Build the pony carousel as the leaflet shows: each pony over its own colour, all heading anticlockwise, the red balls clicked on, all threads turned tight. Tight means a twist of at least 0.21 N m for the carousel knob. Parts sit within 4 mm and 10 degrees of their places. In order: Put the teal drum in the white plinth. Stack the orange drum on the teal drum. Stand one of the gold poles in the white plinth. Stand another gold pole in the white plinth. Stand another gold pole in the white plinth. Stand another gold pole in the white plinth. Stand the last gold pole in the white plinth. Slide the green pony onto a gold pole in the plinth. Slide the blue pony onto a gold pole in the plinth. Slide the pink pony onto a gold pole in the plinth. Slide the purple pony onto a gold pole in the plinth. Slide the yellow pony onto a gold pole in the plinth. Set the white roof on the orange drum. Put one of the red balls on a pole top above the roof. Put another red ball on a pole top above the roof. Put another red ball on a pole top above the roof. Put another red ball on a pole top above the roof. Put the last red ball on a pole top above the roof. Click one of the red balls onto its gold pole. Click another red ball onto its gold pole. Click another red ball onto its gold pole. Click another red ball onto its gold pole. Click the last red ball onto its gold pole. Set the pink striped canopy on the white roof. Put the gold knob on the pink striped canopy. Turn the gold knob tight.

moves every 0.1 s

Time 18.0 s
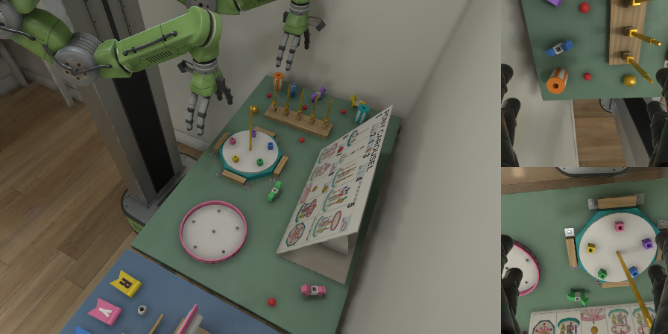C551 R474653423500600500551500586126t518426647i518574647m482574647r482426647e399610422 L539653500500600500449500414126t518574647i518426647m482426647r482574647e464610506

R499500500 L499499500t500499500i500501500m500501500r500499500
R501499495500501500500t500506500i500494500m500494500r500506500 L502501498500504500500t500494500i500506500m500506500r500494500
R504499488500503500500t500512500i500489500m500489500r500511500 L508504496501511501500t500488500i500512500m500512500r500488500
R509499476500507500500t500511500i500489500m500489500r500511500 L516508493502522502500t500489500i500511500m500511500r500489500
R514499464500510500500t500509499i500490499m500490499r500510499 L525512488503533502500t500491500i500511500m500511500r500489500
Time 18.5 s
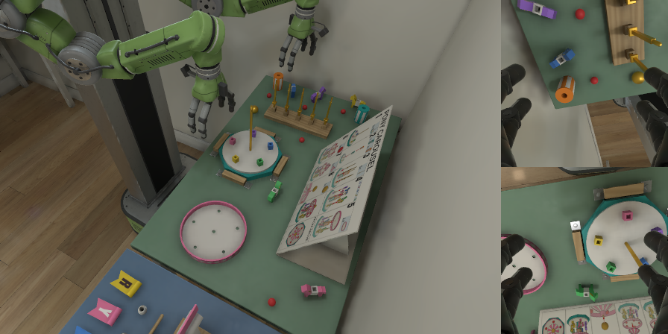C551 R476653416500600500557500582108t518438647i518562647m482562647r482438647e402610422 L544656498498600502430500429107t518562647i518438647m482438647r482562647e469611505

R518498453500512500500t500506500i500489500m500489500r500511500 L532516485503541502500t500494500i500511500m500511500r500489500
R520498445499514500500t500505500i500489500m500489500r500511500 L536517483504547502500t500495500i500511500m500511500r500489500
R517498440499515500500t500505500i500488500m500488500r500512500 L538518481505550501500t500495500i500511500m500511500r500489500
R510498438499516499500t500507500i500489500m500489500r500511500 L538518481506551500500t500493500i500511500m500511500r500489500
R498497438499516499500t500508500i500489500m500489500r500511500 L536518482506551498500t500492500i500504500m500504500r500496500
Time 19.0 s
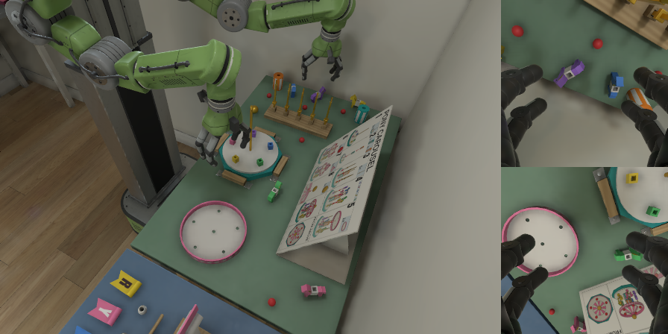C551 R486652385500600501577499564081t518448647i518545647m482545647r482455647e417609417 L565667489500599513401499510081t518552647i518455647m482455647r482545647e489616499

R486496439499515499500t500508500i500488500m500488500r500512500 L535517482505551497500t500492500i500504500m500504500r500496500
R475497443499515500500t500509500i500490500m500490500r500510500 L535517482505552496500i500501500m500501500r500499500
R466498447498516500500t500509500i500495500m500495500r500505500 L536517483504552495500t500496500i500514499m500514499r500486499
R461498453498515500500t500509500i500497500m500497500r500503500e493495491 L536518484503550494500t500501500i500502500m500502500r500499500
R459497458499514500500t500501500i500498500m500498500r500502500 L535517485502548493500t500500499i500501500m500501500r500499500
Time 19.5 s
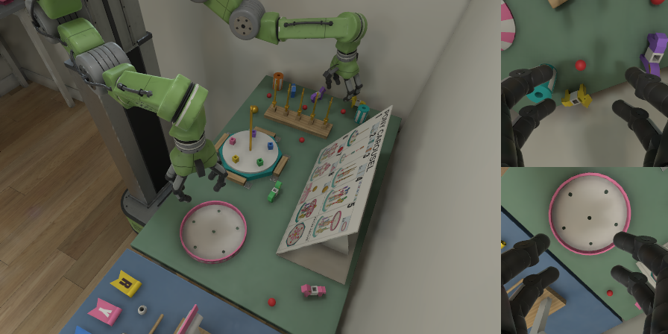C551 R471651356501600501592499540057t518462647i518534647m482534647r482466647e418608409 L585677480519598512450499587068t518545647i518462647m482462647r482538647e498620494

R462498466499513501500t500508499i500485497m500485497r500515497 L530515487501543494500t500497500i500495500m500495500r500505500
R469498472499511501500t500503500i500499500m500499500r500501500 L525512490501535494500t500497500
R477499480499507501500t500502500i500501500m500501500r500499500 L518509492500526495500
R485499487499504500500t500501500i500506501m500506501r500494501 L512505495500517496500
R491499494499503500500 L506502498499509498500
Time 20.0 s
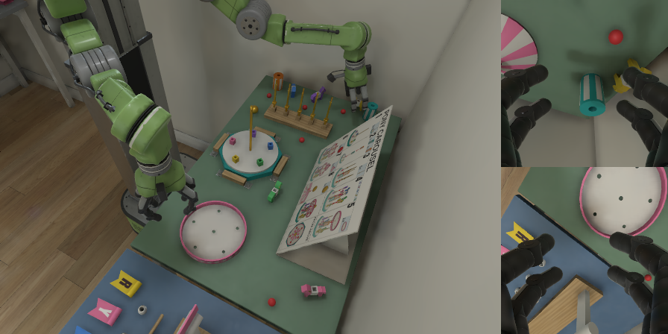C551 R458651344501600500597499526050t518466646i518531646m482531646r482469646e416607406 L597682475529596501499499600069t518543647i518458647m482458647r482542647e503620494

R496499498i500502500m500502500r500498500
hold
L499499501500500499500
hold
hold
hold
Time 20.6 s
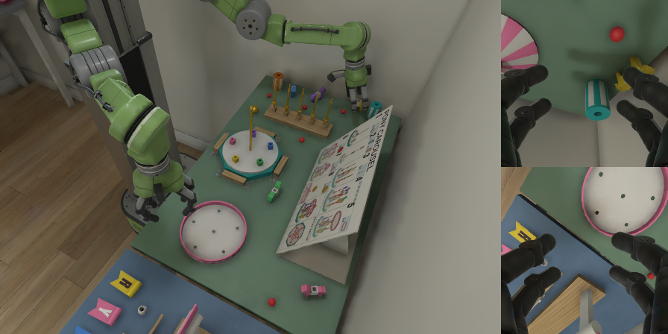C551 R458651343500600500597500525051t518466646i518533646m482533646r482467646e416607405 L597682475529596500501500600069t518543647i518458647m482458647r482542647e503620494

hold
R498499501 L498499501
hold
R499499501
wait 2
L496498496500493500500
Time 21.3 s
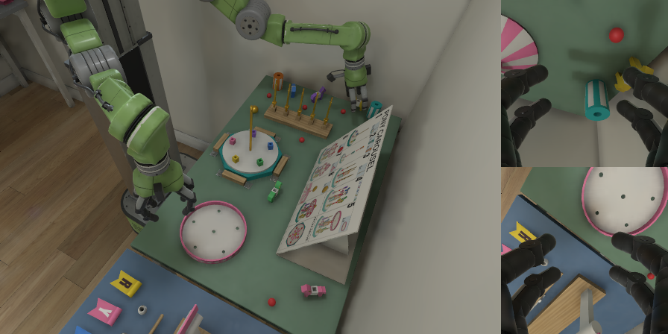C551 R458651344500600500597500525051t518466646i518533646m482533646r482467646e415607406 L596682475529596500501500600069t518543647i518458647m482458647r482542647e503620494

L493496491500484500500
L490495487500476500500
L489494484500473500500
L490495487500478500500
L494496492500485500500
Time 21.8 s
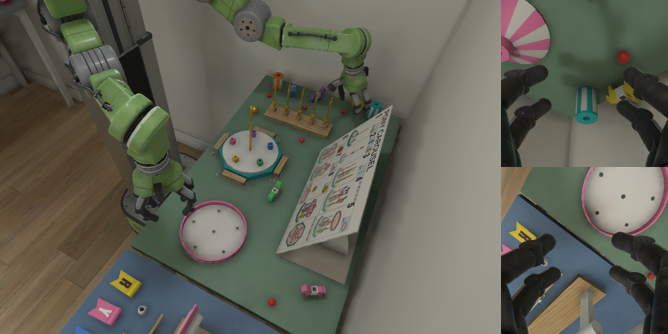C551 R457651343500600500597500525051t518466646i518533646m482533646r482467646e415607406 L592680469527596511463500593069t518543647i518458647m482458647r482542647e502618489

L497498497
L499499499500498500500
hold
hold
B501501500
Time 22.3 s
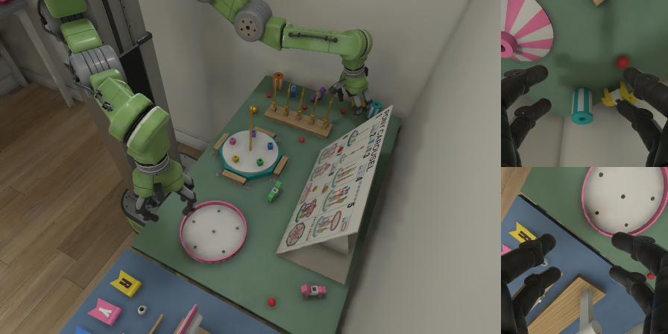C551 R458651344500600500597500525051t518466646i518533646m482533646r482467646e415607406 L592680468526596513456500590069t518543647i518458647m482458647r482542647e503618488

B508505504
B519511510
B530518516
B536521518
B534520517
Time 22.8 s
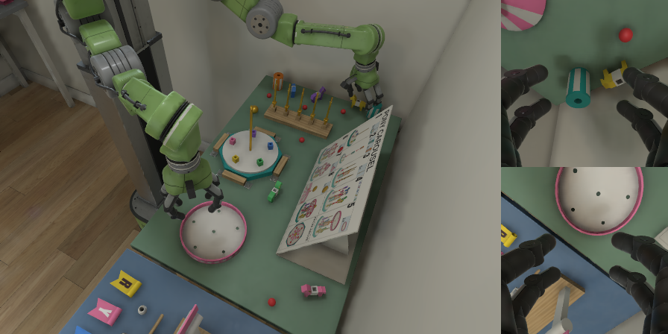C551 R475651346501600500596499529051t518466646i518533646m482533646r482467646e432607406 L604679475526595514453500588069t518543647i518458647m482458647r482542647e516618492

B525515513
B512508507
hold
hold
hold
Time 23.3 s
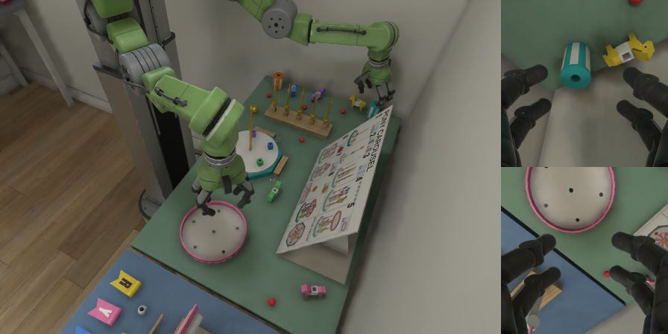C551 R486650348501600500595500531051t518467646i518533646m482533646r482467646e440607407 L612679480526596514451500587069t518543647i518458647m482458647r482542647e522618495

hold
hold
hold
hold
hold
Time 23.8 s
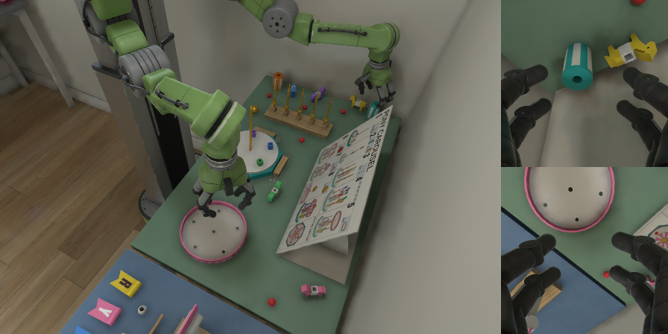C551 R488651347500600500595500531051t518467646i518533646m482533646r482467646e441607407 L614680480525596515451500587069t518543647i518458647m482458647r482542647e523618494

hold
L495499497
L495503493
L496505492
L496504494
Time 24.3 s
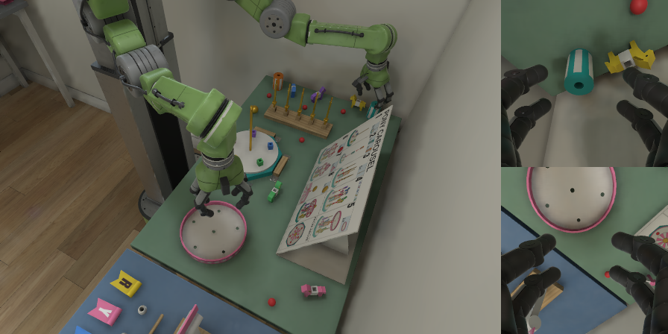C551 R487651347500600500595500531051t518467646i518533646m482533646r482467646e441607407 L611681478526596515451500587069t518543647i518458647m482458647r482542647e522618494

L496501496
L497499499
hold
hold
hold
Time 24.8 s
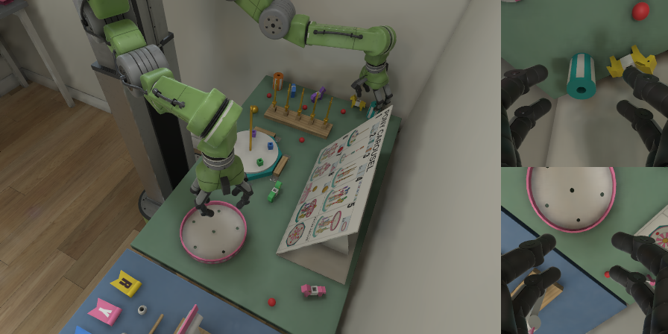C551 R487651347500600500595500531051t518467646i518533646m482533646r482467646e441607407 L610681477526596515451500587069t518543647i518458647m482458647r482542647e521619493

hold
hold
L500499501
L500499501
hold
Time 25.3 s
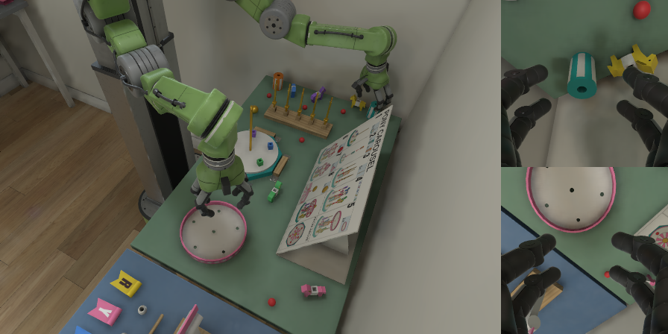C551 R487651347500600500595500531051t518467646i518533646m482533646r482467646e441607407 L611681477526596515451500587069t518543647i518458647m482458647r482542647e522618493

hold
L501505501t500495500i500505500m500505500r500495500
L503511501
L505517502t500495500i500505500m500505500r500495500
L506520503t500495500i500505500m500505500r500495500
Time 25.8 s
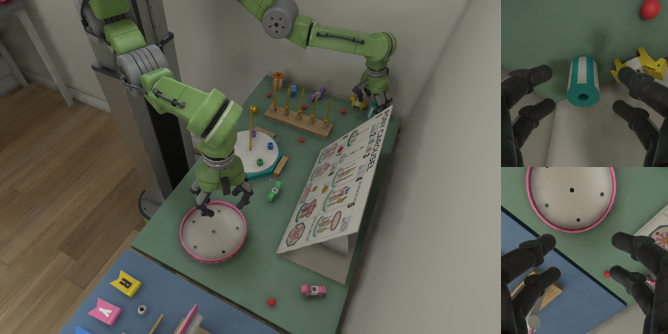C551 R487651347500600500595500531051t518467646i518533646m482533646r482467646e441607407 L613687477525596515451500587058t518537647i518463647m482463647r482537647e524618493

L505521503t500495500i500505500m500505500r500495500
L504518503t500495500i500505500m500505500r500495500
L503513503t500495500i500505500m500505500r500495500
L501508502t500495500i500505500m500505500r500495500
Lt500495500i500505500m500505500r500495500
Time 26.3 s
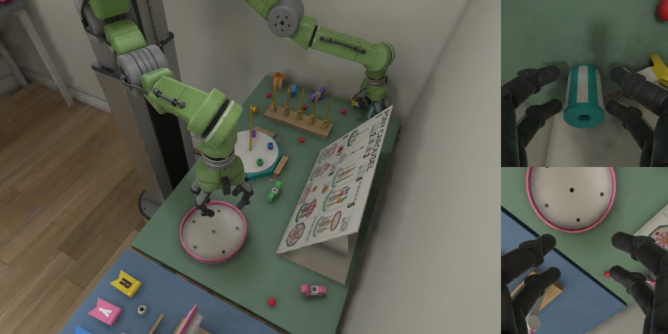C551 R487651347500600500595500531051t518467646i518533646m482533646r482467646e441607407 L615695478525596515451500587043t518529647i518470647m482470647r482530647e528616492

Lt500494500i500505500m500505500r500495500
Lt500494500i500505500m500505500r500495500
Lt500494500i500505500m500505500r500495500
Lt500494500i500505500m500500499r500499500
Lt500494500i500505500m500500499
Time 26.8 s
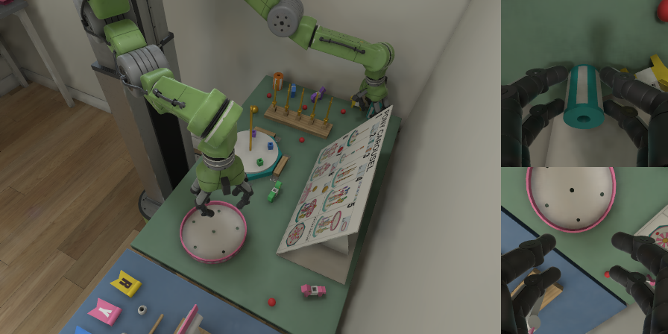C551 R487651347500600500595500531051t518467646i518533646m482533646r482467646e441607407 L615695478526596515451500587026t518520647i518478647m482473647r482526647e527616493

Lt500494500i500505500
Lt500494500i500505500m500500501
Lt500495500i500505500m500499500
Lt500495500i500505500
Lt500494500i500505500
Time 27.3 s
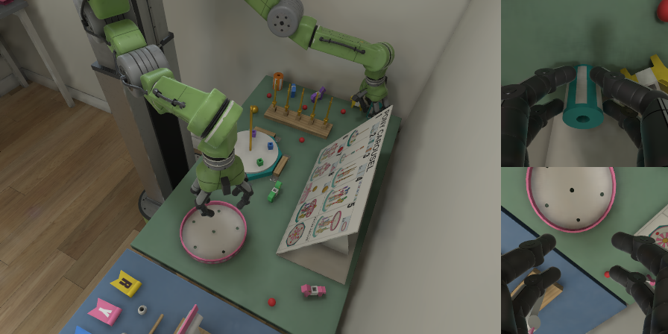C551 R487651347500600500595500531051t518467646i518533646m482533646r482467646e441607407 L615695478526596515451500587010t518511647i518485647m482472647r482526647e527616493

Lt500494500i500505500
Lt500494500i500505500
Li500505500
Li500505500
Li500506500
Lt500497498i500504498m500503499r500496499
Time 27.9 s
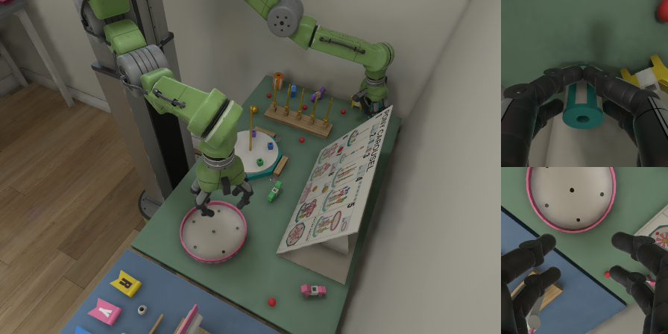C551 R487651347500600500595500531051t518467646i518533646m482533646r482467646e441607407 L615695478526596515451500587000t518505647i518491647m482472646r482526647e527616493

Lt500495497i500505497m500505499r500494498
Lt500495498
Lr500495499
hold
Lm500505499
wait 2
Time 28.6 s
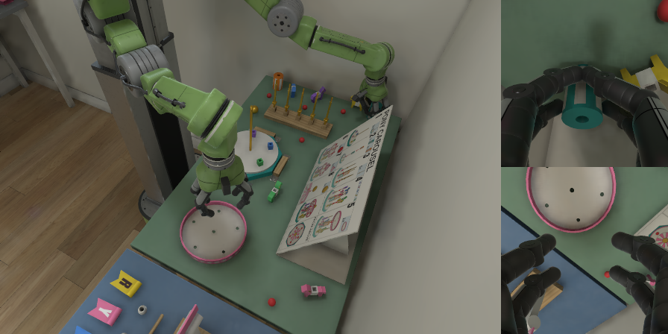C551 R487651347500600500595500531051t518467646i518533646m482533646r482467646e441607407 L615695478526596515451500587000t518504646i518491647m482473646r482525646e527616493

Lt500497498i500505498
hold
hold
Li500504498
hold
hold
hold
hold
Lt500498499
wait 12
L497489500
L494479498500501500500
L487466494500503500500
L478457489500506500500
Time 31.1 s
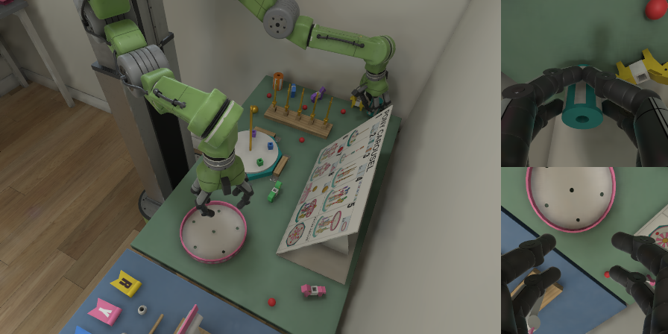C551 R487651347500600500595500531051t518467646i518533646m482533646r482467646e441607407 L612687477526596514453500588000t518504646i518491646m482473646r482525646e523618493

L466455483500512500500i500503499
L456458478500519501500
L450463474501522501500
L447468472501523501500i500503498
L446472472500524501500
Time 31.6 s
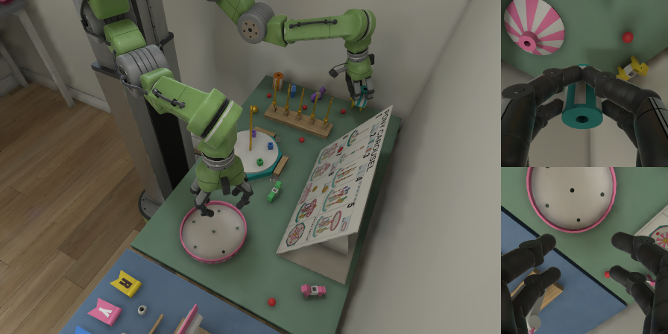C551 R487651347500600500595500531051t518467646i518533646m482533646r482467646e441607407 L589665464530595505484500599000t518504646i518491646m482473646r482525646e504624495

L445474472500525501500
L445474471500525501500
L445474471500524502500t500498499e477500503
L445474471500524502500e482499502
L445474471500524501500
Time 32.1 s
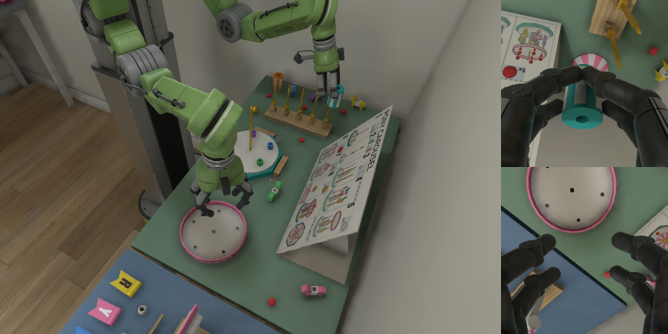C551 R487651347500600500595500531051t518467646i518533646m482533646r482467646e441607406 L560651448529595491529500596000t518504646i518491646m482473646r482525646e489625498

L446474472500524501500
L449476474500523502500
L457480478500519502500
L466484482500515501500
L476489487500511501500
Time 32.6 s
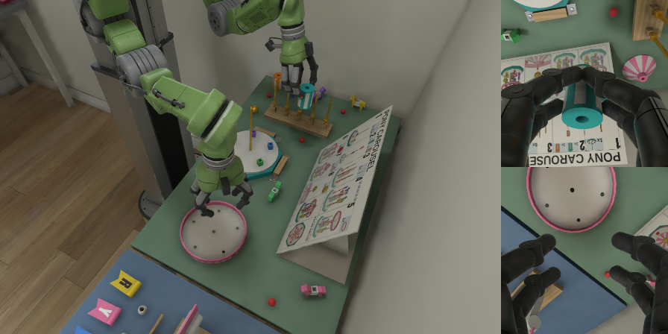C551 R487651347500600500595500531051t518467646i518533646m482533646r482467646e441607406 L536639434524595481562500579000t518504646i518491646m482473646r482525646e483621498

L484493492500507501500
L492496497500504501500
hold
hold
Li500504499
hold
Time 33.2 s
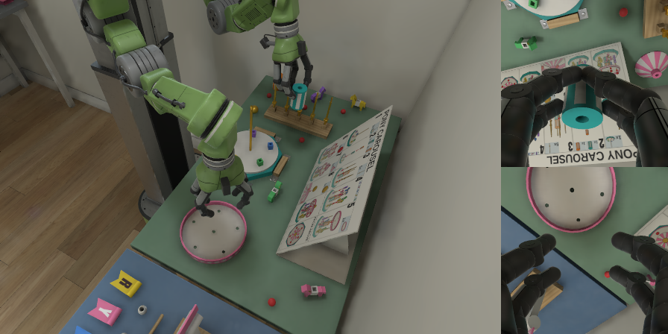C551 R487651347500600500595500531051t518467646i518533646m482533646r482467646e441607406 L532637431521596480567500574000t518504646i518491646m482473646r482525646e482619498

L500500501
hold
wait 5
B494500500
B481501500
B466502500
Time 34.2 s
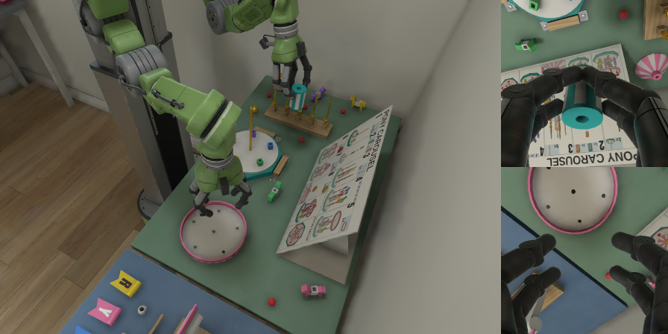C551 R485651348500600500595500531051t518467646i518533646m482533646r482467646e438607408 L531638432521596480567501574000t518504646i518491646m482473646r482525646e479619499

B454502500
B449502500
B452501500
B462501500
B478501500
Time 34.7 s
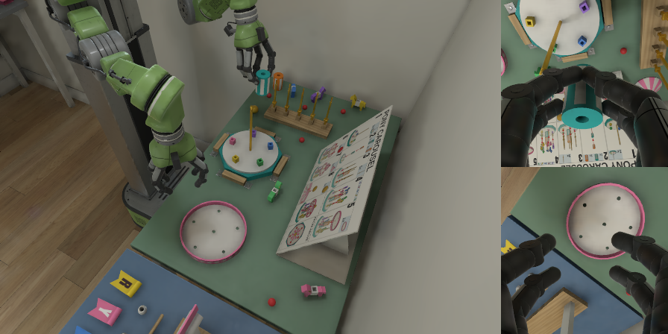C551 R461650362501600499595499531051t518467646i518533646m482533646r482467646e417607420 L506636446522595480567500574000t518504646i518491646m482473646r482525646e458619511

hold
hold
hold
hold
hold
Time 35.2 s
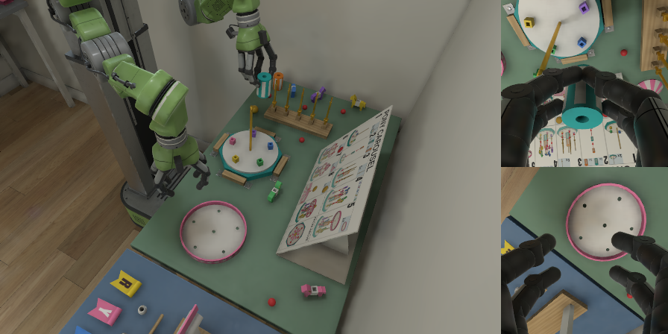C551 R463651361500600500595500531051t518467646i518533646m482533646r482467646e416607421 L508638445521596480567501574000t518504646i518491646m482473646r482525646e457619512

hold
hold
hold
hold
hold
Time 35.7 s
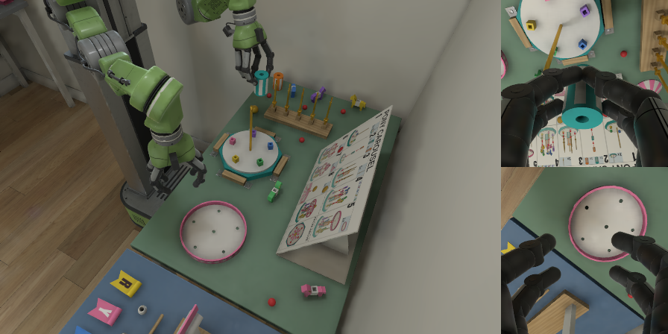C551 R461651362500600500595500531051t518467646i518533646m482533646r482467646e416607421 L506637446521596480567500574000t518504646i518491646m482473646r482525646e457619512

hold
hold
hold
hold
hold
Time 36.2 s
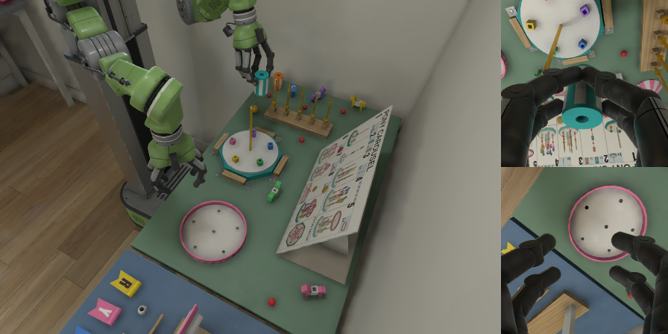C551 R461651362500600500595500531051t518467646i518533646m482533646r482467646e415607421 L506637446522596480567500574000t518504646i518491646m482473646r482525646e457619512

hold
hold
hold
hold
hold
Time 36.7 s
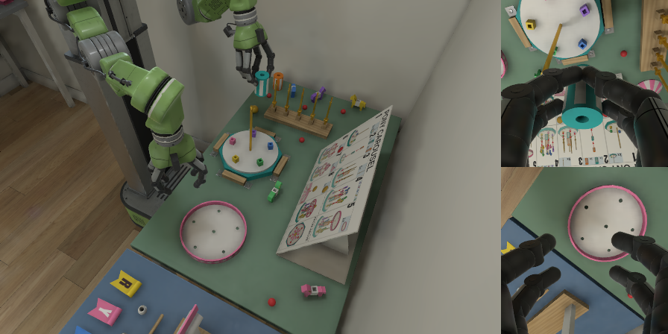C551 R461651361500600500595500531051t518467646i518533646m482533646r482467646e415607421 L507637446521596480567500574000t518504646i518491646m482473646r482525646e457619512

hold
hold
hold
hold
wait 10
L495498493
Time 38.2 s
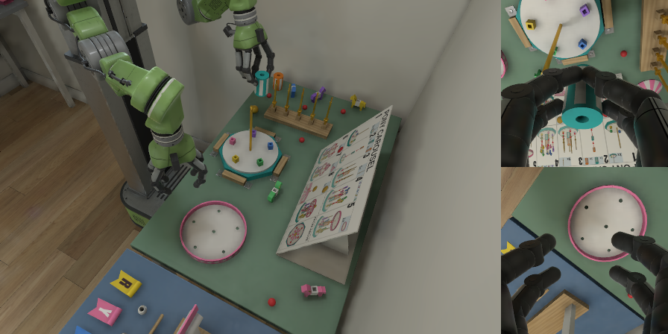C551 R461651361500600500595500531051t518467646i518533646m482533646r482467646e415607421 L506637445521596480567500574000t518504646i518491646m482473646r482525646e457619512

L490497484i500503499
L486496477
L485497473
L488500478
L492504488
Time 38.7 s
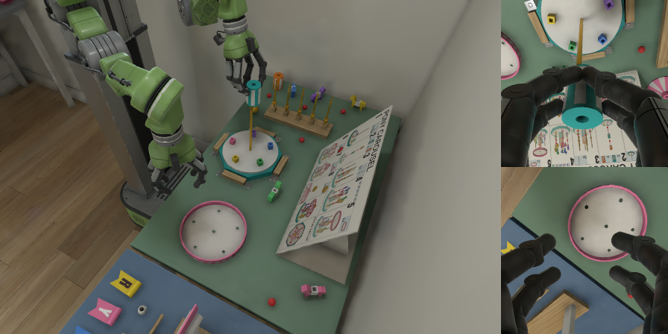C551 R461651361500600500595500531051t518467646i518533646m482533646r482467646e416607421 L500637433522596481567500574000t518504646i518491646m482473646r482525646e458617505

L496503496
hold
hold
hold
hold
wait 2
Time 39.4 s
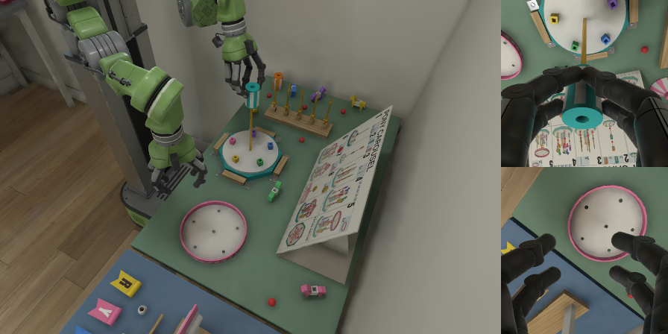C551 R461651361500600500595500531051t518467646i518533646m482533646r482467646e415607421 L500638432521596480567500574000t518504646i518491646m482473646r482525646e458617504

hold
L499499502
hold
L499499501
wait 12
L499502502
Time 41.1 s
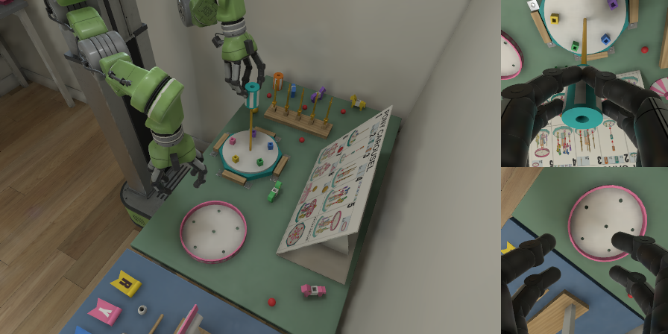C551 R461651361500600500595500531051t518467646i518533646m482533646r482467646e415607421 L500638432521596480567500574000t518504646i518491646m482473646r482525646e458617504

L498504502
L498505502
L499506501i500504498
L500511501
L500516501
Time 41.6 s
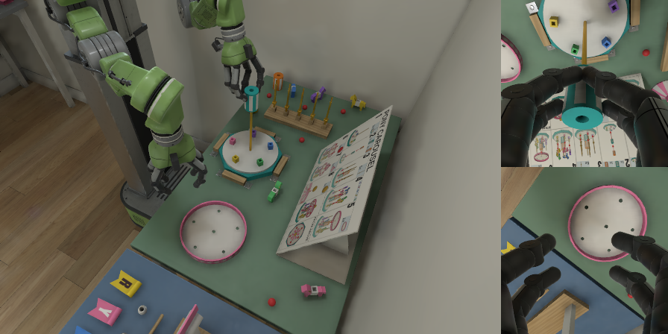C551 R461651361500600500595500531051t518467646i518533646m482533646r482467646e415607421 L499642432521596480567500574000t518504646i518491646m482473646r482525646e457619506

L500528502
L499539502
L499547502
L499550501
L500551501i500503499
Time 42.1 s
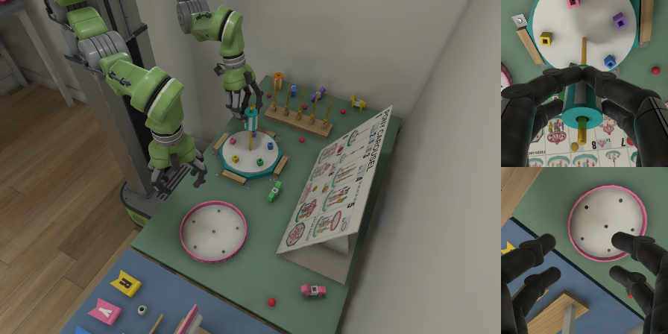C551 R461651361500600500595500531051t518467646i518533646m482533646r482467646e415607421 L499663433521596481567500574000t518504646i518491646m482473646r482525646e454628511

L500550501
L499545502
L499537502
L499526501
L499516501
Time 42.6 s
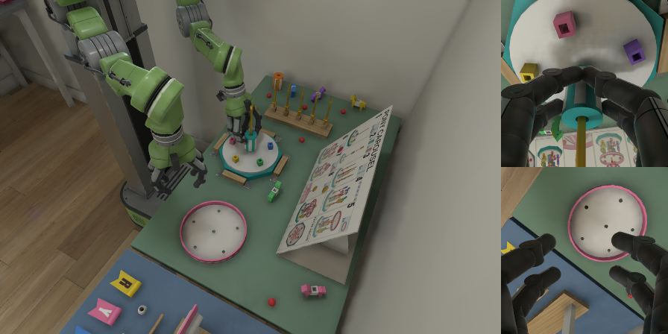C551 R461651361500600500595500531051t518467646i518533646m482533646r482467646e415607421 L499685433521596481567500574000t518504646i518491646m482473646r482525646e453632514

L499507501
hold
L500499501
hold
hold
hold
hold
hold
hold
hold
hold
hold
hold
hold
hold
hold
hold
hold
hold
hold
Li500504499
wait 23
Li500503498
hold
hold
hold
hold
hold
Lt500500499i500502499m500504499
L499500501t500509501i500494501m500501500r500500499
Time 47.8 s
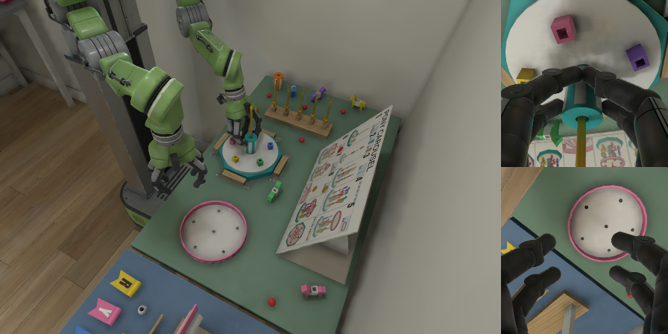C551 R461651361500600500595500531051t518467646i518533646m482533646r482467646e415607421 L499687433521596480567500574000t518504646i518491646m482473646r482525646e453632515

Lt500523501i500481501m500496500r500506500
Lt500528500i500475501m500494500r500509500
Lt500521499i500480500m500494500r500508500
Lt500510500
hold
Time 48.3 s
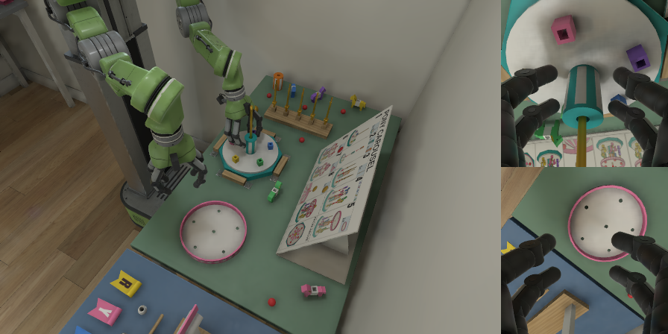C551 R461651361500600500595500531051t518467646i518533646m482533646r482467646e415607421 L499687433521596480567500574052t518534646i518466647m482467646r482533646e453632515

L500500501i500499500
L499498501
L498491503t500499500i500501500
L496484504
L495479505
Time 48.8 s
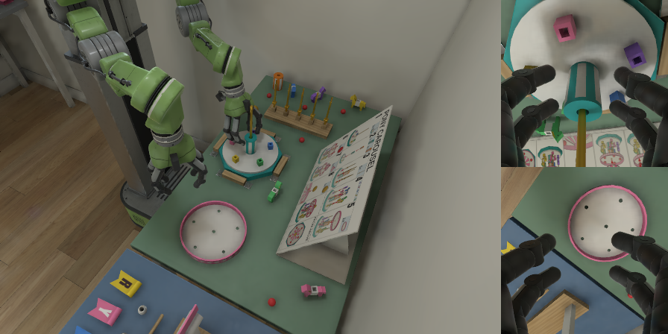C551 R461651361500600500595500531051t518467646i518533646m482533646r482467646e415607421 L499684433521596480567500574053t518534647i518465647m482466646r482534646e452632515

L495478505
L496483505e499500501
L498489503e500501500
Le500500499
hold
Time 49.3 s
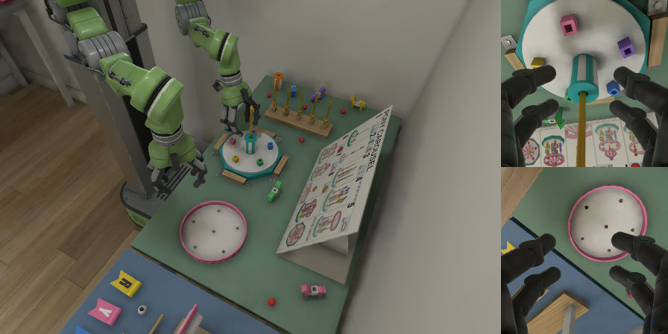C551 R461651361500600500595500531051t518467646i518533646m482533646r482467646e416607421 L497677435522596480567500574053t518534647i518466647m482466646r482534646e452631516

hold
hold
L499490501500498500500t500501500i500499500m500498500r500501500
L499479501501495501500
L499466501501492502500
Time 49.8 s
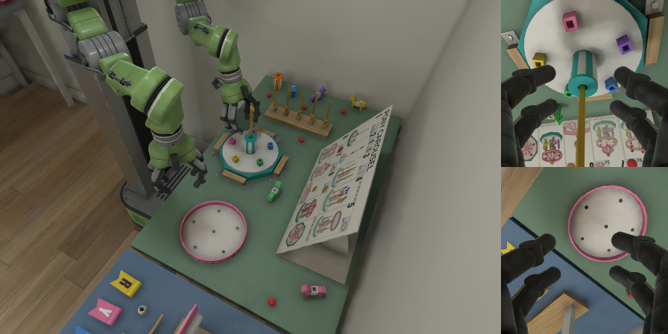C551 R461651361500600500595500531051t518467646i518533646m482533646r482467646e416607421 L497672435522596481565500576054t518535647i518465647m482465646r482535646e452630515

L500454501502489502500t500501500
L500443501502486503500
L502438502502484503500
L507443508502485503500
L512452516502487503500
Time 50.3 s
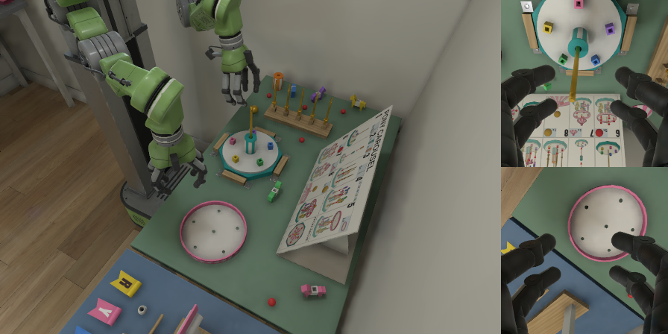C551 R461651361500600500595500531051t518467646i518533646m482533646r482467646e416607421 L498644437521597489544501590055t518535647i518465647m482464646r482535646e456617506

L519468526502488503500
L525484535502487503500
L531502543502486503500e502491516
L534516547502485504500
L533524549501484504500
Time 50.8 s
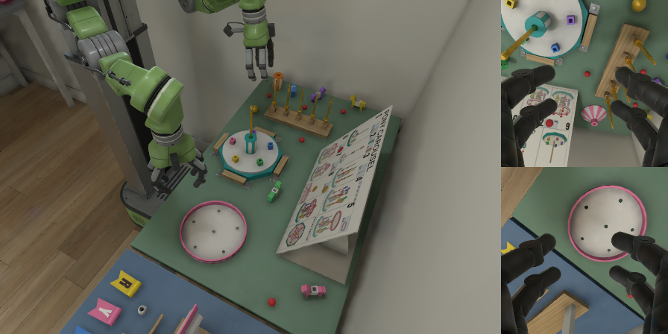C551 R461650361500600500595500531051t518467646i518533646m482533646r482467646e416607421 L512639456516599496520501598055t518535647i518465647m482464646r482535646e458610512

L530527551501484503500e497509517
L526527553501484503500
L523527555501484503500
L519528556501484503500
L515527557500484503500
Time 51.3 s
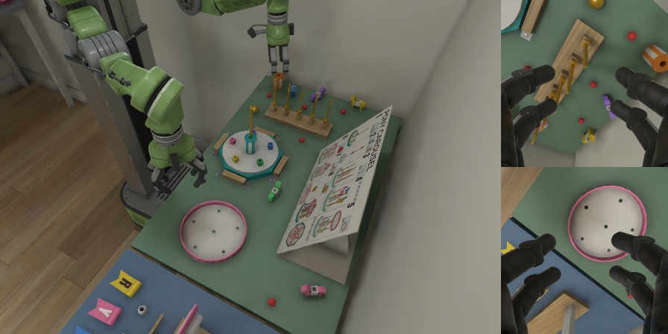C551 R461651362500600500595500531051t518467646i518533646m482533646r482467646e415607421 L525654485509600501490500599055t518535647i518465647m482464646r482535646e456615520

L512527558500484503500
L509528558500484503500
L507529555500484502500
L506530550500485502500
L505528540500488502500
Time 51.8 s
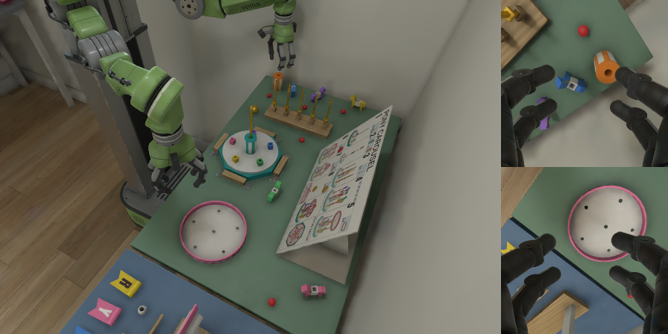C551 R461651362500600500595500531051t518467646i518533646m482533646r482467646e415607421 L530669515502600500461501592055t518535647i518465647m482464646r482535646e453620524

L503526529500491501500
L502520517500494500500e501510501
L500514508501496500500e501508500
L500507502501498500500e501504500
Le500500500
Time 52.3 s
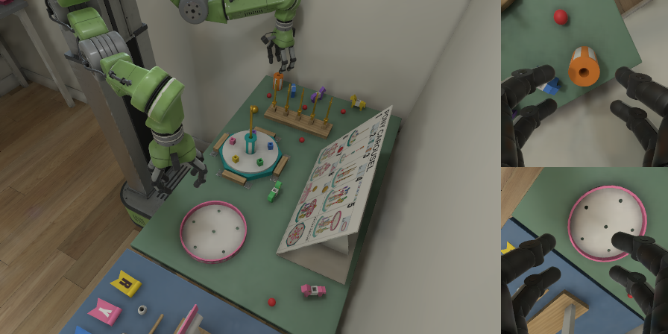C551 R461651362500600500595500531051t518467646i518533646m482533646r482467646e416607421 L531679523500600500451500587055t518535647i518465647m482464646r482535646e454624524

hold
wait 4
L499500500
hold
hold
L499505500t500497500i500503500m500502500r500498500
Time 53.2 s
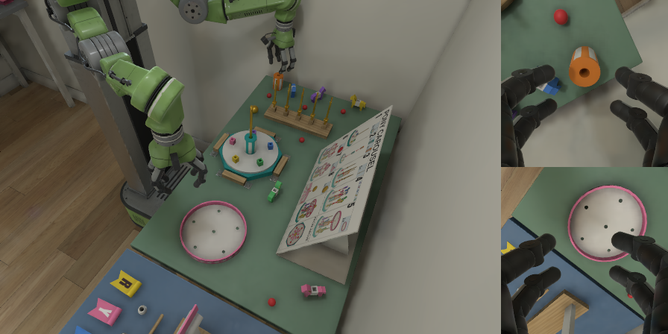C551 R461651362500600500595500531051t518467646i518533646m482533646r482467646e416607421 L531679523500600500451500587055t518535647i518465647m482464646r482535646e454624524

L499511500t500495500i500505500m500505500r500495500
L499517500t500495500i500505500
L499520500t500495500i500505500m500505500r500496500
L499521500t500495500i500505500m500504500r500496500
L499520501t500495500i500505500m500504500r500496500
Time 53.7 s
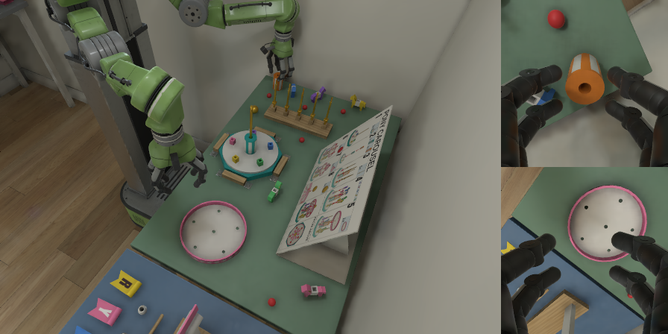C551 R461651362500600500595500531051t518467646i518533646m482533646r482467646e416607421 L531690523500600500451500587039t518527647i518472647m482471646r482529646e454626524

L499514501t500495500i500505500m500504500r500496500
L499508500t500495500i500505500m500504500r500496500
L499503500t500495500i500505500m500504500r500496500
Lt500495500i500505500m500504500r500496500
Lt500495500i500505500m500504500r500496500
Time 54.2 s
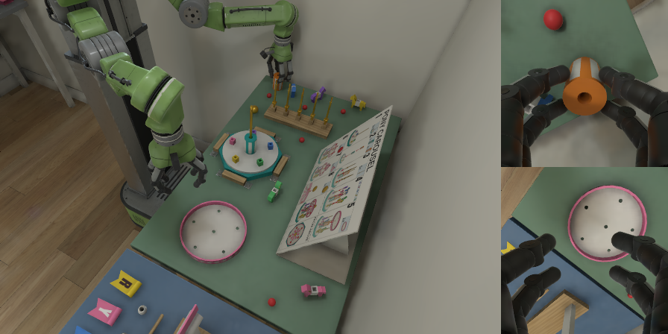C551 R461651362500600500595500531051t518467646i518533646m482533646r482467646e416607421 L531693523500600500451500587024t518519647i518479647m482477646r482523646e454627524

Lt500495500i500505500m500504500r500496500
Lt500495500i500505500m500504501r500496501
Lt500499500i500505500m500504501r500496501
L499499501i500500499m500499500r500495500
L499491501t500495498i500505498m500504498r500496498
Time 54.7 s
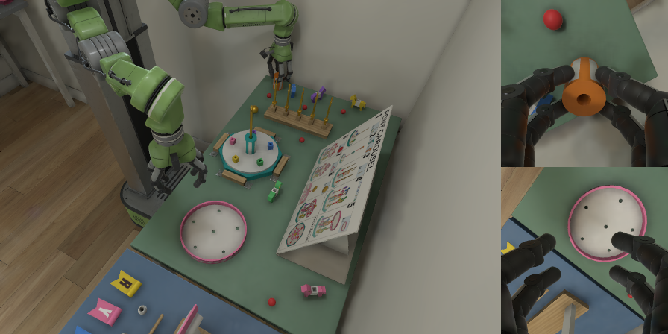C551 R461651362500600500595500531051t518467646i518533646m482533646r482467646e416607421 L530692523500600500451500587019t518517647i518482647m482479647r482519647e453627524

L499481500t500490497i500511496m500510496r500491496
L500466499500502500500t500490496i500514495m500514495r500489495
L500453498500504500500i500514495r500489496
L501444491500508500500t500491496i500515494m500514495r500487495
L503441482500512501500t500490496i500516494m500516495r500486495
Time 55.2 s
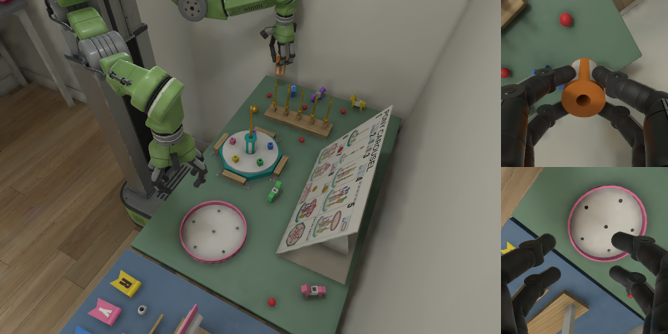C551 R461651362500600500595500531051t518467646i518533646m482533646r482467646e416607421 L531669520501600500459500591014t519514646i518484646m482481646r482518646e454621524

L506445470500516501500t499489495i500517493m500516494r500485494
L509453458499518501500
L511465448499519501500t499489496
L511474442500520501500
L509481438499520500500
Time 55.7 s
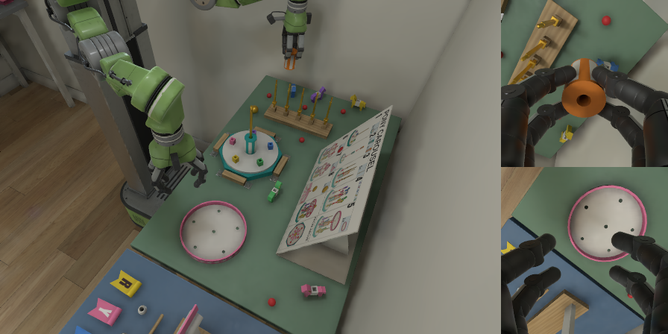C551 R462651362500600500595500531051t518467646i518533646m482533646r482467646e416607421 L537649494500600501493499600014t519514646i518485646m482482646r482517646e466609519

L505484437499519500500
L496485437499519500500
L488484438499519500500
L478484441499519500500
L469484445499519500500
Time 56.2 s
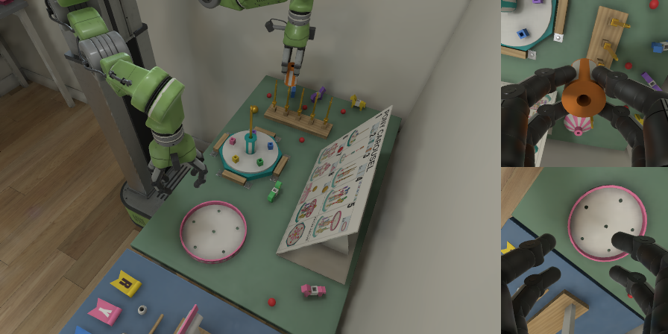C551 R462651361500600500595500531051t518467646i518533646m482533646r482467646e415607421 L532642461500600501528499596014t519514646i518485646m482482646r482517646e473602506

L461485450498519500500
L456486454498519501500e490493484
L455488458499519501500e490494485
L457489462499518500500e491494484
L464492468499514500500e492495485
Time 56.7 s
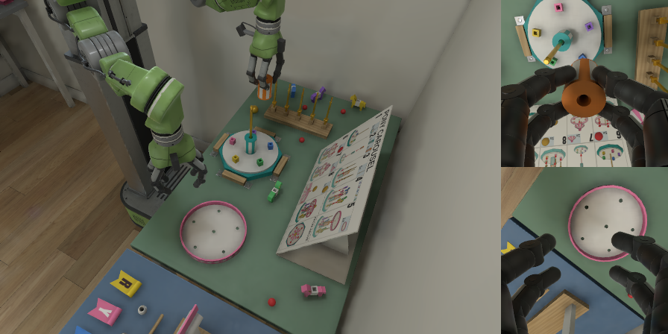C551 R461651361500600500595500531051t518467646i518533646m482533646r482467646e415607421 L510635436500600500559500581014t519514646i518485646m482482646r482517646e468598497

L471496475500511501500t499491497i501514495m501513496r501488496e495497487
L480500483500508501500t499490496i501515494m501515495r501486495
L488503491499505501500t499491496i501514495m501513496r501487496
L495502497t499492496i501512495m501511496r501489496
L498500501499501500500t499492497i501511496r501490497
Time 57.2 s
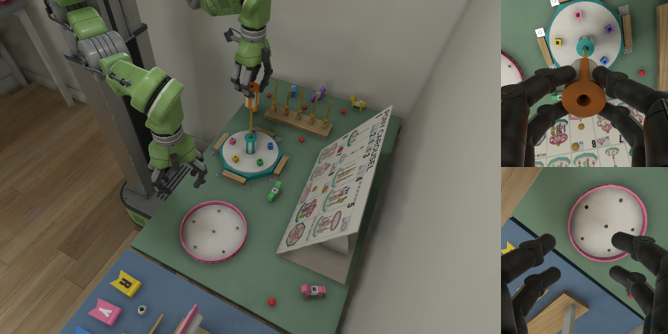C551 R461651361500600500595500531051t518467646i518533646m482533646r482467646e415607421 L503635429499600500567501574014t519514646i518484646m482481646r482518646e466598493

Li501511496
Li501511496
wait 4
L500499502
hold
hold
hold
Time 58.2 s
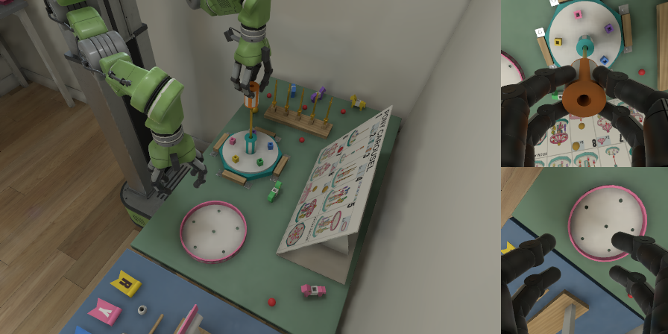C551 R461651361500600500595500531051t518467646i518533646m482533646r482467646e415607421 L503635429500600499567501574014t519514646i518484646m482481646r482518646e466598493

L500503501501500501500i501511496m501510497r501489496
L500505501502500501500
L500506501
L500507501
L499509502e499504500
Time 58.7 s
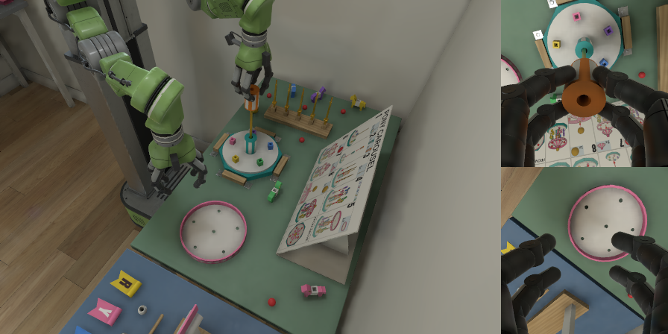C551 R461651361500600500595500531051t518467646i518533646m482533646r482467646e415607421 L503638429499600502567500574014t519514646i518484646m482481646r482518646e467599492

L499512502e499504501
L499522502e498507503
L499533502e498513504
L500542501i501512496m501512496r501489496
L500545501t499490496i501514494m501513495r501487495
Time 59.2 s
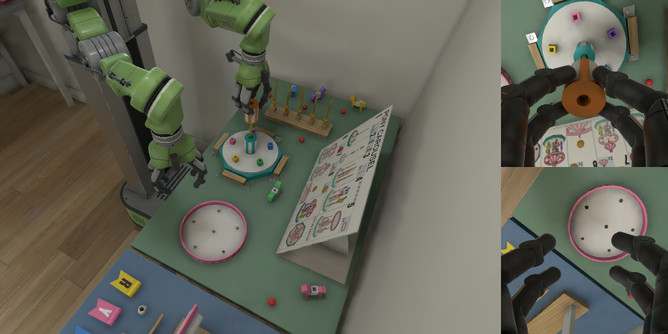C551 R461651361500600500595500531051t518467646i518533646m482533646r482467646e415608421 L503653429498600502567500574014t519514646i518484646m482481646r482518646e466605494

L500541502t499489496i501516494m501515495r501485495
L499535502t499489495i501516493m501516494r501485494
L499525501i501516493m501516494r501485494
L500515501i501516493m501516494r501485494
L500506502
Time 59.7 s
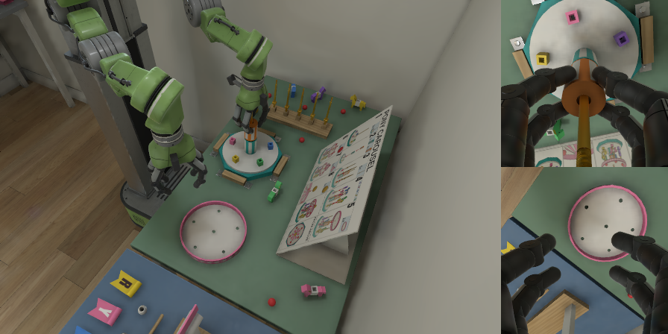C551 R461651361500600500595500531051t518467646i518533646m482533646r482467646e415607421 L503670429498600502567500574014t519514646i518485646m482482646r482517646e465612495

Lt499493497i501511496m501510497r501490497
Li501511496m501510497r501490497
L499500501i501511496m501511497r501490497
Lt500494498i501508497m501508497r501492497
Lt500498499i500503499m500503499r500497499
L500500501t500501500i500499500m500499500r500501500
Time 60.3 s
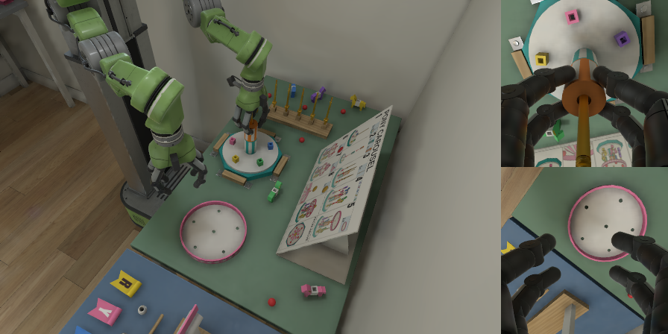C551 R461651361500600500595500531051t518467646i518533646m482533646r482467646e416607421 L503670429499600501567500574016t519515646i518484646m482481646r482519646e465613495

Lt500501500i500499500m500499500r500501500
Lt500502500i500498500m500498500r500502500
Lt500502500i500498500m500498500r500502500
Lt500507500i500494500m500494500r500506500
Lt499509500i500491500m500492500r500508500
Li500494500m500495500r500505500
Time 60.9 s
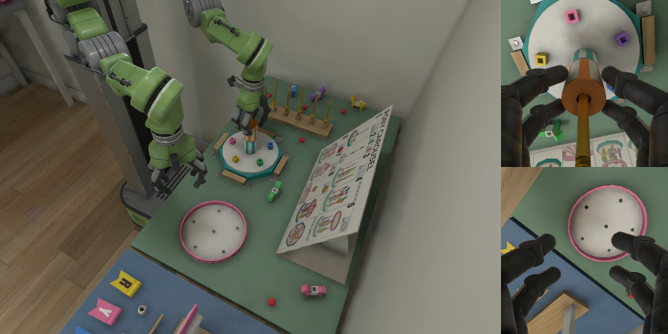C551 R461651361500600500595500531051t518467646i518533646m482533646r482467646e416607421 L503670429499600501567500574033t519524647i518476647m482473646r482526646e465613495

Lm500499500r500501500
L499498502t500501500m500502500
L499490502
L499480501
L500466501
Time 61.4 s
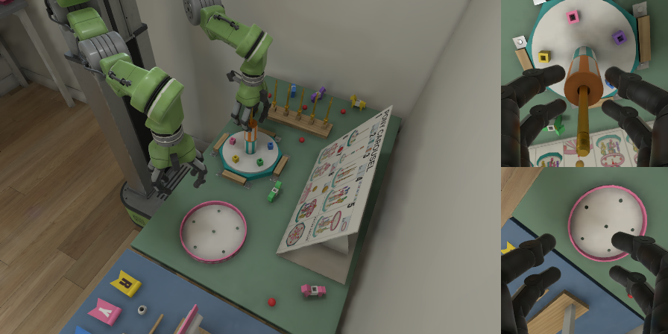C551 R461651361500600500595500531051t518467646i518533646m482533646r482467646e415607421 L503664430499600501567500574036t518526647i518474647m482474646r482526646e465611495

L501455502
L505453505
L512458511501498500500
L523471520501497500500
Re500499500 L534484528500496500500e512495507
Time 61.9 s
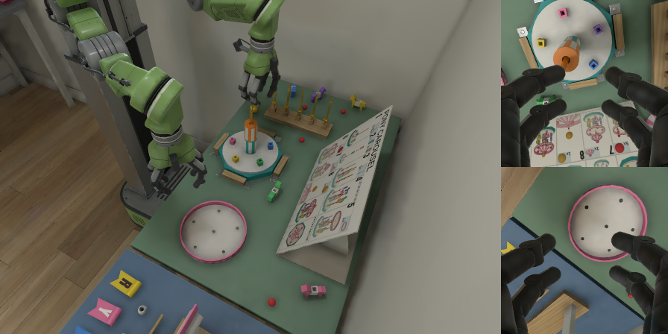C551 R461651361500600500595500531051t518467646i518533646m482533646r482467646e416607421 L510644435499600501565500576036t518526647i518474647m482474646r482526646e467600496

L543499535500495500500
L550509537500494500500
L554513534500493500500
L556514528500493499500
L559515521500493499500
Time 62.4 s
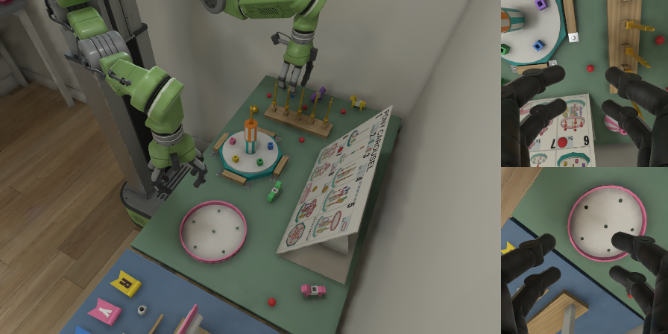C551 R461651362500600500595500531051t518467646i518533646m482533646r482467646e415607421 L538650453498600501555501583036t518526647i518474647m482474646r482526646e478603499

L561515516500493499500
L560514511500494498500
L556513507500495497500
L548510504499495497500
L538507502499496498500
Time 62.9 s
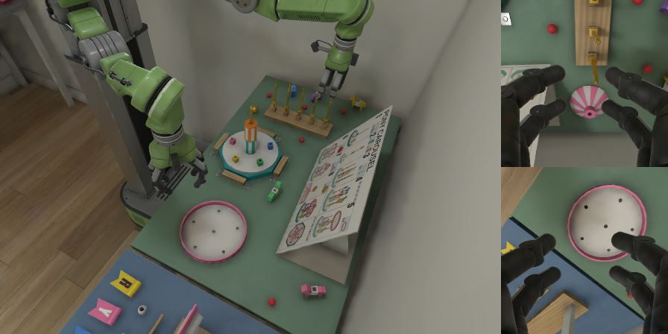C551 R462651361500600500595500531051t518467646i518533646m482533646r482467646e415607421 L568657458498600500546501589036t518526647i518474647m482474646r482526646e500600495

L525505501499497498500
L515502501
L506501500500499498500
hold
hold
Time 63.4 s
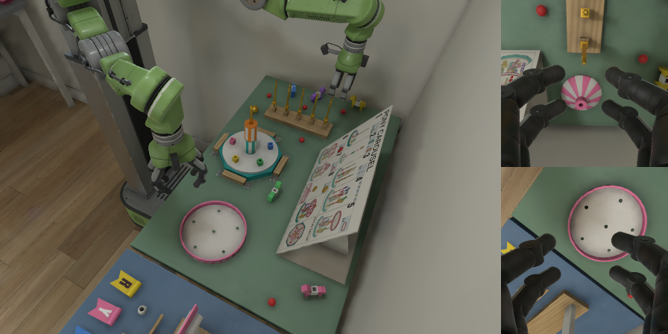C551 R461651362500600500595500531051t518467646i518533646m482533646r482467646e415607421 L574658458499600500544500590036t518526647i518474647m482474646r482526646e506597494

L499499500
L499500501t500497500i500503500m500502500r500498500
L499505501t500495500i500505500m500504500r500495500
L499510501t500495500i500505500m500504500
L499516500t500495500i500505500m500504500r500496500
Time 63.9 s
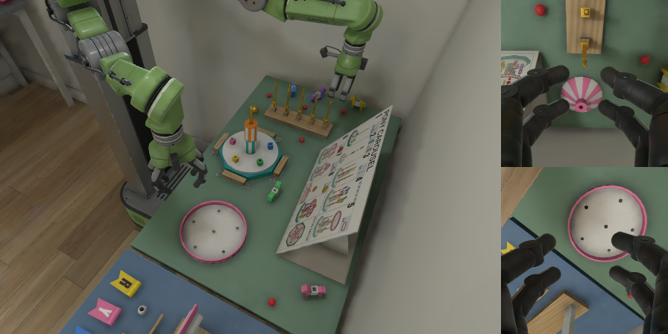C551 R461651362500600500595500531051t518467646i518533646m482533646r482467646e415607421 L574662458500600500544500590027t518521647i518479647m482478646r482522646e506598494

L499521501t500495500i500505500m500504500r500496500
L498522501t500495500i500505500m500504500r500496500e501502499
L499519501t500495500i500505500m500504500r500496500
L499513500t500495500i500505500m500504500r500496500
L499508501t500495500i500505500m500504500r500496500
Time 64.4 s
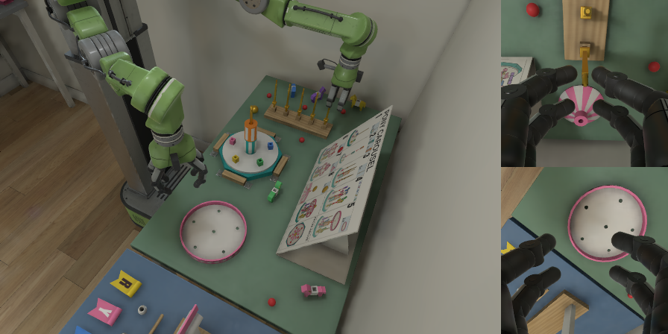C551 R461651362500600500595500531051t518467646i518533646m482533646r482467646e415607421 L574672458499600500544500590011t518513647i518486647m482484646r482516646e506599494

L499503501t500495500i500505500m500504500r500496500
Lt500495500i500505500m500504500r500495500
Lt500495500i500505500m500504500r500495500
Lt501500500i500501500m500504500r500495500
Lt500501499m500504500r500495500
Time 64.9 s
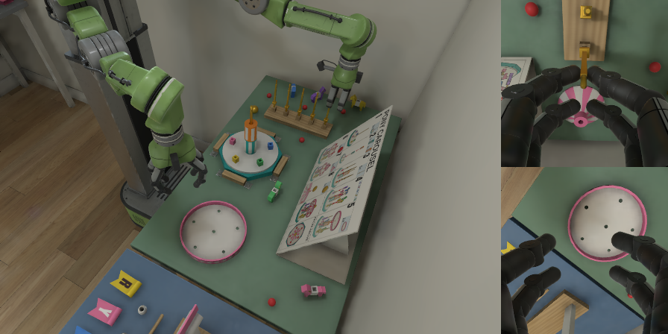C551 R461651362500600500595500531051t518467646i518533646m482533646r482467646e415607421 L574672458500600500544500590004t519509647i518489647m482489646r482509647e506600494

Lm500504500r500495500
Lm500504500r500495500
Lm500504500
Lt500498499i500505498m500503498r500497498
Lt500494497i500511495m500509495r500491495
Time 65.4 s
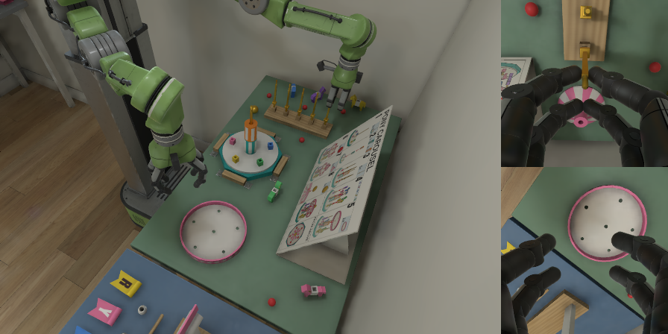C551 R461651361500600500595500531051t518467646i518533646m482533646r482467646e415607421 L574672458500600500544500590004t518510646i518491647m482493646r482506647e506600494

Lt500489496i500517493m500514493r500485492
Lt500489495i500516493m500515493r500485492
hold
L498499501
hold
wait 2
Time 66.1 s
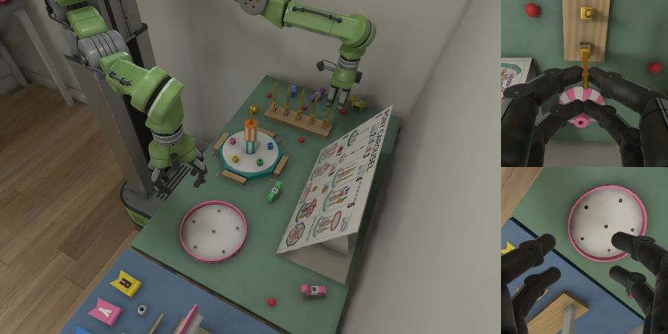C551 R461651362500600500595500531051t518467646i518533646m482533646r482467646e415607421 L574672458500600500544500590001t518509646i518492646m482494646r482504646e506600494

L499490500
L499481500
L499473501
L496470500
L487474496500498500500
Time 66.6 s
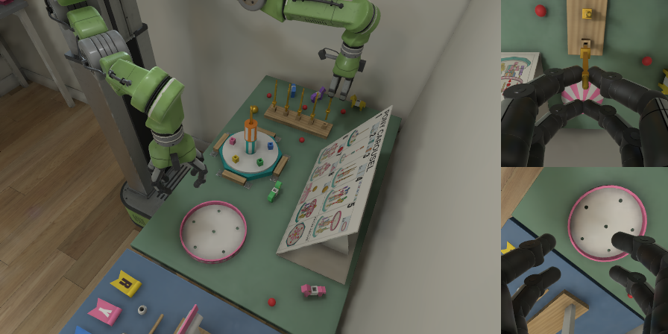C551 R461651362500600500595500531051t518467646i518533646m482533646r482467646e415607421 L573661457500600500544500590001t518509646i518492646m482494646r482504646e505597494

L477480490500495501500
L462489482500489501500e478505496
L450495476500484501500e470511496
L443500474501480501500
L441503473501479501500
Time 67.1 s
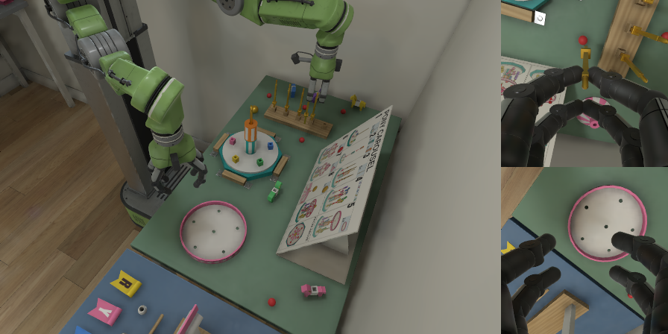C551 R461651361500600500595500531051t518467646i518533646m482533646r482467646e415606421 L549657445500600501519499598001t518509646i518492646m482494646r482504646e490601493

L443506473500479502500
L448507475500480502500
L456508480500483501500
L465509485500487501500
L477508490500491501500
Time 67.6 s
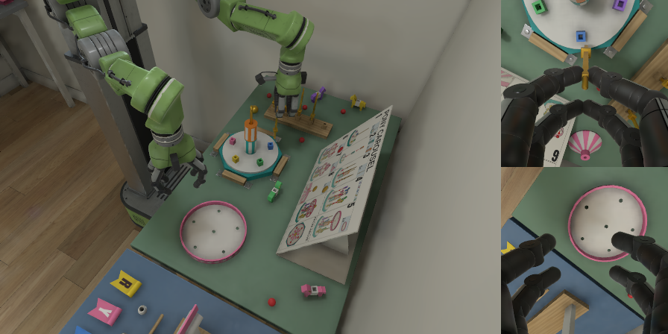C551 R461651361500600500595500531051t518467646i518533646m482533646r482467646e415606421 L526661434499600501488499599001t518509646i518492646m482494646r482504646e477603492

L487507495499494501500
L494504498
hold
hold
hold
hold
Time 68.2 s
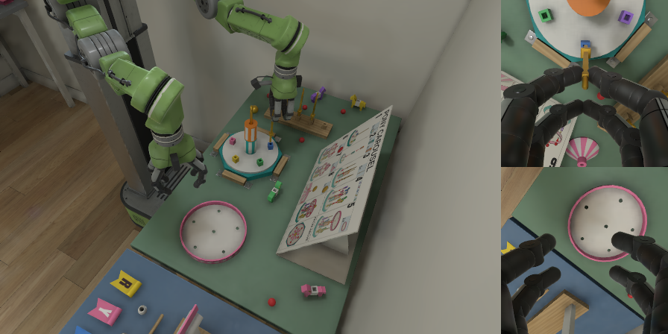C551 R461651361500600500595500531051t518467646i518533646m482533646r482467646e415606421 L524662432499600500484500599001t518509646i518492646m482494646r482504646e475603492

L500502502500499500500
L500504503499498500500
L500505502
L500506501
L499507501
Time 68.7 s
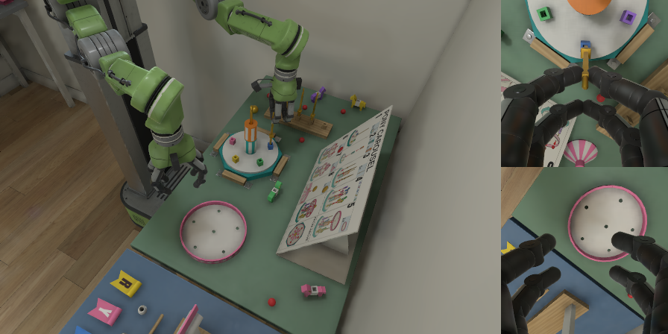C551 R461651361500600500595500531051t518467646i518533646m482533646r482467646e415606421 L524665433499600499483500599001t518509646i518492646m482494646r482504646e475605492

L499508501
L499509501
L500508501
L499505501
hold
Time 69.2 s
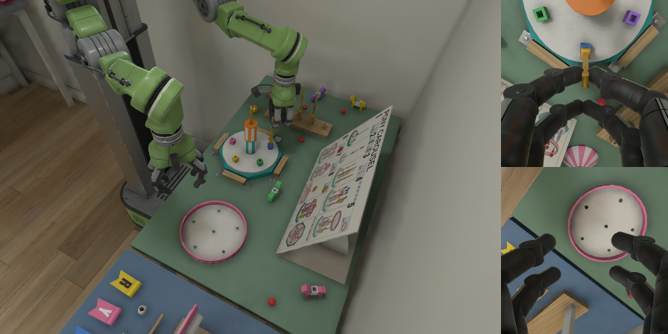C551 R461651361500600500595500531051t518467646i518533646m482533646r482467646e415606421 L524669433499600499483500599001t518509646i518492646m482494646r482504646e475606492

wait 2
Lt500495498i500508497m500507497r500492497
L500500502t500501500i500501500m500501500r500499500
Li500499500m500499500r500501500
Lt500501500i500498500m500499500r500501500
Lt500501499i500498499m500498499r500502499
Lt500502499i500497499m500498499r500503499
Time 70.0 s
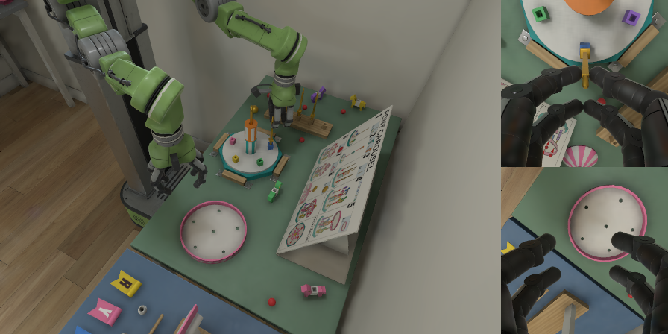C551 R461651361500600500595500531051t518467646i518533646m482533646r482467646e415606421 L524669433499600499483501599006t518511646i518489646m482491646r482507646e475606492

Lt500508500i500491500m500491500r500511500
Lt500514501i500486500m500485501r500517501
Lm500486501r500515501
hold
hold
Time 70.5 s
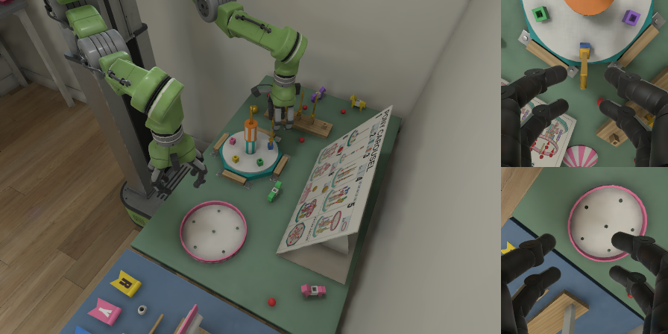C551 R461651361500600500595500531051t518467646i518533646m482533646r482467646e415606421 L524669433499600499483501599034t518525647i518476646m482476646r482524647e475606492

Lr500502500
L499494501
L499485501
L501479502
L503475504500501500500
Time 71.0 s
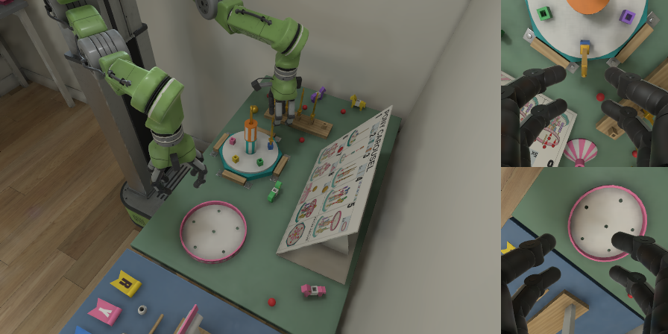C551 R461651361500600500595500531051t518467646i518533646m482533646r482467646e415606421 L525663433499600499483501599035t518526647i518475646m482475646r482525647e475604492

L511477510500504500500
L524483520500509500500
L537490529500515500500
L546495536500521499500
L549500540501524499500
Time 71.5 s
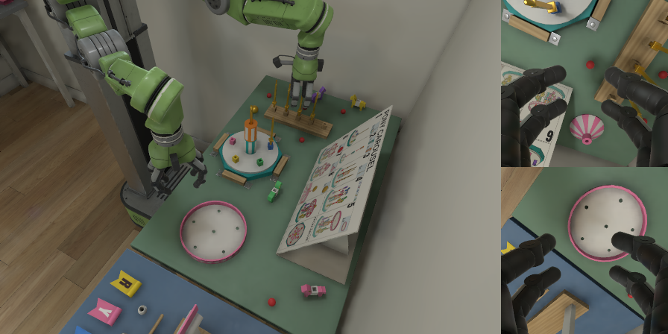C551 R461651361500600500595500531051t518467646i518533646m482533646r482467646e415606421 L542656447499600499510501600035t518526647i518475646m482475646r482525647e482602495

L548503539501524499500
L542503535500522499500
L534502529500518499500
L525501521500513499500e516503504
L516501514500508499500
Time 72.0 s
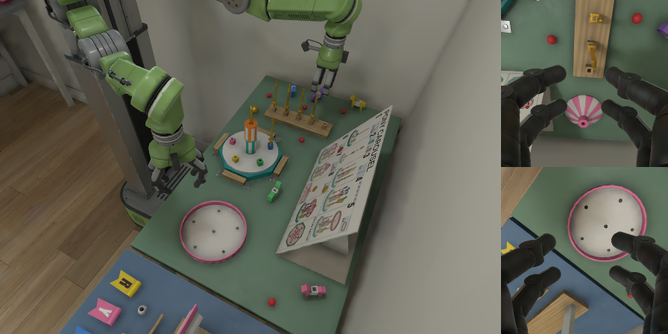C551 R461651362500600500595500531051t518467646i518533646m482533646r482467646e415607421 L561658462499600499542501591035t518526647i518475646m482475646r482525647e493602499

L509500508501505499500
hold
L499500501500500499500
hold
L499499501
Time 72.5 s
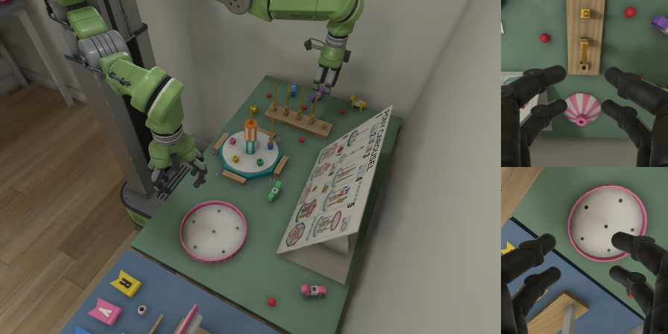C551 R461651361500600500595500531051t518467646i518533646m482533646r482467646e415607421 L562658464500600500544500590035t518526647i518475646m482475646r482525647e494603500

L500502500t500495500i500504500m500505500r500495500
L499507500
L499514501t500495500i500504500r500495500
L499520501t500495500i500504500m500505500r500495500
L499522501t500495500i500504500r500495500
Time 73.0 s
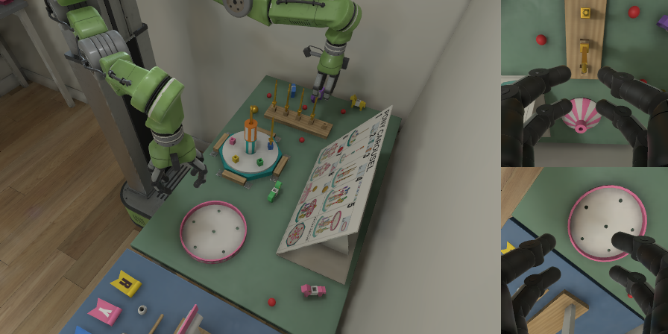C551 R461651361500600500595500531051t518467646i518533646m482533646r482467646e415607421 L563666464499600500544500590022t518518647i518480646m482481646r482519647e495605500

L499521500t500495500i500504500m500505500r500495500
L499516500t500495500i500504500m500505500r500495500
L499510501t500495500i500504500m500505500r500495500
L499505501t500495500i500504500m500505500r500495500
L499502501t500495500i500504500m500505500r500495500
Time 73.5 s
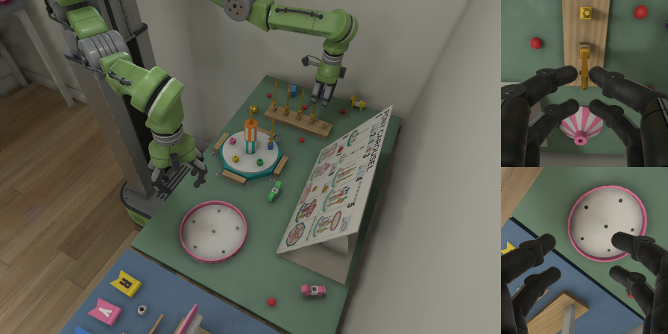C551 R461651362500600500595500531051t518467646i518533646m482533646r482467646e415607421 L562672463500600500544500590008t518510647i518486646m482488647r482512647e494608500

Lt500495500i500504500m500505500r500495500
Lt500495500i500504500m500505500r500495500
Lt500499500i500499500m500505500r500495500
Lt500498499i500503499m500503499r500497499
Lt500494497i500510496m500508496r500492496
Lt500490495i500516493m500513493r500486492
Lt500489494i500517492m500515492r500485491
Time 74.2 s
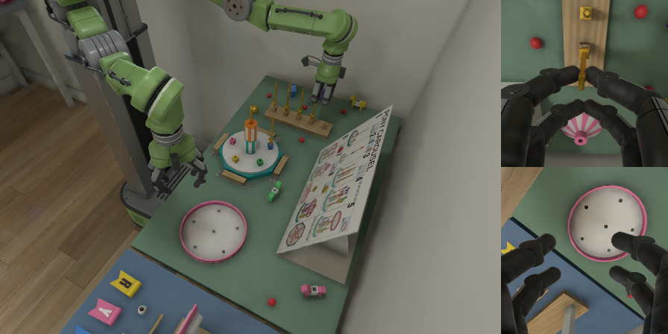C551 R461651361500600500595500531051t518467646i518533646m482533646r482467646e415607421 L562672464500600500544500590001t518506646i518489646m482494646r482505646e494608500

Lt500488495i500516493
Lt500489495r500485493
L499494501
L499485500
L499476500
L498469500
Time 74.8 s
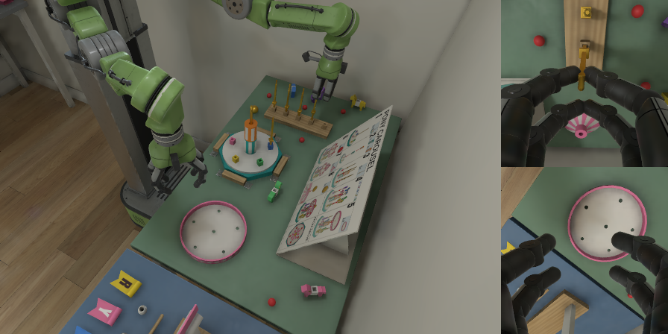C551 R461651362500600500595500531051t518467646i518533646m482533646r482467646e415607421 L562667463500600500544500590001t518506646i518489646m482494646r482505646e494606500

L495470492500501500500
L489476479500503501500
L482485465500507501500
L477493451500511500500
L470499445500514500500
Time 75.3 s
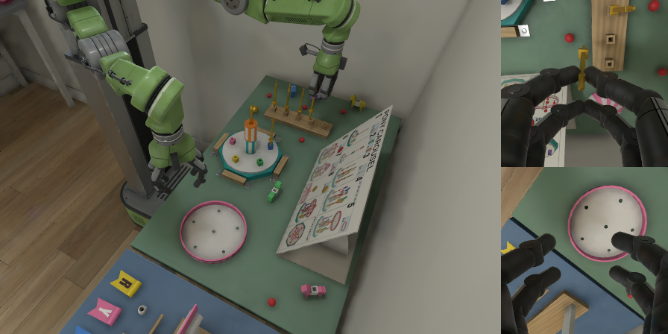C551 R461651362500600500595500531051t518467646i518533646m482533646r482467646e415607421 L556656449500600500553500585001t518506646i518489646m482494646r482505646e493601493

L464501445499516500500
L457503450499517501500
L452503455499517501500
L448504462499516500500
L446504469499516500500
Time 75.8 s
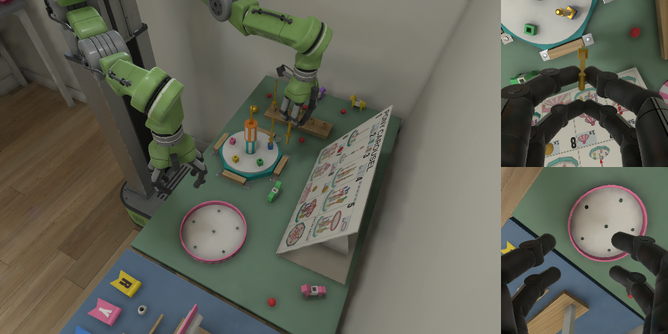C551 R461651361500600500595500531051t518467646i518533646m482533646r482467646e415607421 L533658421500600500576500565001t518506646i518489646m482494646r482505646e484600481

L450504475499514501500
L459505481499512501500
L470507487499509501500
L482508492499506501500
L491506497
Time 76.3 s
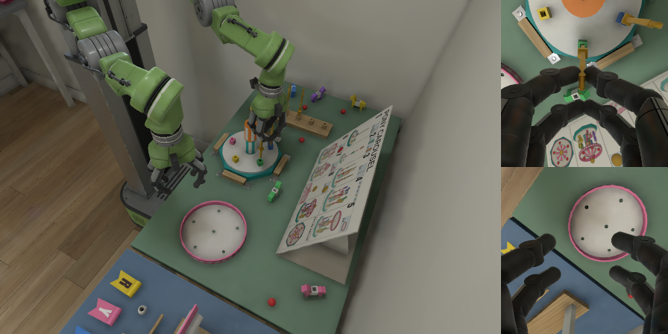C551 R461651361500600500595500531051t518467646i518533646m482533646r482467646e415607421 L513662411499600499588501548001t518506646i518489646m482494646r482505646e475603478

hold
hold
hold
hold
hold
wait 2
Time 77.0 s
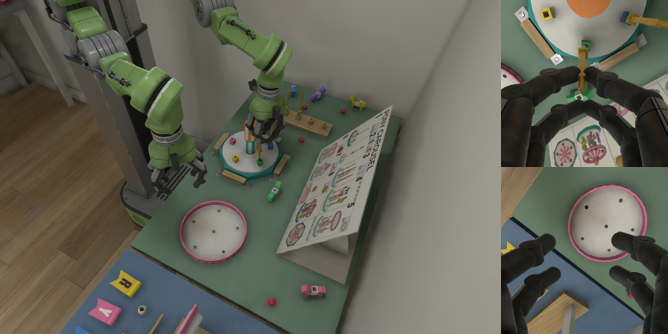C551 R461651361500600500595500531051t518467646i518533646m482533646r482467646e415607421 L513662411498600499588502548001t518506646i518489646m482494646r482505646e475603478

L501501501501500499500
L502504501
L501505501501501499500
L500506501500500499500
L500506501
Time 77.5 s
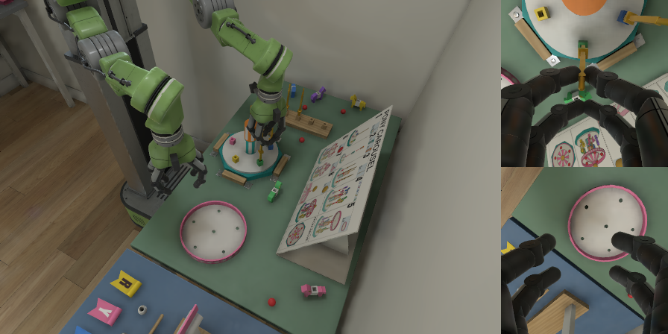C551 R461651361500600500595500531051t518467646i518533646m482533646r482467646e415607421 L513665410500600500588500547001t518506646i518489646m482494646r482505646e475604477

L499508502
L499509502
L499509501
L500505501
hold
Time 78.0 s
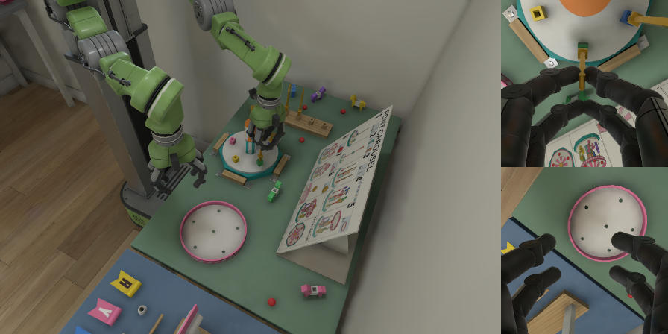C551 R461651361500600500595500531051t518467646i518533646m482533646r482467646e415607421 L513669410500600500588500548001t518506646i518489646m482494646r482505646e475606477

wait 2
Lt500492496i500513495m500511495r500489495
Lt500497499i500504499m500504499r500496499
L499500501t500501500i500499500m500499500r500501500
Lt500501500i500499500m500499500
Lt500502499i500498499m500498499r500502499
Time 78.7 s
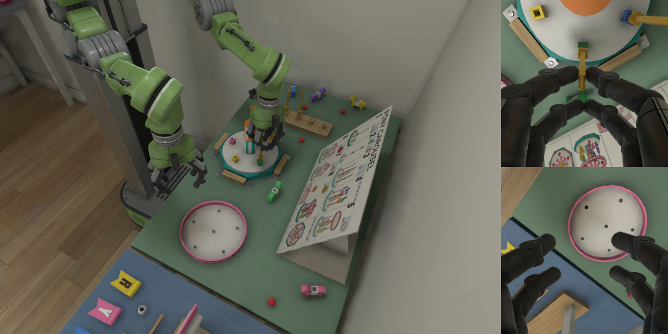C551 R461651361500600500595500531051t518467646i518533646m482533646r482467646e415607421 L513669410500600500588500548005t518508647i518487646m482492646r482507646e475606478

Lt500502500i500498500r500502500
Lt500507500i500495500m500495500r500506500
Lt500512500i500489500m500488500r500512500
Lt500515500i500486500m500484501r500516500
Li500490500
Li500496500
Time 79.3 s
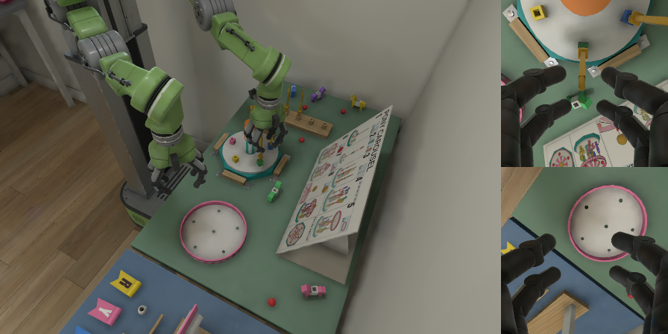C551 R461651361500600500595500531051t518467646i518533646m482533646r482467646e415607421 L513669410500600500588500548034t518524647i518474646m482478646r482522646e475606478

Li500501500
L500498502
L500489502
L500480502
L502475505
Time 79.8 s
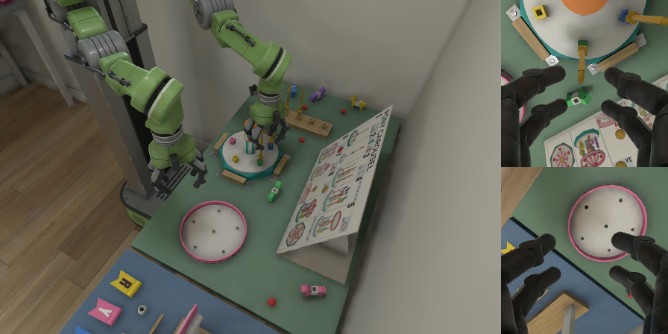C551 R461651361500600500595500531051t518467646i518533646m482533646r482467646e415607421 L514665410500600500588500548035t518525647i518474646m482475646r482525646e475604478

L505475510500499500500
L515479524500495500500
L525486540501491500500
L533493551501487501500
L537499556500483501500
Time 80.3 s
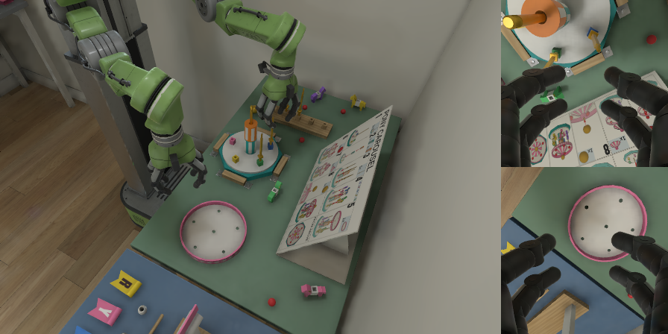C551 R461651361500600500595500531051t518467646i518533646m482533646r482467646e415607421 L523656426500600500581500558035t518525647i518475646m482475646r482525646e477603487

L538502559500481500500
L538503558501481500500
L537503556501482500500
L535503554501483500500
L529503547501485500500
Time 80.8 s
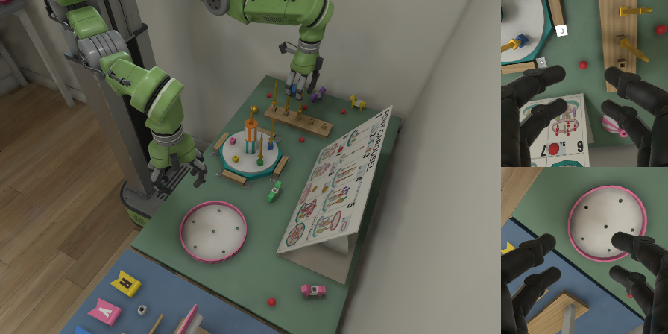C551 R461651361500600500595500531051t518467646i518533646m482533646r482467646e415607421 L543658457499600499557501582035t518525647i518475646m482475646r482525646e481605501

L524502537501488499500
L516501525501492499500
L510500516501495499500
L504499508
L500499503500499500500
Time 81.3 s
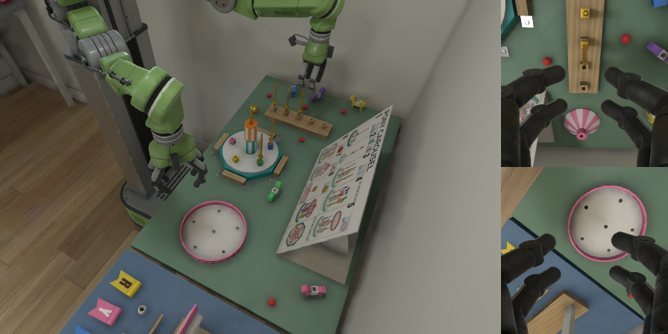C551 R461651362500600500595500531051t518467646i518533646m482533646r482467646e415607421 L551658469500600500545500589035t518525647i518475646m482475646r482525646e484605505

hold
hold
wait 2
L499500500
hold
hold
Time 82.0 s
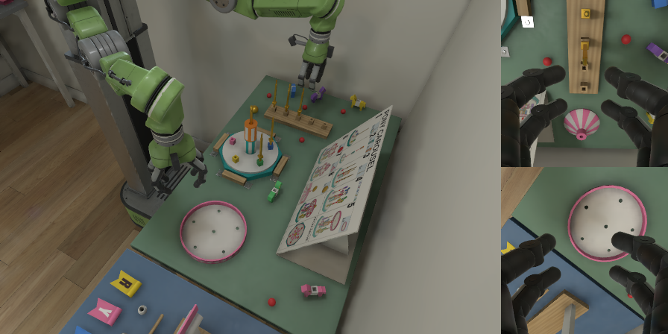C551 R461651362500600500595500531051t518467646i518533646m482533646r482467646e415607421 L551658469500600500545500589035t518525647i518475646m482475646r482525646e484605505

hold
L500504500t500495500i500504500m500505500r500496500
L500511500
L499517501t500495500i500504500
L499521501t500495500i500504500m500505500r500496500
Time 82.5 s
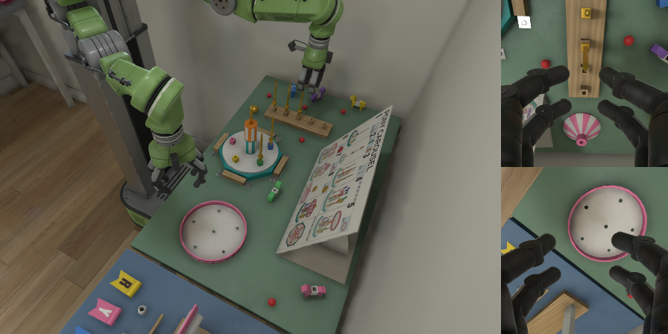C551 R461651361500600500595500531051t518467646i518533646m482533646r482467646e415607421 L551664469499600500545500589026t518520647i518479646m482480646r482522646e484607505

L499522501t500495500i500504500r500496500
L500519501t500495500i500504500m500505500r500496500
L499514501t500495500i500504500m500505500r500496500
L499508501t500495500i500504500m500505500r500496500
L499503501t500495500i500504500m500505500r500496500
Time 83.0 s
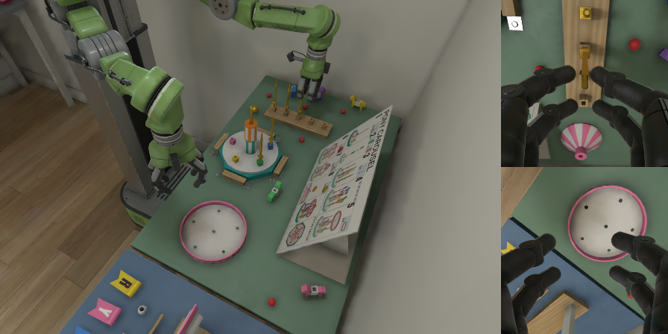C551 R461651362500600500595500531051t518467646i518533646m482533646r482467646e415607421 L551672469499600500545500589011t518512647i518484646m482487647r482516646e483610505

Lt500495500i500504500m500505500r500496500
Lt500495500i500504500m500505500r500496500
Lt500495500i500504500m500505500r500496500
Lt500498500i500502500m500505500r500496500
Lt500501500i500499500m500504500r500496501
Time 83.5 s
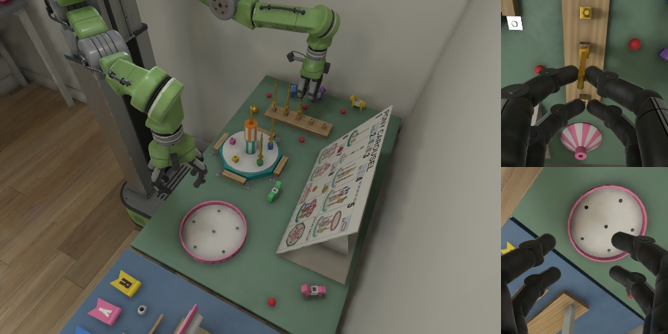C551 R461651362500600500595500531051t518467646i518533646m482533646r482467646e415607421 L551672469500600500545500589004t518507647i518487647m482494647r482510646e483610505

L499500500r500496501
Lr500495500
Lt500496499i500505499m500505498r500496498
Lt500491497i500512496m500511495r500490495
L499498501t500488494i500517493m500517491r500485492
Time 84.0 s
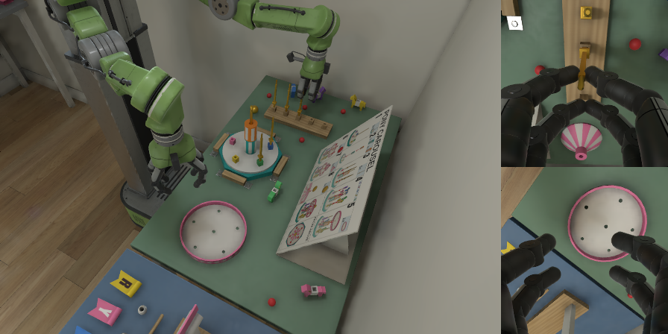C551 R461651362500600500595500531051t518467646i518533646m482533646r482467646e415607421 L551672469500600500545500589002t518506647i518489647m482496647r482507647e483610505

L499490501t500488494m500517491r500484492
L500481501t500488494i500517492m500517491r500484492
L499473501
L496470500500498500500
L487474496500492500500
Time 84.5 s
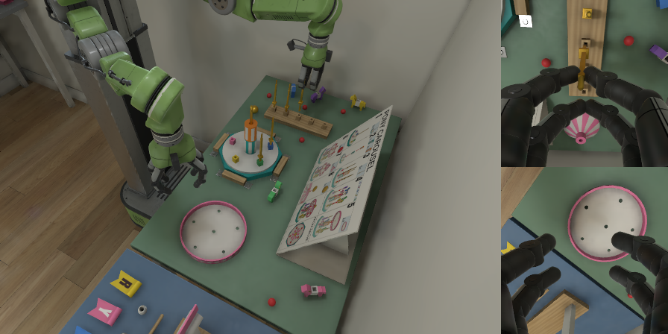C551 R461651362500600500595500531051t518467646i518533646m482533646r482467646e415607421 L550660468500600500542500591001t518505646i518489646m482496646r482507646e483606506

L477482492500484500500
L469489489500471501500
L464495487500460501500
L460499486499453501500e476499505
L458502485499450501500e476506506
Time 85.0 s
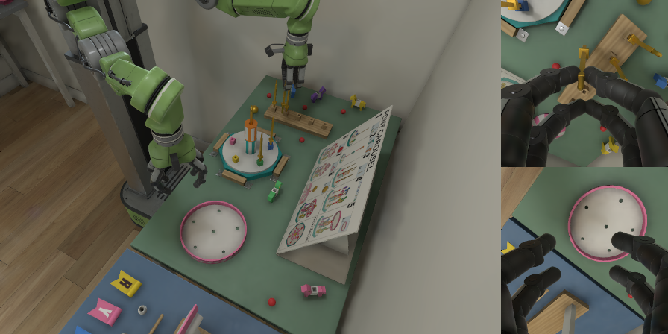C551 R461651361500600500595500531051t518467646i518533646m482533646r482467646e415607421 L532657461501600499477501597001t518505646i518489646m482496646r482507646e472603507

Re501500499 L458504485499449500500e478510506
L458505485499449500500
L460505486499450501500
L462506487499454501500
L468507489499461500500
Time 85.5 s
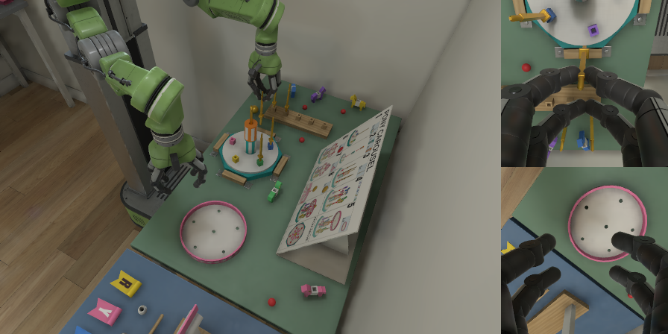C551 R461651361500600500595500531051t518467646i518533646m482533646r482467646e415607421 L511660453502600499410502543001t518505646i518489646m482496646r482507646e460604511

L475507492500469500500
L484507495500478501500
L491506498499486501500
L496503500499494500500
hold
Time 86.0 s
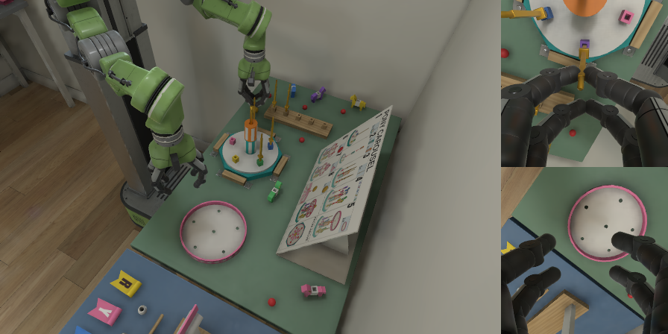C551 R461651361500600500595500531051t518467646i518533646m482533646r482467646e415607421 L505662450503600500401503514001t518505646i518489646m482496646r482507646e457604512

L500499501500500500500
hold
hold
L499502501
L499505501
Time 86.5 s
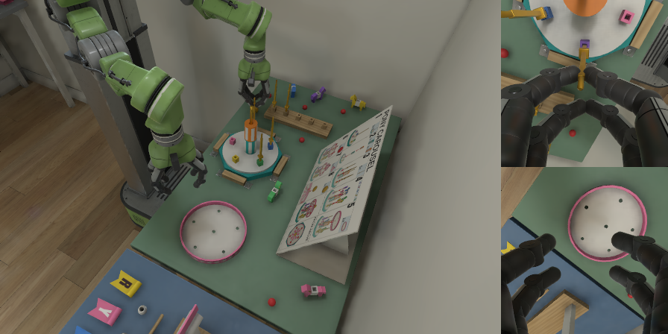C551 R461651361500600500595500531051t518467646i518533646m482533646r482467646e415607421 L505663450502600500401502514001t518505646i518489646m482496646r482507646e457604512

L499506501
L500506501
L500507501
L500508501
L499508501
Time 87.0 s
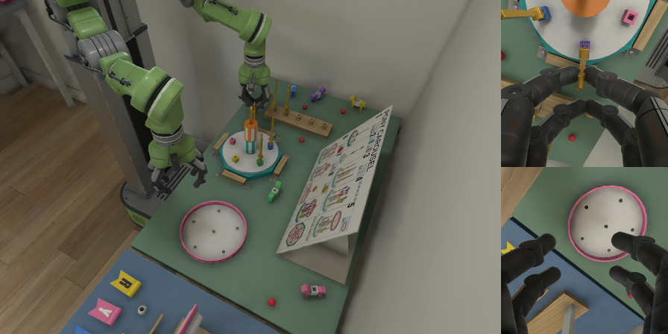C551 R461651361500600500595500531051t518467646i518533646m482533646r482467646e415607421 L505667450502600500401502514001t518505646i518489646m482496646r482507646e457605512

L499509502
hold
L500501501
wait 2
Lt500492496i500513494m500513494r500488494
L499500501t500497499i500505498m500504498r500496498
Lt500501500i500499500m500499500r500501500
Lt500501500i500499500m500499500r500501500
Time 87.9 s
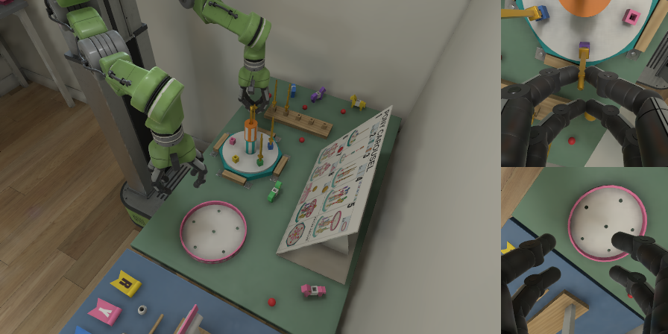C551 R461651361500600500595500531051t518467646i518533646m482533646r482467646e415607421 L505669451502600500401502514004t518507647i518487647m482495647r482509647e457606512

L500500501t500502500i500498500m500498500r500501500
Lt500502500i500498500m500498500r500502500
Lt500506500i500495500m500493500r500505500
Lt500511500i500490500m500487500r500510500
Lt500515500i500485500m500483500r500515500
Li500489500
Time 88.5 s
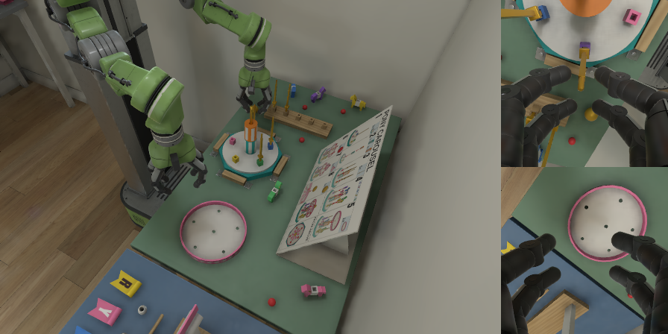C551 R461651361500600500595500531051t518467646i518533646m482533646r482467646e415607421 L505670451502600500401502514026t518519647i518477647m482483647r482518647e457606512

Li500495500m500492500
Li500501500
L499498501t500501500e500503500
Re500500499 L499491501i500502500e500504500
Re500498500 L500483502e501502499
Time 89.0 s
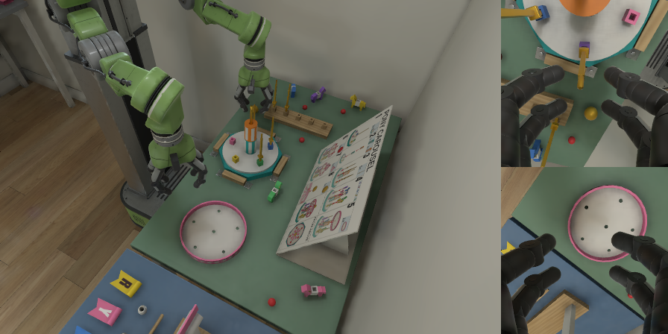C551 R461651361500600500595500531051t518467646i518533646m482533646r482467646e415607421 L505668451503600500401503514036t518525647i518474647m482475647r482526647e457607512

L502476502500501500500e502497498
L504475504500504500500
L511480509500513500500
L519487514501524501500
L524493517501535501500
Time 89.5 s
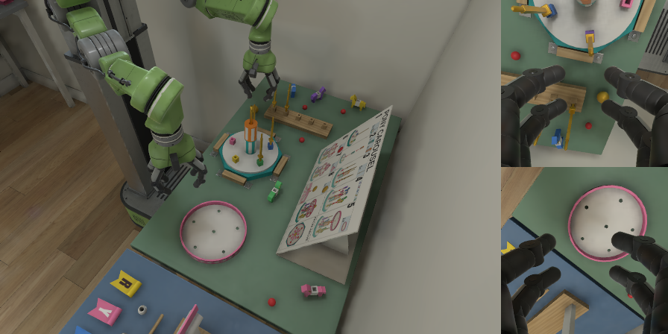C551 R461651361500600500595500531051t518467646i518533646m482533646r482467646e415606421 L510657454502600499406502533035t518525647i518474647m482475647r482526647e459605512

L526497519500543500500
L528499520500547500500
L529499520501548500500
L529500520501549500500
L528502520501549500500
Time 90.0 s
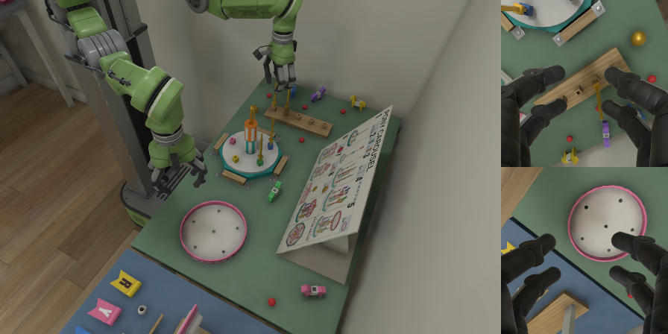C551 R461651361500600500595500531051t518467646i518533646m482533646r482467646e415606421 L525657464500600499464501593035t518525647i518474647m482475647r482526647e465609511

L526502519501547499500
L525502517500544499500
L521501515500537499500
L516501512501529499500
L510500509501520499500
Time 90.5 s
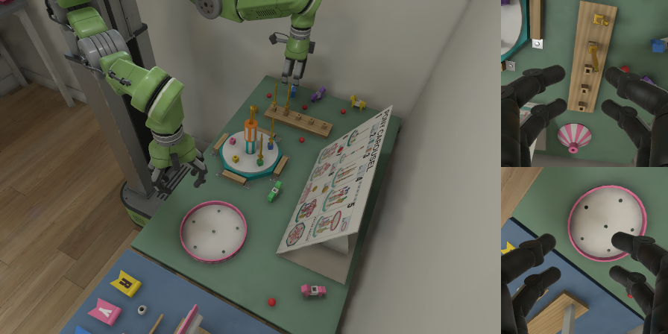C551 R461651362500600500595500531051t518467646i518533646m482533646r482467646e415606421 L538658473499600500537501593035t518525647i518474647m482475647r482526647e473613510

L506500506500513499500
L503500503
hold
L499499500500500500500
hold
L499500501t500497500i500503500m500503500r500497500
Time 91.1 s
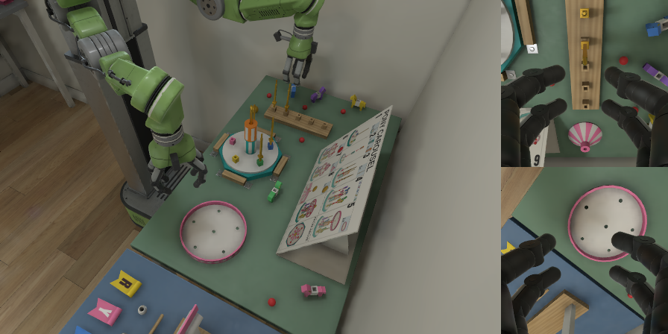C551 R461651362500600500595500531051t518467646i518533646m482533646r482467646e415606421 L540658474500600500548500588035t518525647i518474647m482475647r482526647e474613510

L499505501t500494500i500505500m500505500r500495500
L499511501i500505500m500505500r500495500
L499517500t500494500i500505500m500505500r500495500
L499521500t500494500i500505500m500505500r500495500
L499521501t500494500i500505500m500505500r500495500
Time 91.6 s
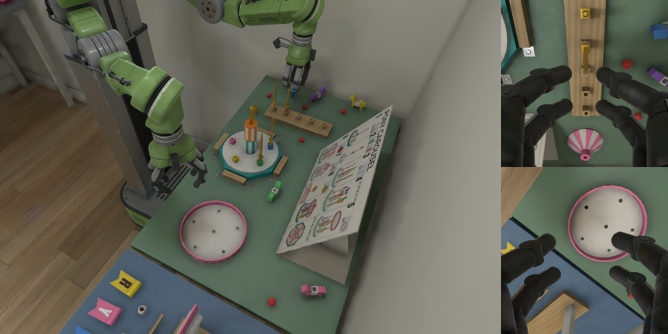C551 R461651362500600500595500531051t518467646i518533646m482533646r482467646e415606421 L540666474499600500548500588020t518517647i518481647m482481647r482519647e473617511

L500519501t500494500i500505500m500505500r500495500
L500513501t500494500i500505500m500505500r500495500
L499508501t500494500i500505500m500505500r500494500
Lt500494500i500505500m500505500r500494500
L499501501t500495500i500505500m500505500r500494500
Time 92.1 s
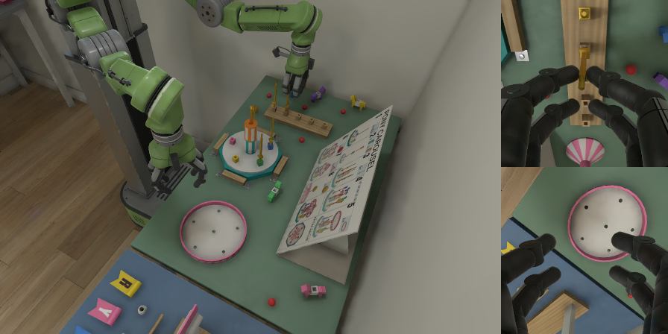C551 R461651362500600500595500531051t518467646i518533646m482533646r482467646e415606421 L540672474500600500548500588004t518508647i518488647m482489647r482511647e473619511

Lt500499500i500501500m500505500r500494500
Lt500500499m500506500r500495500
Lt500495498i500507497m500504498r500496498
Lt500490496i500513495m500509495r500491495
Lt500486494i500518492m500514492r500485492
Li500519491m500515492r500485492
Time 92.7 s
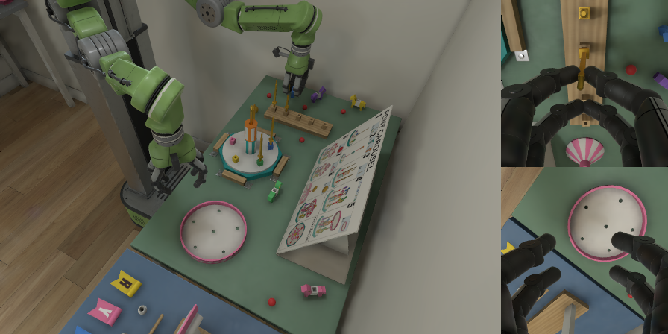C551 R461651362500600500595500531051t518467646i518533646m482533646r482467646e415606421 L540672475500600500548500588001t518505647i518489647m482494646r482505646e473619511

Lm500514493
hold
L499498500
L499490500
L499481501
L498472501
L495468500500501500500
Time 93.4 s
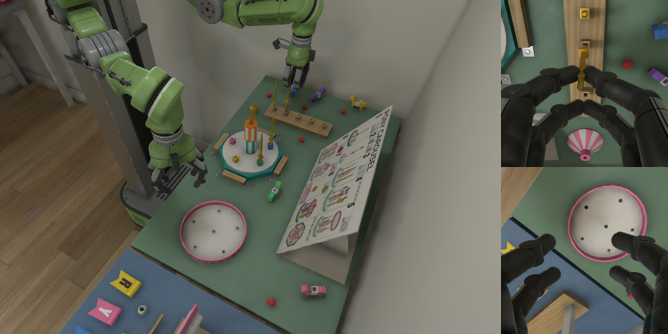C551 R461651362500600500595500531051t518467646i518533646m482533646r482467646e415606421 L539663474500600500548500588001t518505647i518489647m482494646r482505646e473616511

L483470497500504500500
L469475493500508501500
L454481489501517501500
L443485486500527501500
L438489482500534501500
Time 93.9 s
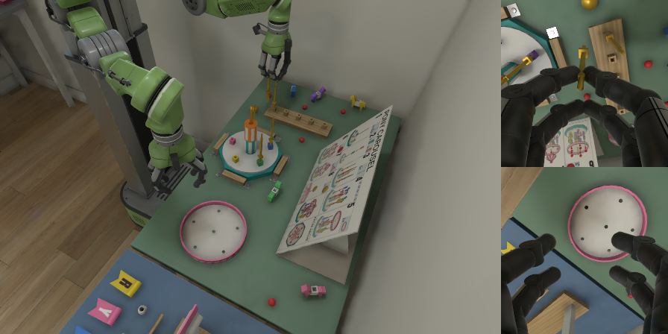C551 R461651361500600500595500531051t518467646i518533646m482533646r482467646e415606421 L518652468501600499573500568001t518505647i518489647m482494646r482505646e462612514

L438491478500537501500
L444492469500538502500
L452492458500538502500
L463492449500538502500e508495473
L473492442500539502500
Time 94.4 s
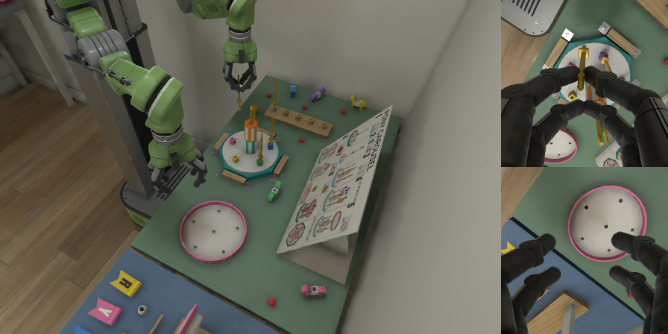C551 R461651362500600500595500531051t518467646i518533646m482533646r482467646e416607421 L493647446499600500600501505001t518505647i518489647m482494646r482505646e456610511

L482494437500538502500e514489452
L487499436500537502500e513485450
L491509444499535501500e510491457
L493520455498532501500
L495528470498527500500
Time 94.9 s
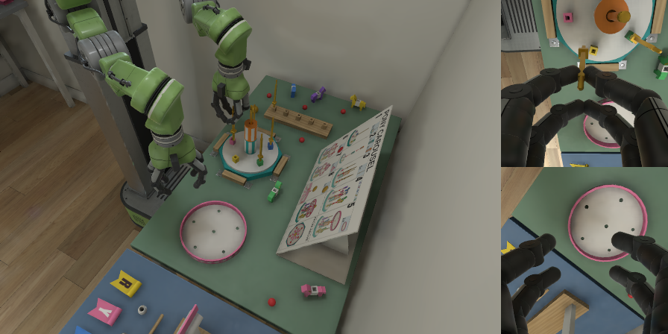C551 R461651361500600500595500531051t518467646i518533646m482533646r482467646e415607421 L488653417497600503583504444001t518505647i518489647m482494646r482505646e463606487

L497531483498523500500
L498526494498516500500
L499517499498510500500
L500508501
L500502501499502500500
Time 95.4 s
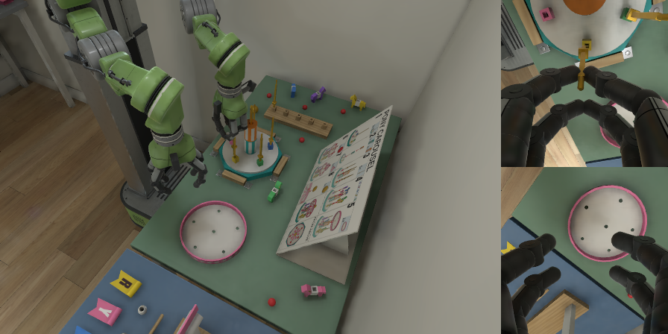C551 R461651361500600500595500531051t518467646i518533646m482533646r482467646e415607421 L488663414497600502569503428001t518505647i518489647m482494646r482505646e463612484

hold
hold
L500501501499499498500
L501503500498498497500
L500505501
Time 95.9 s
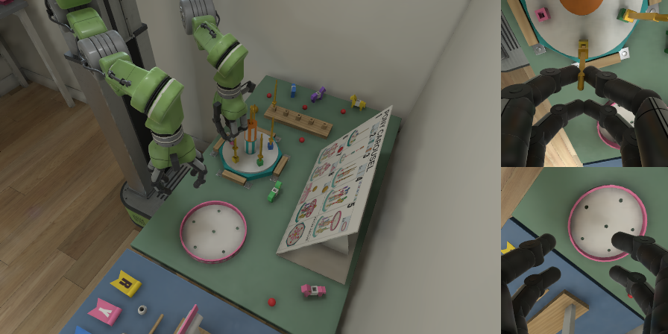C551 R461651361500600500595500531051t518467646i518533646m482533646r482467646e415607421 L488664413500600501570501429001t518505647i518489647m482494646r482505646e462613484

L500506501
L500507501
L500508501
L500509502
L499509501
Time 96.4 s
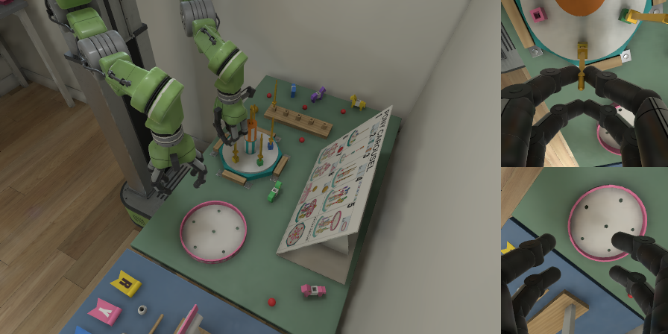C551 R461651361500600500595500531051t518467646i518533646m482533646r482467646e415607421 L488668413500600501570501429001t518505647i518489647m482494646r482505646e462615485

L499505502
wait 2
L500499501
Rt500502500i500497500m500497500r500503500 Lt500491496i500514494m500510495r500489495
Rt500505500i500495500m500495500r500505500 L500500501t500497498i500505498m500504498r500496498
Lt500501500i500499500m500499500r500501500
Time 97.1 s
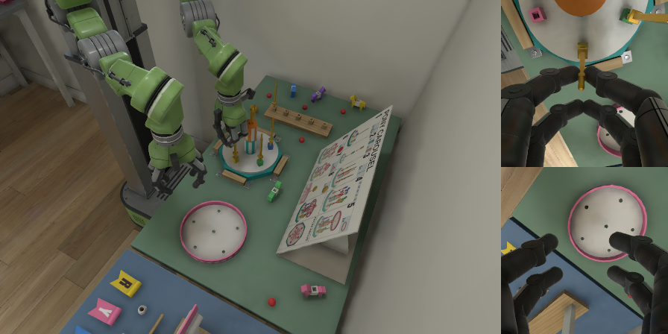C551 R461651361500600500595500531044t518470646i518530646m482530646r482470647e415607421 L488669413500600501570500429002t518506647i518488647m482493646r482506646e462616485

Rt500505500i500495500m500495500r500505500 Lt500501500i500499500m500499500
Rt500502499i500496499m500496499r500504499 Lt500502500i500498500m500498500r500502500
Rt500512497i500483495m500483495r500517495 Lt500502500i500498500m500498500r500502500
Rt500502499i500496499m500496499r500504499 Lt500507500i500495500m500495500r500505500
Rt500510498i500486496m500486496r500514496 Lt500510499i500492499m500491500r500509500
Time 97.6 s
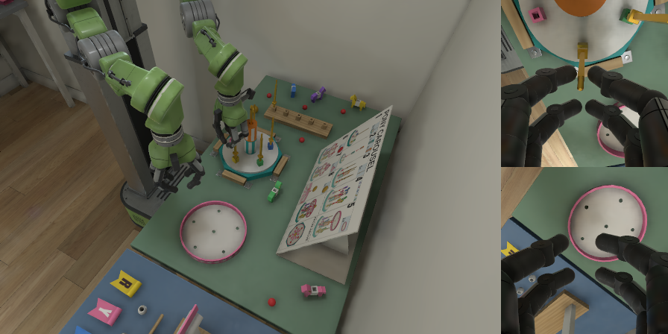C551 R461651361500600500595500531025t518478645i518519644m482519644r482481644e415607421 L488669413500600501570500429013t518512647i518484647m482489646r482510646e462616485

Rt500496502i500508503m500508503r500492503 Li500495499r500509500
Ri500508503m500508503 Lt500504500i500499500m500495501
Rt500494502 Li500502500
Rr500496501
L499498501
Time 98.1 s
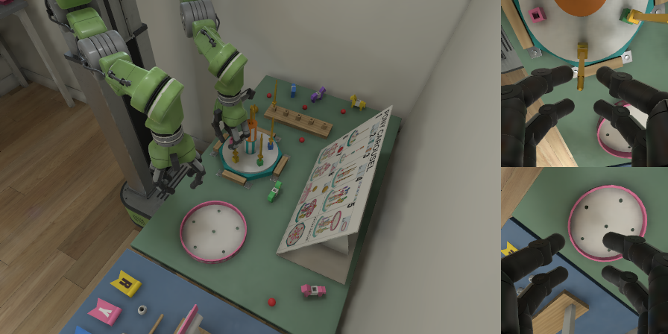C551 R461651361500600500595500531034t518475647i518525647m482525647r482475647e415607421 L488669413500600501570500429020t518518647i518482646m482482647r482518646e462616485

L499490501
R501499502 L500478502
R507499507500499500500 L501463503500499500500
R515500514500497500500e505507501 L504452507501497500500
R527501523500494500500e508508502 L511448516501493500500e503482498
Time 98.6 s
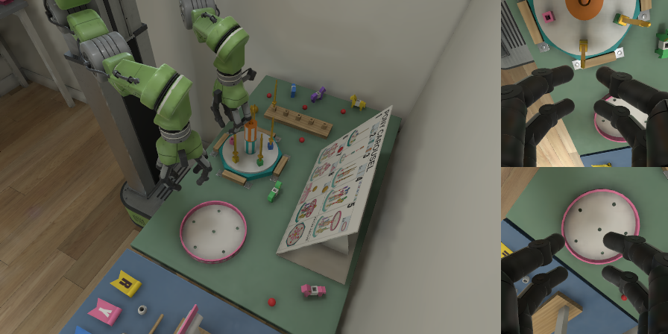C551 R466651365500600500594500534035t518475647i518525647m482525647r482475647e416608421 L489652415500600501572500431020t518518647i518482646m482483647r482518646e463609485

R539502531500492500500 L520451527500488501500
R547502538500491500500 L530464540500482501500
R552502541500490499500e519499503 L536476549501478500500
R553502543500490499500 L539489554501476500500
R553502543500490499500 L541496556501475500500
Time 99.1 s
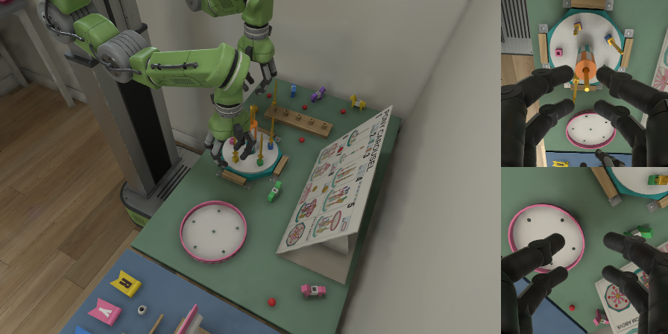C551 R492653386499600500587501550035t518475647i518525647m482525647r482475647e426608423 L507638439500600499592500462020t518518647i518482646m482483647r482518646e465601497

R551504544500490499500 L541501556501475500500
R549503546500490498500 L541501555501475500500
R544503551501490498500 L541502556501474500500
R538502555501489499500 L541501556501474500500
R531502559500489499500 L541501556501475500500
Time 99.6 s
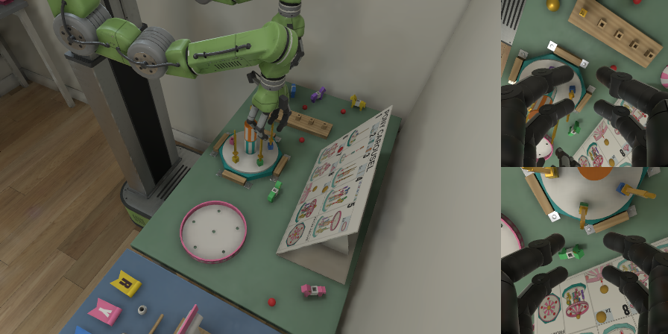C551 R516655414499600499575501566035t518475647i518525647m482525647r482475647e441609428 L529638468499600499600501508020t518518647i518482646m482483647r482518646e468601509

R526502562500490499500 L541501556501475500500e515501511
R519503565501490499500e513498521 L540501556501475499500e519503510
R513503566501490499500e510497523 L540501556501474499500e521502510
R510502566501490499500e508497524 L539500554501475499500
R509503566501490499500 L537500551501477499500
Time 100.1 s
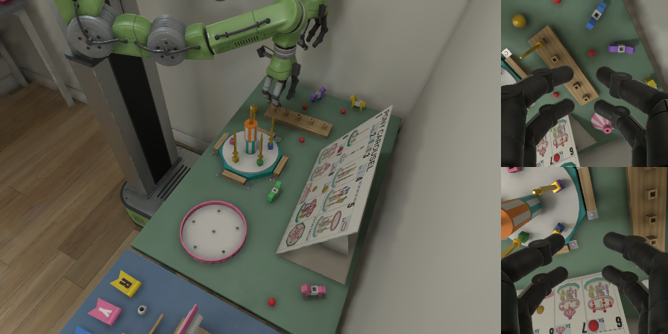C551 R525657449500600499561501579035t518475647i518525647m482525647r482475647e449608440 L550639498499600499586501552020t518518647i518482646m482483647r482518646e478601516

R509503564501490499500 L532500543501480499500
R508503561501490499500 L525500534501484499500
R506502551501492499500 L517500524501489499500
R504501540501494499500 L509499515501493499500
R502500527501495499500 L503498507501496499500
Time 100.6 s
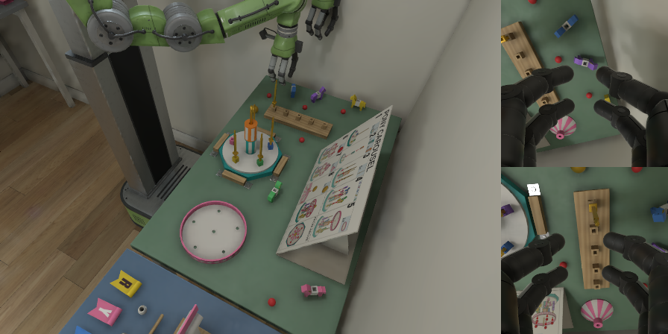C551 R528658477500600499549501587035t518475647i518525647m482525647r482475647e455606453 L561639513499600500572501569020t518518647i518482646m482483647r482518646e487599520

R501499517
R500499508501499500500
hold
R499500499
hold
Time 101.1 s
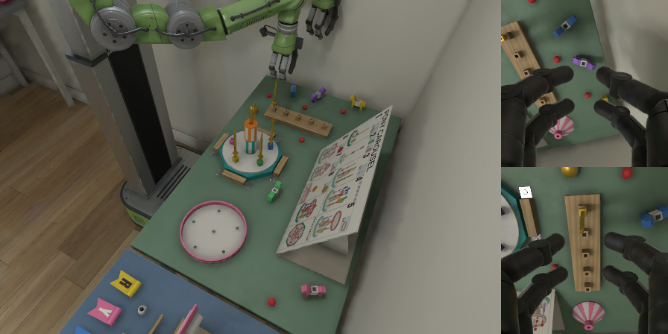C551 R529659480500600500547500588035t518475647i518525647m482525647r482475647e456605455 L561639513500600500572500570020t518518647i518482646m482483647r482518646e487599520

hold
hold
R498498499 L498499499
hold
R498499499 L498499499
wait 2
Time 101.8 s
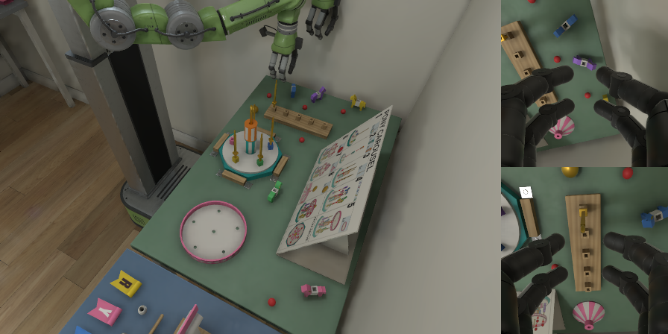C551 R529658480500600500547500588035t518475647i518525647m482525647r482475647e456605455 L561639513500600500572500570020t518518647i518482646m482483647r482518646e487599520

R498505499500499500500t500503500i500497500m500497500r500503500e499497500
R498511499t500505500i500494500m500494500r500505500
R499517499500499500500t500505500r500505500
R499521499500499499500t500505500i500494500m500494500r500505500
R499520499500499499500t500505500i500494500m500494500r500505500
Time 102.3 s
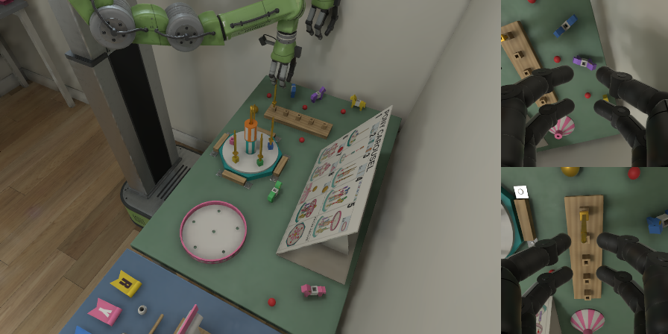C551 R529667480500600500546500589021t518481647i518519647m482519647r482480647e456607455 L561639513500600500572500570020t518518647i518482646m482483647r482518646e487599520

R498518499t500505500i500494500m500494500r500505500
R499513500t500505500i500494500m500494500r500506500
R499508500t500505500i500494500m500494500r500506500
R498504500t500505500i500494500m500494500r500506500
Rt500505500i500494500m500494500r500506500
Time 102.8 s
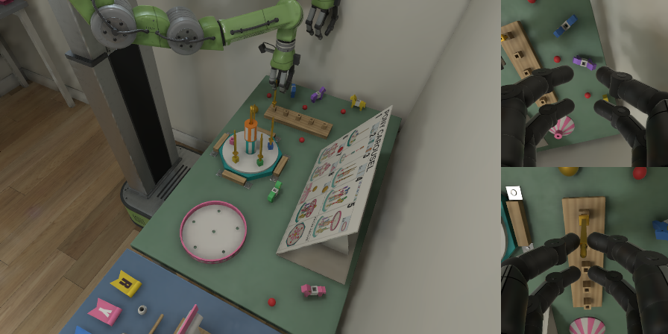C551 R529672480500600500545500589005t518489647i518510647m482510647r482489647e455609454 L561639513500600500572500570020t518518647i518482646m482483647r482518646e487599520

Rt500505500i500494500m500494500r500506500
Rt500499500i500499500r500506500
Rt500503498i500494497m500496498r500504498
Rt500508496i500487494m500490495r500509495
Rt500513494i500483491m500484491r500515491
Ri500483491
hold
Rt500512495i500483492
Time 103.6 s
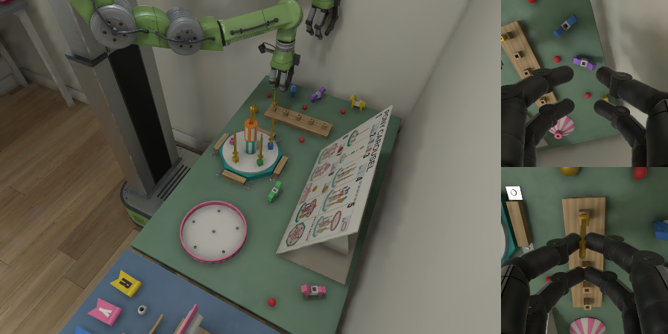C551 R529672480500600500545500589001t518491646i518507647m482505646r482494646e455609454 L561639513500600500572500570020t518518647i518482646m482483647r482518646e487599520

L497499498
L493499490
R499497499 L490499482
R498489499 L489499481
R498480499 L491498484
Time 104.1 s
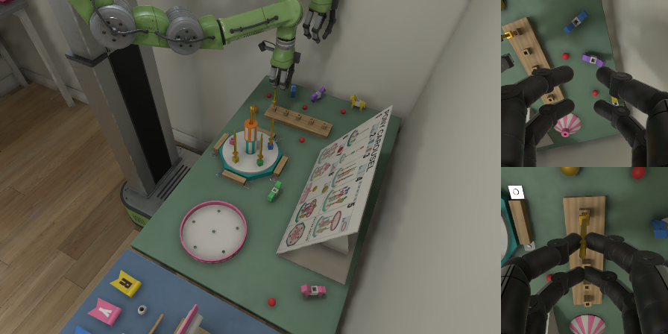C551 R528669480500600500545500589001t518491647i518508647m482505646r482494646e455609454 L557639506500600501572500570020t518518647i518482646m482483647r482518646e485599518

R497471500 L494499491
R495467498 L497499497
R484472493
R471480486
R456491477 L498499499
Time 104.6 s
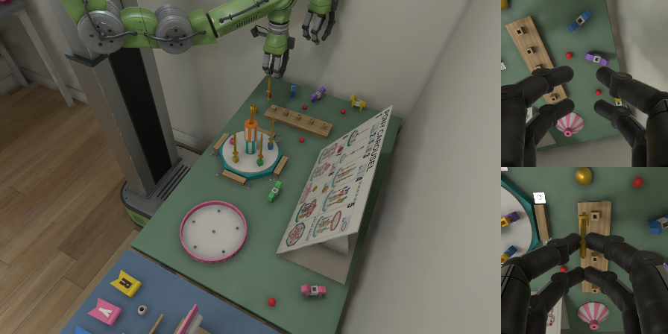C551 R520656476501600500545499589001t518491647i518508647m482505646r482494646e449607452 L557639505499600500572500570020t518518647i518482646m482483647r482518646e484598518

R446499469
R445504459
R452506452
R464506446499500502500
R474506445
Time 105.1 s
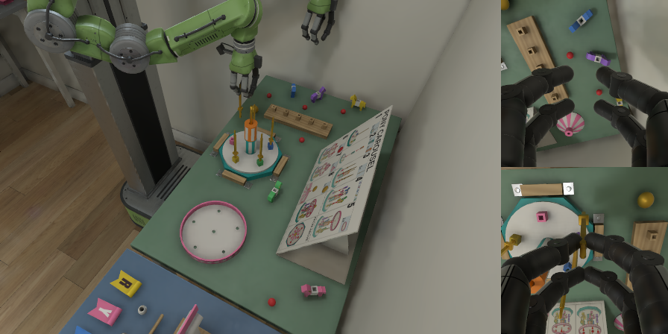C551 R497658451501600500545499589001t518491646i518508647m482505646r482494646e423614440 L556639504500600500572500570020t518518647i518482646m482483647r482518646e484598518

R481507451e479498489
R486509460498500501500
R490509473
R493509486
R497505494
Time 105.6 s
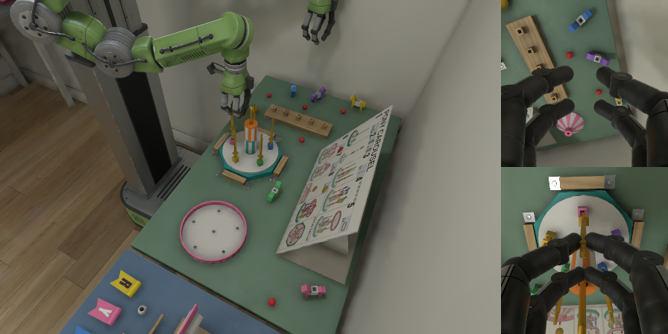C551 R492662435501600499545500589001t518491647i518508647m482505646r482494646e416615436 L557639504500600500572500570020t518518647i518482646m482483647r482518646e484598518

hold
hold
R499499500
hold
R499502500
R499504499
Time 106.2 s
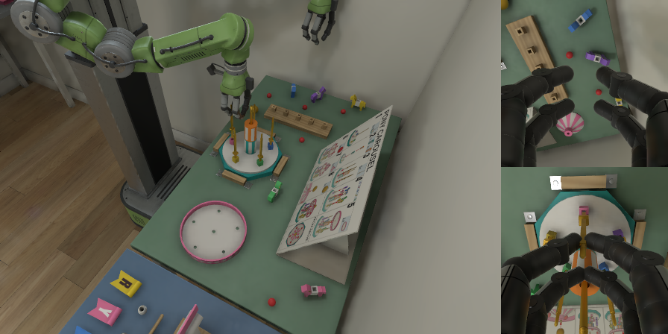C551 R492663435500600499545501589001t518491646i518508647m482505646r482494646e416615436 L557639504500600500572500570020t518518647i518482646m482483647r482518646e484598518

R499505499
R499505500
R499507500
R499508500
R499509499
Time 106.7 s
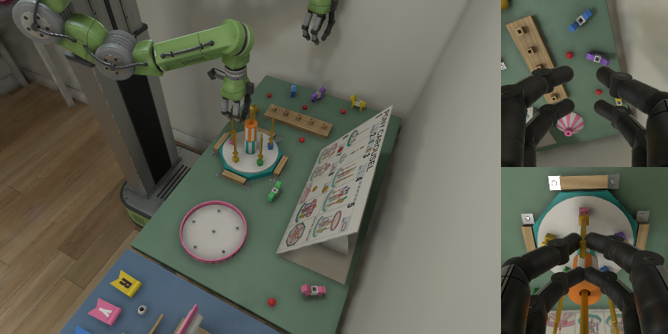C551 R492667435500600499545501589001t518491647i518508647m482505646r482494646e415617436 L557639504500600500572500570020t518518647i518482646m482483647r482518646e484598518

R498509500
R499505500
hold
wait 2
Rt500506498i500491497m500492497r500507497
R499500500t500501500i500499500m500499500r500501500
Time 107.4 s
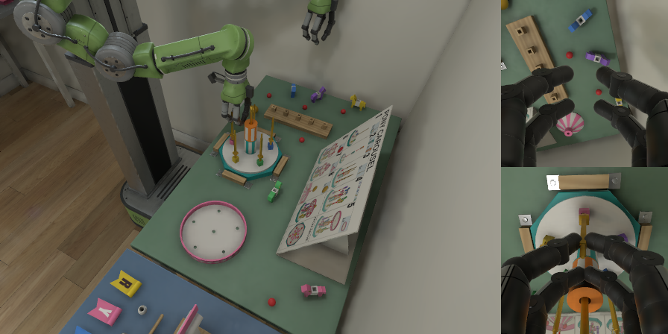C551 R492669435500600499545501589001t518491647i518508647m482505646r482494646e415618436 L557639504500600500572500570020t518518647i518482646m482483647r482518646e484598518

Rt500499500i500501500m500501500r500499500
R499500500t500498499i500501499m500502499r500499499
Rt500498499i500502499m500502499r500498499
Rt500497500i500502500m500503500r500498500
Rt500492500i500509500m500510501r500491501
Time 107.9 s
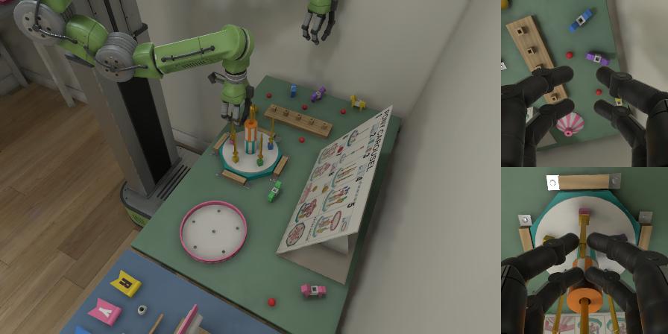C551 R492669435500600499545501589007t518488646i518511647m482508646r482491645e415618436 L557639504500600500572500570020t518518647i518482646m482483647r482518646e484598518

Rt500487500i500513500m500515501r500486501
Rt500484500i500517500m500519500r500482501
Rt500490500m500514500r500486500
hold
hold
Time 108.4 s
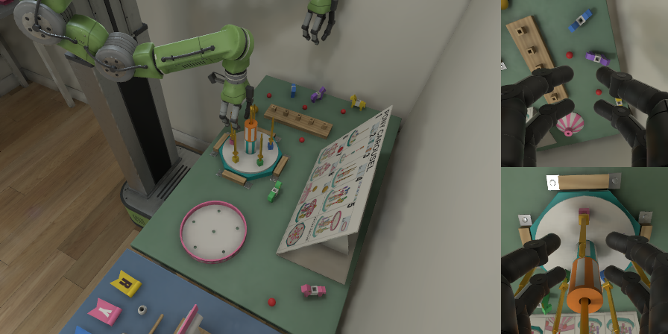C551 R492669435500600499545501589042t518471647i518528647m482528647r482472646e415618436 L557639504500600500572500570020t518518647i518482646m482483647r482518646e484598518

hold
hold
R498495500
R498486500
R499473499500499500500
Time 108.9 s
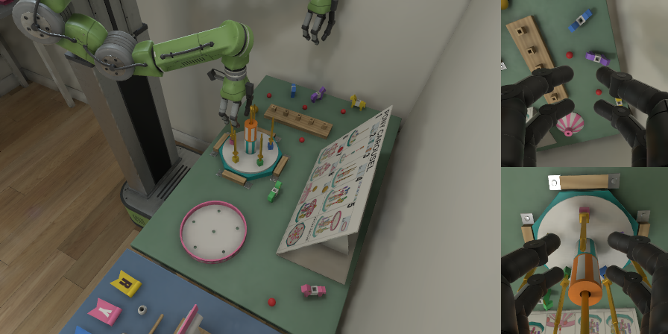C551 R492665435501600499545501589043t518471647i518529647m482529647r482470646e415617436 L557639504500600500572500570020t518518647i518482646m482483647r482518646e484598518

R499459498500497500500
R500453494500493500500
R500455487500488501500
R501466478501484501500e510480495
R503482469501482500500e511492493
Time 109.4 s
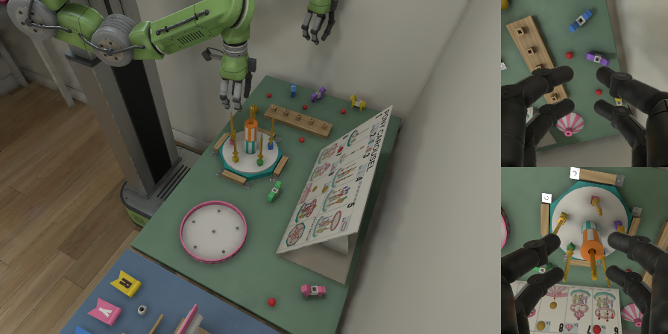C551 R493644428501600500526500597043t518471647i518529647m482529647r482470646e418606435 L557639504500600500572500570020t518518647i518482646m482483647r482518646e484598518

R506501460501478500500e512501490
R509517451501473500500
R515526448500470500500
R524529449500468500500
R533530454500467500500
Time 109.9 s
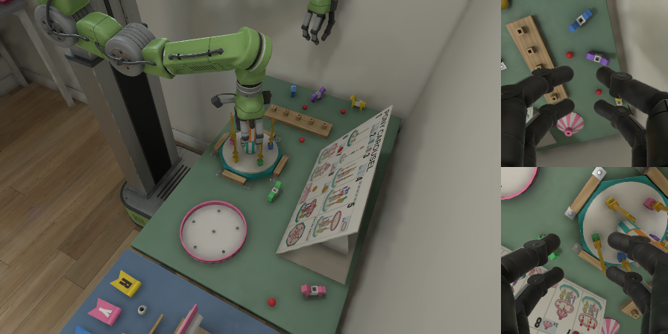C551 R502656402499600503473497596043t518471647i518529647m482529647r482470646e429607427 L557639504500600500572500570020t518518647i518482646m482483647r482518646e484598518

R540531460500467499500
R540534467500469499500
R535539475500470499500
R526541483500473498500
R515538490500477498500
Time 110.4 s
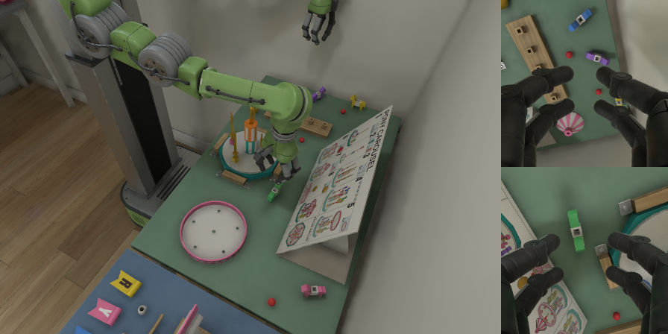C551 R521676388495600504427494568043t518471647i518529647m482529647r482470646e451606416 L557639504500600500572500570020t518518647i518482646m482483647r482518646e484598518

R507531495500483498500
R502521499499489498500
R500512501499494498500
hold
hold
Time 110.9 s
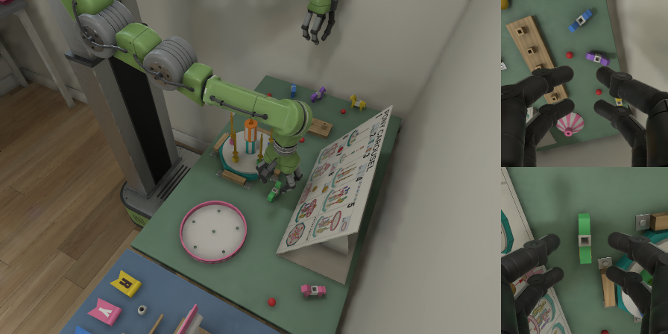C551 R522684387496600503417495556043t518471647i518529647m482529647r482470646e454607415 L557639504500600500572500570020t518518647i518482646m482483647r482518646e484598518

R499500501
hold
hold
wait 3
R499505501t500505500i500494499m500495500r500504500
R499511501
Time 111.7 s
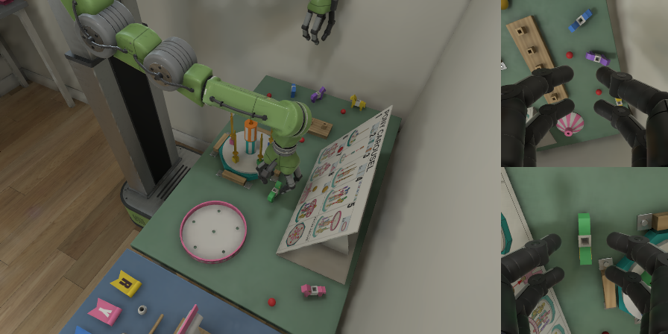C551 R522686387496600503417495556038t518473647i518527647m482527647r482472646e454608415 L557639504500600500572500570020t518518647i518482646m482483647r482518646e484598518

R498517501t500505500m500495500r500504500
R498521500t500505500i500495500m500495500r500504500
R498522500t500505500m500495500r500504500
R498519500t500505500i500496500m500495500r500504500
R498513501t500505500i500496500m500495500r500504500
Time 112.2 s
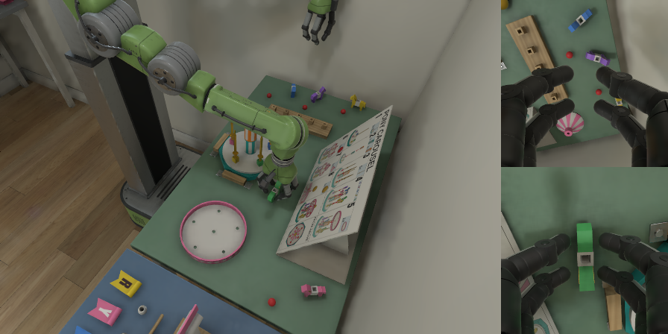C551 R522697387496600503417495556023t518481646i518520646m482520647r482478646e456610414 L557639504500600500572500570020t518518647i518482646m482483647r482518646e484598518

R498508501t500505500i500496500m500495500r500504500
Rt500505500i500496500m500495500r500504500
Rt500505500i500496500m500495500r500504500
Rt500505500i500496500m500495500r500504500
Rt500505500i500496500m500495500r500504500
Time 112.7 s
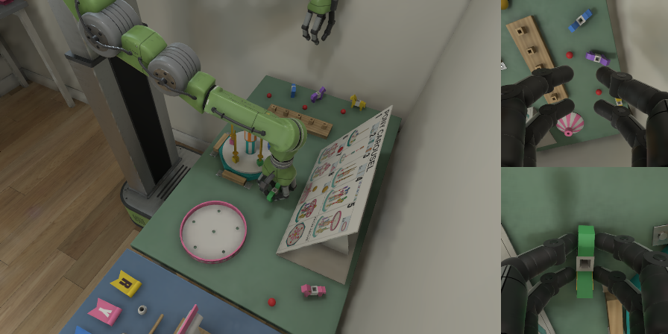C551 R521698387496600503417495556012t518488647i518516647m482513647r482484646e456611414 L557639504500600500572500570020t518518647i518482646m482483647r482518646e484598518

Rt500499500i500501500m500495500r500504500
Rm500500499r500501501
R499498500t500506498i500493498m500493497r500505498
R499490500t500511496i500486495m500487494r500512495
R499479501500501500500t500513494i500482492m500482492r500517492
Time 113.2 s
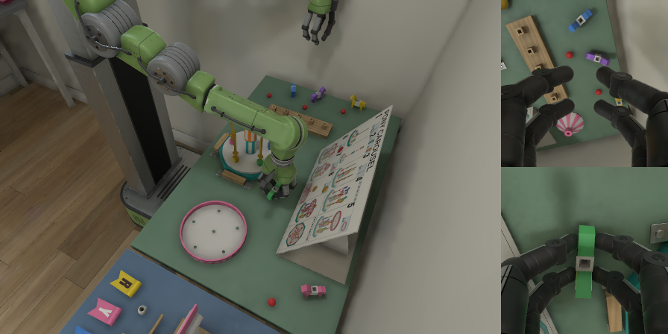C551 R522695387496600503418495556010t518489647i518515646m482511646r482486646e456611414 L557639504500600500572500570020t518518647i518482646m482483647r482518646e484598518

R498464505500504500500i500483493r500516493
R496452511500508500500t500512495
R493444520500512500500r500515494
R491442529501515500500
R489444535501516500500
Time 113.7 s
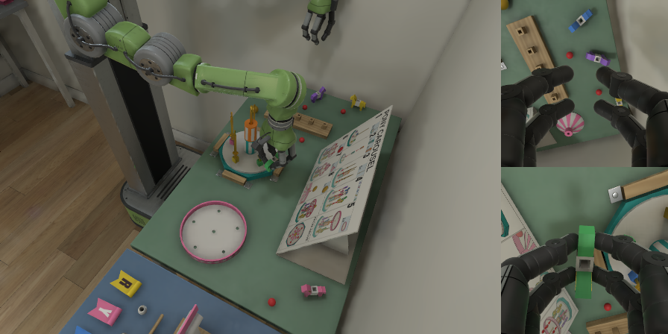C551 R519668397499600503430497572009t519490646i518514646m482511646r482486646e447608420 L557639504500600500572500570020t518518647i518482646m482483647r482518646e484598518

R489450536501515501500e488484515 Le501501499
R490459532501513501500
R492467527501510501500
R494479519501507501500
R496486512501504501500
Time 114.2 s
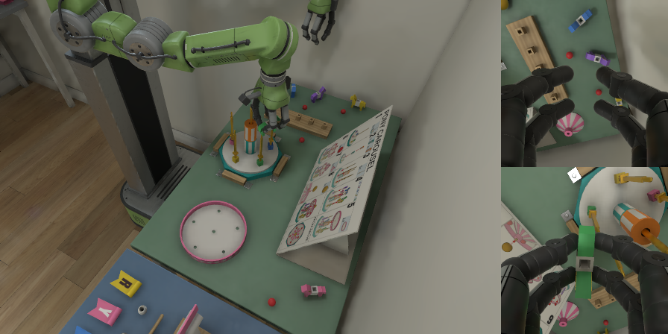C551 R514650411500600504445497584009t519490646i518514646m482511646r482486646e441603427 L557639504500600500572500570020t518518647i518482646m482483647r482518646e484598518

R497494506501502501500
R498498501500501501500
R499499500
hold
R498500501
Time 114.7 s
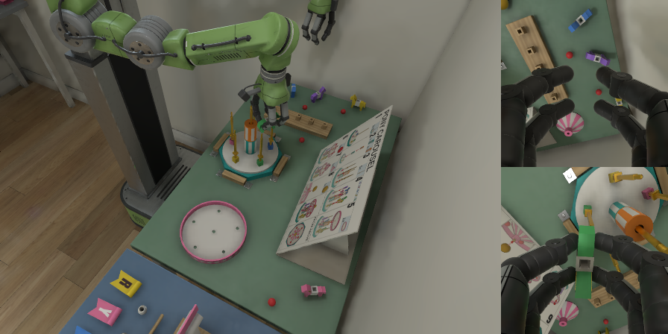C551 R514649412499600504447496584009t519490646i518514646m482511646r482486646e441602427 L557639504500600500572500570020t518518647i518482646m482483647r482518646e484598518

R494505502
R491511504499500499500
R490512504
R492511503
R495513502
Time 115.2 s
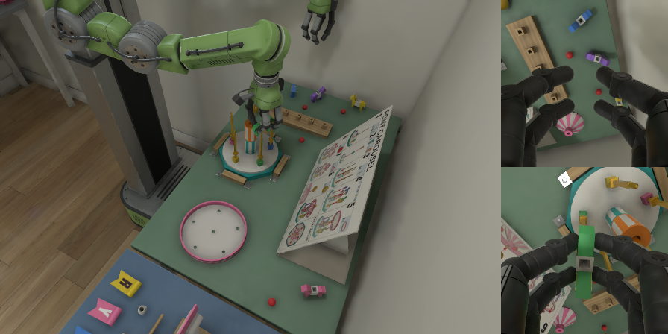C551 R511655414500600503447497585009t519490646i518514646m482511646r482486646e437606429 L557639504500600500572500570020t518518647i518482646m482483647r482518646e484598518

R498516501
R499515500
R499515500
R498515500
R499516500
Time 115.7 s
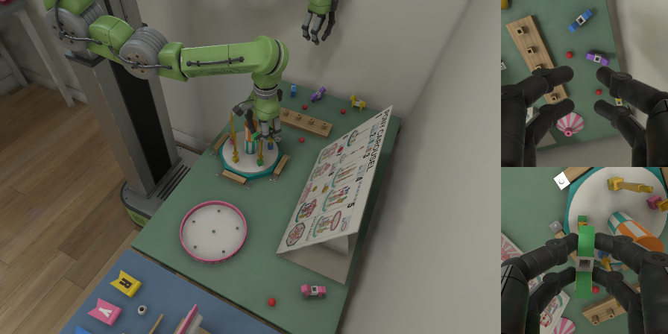C551 R511664414500600503447497584009t519490646i518514646m482511646r482486646e436610429 L557639504500600500572500570020t518518647i518482646m482483647r482518646e484598518

R499522499501500500500
R499530499503500501500
R499535499505500502500
R499535499505500502500
R499527499503500501500i500483493r500514495
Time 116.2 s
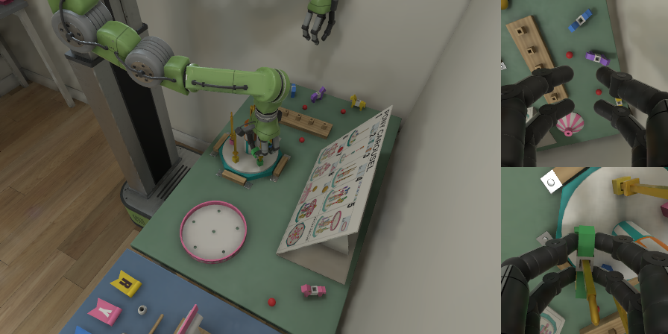C551 R511681414496599510447490584009t519490646i518514646m482511646r482486646e438615427 L557639504500600500572500570020t518518647i518482646m482483647r482518646e484598518

R499517500
R498507500
hold
hold
hold
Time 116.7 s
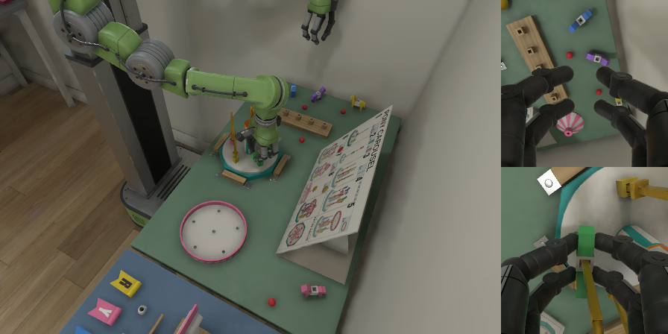C551 R510684414496599510447490584009t519489647i518514646m482511646r482486646e438616427 L557639504500600500572500570020t518518647i518482646m482483647r482518646e484598518

R500500500t500509496i500487495m500488495r500511496 L498504501500493500500t500503500i500497500m500497500r500503500
Rt500503499i500496499m500496499r500504499 L496510502499484500500t500508500i500492500m500491500r500508500
Rt500499500i500501500m500501500r500499500 L493518503499473500500t500511500i500489501m500488500r500511501
Rt500499500i500501500m500501500r500499500 L492525505499463500500i500491501
Rt500498500i500501500m500501500r500498500 L491531506499455500500i500495500r500505500
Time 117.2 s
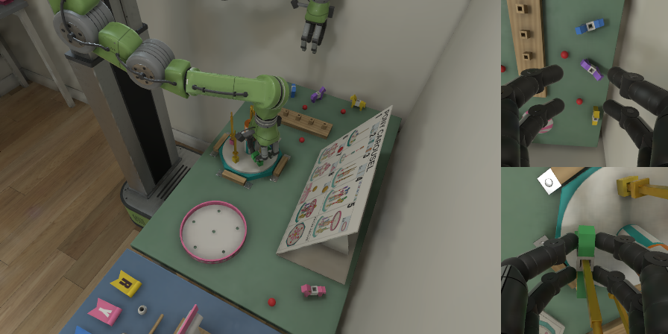C551 R511684414496599510447490584013t519488647i518516647m482513647r482484647e438616427 L554649506499600499532501595041t518529647i518472647m482471647r482528647e481601519

R499500500t500498500i500502500m500502500r500498500 L490533507499451500500
Rt500493500i500505500m500506500r500495500 L490534507499449500500
R499498500t500494500 L490535507499448499500
R499490500i500502500r500498500 L489535507499449499500
R499480500i500499500r500501500 L489534507499449499500
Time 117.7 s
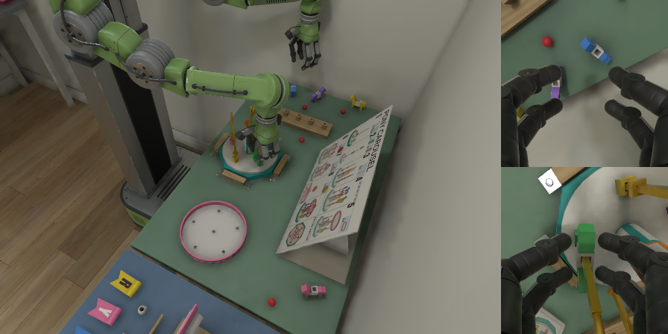C551 R511681414496599510447490584024t519481647i518521647m482518647r482480647e438616427 L549668510501600498440503580043t518529647i518471647m482470647r482529646e472607521

R499466499 L490533506499450499500
R498455498 L490531506499453498500
R496452492500502500500e503488499 L491526505500461498500e489511502
R491455484500506501500 L493521504500469499500
R484462469499512501500 L495514502500478499500
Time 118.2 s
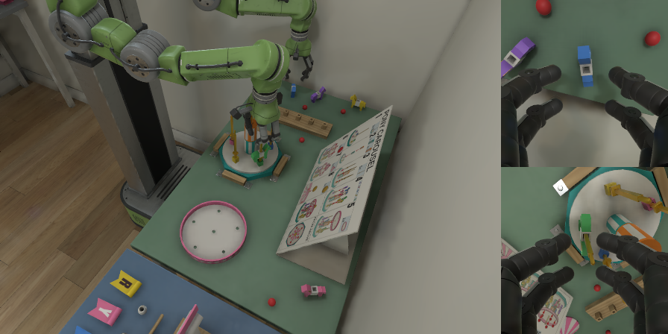C551 R508659409498600509452491587023t519481647i518519647m482519647r482481647e437610426 L545683512504600499402504519043t518529647i518471647m482470647r482529646e467611522

R477471457498517500500 L497508501500486499500
R471482448498520500500 L497504500
R468490444497521501500 L498501500500498500500
R467495442497521501500
R468497442497521501500 L499499500
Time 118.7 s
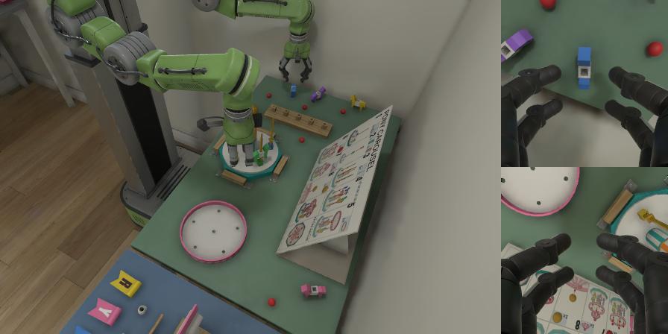C551 R494651379501600506487495599023t519481647i518519647m482519647r482481647e431607419 L545684512505600500401505509043t518529647i518471647m482470647r482529646e466612522

R469498444497521501500
R471498448496520501500
R475498456497517501500
R479498466497513501500
R485499477498509501500
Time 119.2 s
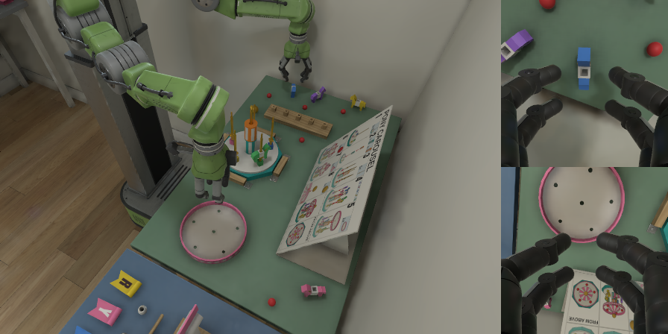C551 R481651355501600501518499598023t519481647i518519647m482519647r482481647e429607410 L545684512505600500401505510043t518529647i518471647m482470647r482529646e466612522

R491499486499506501500
R496498493
Re498488502
R499500501499500500500e498488503 Le501501500
hold
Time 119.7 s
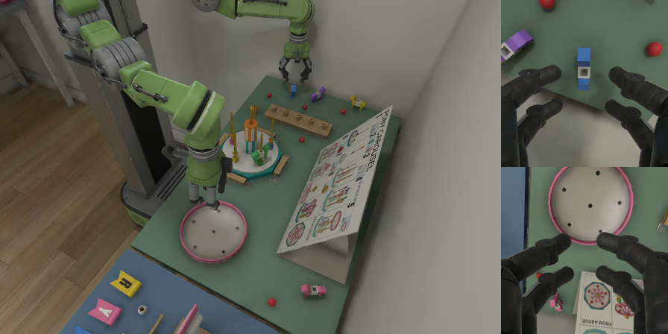C551 R480651352500600500522500598023t519481647i518519647m482519647r482481647e429604408 L545684512505600500401505510043t518529647i518471647m482470647r482529646e466612522

R499499501
L499501501t500497500i500503500m500503500r500498500
L500505501t500494500i500505500m500506500r500495500
L500510501i500505500
L501516501t500494500i500505500m500506500r500495500
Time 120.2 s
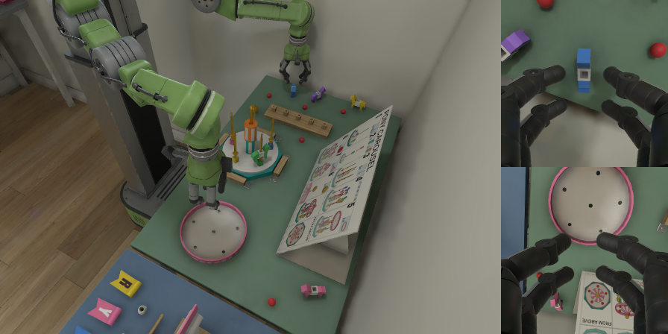C551 R480651352500600500522500598023t519481647i518519647m482519647r482481647e429604408 L545687512505600500401505510033t518524647i518475647m482475647r482525646e466613522

L501521502t500494500i500505500m500506500r500495500
L501522502t500495500i500505500m500506500r500495500
L500520501t500495500i500505500m500506500r500495500
L500514500t500495500i500505500m500506500r500495500
L499508500t500495500i500505500m500506500r500495500
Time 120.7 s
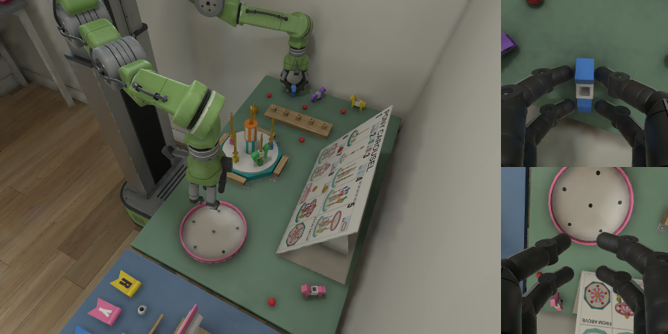C551 R480651353500600500522500598023t519481647i518519647m482519647r482481647e429604408 L546698513504600500401504510017t518515647i518482647m482484647r482518646e468616522

L499503500t500495500i500505500m500506500r500495500
Lt500495500i500505500m500506500r500495500
Lt500499500i500502500m500506500r500495500
Lt500496498i500505498m500506497r500496498
Lt500492496i500512495m500511494r500490495
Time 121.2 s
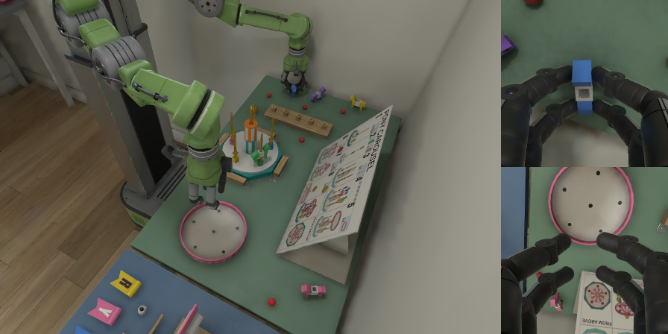C551 R480651352500600500522500598023t519481647i518519647m482519647r482481647e429604408 L546698513505600500401505510011t518512647i518486647m482488647r482515647e468616522

Lt500488494i500517492m500517491r500484492
Lr500484493
hold
L500499501m500516493
hold
L500500501
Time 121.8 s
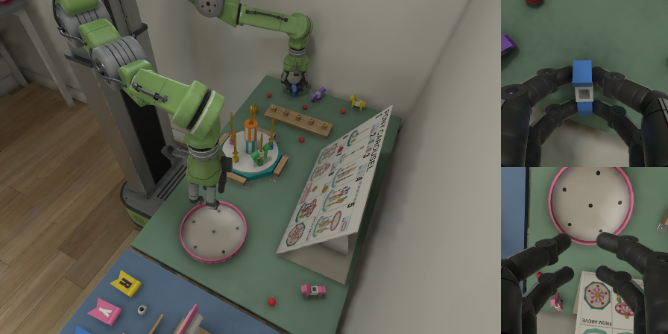C551 R480651352500600500522500598023t519481647i518519647m482519647r482481647e429604408 L546698513505600500401505510009t518511646i518486646m482489646r482514646e468616522

hold
hold
hold
L499491500
L498482498500501500500
L494473487500506500500
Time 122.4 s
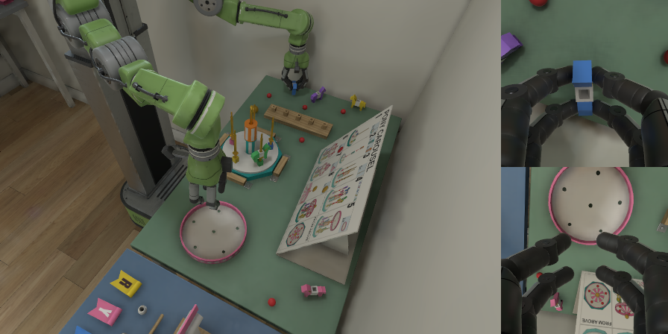C551 R480651353500600500522500598023t519481647i518519647m482519647r482481647e429604408 L545693512505600500401505511009t518511646i518486646m482489646r482514646e468615522

L491469476500514500500
L488469465500527500500
L487471457500539501500
L487474454500547501500
L487476455500550501500
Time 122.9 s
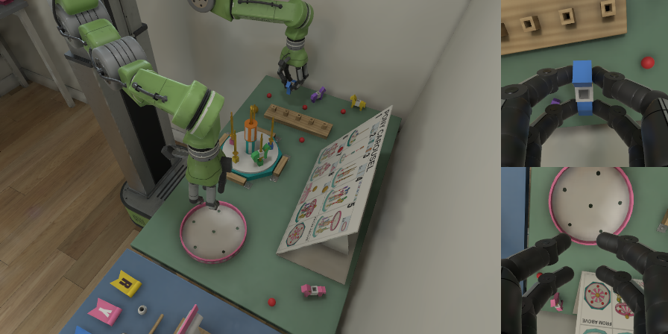C551 R480651352500600500522500598023t519481647i518519647m482519647r482481647e429604408 L540678491504600497427505569009t518511646i518487646m482489646r482514646e464611519

L486477455500550502500
L487477454500550502500
L487478454500551501500
L486478454499551501500
L486478455500550501500
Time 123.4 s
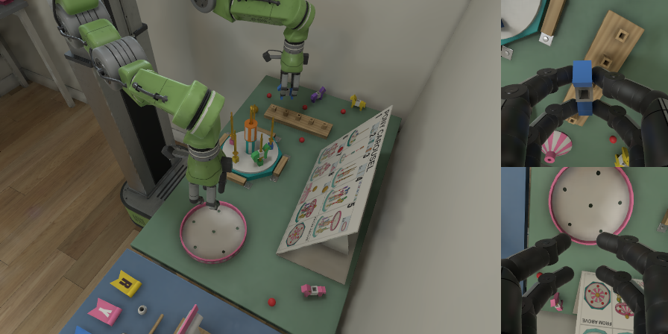C551 R480651352500600500522500598023t519481647i518519647m482519647r482481647e429604408 L533666466499600497513503599009t518511646i518487646m482489646r482514646e468608511

L486478455500550501500
L487478454500550501500
L487478455500549501500
L487478457500547500500
L487480460500544500500
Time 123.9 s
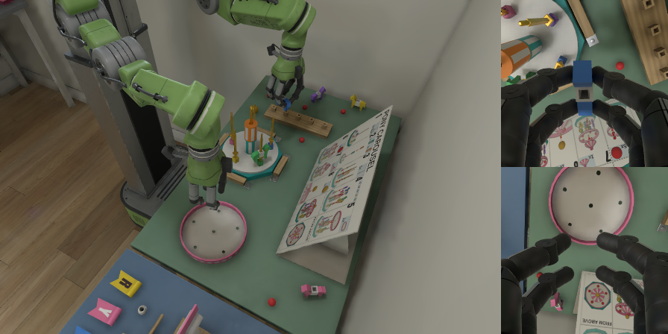C551 R480651352500600500522500598023t519481647i518519647m482519647r482481647e429604409 L526655441497600500587503550009t518511646i518487646m482489646r482514646e475603498

L489483467499537500500
L492486475499529500500
L494491483500521500500e505498485
L496494489500513500500
L498497496499506500500
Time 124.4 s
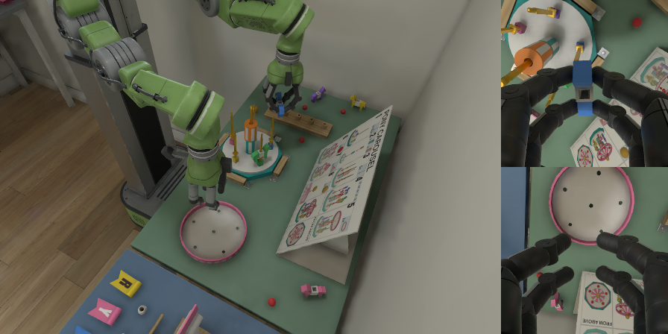C551 R480651352500600500522500598023t519481647i518519647m482519647r482481647e429604408 L523649430497600502600503509009t518511646i518487646m482489646r482514646e477600488

hold
hold
hold
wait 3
L500499502
hold
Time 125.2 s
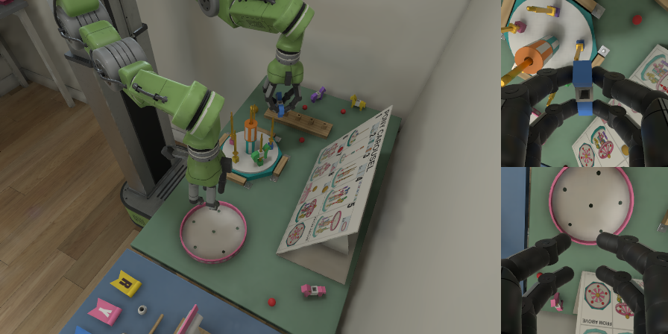C551 R480651352500600500522500598023t519481647i518519647m482519647r482481647e429604408 L523649430497600501600503509009t518511646i518487646m482489646r482514646e477600488

hold
hold
L495506503
L491512505
L490513506
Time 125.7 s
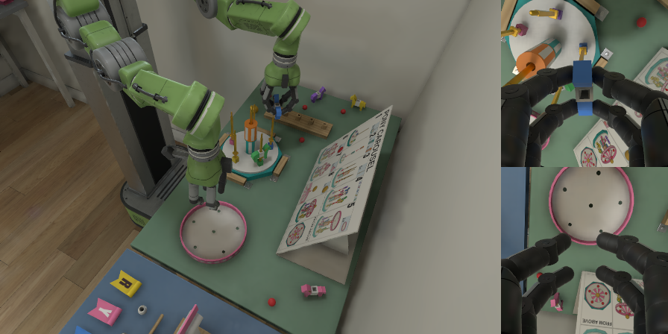C551 R480651352500600500522500598023t519481647i518519647m482519647r482481647e429604408 L521653431497600501600503509009t518511646i518487646m482489646r482514646e476602490

L492510505
L495512503
L499515501
L500516501
L500515502
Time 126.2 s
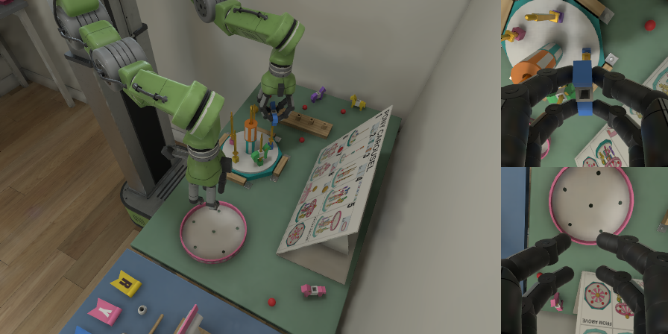C551 R480651352500600500522500598023t519481647i518519647m482519647r482481647e429604408 L520661431497600501600503509009t518511646i518487646m482489646r482514646e474606491

L499515502500500500500
L499516502
L500522501499500502500
L500530501499500504500
L501535501499500505500
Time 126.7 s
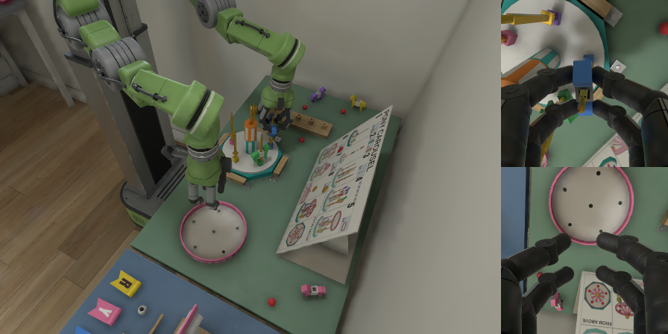C551 R480651352500600500522500598023t519481647i518519647m482519647r482481647e429604408 L520674431492600501599508509009t518511646i518487646m482489646r482514646e475610491

L501535501499500505500
L500526502499500504500
L499516502
L499507502
L499502502
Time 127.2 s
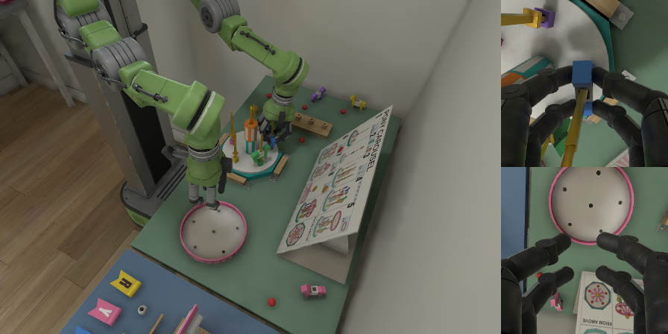C551 R480651352500600500522500598023t519481647i518519647m482519647r482481647e429604408 L520684431488599500599512509009t518511646i518487646m482489646r482514646e477613490

hold
hold
R507506504500497498500t500498500i500503500m500503500r500497500 Lt500492496i500512495m500512495r500488495
R516514507500494496500t500492500i500508500m500508500r500492500 L499501501t500497499i500504499m500504499r500496499
R527523511500491494500t500490500i500510500m500510500r500490500 Lt500501500i500499500m500499500r500501500
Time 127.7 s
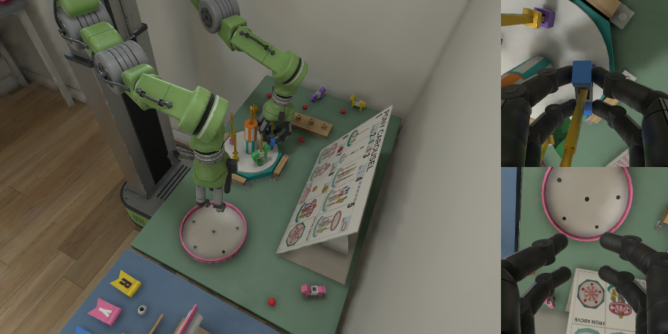C551 R484655354504600501516499599032t519476647i518524647m482523647r482476647e429606409 L520684431488599500599512509010t518512646i518486646m482488647r482514646e477613490

R535530514501488492500 Lt500501500i500499500m500499500r500501500
R535532514502488492500 Lt500502500i500499500m500499500r500502500
R531528513501490493500 Lt500502500i500498500m500498500r500502500
R523520510501492494500 Lt500504500i500496500m500496500r500504500
R514511507500495495500 L500497501i500497500m500496500r500503500
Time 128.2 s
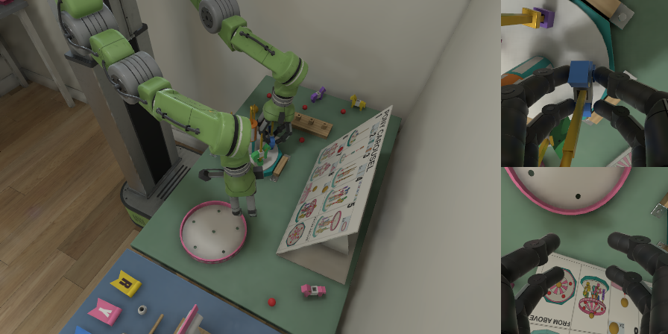C551 R501670360514599506497494600043t519470647i518529647m482529647r482471647e434613409 L520684431488599500599512509018t518516646i518482647m482485647r482518646e477614490

R506504503 L500489501t500503500m500496500r500501500
L499479501t500502500
L499466502
L501455503
L504453508500498500500
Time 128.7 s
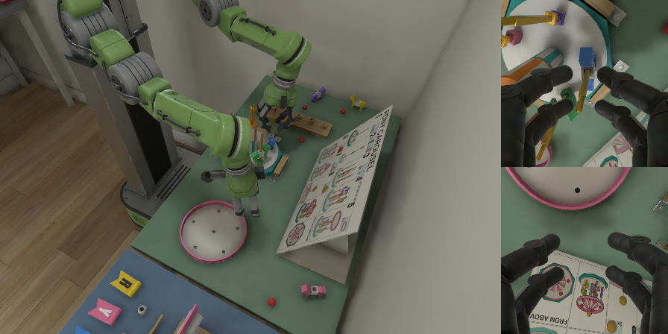C551 R502670361516599505496495600043t519470647i518529647m482529647r482471647e434614409 L520668432489599499599511509022t518519646i518481647m482481647r482519646e477609491

L507455517500496500500
L512462532501491499500
L517471546501487498500
L520482557501484498500
L522490561501482498500e496501528
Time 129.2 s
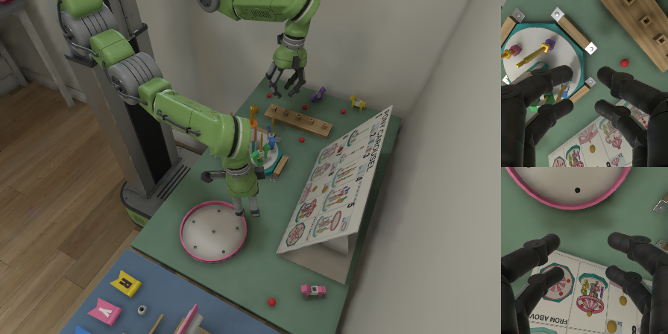C551 R502670361516599505496495600043t519470647i518529647m482529647r482471647e434614409 L528652454492600497595508530022t518519646i518481647m482481647r482519646e474603502

L523495563501481498500e496504526
L523497563502482498500e497503523
L522498562502482498500e498502520
L522499562502482498500e500502518
L521498560503482498500e501501515
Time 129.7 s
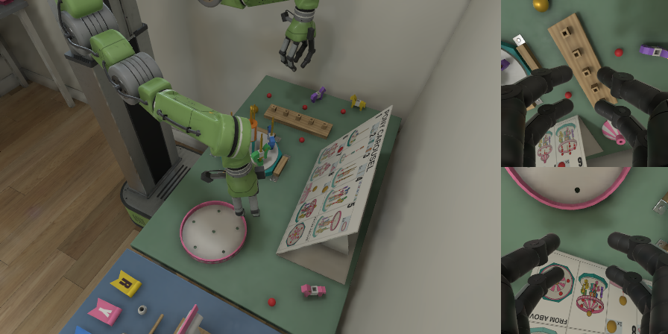C551 R502670361516599505496495600043t519470647i518529647m482529647r482471647e434614409 L540651487497600497580504560022t518519646i518481647m482481647r482519646e471605515

L520498557503483498500e503501513
L516499548502486498500e504501510
L513499538502489498500e504501508
Re501495499 L509499526502492499500e505502505
L505499516501495499500
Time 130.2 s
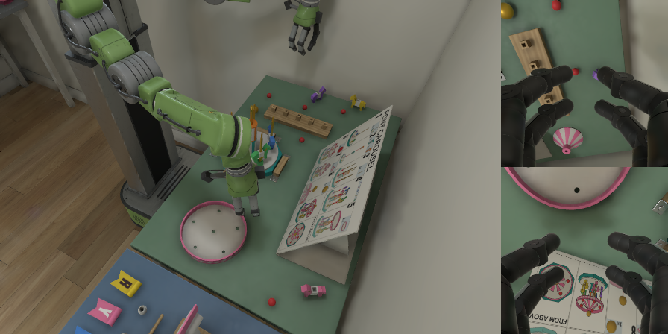C551 R502670361516599505496495600043t519470647i518529647m482529647r482471647e434613409 L547650507499600499565501576022t518519646i518481647m482481647r482519646e473605520

L502499508
R499500501 L499500503501499500500
hold
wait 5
L499499500
hold
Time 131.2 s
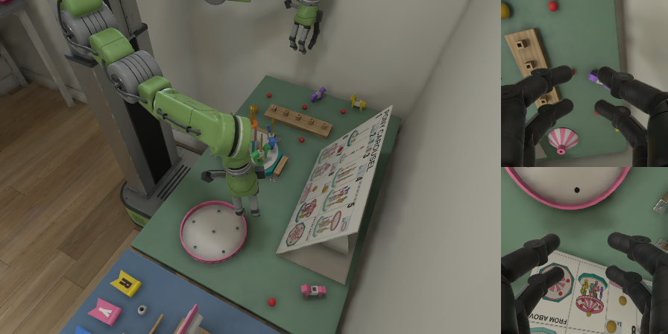C551 R502670361516599505496495600043t519470647i518529647m482529647r482471647e434613409 L548650508500600500564500577022t518519646i518481647m482481647r482519646e473605520

hold
hold
B502498500
B509494500
B520487500
B531480500
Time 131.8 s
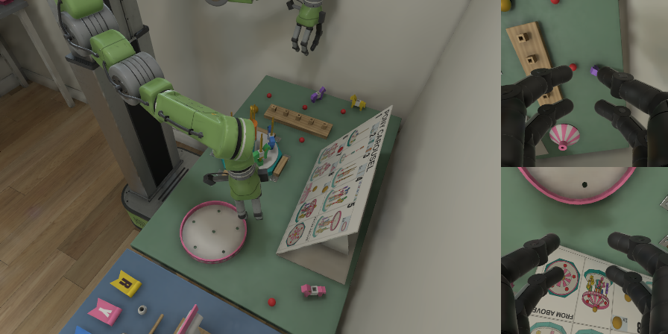C551 R504669356516599504496496600043t519470647i518529647m482529647r482471647e437613405 L550650504500600500564500577022t518519646i518481647m482481647r482519646e476605516

B539474499
B545469499
B549466500
B551466500
B549468499
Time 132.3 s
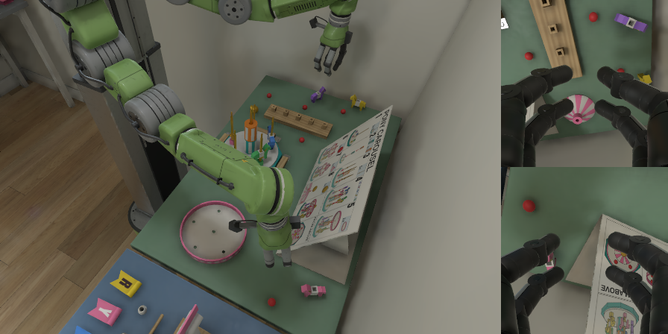C551 R520671327516599505497495600043t519470647i518529647m482529647r482471647e451613379 L566650474500600500564500577022t518519646i518481647m482481647r482519646e491605490

B546470499
B540473500
B532478500
B523485500
B513492500
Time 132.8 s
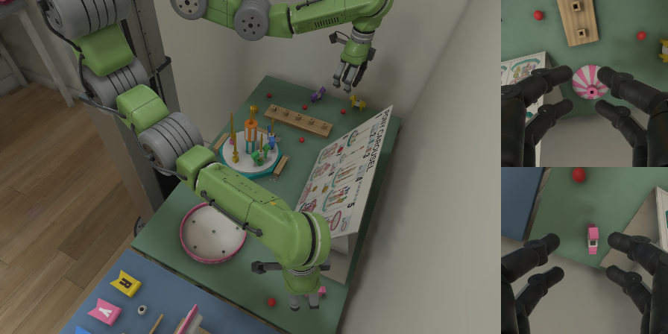C551 R531671308516599506497495600043t519470647i518529647m482529647r482471647e462613358 L577650455500600501564500577022t518519646i518481647m482481647r482519646e502605469

hold
hold
hold
hold
hold
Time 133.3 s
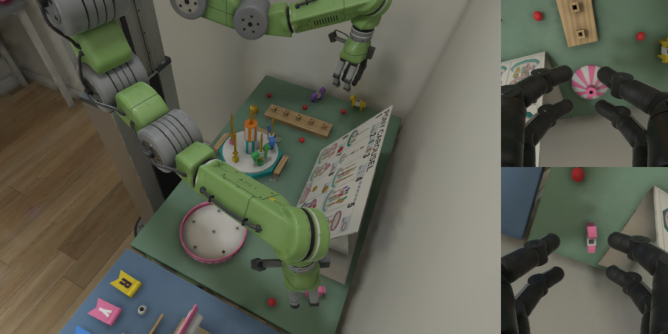C551 R530670310516599505497496600043t519470647i518529647m482529647r482471647e463613357 L577650457500600500564500577022t518519646i518481647m482481647r482519646e503605468

hold
hold
hold
hold
hold
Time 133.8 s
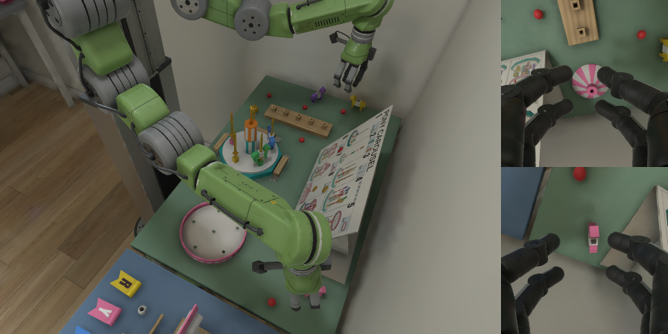C551 R530670309516599505497495600043t519470647i518529647m482529647r482471647e463613357 L577650456500600500564500577022t518519646i518481647m482481647r482519646e503605468

R506504496
R514511491
R519517492
R520522497
R516523508
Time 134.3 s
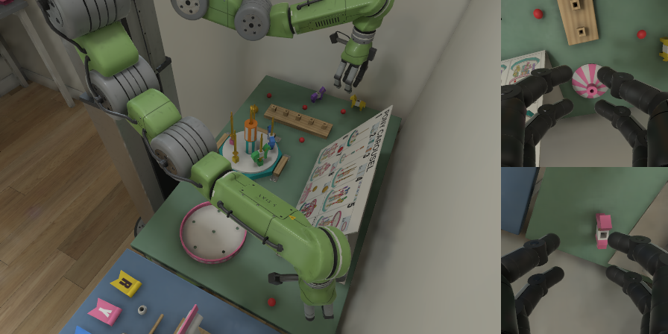C551 R539679307515599506497495600043t519470647i518529647m482529647r482471647e470612353 L577650456500600500564500577022t518519646i518481647m482481647r482519646e503605468

R510521518
R505515520
R501508515
R500504509
R499502503500499500500
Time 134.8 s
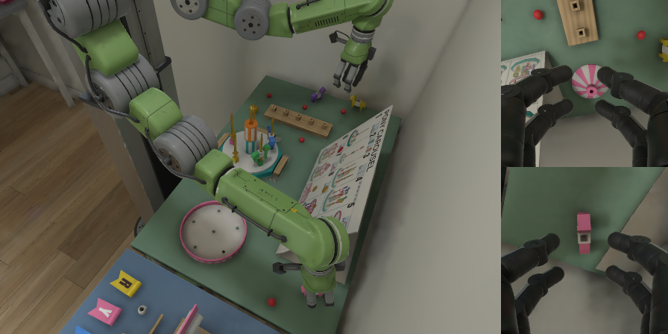C551 R541685314516599505497495600043t519470647i518529647m482529647r482471647e470615357 L577650456500600500564500577022t518519646i518481647m482481647r482519646e503605468

hold
hold
R499504500t500503500i500497500m500497500r500503500
R500510500t500506500i500495500m500494500r500505500
R501516501i500495500r500505500
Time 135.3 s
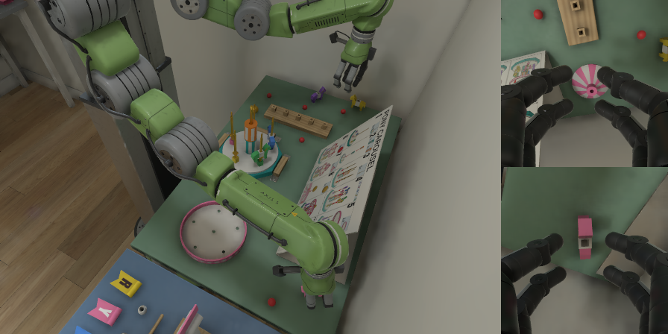C551 R541688314515599505496495600036t519475647i518526647m482526647r482474647e470616356 L577650456500600500564500577022t518519646i518481647m482481647r482519646e503605468

R502520501t500506500i500495500m500494500r500505500
R502521501t500506500i500495500m500494500r500505500
R502518501t500506500i500495500m500494500r500505500
R501513501t500506500i500495500m500494500r500505500
R500508501t500506500i500495500m500494500r500505500
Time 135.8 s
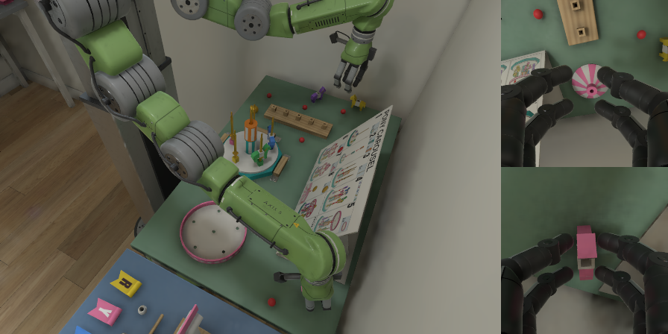C551 R543698314515599506496495600019t519484647i518519647m482517647r482481647e473617355 L577650456500600500564500577022t518519646i518481647m482481647r482519646e503605468

Rt500506500i500495500m500494500r500505500
R499500501t500506500i500495500m500494500r500505500
Rt500506500i500495500m500494500r500505500
Rt500501500i500499500m500499500r500502500
Rt500505497i500493497m500493496r500507497
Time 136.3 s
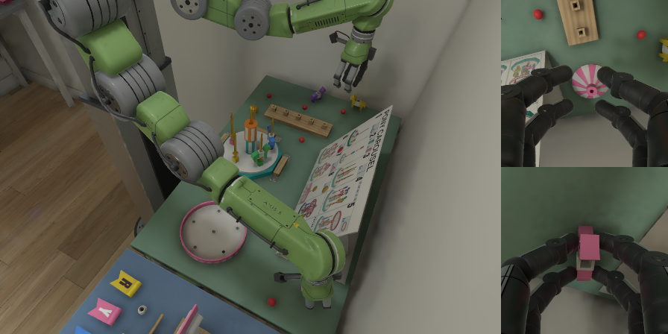C551 R543699314515599505496495600012t519489648i518516647m482513648r482485647e473617355 L577650456500600500564500577022t518519646i518481647m482481647r482519646e503605468

Rt500509495i500486494m500486493r500513494
Rt500513494i500482492m500482491r500517492
Rt500512495
Rm500483493r500515494
hold
R500499500
hold
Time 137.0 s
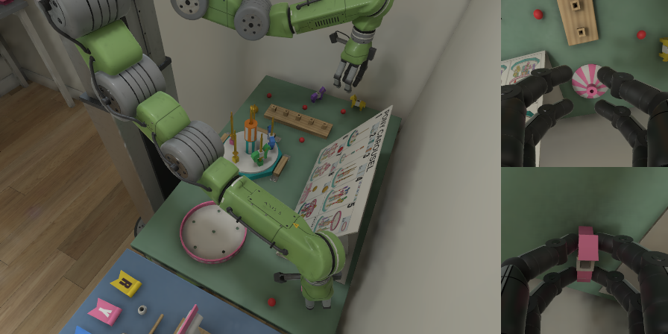C551 R543699314515599505496495600009t519490646i518514646m482511646r482486646e473617355 L577650456500600500564500577022t518519646i518481647m482481647r482519646e503605468

hold
hold
R498489500
R498476500
R498460500500498500500
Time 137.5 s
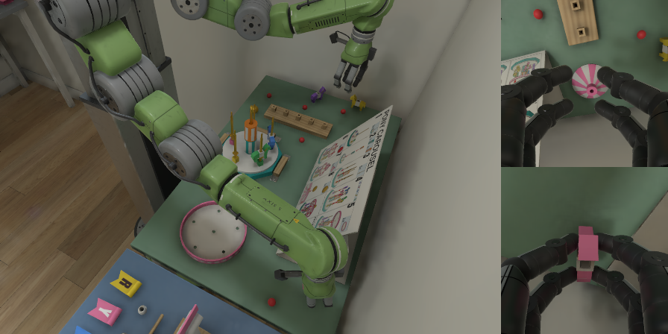C551 R543692314515599505496495600009t519490646i518514646m482511646r482486646e472616356 L577650456500600500564500577022t518519646i518481647m482481647r482519646e503605468

R497447501499495500500
R497436500499490500500
R497431501499485500500
R496430505499482501500
R493433511498480501500
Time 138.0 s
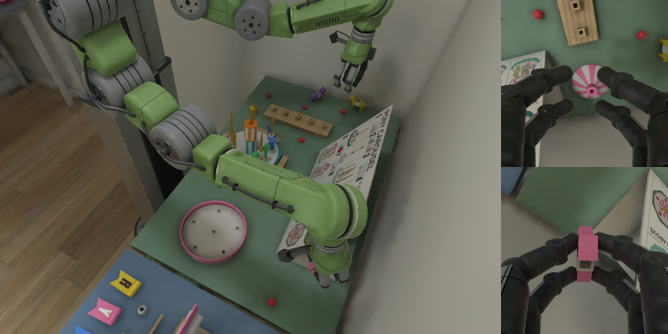C551 R541657315515599506472499596009t519490647i518514646m482511646r482486646e470608357 L577650456500600500564500577022t518519646i518481647m482481647r482519646e503605468

R488444522498481501500
R484458534499483501500
R478477548499482500500
R475493558499481500500
R478504564499480500500
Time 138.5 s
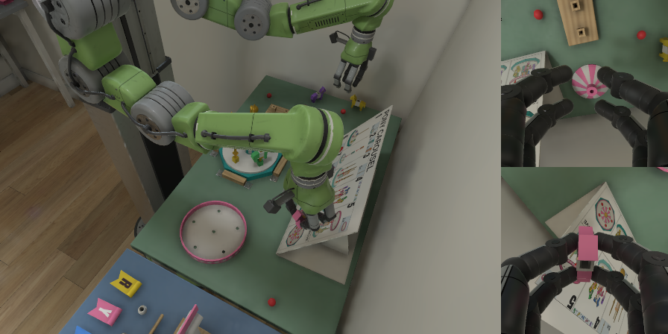C551 R530642338515599506442504581009t519490647i518514646m482511646r482486646e459604369 L577650456500600500564500577022t518519646i518481647m482481647r482519646e503605468

R484509568499479500500
R491511569499479500500
R497510569499480500500
R502510569499480500500
R506510566500481499500
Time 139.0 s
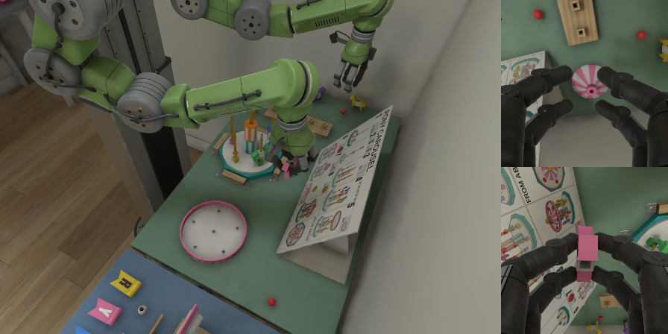C551 R528648375513599507416507554009t519490647i518514646m482511646r482486646e447609382 L577650456500600500564500577022t518519646i518481647m482481647r482519646e503605468

R507508556500484499500
R506507545500487499500
R505504531501490499500
R503503520501494499500
R501501509501497499500
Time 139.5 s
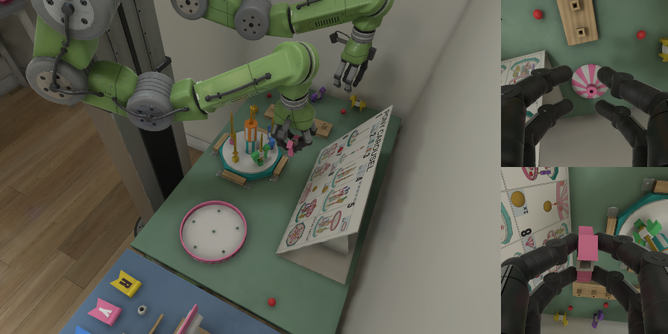C551 R531650394513599509408508538009t519490647i518514646m482511646r482486646e449611385 L577650456500600500564500577022t518519646i518481647m482481647r482519646e503605468

R499500503
hold
hold
hold
hold
B497500500
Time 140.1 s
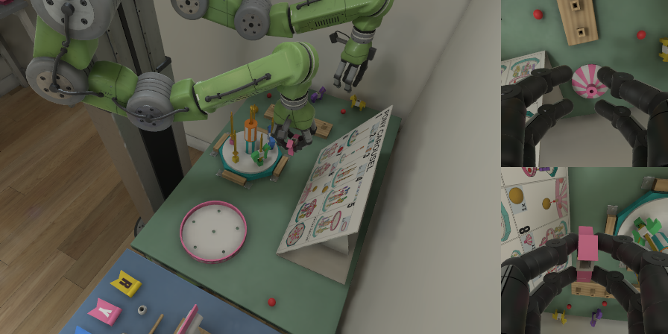C551 R531650394513599510408508537009t519490647i518514646m482511646r482486646e449612385 L577650456500600500564500577022t518519646i518481647m482481647r482519646e503605468

B488501500
B475503500
B462504501
B451505501
B443505501
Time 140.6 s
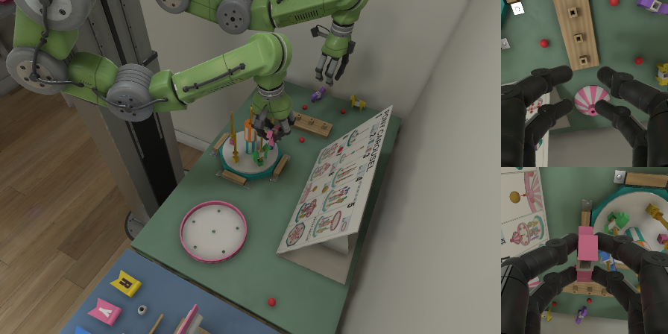C551 R515650404513599510408508537009t519490647i518514646m482511646r482486646e435612393 L561650467500600500564500577022t518519646i518481647m482481647r482519646e489605477

B439506501
B438506501
B440506501
B445506501
B452505501
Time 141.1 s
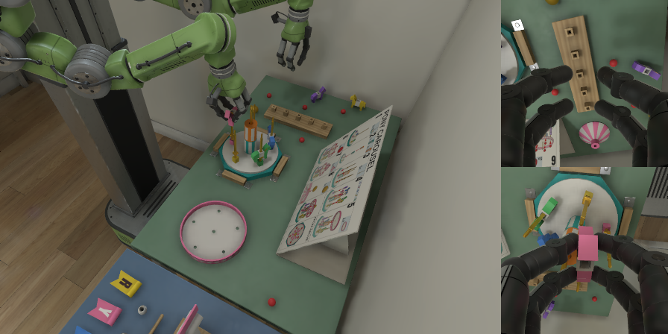C551 R488650422513599510407509537009t519490647i518514646m482511646r482486646e409612411 L534650485500600500564500577022t518519646i518481647m482481647r482519646e462605494

B462504501
B474502501
B487501500
hold
hold
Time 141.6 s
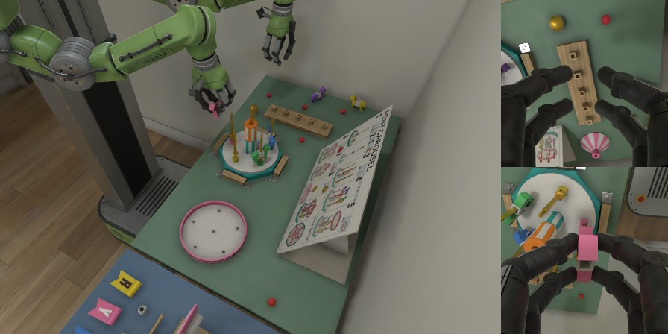C551 R479650427513599510407509537009t519490647i518514646m482511646r482486646e398612417 L525650490500600500564500577022t518519646i518481647m482481647r482519646e452605501

hold
hold
hold
R499497510
R505498518 L498499500
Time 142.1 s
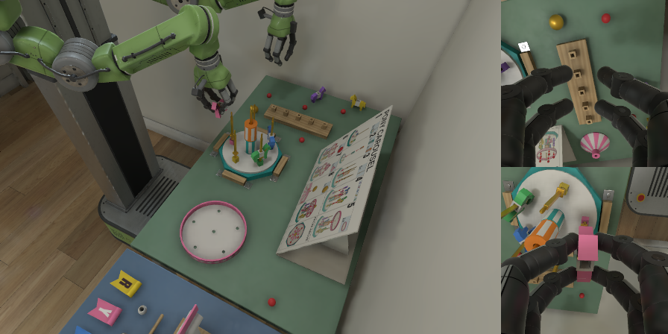C551 R480650430513599510407509537009t519490647i518514646m482511646r482486646e399612418 L525650490500600500563500577022t518519646i518481647m482481647r482519646e452605501

R510499524
R511499528500501500500
R508499523
R504498516
R500498508
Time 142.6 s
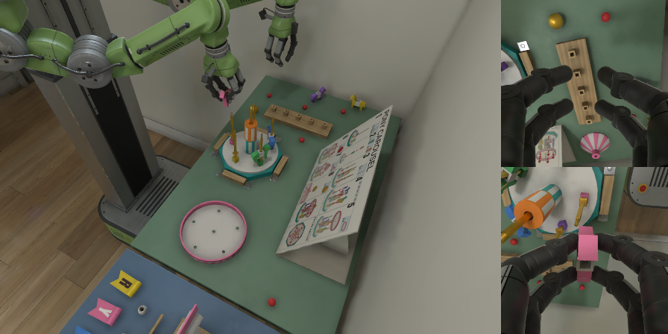C551 R485650441513599509408508537009t519490647i518514646m482511646r482486646e404611421 L526651489500600500564500577022t518519646i518481647m482481647r482519646e452605501

hold
hold
hold
hold
hold
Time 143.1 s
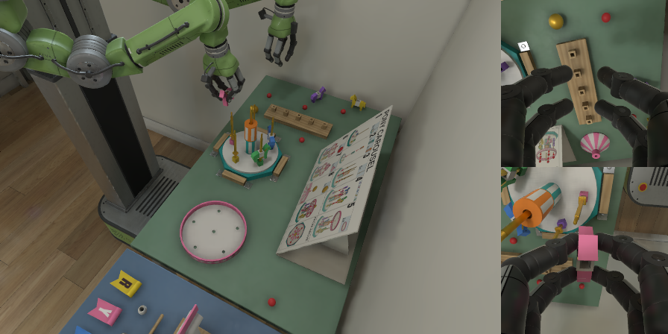C551 R485650441513599510408508537009t519490647i518514646m482511646r482486646e405612421 L526650489500600500564500577022t518519646i518481647m482481647r482519646e452605501

R499500500
R499500499
hold
hold
hold
R503505495502500503500
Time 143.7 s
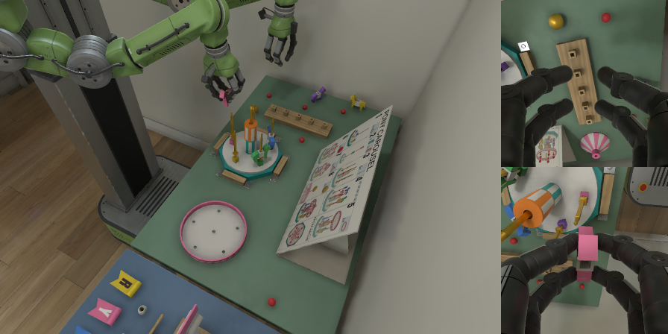C551 R485650441513599510408508537009t519490647i518514646m482511646r482486646e405612421 L526650489500600500564500577022t518519646i518481647m482481647r482519646e452605501

R506511490504500506500
R506513489504500506500
R504511491502500504500
R501512496501500502500
R499514499
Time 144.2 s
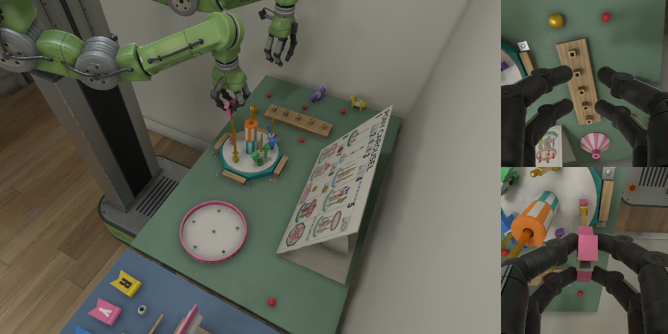C551 R488657437504599515407498538009t519490647i518514646m482511646r482486646e410612420 L526650489500600500564500577022t518519646i518481647m482481647r482519646e452605501

R498515500
R499514500
R499515499
R499517499
R499523500499500498500
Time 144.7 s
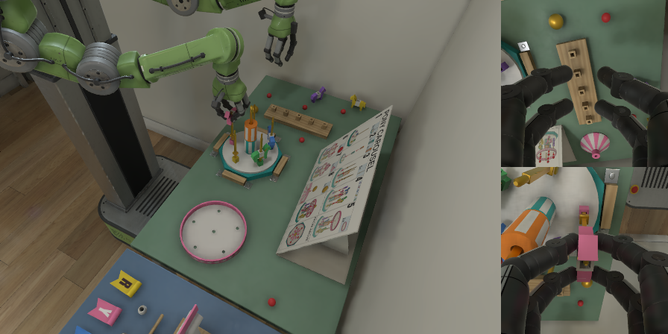C551 R488667437504599515407499538009t519490647i518514646m482511646r482486646e410615420 L526650489500600500564500577022t518519646i518481647m482481647r482519646e452605501

R499530500498500496500
R498535500498500495500
R497535500498500494500
R498527500
R498517500499500498500
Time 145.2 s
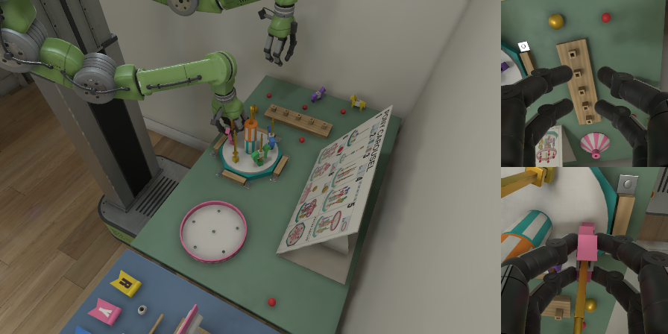C551 R488683437511599512407506537009t519490647i518514646m482511646r482486646e405623420 L526650490500600500564500577022t518519646i518481647m482481647r482519646e452605501

R499507500
hold
hold
hold
R499500500t500509496i500488496m500488495r500512495 L501501501500493500500t500503500i500497500m500497500r500503501
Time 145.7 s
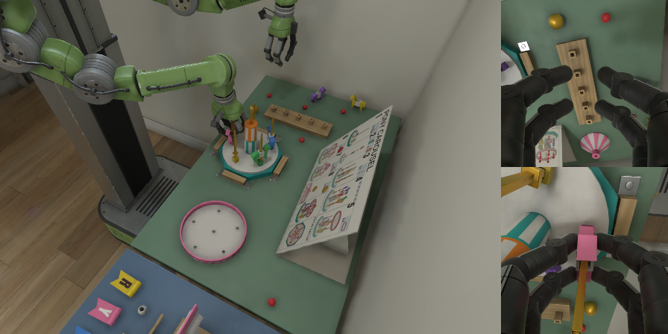C551 R488684437512599511407507537009t519489647i518514646m482511646r482486646e404623420 L526650490500600500563500578022t518519646i518481647m482481647r482519646e452605501

Rt500503499i500496499m500496499r500504499 L504504501501483501500t500509500i500491500m500491500r500509501
Rt500499500i500501500m500501500r500499500 L508507502501471502500t500510500i500490500m500490500r500511500
R500500499t500499500i500501500m500501500r500499500 L512510503501461502500m500492500r500508500
Rt500498500i500502500m500502500r500498500 L515512504500453502500
Rt500498500i500502500m500502500r500498500 L516513504499449503500
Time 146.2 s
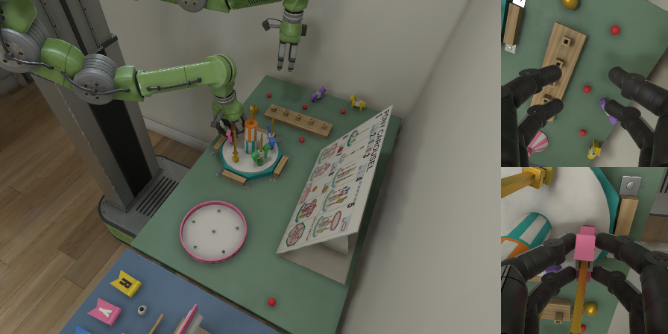C551 R488685437512599511407507537014t519487647i518517647m482514647r482484647e404623420 L532656491495600499500501600043t518529646i518471647m482471647r482529647e458602501

Rt500494500i500505500m500506500r500495500 L516513505499448503500
R498498500r500497500 L515513505499447502500
R498490500i500502500r500499500 L515513505498447502500
R497479499t500498500i500499500 L515514505497447501500
R496466496500501500500 L515513505497447500500e507504505
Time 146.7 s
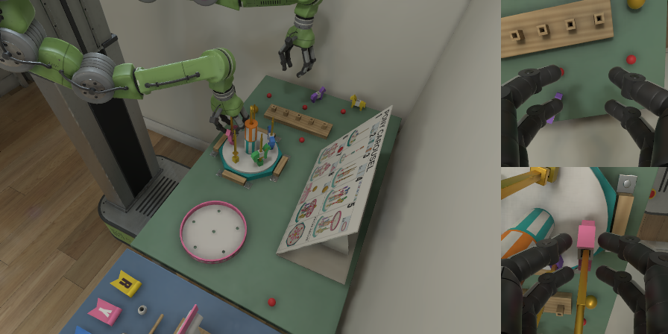C551 R488678436512599511408507537023t519481647i518520647m482519647r482481647e404622420 L542664494495599490416501554043t518529646i518471647m482470647r482529647e467599503

R494457492500503500500 L514513504497447500500
R490455482499510501500 L514513504496447499500
R485459470499518502500 L514514504496447498500
R482467456499528503500 L514513504497448497500
R479476445499536505500 L515513504498447497500
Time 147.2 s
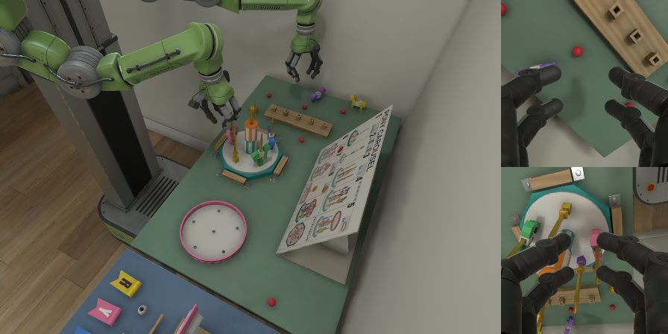C551 R481658421513599506425506566022t519481647i518519647m482519647r482481647e399617417 L551672497509598485409502458043t518529646i518471647m482470647r482529647e468600505

R478485440499540505500 L515514503498447497500
R478491438499541505500 L515514502498447496500
R477493437499540506500 L514514503499447495500
R477493437500540505500e502490490 L514514503500448495500e501511493
R478494440501539505500 L515513502500449495500e507511491
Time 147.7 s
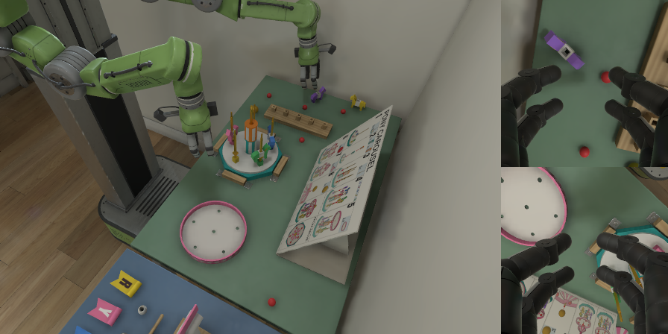C551 R470652387506600499489501599022t519481647i518519647m482519647r482481647e396614412 L560680499523597500486504401043t518529646i518471647m482470647r482529647e469603503

R479495443501537505500 L515512501501451495500e513505490
R482495451500531504500 L513510501502458496500
R485496461500525503500 L510508501502467497500
R489497473500517502500 L506504501501477497500
R493498483500511501500 L502503501501485498500
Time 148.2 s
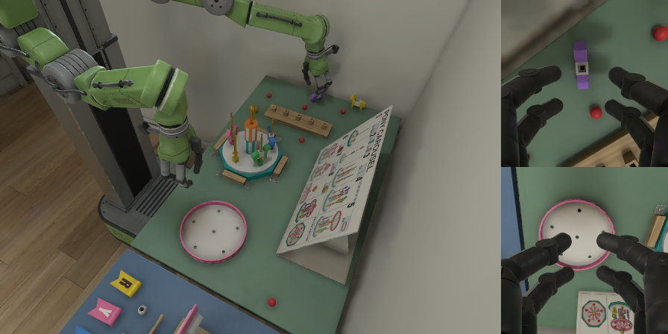C551 R463651366500600500535500594022t519481647i518519647m482519647r482481647e400611406 L565685500523596518547505412043t518529646i518471647m482470647r482529647e477603499

R496498492 L500501501501493499500
hold
hold
L499499500500500500500
hold
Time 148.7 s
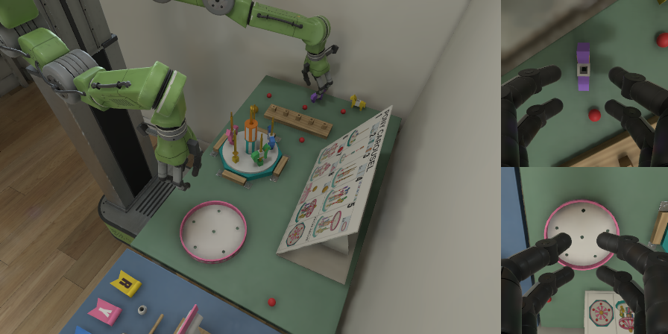C551 R463650365500600500537500593022t519481647i518519647m482519647r482481647e400611405 L566685501522596519551505414043t518529646i518471647m482470647r482529647e478603498

Lt500498500i500503500m500503500r500497500
L500504501t500496500i500505500m500506500r500495500
L501509502t500496500i500505500r500495500
L503515504t500496500i500505500m500506500r500495500
L504519505t500496500i500505500m500506500r500495500
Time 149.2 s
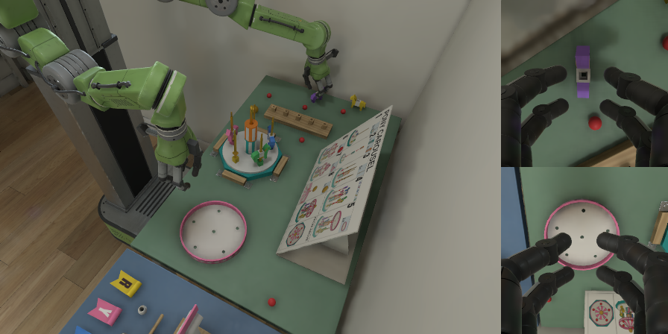C551 R463650365500600500537500593022t519481647i518519647m482519647r482481647e400611405 L567691502522596519551506414032t518524646i518477647m482477647r482523647e480604498

L504520505t500496500i500505500m500506500r500495500
L503517504t500496500i500505500m500506500r500495500
L502512502t500496500i500505500m500506500r500495500
L500507501t500496500i500505500m500506500r500495500
L499502501t500496500i500505500m500506500r500495500
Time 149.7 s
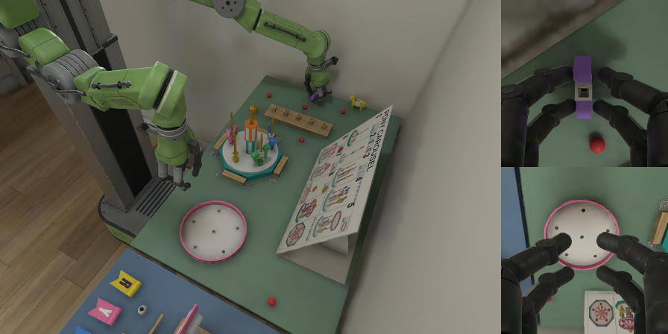C551 R463650365500600500537500593022t519481647i518519647m482519647r482481647e400611405 L569698503522596519551506414018t518518646i518484647m482486647r482516647e485605499

Lt500496501i500505500m500506500r500495500
L499499500t500496501i500505500m500503500r500499500
Lt500495500i500505500m500501499
Lt500498499i500502499m500505498r500496499e495510501
Lt500494497i500508496m500511496r500489496
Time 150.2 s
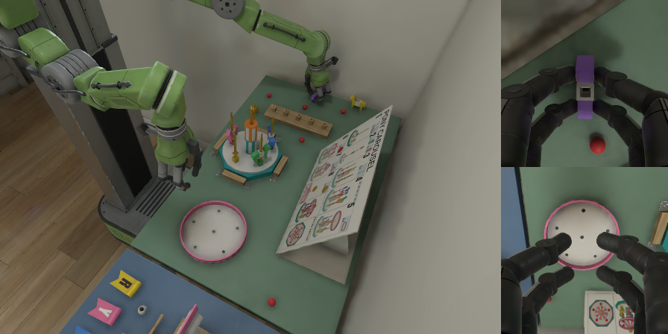C551 R463650365500600500537500593022t519481647i518519647m482519647r482481647e400611405 L569698503522596519551506414011t518514647i518487647m482488647r482515647e485606499

Lt500490495i500515493m500517493r500483493
Re501499499 L498498500t500488495i500517492m500519491r500481492e498505500
L496490498
L493482495500502500500
L485474488500510500500m500518492
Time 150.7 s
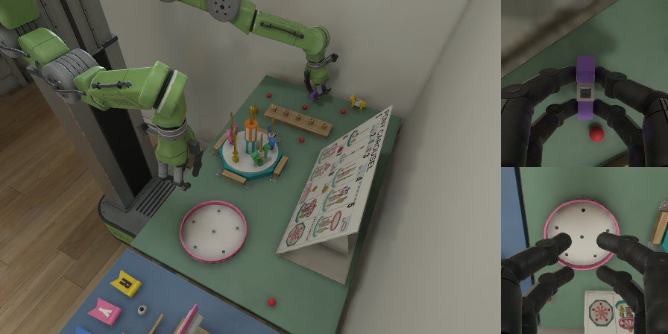C551 R463650365500600500537500593022t519481647i518519647m482519647r482481647e400610405 L567693502523596518548505412009t518513646i518488646m482489647r482514647e481608499

L476470481500520500500
L472471478500533500500
Re501499499 L472475478500543500500e461510505
L473480479500548501500
L474482480500550501500
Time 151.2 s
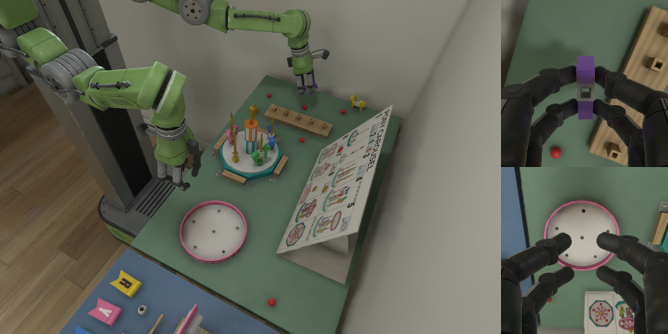C551 R463650365500600500537500593022t519481647i518519647m482519647r482481647e400610405 L553680489530595499479506402009t518513646i518488646m482489647r482514647e460612500

L475483480500551501500
L475483479499551501500
L475482479499552501500
L475482479500552501500
L475483479500551501500
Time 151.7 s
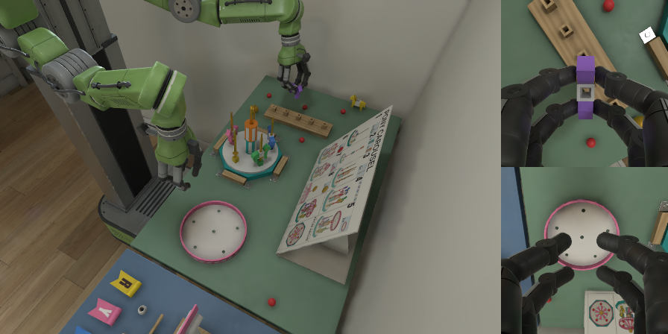C551 R463650365500600500537500593022t519481647i518519647m482519647r482481647e400610405 L539670477516596476408506461009t518513646i518488646m482489647r482514647e452611502

L476483478499551501500
L476482478499552501500
L476482477500552501500
L475482477500551501500
L475483477500551502500
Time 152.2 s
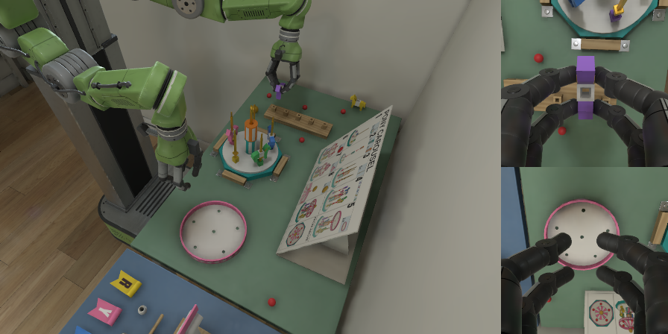C551 R463650365500600500537500593022t519481647i518519647m482519647r482481647e400610405 L526661464490596473415505552009t518513646i518488646m482489647r482514647e456606499

L475483477500552502500
L475482476500551501500
L475483477500549501500
L477484478500546501500
L480486481500540501500
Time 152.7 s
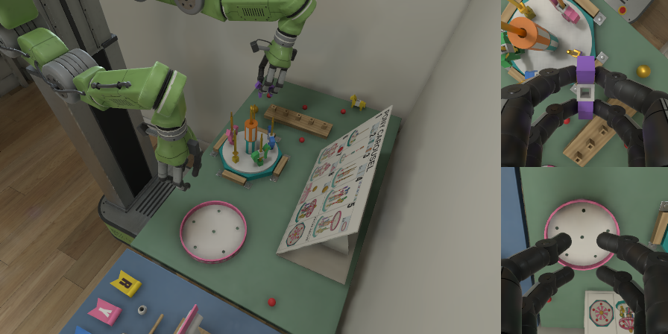C551 R463650365500600500537500593022t519481647i518519647m482519647r482481647e400610405 L513652452472596492487504599009t518513646i518488646m482489647r482514647e460599490

L484489486500531501500
L488493491500521501500
L492495494500513501500
L496497498500507501500
hold
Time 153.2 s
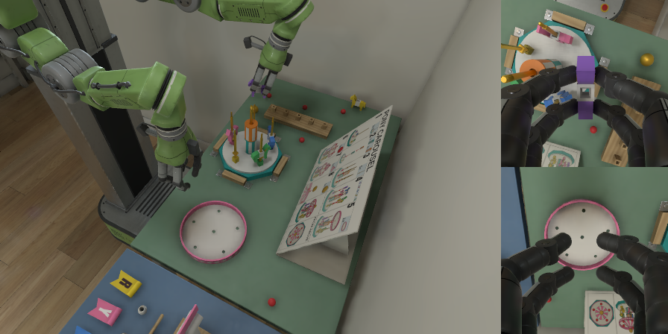C551 R463650365500600500537500593022t519481647i518519647m482519647r482481647e400610405 L509650449470595501517504598009t518513646i518488646m482489647r482514647e460595486

L499500501500500500500
hold
L499500500
L496505497501500499500
L493510494
L492512493501500499500e496503497
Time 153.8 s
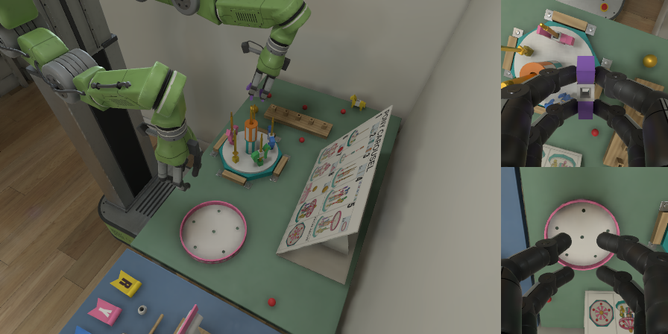C551 R463650365500600500537500593022t519481647i518519647m482519647r482481647e400610405 L507653447471596502517503598009t518513646i518488646m482489647r482514647e459597485

L494510495501500499500
L496511498
L498515500
R499499501 L499516501
L500515500
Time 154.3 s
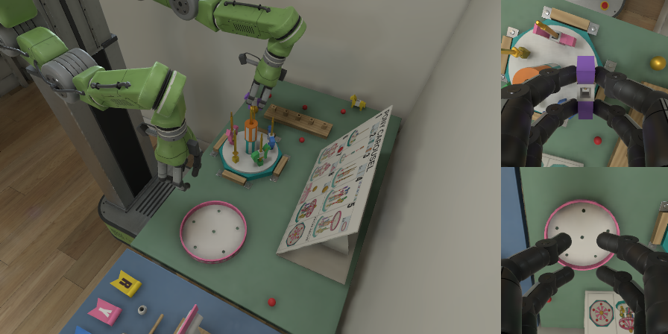C551 R463650365500600500537500593022t519481647i518519647m482519647r482481647e400610405 L506660446471596503517502599009t518513646i518488646m482489647r482514647e458601485

L500514500
L499515501
L499523501498500500500
L499531501496500500500
L499535502494500500500
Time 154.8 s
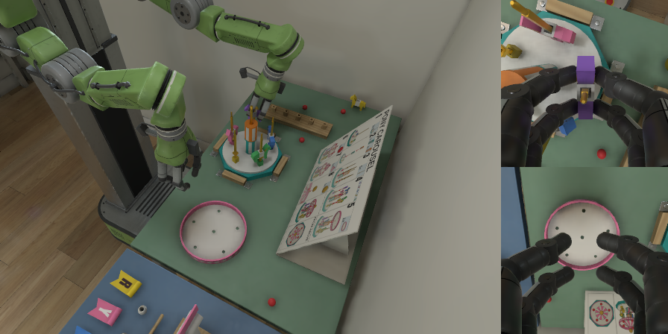C551 R463650365500600500537500593022t519481647i518519647m482519647r482481647e400610405 L506673445471596500517506598009t518513646i518488646m482489647r482514647e459608485

L499535502494500500500
L499527502496499500500
L499516501
L499507500499500499500
hold
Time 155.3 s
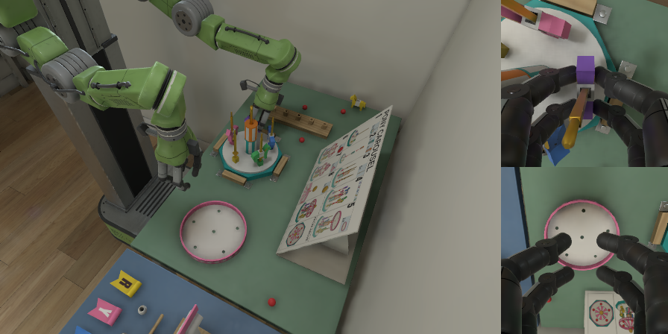C551 R463650365500600500537500593022t519481647i518519647m482519647r482481647e400610405 L506684446471595495517511598009t518513646i518488646m482489647r482514647e458614487

hold
hold
hold
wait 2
L500500500
hold
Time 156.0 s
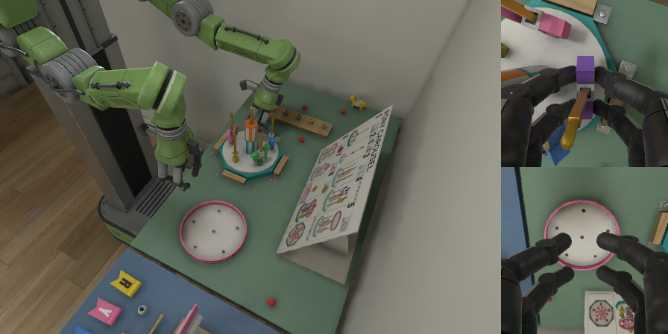C551 R463650365500600500537500593022t519481647i518519647m482519647r482481647e400610405 L506684446471596495517511598009t518513646i518488646m482489647r482514647e458614487

hold
hold
Lt500494498i500508497m500509497r500490496
Lt500501500i500501500m500501500r500499500
Li500499500m500499500r500501500
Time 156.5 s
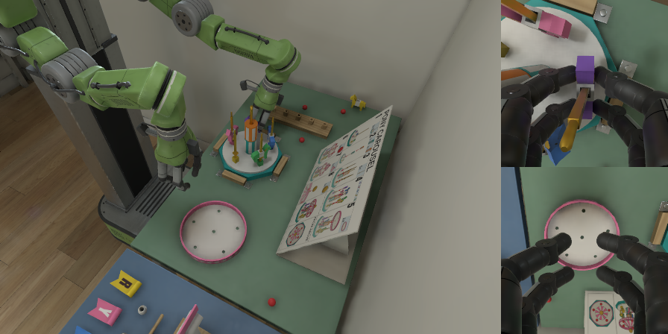C551 R463650365500600500537500593022t519481647i518519647m482519647r482481647e400610405 L506684446471596495517511598011t518514647i518487647m482488647r482515647e458614487

Lt500501500i500499500m500499500r500501500
Lt500502500i500498500m500498500r500502500
Lt500503500i500498500m500498500r500502500
Lt500504499i500495499m500494499r500504499
Lt500502500i500495500r500502499
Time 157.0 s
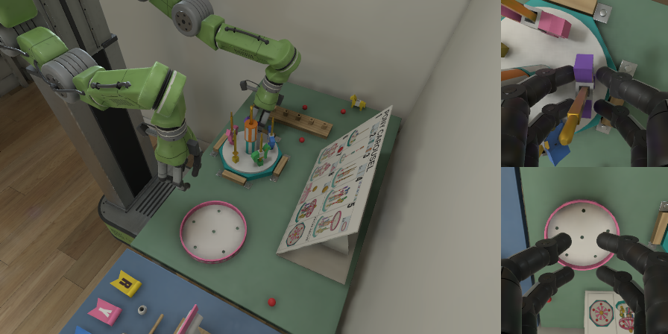C551 R463650365500600500537500593022t519481647i518519647m482519647r482481647e400610405 L506684446471595495517511598018t518518646i518485646m482484647r482518647e458614487

Lt500501500i500495500
Li500495501
L500496499i500495501
L502489500
L504482500
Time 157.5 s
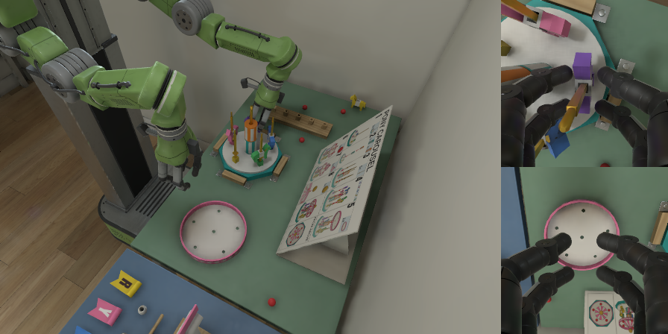C551 R463650365500600500537500593022t519481647i518519647m482519647r482481647e400610405 L507681446471596494517511598022t518519646i518481647m482481647r482519646e458613487

L506477500
L506478501
L504484502i500501500
L502491502i500502500
L500496501
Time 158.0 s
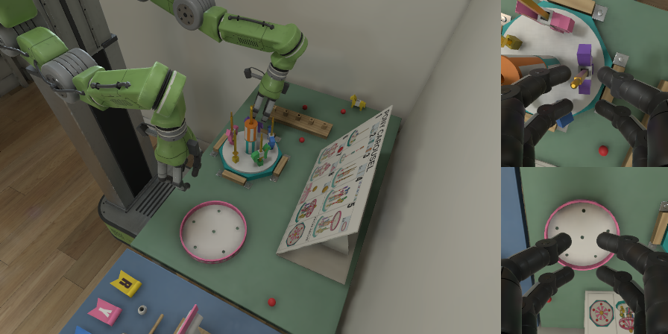C551 R463650365500600500537500593022t519481647i518519647m482519647r482481647e400610405 L510673446471596495517511598023t518519646i518480647m482481647r482519646e460609487

hold
hold
R497499490 L502500503500494500500t500503500i500497500m500497500r500503500
R495499477 L506501505499486501500t500509500i500492500m500491500r500509500
R493500461 L511503508497475501500t500510500i500490500m500490500r500510500
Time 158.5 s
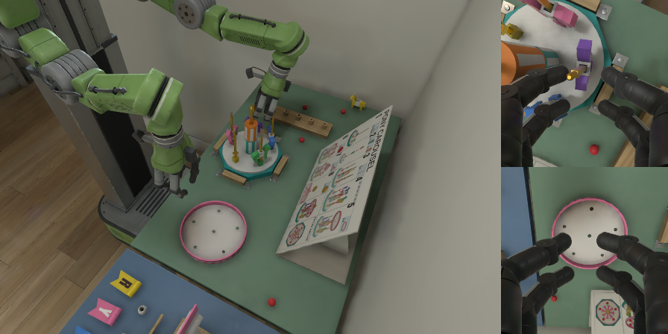C551 R462650358500600500537500593022t519481647i518519647m482519647r482481647e401610403 L511674447471595489502512599033t518525647i518476647m482476647r482524646e460609488

R491499449 L516504511496465500500
R491499449 L519505514496458499500
R491499455 L520505516496453498500
R493499467 L521505516496451497500
R495498480 L520505515496451496500
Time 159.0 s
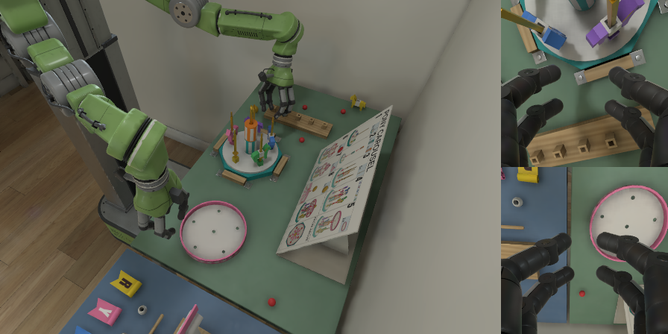C551 R458651335500600501537499593022t519481647i518519647m482519647r482481647e407607390 L523677454494594466428519567043t518529646i518470647m482471647r482529646e454612497

R497498491 L520505515497451496500
L520505515497451495500
L521506513498451494500
L521506513499451494500
L521505512501451494500
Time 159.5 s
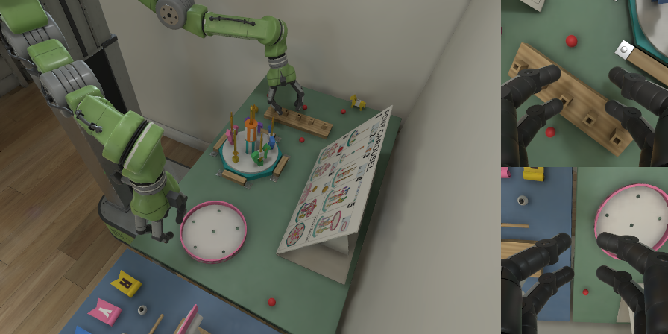C551 R458650333500600500537500593022t519481647i518519647m482519647r482481647e407606389 L536680462531592475405528483044t518529646i518470647m482471647r482529646e443616500

L521505511502451494500
L520506510502453494500
Re501499500 L519505510502457495500e515503487
L517503508503463496500
L513502506503470497500
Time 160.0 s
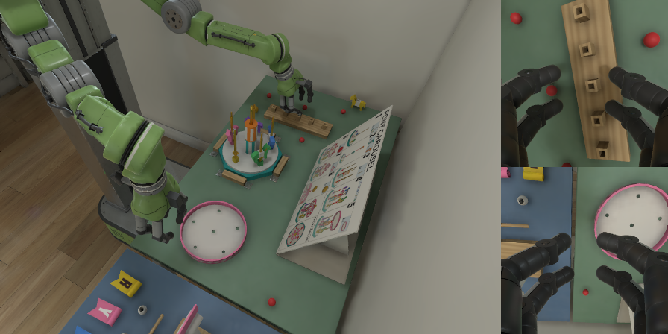C551 R458650333500600500537500593022t519481647i518519647m482519647r482481647e407606389 L547683469544589511447536423044t518529646i518470647m482471647r482529646e448616495

L509501504502480498500
L505501503501488499500
L501500502501494499500
L499499501
hold
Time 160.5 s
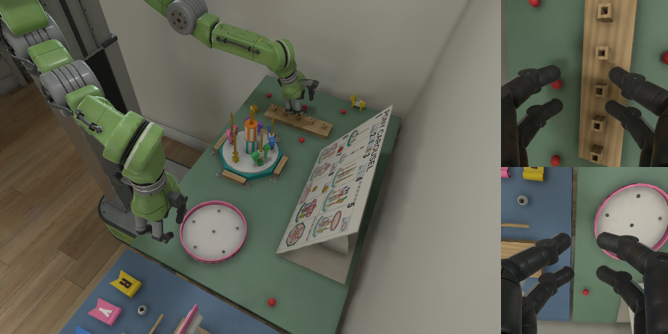C551 R458650333500600500537500593022t519481647i518519647m482519647r482481647e407606389 L549683470543588519461538416044t518529646i518470647m482471647r482529646e453615492

hold
hold
hold
R500499502
hold
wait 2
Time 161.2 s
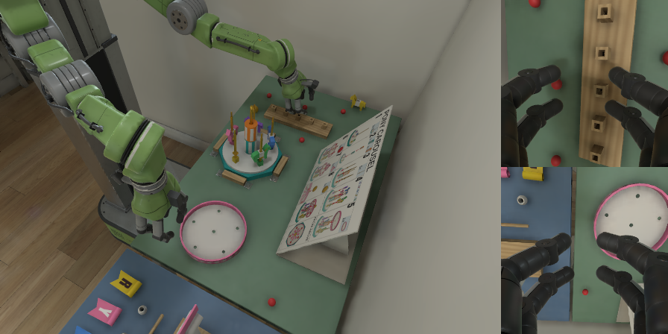C551 R458650333500600500537500593022t519481647i518519647m482519647r482481647e407606389 L549683470543588519461538416044t518529646i518470647m482471647r482529646e453615492

B503503500
B512510500
B523520500
B533530500
B538536500
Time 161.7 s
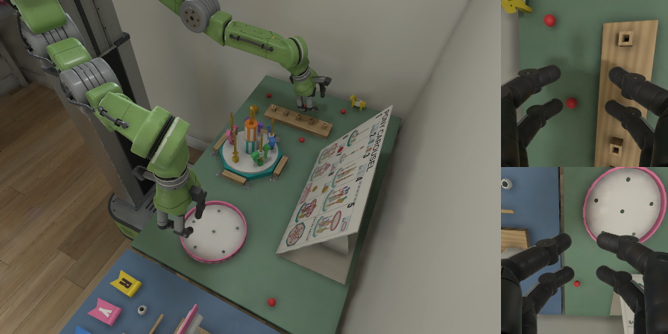C551 R471650337501600500537500593022t519481647i518519647m482519647r482481647e419606392 L562682473544588519461538416044t518529646i518470647m482471647r482529646e465615495

B540537500
B537534500
B531527500
B520518500
B508507500
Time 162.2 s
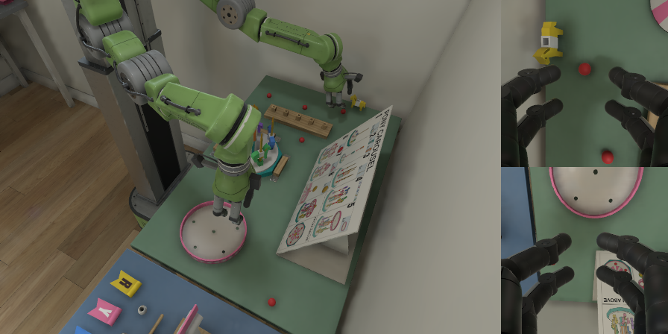C551 R494650344500600499537501593022t519481647i518519647m482519647r482481647e441606399 L585684480543588519460537416044t518529646i518470647m482471647r482529646e487615502

hold
hold
hold
hold
hold
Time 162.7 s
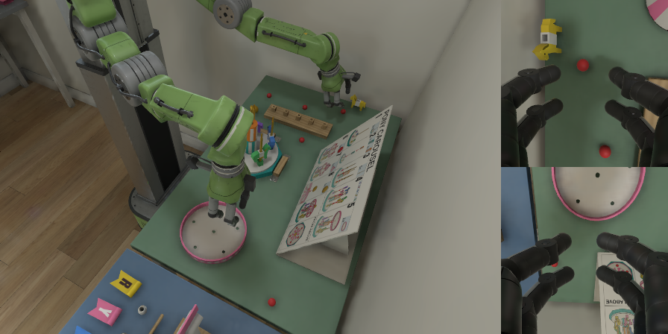C551 R492650343500600500537500593022t519481647i518519647m482519647r482481647e442606399 L583683479543588519461538416044t518529646i518470647m482471647r482529646e488615501

hold
hold
hold
hold
L505500504
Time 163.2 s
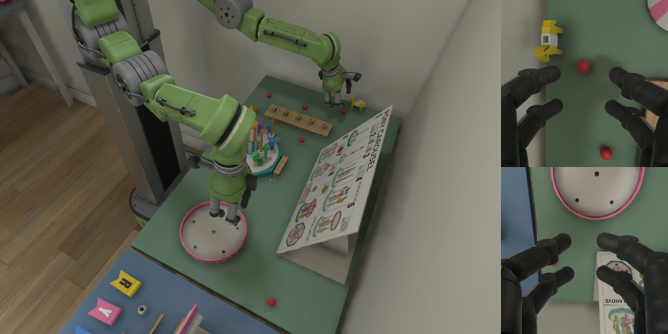C551 R492650343500600500537500593022t519481647i518519647m482519647r482481647e442606399 L583683480543588519460538416044t518529646i518470647m482471647r482529646e488615501

L513503509
L522505514
L527507518
L527506518
L523504516
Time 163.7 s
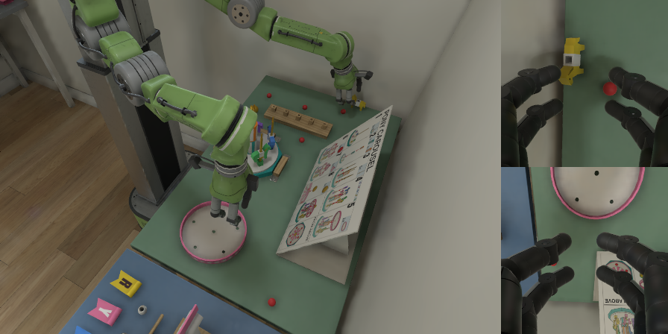C551 R493650343500600500537500593022t519481647i518519647m482519647r482481647e442606399 L596686488543588519460538416044t518529646i518470647m482471647r482529646e497614501

L516502511
L509501507
L503501504
L501499502
hold
hold
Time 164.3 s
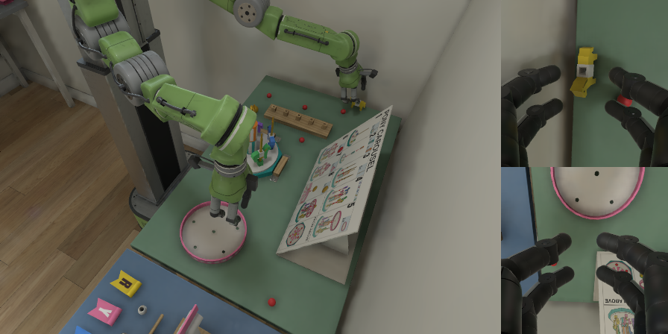C551 R493650343500600500537500593022t519481647i518519647m482519647r482481647e442606399 L600687490543588519460538416044t518529646i518470647m482471647r482529646e502614502

hold
hold
L501504501t500495500i500506500m500505500r500496500
L504510502500501500500
L507515503t500495500i500506500m500505500r500496500
L508518504500501500500t500495500i500506500m500505500r500496500
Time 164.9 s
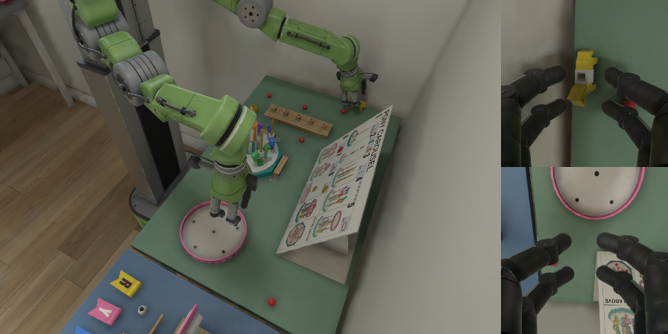C551 R493650343500600500537500593022t519481647i518519647m482519647r482481647e442606399 L603692491543588519460538417032t518524646i518476647m482476647r482525646e504614501

L509518504t500495500i500506500m500505500r500496500
L508517503t500495500i500506500m500505500r500496500
L505512503t500495500i500506500m500505500r500496500
L502507502t500495500i500506500m500505500r500496500
L500502501t500495500i500506500m500505500r500496500
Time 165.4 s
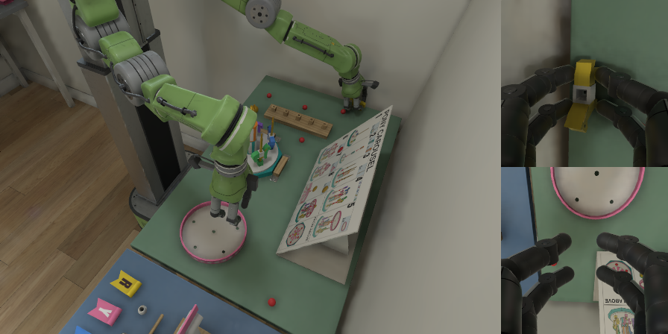C551 R493650343500600500537500593022t519481647i518519647m482519647r482481647e442606399 L606700492543588519459538417015t518516646i518485647m482483647r482519646e510614500

L500499501t500495500i500506500m500505500r500496500
Lt500501500i500501499m500505500r500496500
Lt500501500m500505500r500496500
Lm500505500r500496500
Lt500498499i500502499m500502499r500499499
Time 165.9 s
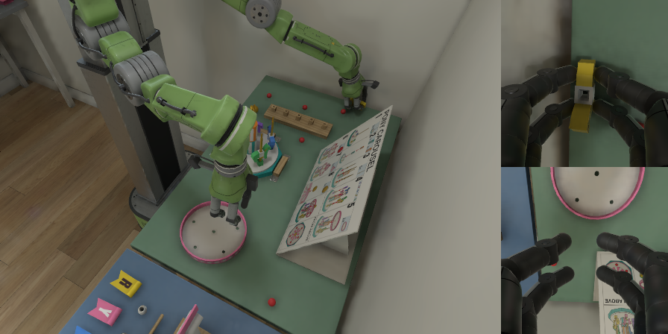C551 R493650343500600500537500593022t519481647i518519647m482519647r482481647e442606399 L606699493543588519459538417014t518516647i518486646m482488647r482516647e511614501

Lt500494497i500509497m500508496r500493497
Lt500490496i500515494m500514493r500487494
Lt500488495i500516493m500516492r500483493
Lt500489496i500515494m500515494
Lm500514494
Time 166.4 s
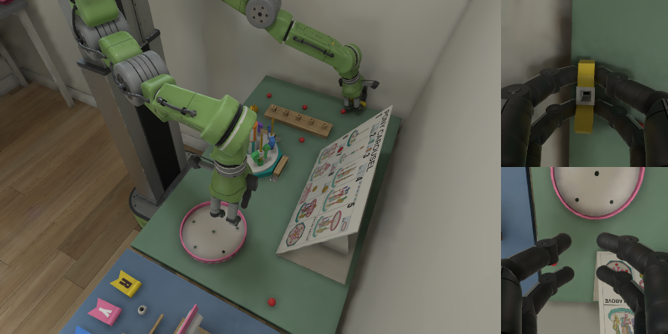C551 R493650343500600500537500593022t519481647i518519647m482519647r482481647e442606399 L606700493543588519459538417009t518514646i518489646m482490646r482515646e511614501

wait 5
L499499501
hold
hold
L494491498500501500500
L488482494
L480475483499504500500
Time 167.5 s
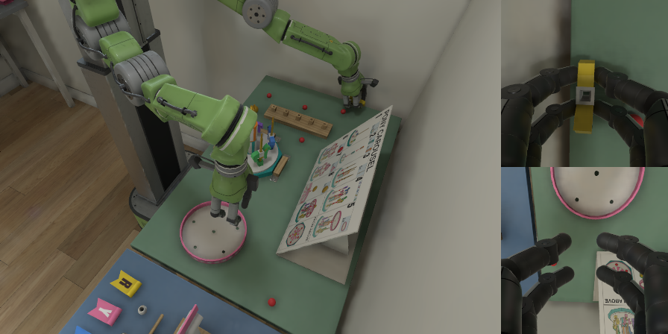C551 R493650343500600500537500593022t519481647i518519647m482519647r482481647e442606399 L604696491543588518458538417009t518514646i518489646m482490646r482515646e507614501

L472472470499510500500
L465472459498519502500
L463475453497529503500
L463477450497539505500
L463478449496545506500
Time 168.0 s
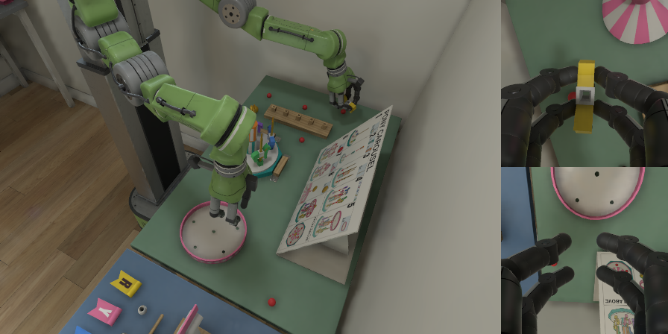C551 R493650343500600500537500593022t519481647i518519647m482519647r482481647e442606399 L587682469543590496426533441009t518514646i518489646m482490646r482515646e490615502

L464478449496548507500
L464479448498549508500
L462479450499549508500
L458477452500549508500
L453477457501549508500
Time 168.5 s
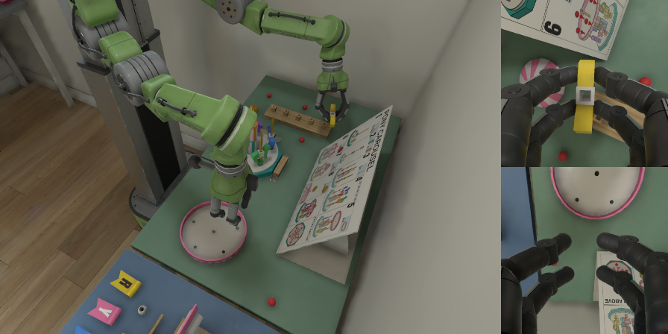C551 R493650343500600500537500593022t519481647i518519647m482519647r482481647e442606399 L566671441513594467404520521009t518514646i518489646m482490646r482515646e490610499

L449476462503549507500
L444477468504549507500
L441476474505549506500t500489495i500516493m500514494r500485494
L438477479506549505500
L437478483507549505500
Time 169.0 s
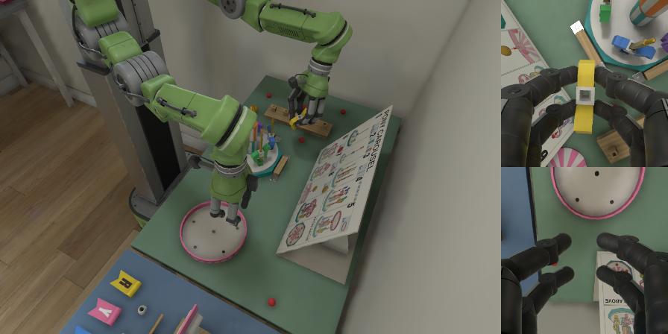C551 R493650343500600500537500593022t519481647i518519647m482519647r482481647e442606399 L535659424477596481457508590009t518514646i518489646m482490646r482515646e492600487

L436478485507549503500
L435479485507549502500
L435481486507548501500
L438484487507545499500e476486474
L446491489506539498500e477493478
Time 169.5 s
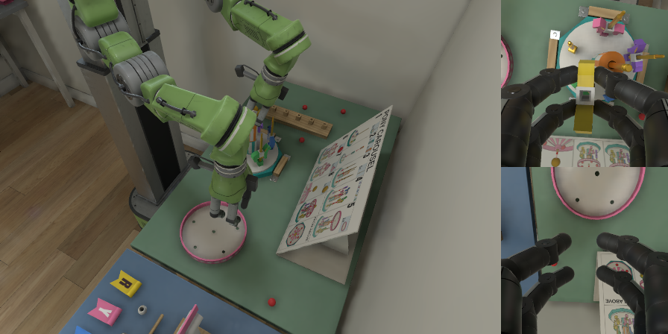C551 R493650343500600500537500593022t519481647i518519647m482519647r482481647e442606399 L502648416476596517542494590009t518514646i518489646m482490646r482515646e482591474

L457499492504531499500
L473506496503521499500
L486509499502513499500
L495506500500506500500m500513495
L498502501500502501500
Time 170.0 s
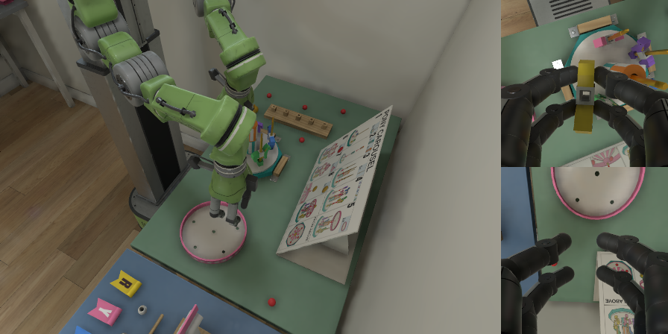C551 R493650343500600500537500593022t519481647i518519647m482519647r482481647e442606399 L489651413487595529571489569009t518514646i518489646m482490646r482515646e475592469

hold
hold
L502505506496498502500
L505510511492496504500
L506510512492496505500
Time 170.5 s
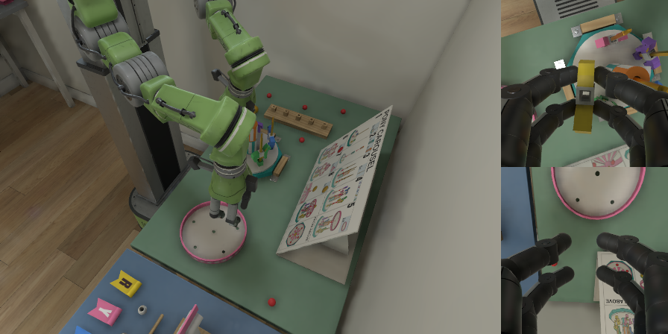C551 R493651343500600500537500593022t519481647i518519647m482519647r482481647e442606399 L490653415483596524570495571009t518514646i518489646m482490646r482515646e475596473

L504509510494497504500e502510515
L502511506e501506508
L500514502499500500500
L500516500
L500515500
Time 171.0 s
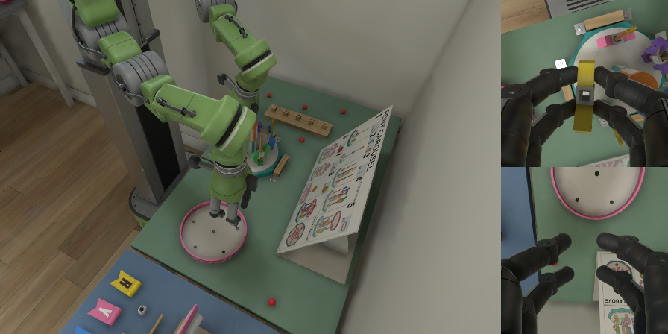C551 R493650343500600500537500593022t519481647i518519647m482519647r482481647e442606399 L491660417479596518568501573009t518514646i518489646m482490646r482515646e476601478

L500515502
L499516502
L499523502501500498500
L499530501502500497500
L499535501503500496500
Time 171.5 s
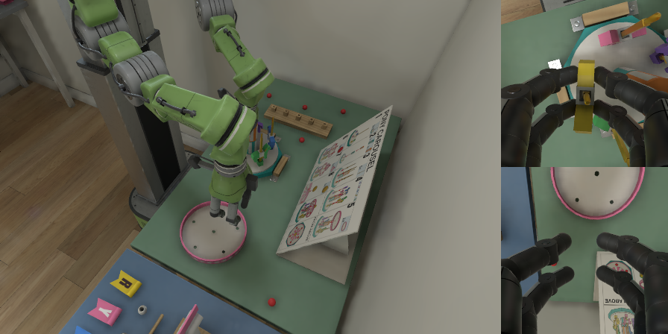C551 R493650343500600500537500593022t519481647i518519647m482519647r482481647e442606399 L491672417481596520568498573009t518514646i518489646m482490646r482515646e475607476

L499534501503500495500
L499527501502500496500
L500518502
L500509503
L500503503
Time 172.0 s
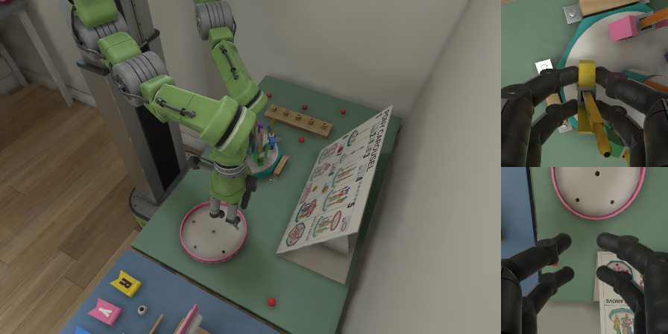C551 R493650343500600500537500593022t519481647i518519647m482519647r482481647e442606399 L491684417485596523568493573009t518514646i518489645m482489646r482514646e475611474

L500501502500500500500
hold
hold
R501505502500493500500t500498500i500502500m500502500r500497500 L500501503t500491496i500512494m500510496r500489496
R502513503500484500500t500494500i500506500m500506500r500494500 Lt500497499i500504499m500503499r500496499
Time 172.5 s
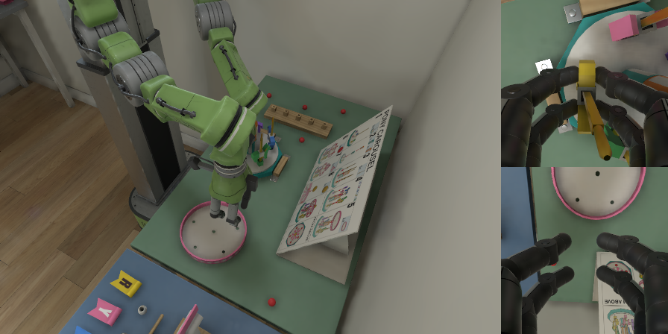C551 R493651343500600500533500594023t519480647i518520647m482520647r482481647e442607399 L491684417485596523568493573009t518514646i518489645m482489646r482514646e475612474

R502523504500473500500 Lt500501500i500499500m500499500r500501500
R503532504499463500500r500496500 Lt500501500i500499500m500499500r500501500
R504539505499455500500 L500500502t500502500i500499500m500499500r500502500
R505543506499451500500 Lt500503500i500498500m500498500r500502500
R505543506500451500500 Lt500503500i500498500m500498500r500502500
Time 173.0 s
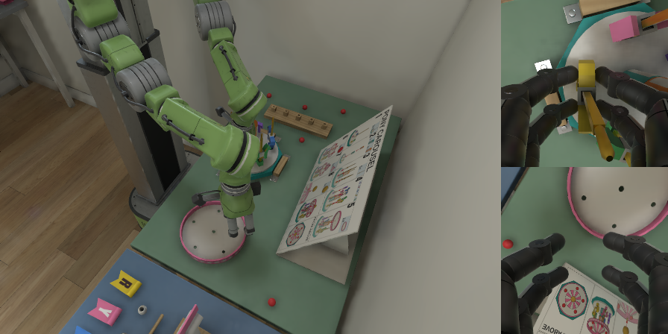C551 R495670345500600500464500593034t519475647i518525647m482525647r482475647e442612401 L491685417485596524568492573014t518516646i518487646m482487646r482517646e475612474

R505540506500453499500 L500498502t500503500
R504534505499460499500 L501490501t500504500r500499500
R502527504499468499500 L502478500
R501518504499478499500 L502463498
R501511503499486499500 L504450497500499500500t500503500
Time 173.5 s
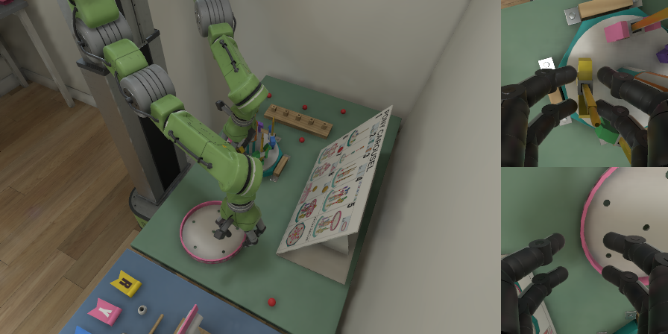C551 R497687346500600500413500550034t519475647i518525647m482525647r482475647e442616401 L491676416486596523568493573019t518520646i518485646m482485646r482517646e475608474

L506440499499496500500t500499500i500497500m500496500r500501500
R500501501500498500500 L510436502498493499500
L519443511498491498500r500502500
R499499502 L527453520498489498500i500498501m500498500e508479515
L537469532497487498500e509493522
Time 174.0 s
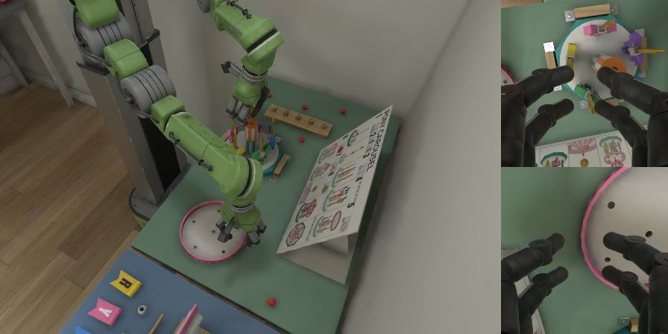C551 R497688347500600500410500545034t519475647i518525647m482525647r482475647e443616401 L500647419486598517557494582021t518519646i518482646m482482646r482518646e477593479

L544483540497486497500e509501527
Re501500499 L548495546498486496500e508511527
L548502547498486496500
L548506548498485496500
L548507548498485495500
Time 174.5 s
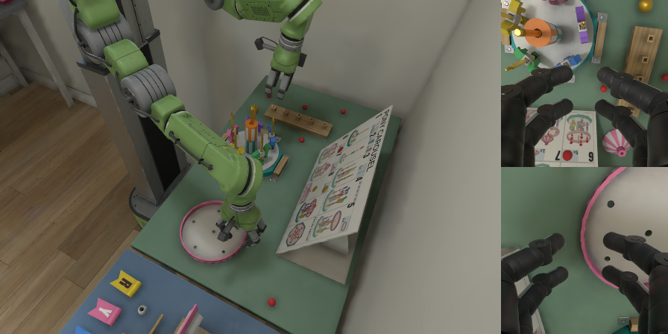C551 R497688347500600500411500545034t519475647i518525647m482525647r482475647e442616401 L524645443488599507533497594022t518519646i518481647m482481646r482519646e480598494

L548508548498485495500
L548507548498486495500
L546506546498486494500
L544506543499486494500
L537505537499489495500
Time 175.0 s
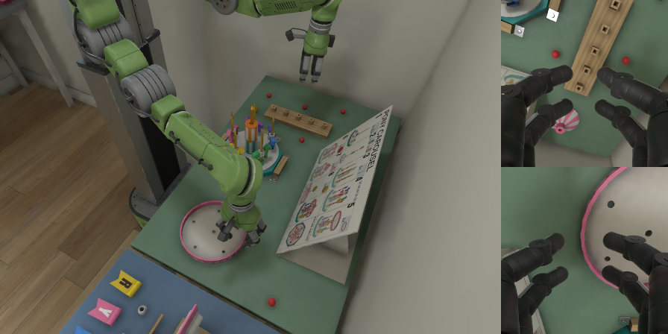C551 R497688347500600500411500545034t519475647i518525647m482525647r482475647e442616401 L549649467495600501507499600022t518519646i518481647m482481646r482519646e486605502

L529503530499491496500
L520502521500493496500
L512500514
L505499507500498498500
L501499503500499499500
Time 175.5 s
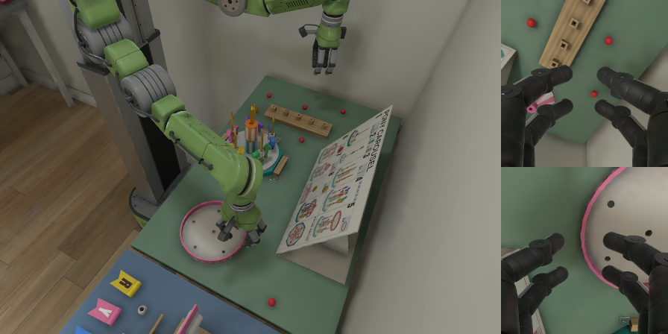C551 R497688347500600500411500545034t519475647i518525647m482525647r482475647e442616401 L559650477500600500497500600022t518519646i518481647m482481646r482519646e489607504

hold
hold
R500504500t500504500i500497500m500496500r500503500e501495499
R500511500t500506500i500495500m500494500r500505500
R500517500t500506500i500495500r500505500
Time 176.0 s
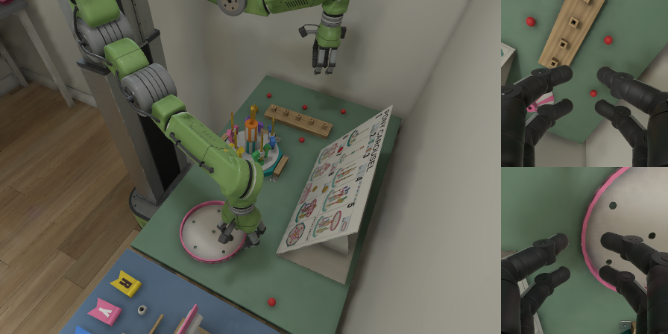C551 R497692347500600500411500545027t519480647i518522647m482521647r482478647e443615400 L559651477500600500497500600022t518519646i518481647m482481646r482519646e489606504

R499521501t500506500i500495500m500494500r500505500
R499520500t500506500i500495500m500494500r500505500
R499518501t500506500i500495500m500494500r500505500
R500513501t500506500i500495500m500494500r500505500
R500508501t500506500i500495500m500494500r500505500
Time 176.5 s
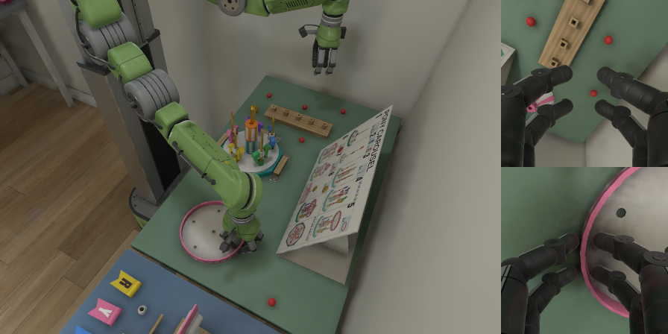C551 R497701347500600500411500545010t519489647i518515647m482513647r482485647e444618399 L559651477500600500497500600022t518519646i518481647m482481646r482519646e489606504

R499503500t500506500i500495500m500494500r500505500
Rt500506500i500495500m500494500r500505500
Rt500501500i500495500m500494500r500505500
Ri500495500m500499499r500506500
Ri500494500r500506500
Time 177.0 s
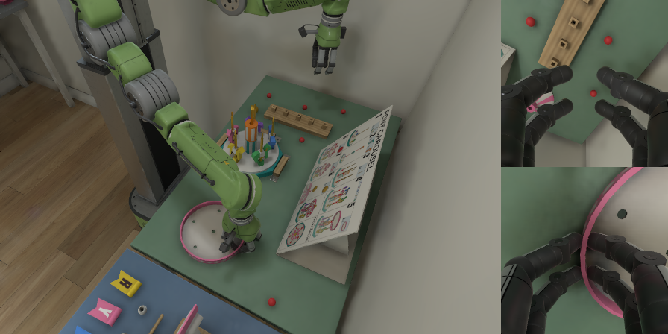C551 R497702347500600500410500545002t519491648i518509647m482509647r482491648e444619399 L559650477500600500497500600022t518519646i518481647m482481646r482519646e489606504

Rt500514494i500486493m500483492r500514493
R500498501t500523487i500473483m500469482r500527482
R500491501t500531480i500462471m500459471r500538471
R499480500t499527483i500466476m500464475r500534476
R499466501t499526484m500464476r500533477
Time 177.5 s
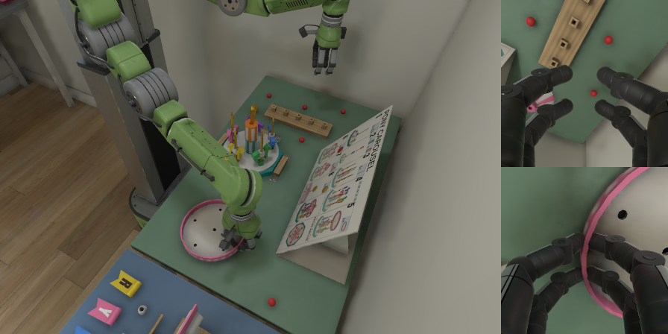C551 R497696347500600500411500545000t519495646i518508646m482507646r482493646e443618400 L560651477500600500497500600022t518519646i518481647m482481646r482519646e489606504

R499454502t499526484i500464475m500463475r500535476
R500443502t499527483i500462473m500461473r500536474
R501438505501500502500
R505438513
R508441522502500503500
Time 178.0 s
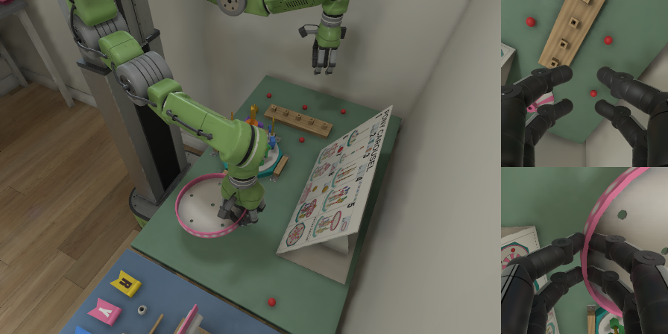C551 R498666351500600500411500545000t519495646i518508646m482506646r482493646e442609403 L559651477500600500497500600022t518519646i518481647m482481646r482519646e489606504

R512447533
R516455543502500502500
R519466552502500503500
R521474556502500503500
R522479558
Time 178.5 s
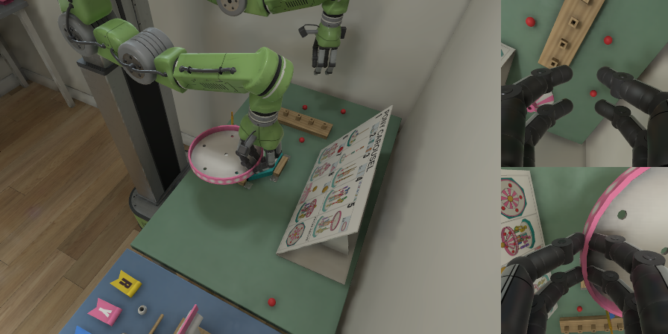C551 R508646376496600501411496545000t519495646i518508646m482506646r482493646e443600411 L559650477500600500497500600022t518519646i518481647m482481646r482519646e489606504

R522482559502500502500
R522483560503501502500
R522484559503501502500
R521488557502500502500
R519494554i500462472m500462473r500536473
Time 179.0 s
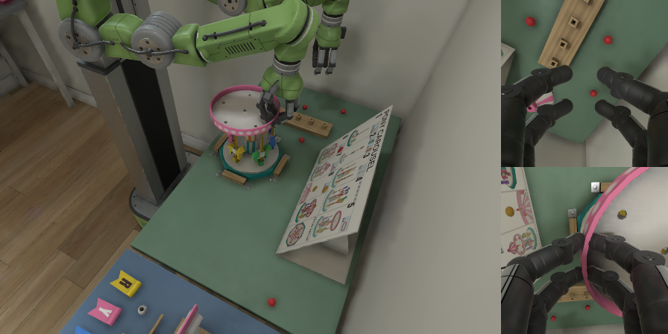C551 R519639407493600503411493545000t519495646i518508646m482506646r482493646e449595419 L560651477500600500497500600022t518519646i518481647m482481646r482519646e489606504

R515503544502500501500
R511510532502500501500
R506513518
R501512507
R499507502501500500500
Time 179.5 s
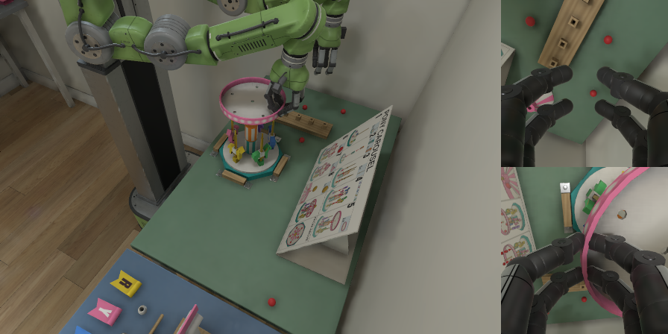C551 R523644419492600504411491545000t519495646i518508646m482507646r482494646e453599423 L560651477500600500497500600022t518519646i518481647m482481646r482519646e489606504

Re501497500
hold
hold
R498503498501500501500 L499500500
R499506497
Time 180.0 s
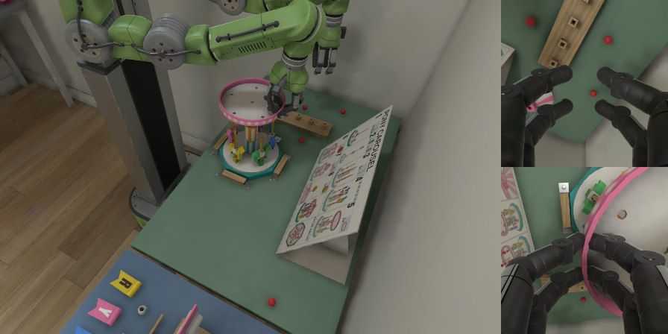C551 R523645419491599505411490545000t519495646i518508646m482507646r482494646e453599423 L560651477500600500497500600022t518519646i518481647m482481646r482519646e489606504

R499507498
R499506499i500461471
R499506499e501500500
R499505500e501499500
R498503500e501500500
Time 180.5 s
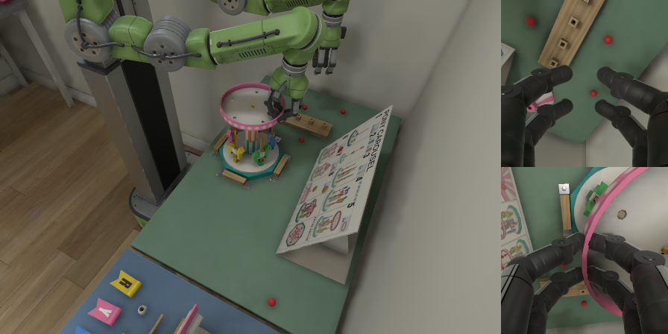C551 R523649418491599505411489545000t519495646i518508646m482507646r482494646e453600423 L560651477500600500497500600022t518519646i518481647m482481646r482519646e489606504

Re501500500
R499499500
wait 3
R498499500
hold
R498499500
R498499500500500501500
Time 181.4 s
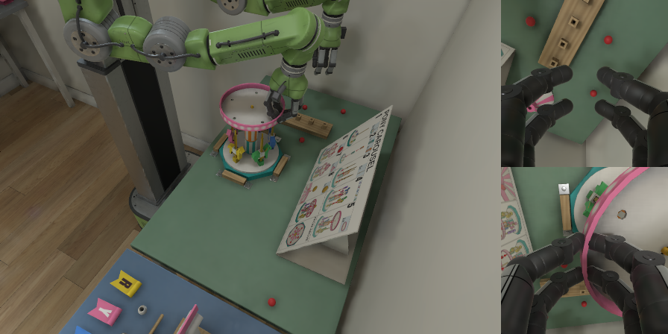C551 R523649418491599505411490545000t519495646i518508646m482507646r482494646e453600423 L560651477500600500497500600022t518519646i518481647m482481646r482519646e489606504

hold
hold
R499505501t499526484i501461470r501536473
R500511501500499500500
R500516501500498500500
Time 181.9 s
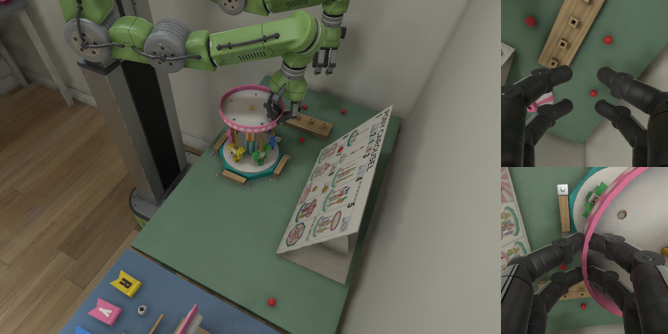C551 R523651418490599505411489544000t519495646i518508646m482507646r482494646e453601423 L560651477500600500497500600022t518519646i518481647m482481646r482519646e489606504

R500517501
R500514501501499500500
R499510501
R499507500
R498506500
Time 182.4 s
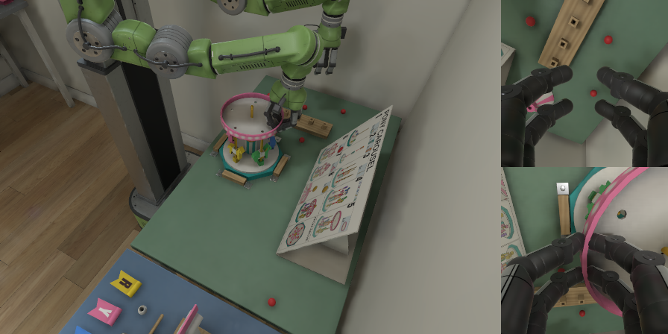C551 R524659419490599506410488543000t519495646i518508646m482507646r482494646e453605423 L560651477500600500497500600022t518519646i518481647m482481646r482519646e489606504

R499505500
R499506500
R499508500
R499509500
Ri501461470m501462474r501536474
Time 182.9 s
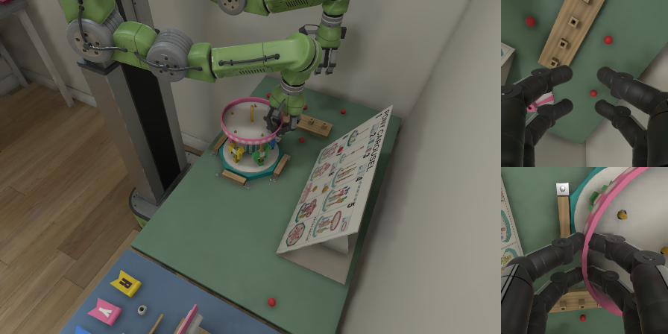C551 R524663419490599506410488543000t519495646i518508646m482507646r482494646e453608423 L560651477500600500497500600022t518519646i518481647m482481646r482519646e489606504

R499500500
hold
hold
R499500500t499514493i501477487m501479489r501520489
Rt500499500i500499500m500499500r500501500
R499500500i500501500m500501500r500499500
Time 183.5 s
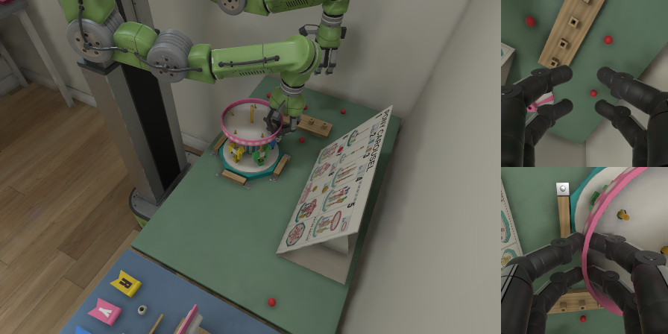C551 R524664419490599506410489543000t519493647i518509647m482508647r482492647e453608423 L560651477500600500497500600022t518519646i518481647m482481646r482519646e489606504

Rt500499500i500501500m500501500r500499500
Rt500499499i500501499m500501499r500499499
R498499500499499499500t500498499i500502499m500502499r500498499
Rt500491499i500508499m500509499r500491499
R499500500500500500500t499485500i500514500m500514500r500485500
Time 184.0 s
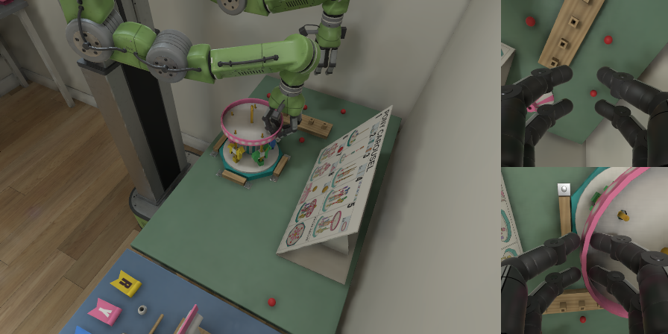C551 R524664419491599505410490542013t519486646i518515646m482514646r482486645e453608423 L560651477500600500497500600022t518519646i518481647m482481646r482519646e489606504

R499500500t499483501i500517500m500517500r500482501
Rt500484501i500516500m500516500r500484501
Ri500509500
Rt500495500
hold
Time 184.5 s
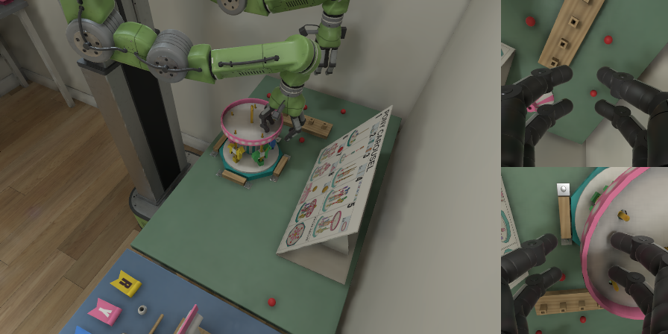C551 R524664419490599505410489542048t519468647i518532646m482532646r482468647e453608423 L560651477500600500497500600022t518519646i518481647m482481646r482519646e489606504

hold
R499494500
R499486500
R498481496
R497481489500501500500
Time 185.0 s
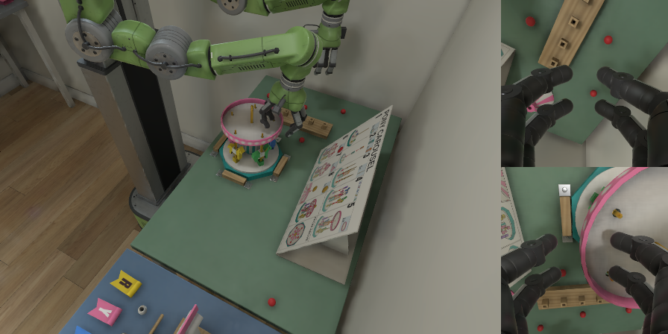C551 R523658417491599505410489542048t518468647i518532646m482532646r482468647e453606423 L560651477500600500497500600022t518519646i518481647m482481646r482519646e489606504

R496487475501506499500
R494496458503512498500
R493505445505521496500
R492513438506531493500
R490517435505538491500
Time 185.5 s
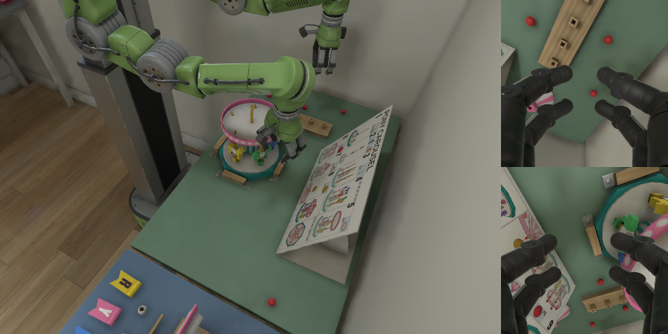C551 R521660391502599515432491573048t518468647i518532646m482532646r482468647e450608413 L560651477500600500497500600022t518519646i518481647m482481646r482519646e489606504

R489517436504540489500
R490517437503541488500
R491518437501541488500e483518488
R491518438499542488500e484514491
R491519439497542488500
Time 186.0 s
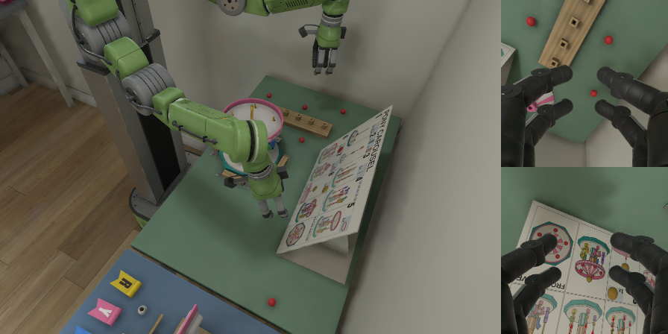C551 R518670356532595505500494600048t518468647i518532646m482533646r482468647e442618405 L559651477500600500497500600022t518519646i518481647m482481646r482519646e489606504

R492519439495542488500
R492518439493542488500
R493519441492541490500
R494521444491539491500
R495522452491535493500
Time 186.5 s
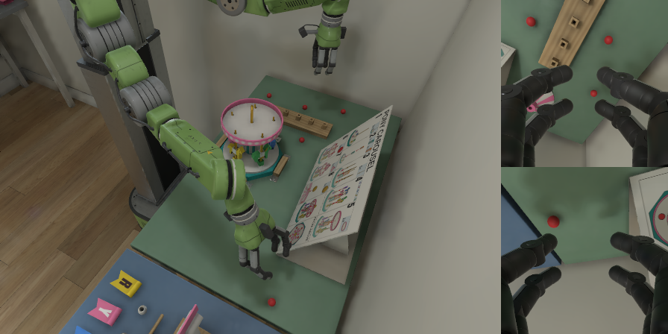C551 R515681323538586467568498573048t518468647i518532646m482533646r482468647e439625402 L559650477500600500497500600022t518519646i518481647m482481646r482519646e489606504

R497523464491530495500
R499520477492523497500
R500516489494515498500
R500510497497508499500
hold
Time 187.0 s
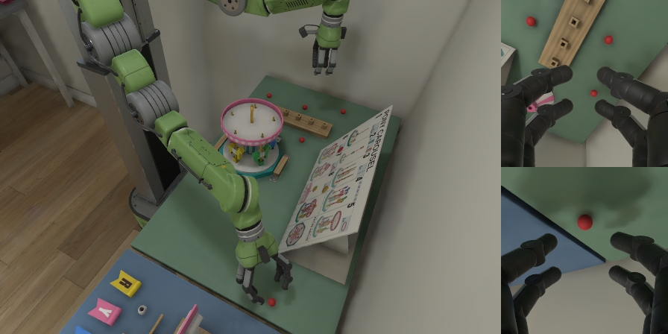C551 R514690313529581449587500549048t518468647i518532646m482533646r482468647e443626400 L560651477500600500497500600022t518519646i518481647m482481646r482519646e489606504

hold
hold
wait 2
R500499501
R501499501
hold
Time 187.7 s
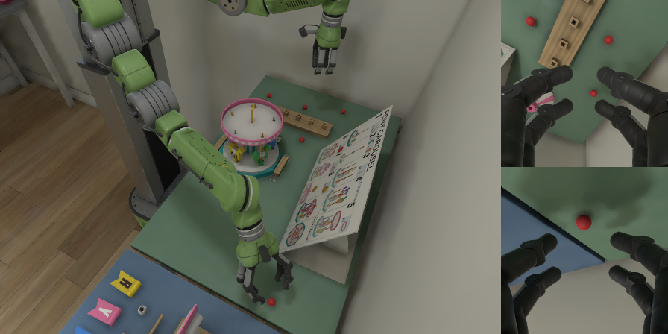C551 R515690313529581449587500549048t518468647i518532646m482533646r482468647e443626400 L560651477500600500497500600022t518519646i518481647m482481646r482519646e489606504

hold
hold
R500503498t500505500i500495500m500495500r500505500
R502508495
R503513492t500505500r500505500
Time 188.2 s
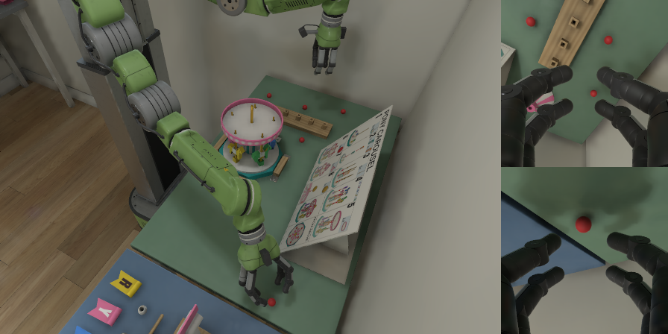C551 R515692311529581449587500549040t518472647i518528646m482529646r482471647e444626398 L559650477500600500497500600022t518519646i518481647m482481646r482519646e489606504

R504516490t500505500i500496500m500495500r500505500
R505517490t500505500i500496500r500505500
R505515491t500505500i500496500m500496500r500505500
R503510494t500505500i500496500m500496500r500505500
R501505497t500505500i500496500m500496500r500505500
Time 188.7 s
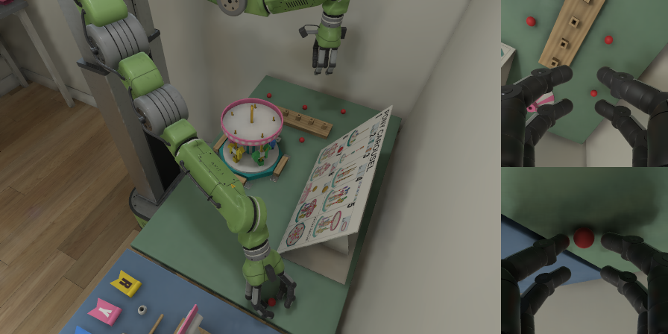C551 R518700306529581449587500549027t518480647i518523646m482523646r482479647e450622391 L560651477500600500497500600022t518519646i518481647m482481646r482519646e489606504

R500501499t500505500i500496500m500496500r500505500
Rt500505500i500496500m500496500r500505500
R499500501t500505500i500496500m500496500r500505500
Rt500505500i500496500m500496500r500505500
Rt500505500i500496500m500496500r500505500
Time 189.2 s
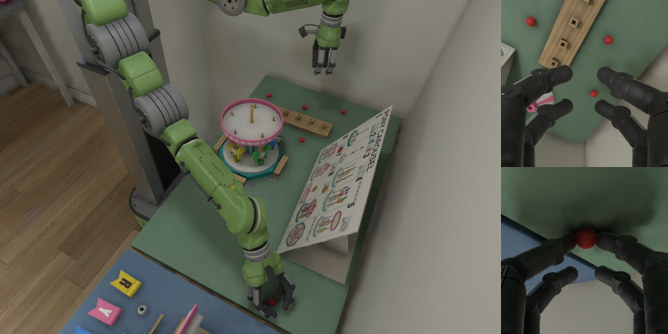C551 R518700306529581449587500549016t518486647i518518646m482517646r482486647e450622391 L559650477500600500497500600022t518519646i518481647m482481646r482519646e489606504

Rt500501500i500501500m500496500r500505500
Ri500501500m500496500r500505500
Rm500496500r500505500
Rm500496500r500505500
Rm500496500r500505500
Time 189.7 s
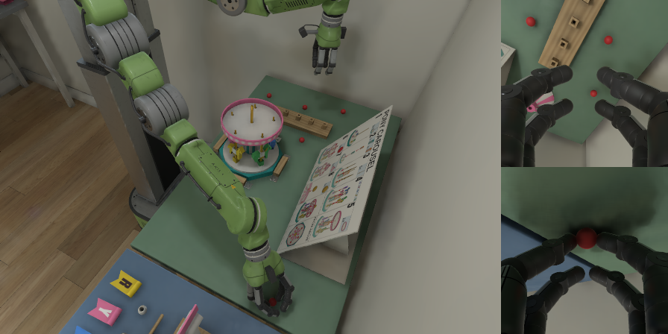C551 R518700306529581449587500549016t518486647i518519646m482511646r482493647e450622391 L560651477500600500497500600022t518519646i518481647m482481646r482519646e489606504

Rm500495500
Rm500495500
Rm500495500
Rt500503499i500498500m500498499r500504499
R499499502t500506498i500492498m500493497r500509496
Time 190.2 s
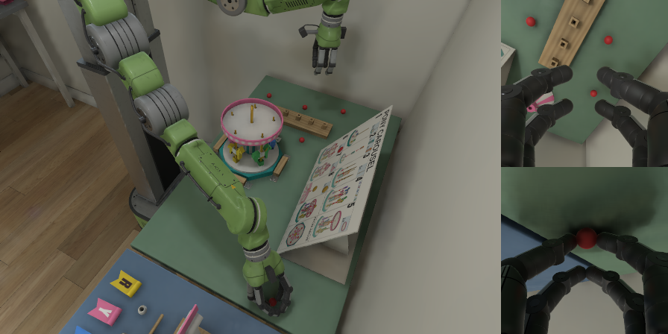C551 R518700306529581449587500549016t518487647i518518647m482508647r482495647e450622391 L560651477500600500497500600022t518519646i518481647m482481646r482519646e489606504

R497493507t500509496i500489496m500490494r500513493
R495484514t500506497i500492497m500492496r500509495
R493474528499501499500t500504498i500494498m500494497r500507497
R493467543499502499500
R495465554500503500500t500505498i500493498m500493497r500507497
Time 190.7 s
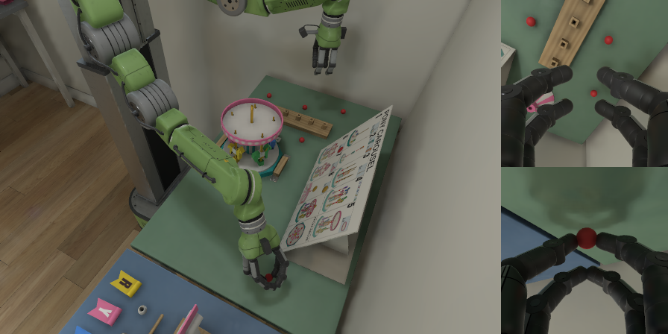C551 R515689321529580448588500548014t518488646i518517646m482508646r482496646e442628403 L559650477500600500497500600022t518519646i518481647m482481646r482519646e489606504

R497465560500505500500
R498468563500506500500
R499469563500506501500
R499469563500506501500
R499469563500506500500
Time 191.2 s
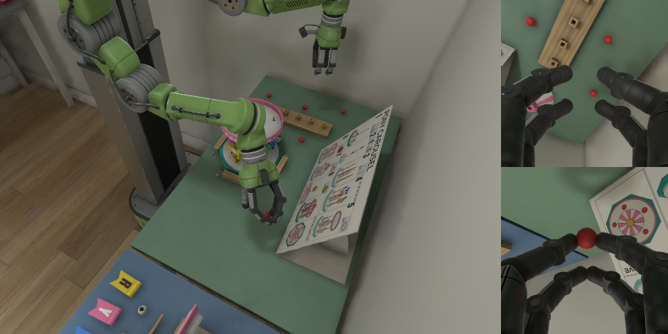C551 R513671354523580445592500539014t518488646i518518646m482508646r482496646e430630420 L560651477500600500497500600022t518519646i518481647m482481646r482519646e489606504

R499469564501506500500
R499468564501506500500
R499468564500506500500
R499469563500506501500
R499472562501506501500
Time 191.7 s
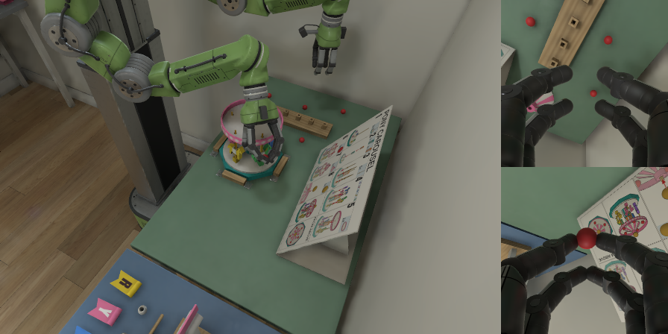C551 R512654389517580443596500529014t518488646i518518646m482508646r482496646e427626426 L560651477500600500497500600022t518519646i518481647m482481646r482519646e489606504

R499475560501506500500t500504499i500494498m500494498r500507497
R499483553501505501500
R499492542501504501500
R499502527501503500500
R499508514500502500500
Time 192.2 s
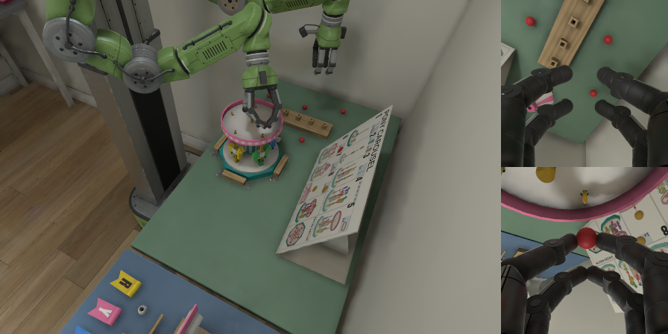C551 R511650411513580442598500522014t518487647i518517646m482508647r482496646e431622430 L560651477500600500497500600022t518519646i518481647m482481646r482519646e489606504

R499506505m500495498r500506498
Rt500503499i500495499r500505498
R499500500501500500500
hold
R499500500i500495498
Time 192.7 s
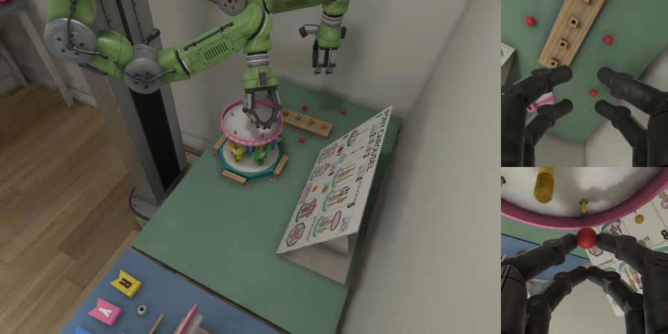C551 R511651411513581442598500521014t518487647i518518647m482508647r482496647e432622430 L560651477500600500497500600022t518519646i518481647m482481646r482519646e489606504

R499506499
R498512499
R498512499
R498510499
R498509499
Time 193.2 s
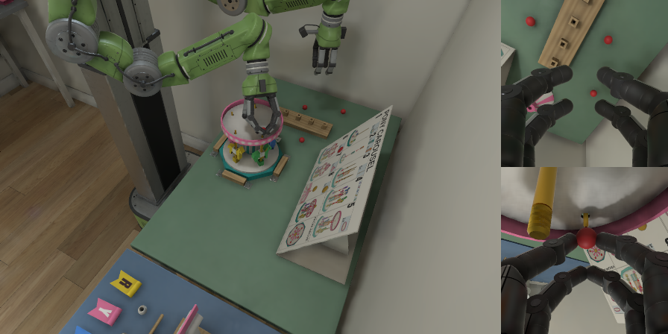C551 R511657411512581442598500521014t518487647i518517646m482508647r482496647e430624430 L560651477500600500497500600022t518519646i518481647m482481646r482519646e489606504

R499507499
R499506500
R499506500
hold
hold
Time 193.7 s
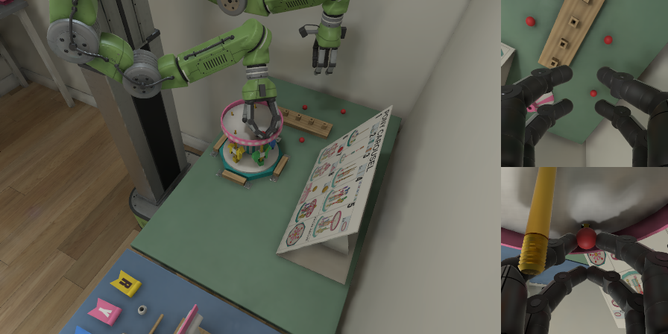C551 R511660411513581442598500521014t518487647i518517646m482508647r482496647e430626430 L560651477500600500497500600022t518519646i518481647m482481646r482519646e489606504

hold
hold
hold
R498500500
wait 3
R499500500t500502499i500498499m500498499r500503499 L499502506500493499500t500506500i500494500m500494500r500506500
Rt500501500i500499500m500499500r500501500 L499506513500485497500t500512500i500488500m500488500r500512500
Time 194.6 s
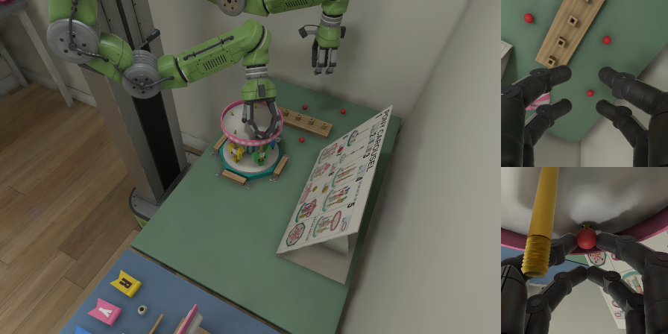C551 R511660411513581442598500521015t518487647i518518646m482509647r482496647e430626429 L560651479501600500489500599028t518522646i518478647m482478647r482522646e489606504

Rt500499500i500501500m500501500r500499500 L498512522501474495500t500513500i500487500m500488500r500513500
Rt500498500i500502500m500502500r500498500 L498516531502464494500
Rt500497500i500502500m500502500r500497500 L497520537503457493500i500496500m500496500r500504500
Rt500497500i500503500m500503500r500497500 L495523540505452493500
Rt500493500i500508500m500510500r500487500 L490526538507450493500
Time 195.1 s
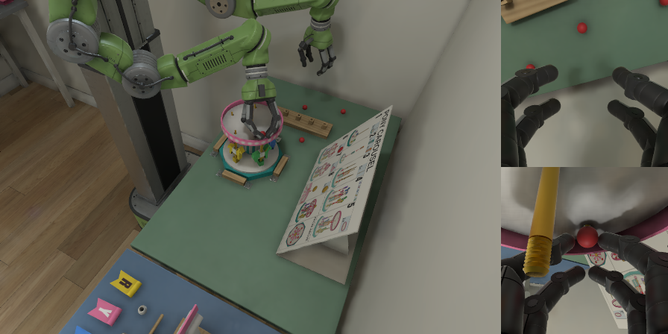C551 R511660411513581442598500521022t518483647i518521646m482512647r482492647e430626429 L558662497509599511424500565049t518533646i518468647m482468647r482532646e480611510

Rt500495500i500506500m500510500r500486500 L484528534508450494500
Ri500503500 L477529528509451496500
R498498500i500499500 L470530521509450498500
R498490500i500497500 L465529512509450499500
R499482498i500496500 L462527505509450501500
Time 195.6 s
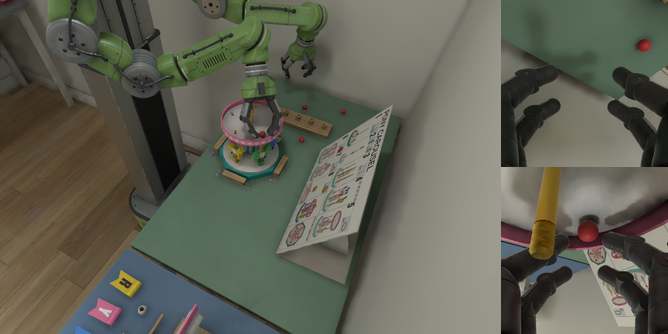C551 R511657411513581442598500521029t518479647i518524646m482521647r482479647e430625429 L543678509493595530403500477049t518533646i518468647m482468647r482532646e473613511

R497478489501502500500 L461524500508452503500e504498498
R494480478504505501500i500498500 L463521497507455504500
R490485460510513501500 L469517496506462504500
R487490444516520501500 L475513496504469504500
R485495435520525500500 L483509497502478503500
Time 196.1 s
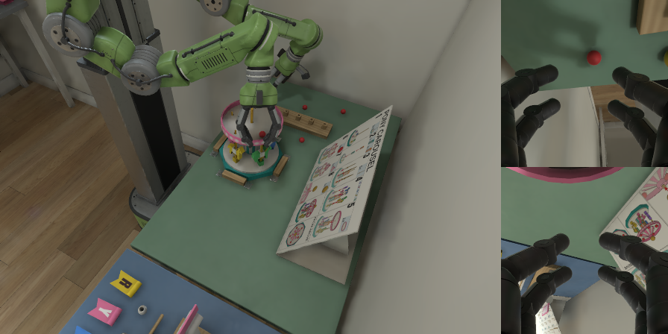C551 R506650391500590457600499499027t518479647i518521646m482521647r482479647e433620426 L526688508465590525442500419049t518533646i518468647m482468647r482532646e475610511

R484499432521527498500 L489505498501487502500
R484500433520527495500e518485467 L494502499501494501500e501500500
R484500437519525494500 L497500500500498500500
R485500447515521494500
R487501457512517494500
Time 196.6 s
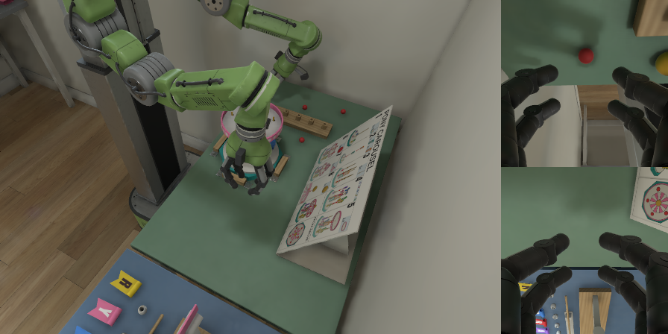C551 R499651359496600493589500455027t518479647i518521646m482521647r482479647e443614408 L524689507462590522449500414049t518533646i518468647m482468647r482532646e476610511

R491500471508512495500
R494499482504508496500
R497499493501504498500
R499499499
hold
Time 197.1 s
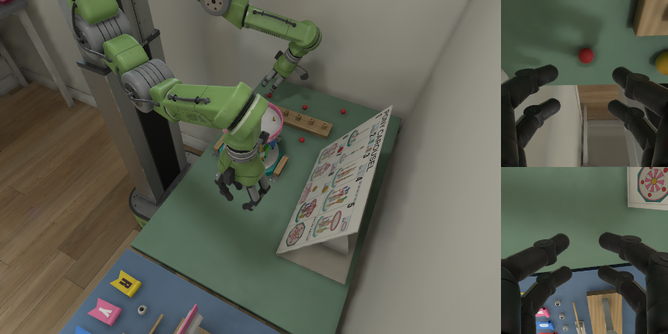C551 R498651352500600500584500446027t518479647i518521646m482521647r482479647e444613402 L524689507462590523449500414049t518533646i518468647m482468647r482532646e475610511

hold
hold
hold
L497504501t500496500i500505500m500505500r500495500
L495510502
L492516504t500496500i500505500m500505500
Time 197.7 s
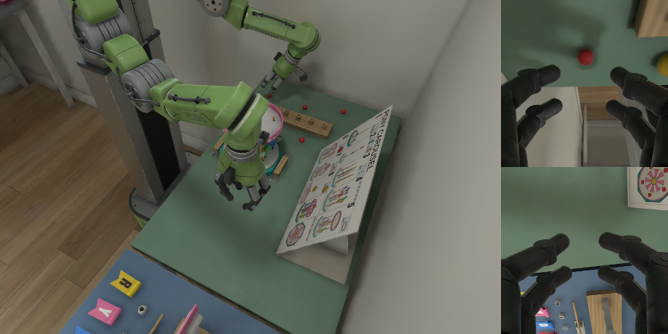C551 R498651352500600500584500446027t518479647i518521646m482521647r482479647e444613402 L523691507462590523449500414043t518530646i518471647m482471647r482529646e475611511

L491518505t500496500i500506500m500505500r500495500
L491519505t500496500i500506500m500505500r500495500
L492517504t500496500i500506500m500505500
L494512504t500496500i500506500m500505500r500496500
R499499500 L496507502t500496500i500506500m500505500r500496500
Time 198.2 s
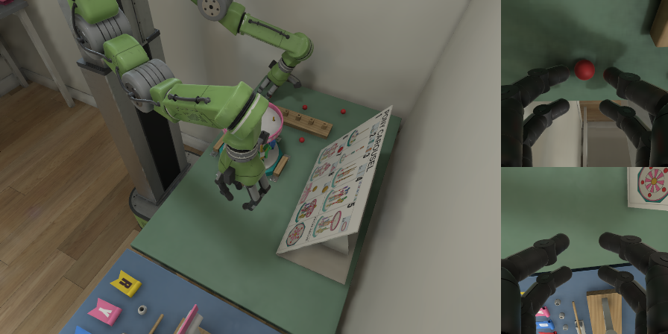C551 R498651352500600500584499446027t518479647i518521646m482521647r482479647e444613402 L519700509462590522449500414029t518524646i518479647m482478647r482523646e473615512

L498503501t500496500i500506500m500505500r500496500
Lt500496500i500506500m500505500r500496500
Lt500496500i500506500m500505500r500496500
Lt500496500i500506499m500505500r500496500
Lt500496500i500506499m500505500r500496500
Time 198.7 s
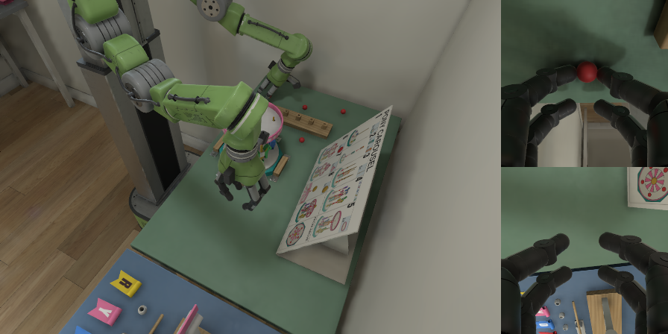C551 R498651352500600500584499446027t518479647i518521646m482521647r482479647e444613402 L519701510463590523449500414017t518518646i518486647m482485647r482517646e473615512

Lt500501500i500501500m500505500r500496500
Lm500505500r500496500
Lm500505500r500496500
Lm500505500r500495500
Lm500505500r500495500
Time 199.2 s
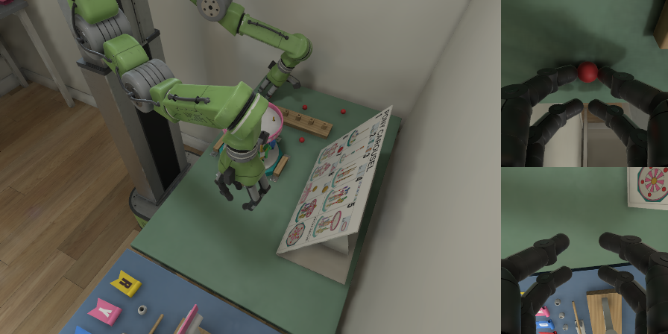C551 R498651352500600500584499446027t518479647i518521646m482521647r482479647e444613402 L519701510463590523449500414017t518519646i518486647m482492647r482511646e473615512

Lr500495500
Lr500495500
Lt500499500i500503499m500503499r500498499
Lt500495499i500509497m500509496r500493497
L499499500t500491497i500513495m500514493r500489494
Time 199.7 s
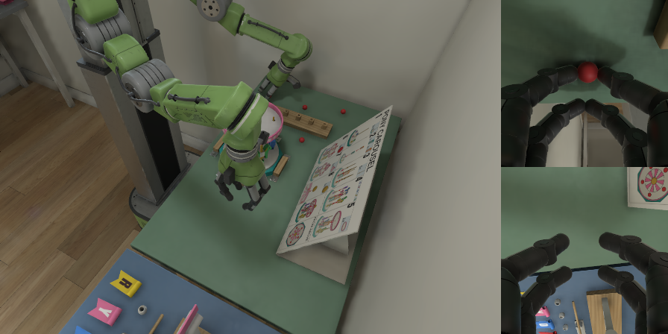C551 R498651352500600500584499446027t518479647i518521646m482521647r482479647e444613402 L518701510463590523449500414015t518518646i518487646m482495647r482508647e473615512

L502492498t500493497m500512494
L507482493500502500500t500495498i500508497m500509496r500492496
L512471480500509500500t500497500i500505499m500506498r500495499
L515463466500518500500
L517461455500533500500t500497499r500495498
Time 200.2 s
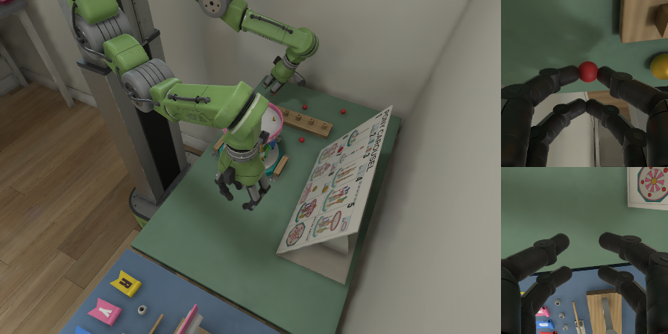C551 R498651352500600499584499446027t518479647i518521646m482521647r482479647e444613402 L524690501467590528437500422014t518518647i518488647m482496647r482508647e475610509

L516462449500546501500i500505498
L513462445501552501500e503496480
Re501500499 L509463444500554500500t500495498i500507497m500507496r500493497e498500482
L503464445500554500500m500508496r500492497
L498463446500553501500i500507497
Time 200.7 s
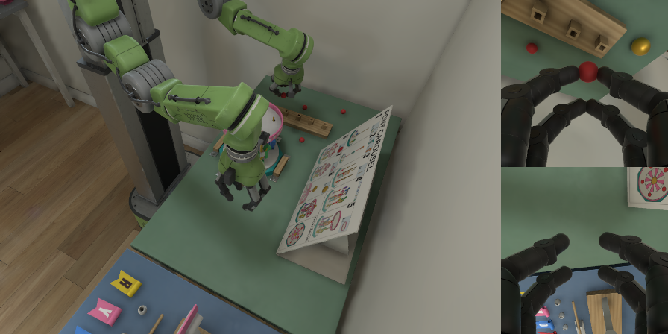C551 R498651352500600500584500446027t518479647i518521646m482521647r482479647e444613402 L532669472504590544400501507014t518518646i518488647m482496647r482508647e475608500

L492464447500553501500
L487465447499553501500
L483469450500551501500
L483472453500548500500
L485481460500541500500
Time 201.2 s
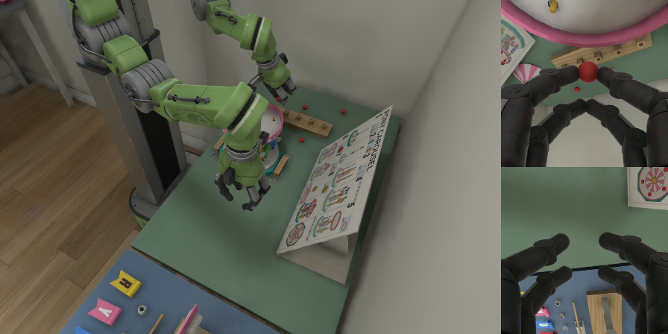C551 R498651352500600500584500446027t518479647i518521646m482521647r482479647e444613402 L526651443538590523449500586014t518518646i518488647m482496647r482508647e469609497

L488492468500532501500
L492502481500522501500
L496507492499514500500
L498506498499507500500i500506498m500507497r500493497
Lt500496499i500505498m500506498r500494498
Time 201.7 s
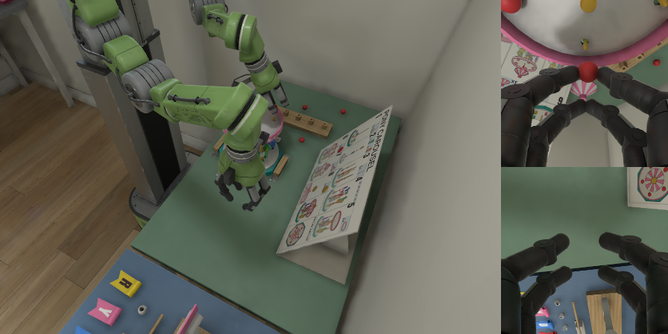C551 R498651352500600500584500446027t518479647i518521646m482521647r482479647e444613402 L523651432544590507485499599014t518518646i518488647m482496647r482508647e468612498

hold
hold
hold
L500500502
hold
L500500502
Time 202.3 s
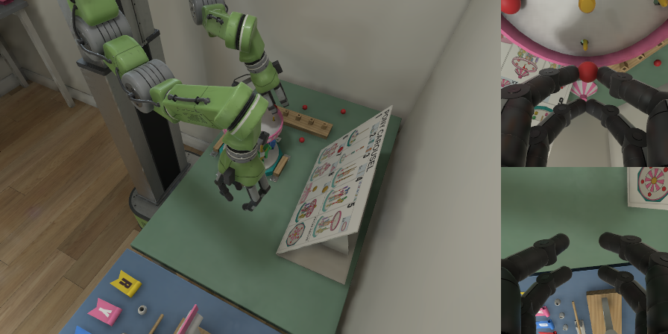C551 R498651352500600500584500446027t518479647i518521646m482521647r482479647e444613402 L523652432543590507485500599014t518518646i518488647m482496647r482508647e468613498

hold
hold
hold
L500507500
L501513500
L502513500
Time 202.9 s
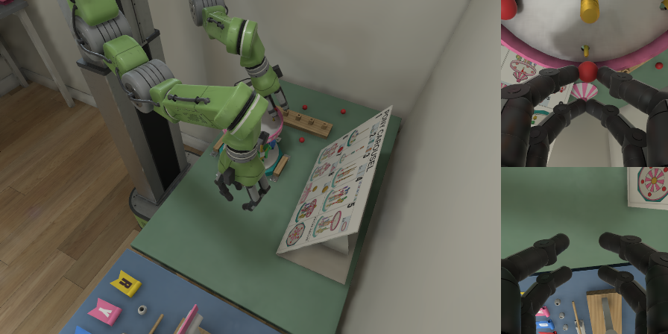C551 R498651352500600500584499446027t518479647i518521646m482521647r482479647e444613402 L524655432543590507485500599014t518518646i518488647m482496647r482508647e468613498

L501511500
L500509500
L499507501
L499506501
L499506501
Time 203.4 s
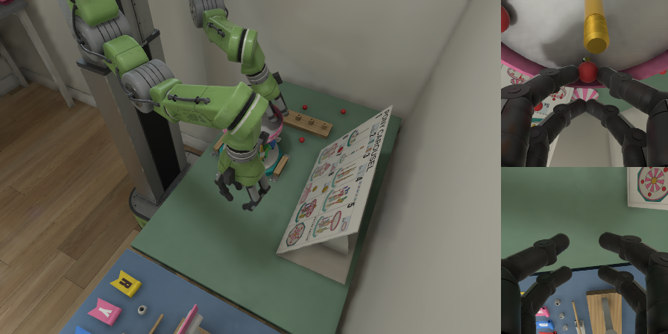C551 R498651352500600500584499446027t518479647i518521646m482521647r482479647e444613402 L524660432543590507485500599014t518518646i518488647m482496647r482508647e468615498

hold
hold
hold
L500500501t500498500i500503499m500503499r500497499
Lt500501500i500501500m500501500r500499500
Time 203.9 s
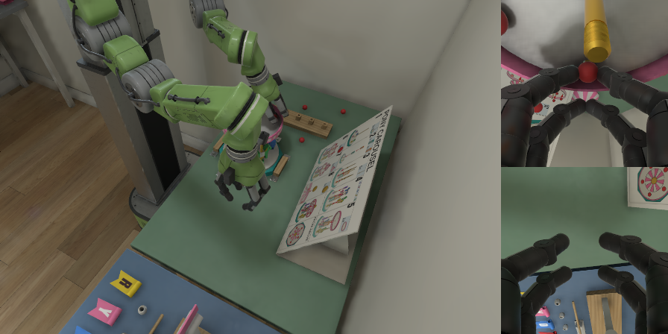C551 R498651352500600500584499446027t518479647i518521646m482521647r482479647e444613402 L524661432543590507485500599015t518518647i518488647m482495647r482508647e468615498

Li500499500m500499500r500501500
Lt500502500i500498500m500498500r500502500
Lt500502500i500497500m500498500r500502500
Lt500503500i500497500m500497500r500503500
L499500501t500505500i500493500m500490500r500510500
Lt500503500m500486499r500510499
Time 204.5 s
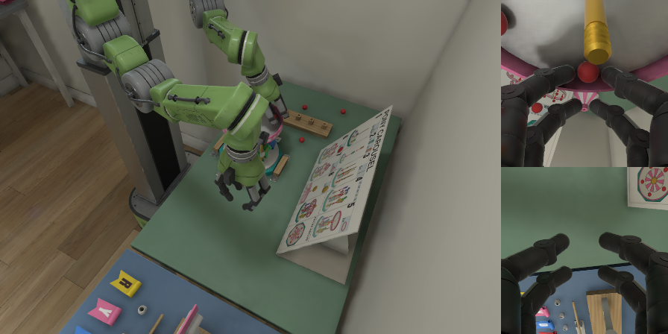C551 R498651352500600500584500446027t518479647i518521646m482521647r482479647e444613402 L524661432543590507485500599026t518524647i518482647m482488647r482515647e468615498

Lt500501500
Lt500497500
L500496501
L500491501
L499488502
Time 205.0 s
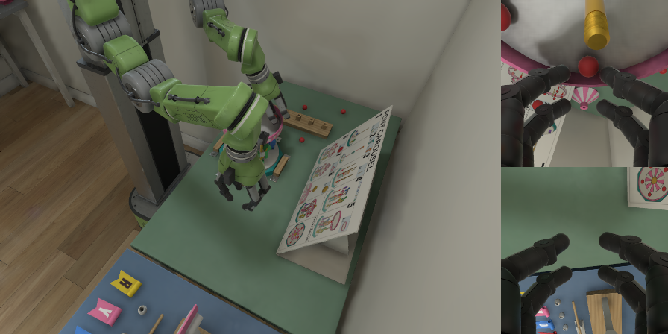C551 R498651352500600500584500446027t518479647i518521646m482521647r482479647e444613402 L524659432543590507485500599027t518521647i518479647m482479647r482521646e468615498

L499489502
L500493501
L500497501
hold
hold
L502493503500499500500t500502500i500498500m500497500r500503500
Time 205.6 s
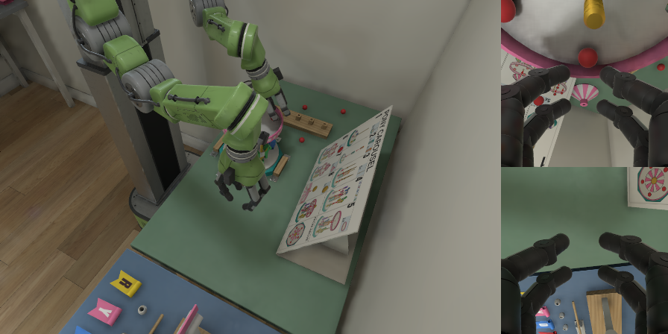C551 R498651352500600500584500446027t518479647i518521646m482521647r482479647e444613402 L524656432543590507485500599027t518521647i518479647m482479647r482521646e468614498

L507488507500498500500t500508500i500492500m500492500r500509500
L518492515500497500500t500511500i500489500m500489500r500511500
L529502524500496500500
L538512531500494500500
L544521535500493499500
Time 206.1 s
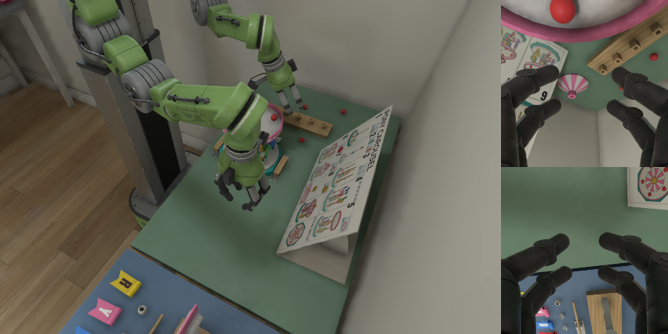C551 R498651352500600500584499446027t518479647i518521646m482521647r482479647e444613402 L536656441542590510478499598048t518532647i518468647m482468647r482532646e470614500

L547525536500493499500
L547527537500493499500
L547528537500493499500
L546529537500493499500
L546529537500493499500
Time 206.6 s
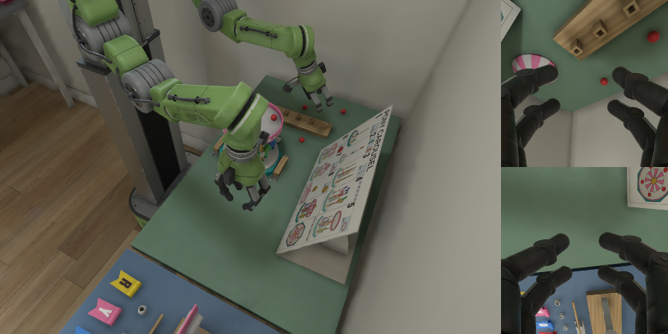C551 R498651352500600500584499446027t518479647i518521646m482521647r482479647e444613402 L561671462540590516465499594049t518533647i518468647m482468647r482532646e477619501

L546528536500493499500
L545527535500493498500
L542525533499494498500
L535521528499495499500
L528516523500496499500
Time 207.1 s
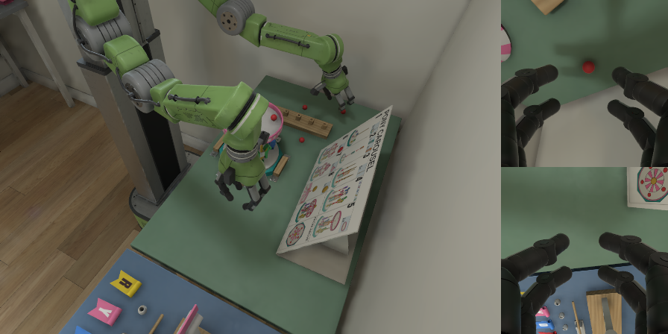C551 R498651352500600500584499446027t518479647i518521646m482521647r482479647e444613402 L584685480538590520454500589049t518533647i518468647m482468647r482532646e491620501

L519511515500497499500
L511506509500498499500
L504502504
L501500502
hold
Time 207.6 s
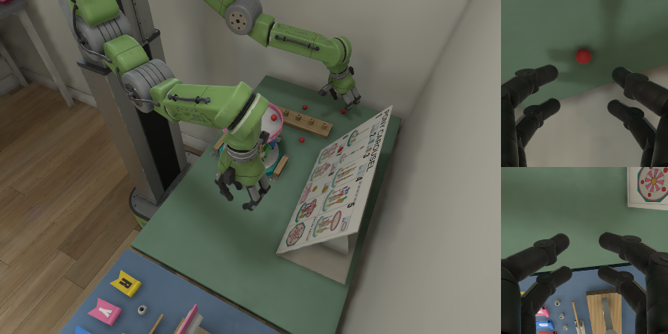C551 R498651352500600500584499446027t518479647i518521646m482521647r482479647e444613402 L590689485538590522451500587049t518533647i518468647m482468647r482532646e495619500

hold
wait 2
L499499499
hold
hold
L499500500
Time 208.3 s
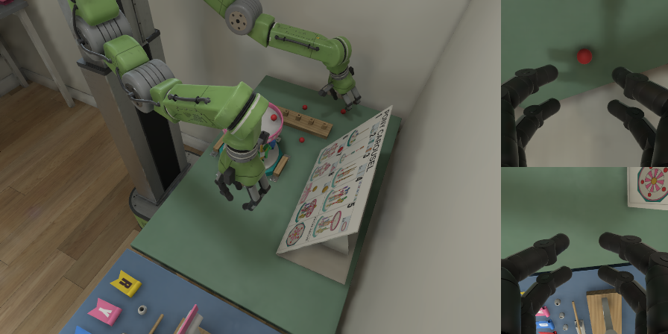C551 R498651352500600500584499446027t518479647i518521646m482521647r482479647e444613402 L590689484538590522451500587049t518533647i518468647m482468647r482532646e495619500

hold
hold
L501504502t500495500i500506500m500505500r500495500
L504509503
L507514505t500495500i500506500m500505500r500495500
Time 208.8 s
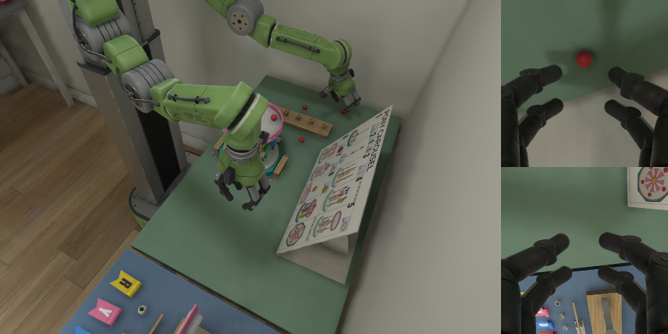C551 R498651352500600500584499446027t518479647i518521646m482521647r482479647e444613402 L591692485538590522451500587040t518528647i518472647m482471647r482528646e497620500

L509518505t500495500i500506500m500505500r500495500
L508519505t500495500i500506500m500505500r500495500
L507516505t500495500i500506500m500505500r500495500
L504511504t500495500i500506500m500505500r500495500
L502507502t500495500i500506500m500505500r500495500
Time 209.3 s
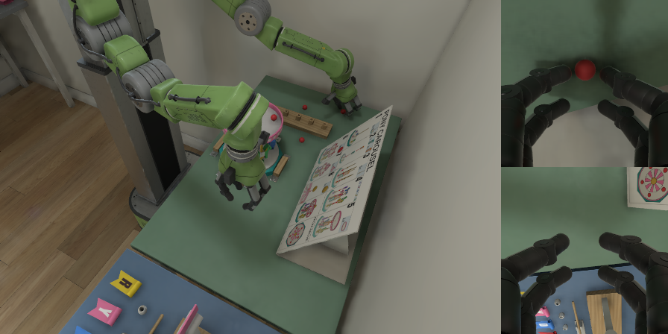C551 R498651352500600500584499446027t518479647i518521646m482521647r482479647e444613402 L595701487538590522451500587024t518520647i518481647m482478647r482521646e502619499

Lt500495500i500506500m500505500r500495500
L499501501t500495500i500505500m500505500r500495500
Lt500495500i500506500m500505500r500495500
Lt500494500i500506500m500505500r500495500
Lt500500499i500501499m500505500r500495500
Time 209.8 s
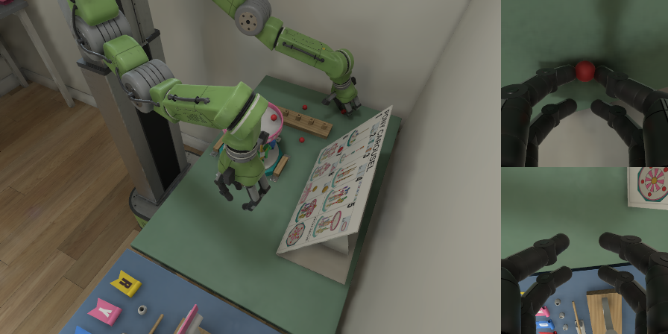C551 R498651352500600500584499446027t518479647i518521646m482521647r482479647e444613402 L596701487539590521451500587014t518515648i518485648m482486647r482514647e503619499

Lm500505500r500495500
Lm500505500r500495500
Lm500505500r500495500
Li500500501m500506500r500495500
Li500501500m500503500r500497500
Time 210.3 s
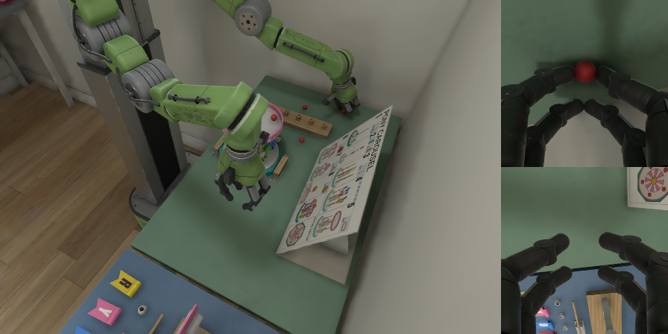C551 R498651352500600500584499446027t518479647i518521646m482521647r482479647e444613402 L596701487538590521451500587017t518516646i518484647m482493647r482507647e503619499

Lt500497499i500505498m500505497r500496497
Lt500493498i500511496m500509495r500491495
Lt500491497i500514495m500512494r500488494
L499500501i500512496
L499498501i500511496m500510495r500490495
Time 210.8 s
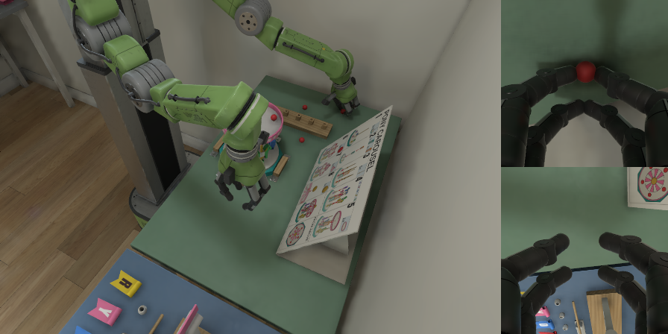C551 R498651352500600500584499446027t518479647i518521646m482521647r482479647e444613402 L595701487538590521451500587013t518515646i518486646m482494646r482506645e503619499

L497491500t500493498i500509497m500509496r500491496
L494481497500501500500t500496499i500505498m500505498r500495498
L486468492498503503500t500498499i500503499m500503499r500497499e486501503
L478459488496507508500e485498505
L468457481495516514500t500497499i500504499e488494504
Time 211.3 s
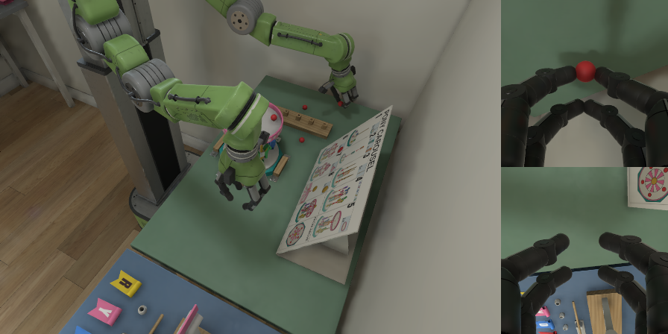C551 R498651352500600500584500446027t518479647i518521646m482521647r482479647e444613402 L588686483533593515459500591015t518516646i518485646m482494646r482506646e496620501

L459460475494525520500t500496499i500505499m500504498
L454466471496532523500i500506498m500505498r500495498
L452470469498538522500t500495499i500507498m500506498r500494498
L450474467500541517500
L448475466502541511500t500495498m500506497
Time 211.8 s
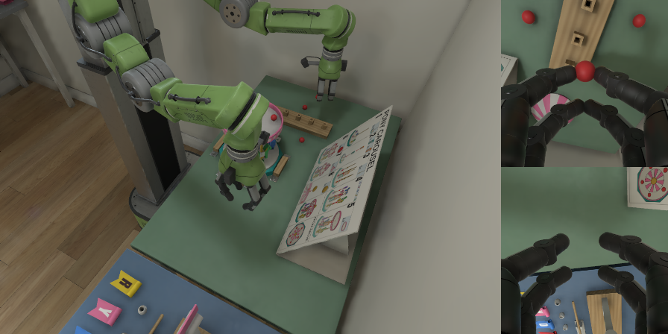C551 R498651352500600500584500446027t518479647i518521646m482521647r482479647e444613402 L562670465504600500523499597014t518515647i518485647m482494646r482506646e492614500

L446475466502541506500
L446476467501541503500
L446476467500541502500
L447476466500541502500
L447476466500541502500
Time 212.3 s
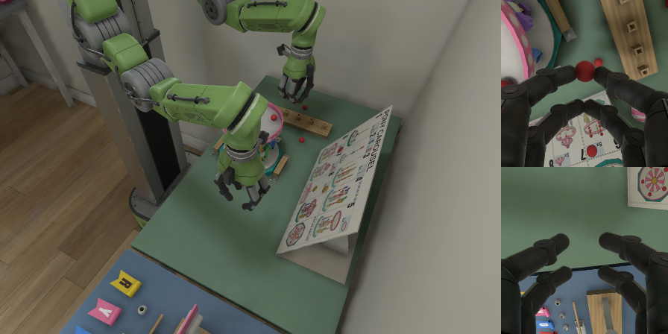C551 R497651352500600500584500446027t518479647i518521646m482521647r482479647e444613402 L534657446501600500584499554014t518515646i518485647m482494646r482506646e479611498

L447476466499541501500
L447477467495541500500
L446477468489541500500
L446477469482541502500
L447480469478541505500
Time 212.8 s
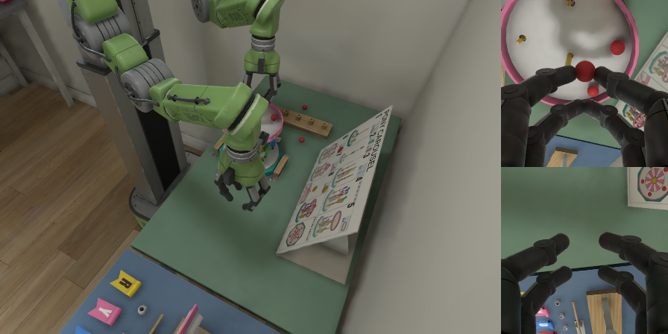C551 R497651352500600500584500446027t518479647i518521646m482521647r482479647e444613402 L506644427497598481598499481014t518515646i518485647m482494646r482506646e470611500

L452489471480537507500e496513504
L458500474484533508500
L469513480489528507500
L480521486493523505500
L489521493496517504500
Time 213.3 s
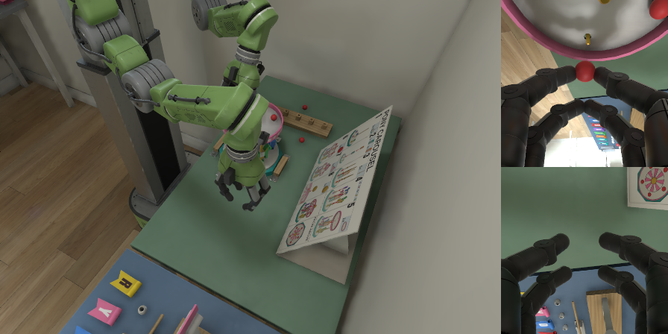C551 R498651352500600500584500446027t518479647i518521646m482521647r482479647e444613402 L488649415472591468575500434014t518515646i518485647m482494646r482506646e470617499

L495515498498511502500
L499508501499505501500t500497499i500506498m500505498r500495498
Li500505498m500504498r500496498
L499500502499500500500
hold
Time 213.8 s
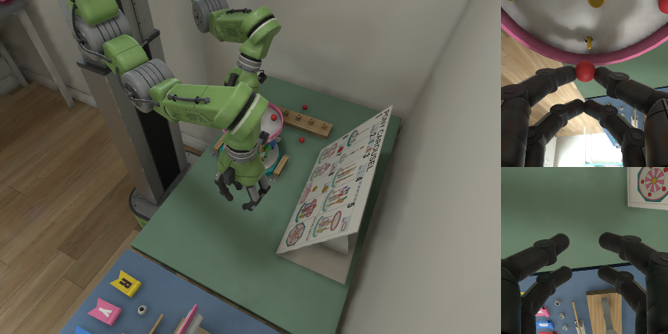C551 R498651352500600500584499446027t518479647i518521646m482521647r482479647e444613402 L488652415469590469570500429014t518515647i518485646m482493646r482506646e470619498

hold
L501505500
L502512499
L502513499
L501510500
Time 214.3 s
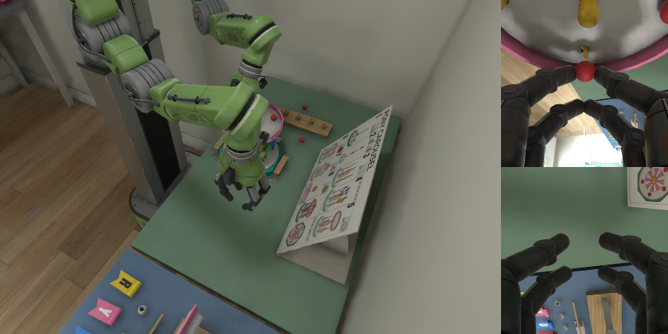C551 R498651352500600500584500446027t518479647i518521646m482521647r482479647e444613402 L489656415468590469570500429014t518515646i518485646m482493646r482506646e470620498

L500508500
L500507501
L500507501
L500506501
hold
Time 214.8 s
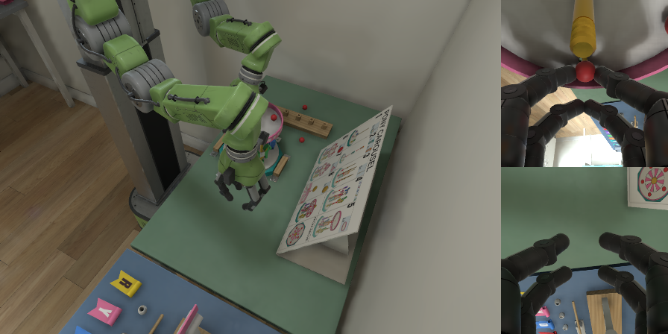C551 R498651352500600500584499446027t518479647i518521646m482521647r482479647e444613402 L489660414469590469570500429014t518515647i518485646m482493646r482506646e470622499

hold
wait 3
L499500502
hold
hold
L500499502
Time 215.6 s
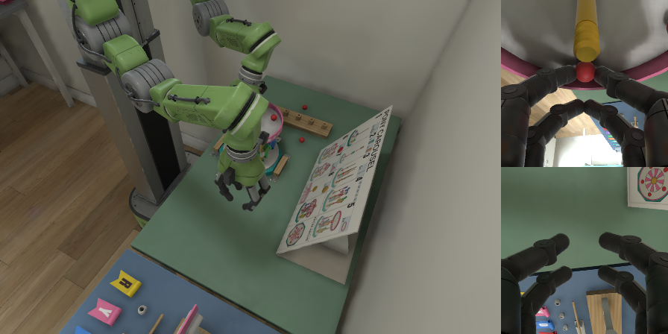C551 R498651352500600500584500446027t518479647i518521646m482521647r482479647e444613402 L489660415469590469570500429014t518515647i518485646m482493646r482506646e470622499

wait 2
L499500501t500498499i500503499m500502499r500498499
Lt500499500i500501500m500501500r500499500
Lt500501500i500499500m500499500r500501500
Lt500502500i500498500m500498500r500502500
Lt500503500i500498500m500498500r500503500
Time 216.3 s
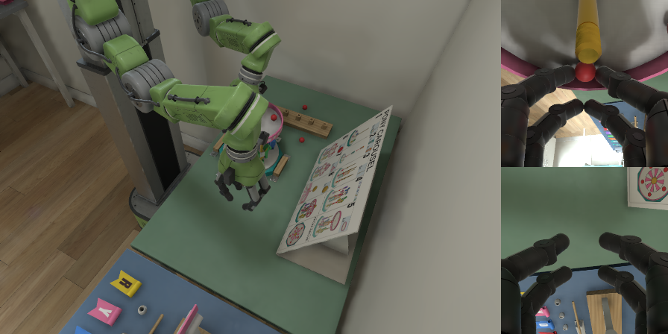C551 R498651352500600500584500446027t518479647i518521646m482521647r482479647e444613402 L489661415469590469570500429018t518517647i518484647m482492646r482508646e470622499

Lt500503500i500497500m500497500r500503500
Lt500508500i500492500m500487500r500513500
Lt500512500i500487500m500481500r500519500
Lt500514500i500485500m500480501r500520501
Lt500508500i500491500
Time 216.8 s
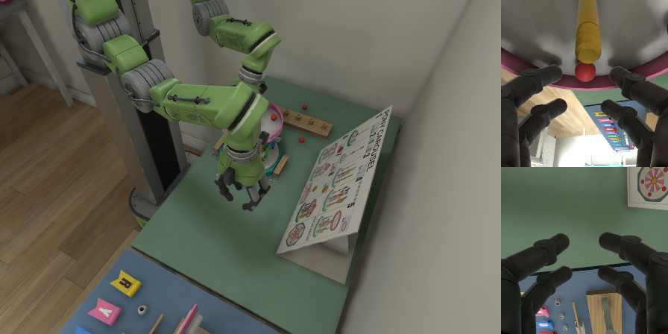C551 R498651352500600500584500446027t518479647i518521646m482521647r482479647e444613402 L489661415469590469570500429047t518532647i518469647m482472647r482528647e470622499

Lt500502500m500493500r500507500
hold
L500495501
L500485501
L503478505
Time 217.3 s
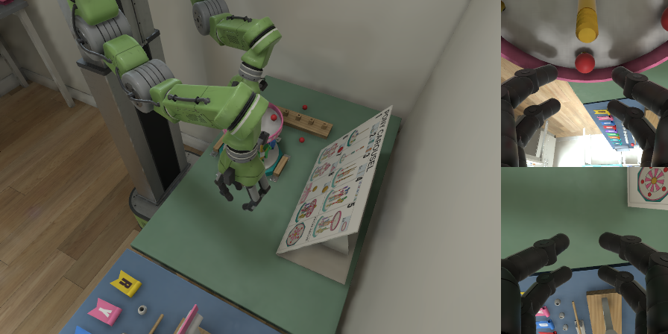C551 R498651352500600500584500446027t518479647i518521646m482521647r482479647e444613402 L489656415469590469570500429049t518532647i518467647m482468647r482532647e470621499

L509476512501499499500
L520480523502497498500
L533487535503495497500
L543493542505493496500
L550498543507491495500
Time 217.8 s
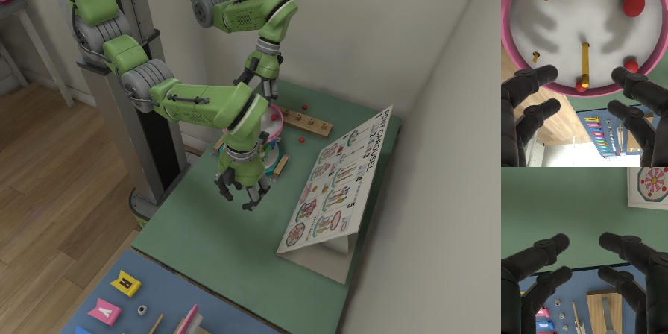C551 R498651352500600500584499446027t518479647i518521646m482521647r482479647e444613402 L505649431476593471577499436049t518532647i518467647m482468647r482532646e471616503

L556500536508490494500
L561501526509489493500
L561504516509489494500
L557509509508490495500
L549522505508491494500
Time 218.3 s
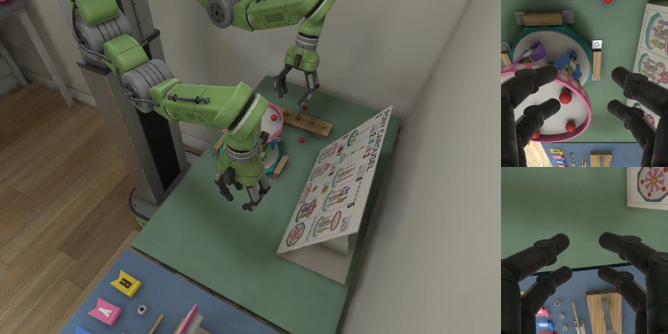C551 R498651352500600500584499446027t518479647i518521646m482521647r482479647e444613402 L537652442489598482587501451049t518532647i518467647m482468647r482532646e483613498

L538538503508490494500
L525551502508489494500
L513558501508490495500
L505556501507491495500
L501548500506492495500
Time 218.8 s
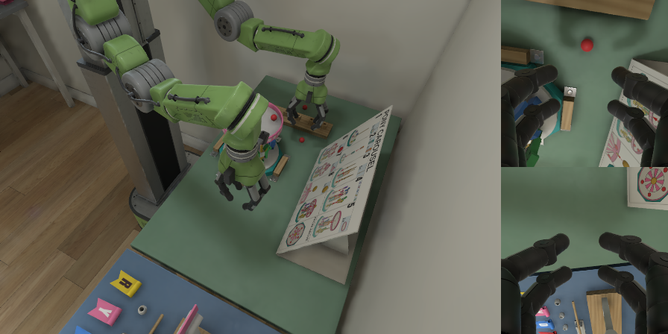C551 R498651352500600500584499446027t518479647i518521646m482521647r482479647e444613402 L547680443497600496595501468049t518532647i518467647m482468647r482532646e488622494

L499536500505494496500
L499524500503496497500
L500513500501498498500
L499505501
L499501501
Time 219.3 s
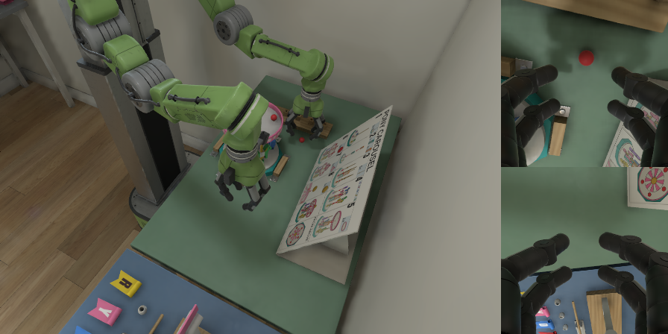C551 R498651352500600500584500446027t518479647i518521646m482521647r482479647e444613402 L547690443500600500596500473049t518532647i518467647m482468647r482532646e488624492

hold
hold
L500505501t500494500i500505500m500505500r500495500
L500511500
L500516500t500494500i500505500m500505500r500495500
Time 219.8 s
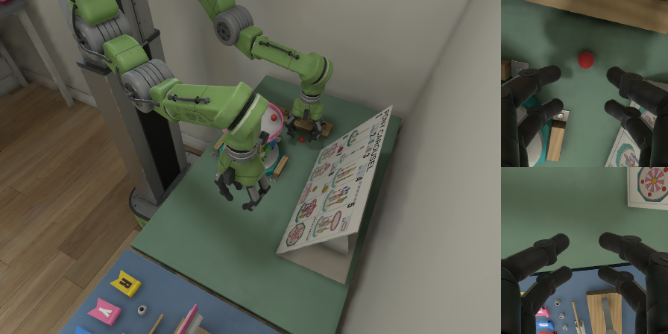C551 R498651352500600500584499446027t518479647i518521646m482521647r482479647e444613402 L547693443500600500596500473040t518527647i518471647m482472647r482528646e488624492

L500520500t500494500i500506500m500505500r500495500
L500521500t500494500i500506500m500505500r500495500
L500518500t500494500i500506500m500505500r500495500
L499513501t500494500i500506500m500505500r500495500
L499508501t500494500i500506500m500505500r500495500
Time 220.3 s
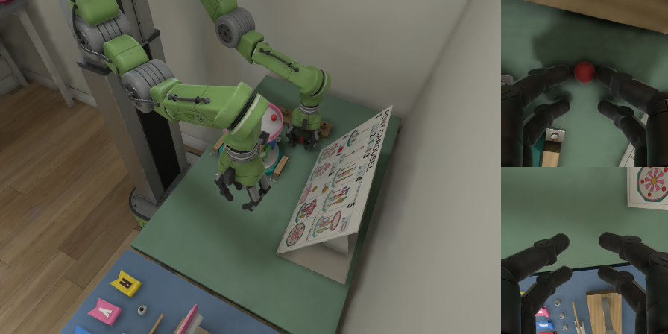C551 R498651352500600500584499446027t518479647i518521646m482521647r482479647e444613402 L547703443500600500596500472022t518517647i518480647m482479647r482521646e489626491

Lt500494500i500506500m500505500r500495500
Lt500494500i500506500m500505500r500495500
Lt500499500i500503500m500505500r500495500
Li500501499m500505500r500495500
Lm500505500r500495500
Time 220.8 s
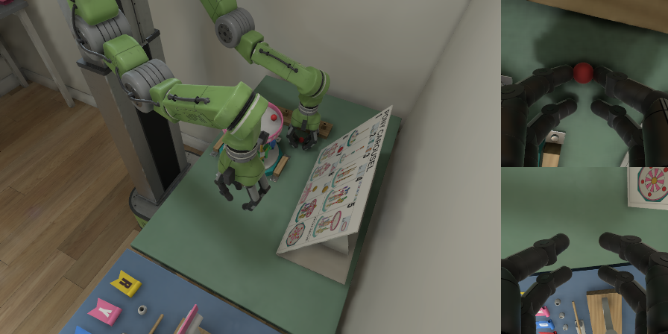C551 R498651352500600500584499446027t518479647i518521646m482521647r482479647e444613402 L547703443500600500596500473017t518514647i518482647m482486647r482514647e489626491

Lm500505500r500495500
Lm500505500r500495500
Li500501500m500505500r500495500
Lm500505500r500495500
Lt500498500m500503500r500497500
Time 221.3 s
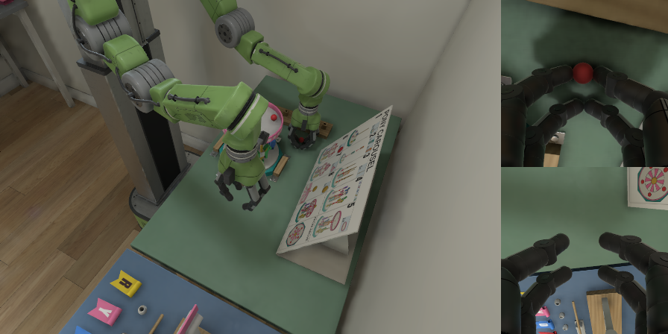C551 R498651352500600500584499446027t518479647i518521646m482521647r482479647e444613402 L547703443500600500596500472017t518514647i518482647m482493647r482507647e489626491

Lt500495498i500506498m500504498r500496498
Lt500491496i500512496m500508495r500491495
Lt500490496i500515495m500512494r500488494
L500500501
Li500514495
Lm500511495
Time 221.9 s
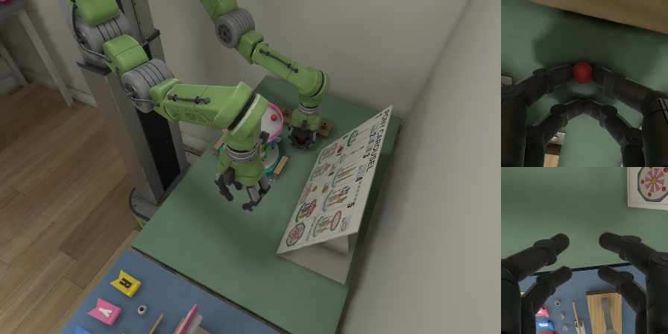C551 R498651352500600500584499446027t518479647i518521646m482521647r482479647e444613402 L547703443500600500596500473013t518512646i518483646m482494646r482505646e489626491

L499495501t500492497i500512496m500509496r500491496
L499487501t500493497i500510496m500508496r500492496
L500474500t500494498i500509497m500507497r500493497
L500460500500499500500m500506497r500494497
L498449501500498500500t500495498i500508497
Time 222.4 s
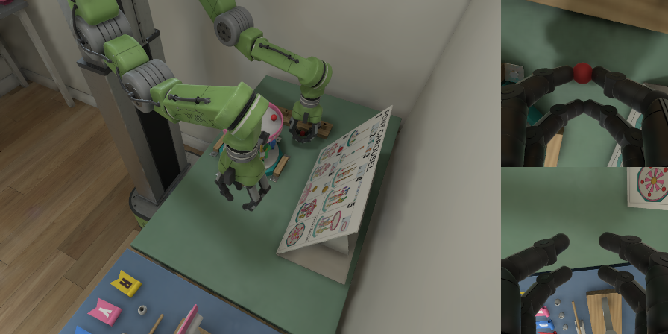C551 R498651352500600500584500446027t518479647i518521646m482521647r482479647e444613402 L547693443501600500596499473014t518513647i518483646m482494646r482506646e488625492

L496440501500498500500m500506498r500495498e501489499
L490438500500497501500e499489498
L480441500501497501500i500507498m500505498
L467449501501497501500
L454460501501497501500r500495498
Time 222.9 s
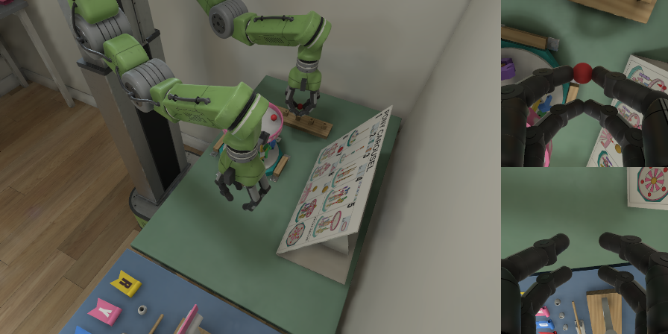C551 R498651352500600500584500446027t518479647i518521646m482521647r482479647e444613402 L539662443502600500598498478014t518513647i518483647m482494646r482506646e483619494

L446473501501497501500t500495498
L443485502
L447493502500498502500
L456497501500498502500
Re501501500 L468499501501498501500e487491512
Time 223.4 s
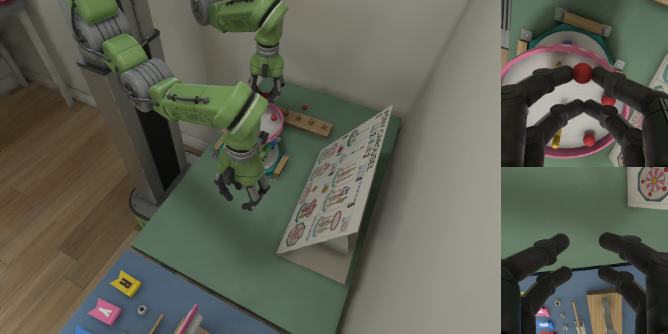C551 R497651352500600500584500446027t518479647i518521646m482521647r482479647e444613402 L511654442502600500598498482014t518513647i518483647m482494646r482506646e469615503

L478499501
L487499501
hold
hold
hold
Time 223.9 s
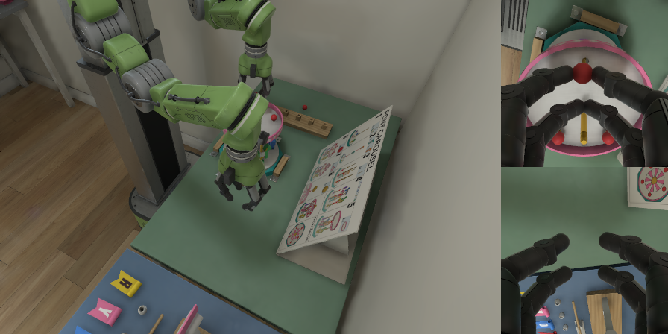C551 R498651352500600500584500446027t518479647i518521646m482521647r482479647e444613402 L505654442501600501599499483014t518513647i518483647m482494646r482506646e466613506

L499507499
L500513498
L500514498
L500511499
L499509500
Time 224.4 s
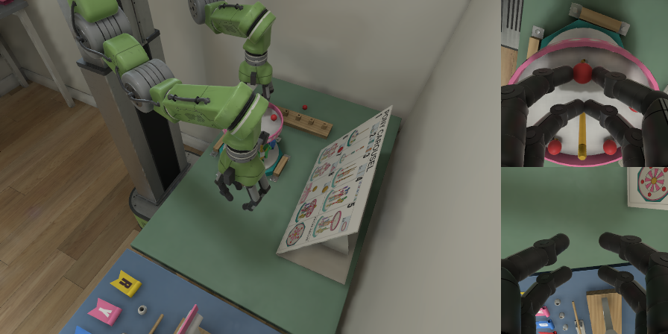C551 R498651352500600500584499446027t518479647i518521646m482521647r482479647e444613402 L506659441501600501599499483014t518513647i518483647m482494646r482506646e467615505

L499507501
L499506501499500500500
L500506501
hold
hold
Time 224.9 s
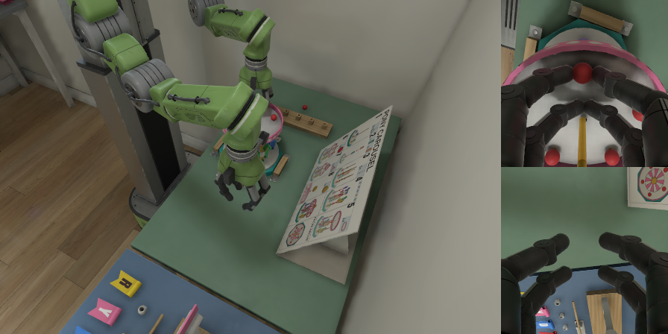C551 R498651352500600500584499446027t518479647i518521646m482521647r482479647e444613402 L506663441501600500599499483014t518513647i518483647m482494646r482506646e466617506

hold
hold
L499500501t500498499i500504499m500502499r500498499
Lt501500500i500501500m500501500r500499500
Lt500501500i500499500m500499500r500501500
Lt500501500i500498500m500498500r500502500
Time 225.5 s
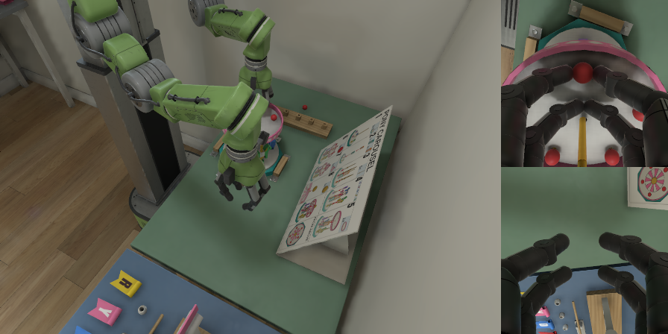C551 R498651352500600500584499446027t518479647i518521646m482521647r482479647e444613402 L505663441501600500599499483017t519514647i518482647m482492646r482507646e466617506

Lt500502500i500497500m500498500r500502500
Lt500503500i500497500m500497500r500503500
Lt500508500i500492500m500488500r500513500
L499500501t500512499i500488499m500482500r500518500
Lt500515500i500485500m500480501r500521501
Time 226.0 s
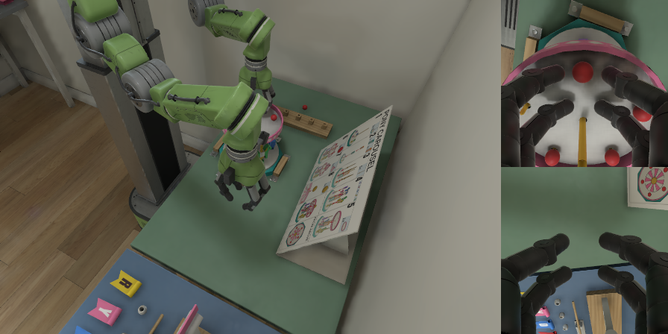C551 R498651352500600500584499446027t518479647i518521646m482521647r482479647e444613402 L505663441501600500599499483038t519525647i518472646m482479646r482521646e466617506

Lt500510500i500490500m500486500r500514500
Li500496500m500492500r500508500
Li500501500
L500494501i500503500
L500485501
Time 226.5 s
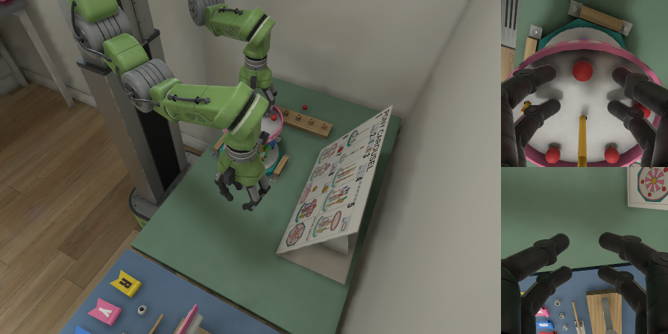C551 R498651352500600500584500446027t518479647i518521646m482521647r482479647e444613402 L506661441501600500599499483050t519533647i518466647m482468647r482532646e466617506

L502476503500498500500
L506470507500495500500
Re501501500 L514475515500488500500e501480503
L523487525500479500500
L531502532500468500500
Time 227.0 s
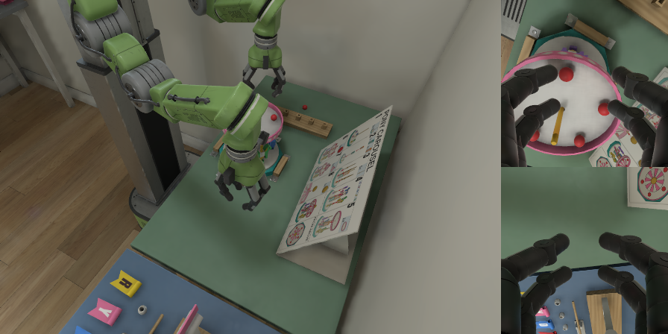C551 R498651352500600500584500446027t518479647i518521646m482521647r482479647e444613402 L513651449501600500600499508050t519533647i518467647m482468647r482532646e467609507

L536514536500457500500
L539522538500451500500
L539526539500449500500
L538528538501448499500
L538528538501448499500
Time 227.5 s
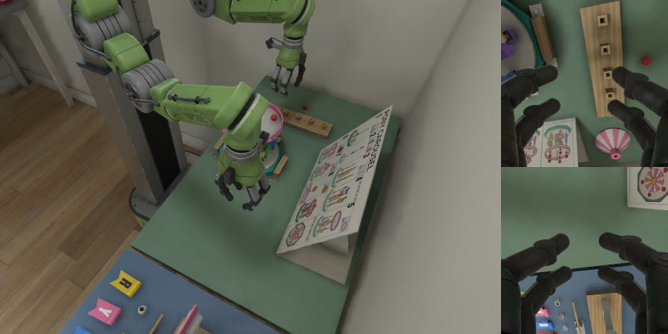C551 R498651352500600500584499446027t518479647i518521646m482521647r482479647e444614402 L534664470499600500553500585049t519533647i518467647m482468647r482532646e469611510

L538528538500448499500
L538528538500448498500
L536529536501449498500e518509500
L534531534501450499500
L529530529500456498500
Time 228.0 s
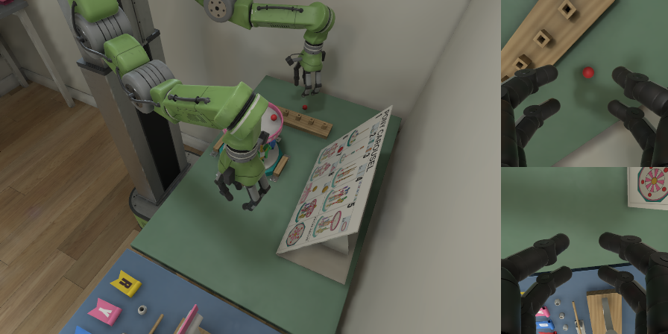C551 R498651352500600500584499446027t518479647i518521646m482521647r482479647e444614402 L553680489499600500462500592049t519533647i518467647m482468647r482532646e478614510

L522527522500464498500
L514523514501473498500
L507516507501482499500
L502510503500490499500
hold
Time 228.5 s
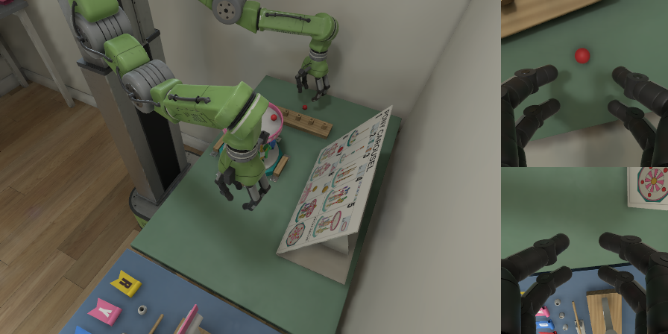C551 R498651352500600500584499446027t518479647i518521646m482521647r482479647e444614402 L559690495499600500430500572049t519533647i518467647m482468647r482532646e484616510

L499500500500499499500
hold
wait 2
L499500500
L499500499
hold
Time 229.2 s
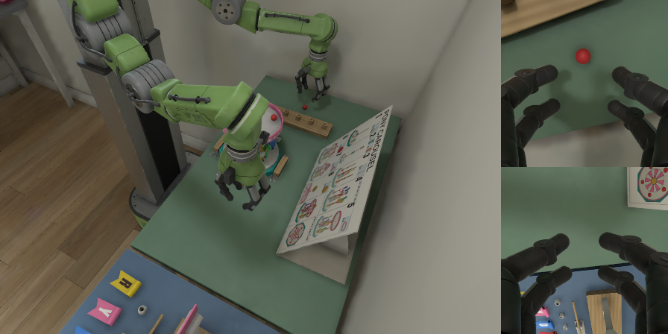C551 R498651352500600500584500446027t518479647i518521646m482521647r482479647e444614402 L559690494500600500430500572049t519533647i518467647m482468647r482532646e484616510

hold
hold
L499505500t500495500i500505500m500505500r500495500e501508500
L500511500e502509499
L500516500t500495500i500505500m500505500r500495500
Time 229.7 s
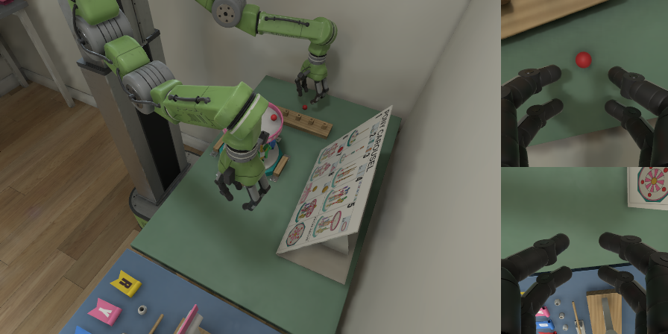C551 R498651352500600500584499446027t518479647i518521646m482521647r482479647e444614401 L559693494500600500430500572041t519528647i518471647m482472647r482529647e484619510

L501519500t500495500i500505500m500505500r500495500
L500521500t500495500i500505500m500505500r500495500
L500518500t500495500i500505500m500505500r500495500
L499513501t500495500i500505500m500505500r500495500
L499508501t500495500i500505500m500505500r500495500
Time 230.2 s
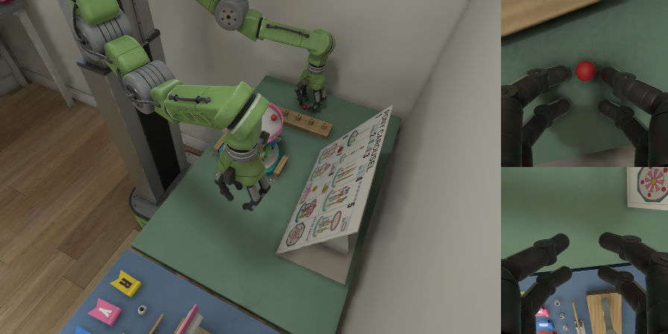C551 R498651352500600500584499446027t518479647i518521646m482521647r482479647e444614401 L559702494500600500430500572026t519520647i518478647m482479647r482521646e486621509

Lt500495500i500505500m500505500r500495500
L499501500t500495500i500505500m500505500r500495500
Lt500495500i500505500m500505500r500495500
Lt500495500i500505500m500505500r500495500
Lt500499500i500501500m500505500r500495500
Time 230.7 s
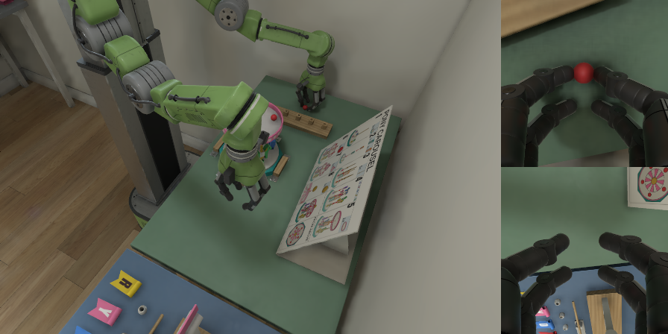C551 R498651352500600500584499446027t518479647i518521646m482521647r482479647e444614401 L559703494500600500430500572016t519514647i518483647m482486647r482514647e486621509

Lm500505500r500495500
Lm500505500r500495500
Lm500505500r500495500
Lm500505500r500495500
Lm500505500r500495500
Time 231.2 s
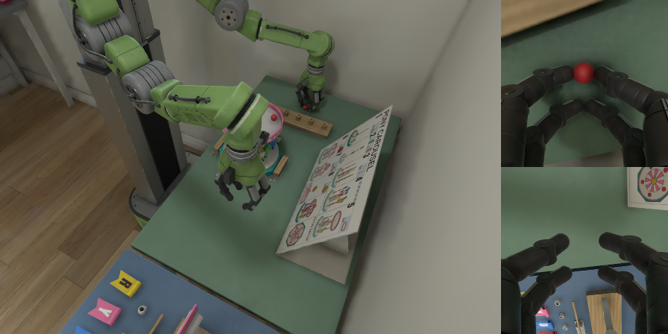C551 R498651352500600500584499446027t518479647i518521646m482521647r482479647e444614401 L559703494500600500430500572016t519515647i518483647m482493647r482507647e486621509

Lt500495498i500506498m500504498r500496498
Lt500492497i500511496m500508495r500492495
Lt500489496i500515494m500512493r500488493
hold
L499498501t500491496i500513495m500510495r500490495
L499491500t500493497i500512496m500508496r500492496
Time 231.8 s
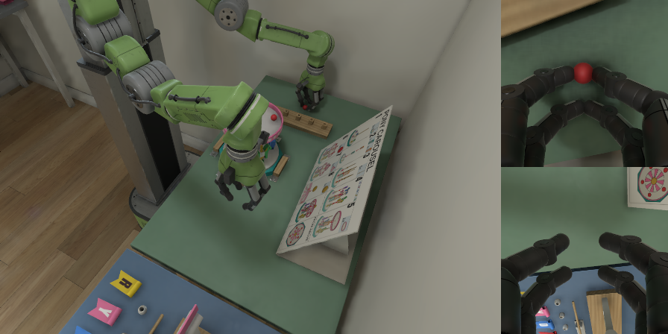C551 R498651352500600500584500446027t518479647i518521646m482521647r482479647e444614401 L559703494500600500430500572013t519513646i518484646m482494645r482506645e486621510

L499480499t500494498i500510497m500507497r500493497
L495467494500503500500m500506497r500494497
L490456487500506500500t500495498i500509497m500506498r500494498
L482452476500511500500r500495498
L475454465500516501500i500508497m500505498
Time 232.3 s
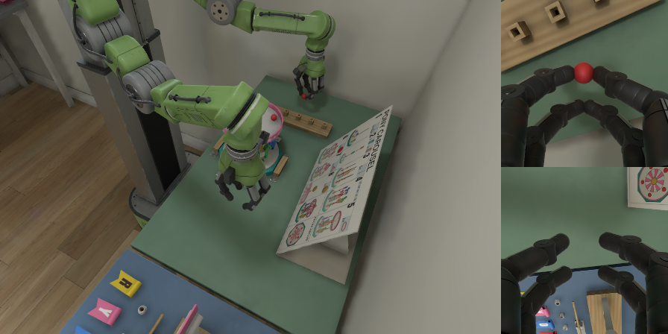C551 R498651352500600500584500446027t518479647i518521646m482521647r482479647e444614401 L554682486501600500440501580014t519514647i518484647m482494646r482506646e480616509

L470460458500519501500
L468465455500521501500
L465468454500522501500r500495498
L462469456500523501500
L458469459500523501500i500507498e491492495
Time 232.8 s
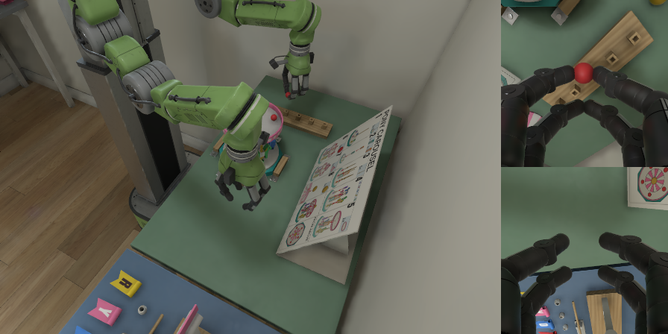C551 R498651352500600500584500446027t518479647i518521646m482521647r482479647e444614401 L536664462502600501475500597014t519514647i518484647m482494646r482506646e473610507

L454469462500522502500e492496495
L451469466500522502500e492497496
L449470469500522501500e493497496
L448472472500522501500e493495497
L447475476500522502500e493493497
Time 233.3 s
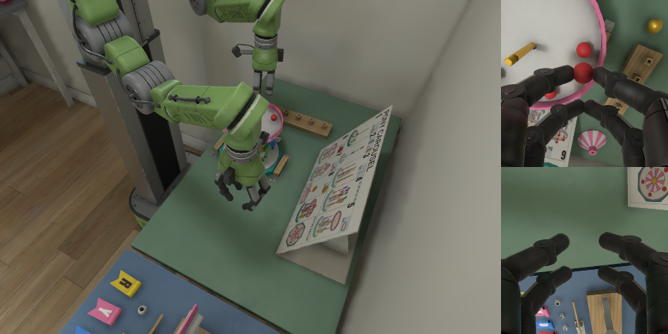C551 R498651352500600500584500446027t518479647i518521646m482521647r482479647e444614401 L509648444502600500516499599014t519513647i518483647m482494646r482506646e468608505

L451484479500520502500
L457496482500517502500
L468510486500514501500
L479520491500511501500
L489520496500508501500
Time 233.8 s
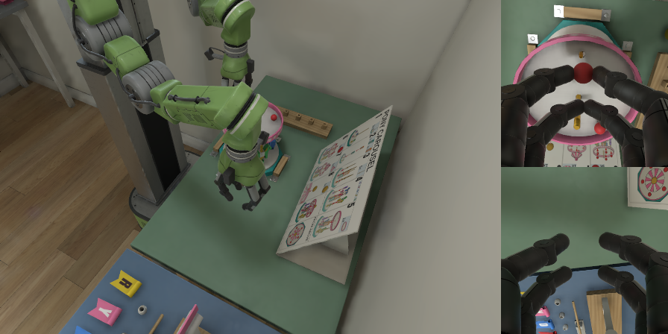C551 R498651352500600500584499446027t518479647i518521646m482521647r482479647e444614401 L492651436501600501542499591014t519513647i518483647m482494646r482506646e465609504

L495515500499506501500
L498508501
hold
hold
hold
L501506500
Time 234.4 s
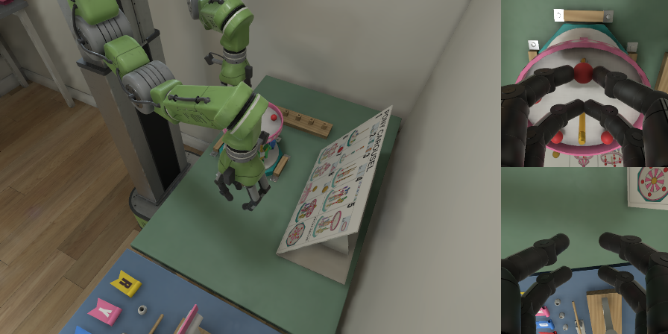C551 R498651352500600500584499446027t518479647i518521646m482521647r482479647e444614401 L492654436501600500545500589014t519513647i518483647m482494646r482506646e465612505

L502512500
L502513500
L501510500
L500508501
L499507502
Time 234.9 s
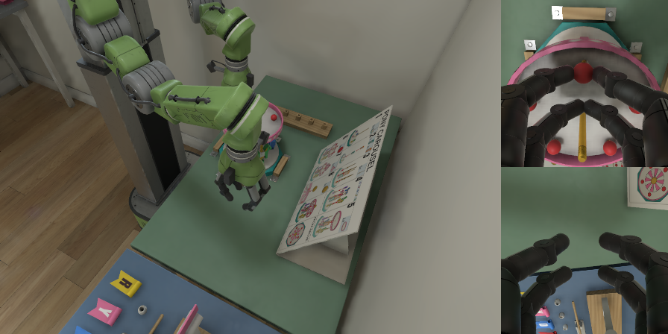C551 R498651352500600500584500446027t518479647i518521646m482521647r482479647e444614401 L493660435500600500545500589014t519513647i518483647m482494646r482506646e465615505

L499507501
L499506501
L500503501
hold
L499500501
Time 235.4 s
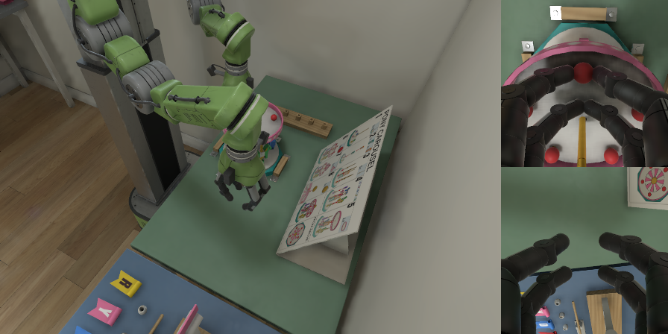C551 R498651352500600500584500446027t518479647i518521646m482521647r482479647e444614401 L493662435501600500545500589014t519513647i518483647m482494646r482506646e465616505

hold
hold
hold
L500499502
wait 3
Lt500498499i500504499m500502499r500498499
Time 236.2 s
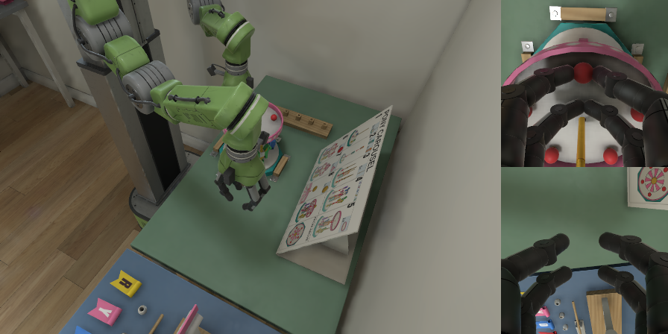C551 R498651352500600500584500446027t518479647i518521646m482521647r482479647e444614401 L492662435501600500545500589014t519513647i518483647m482494646r482506646e464616506

L499500501t500501500i500501500m500501500r500499500
Li500499500m500499500r500501500
Lt500501500i500498500m500498500r500502500
L500500501t500502500i500497500m500498500r500502500
Lt500503500i500497500m500497500r500503500
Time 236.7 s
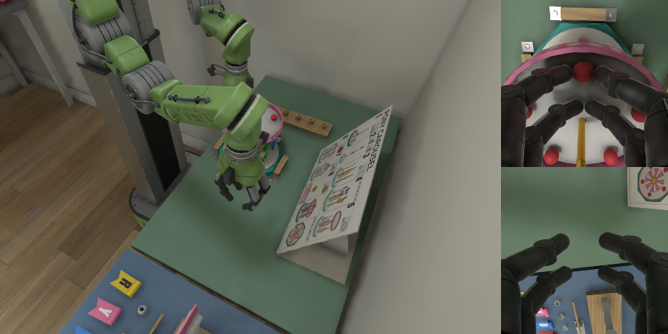C551 R498651352500600500584499446027t518479647i518521646m482521647r482479647e444614401 L492663435501600500545500589020t519516647i518481647m482492646r482509646e464616506

Lt500506500i500494500m500488500r500512500
Li500497499
Lt500502500i500499500
Li500502500m500496501
L499497501
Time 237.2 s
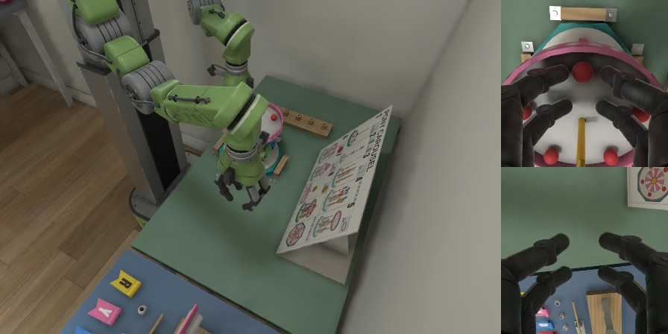C551 R498651352500600500584499446027t518479647i518521646m482521647r482479647e444614401 L493663435501600500545500589027t519521647i518478647m482480647r482520646e464616506

L499491501r500501501
L499488501
L500489501
L500493501
hold
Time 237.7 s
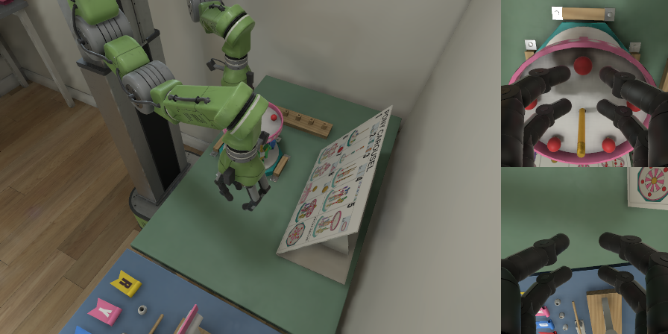C551 R498651352500600500584499446027t518479647i518521646m482521647r482479647e444614401 L492658435501600500545500589026t519521647i518479647m482479647r482521647e465614505

hold
L499499501
hold
L499499501500503500500t500494500i500506500m500506500r500494500
L498497500500508500500
L497495500500515500500t500494500i500506500m500506500r500494500
L496493499500522500500t500494500i500506500m500506500r500494500
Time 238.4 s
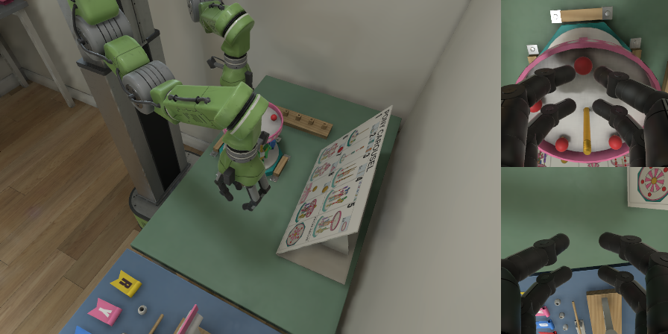C551 R498651352500600500584499446027t518479647i518521646m482521647r482479647e444614401 L492657435500600500556500583015t519515647i518484647m482485647r482516647e465614505

L495493499500525500500t500494500i500506500m500506500r500494500
L495493499500524500500t500494500i500506500m500506500r500494500
Re500501500 L496494499500519500500t500494500i500506500m500506500r500494500e500495498
Re501502500 L498496500500512500500t500495500i500506500m500506500r500494500e500493498
L499498501500507500500t500495498i500507497m500507497r500493497
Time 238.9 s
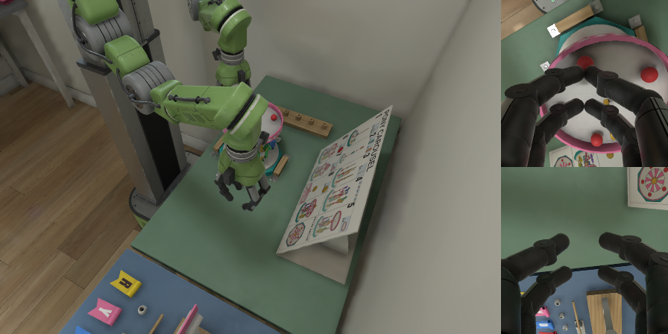C551 R498651352500600500584499446027t518479647i518521646m482521647r482479647e444615401 L490654434500600500583500556000t519506647i518492648m482493647r482507647e465612504

L499499501t500486493i500520490m500520490r500480490
Lt500492497i500511495m500511495r500489495
Lt500496499i500507498m500506498r500494498
Li500506498
L500503500t500497498i500505498m500505498r500495498
L501509498t500497498m500504498r500496498
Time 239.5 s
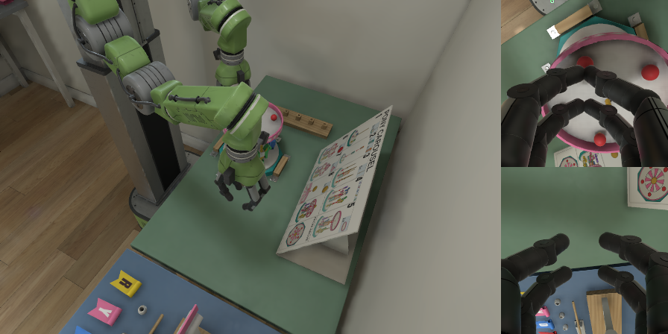C551 R498651352500600500584499446027t518479647i518521646m482521647r482479647e444615401 L490654434500600500584500554000t519505647i518493647m482494647r482506647e465613504

L502512498
L501512500t500496498i500506497m500506497r500494497
L500510501500500500500
L499509502
L499509503t500494497i500510496m500509496r500491496
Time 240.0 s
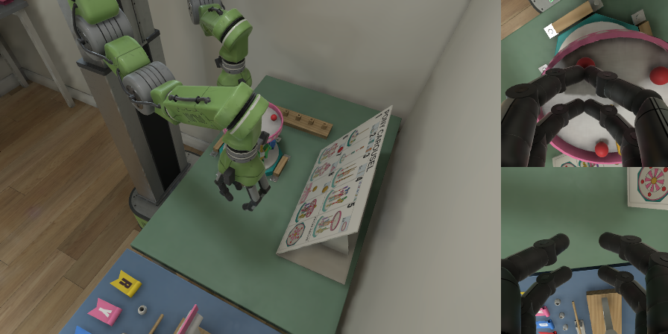C551 R498651352500600500584499446027t518479647i518521646m482521647r482479647e444615401 L491659433500600500584500554000t519506647i518492647m482494647r482506647e465615503

L498512505t500493497
L499512505
hold
Lm500510496r500490496
hold
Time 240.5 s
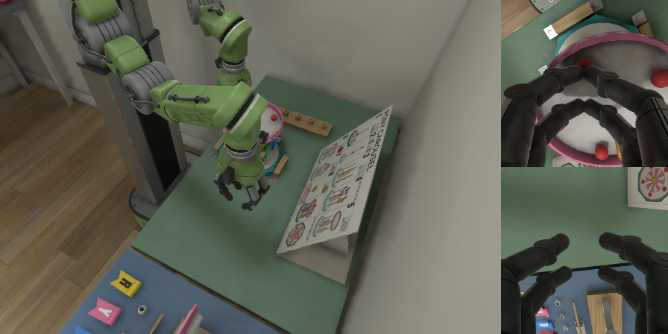C551 R497651352500600500584499446027t518479647i518521646m482521647r482479647e444615401 L491660433500600500584500554000t519506646i518491647m482494647r482506647e465615503

hold
hold
hold
L498502504
L498493503500501500500
L498485498499505499500
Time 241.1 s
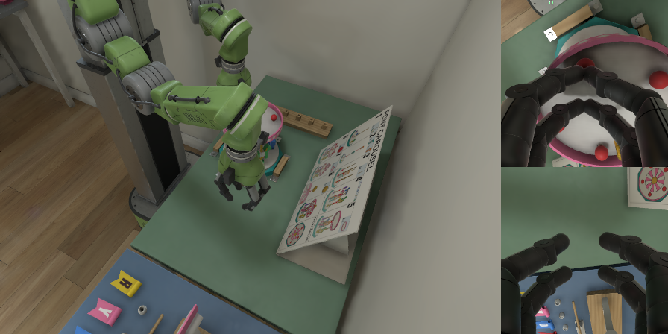C551 R498651352500600500584500446027t518479647i518521646m482521647r482479647e444615401 L490659434500600501584500554000t519505646i518493647m482494647r482506647e465615504

L496482494499512499500t500493497i500511495m500511495r500489495
L494488488500524500500t500492497i500512495m500512495r500488495
L494494481500534500500t500491496i500514494m500513494r500487494
L501498480500537500500t500490496i500515493m500514493r500485493
L507501482500535500500t500490495i500516492m500516492r500484492
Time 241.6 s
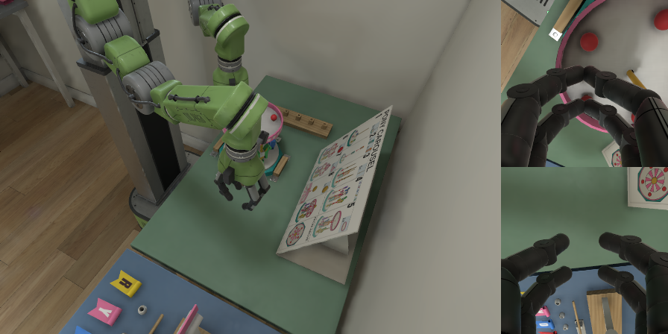C551 R497651352500600500584499446027t518479647i518521646m482521647r482479647e444615401 L489654426500600500600500509000t519504646i518493647m482495647r482506647e467613496

L509506487500527500500t500489495i500518492m500517492r500483492
L507510492499519500500t500495498i500508497m500508497r500492497
L503511498499510500500t500497499i500506498m500505498r500495498
L500510501t500498499i500505498m500504498r500496498
L499509502i500504498m500504498r500496498
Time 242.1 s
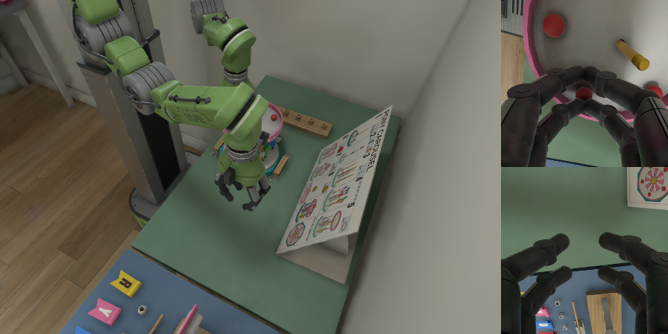C551 R498651352500600500584499446027t518479647i518521646m482521647r482479647e444615401 L492659421500600501598500479000t519505647i518493648m482494647r482506647e469617492

L499509503i500505497
L499512504t500497498i500506497m500505498r500495498
L499514505m500505498
hold
L499513505i500505497r500494498
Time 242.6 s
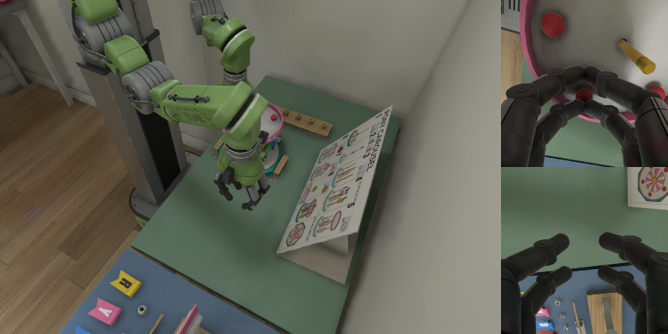C551 R497651352500600500584499446027t518479647i518521646m482521647r482479647e444615401 L492660421500600498598499479000t519506646i518493647m482494646r482507646e468618493

hold
Li500505498
L499511505m500506499
L499504505i500505498
L500496503503499500500
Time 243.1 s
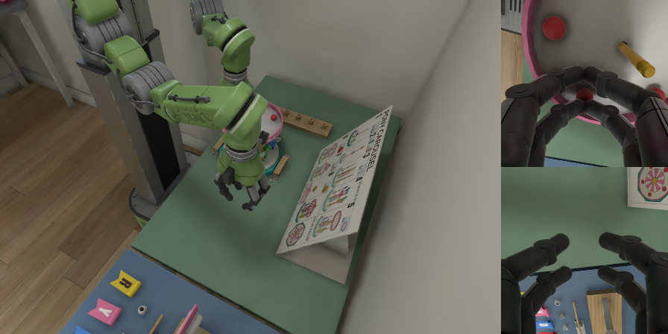C551 R498651352500600500584499446027t518479647i518521646m482521647r482479647e444615401 L492659422500600499598500479000t519505646i518493647m482494646r482507646e468618493

L503488500502496500500
L507482496501492500500t500498498
L517486491500483499500
L526493487500475499500
L532499492500472500500i500504498
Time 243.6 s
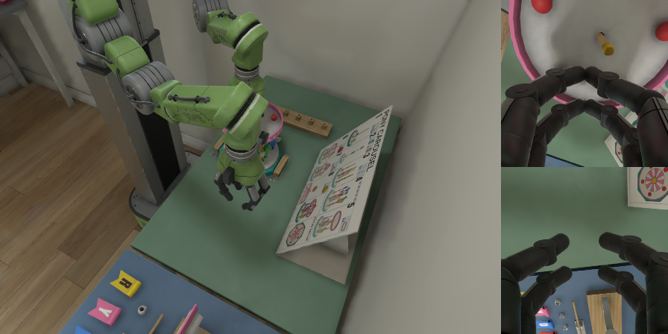C551 R497651352500600500584499446027t518479647i518521646m482521647r482479647e444615401 L501654418500600501600500508000t519506646i518493646m482494647r482507646e472612487

L532503500500474500500m500505498
L522508503499482500500r500495498
L511511503499491499500
L503511503
L500508502
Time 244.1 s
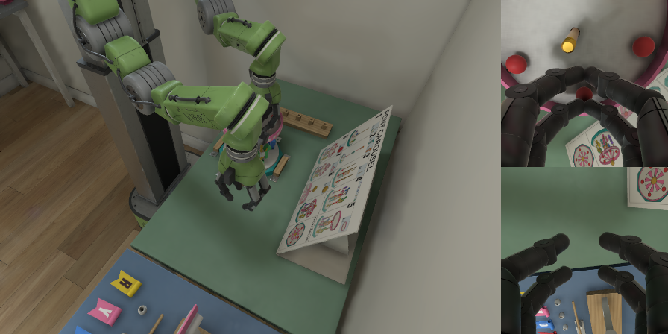C551 R498651352500600500584499446027t518479647i518521646m482521647r482479647e444615401 L510659418500600500595500531000t519506646i518493646m482494647r482507646e476613485

L499508502m500504498
L499509503500500500500
L498511504
L498513505
L499513505t500498499r500496499
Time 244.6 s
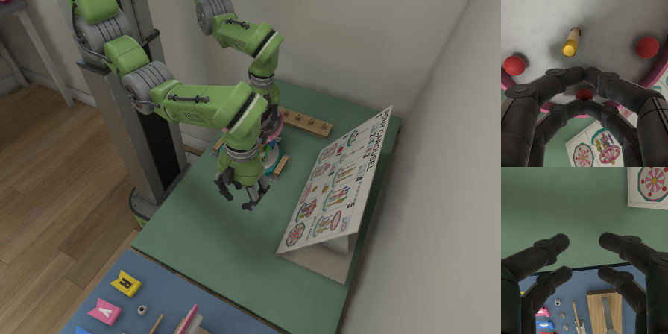C551 R497651352500600500584499446027t518479647i518521646m482521647r482479647e444615401 L510660418501600498595499531000t519506646i518493646m482493646r482506645e475614486

hold
hold
hold
L498504504
L498496504r500495499
L502488505502498501500
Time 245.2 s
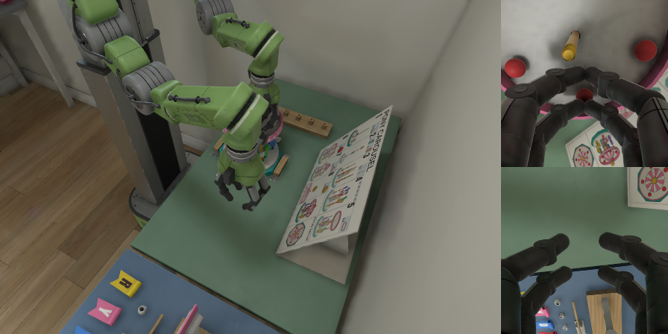C551 R498651352500600500584500446027t518479647i518521646m482521647r482479647e444615401 L509659419501600499595499531000t519506646i518493646m482494646r482507646e475614486

L506482508501496500500
L514486518500492500500
L520493527500488500500
L517498532500486500500
L509502532500487500500
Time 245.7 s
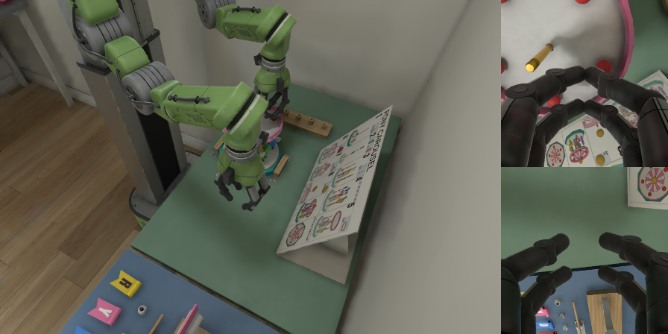C551 R497651352500600500584499446027t518479647i518521646m482521647r482479647e444615401 L517654429500600500589500547000t519506646i518493646m482494646r482506646e476611492

L504508523501491500500
L501512513501495500500r500496498
L500512505
L499510502
L499508501
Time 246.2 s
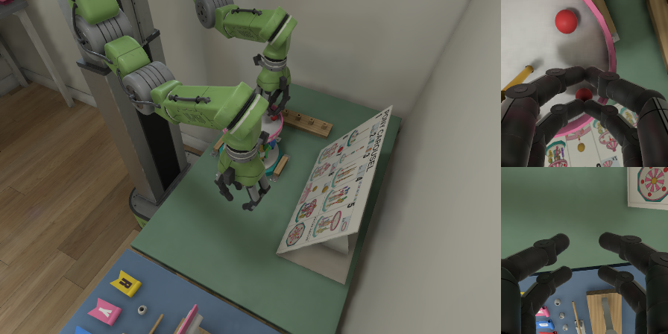C551 R498651352500600500584500446027t518479647i518521646m482521647r482479647e444615401 L518659436500600500584500554000t519506646i518493646m482494646r482507646e474614497

L498508502m500504498
L497511504
L497513504
hold
hold
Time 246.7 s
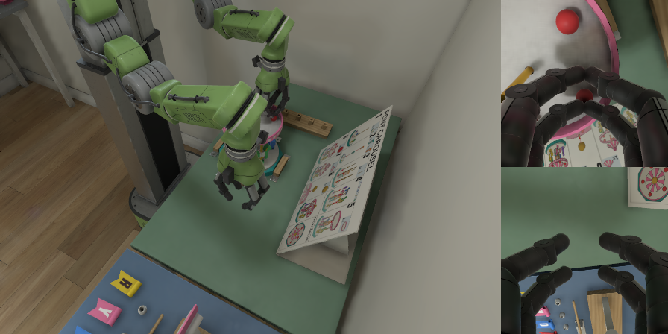C551 R497650352501600500584499446027t518479647i518521646m482521647r482479647e444615401 L517660435502600498584499554000t519506646i518493646m482493645r482507645e473615497

L499502504
L498493505
L497485506501503501500
L495481510501507500500i500503499
L486488514501512500500
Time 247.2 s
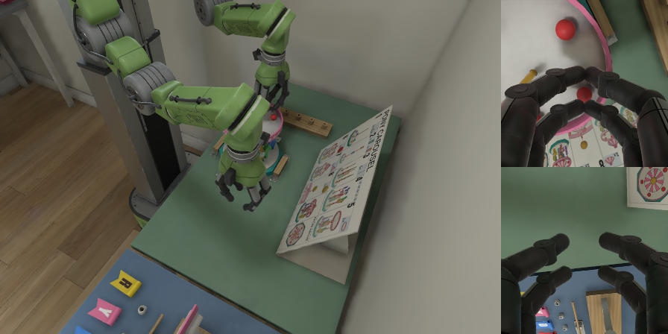C551 R498651352500600500584500446027t518479647i518521646m482521647r482479647e444615401 L517655438501600500586499550000t519506646i518493646m482494646r482507646e472612499

L478496514500515501500
L478505510500514501500
L483512504500511500500
L491513500r500496499
L497511500
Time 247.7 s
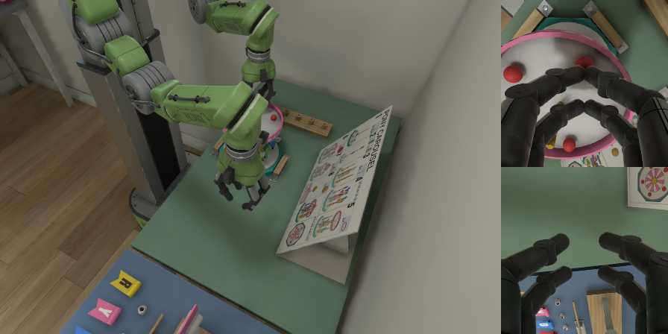C551 R498651352500600500584499446027t518479647i518521646m482521647r482479647e444615401 L507658442501600500595499531000t519506646i518493646m482494646r482507646e467615505

L499509501
L499509503
L498510504t500495498i500508497m500508497r500492497
L498512504m500509497
L498512503t500494499i500509497r500491497
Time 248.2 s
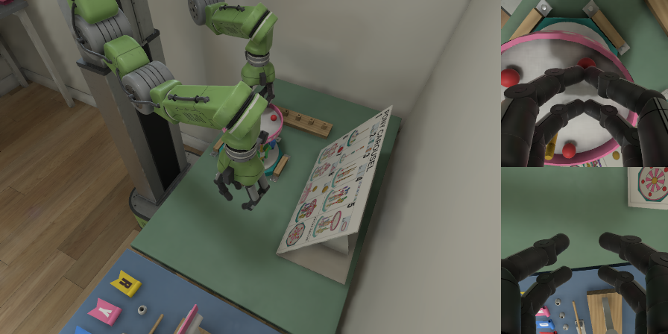C551 R497650352501600500584499446027t518479647i518521646m482521647r482479647e444615401 L507660442501600500595499531000t519506645i518493646m482494646r482506646e467616505

hold
L499512503t500494499i500510497
L499512503500500501500m500510496
Lt500494498i500511496r500491496
L498511504m500509496
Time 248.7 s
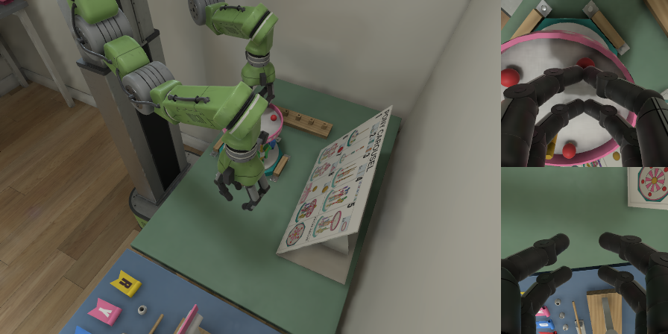C551 R497651352500600500584499446027t518479647i518521646m482521647r482479647e444615401 L507660442501600501595499531000t519505645i518492646m482494647r482506646e467616504

L498503504t500502501i500502499m500500499r500500499
L499494503t500518502i500485501m500483501r500517501
L502483503499499500500t500527501i500474500m500472500r500528500
L506475505499497500500t500526500i500474500m500474500r500526500
L516481512500490500500
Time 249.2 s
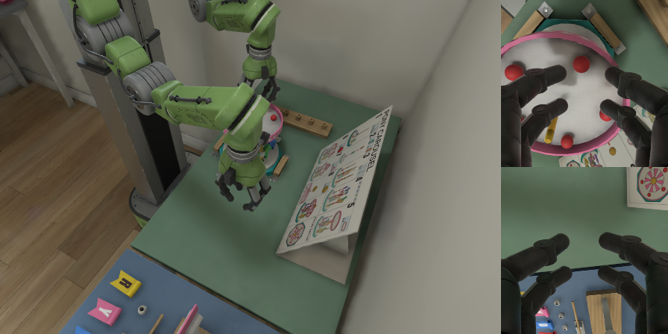C551 R498651352500600500584500446027t518479647i518521646m482521647r482479647e444615401 L508654443500600500594500533043t519530647i518471647m482471647r482528647e467612505

L527492519500480500500t500506500
L534500522500467500500i500498500
L536506523500458499500
L537509522500453499500
L537510520500450499500
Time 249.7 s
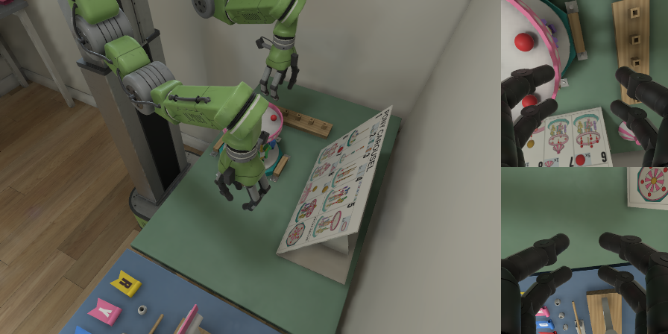C551 R498651352500600500584499446027t518479647i518521646m482521647r482479647e444615401 L526654454499600500557500582056t519536647i518465647m482465647r482535646e471610505

L537511518500449499500
L538511515500449499500
L539511511500450499500e523501491
L540511507500450499500e526500490
L541510503500449499500
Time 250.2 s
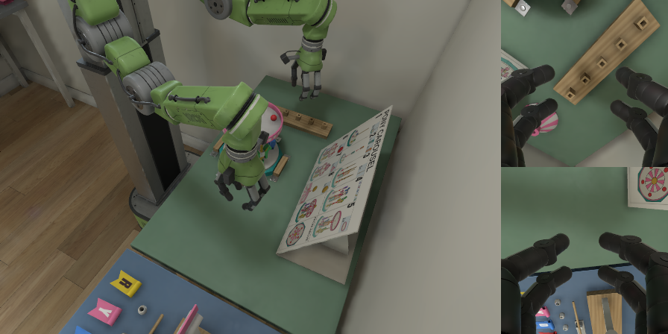C551 R498651352500600500584500446027t518479647i518521646m482521647r482479647e444615401 L547661461499600500466499594056t519536647i518465647m482465647r482535646e482608501

L542510501500449498500
L541511498500450498500
L540512496500450498500
L537513496500451498500
L533516497500455498500
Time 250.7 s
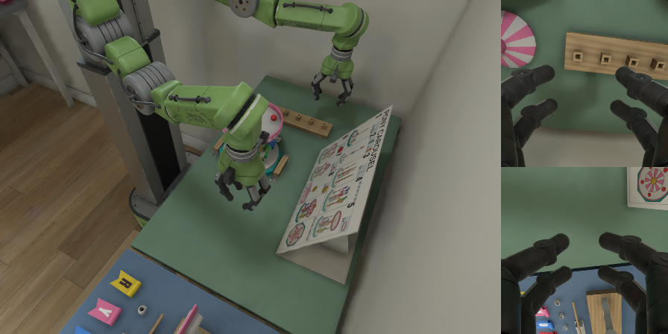C551 R498651352500600500584499446027t518479647i518521646m482521647r482479647e444615401 L569668461499600501404499527055t519536647i518465647m482465647r482535646e500603495

L525517497500462498500
L517517497499470499500
L508513499499479499500
L502509500500487498500
L500504500500494498500
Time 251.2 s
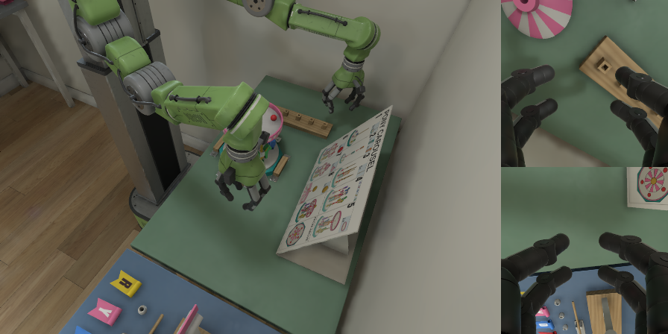C551 R498651352500600500584499446027t518479647i518521646m482521647r482479647e444615401 L578676460499600501403500477055t519536647i518465647m482465647r482535646e508601492

L499501500
hold
L499500500500500500500
hold
B501500500
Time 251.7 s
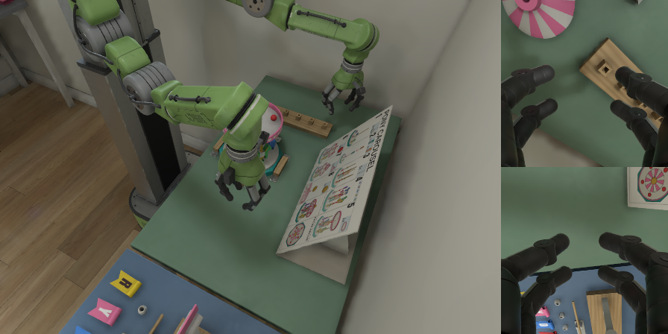C551 R498651352500600500584500446027t518479647i518521646m482521647r482479647e444615401 L578676460500600501403500476055t519536647i518465647m482465647r482535646e508601492

B507500500
B519499500
B530499501
B537499501
B539498500
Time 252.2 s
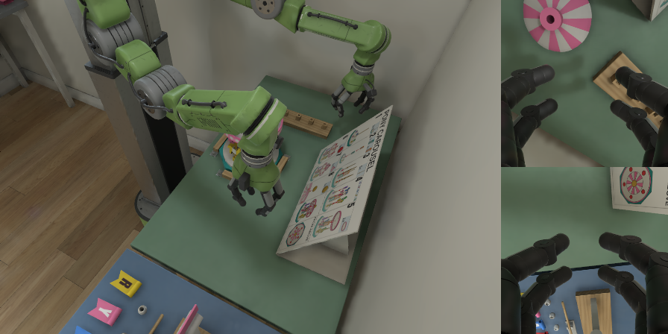C551 R507650347501600499584499446027t518479647i518521646m482521647r482479647e454615396 L587676455500600500403501475055t519536647i518465647m482465647r482535646e519601487

B534498500
B524499500
B511500500
hold
hold
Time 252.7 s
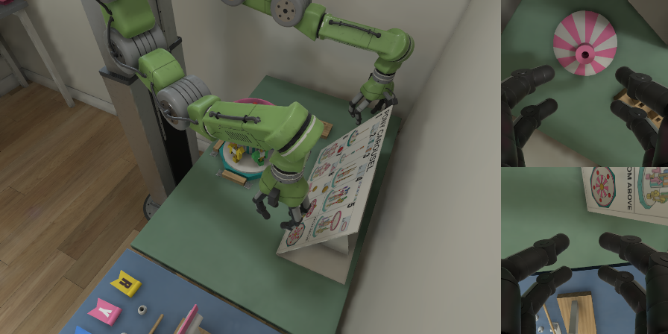C551 R518651341500600500584500446027t518479647i518521646m482521647r482479647e463615391 L598676449500600501403500475055t519536647i518465647m482465647r482535646e527601482

hold
hold
hold
hold
hold
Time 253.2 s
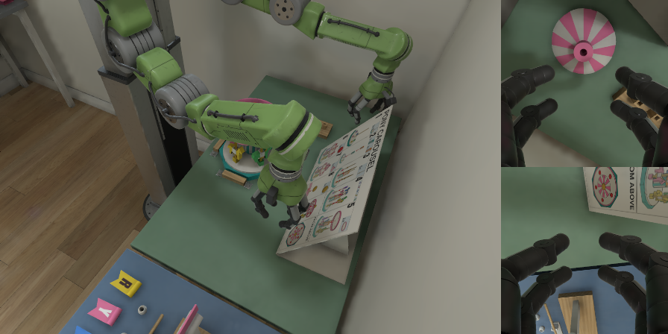C551 R518651341500600500584500446027t518479647i518521646m482521647r482479647e464615391 L598677449500600501403500475055t519536647i518465647m482465647r482535646e528601482

hold
L497497502
L499499501
L500504500
L501507499
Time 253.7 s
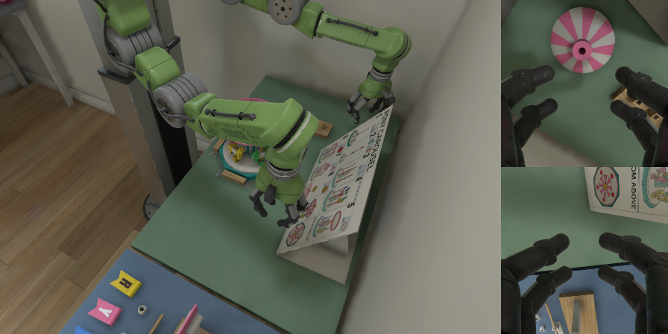C551 R517651342500600500584499446027t518479647i518521646m482521647r482479647e463615391 L597677450500600501403500475055t519536647i518465647m482465647r482535646e528601482

L501508499
L500508500
L499505500
hold
L499499501
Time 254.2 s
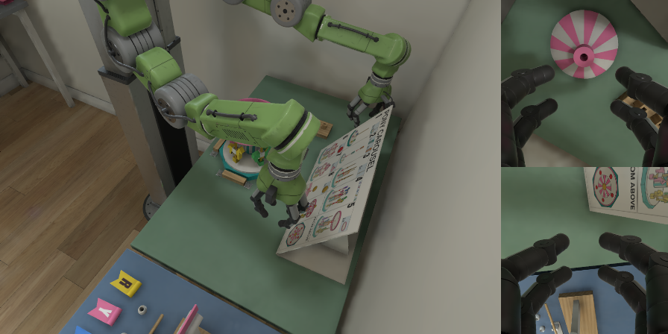C551 R517651342500600500584499446027t518479647i518521646m482521647r482479647e463615391 L598680449500600501403500475055t519536647i518465647m482465647r482535646e529602481

hold
Lt500497500i500502500m500502500r500498500
L500504501t500495500i500505500m500505500r500495500
L500510501t500495500i500505500
L500516500t500495500i500505500m500505500r500495500
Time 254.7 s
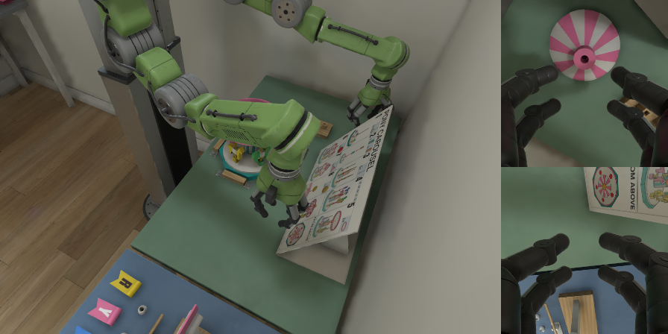C551 R517651342500600500584499446027t518479647i518521646m482521647r482479647e463615391 L598683449500600501403500475046t519531647i518469647m482469647r482531647e529603481

L500521500t500494500i500505500m500505500r500495500
L500521500t500494500i500505500m500505500r500495500
L499519501t500494500i500505500m500505500r500495500
L499514501t500494500i500505500m500505500r500495500
L499508501t500494500i500505500m500505500r500495500
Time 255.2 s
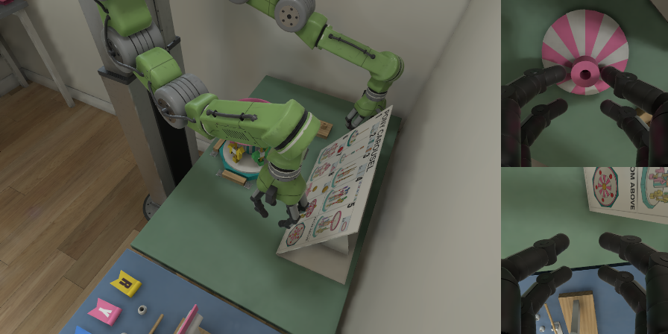C551 R517651342500600500584499446027t518479647i518521646m482521647r482479647e463615391 L598693449500600501403500475030t519521647i518476647m482476647r482524647e532605480

L499503501t500494500i500505500m500505500r500495500
Lt500494500i500505500m500505500r500495500
Lt500494500i500505500m500505500r500495500
Lt500499500i500501500m500505500r500495500
Lm500505500r500495500
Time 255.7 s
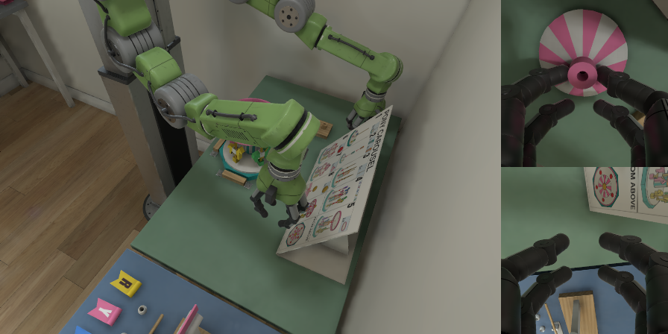C551 R517651342500600500584499446027t518479647i518521646m482521647r482479647e463615391 L598694449500600501403500475022t519517648i518479647m482483647r482517647e532605480

Lm500505500r500495500
Lt500500499m500505500r500495500
Lm500505500r500495500
Lm500505500r500495500
Lm500505500r500495500
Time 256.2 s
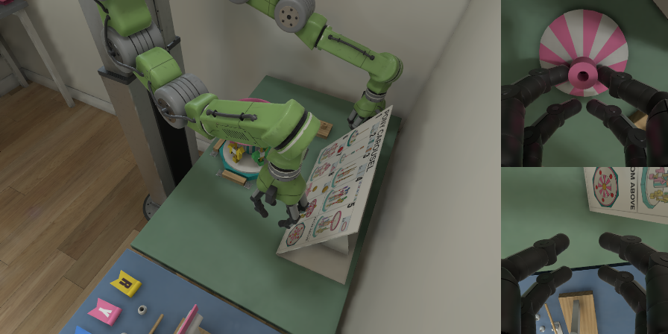C551 R517651342500600500584500446027t518479647i518521646m482521647r482479647e463615391 L598694449500600501403500475023t519518647i518479647m482491647r482509647e532606480

Lm500505500r500495500
Lt500498499i500504499m500503499r500498499
Lt500492497i500512496m500509495r500491495
Lt500487495i500519493m500516491r500484491
Lt500486494i500521491m500517490r500482490
Li500520492m500517491r500483491
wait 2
Lt500487495
L499498500
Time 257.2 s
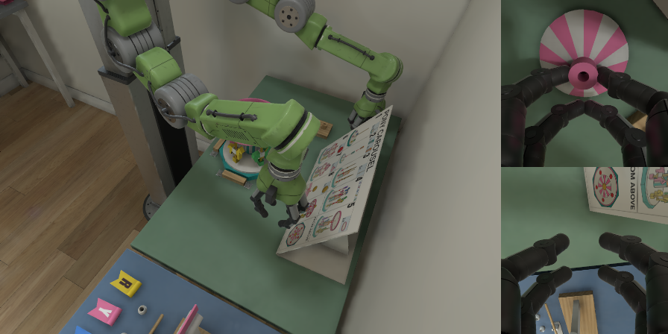C551 R517651342500600500584499446027t518479647i518521646m482521647r482479647e463615391 L598694449500600501403500475019t519516646i518481646m482495645r482506645e532606480

hold
L499499500
hold
hold
L499489501
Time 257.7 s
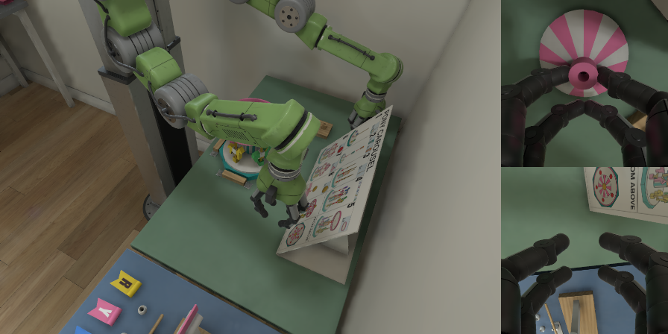C551 R517651342500600500584500446027t518479647i518521646m482521647r482479647e463615391 L598694449500600501403500475019t519516646i518481646m482495645r482506645e532605480

L499477501500501500500
L499463501500504500500
L499450500500509500500
L499438500500518500500
L498433501500527501500
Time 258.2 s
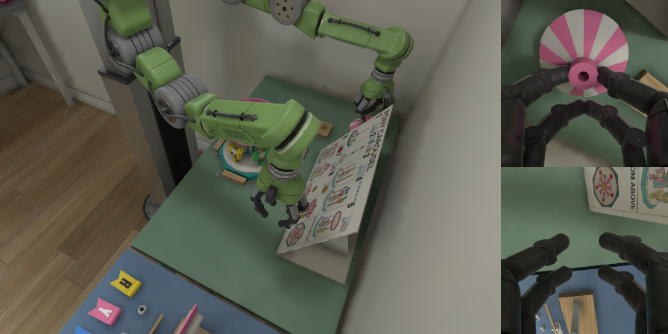C551 R517651342500600500584500446027t518479647i518521646m482521647r482479647e463615391 L598672449501600500400501490019t519516646i518481646m482495645r482506645e528599482

L499432501501533501500
L499432500501535501500e505475497
L498431497501536502500e507473495
L496433492501536502500
L493442484501533501500
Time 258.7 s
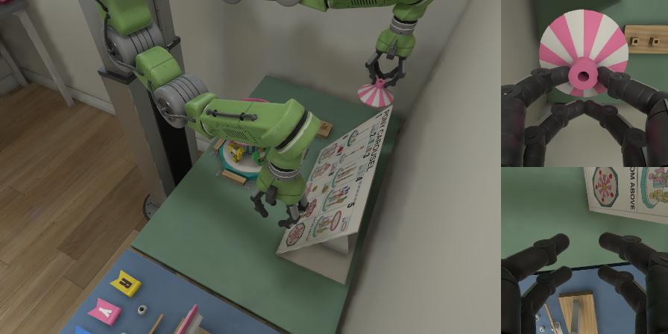C551 R517651342500600499584499446027t518479647i518521646m482521647r482479647e463615391 L597636447501600500414501552019t519516646i518481646m482495645r482506645e528586480

L489454475500530501500
L484472464500529501500
L478488455501530501500
L467499452501532501500
L456502454500534501500
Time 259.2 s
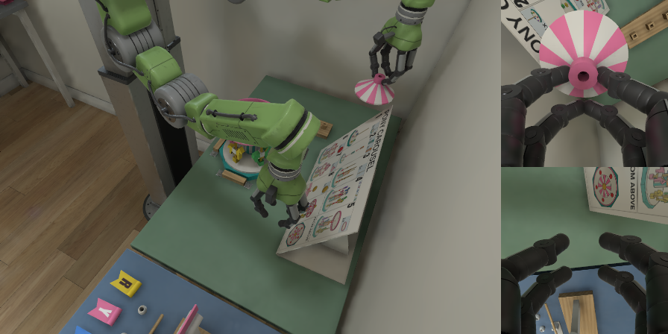C551 R517651342500600500584500446027t518479647i518521646m482521647r482479647e463615391 L588623426500600501457499590019t519516646i518481646m482495645r482506645e527578470

L447504464499535501500
L444505476499533500500e471517495
L451511485499528500500e475518499
L464516491500522501500e482513501
L481517496500515501500
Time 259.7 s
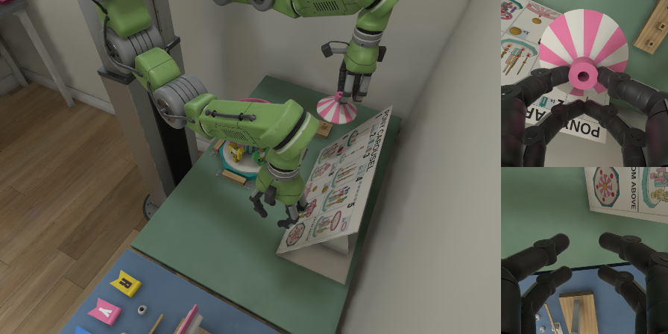C551 R517651342500600500584499446027t518479647i518521646m482521647r482479647e463615391 L562628412501600501511499599019t519516646i518481646m482495645r482506645e512586468

L493515499500509501500
L498508500500505501500
L499502501
hold
hold
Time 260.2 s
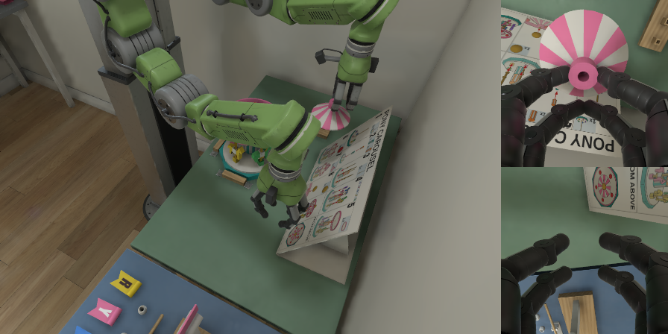C551 R517651341500600500584500446027t518479647i518521646m482521647r482479647e463615391 L561632411500600501521499598019t519516646i518481646m482495645r482506645e511589468

hold
hold
L500500502
hold
hold
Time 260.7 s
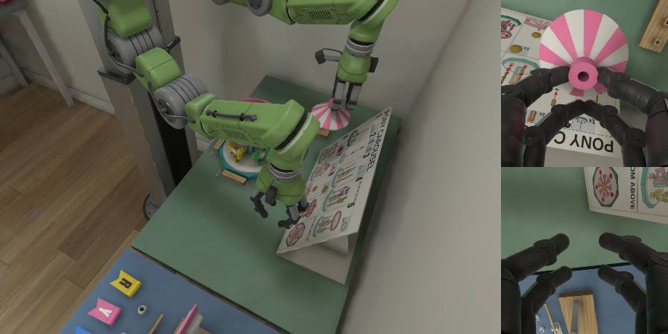C551 R517651341500600500584500446027t518479647i518521646m482521647r482479647e463615391 L561632412500600501520499598019t519516646i518481646m482495645r482506645e511589468

hold
hold
B493499500
B481497500
B467495500
B456493500
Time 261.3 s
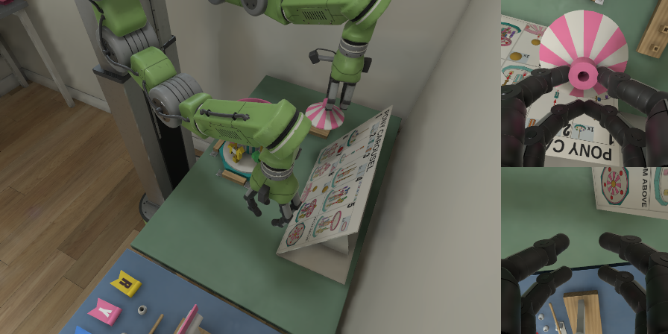C551 R512652343500600500584500446027t518479647i518521646m482521647r482479647e456615393 L555633414499600501520499598019t519516646i518481646m482495645r482506645e504589471

B447492500
B441491500
B439491500
B441491500
B446492500
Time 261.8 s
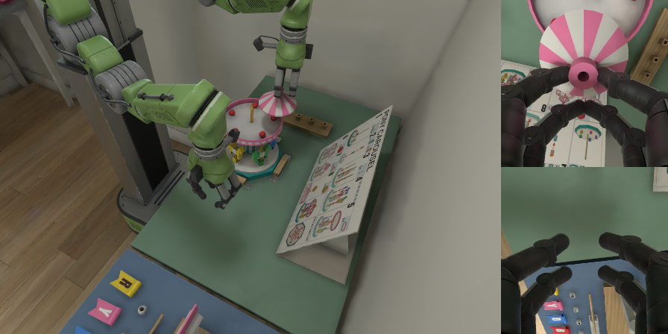C551 R479650354501600500584499446027t518479647i518521646m482521647r482479647e426615403 L523632424500600501520499598019t519516646i518481646m482495645r482506645e474589480

B454493500
B465495499
B478497499
B490499500
hold
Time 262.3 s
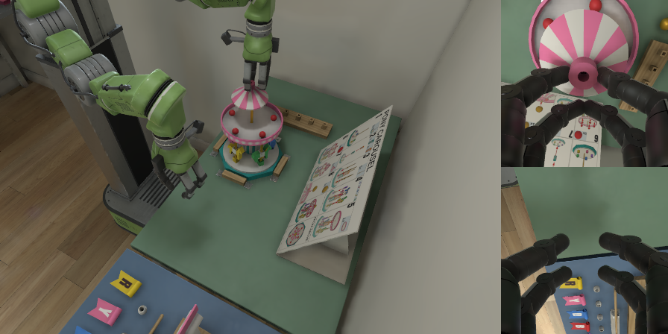C551 R463650359501600499584499446027t518479647i518521646m482521647r482479647e411615408 L506632429501600501521499598019t519516646i518481646m482495645r482506645e459589485

hold
hold
hold
hold
hold
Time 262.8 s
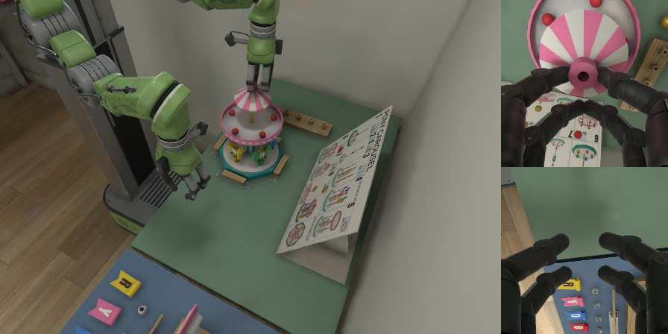C551 R464651358500600500584500446027t518479647i518521646m482521647r482479647e411615408 L508632429500600501520499598019t519516646i518481646m482495645r482506645e458589485

hold
hold
hold
L501504501
L500507502
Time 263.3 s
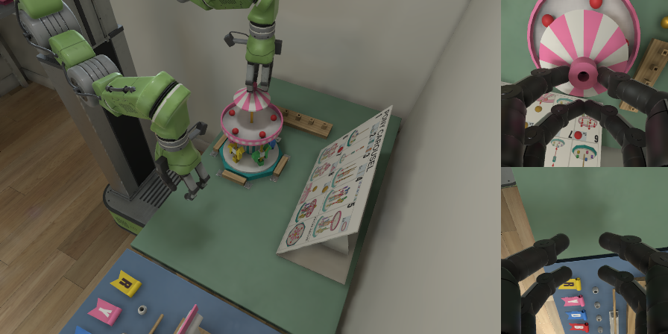C551 R464651358500600500584500446027t518479647i518521646m482521647r482479647e411615408 L508633429500600501520499598019t519516646i518481646m482495645r482506645e459589485

L500509502
L500509502
L500506501
hold
hold
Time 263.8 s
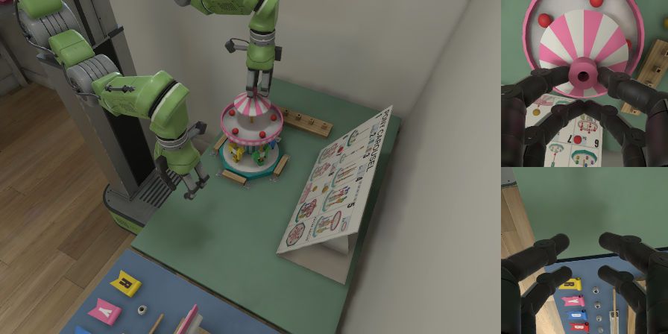C551 R464651359500600500584499446027t518479647i518521646m482521647r482479647e411615408 L508637429500600501521499598019t519516646i518481646m482495645r482506645e459592485

hold
L499501502
L498503502
L498505502
L499507501
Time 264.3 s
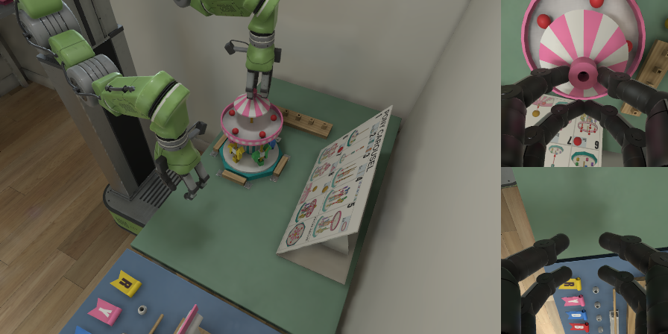C551 R464651359500600500584499446027t518479647i518521646m482521647r482479647e411615408 L508639429500600501520499598019t519516646i518481646m482495645r482506645e458593485

L500511501
L500516501
L499524502
L499530502
L499526502
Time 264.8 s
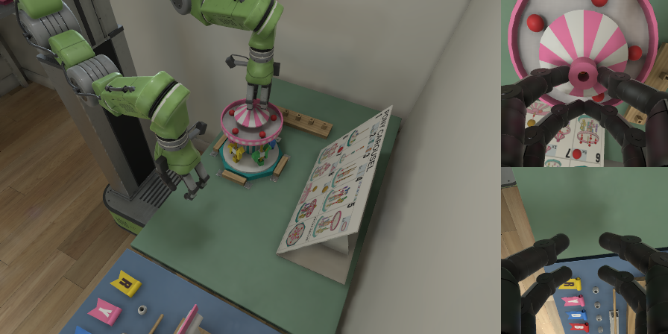C551 R464651358500600500584499446027t518479647i518521646m482521647r482479647e411615408 L508650429500600501521499598019t519516646i518481646m482495645r482506645e458599486

L500517502
L500508501
hold
L499499502
L499499502
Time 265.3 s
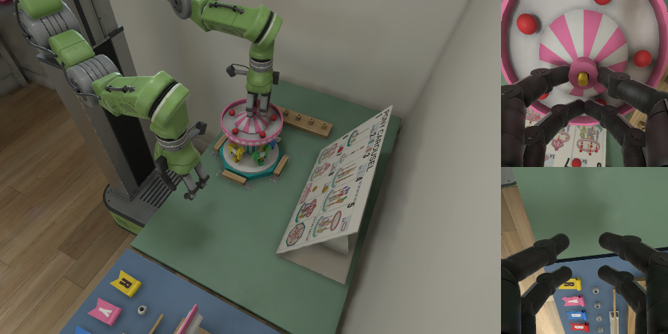C551 R464651358500600500584500446027t518479647i518521646m482521647r482479647e411615408 L508655429500600501520499598019t519516646i518481646m482495645r482506645e458601486

Lt500490496i500515495m500513494r500487494
L499500501t500497499i500505499m500504498r500495498
Lt500501500i500499500m500499500r500501500
Lt500501500i500499500m500499500r500501500
Lt500502500i500498500m500499500r500502500
Lt500502500i500498500m500498500r500502500
Lt500506500i500495500m500493500r500507500
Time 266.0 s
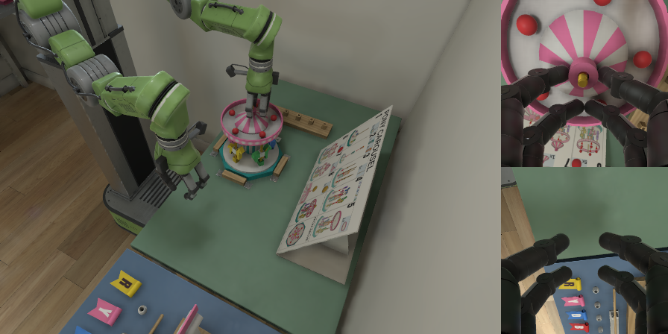C551 R464651359500600500584500446027t518479647i518521646m482521647r482479647e411615408 L508655429500600501520499598025t519519646i518478647m482492646r482508646e457601486

Lt500509500i500492500m500483501r500516501
Lt500506500i500494500m500484501r500516501
Lt500502500i500498500
Li500502500m500495500
hold
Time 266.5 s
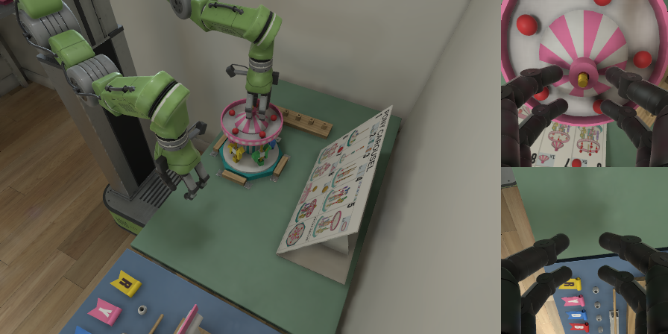C551 R464651359500600500584499446027t518479647i518521646m482521647r482479647e411615408 L508655429500600501520499598038t519526647i518472647m482475647r482525647e457601486

L500498502
L500490502m500499500
L499481502
L499472508
L499471517500499500500
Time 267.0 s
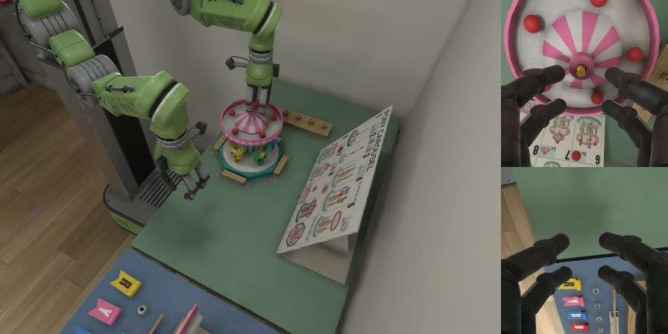C551 R464651358500600500584500446027t518479647i518521646m482521647r482479647e411615408 L508648430500600501521499598036t519526647i518474647m482474647r482526647e457598487

L499480532500498500500
L499494545500497500500
L500509556500496501500e486514533
Re501500499 L500520562501496501500e483521535
L500527563501496500500
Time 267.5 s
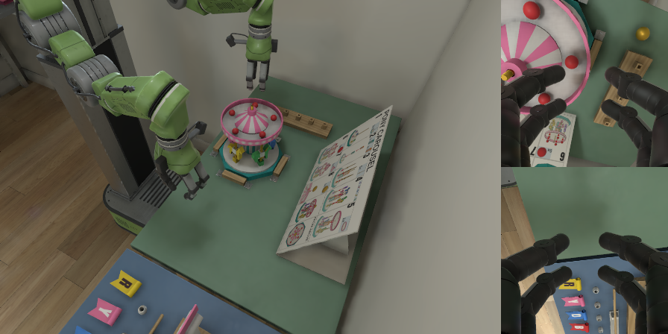C551 R464651359500600500584500446027t518479647i518521646m482521647r482479647e411615408 L507647454500600500515500599036t519526647i518474647m482474647r482526647e450602503

L499531560501495500500
L499539555501495501500
L499546549501495500500
L499551538501496500500
L499553528501496500500
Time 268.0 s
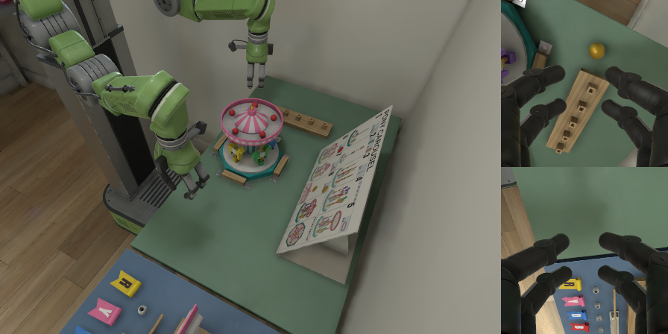C551 R464651359500600500584499446027t518479647i518521646m482521647r482479647e411615408 L507669481500600500507500600036t519526647i518474647m482474647r482526647e439615516

L499548517501496499500
L499539509500497499500
L499527504
L499517501500499499500
L500508500
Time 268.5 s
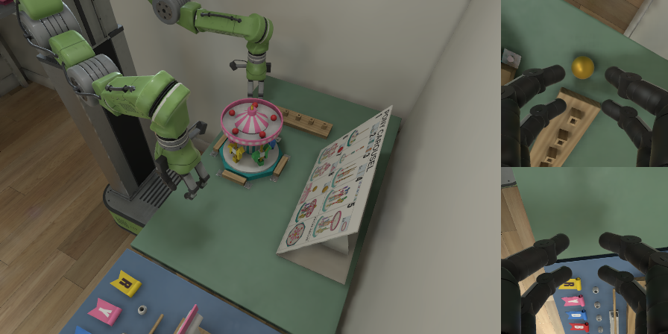C551 R464651359500600500584499446027t518479647i518521646m482521647r482479647e411615408 L507688486500600500502500600036t519526647i518474647m482474647r482526647e436621517

hold
L499500501
hold
hold
hold
L499500500
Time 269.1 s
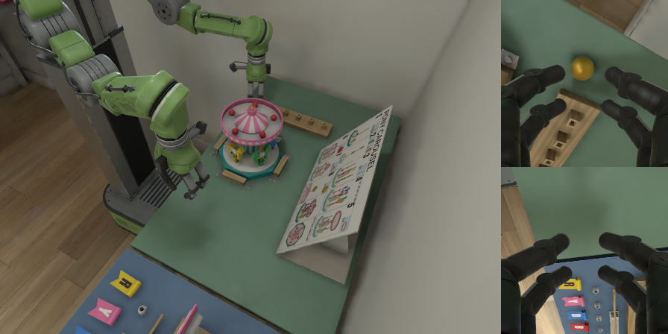C551 R464651359500600500584500446027t518479647i518521646m482521647r482479647e411615408 L507688486500600500502500600036t519526647i518474647m482474647r482526647e436621517

L499500499
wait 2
L499499501
hold
L499502501
L499508501
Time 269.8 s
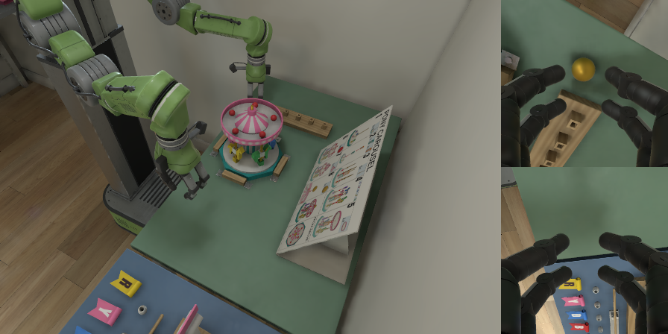C551 R464651359500600500584499446027t518479647i518521646m482521647r482479647e411615408 L507689486500600500502500600036t519526647i518474647m482474647r482526647e436622517

L499514500
L499519500
L499522500
L499521501
L499516501
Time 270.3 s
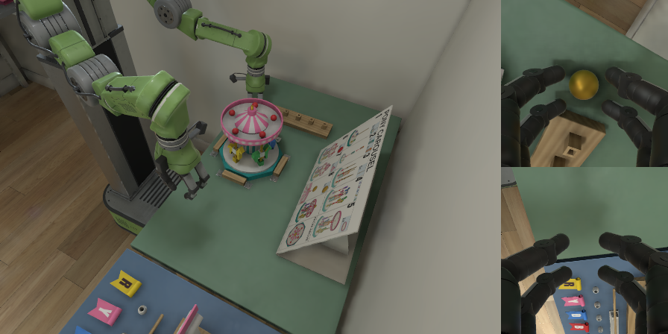C551 R464651359500600500584499446027t518479647i518521646m482521647r482479647e411615408 L506700486500600501502500600036t519526647i518474647m482474647r482526647e437624517

L499511501
L499506500
hold
hold
hold
Lt500495500i500506500m500506500r500494500
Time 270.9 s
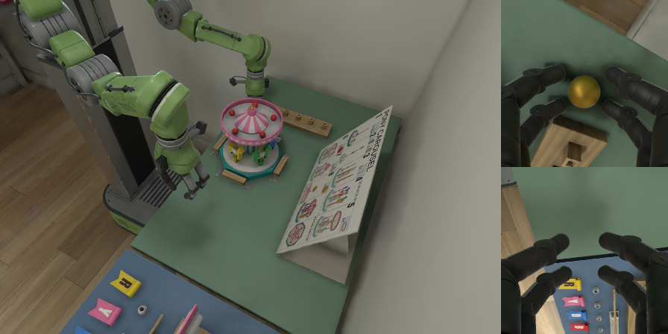C551 R464651359500600500584500446027t518479647i518521646m482521647r482479647e411615408 L506703485500600500502500600036t519526647i518474647m482474647r482526647e437625517

Lt500489500i500512500m500511500r500489500
Lt500488500i500513500m500512500r500488500
Lt500498500i500504499m500504499r500496499
Lt500494498i500509497m500509497r500491497
Lt500499500i500501500m500501500r500499500
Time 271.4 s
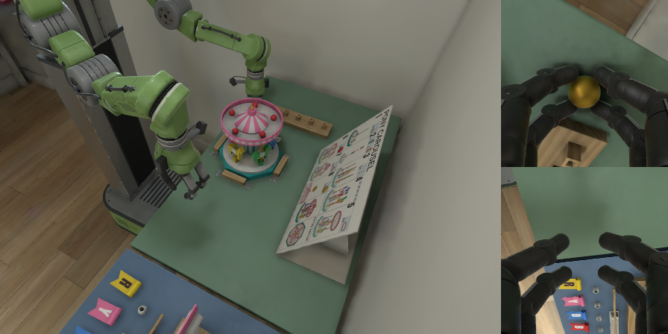C551 R464651359500600500584499446027t518479647i518521646m482521647r482479647e411615408 L506702486500600500502500600010t519514646i518488646m482487645r482513645e437625517

Lt500496499i500506499m500505499r500495499
Lt500494498i500509497m500509497r500491497
Lt500493497i500511495m500511496r500489496
Lt500495498i500507497m500507497r500492497
L500499501r500493497
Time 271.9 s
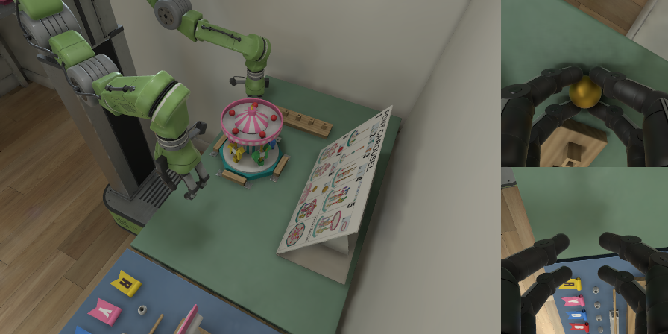C551 R464651359500600500584500446027t518479647i518521646m482521647r482479647e411615408 L506703486500600500502500600005t519511645i518490645m482489645r482511645e437625517

hold
hold
Lm500506498
hold
L499495500
L499485500
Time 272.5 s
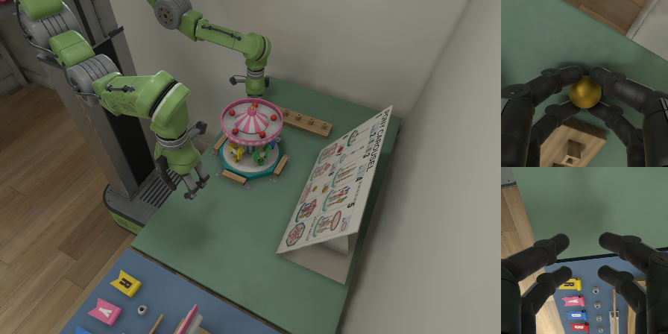C551 R464651359500600500584500446027t518479647i518521646m482521647r482479647e411615408 L506701486500600500502500600005t519511645i518490645m482489645r482511645e437625517

L500471500500495500500
L500456500500487500500
L500445497500475500500t500495498i500508496m500509496r500491496
L502439492500461500500t500494497i500510495m500510495r500489495
L506440483500451501500t500493497m500511495
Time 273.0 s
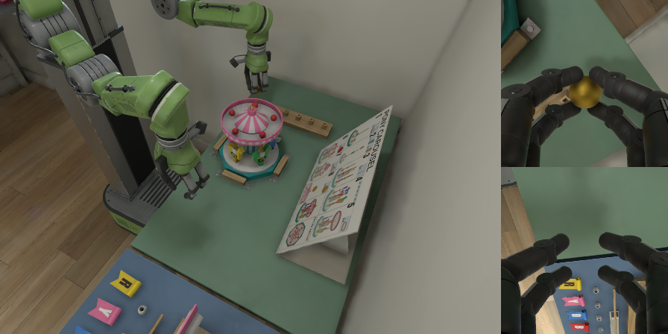C551 R464651359500600500584500446027t518479647i518521646m482521647r482479647e411615408 L507674483501600500457500590004t519511645i518491645m482490645r482511645e437617517

L510446473500448501500i500510496m500510496r500489495e523472484
L513454461500447501500e528474478
L514465451500447501500e532478472
R499500501 L510472445500447500500
L501474443500447500500
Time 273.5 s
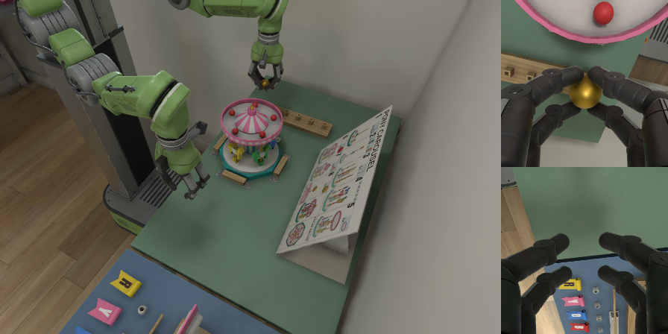C551 R464651359500600500584500446027t518479647i518521646m482521647r482479647e411615408 L514654458500600502401499514003t519510645i518491645m482490645r482511645e451603505

L490474445499448499500e513479471
Re501501499 L481476448499449499500e506482474
L477480454499454500500
L479485462499462500500e500487480
L484492473499471500500e500498485
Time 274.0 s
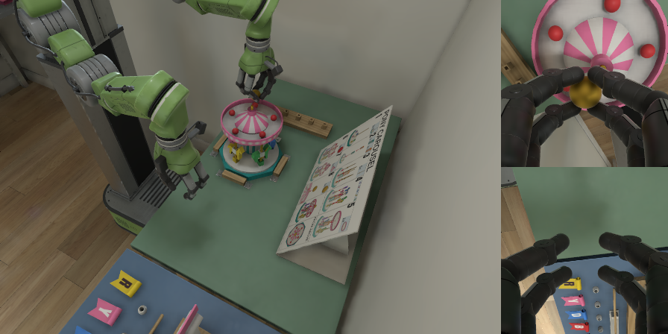C551 R464651359500600500584499446027t518479647i518521646m482521647r482479647e410615408 L505644433500600501423500437003t519510645i518492645m482490645r482511645e455592491

L490499483499481500500e500500491
L495502492499489500500
Lt499496499i500507497m500508497r500491497
Lt499498499r500492497
Lt499499500i500504498m500503499r500495498
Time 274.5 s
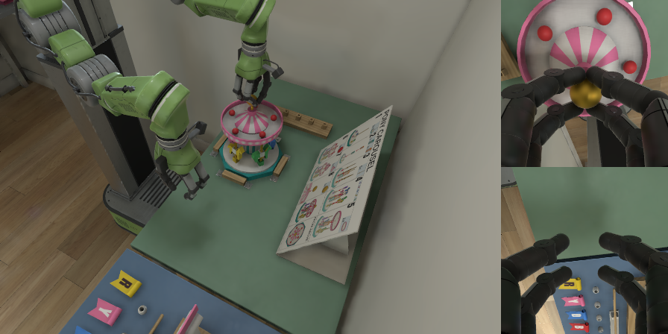C551 R464651359500600500584499446027t518479647i518521646m482521647r482479647e410615408 L503644429499600501433500426000t519509644i518493644m482492644r482510645e455592488

hold
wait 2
L500500502
hold
Lt499499500i500503499m500503499r500495498
hold
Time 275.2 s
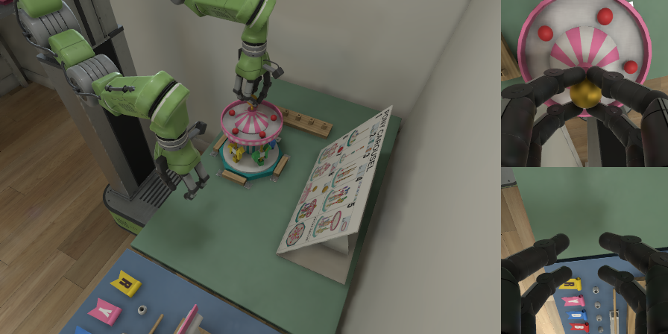C551 R464651359500600500584500446027t518479647i518521646m482521647r482479647e410615408 L503645430499600500432500426000t519509645i518493644m482492645r482510645e455592488

Lt499500500
Li500502499m500502499r500497499
L500502501t499501500i500501499m500501499
L500506502r500498499
L500507502r500497499
L500507501t499499500i500503499m500503499r500495498
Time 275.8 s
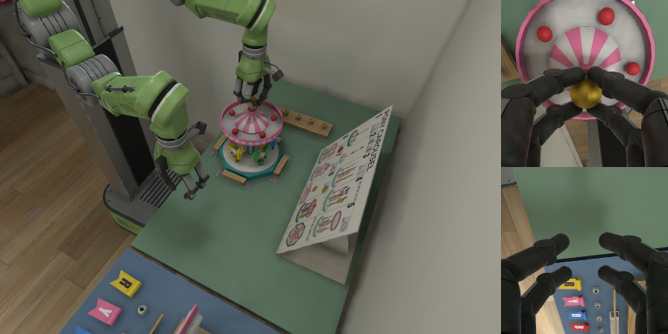C551 R464651359500600500584500446027t518479647i518521646m482521647r482479647e410615408 L503647430499600501432500426001t519509645i518493644m482491644r482510645e455593488

L500506501t499498499i500504498m500504498
L499505501
hold
hold
L500500502500524500500m500504499r500495498
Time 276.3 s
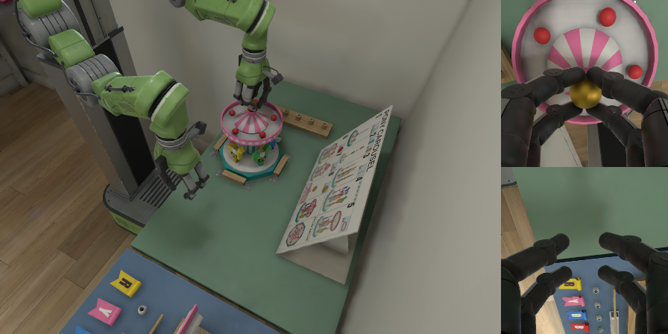C551 R464651359500600500584499446027t518479647i518521646m482521647r482479647e410615408 L503649430499600500432500426000t519509644i518493644m482491644r482509645e455594488

L500500501500549500500
L499500501500558500500i500505498m500505498r500494497
L499500502500558500500t499497499i500506498m500506498r500492497
L499500502500558500500t499496499i500508497m500508497r500491497e502512498
L499500502500558500500t499496498i500509496r500491496
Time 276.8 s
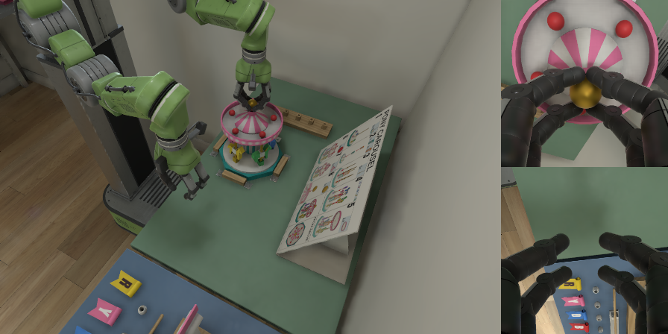C551 R464651358500600500584500446027t518479647i518521646m482521647r482479647e411615408 L504649429500600501402500518000t519509644i518493644m482492644r482509645e455599488

L499500502500558500500
L500500503500559501500i500508496
L500500503500559501500
L500500503500558500500
L500500503500558500500
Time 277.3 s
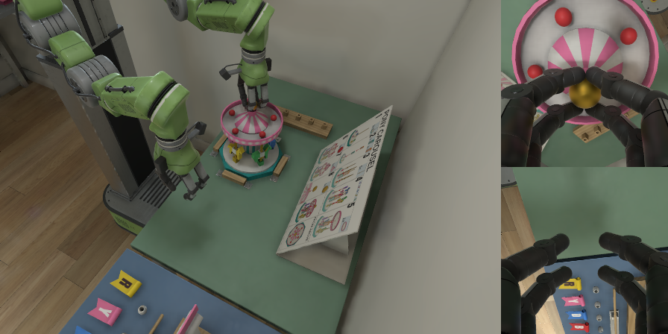C551 R464651358500600500584500446027t518479647i518521646m482521647r482479647e411615408 L503649429500600501471500596000t519508644i518493644m482492644r482508644e455604487

L500500503501558500500
L500500503501558500500
L500499503500558500500
L501499503500559500500
L501500503501559500500
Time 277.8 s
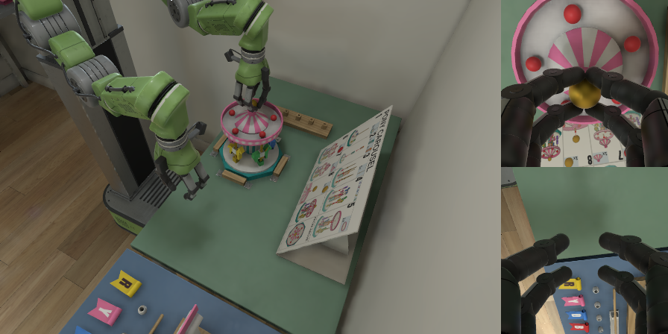C551 R464651358500600500584499446027t518479647i518521646m482521647r482479647e411615408 L503649429501600500572499569000t519508644i518492644m482492644r482508644e456608487

L501499503501558500500e502500499
L501499502500558500500
L501499503500558500500e501499499
L501499503500558500500e501498499
L501499502500558499500
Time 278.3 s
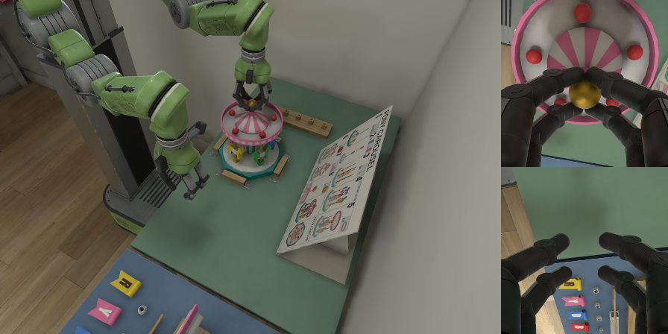C551 R464651358500600500584499446027t518479647i518521646m482521647r482479647e411615408 L503649429500600500595500468000t519508644i518492644m482492644r482508644e456609487

L501499502500558499500
L501499502500558500500
L501499502500559500500
L501499502500559500500
L501499502500554499500
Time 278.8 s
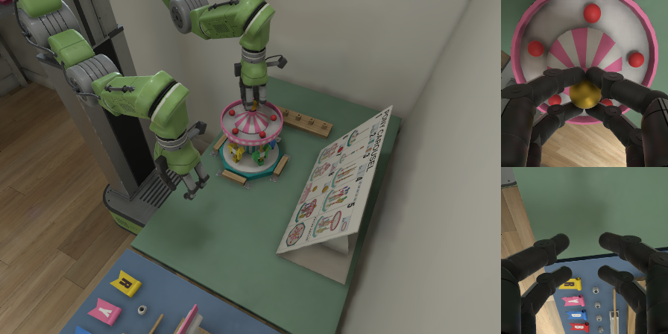C551 R464651359500600500584499446027t518479647i518521646m482521647r482479647e411615408 L503649430499600500514500401000t519508644i518493644m482492644r482509644e457612486

L501499502500534499500
Le500491500
hold
hold
Le500492500
L500499501t499499500i500504498m500503498r500495498
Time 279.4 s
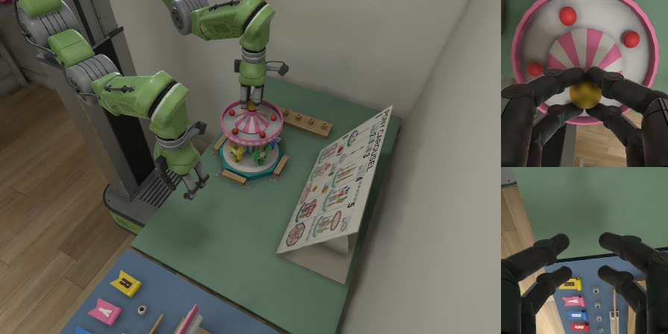C551 R464651359500600500584499446027t518479647i518521646m482521647r482479647e411615408 L503649430500600500484500401000t519508644i518493644m482492644r482509644e457613486

Lt499505502i500495501m500496501r500503501e500492500
Lt499509502i500490502m500491502r500508502
L500499501500500500500t499510502i500489502m500490502r500509502
Lt500508502i500490502m500490503r500509502
L500500501500496500500t500504501i500496501m500495501
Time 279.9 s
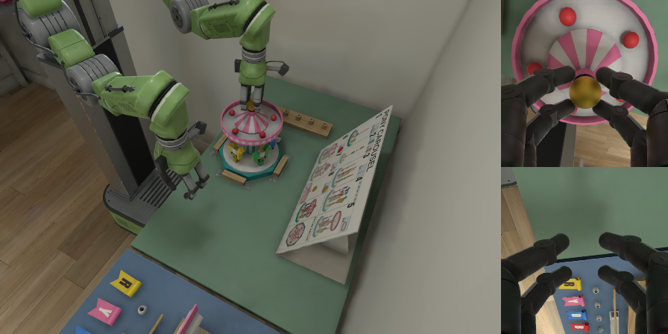C551 R464651359500600500584500446027t518479647i518521646m482521647r482479647e411615408 L503649429500600500484500401020t518518646i518482646m482482646r482517646e457612486

L500499502500476500500t501500500m500499500r500501500
L499499502500455500500t500499500i500501500m500501500
L499499502499445499500
L499499501499444499500
L499499501500444500500
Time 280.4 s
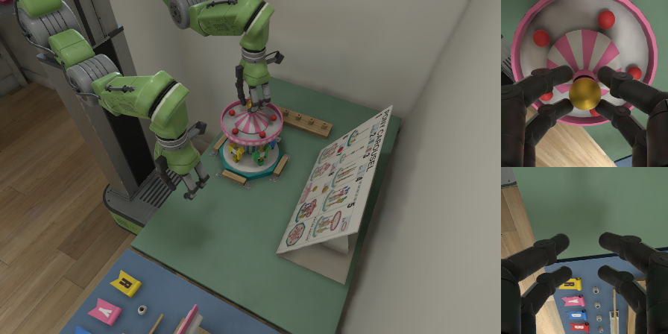C551 R464651359500600500584499446027t518479647i518521646m482521647r482479647e410615408 L504649430501600500558499418021t518518647i518482646m482481647r482519647e456609487

L499499501500444500500
L500499501500443500500
L499500501499443500500
L499499501499444499500
L499499501500444500500
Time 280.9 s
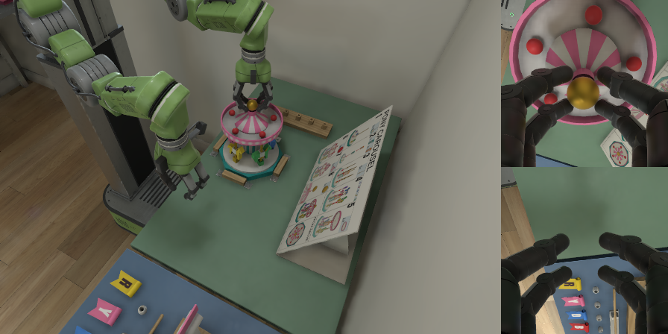C551 R464651359500600500584500446027t518479647i518521646m482521647r482479647e410615408 L503649430501600500599499510021t518518647i518482646m482482647r482519647e455603488

L500499501500444500500
L500499501500444500500
L499499501500443500500
L499499502500443500500
L499500502499444499500
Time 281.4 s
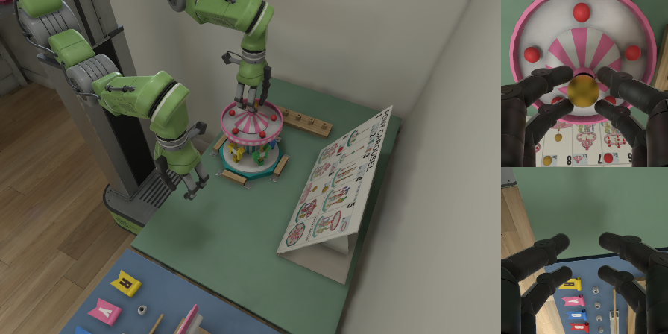C551 R464651359500600500584500446027t518479647i518521646m482521647r482479647e410615408 L503649430500600501539499592021t518518647i518482646m482482647r482519647e454596488

L500500501499444499500
L499499501500444500500
L500498501500443500500e502493499
L500499501499443500500e501499499
L500500501499444500500
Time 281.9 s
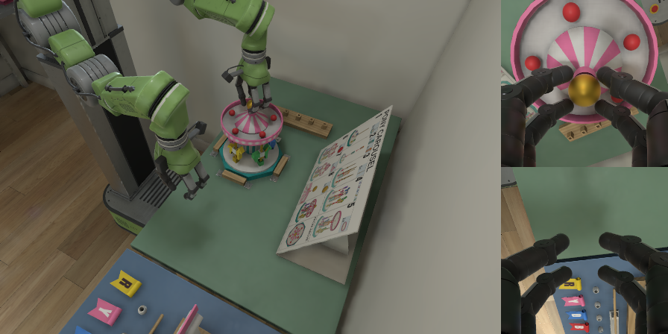C551 R464651359500600500584500446027t518479647i518521646m482521647r482479647e411615408 L504649430500600501438499579021t518518647i518482646m482482647r482519647e454593488

L499499502500444500500e501500499
L499499502500443499500
L499499502500443499500e501501499
L499499501500444500500e501500499
L500499501499444500500e501500499
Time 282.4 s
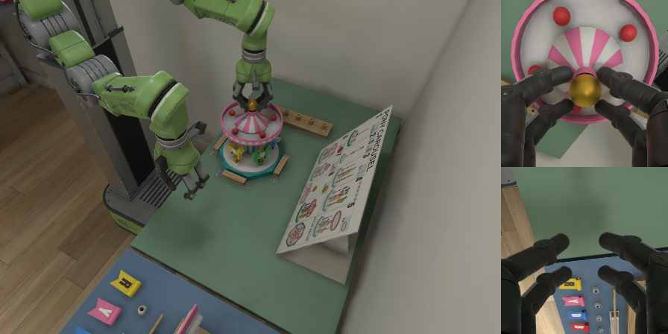C551 R464651359500600500584500446027t518479647i518521646m482521647r482479647e411615408 L503649430500600501401500485021t518518647i518482646m482482647r482519647e454592489

L500499501499444500500e501501500
L499500502500443500500e501501500
L499499502500447500500
L499499501500467499500
hold
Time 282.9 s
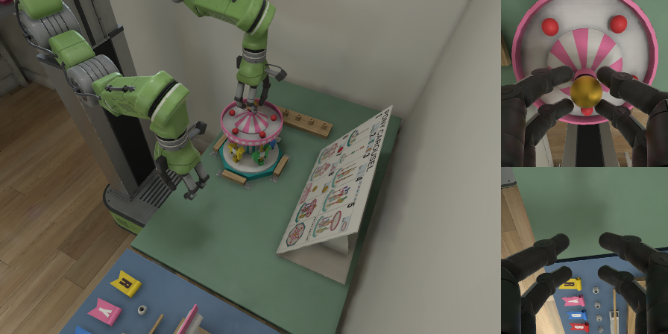C551 R464651359500600500584500446027t518479647i518521646m482521647r482479647e411615408 L503649430500600500452500412021t518518647i518482646m482482647r482519647e454591489

hold
L500499501500500500500
hold
Lt500497500i500502500m500503500r500497500
L499500501t500494500i500505500m500506500r500495500
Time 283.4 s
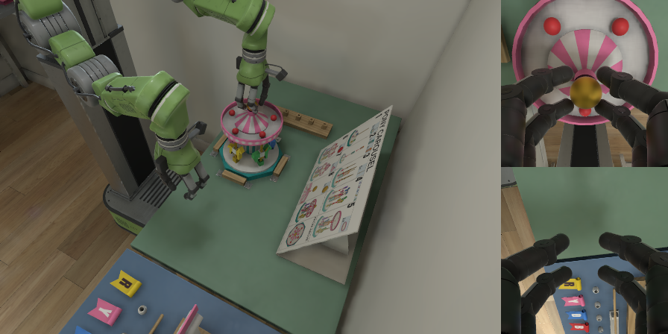C551 R464651359500600500584500446027t518479647i518521646m482521647r482479647e411615408 L504649429500600500454500411020t518518647i518482646m482482647r482518646e454591489

L498500501
Li500505500r500496500
Lt500496498i500505498m500506498r500495498
Lt500493497i500509496m500510496r500490496
L500499501500504500500t500495498i500506497m500508497r500493497
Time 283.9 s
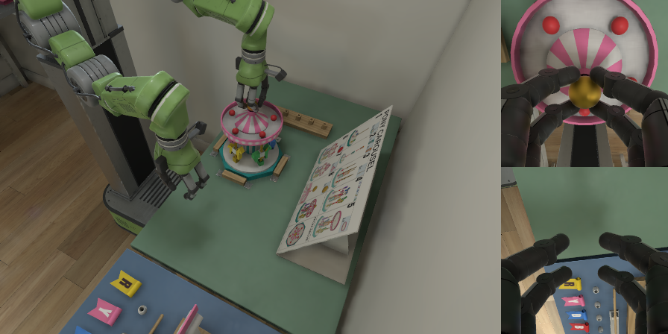C551 R464651359500600500584500446027t518479647i518521646m482521647r482479647e411615408 L503649429500600500454500411007t518512646i518488645m482489646r482512646e454591489

L500499501500523500500t500494498i500507498m500508497r500492498
L499498501500544500500i500507498r500492497
L499498501500555500500t500494498i500508497m500509496r500490496
L500499501500557501500m500508496r500491496
L499499501500556501500t500496498i500507497m500507497r500492497
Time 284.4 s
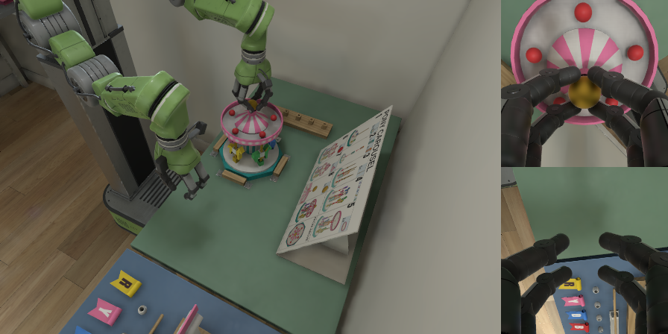C551 R464651359500600500584500446027t518479647i518521646m482521647r482479647e411615408 L503649429500600501405500469005t519510646i518489646m482490646r482512646e454594488

L499499501500556500500t499497499i500505498m500505498r500494498
L499499501500556500500t499498499i500504498m500503498r500496498
L499499501500556500500i500503499m500503499
L500499501500556501500t500499499m500503499r500497499
L499499501500556501500t500498498i500505498m500504498r500495498
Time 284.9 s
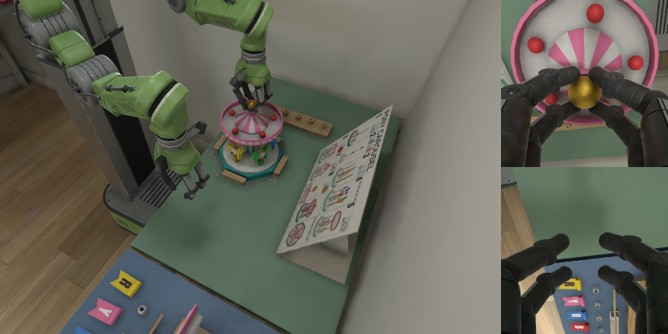C551 R464651359500600500584499446027t518479647i518521646m482521647r482479647e411615408 L503649429500600501426499567007t519511646i518488646m482489646r482512646e455598488

L499499502500556500500t500496499i500506498m500506498r500493498
L499499502500557500500t500494498i500509497m500508497r500490496
L499499501500556500500t499493497i500512495m500511495r500488495
L499499501500556500500i500510496m500510496r500490496
L499499501500556500500t499496498i500507497m500507497r500492497
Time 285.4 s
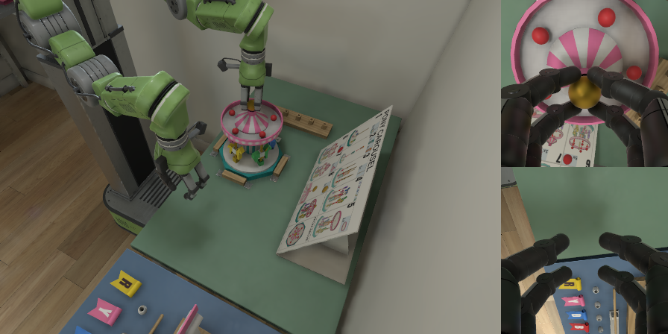C551 R464651359500600500584500446027t518479647i518521646m482521647r482479647e411615408 L503650429501600501521499598005t519509645i518489645m482491645r482511646e455603488

L500499501500556500500t500497499i500506498m500505498r500493498
L500499502501556500500t500497499r500494498
L499499502501556500500i500506498r500493497
L499499501500557500500t499498499i500505498m500504498r500494498
L500499501500557500500m500503499r500495498
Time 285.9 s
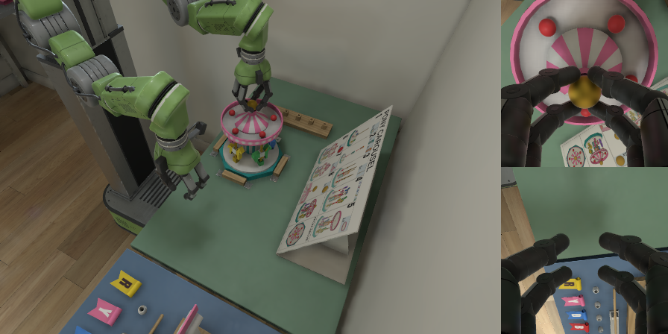C551 R464651358500600500584500446027t518479647i518521646m482521647r482479647e411615408 L503650429501600501596499529006t519510646i518488646m482490646r482512646e455607487

L500499502500556500500t499499499i500504498r500496498
L499499502500556500500e502503499
L499499501500556500500t500498499i500505498r500495498
L500499501500556500500t500495499i500509497m500508497r500491497e501500498
L500499501500556500500t500493497i500512495m500511495r500488495e501498499
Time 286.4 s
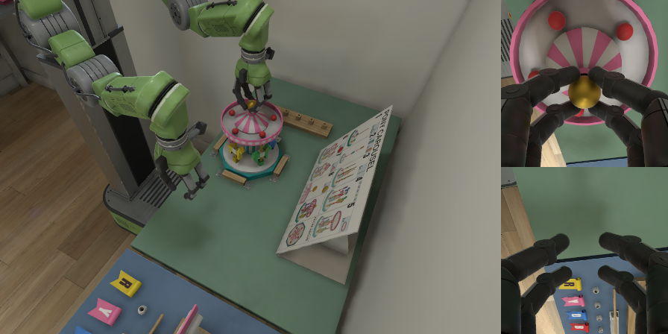C551 R464651359500600500584500446027t518479647i518521646m482521647r482479647e411615408 L503650429500600500572500431006t519510646i518488646m482490646r482511646e456609486

L499499502500556500500
L499499502500556500500t499496498i500509496m500508496r500492496
L500499501500552500500t499498499i501507497m501504498r501493497
L500499501500533500500i501506498r501494498
L500499501500512500500
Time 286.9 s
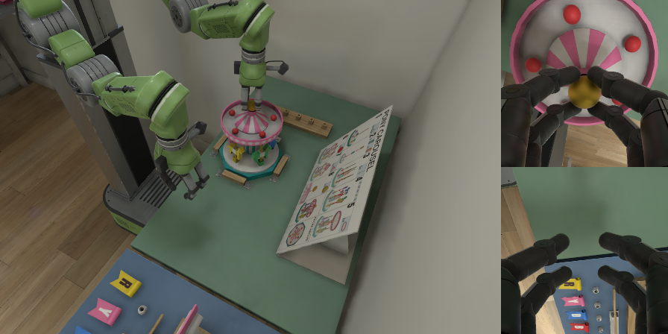C551 R464651359500600500584499446027t518479647i518521646m482521647r482479647e411615408 L503650429500600500490500400006t519510645i518488646m482490645r482511645e456611486

Li501507497
Lt499498500m501504499r501495498
Li500505498m501503499
Lt500499500i500502500m500501500r500498500
Lt500500499i500499500m500500499r500501500
Lt500502500i500499500m500499500
Lt500502500i500498500m500498500r500502500
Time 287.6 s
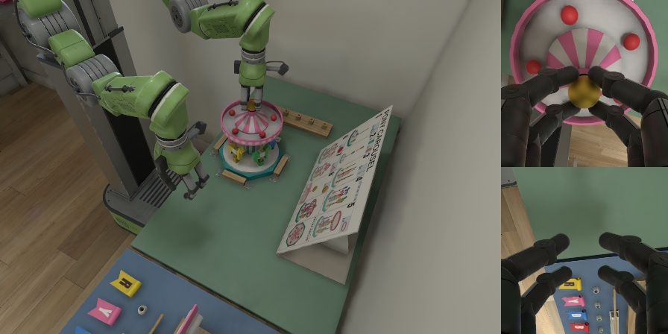C551 R464651359500600500584499446027t518479647i518521646m482521647r482479647e411615408 L503650429500600500489500401009t519511646i518487646m482489646r482513646e457611486

Lt500503500i500498500m500498500r500503500
Lt500504500i500496500m500496500r500504500
hold
Li500499500m500497500r500501500
Lt500501500
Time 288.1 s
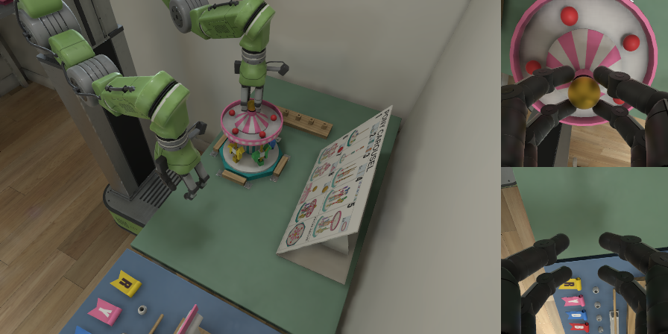C551 R464651359500600500584500446027t518479647i518521646m482521647r482479647e411615408 L503650429500600500489500401016t519515646i518483646m482485646r482516646e457611486

L499499502500496500500t500502500i500500501m500498500r500501500
L499499502500477500500i500499500
L499499501500455500500t500502501m500498501
L499499501499445500500i500499500r500501501
L499499502499444499500
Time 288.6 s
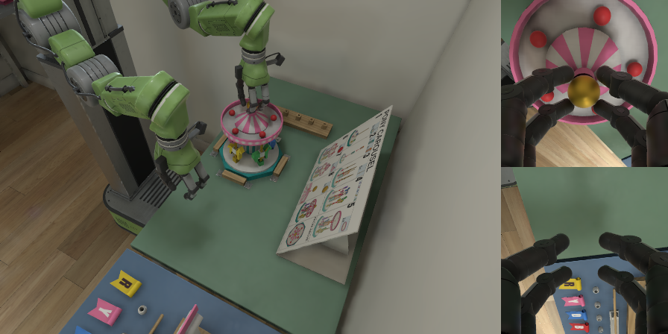C551 R464651359500600500584500446027t518479647i518521646m482521647r482479647e411615408 L503650429500600500552500415020t519518647i518482646m482482647r482518646e456609487

L499500502500444499500
L499499501500443500500
L500499501500443500500
L500499501500443500500
L499500501499444500500
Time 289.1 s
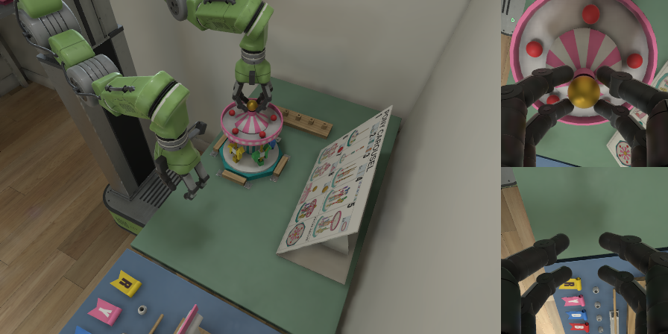C551 R464651359500600500584500446027t518479647i518521646m482521647r482479647e411615408 L503650429501600500600499505020t519518647i518482646m482482647r482518647e455603488

L499500501499444500500
L499499501500443500500
L499499501500443500500
L500499501500444500500
L500499502500444500500
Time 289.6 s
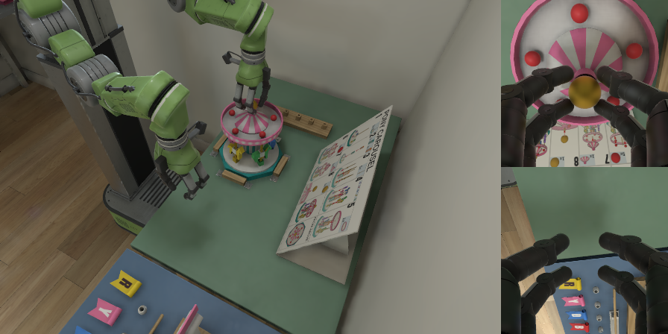C551 R464651359500600500584500446027t518479647i518521646m482521647r482479647e411615408 L503650429500600501544499590020t519518647i518482646m482482647r482518647e454597488

L500499502500443499500
L499500501500443499500
L499499501499443500500e501494499
L499498501499444500500
L499499502500444500500e501498499
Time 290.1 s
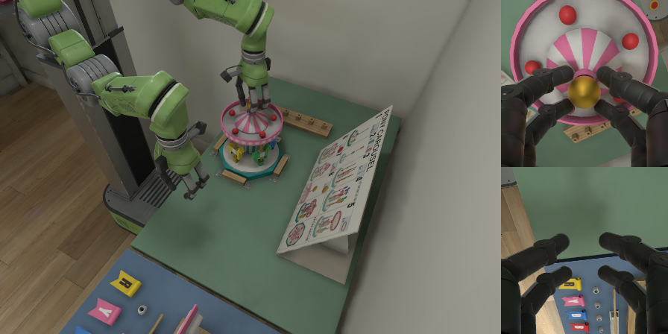C551 R464651359500600500584499446027t518479647i518521646m482521647r482479647e411615408 L503650429500600501443499582020t519518647i518482646m482482647r482518647e454592488

L500499501500443499500e501501499
L500500501500443499500e501501499
L499499501499443500500e501500500
L499499502499443500500
L500499502500444500500e501500500
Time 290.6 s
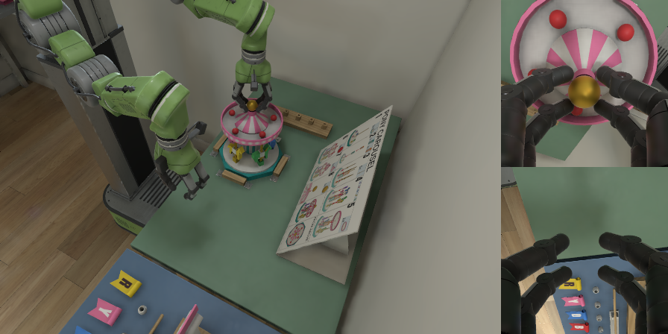C551 R464651359500600500584499446027t518479647i518521646m482521647r482479647e411615408 L503649429499600501401500489020t519518647i518482646m482482647r482518647e454592489

L500500501500444500500e501502499
L499500501500443499500e501502500
L499499501500443499500
L499499501500447500500
L500499501499467500500
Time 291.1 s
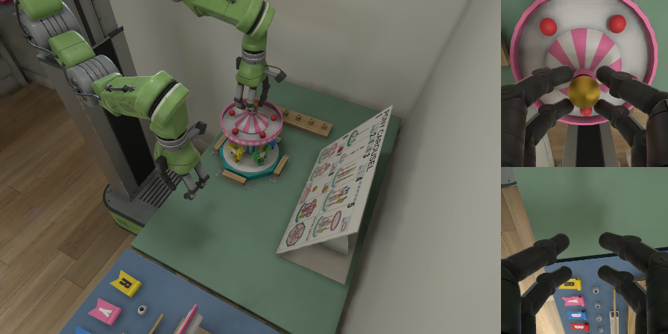C551 R464651359500600500584499446027t518479647i518521646m482521647r482479647e411615408 L503649429499600500455500411020t519518647i518482646m482482647r482518647e454590489

L500499502500488500500
L499500502500498500500
hold
hold
Lt500497500i500502500m500503500r500497500
Lt500495500i500505500m500505500r500494500
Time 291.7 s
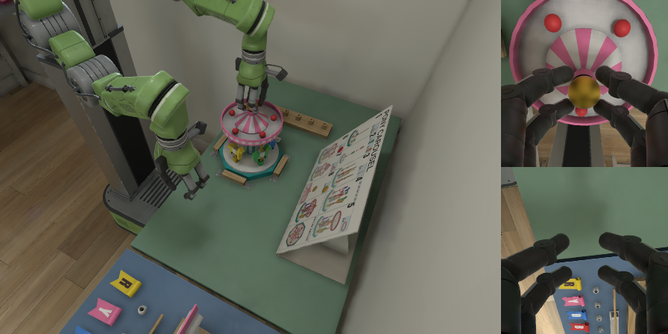C551 R464651359500600500584500446027t518479647i518521646m482521647r482479647e411615408 L503650429499600500459500409018t519516647i518483646m482483647r482516647e454590489

Lt500495500m500506500
L499498501t500498499i500501499m500502499r500498499
L499498501500504500500t499495498i500507498m500508497r500492497e501505499
L499499501500524500500t499492497i500511496m500511495r500489495
L499500502500545500500t500494498i500508497m500508497r500492497
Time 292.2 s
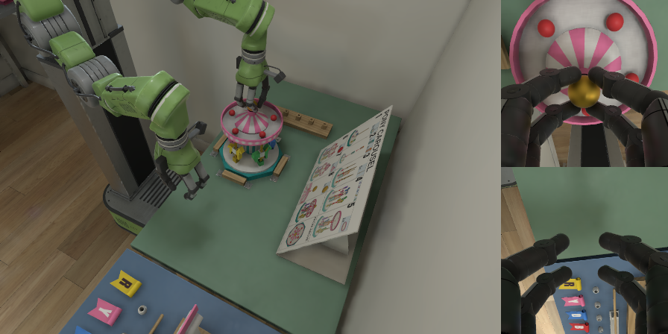C551 R464651359500600500584499446027t518479647i518521646m482521647r482479647e411616408 L503649429499600500438500421005t519510646i518490645m482490645r482509645e454592489

L500499502500555500500t500495498i500507497m500508497r500493497
L499499501500557500500t500495498i500507497m500508497r500493497
L499499501500557500500t499494498i500508497m500509497r500492497
L499499501500556500500i500509497r500491497
L499499501500556500500i500508497r500492497
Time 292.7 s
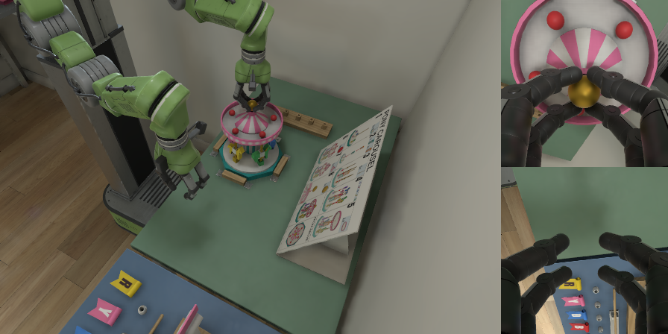C551 R464651359500600500584499446027t518479647i518521646m482521647r482479647e411615408 L503650429500600501401500515003t519509645i518490645m482491645r482508645e454596488

L499499501500557500500t499496499i500506498m500506498r500494498
L499500501500557501500t500498499i500504498m500505498r500496498
L499500501501557501500t500499499i500503499m500503499r500498499
L499500501500557500500i500502500m500502500r500499500
L499500501500557500500t499499500i500501500m500501500
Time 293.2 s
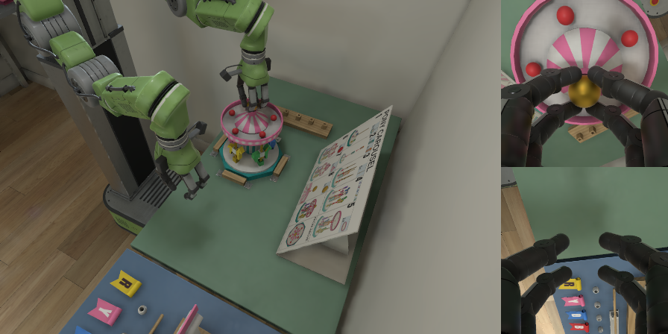C551 R464651359500600500584500446027t518479647i518521646m482521647r482479647e411615408 L503649429500600501466499594005t519510646i518490646m482491646r482509646e455600488

L499500501500556500500r500499500
L499500501501556500500t499499500i500501500m500501500r500499500
L499500501501557500500t499500500i500499500m500499500
L499500501500557501500r500500501
L499500502500557501500
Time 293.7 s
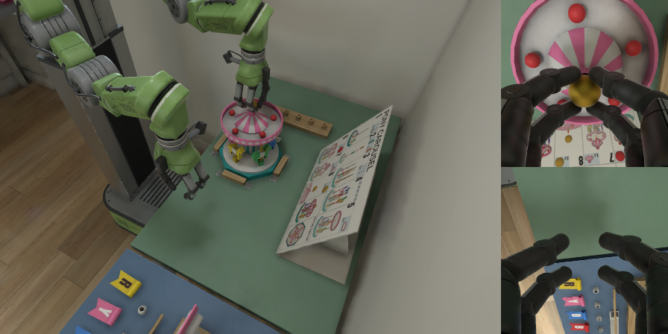C551 R464651359500600500584499446027t518479647i518521646m482521647r482479647e411615408 L503649429500600501566499575006t519511646i518489646m482490646r482509646e455605487

L499500502500557500500t500501500r500501500
L499500501500557500500
L499500501500556500500
L499500502500556500500
L500500502500557500500t499499500i500502500m500501500r500499500e501501499
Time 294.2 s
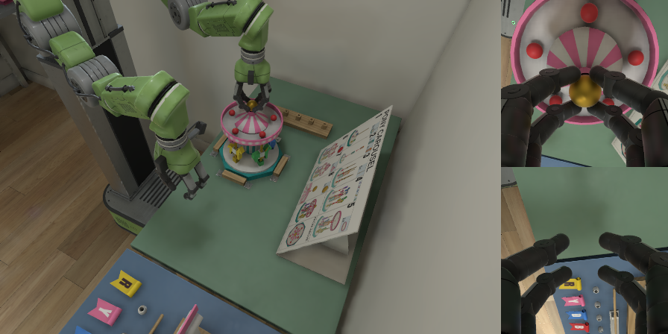C551 R464651359500600500584499446027t518479647i518521646m482521647r482479647e411615408 L503650429501600500598499479007t519511646i518489646m482490646r482510646e456610487

L500500502500557500500t499497499i500503499m500502499r500497499
L499500502500556500500i500504499m500503499e501500498
L500500501500557500500i500502499m500502499r500498499e501499499
L500500501500557500500t500499500i500501500m500501500r500499500
L499500502500556500500m500500501
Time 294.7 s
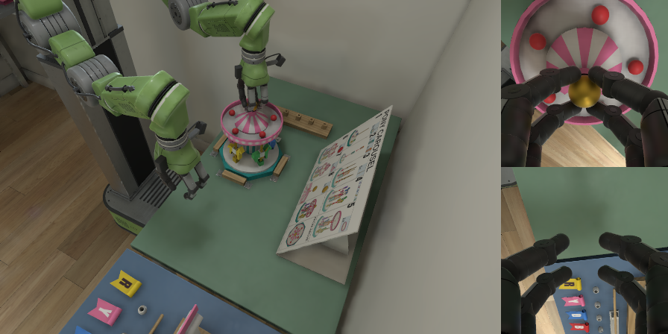C551 R464651359500600500584499446027t518479647i518521646m482521647r482479647e411615408 L503650429500600500529500404006t519511646i518489646m482490646r482510646e456610486

L499500501500553500500r500501500
L500500501500533500500t499500500i500501500m500499500
L499500501500512500500i500501500
Li500500499
Li500499500
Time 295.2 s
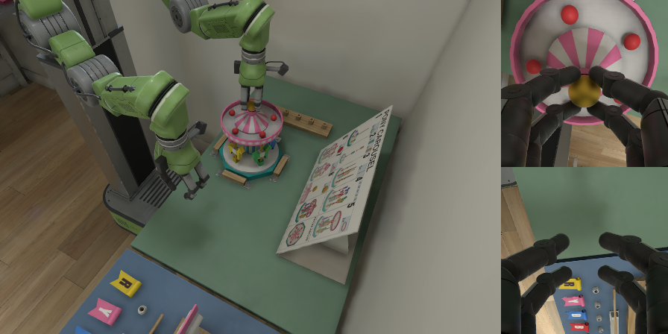C551 R464651359500600500584499446027t518479647i518521646m482521647r482479647e411615408 L503650429500600500489500401007t519511646i518488646m482490646r482510646e457611486

hold
Lt500502500i500499500m500498500r500502500
Lt500505501i500496501m500495501r500505501
Lt500507501i500494501m500493501r500507501
Lm500493501
L500499502t499504500i500496500
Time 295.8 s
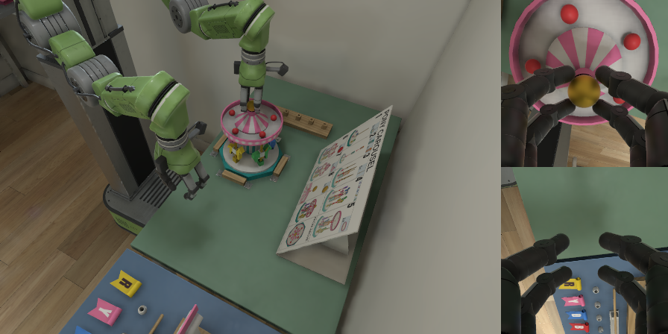C551 R464651359500600500584500446027t518479647i518521646m482521647r482479647e411615408 L503650429500600500489500401019t519517647i518483647m482483647r482517647e456612486

Lt500501500i500498500m500498500
hold
L499499501500496500500
L499499501500476500500
L499500501499455500500
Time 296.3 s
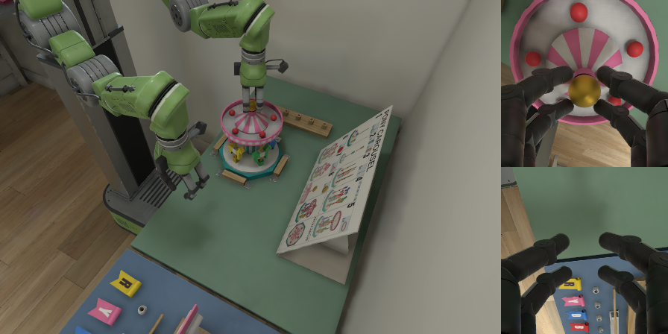C551 R464651359500600500584500446027t518479647i518521646m482521647r482479647e411615408 L503650429500600500514500401021t519518647i518482647m482482647r482518647e456611486

L500499501499446499500
L500499502500444499500
L499499502500443500500
L499499501500443500500
L500500501500444500500
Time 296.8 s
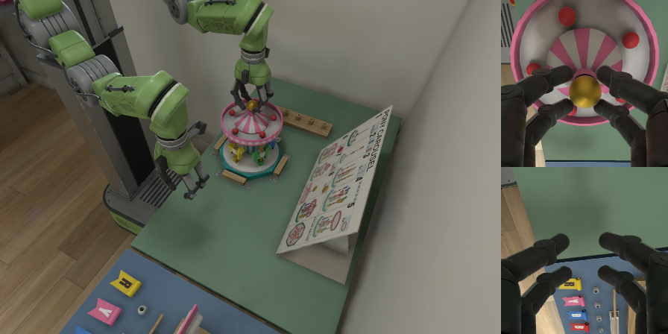C551 R464651359500600500584500446027t518479647i518521646m482521647r482479647e411615408 L503650429501600500593500464021t519518647i518482647m482482647r482518647e455606487

L500499501500444500500
L499499501500444499500
L499499501500443499500
L499499501499443500500
L499499501499444500500e500494500
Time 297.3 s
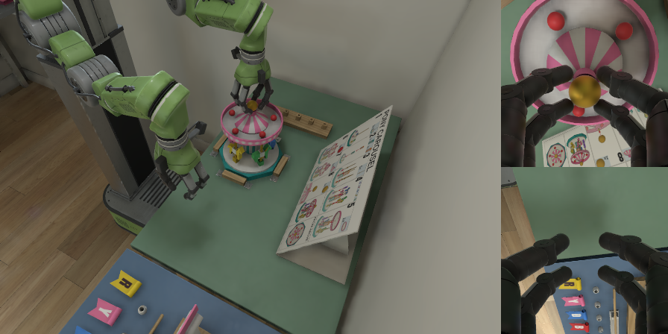C551 R464651359500600500584500446027t518479647i518521646m482521647r482479647e411615408 L503650429501600501577499564021t519518647i518482647m482482647r482518647e454600488

L499500502500444500500
L500500501500443500500
L500499501500443500500
L500499501500444499500
L499499502499444499500
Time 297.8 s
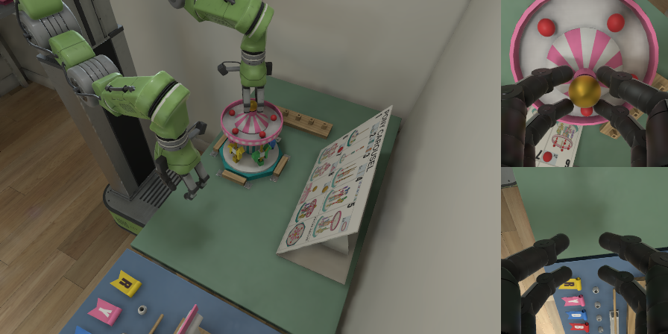C551 R464651359500600500584500446027t518479647i518521646m482521647r482479647e411615408 L503650429501600502482499598021t519518647i518482647m482482647r482518647e454595488

L499499502499443500500e500494500
L499499501499443500500e502499499
L500499501500444500500e502501498
L500499501500444500500
L500499501500443499500e501499500
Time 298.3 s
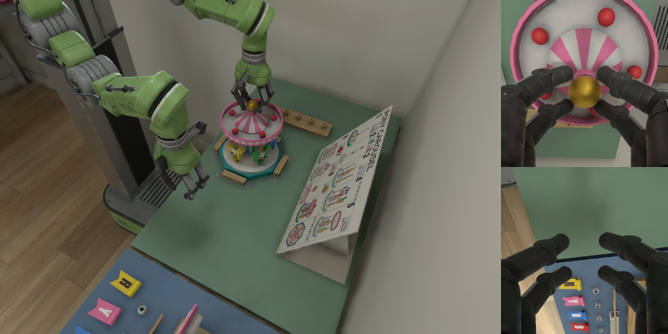C551 R464651359500600500584500446027t518479647i518521646m482521647r482479647e411615408 L503650429500600501405499532021t519518647i518482647m482482647r482518647e454593488

L499500502500443499500
Re501499499 L498500502499444500500e501503500
L499499501499444500500
L500500502500443500500
L500499501500443499500
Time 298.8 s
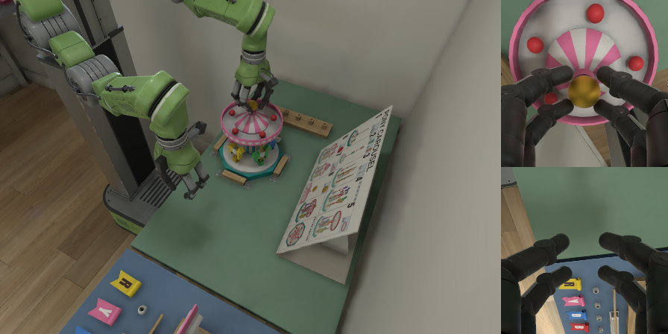C551 R464651359500600500584500446027t518479647i518521646m482521647r482479647e411615408 L503650429499600501426500432021t519518647i518482647m482482647r482518647e454591489

L499499501500447499500
L499499501500467500500
hold
hold
hold
Lt500494500i500505500m500505500r500494500
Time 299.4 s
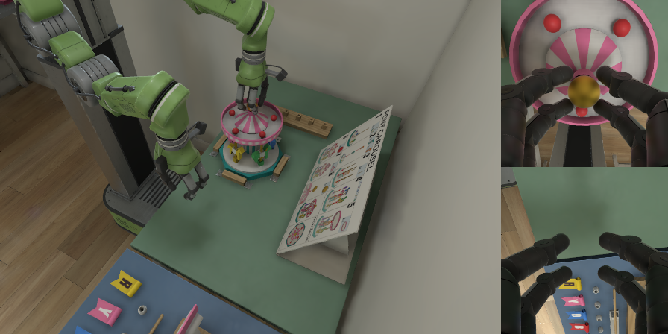C551 R464651359500600500584500446027t518479647i518521646m482521647r482479647e411615408 L503650429500600500458500409020t519518647i518482647m482482647r482517647e454588489

L499500502
Li500506500m500505500
Lt500496498i500505498m500505498r500495498e501503500
L499499501500512500500t500499500i500502500m500502500r500499500
L499499501500535500500t499500500
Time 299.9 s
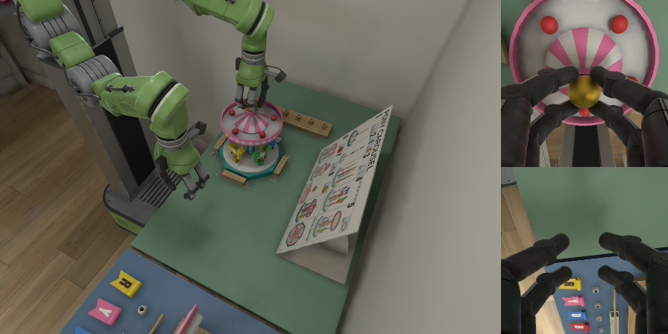C551 R464651359500600500584499446027t518479647i518521646m482521647r482479647e411615408 L503650429500600501446500416010t519512647i518486647m482488646r482512647e454589489

L500499501500551500500
L499500502500556500500i500503499
L499500501500556500500i500503499r500499499
L499500501500556501500
L499499502500557501500
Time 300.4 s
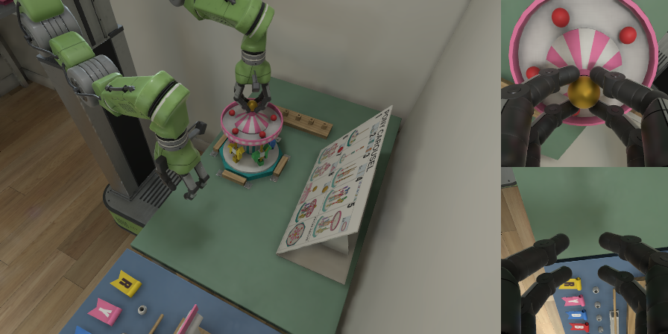C551 R464651359500600500584499446027t518479647i518521646m482521647r482479647e411615408 L503650429499600501400499504009t518512647i518487647m482488647r482512647e454593488

L500499502500557500500i500502499
L500500501500556500500
L499499501500556500500
L499499502500557500500
L499500501500557500500
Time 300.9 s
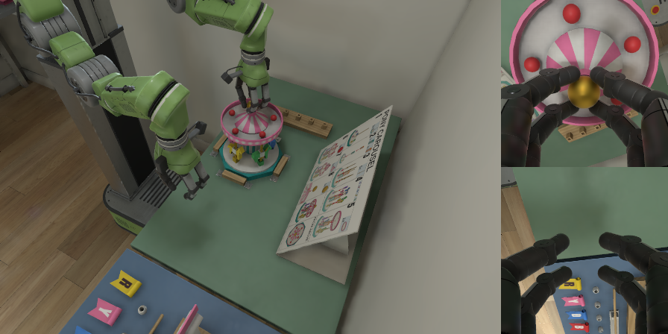C551 R464651359500600500584500446027t518479647i518521646m482521647r482479647e411615408 L503650429501600501456499590008t518512647i518488646m482488647r482512646e454598488

L499500501500556501500
L499499501500556501500
L499499501500557500500t501499500
L499500501500557500500r500499500
L499500502501556500500t500499499
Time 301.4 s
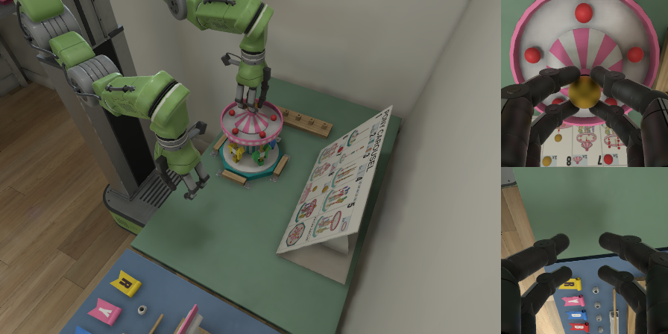C551 R464651359500600500584499446027t518479647i518521646m482521647r482479647e411615408 L503650429500600501557499582008t519512647i518488646m482488647r482512647e455603488

L499500502500556500500
L499500501500556500500
L499499502500557500500i500501500
L499499502500557500500
L500499501500556500500
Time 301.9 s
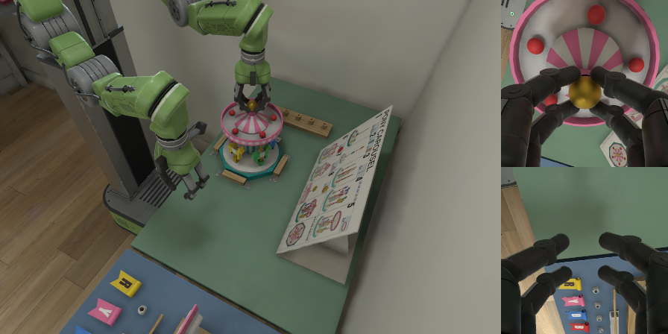C551 R464651359500600500584500446027t518479647i518521646m482521647r482479647e411615408 L503650429501600500600499491008t519512646i518489646m482488647r482512647e455607487

L499499501500556500500
L499499502500556500500i500501500
L499499501500557500500e501501499
L500499501500557500500t499499500
L499500501500556500500r500498500e501502498
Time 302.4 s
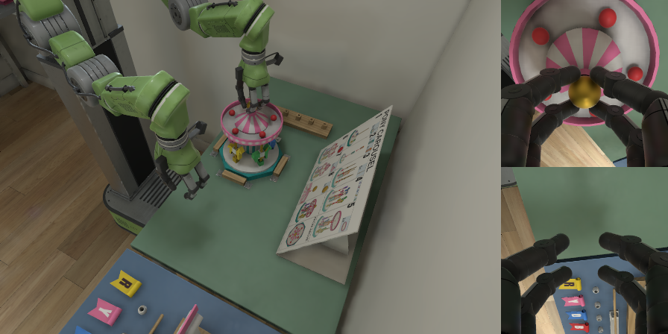C551 R464651359500600500584500446027t518479647i518521646m482521647r482479647e411615408 L503650429500600500541500409008t518512646i518488647m482488647r482512647e456610487

L499500501500556500500
L499499501500544500500i500501500
L499499502500521500500t500500501i500501500
Li500501500r500499499
Li500500499
L499500501500500500500
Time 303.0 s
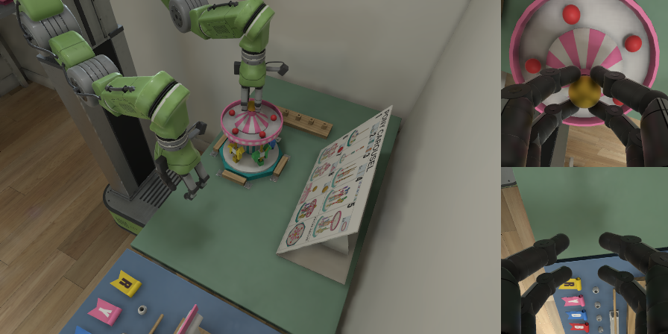C551 R464651359500600500584500446027t518479647i518521646m482521647r482479647e411615408 L503650429500600500492500400008t519512647i518488646m482488647r482512647e456611486

Lt500499499
hold
Lt499505499i500495500m500495499r500505499
Lt499507499i500493500m500493499r500508499
Lt499508500i500492501m500492500r500508500
Lt500504500i500496500m500496500r500504501
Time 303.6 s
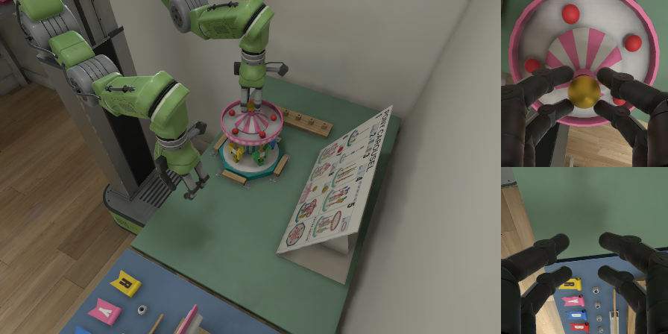C551 R464651359500600500584499446027t518479647i518521646m482521647r482479647e411615408 L503650429500600500491500400022t518519646i518481646m482481646r482518646e456611486

L500499502500487500500t501500500i500499500m500500501r500501501
L500499502499464500500i500501500
L499499501499448499500r500499500
L499499501500443499500m500501500
L499499501500443500500
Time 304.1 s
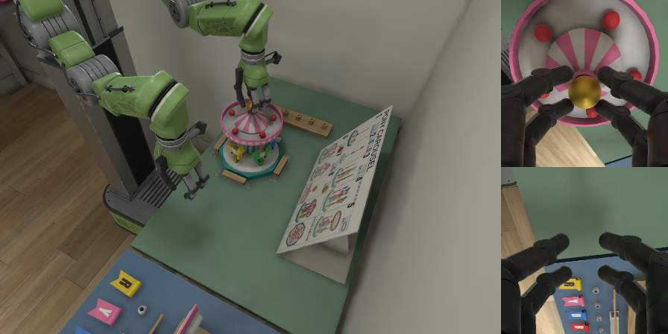C551 R464651359500600500584500446027t518479647i518521646m482521647r482479647e411615408 L503650429501600500564500423021t519519646i518482646m482482647r482518646e455608487

L499499501500443500500
L500499501500443500500
L500499501499443500500
L499500502499443499500
L499499502500443500500
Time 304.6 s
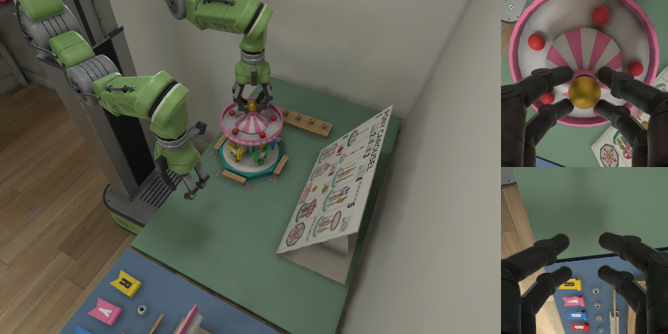C551 R464651359500600500584500446027t518479647i518521646m482521647r482479647e411615408 L503650429501600500598499520021t519519646i518482646m482482647r482518646e454603488

L499499501500443500500
L500499501500443500500e501493499
L499500501500443500500
L500499501500442500500
L499499501499442499500
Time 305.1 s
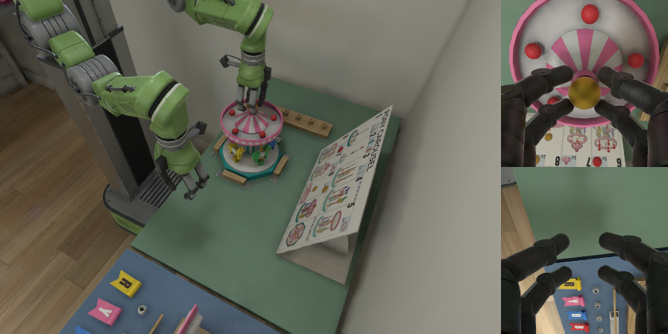C551 R464651359500600500584500446027t518479647i518521646m482521647r482479647e411615408 L503650429500600501528499596021t519519646i518482646m482482647r482518646e454597488

L500499501499443499500
L499499502500443500500
L500499502500443500500e502495499
L500499501499443500500e501500499
L499499501500442500500e501501499
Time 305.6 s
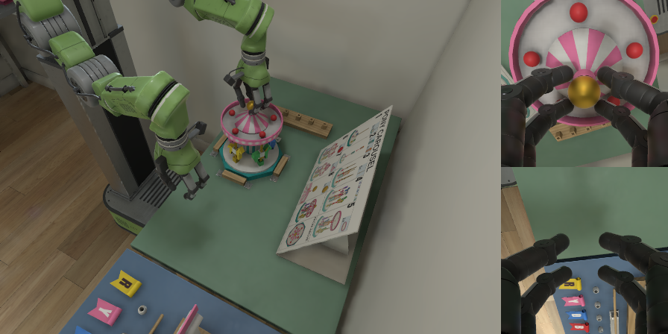C551 R464651359500600500584500446027t518479647i518521646m482521647r482479647e411615408 L503650429500600501429499570021t519519646i518482646m482482647r482518646e454594489

L499499501500443500500e501500499
L499500501500443499500e501501500
L499500502500442499500e501501500
L499500502499443500500e501501500
L500499501499456500500
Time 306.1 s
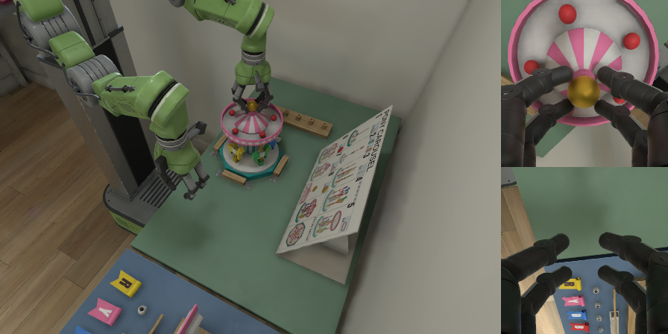C551 R464651359500600500584499446027t518479647i518521646m482521647r482479647e411615408 L503650429499600501404499473021t519519646i518482646m482482647r482518646e454594489

L500499501500478500500
hold
hold
Lt500498501i500503500m500503500r500498500
Lt500496501i500505500m500506500r500495500
L499498502t500496500
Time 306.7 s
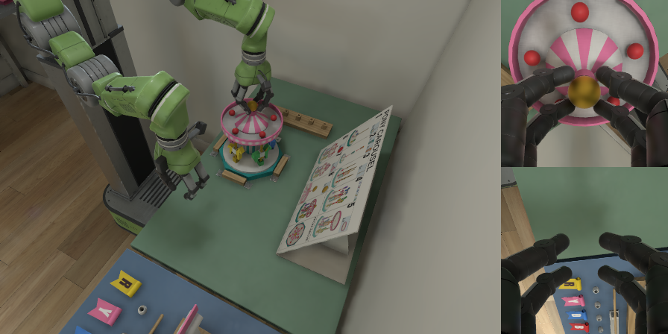C551 R464651359500600500584499446027t518479647i518521646m482521647r482479647e411615408 L503650429499600501407500462017t519517647i518484647m482484647r482517646e454593489

Lt500495500i500504500r500496500
Lt500496499i500505499m500506498r500495499
Lt500493497i500510496m500510496r500491496
L500500501500504500500e501504499
L499499501500524500500i500508497m500506497r500495498
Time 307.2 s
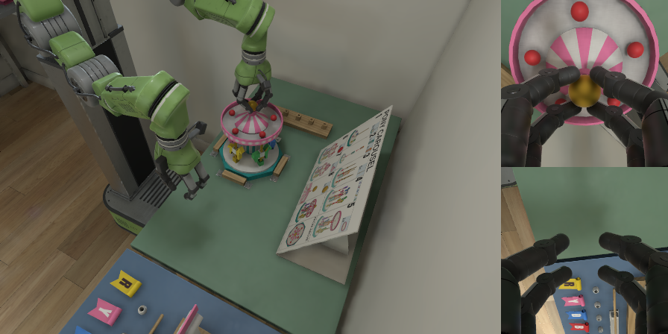C551 R464651359500600500584499446027t518479647i518521646m482521647r482479647e411615408 L503650430499600501406500465008t519512646i518488646m482491646r482510645e454594489

L499499501500545500500m500506498r500495498
L499499501500555500500t499495498i500510496m500507497r500493497
L499499501500557500500t499494498i500511495m500508497r500492497
L499499501500558500500t499493497i500513494m500509496r500490496
L499499501500558501500t500492497i500514494m500510495
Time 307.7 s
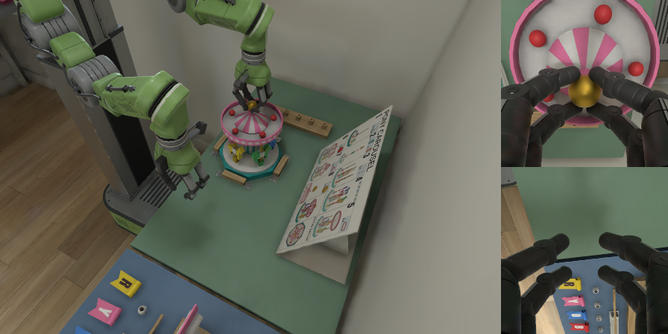C551 R464651359500600500584500446027t518479647i518521646m482521647r482479647e411615408 L503650430500600501418500557007t519511646i518488646m482491645r482510645e454598488

L498499501500558501500i500513494
L498499501500557500500t500493497m500509496
L498499501500557500500t499494497i500512495r500492497
L498499502500558500500i500511496m500507497r500494498
L498499502500558500500t499495498i500510496
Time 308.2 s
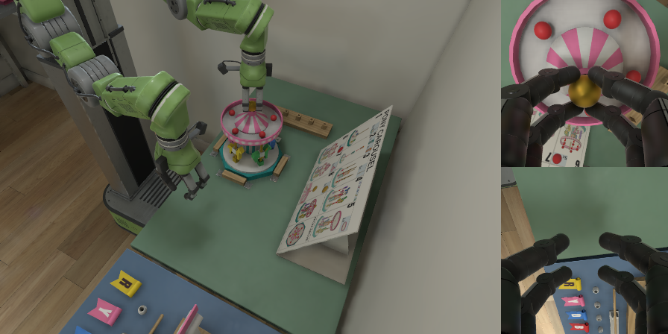C551 R464651358500600500584500446027t518479647i518521646m482521647r482479647e411615408 L503650429501600501512499599006t519510645i518488646m482492645r482509645e455603488

L498499502501557500500i500511496m500506498r500495498
L499499502501557500500
L499499502500558500500t499495498i500510496m500505498r500496498
L499499503500558500500t499496498i500509496m500504498
L500499503501557500500i500508497m500503499r500497499
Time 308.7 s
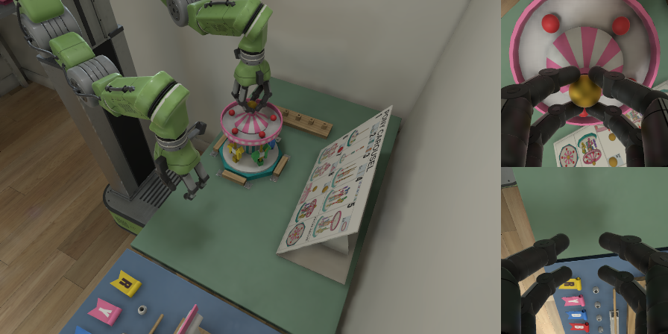C551 R464651358500600500584499446027t518479647i518521646m482521647r482479647e411615408 L503650429501600500593499536007t519511646i518488646m482492645r482509645e455608487

L500499502501557500500t499497499i500507497r500497499
L500499502500557500500t499496498i500509496
L500499502500558500500i500510496m500504498r500496499e502501499
L501499502500558500500i500509496
L501499502500557500500i500510496e501498499
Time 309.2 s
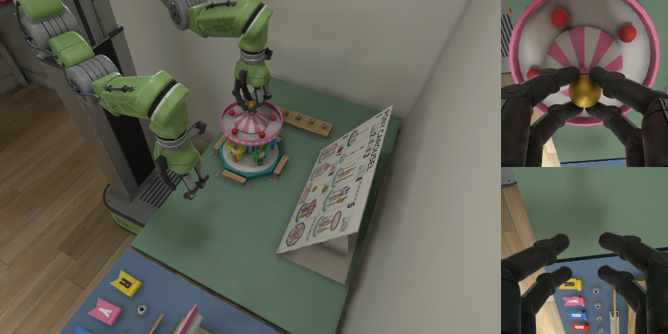C551 R464651359500600500584500446027t518479647i518521646m482521647r482479647e411615408 L503650429500600500576500434007t519511646i518488646m482492645r482509645e456610487

L501499502500557500500t500495498i500511496m500505498r500495498
L501499502500557500500i500512495m500506497
L501499502500553500500t499494498
L501499501500534500500r500495498
hold
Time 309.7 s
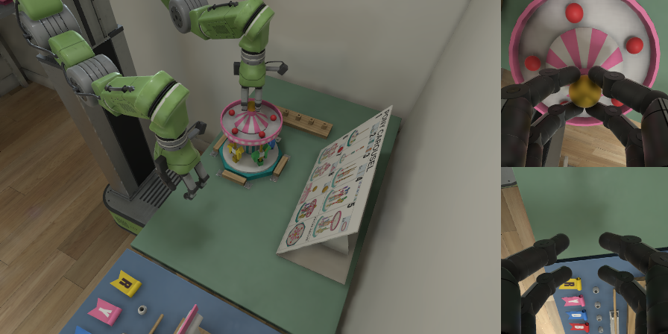C551 R464651359500600500584499446027t518479647i518521646m482521647r482479647e411615408 L503650429499600500493500400006t519510646i518488646m482492645r482509645e456612486

Lt499496498i500510496m500504498
Li500509496r500496498
Lt500497499i500506497m500502499r500498499
Lt500499500i500502499m500501500r500499500
Lt500501500i500499500m500499500r500501500
Lr500501500
Lt500502500i500499500m500498500r500502500
Lt500503500i500498500m500498500r500503500
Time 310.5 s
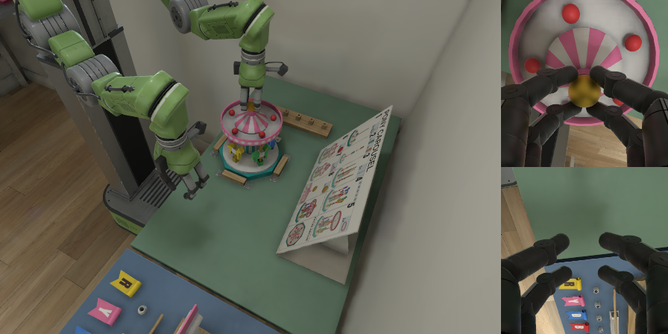C551 R464651359500600500584499446027t518479647i518521646m482521647r482479647e411615408 L503650429499600500491500400010t519512646i518486646m482490645r482510645e457612486

Lt500507500i500494500m500493500r500507501
Lt499512500i500487500m500484500r500516501
Li500490500m500483500r500518501
Lt500507501m500490501r500510501
Lm500497501r500503501
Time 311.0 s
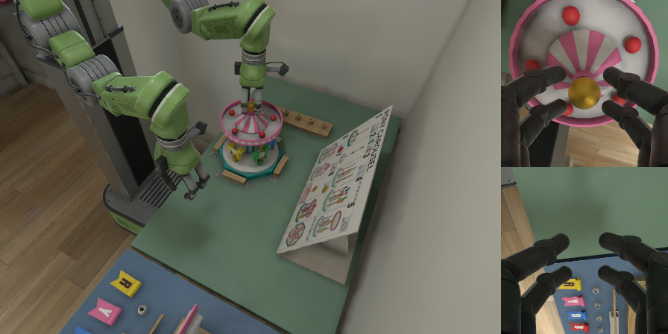C551 R464651359500600500584500446027t518479647i518521646m482521647r482479647e411615408 L503650429500600500491500400034t518525646i518475646m482474646r482527646e457612486

hold
L499499502500497500500
L499500501500479500500r500499500
L499500501500459499500i500500501
L498499501500451499500
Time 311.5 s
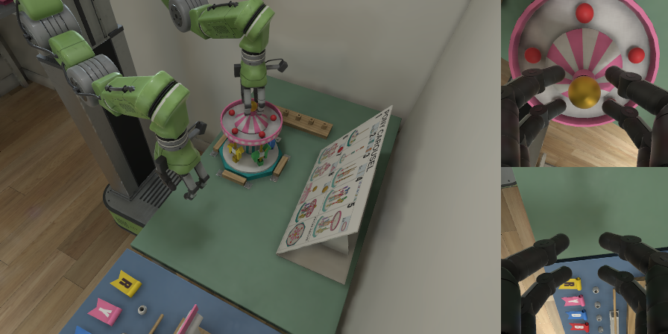C551 R464651359500600500584500446027t518479647i518521646m482521647r482479647e411615408 L503651429500600500523500403036t519526647i518474646m482474646r482526647e456611486

L498499500499450500500
L498499499500449500500
L499499498500449500500
L499499497500449499500
L501499497500449499500
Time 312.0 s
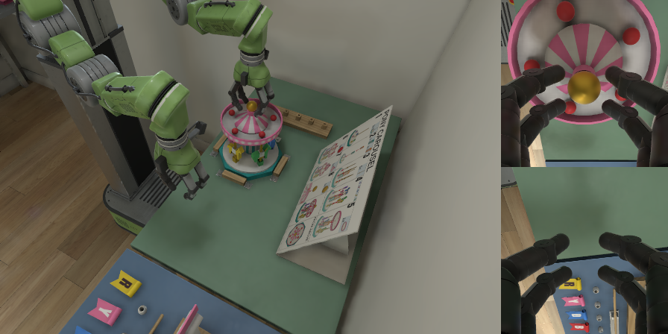C551 R464651359500600500584500446027t518479647i518521646m482521647r482479647e411615408 L503650428501600500593499462036t519526647i518474647m482474646r482526647e455606487

L503499497499449500500
L504499497499449500500
L505499499500450500500
L506499501500450500500
L506499503500449499500
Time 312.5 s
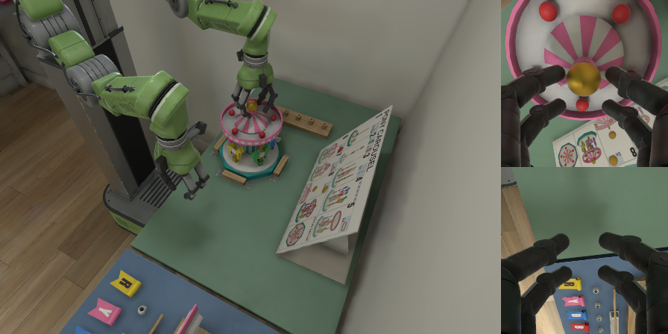C551 R464651359500600500584499446027t518479647i518521646m482521647r482479647e411615408 L505650426500600501584499554036t519526647i518474647m482474646r482526647e457599485

L505499504500451499500
L504499504499465500500
L502499503499480500500
L501499502500491500500
hold
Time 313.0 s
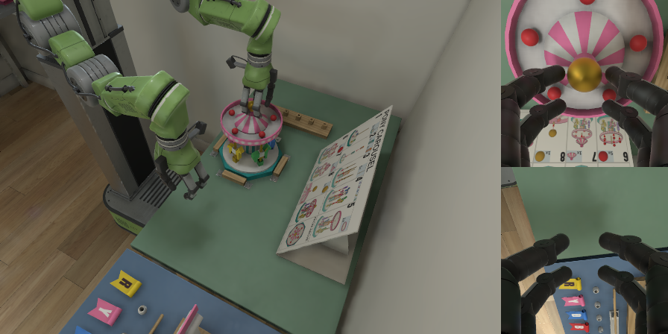C551 R464651359500600500584499446027t518479647i518521646m482521647r482479647e410615408 L507650427501600501542499591036t519526647i518474647m482474646r482526647e457596486

hold
hold
Lt500494500i500506500m500505500r500495500
L499500502
Lt500494500i500506500m500505500r500495500
Lt500499500i500501499m500505500r500495500
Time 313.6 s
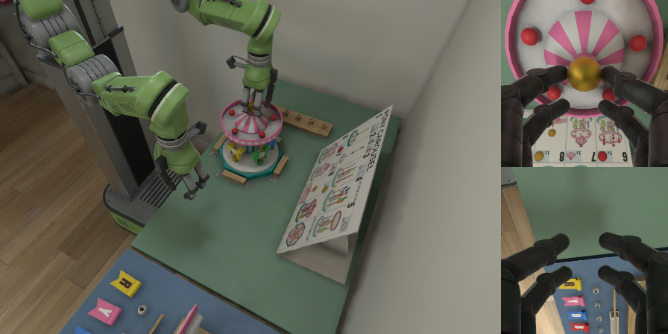C551 R464651359500600500584499446027t518479647i518521646m482521647r482479647e411615408 L507650428501600501542499591029t519522647i518477648m482478646r482522647e457596486

Lm500505500r500495500
L499500501m500505500r500495500
Lm500505500r500495500
Li500501500m500505500r500495500
Lm500505500r500495500
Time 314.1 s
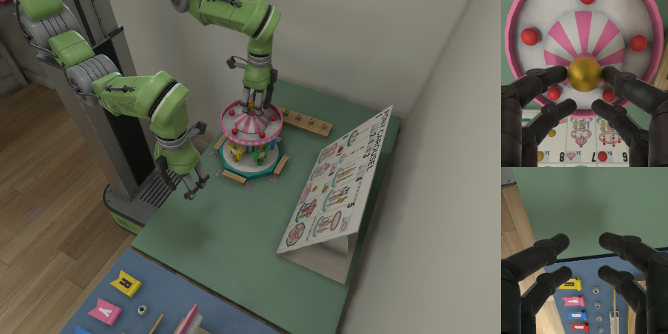C551 R464651359500600500584500446027t518479647i518521646m482521647r482479647e411615408 L507650427501600501542499591030t519522647i518477647m482486646r482515647e457596486

Lm500505500r500495500
Lm500505500r500494500
Lm500505500r500494500
Lm500505500r500494500
Lt500498499i500502499m500501499r500498499
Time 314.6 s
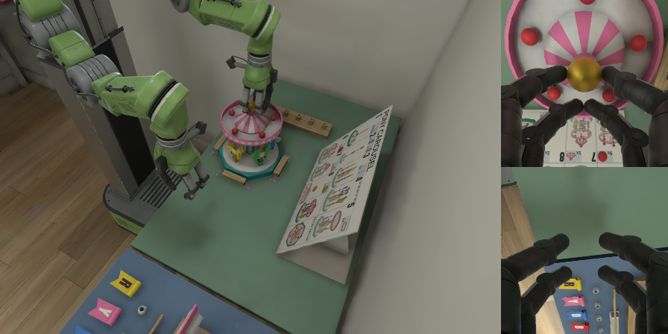C551 R464651359500600500584500446027t518479647i518521646m482521647r482479647e411615408 L507650427501600501542499591030t519522647i518476647m482492647r482507647e457596486

Lt500487495i500517494m500515492r500485491
Lt500476490i500532486m500528482r500471481
Lt500470485i500540478m500536474r500464473
Lr500465474
L498498500500510500500
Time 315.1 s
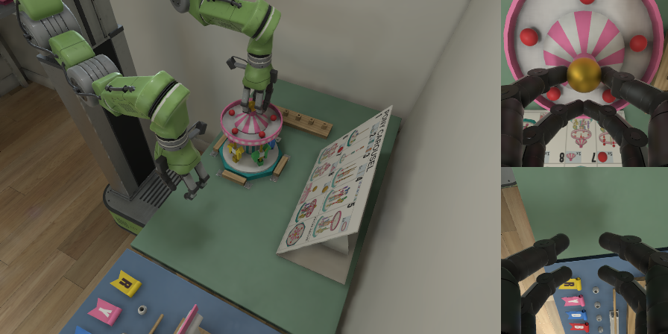C551 R464651359500600500584500446027t518479647i518521646m482521647r482479647e410615408 L507651428501600501543499590024t519519646i518479646m482495645r482504645e457596486

L497497497500528500500i500539479
L495497496500542500500
L493497497500546500500e500509497
L492498498500546500500e499511497
L492498499500547501500
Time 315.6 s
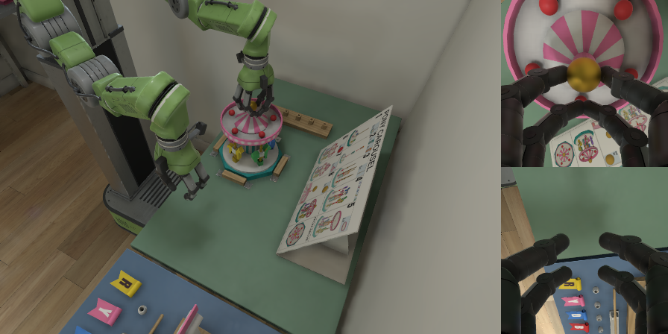C551 R464651358500600500584500446027t518479647i518521646m482521647r482479647e411615408 L505651425501600501591498541024t519519646i518479646m482495645r482504645e456601485

L493498500500543501500
L494498502500536500500
L495498502500529500500
L496498503500523500500
L497498502500518500500
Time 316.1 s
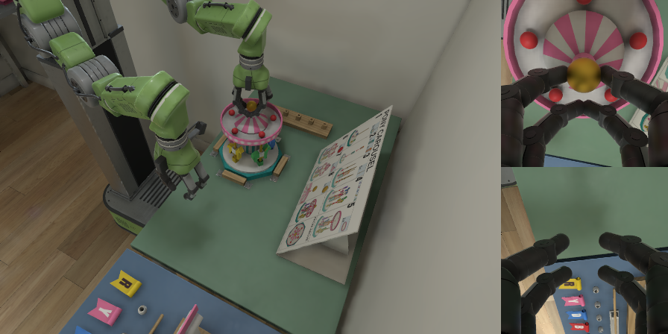C551 R464651358500600500584499446027t518479647i518521646m482521647r482479647e411615408 L502651425501600500598499479023t520519646i518480646m482495645r482504645e455604485

L497498502501513500500
L498498502501508500500
L499498502500504500500
hold
hold
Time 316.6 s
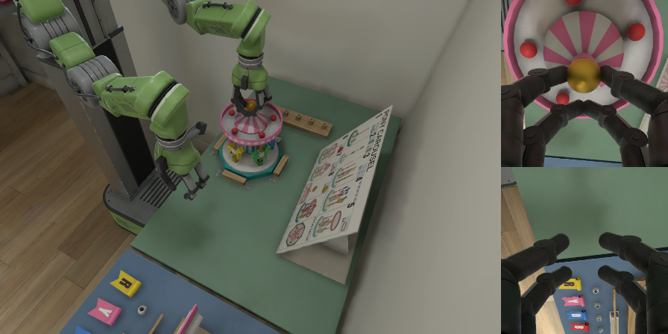C551 R464651359500600500584500446027t518479647i518521646m482521647r482479647e411615408 L502651425501600500594499466023t520519646i518480646m482495645r482504645e455605485

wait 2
L499497502i501539478
L499496502i501539478
Lt498472486i501539478
Li502539478
Li502539478
Li502539478
L498497502500507500500i502539478
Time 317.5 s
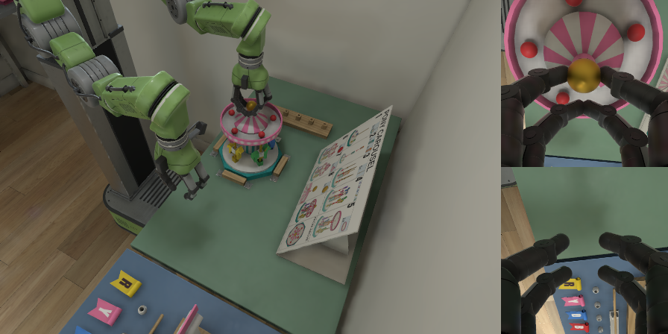C551 R464651359500600500584500446027t518479647i518521646m482521647r482479647e411615408 L502650425500600500594499465023t519519646i518480646m482495645r482504645e455604485

L496497503500520500500i502539478
L496497504500526500500i502539478
L497497504501523499500i502539478
L497498503501518499500i502539478
L498498503500514500500i502539478
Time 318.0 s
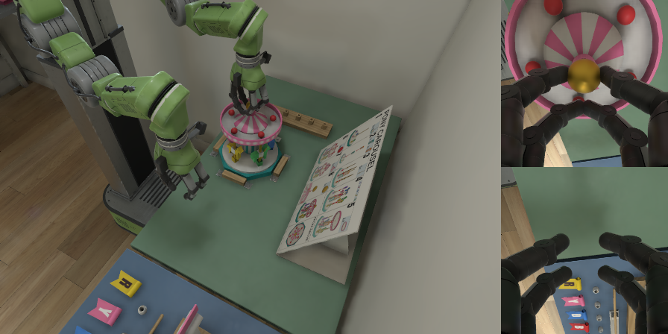C551 R464651358500600500584500446027t518479647i518521646m482521647r482479647e411615408 L500650426501600500575500434023t519518646i518480646m482495645r482504645e454606486

L499498502500509500500i502539478
L499498502i502539478
Lt499473487i502539478
Li502539478
Li502539478
Li502539478
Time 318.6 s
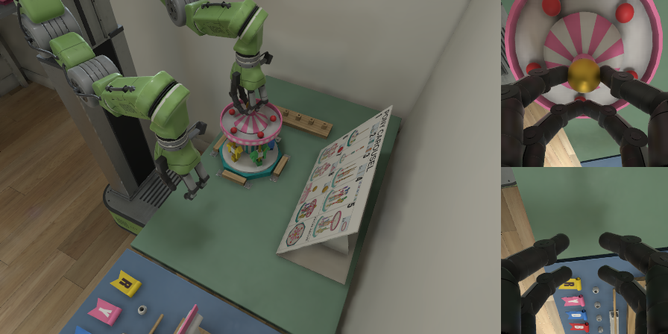C551 R464651359500600500584500446027t518479647i518521646m482521647r482479647e411615408 L500650426500600500572500430023t520518646i518480646m482495645r482504645e454607486

Li502539478
Lt499486494i501521491m500519489r500481489
Lt500499500i500501500m500501500r500499500
Lt500501500i500499500m500499500r500501500
Lt500501500i500499500m500499500r500501500
L499499501500501500500t500501499i500499499m500499499r500501499
Lt500502499i500498499m500498499r500502499
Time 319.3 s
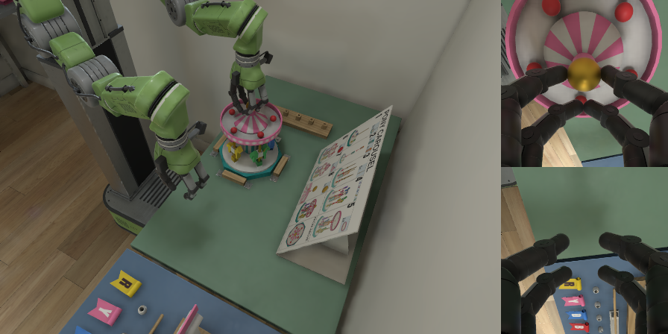C551 R464651359500600500584499446027t518479647i518521646m482521647r482479647e411615408 L500650426501600500571500429029t520521646i518477646m482492645r482507645e454606486

Lt499509500i500491500m500487500r500513500
L500499502m500483501r500519501
Lt499505501i500495501m500485502
Lt500500501i500500501m500491501r500510501
Lt500498500i500503500
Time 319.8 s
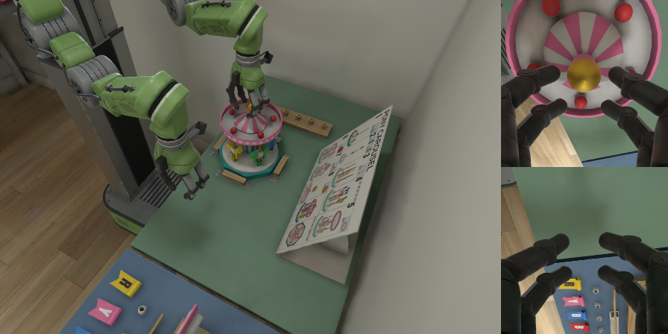C551 R464651359500600500584499446027t518479647i518521646m482521647r482479647e411615408 L500650426501600500571500429043t519529647i518470647m482474646r482526646e454606486

Lt500498500
hold
hold
Li500501500
hold
L499500501
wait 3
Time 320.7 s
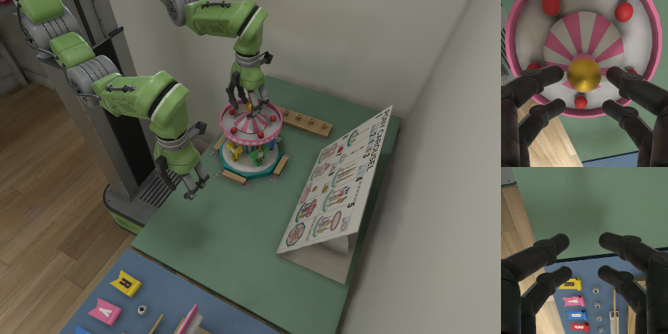C551 R464651359500600500584499446027t518479647i518521646m482521647r482479647e411615408 L500650426501600500571500429039t519527647i518473646m482473646r482527646e454607486

L500490501
L500480502
L501477507500498500500
L504480516500495500500
L510488533500485500500e498487520
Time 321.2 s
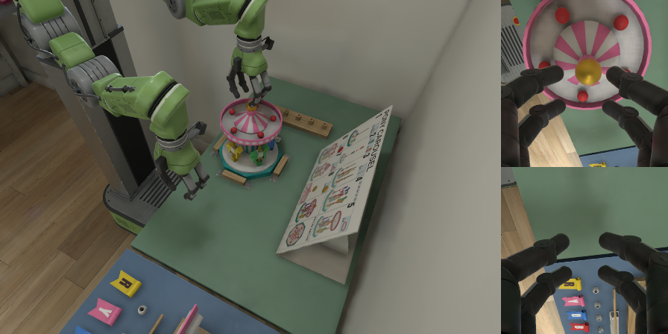C551 R464651358500600500584500446027t518479647i518521646m482521647r482479647e411615408 L501641431501600500575499434039t519527647i518473646m482473646r482527646e454602487

L515497550500473500500
L518506560500466501500
L519511561501464501500
L517511553501467500500e496508524
L513510543501473500500e497511517
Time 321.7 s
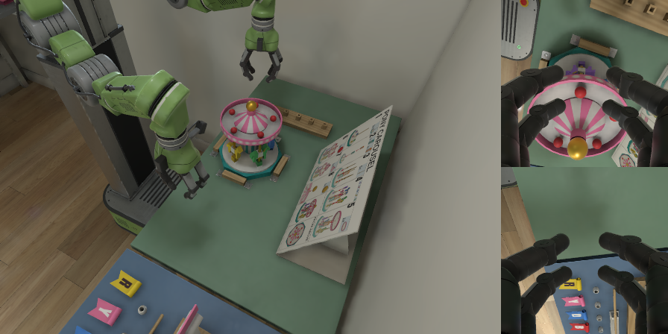C551 R464651359500600500584499446027t518479647i518521646m482521647r482479647e411615408 L510645460500600500599500488039t519527647i518473646m482473646r482527646e450602504

L509507530501481500500e499508511
L505504519501488500500e500503506
L502502509e501501502
L500500503e501500500
Le501500499
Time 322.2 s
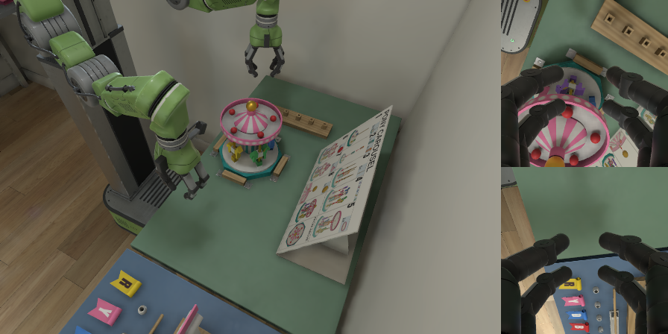C551 R464651359500600500584500446027t518479647i518521646m482521647r482479647e411615408 L512646467500600500600500503039t519527647i518473646m482473646r482527646e449604507

L499499501500500500500
hold
hold
hold
hold
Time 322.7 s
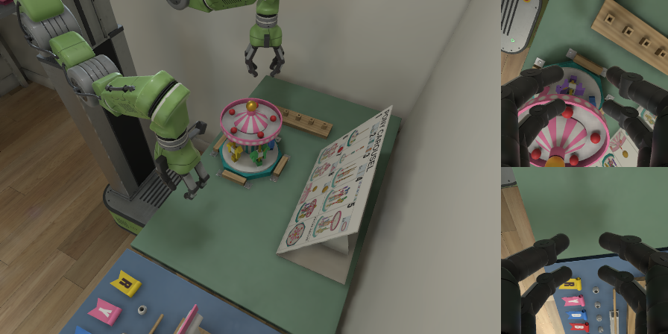C551 R464651359500600500584500446027t518479647i518521646m482521647r482479647e411615408 L512646467500600500600500503039t519527647i518473646m482473646r482527646e449604507

done
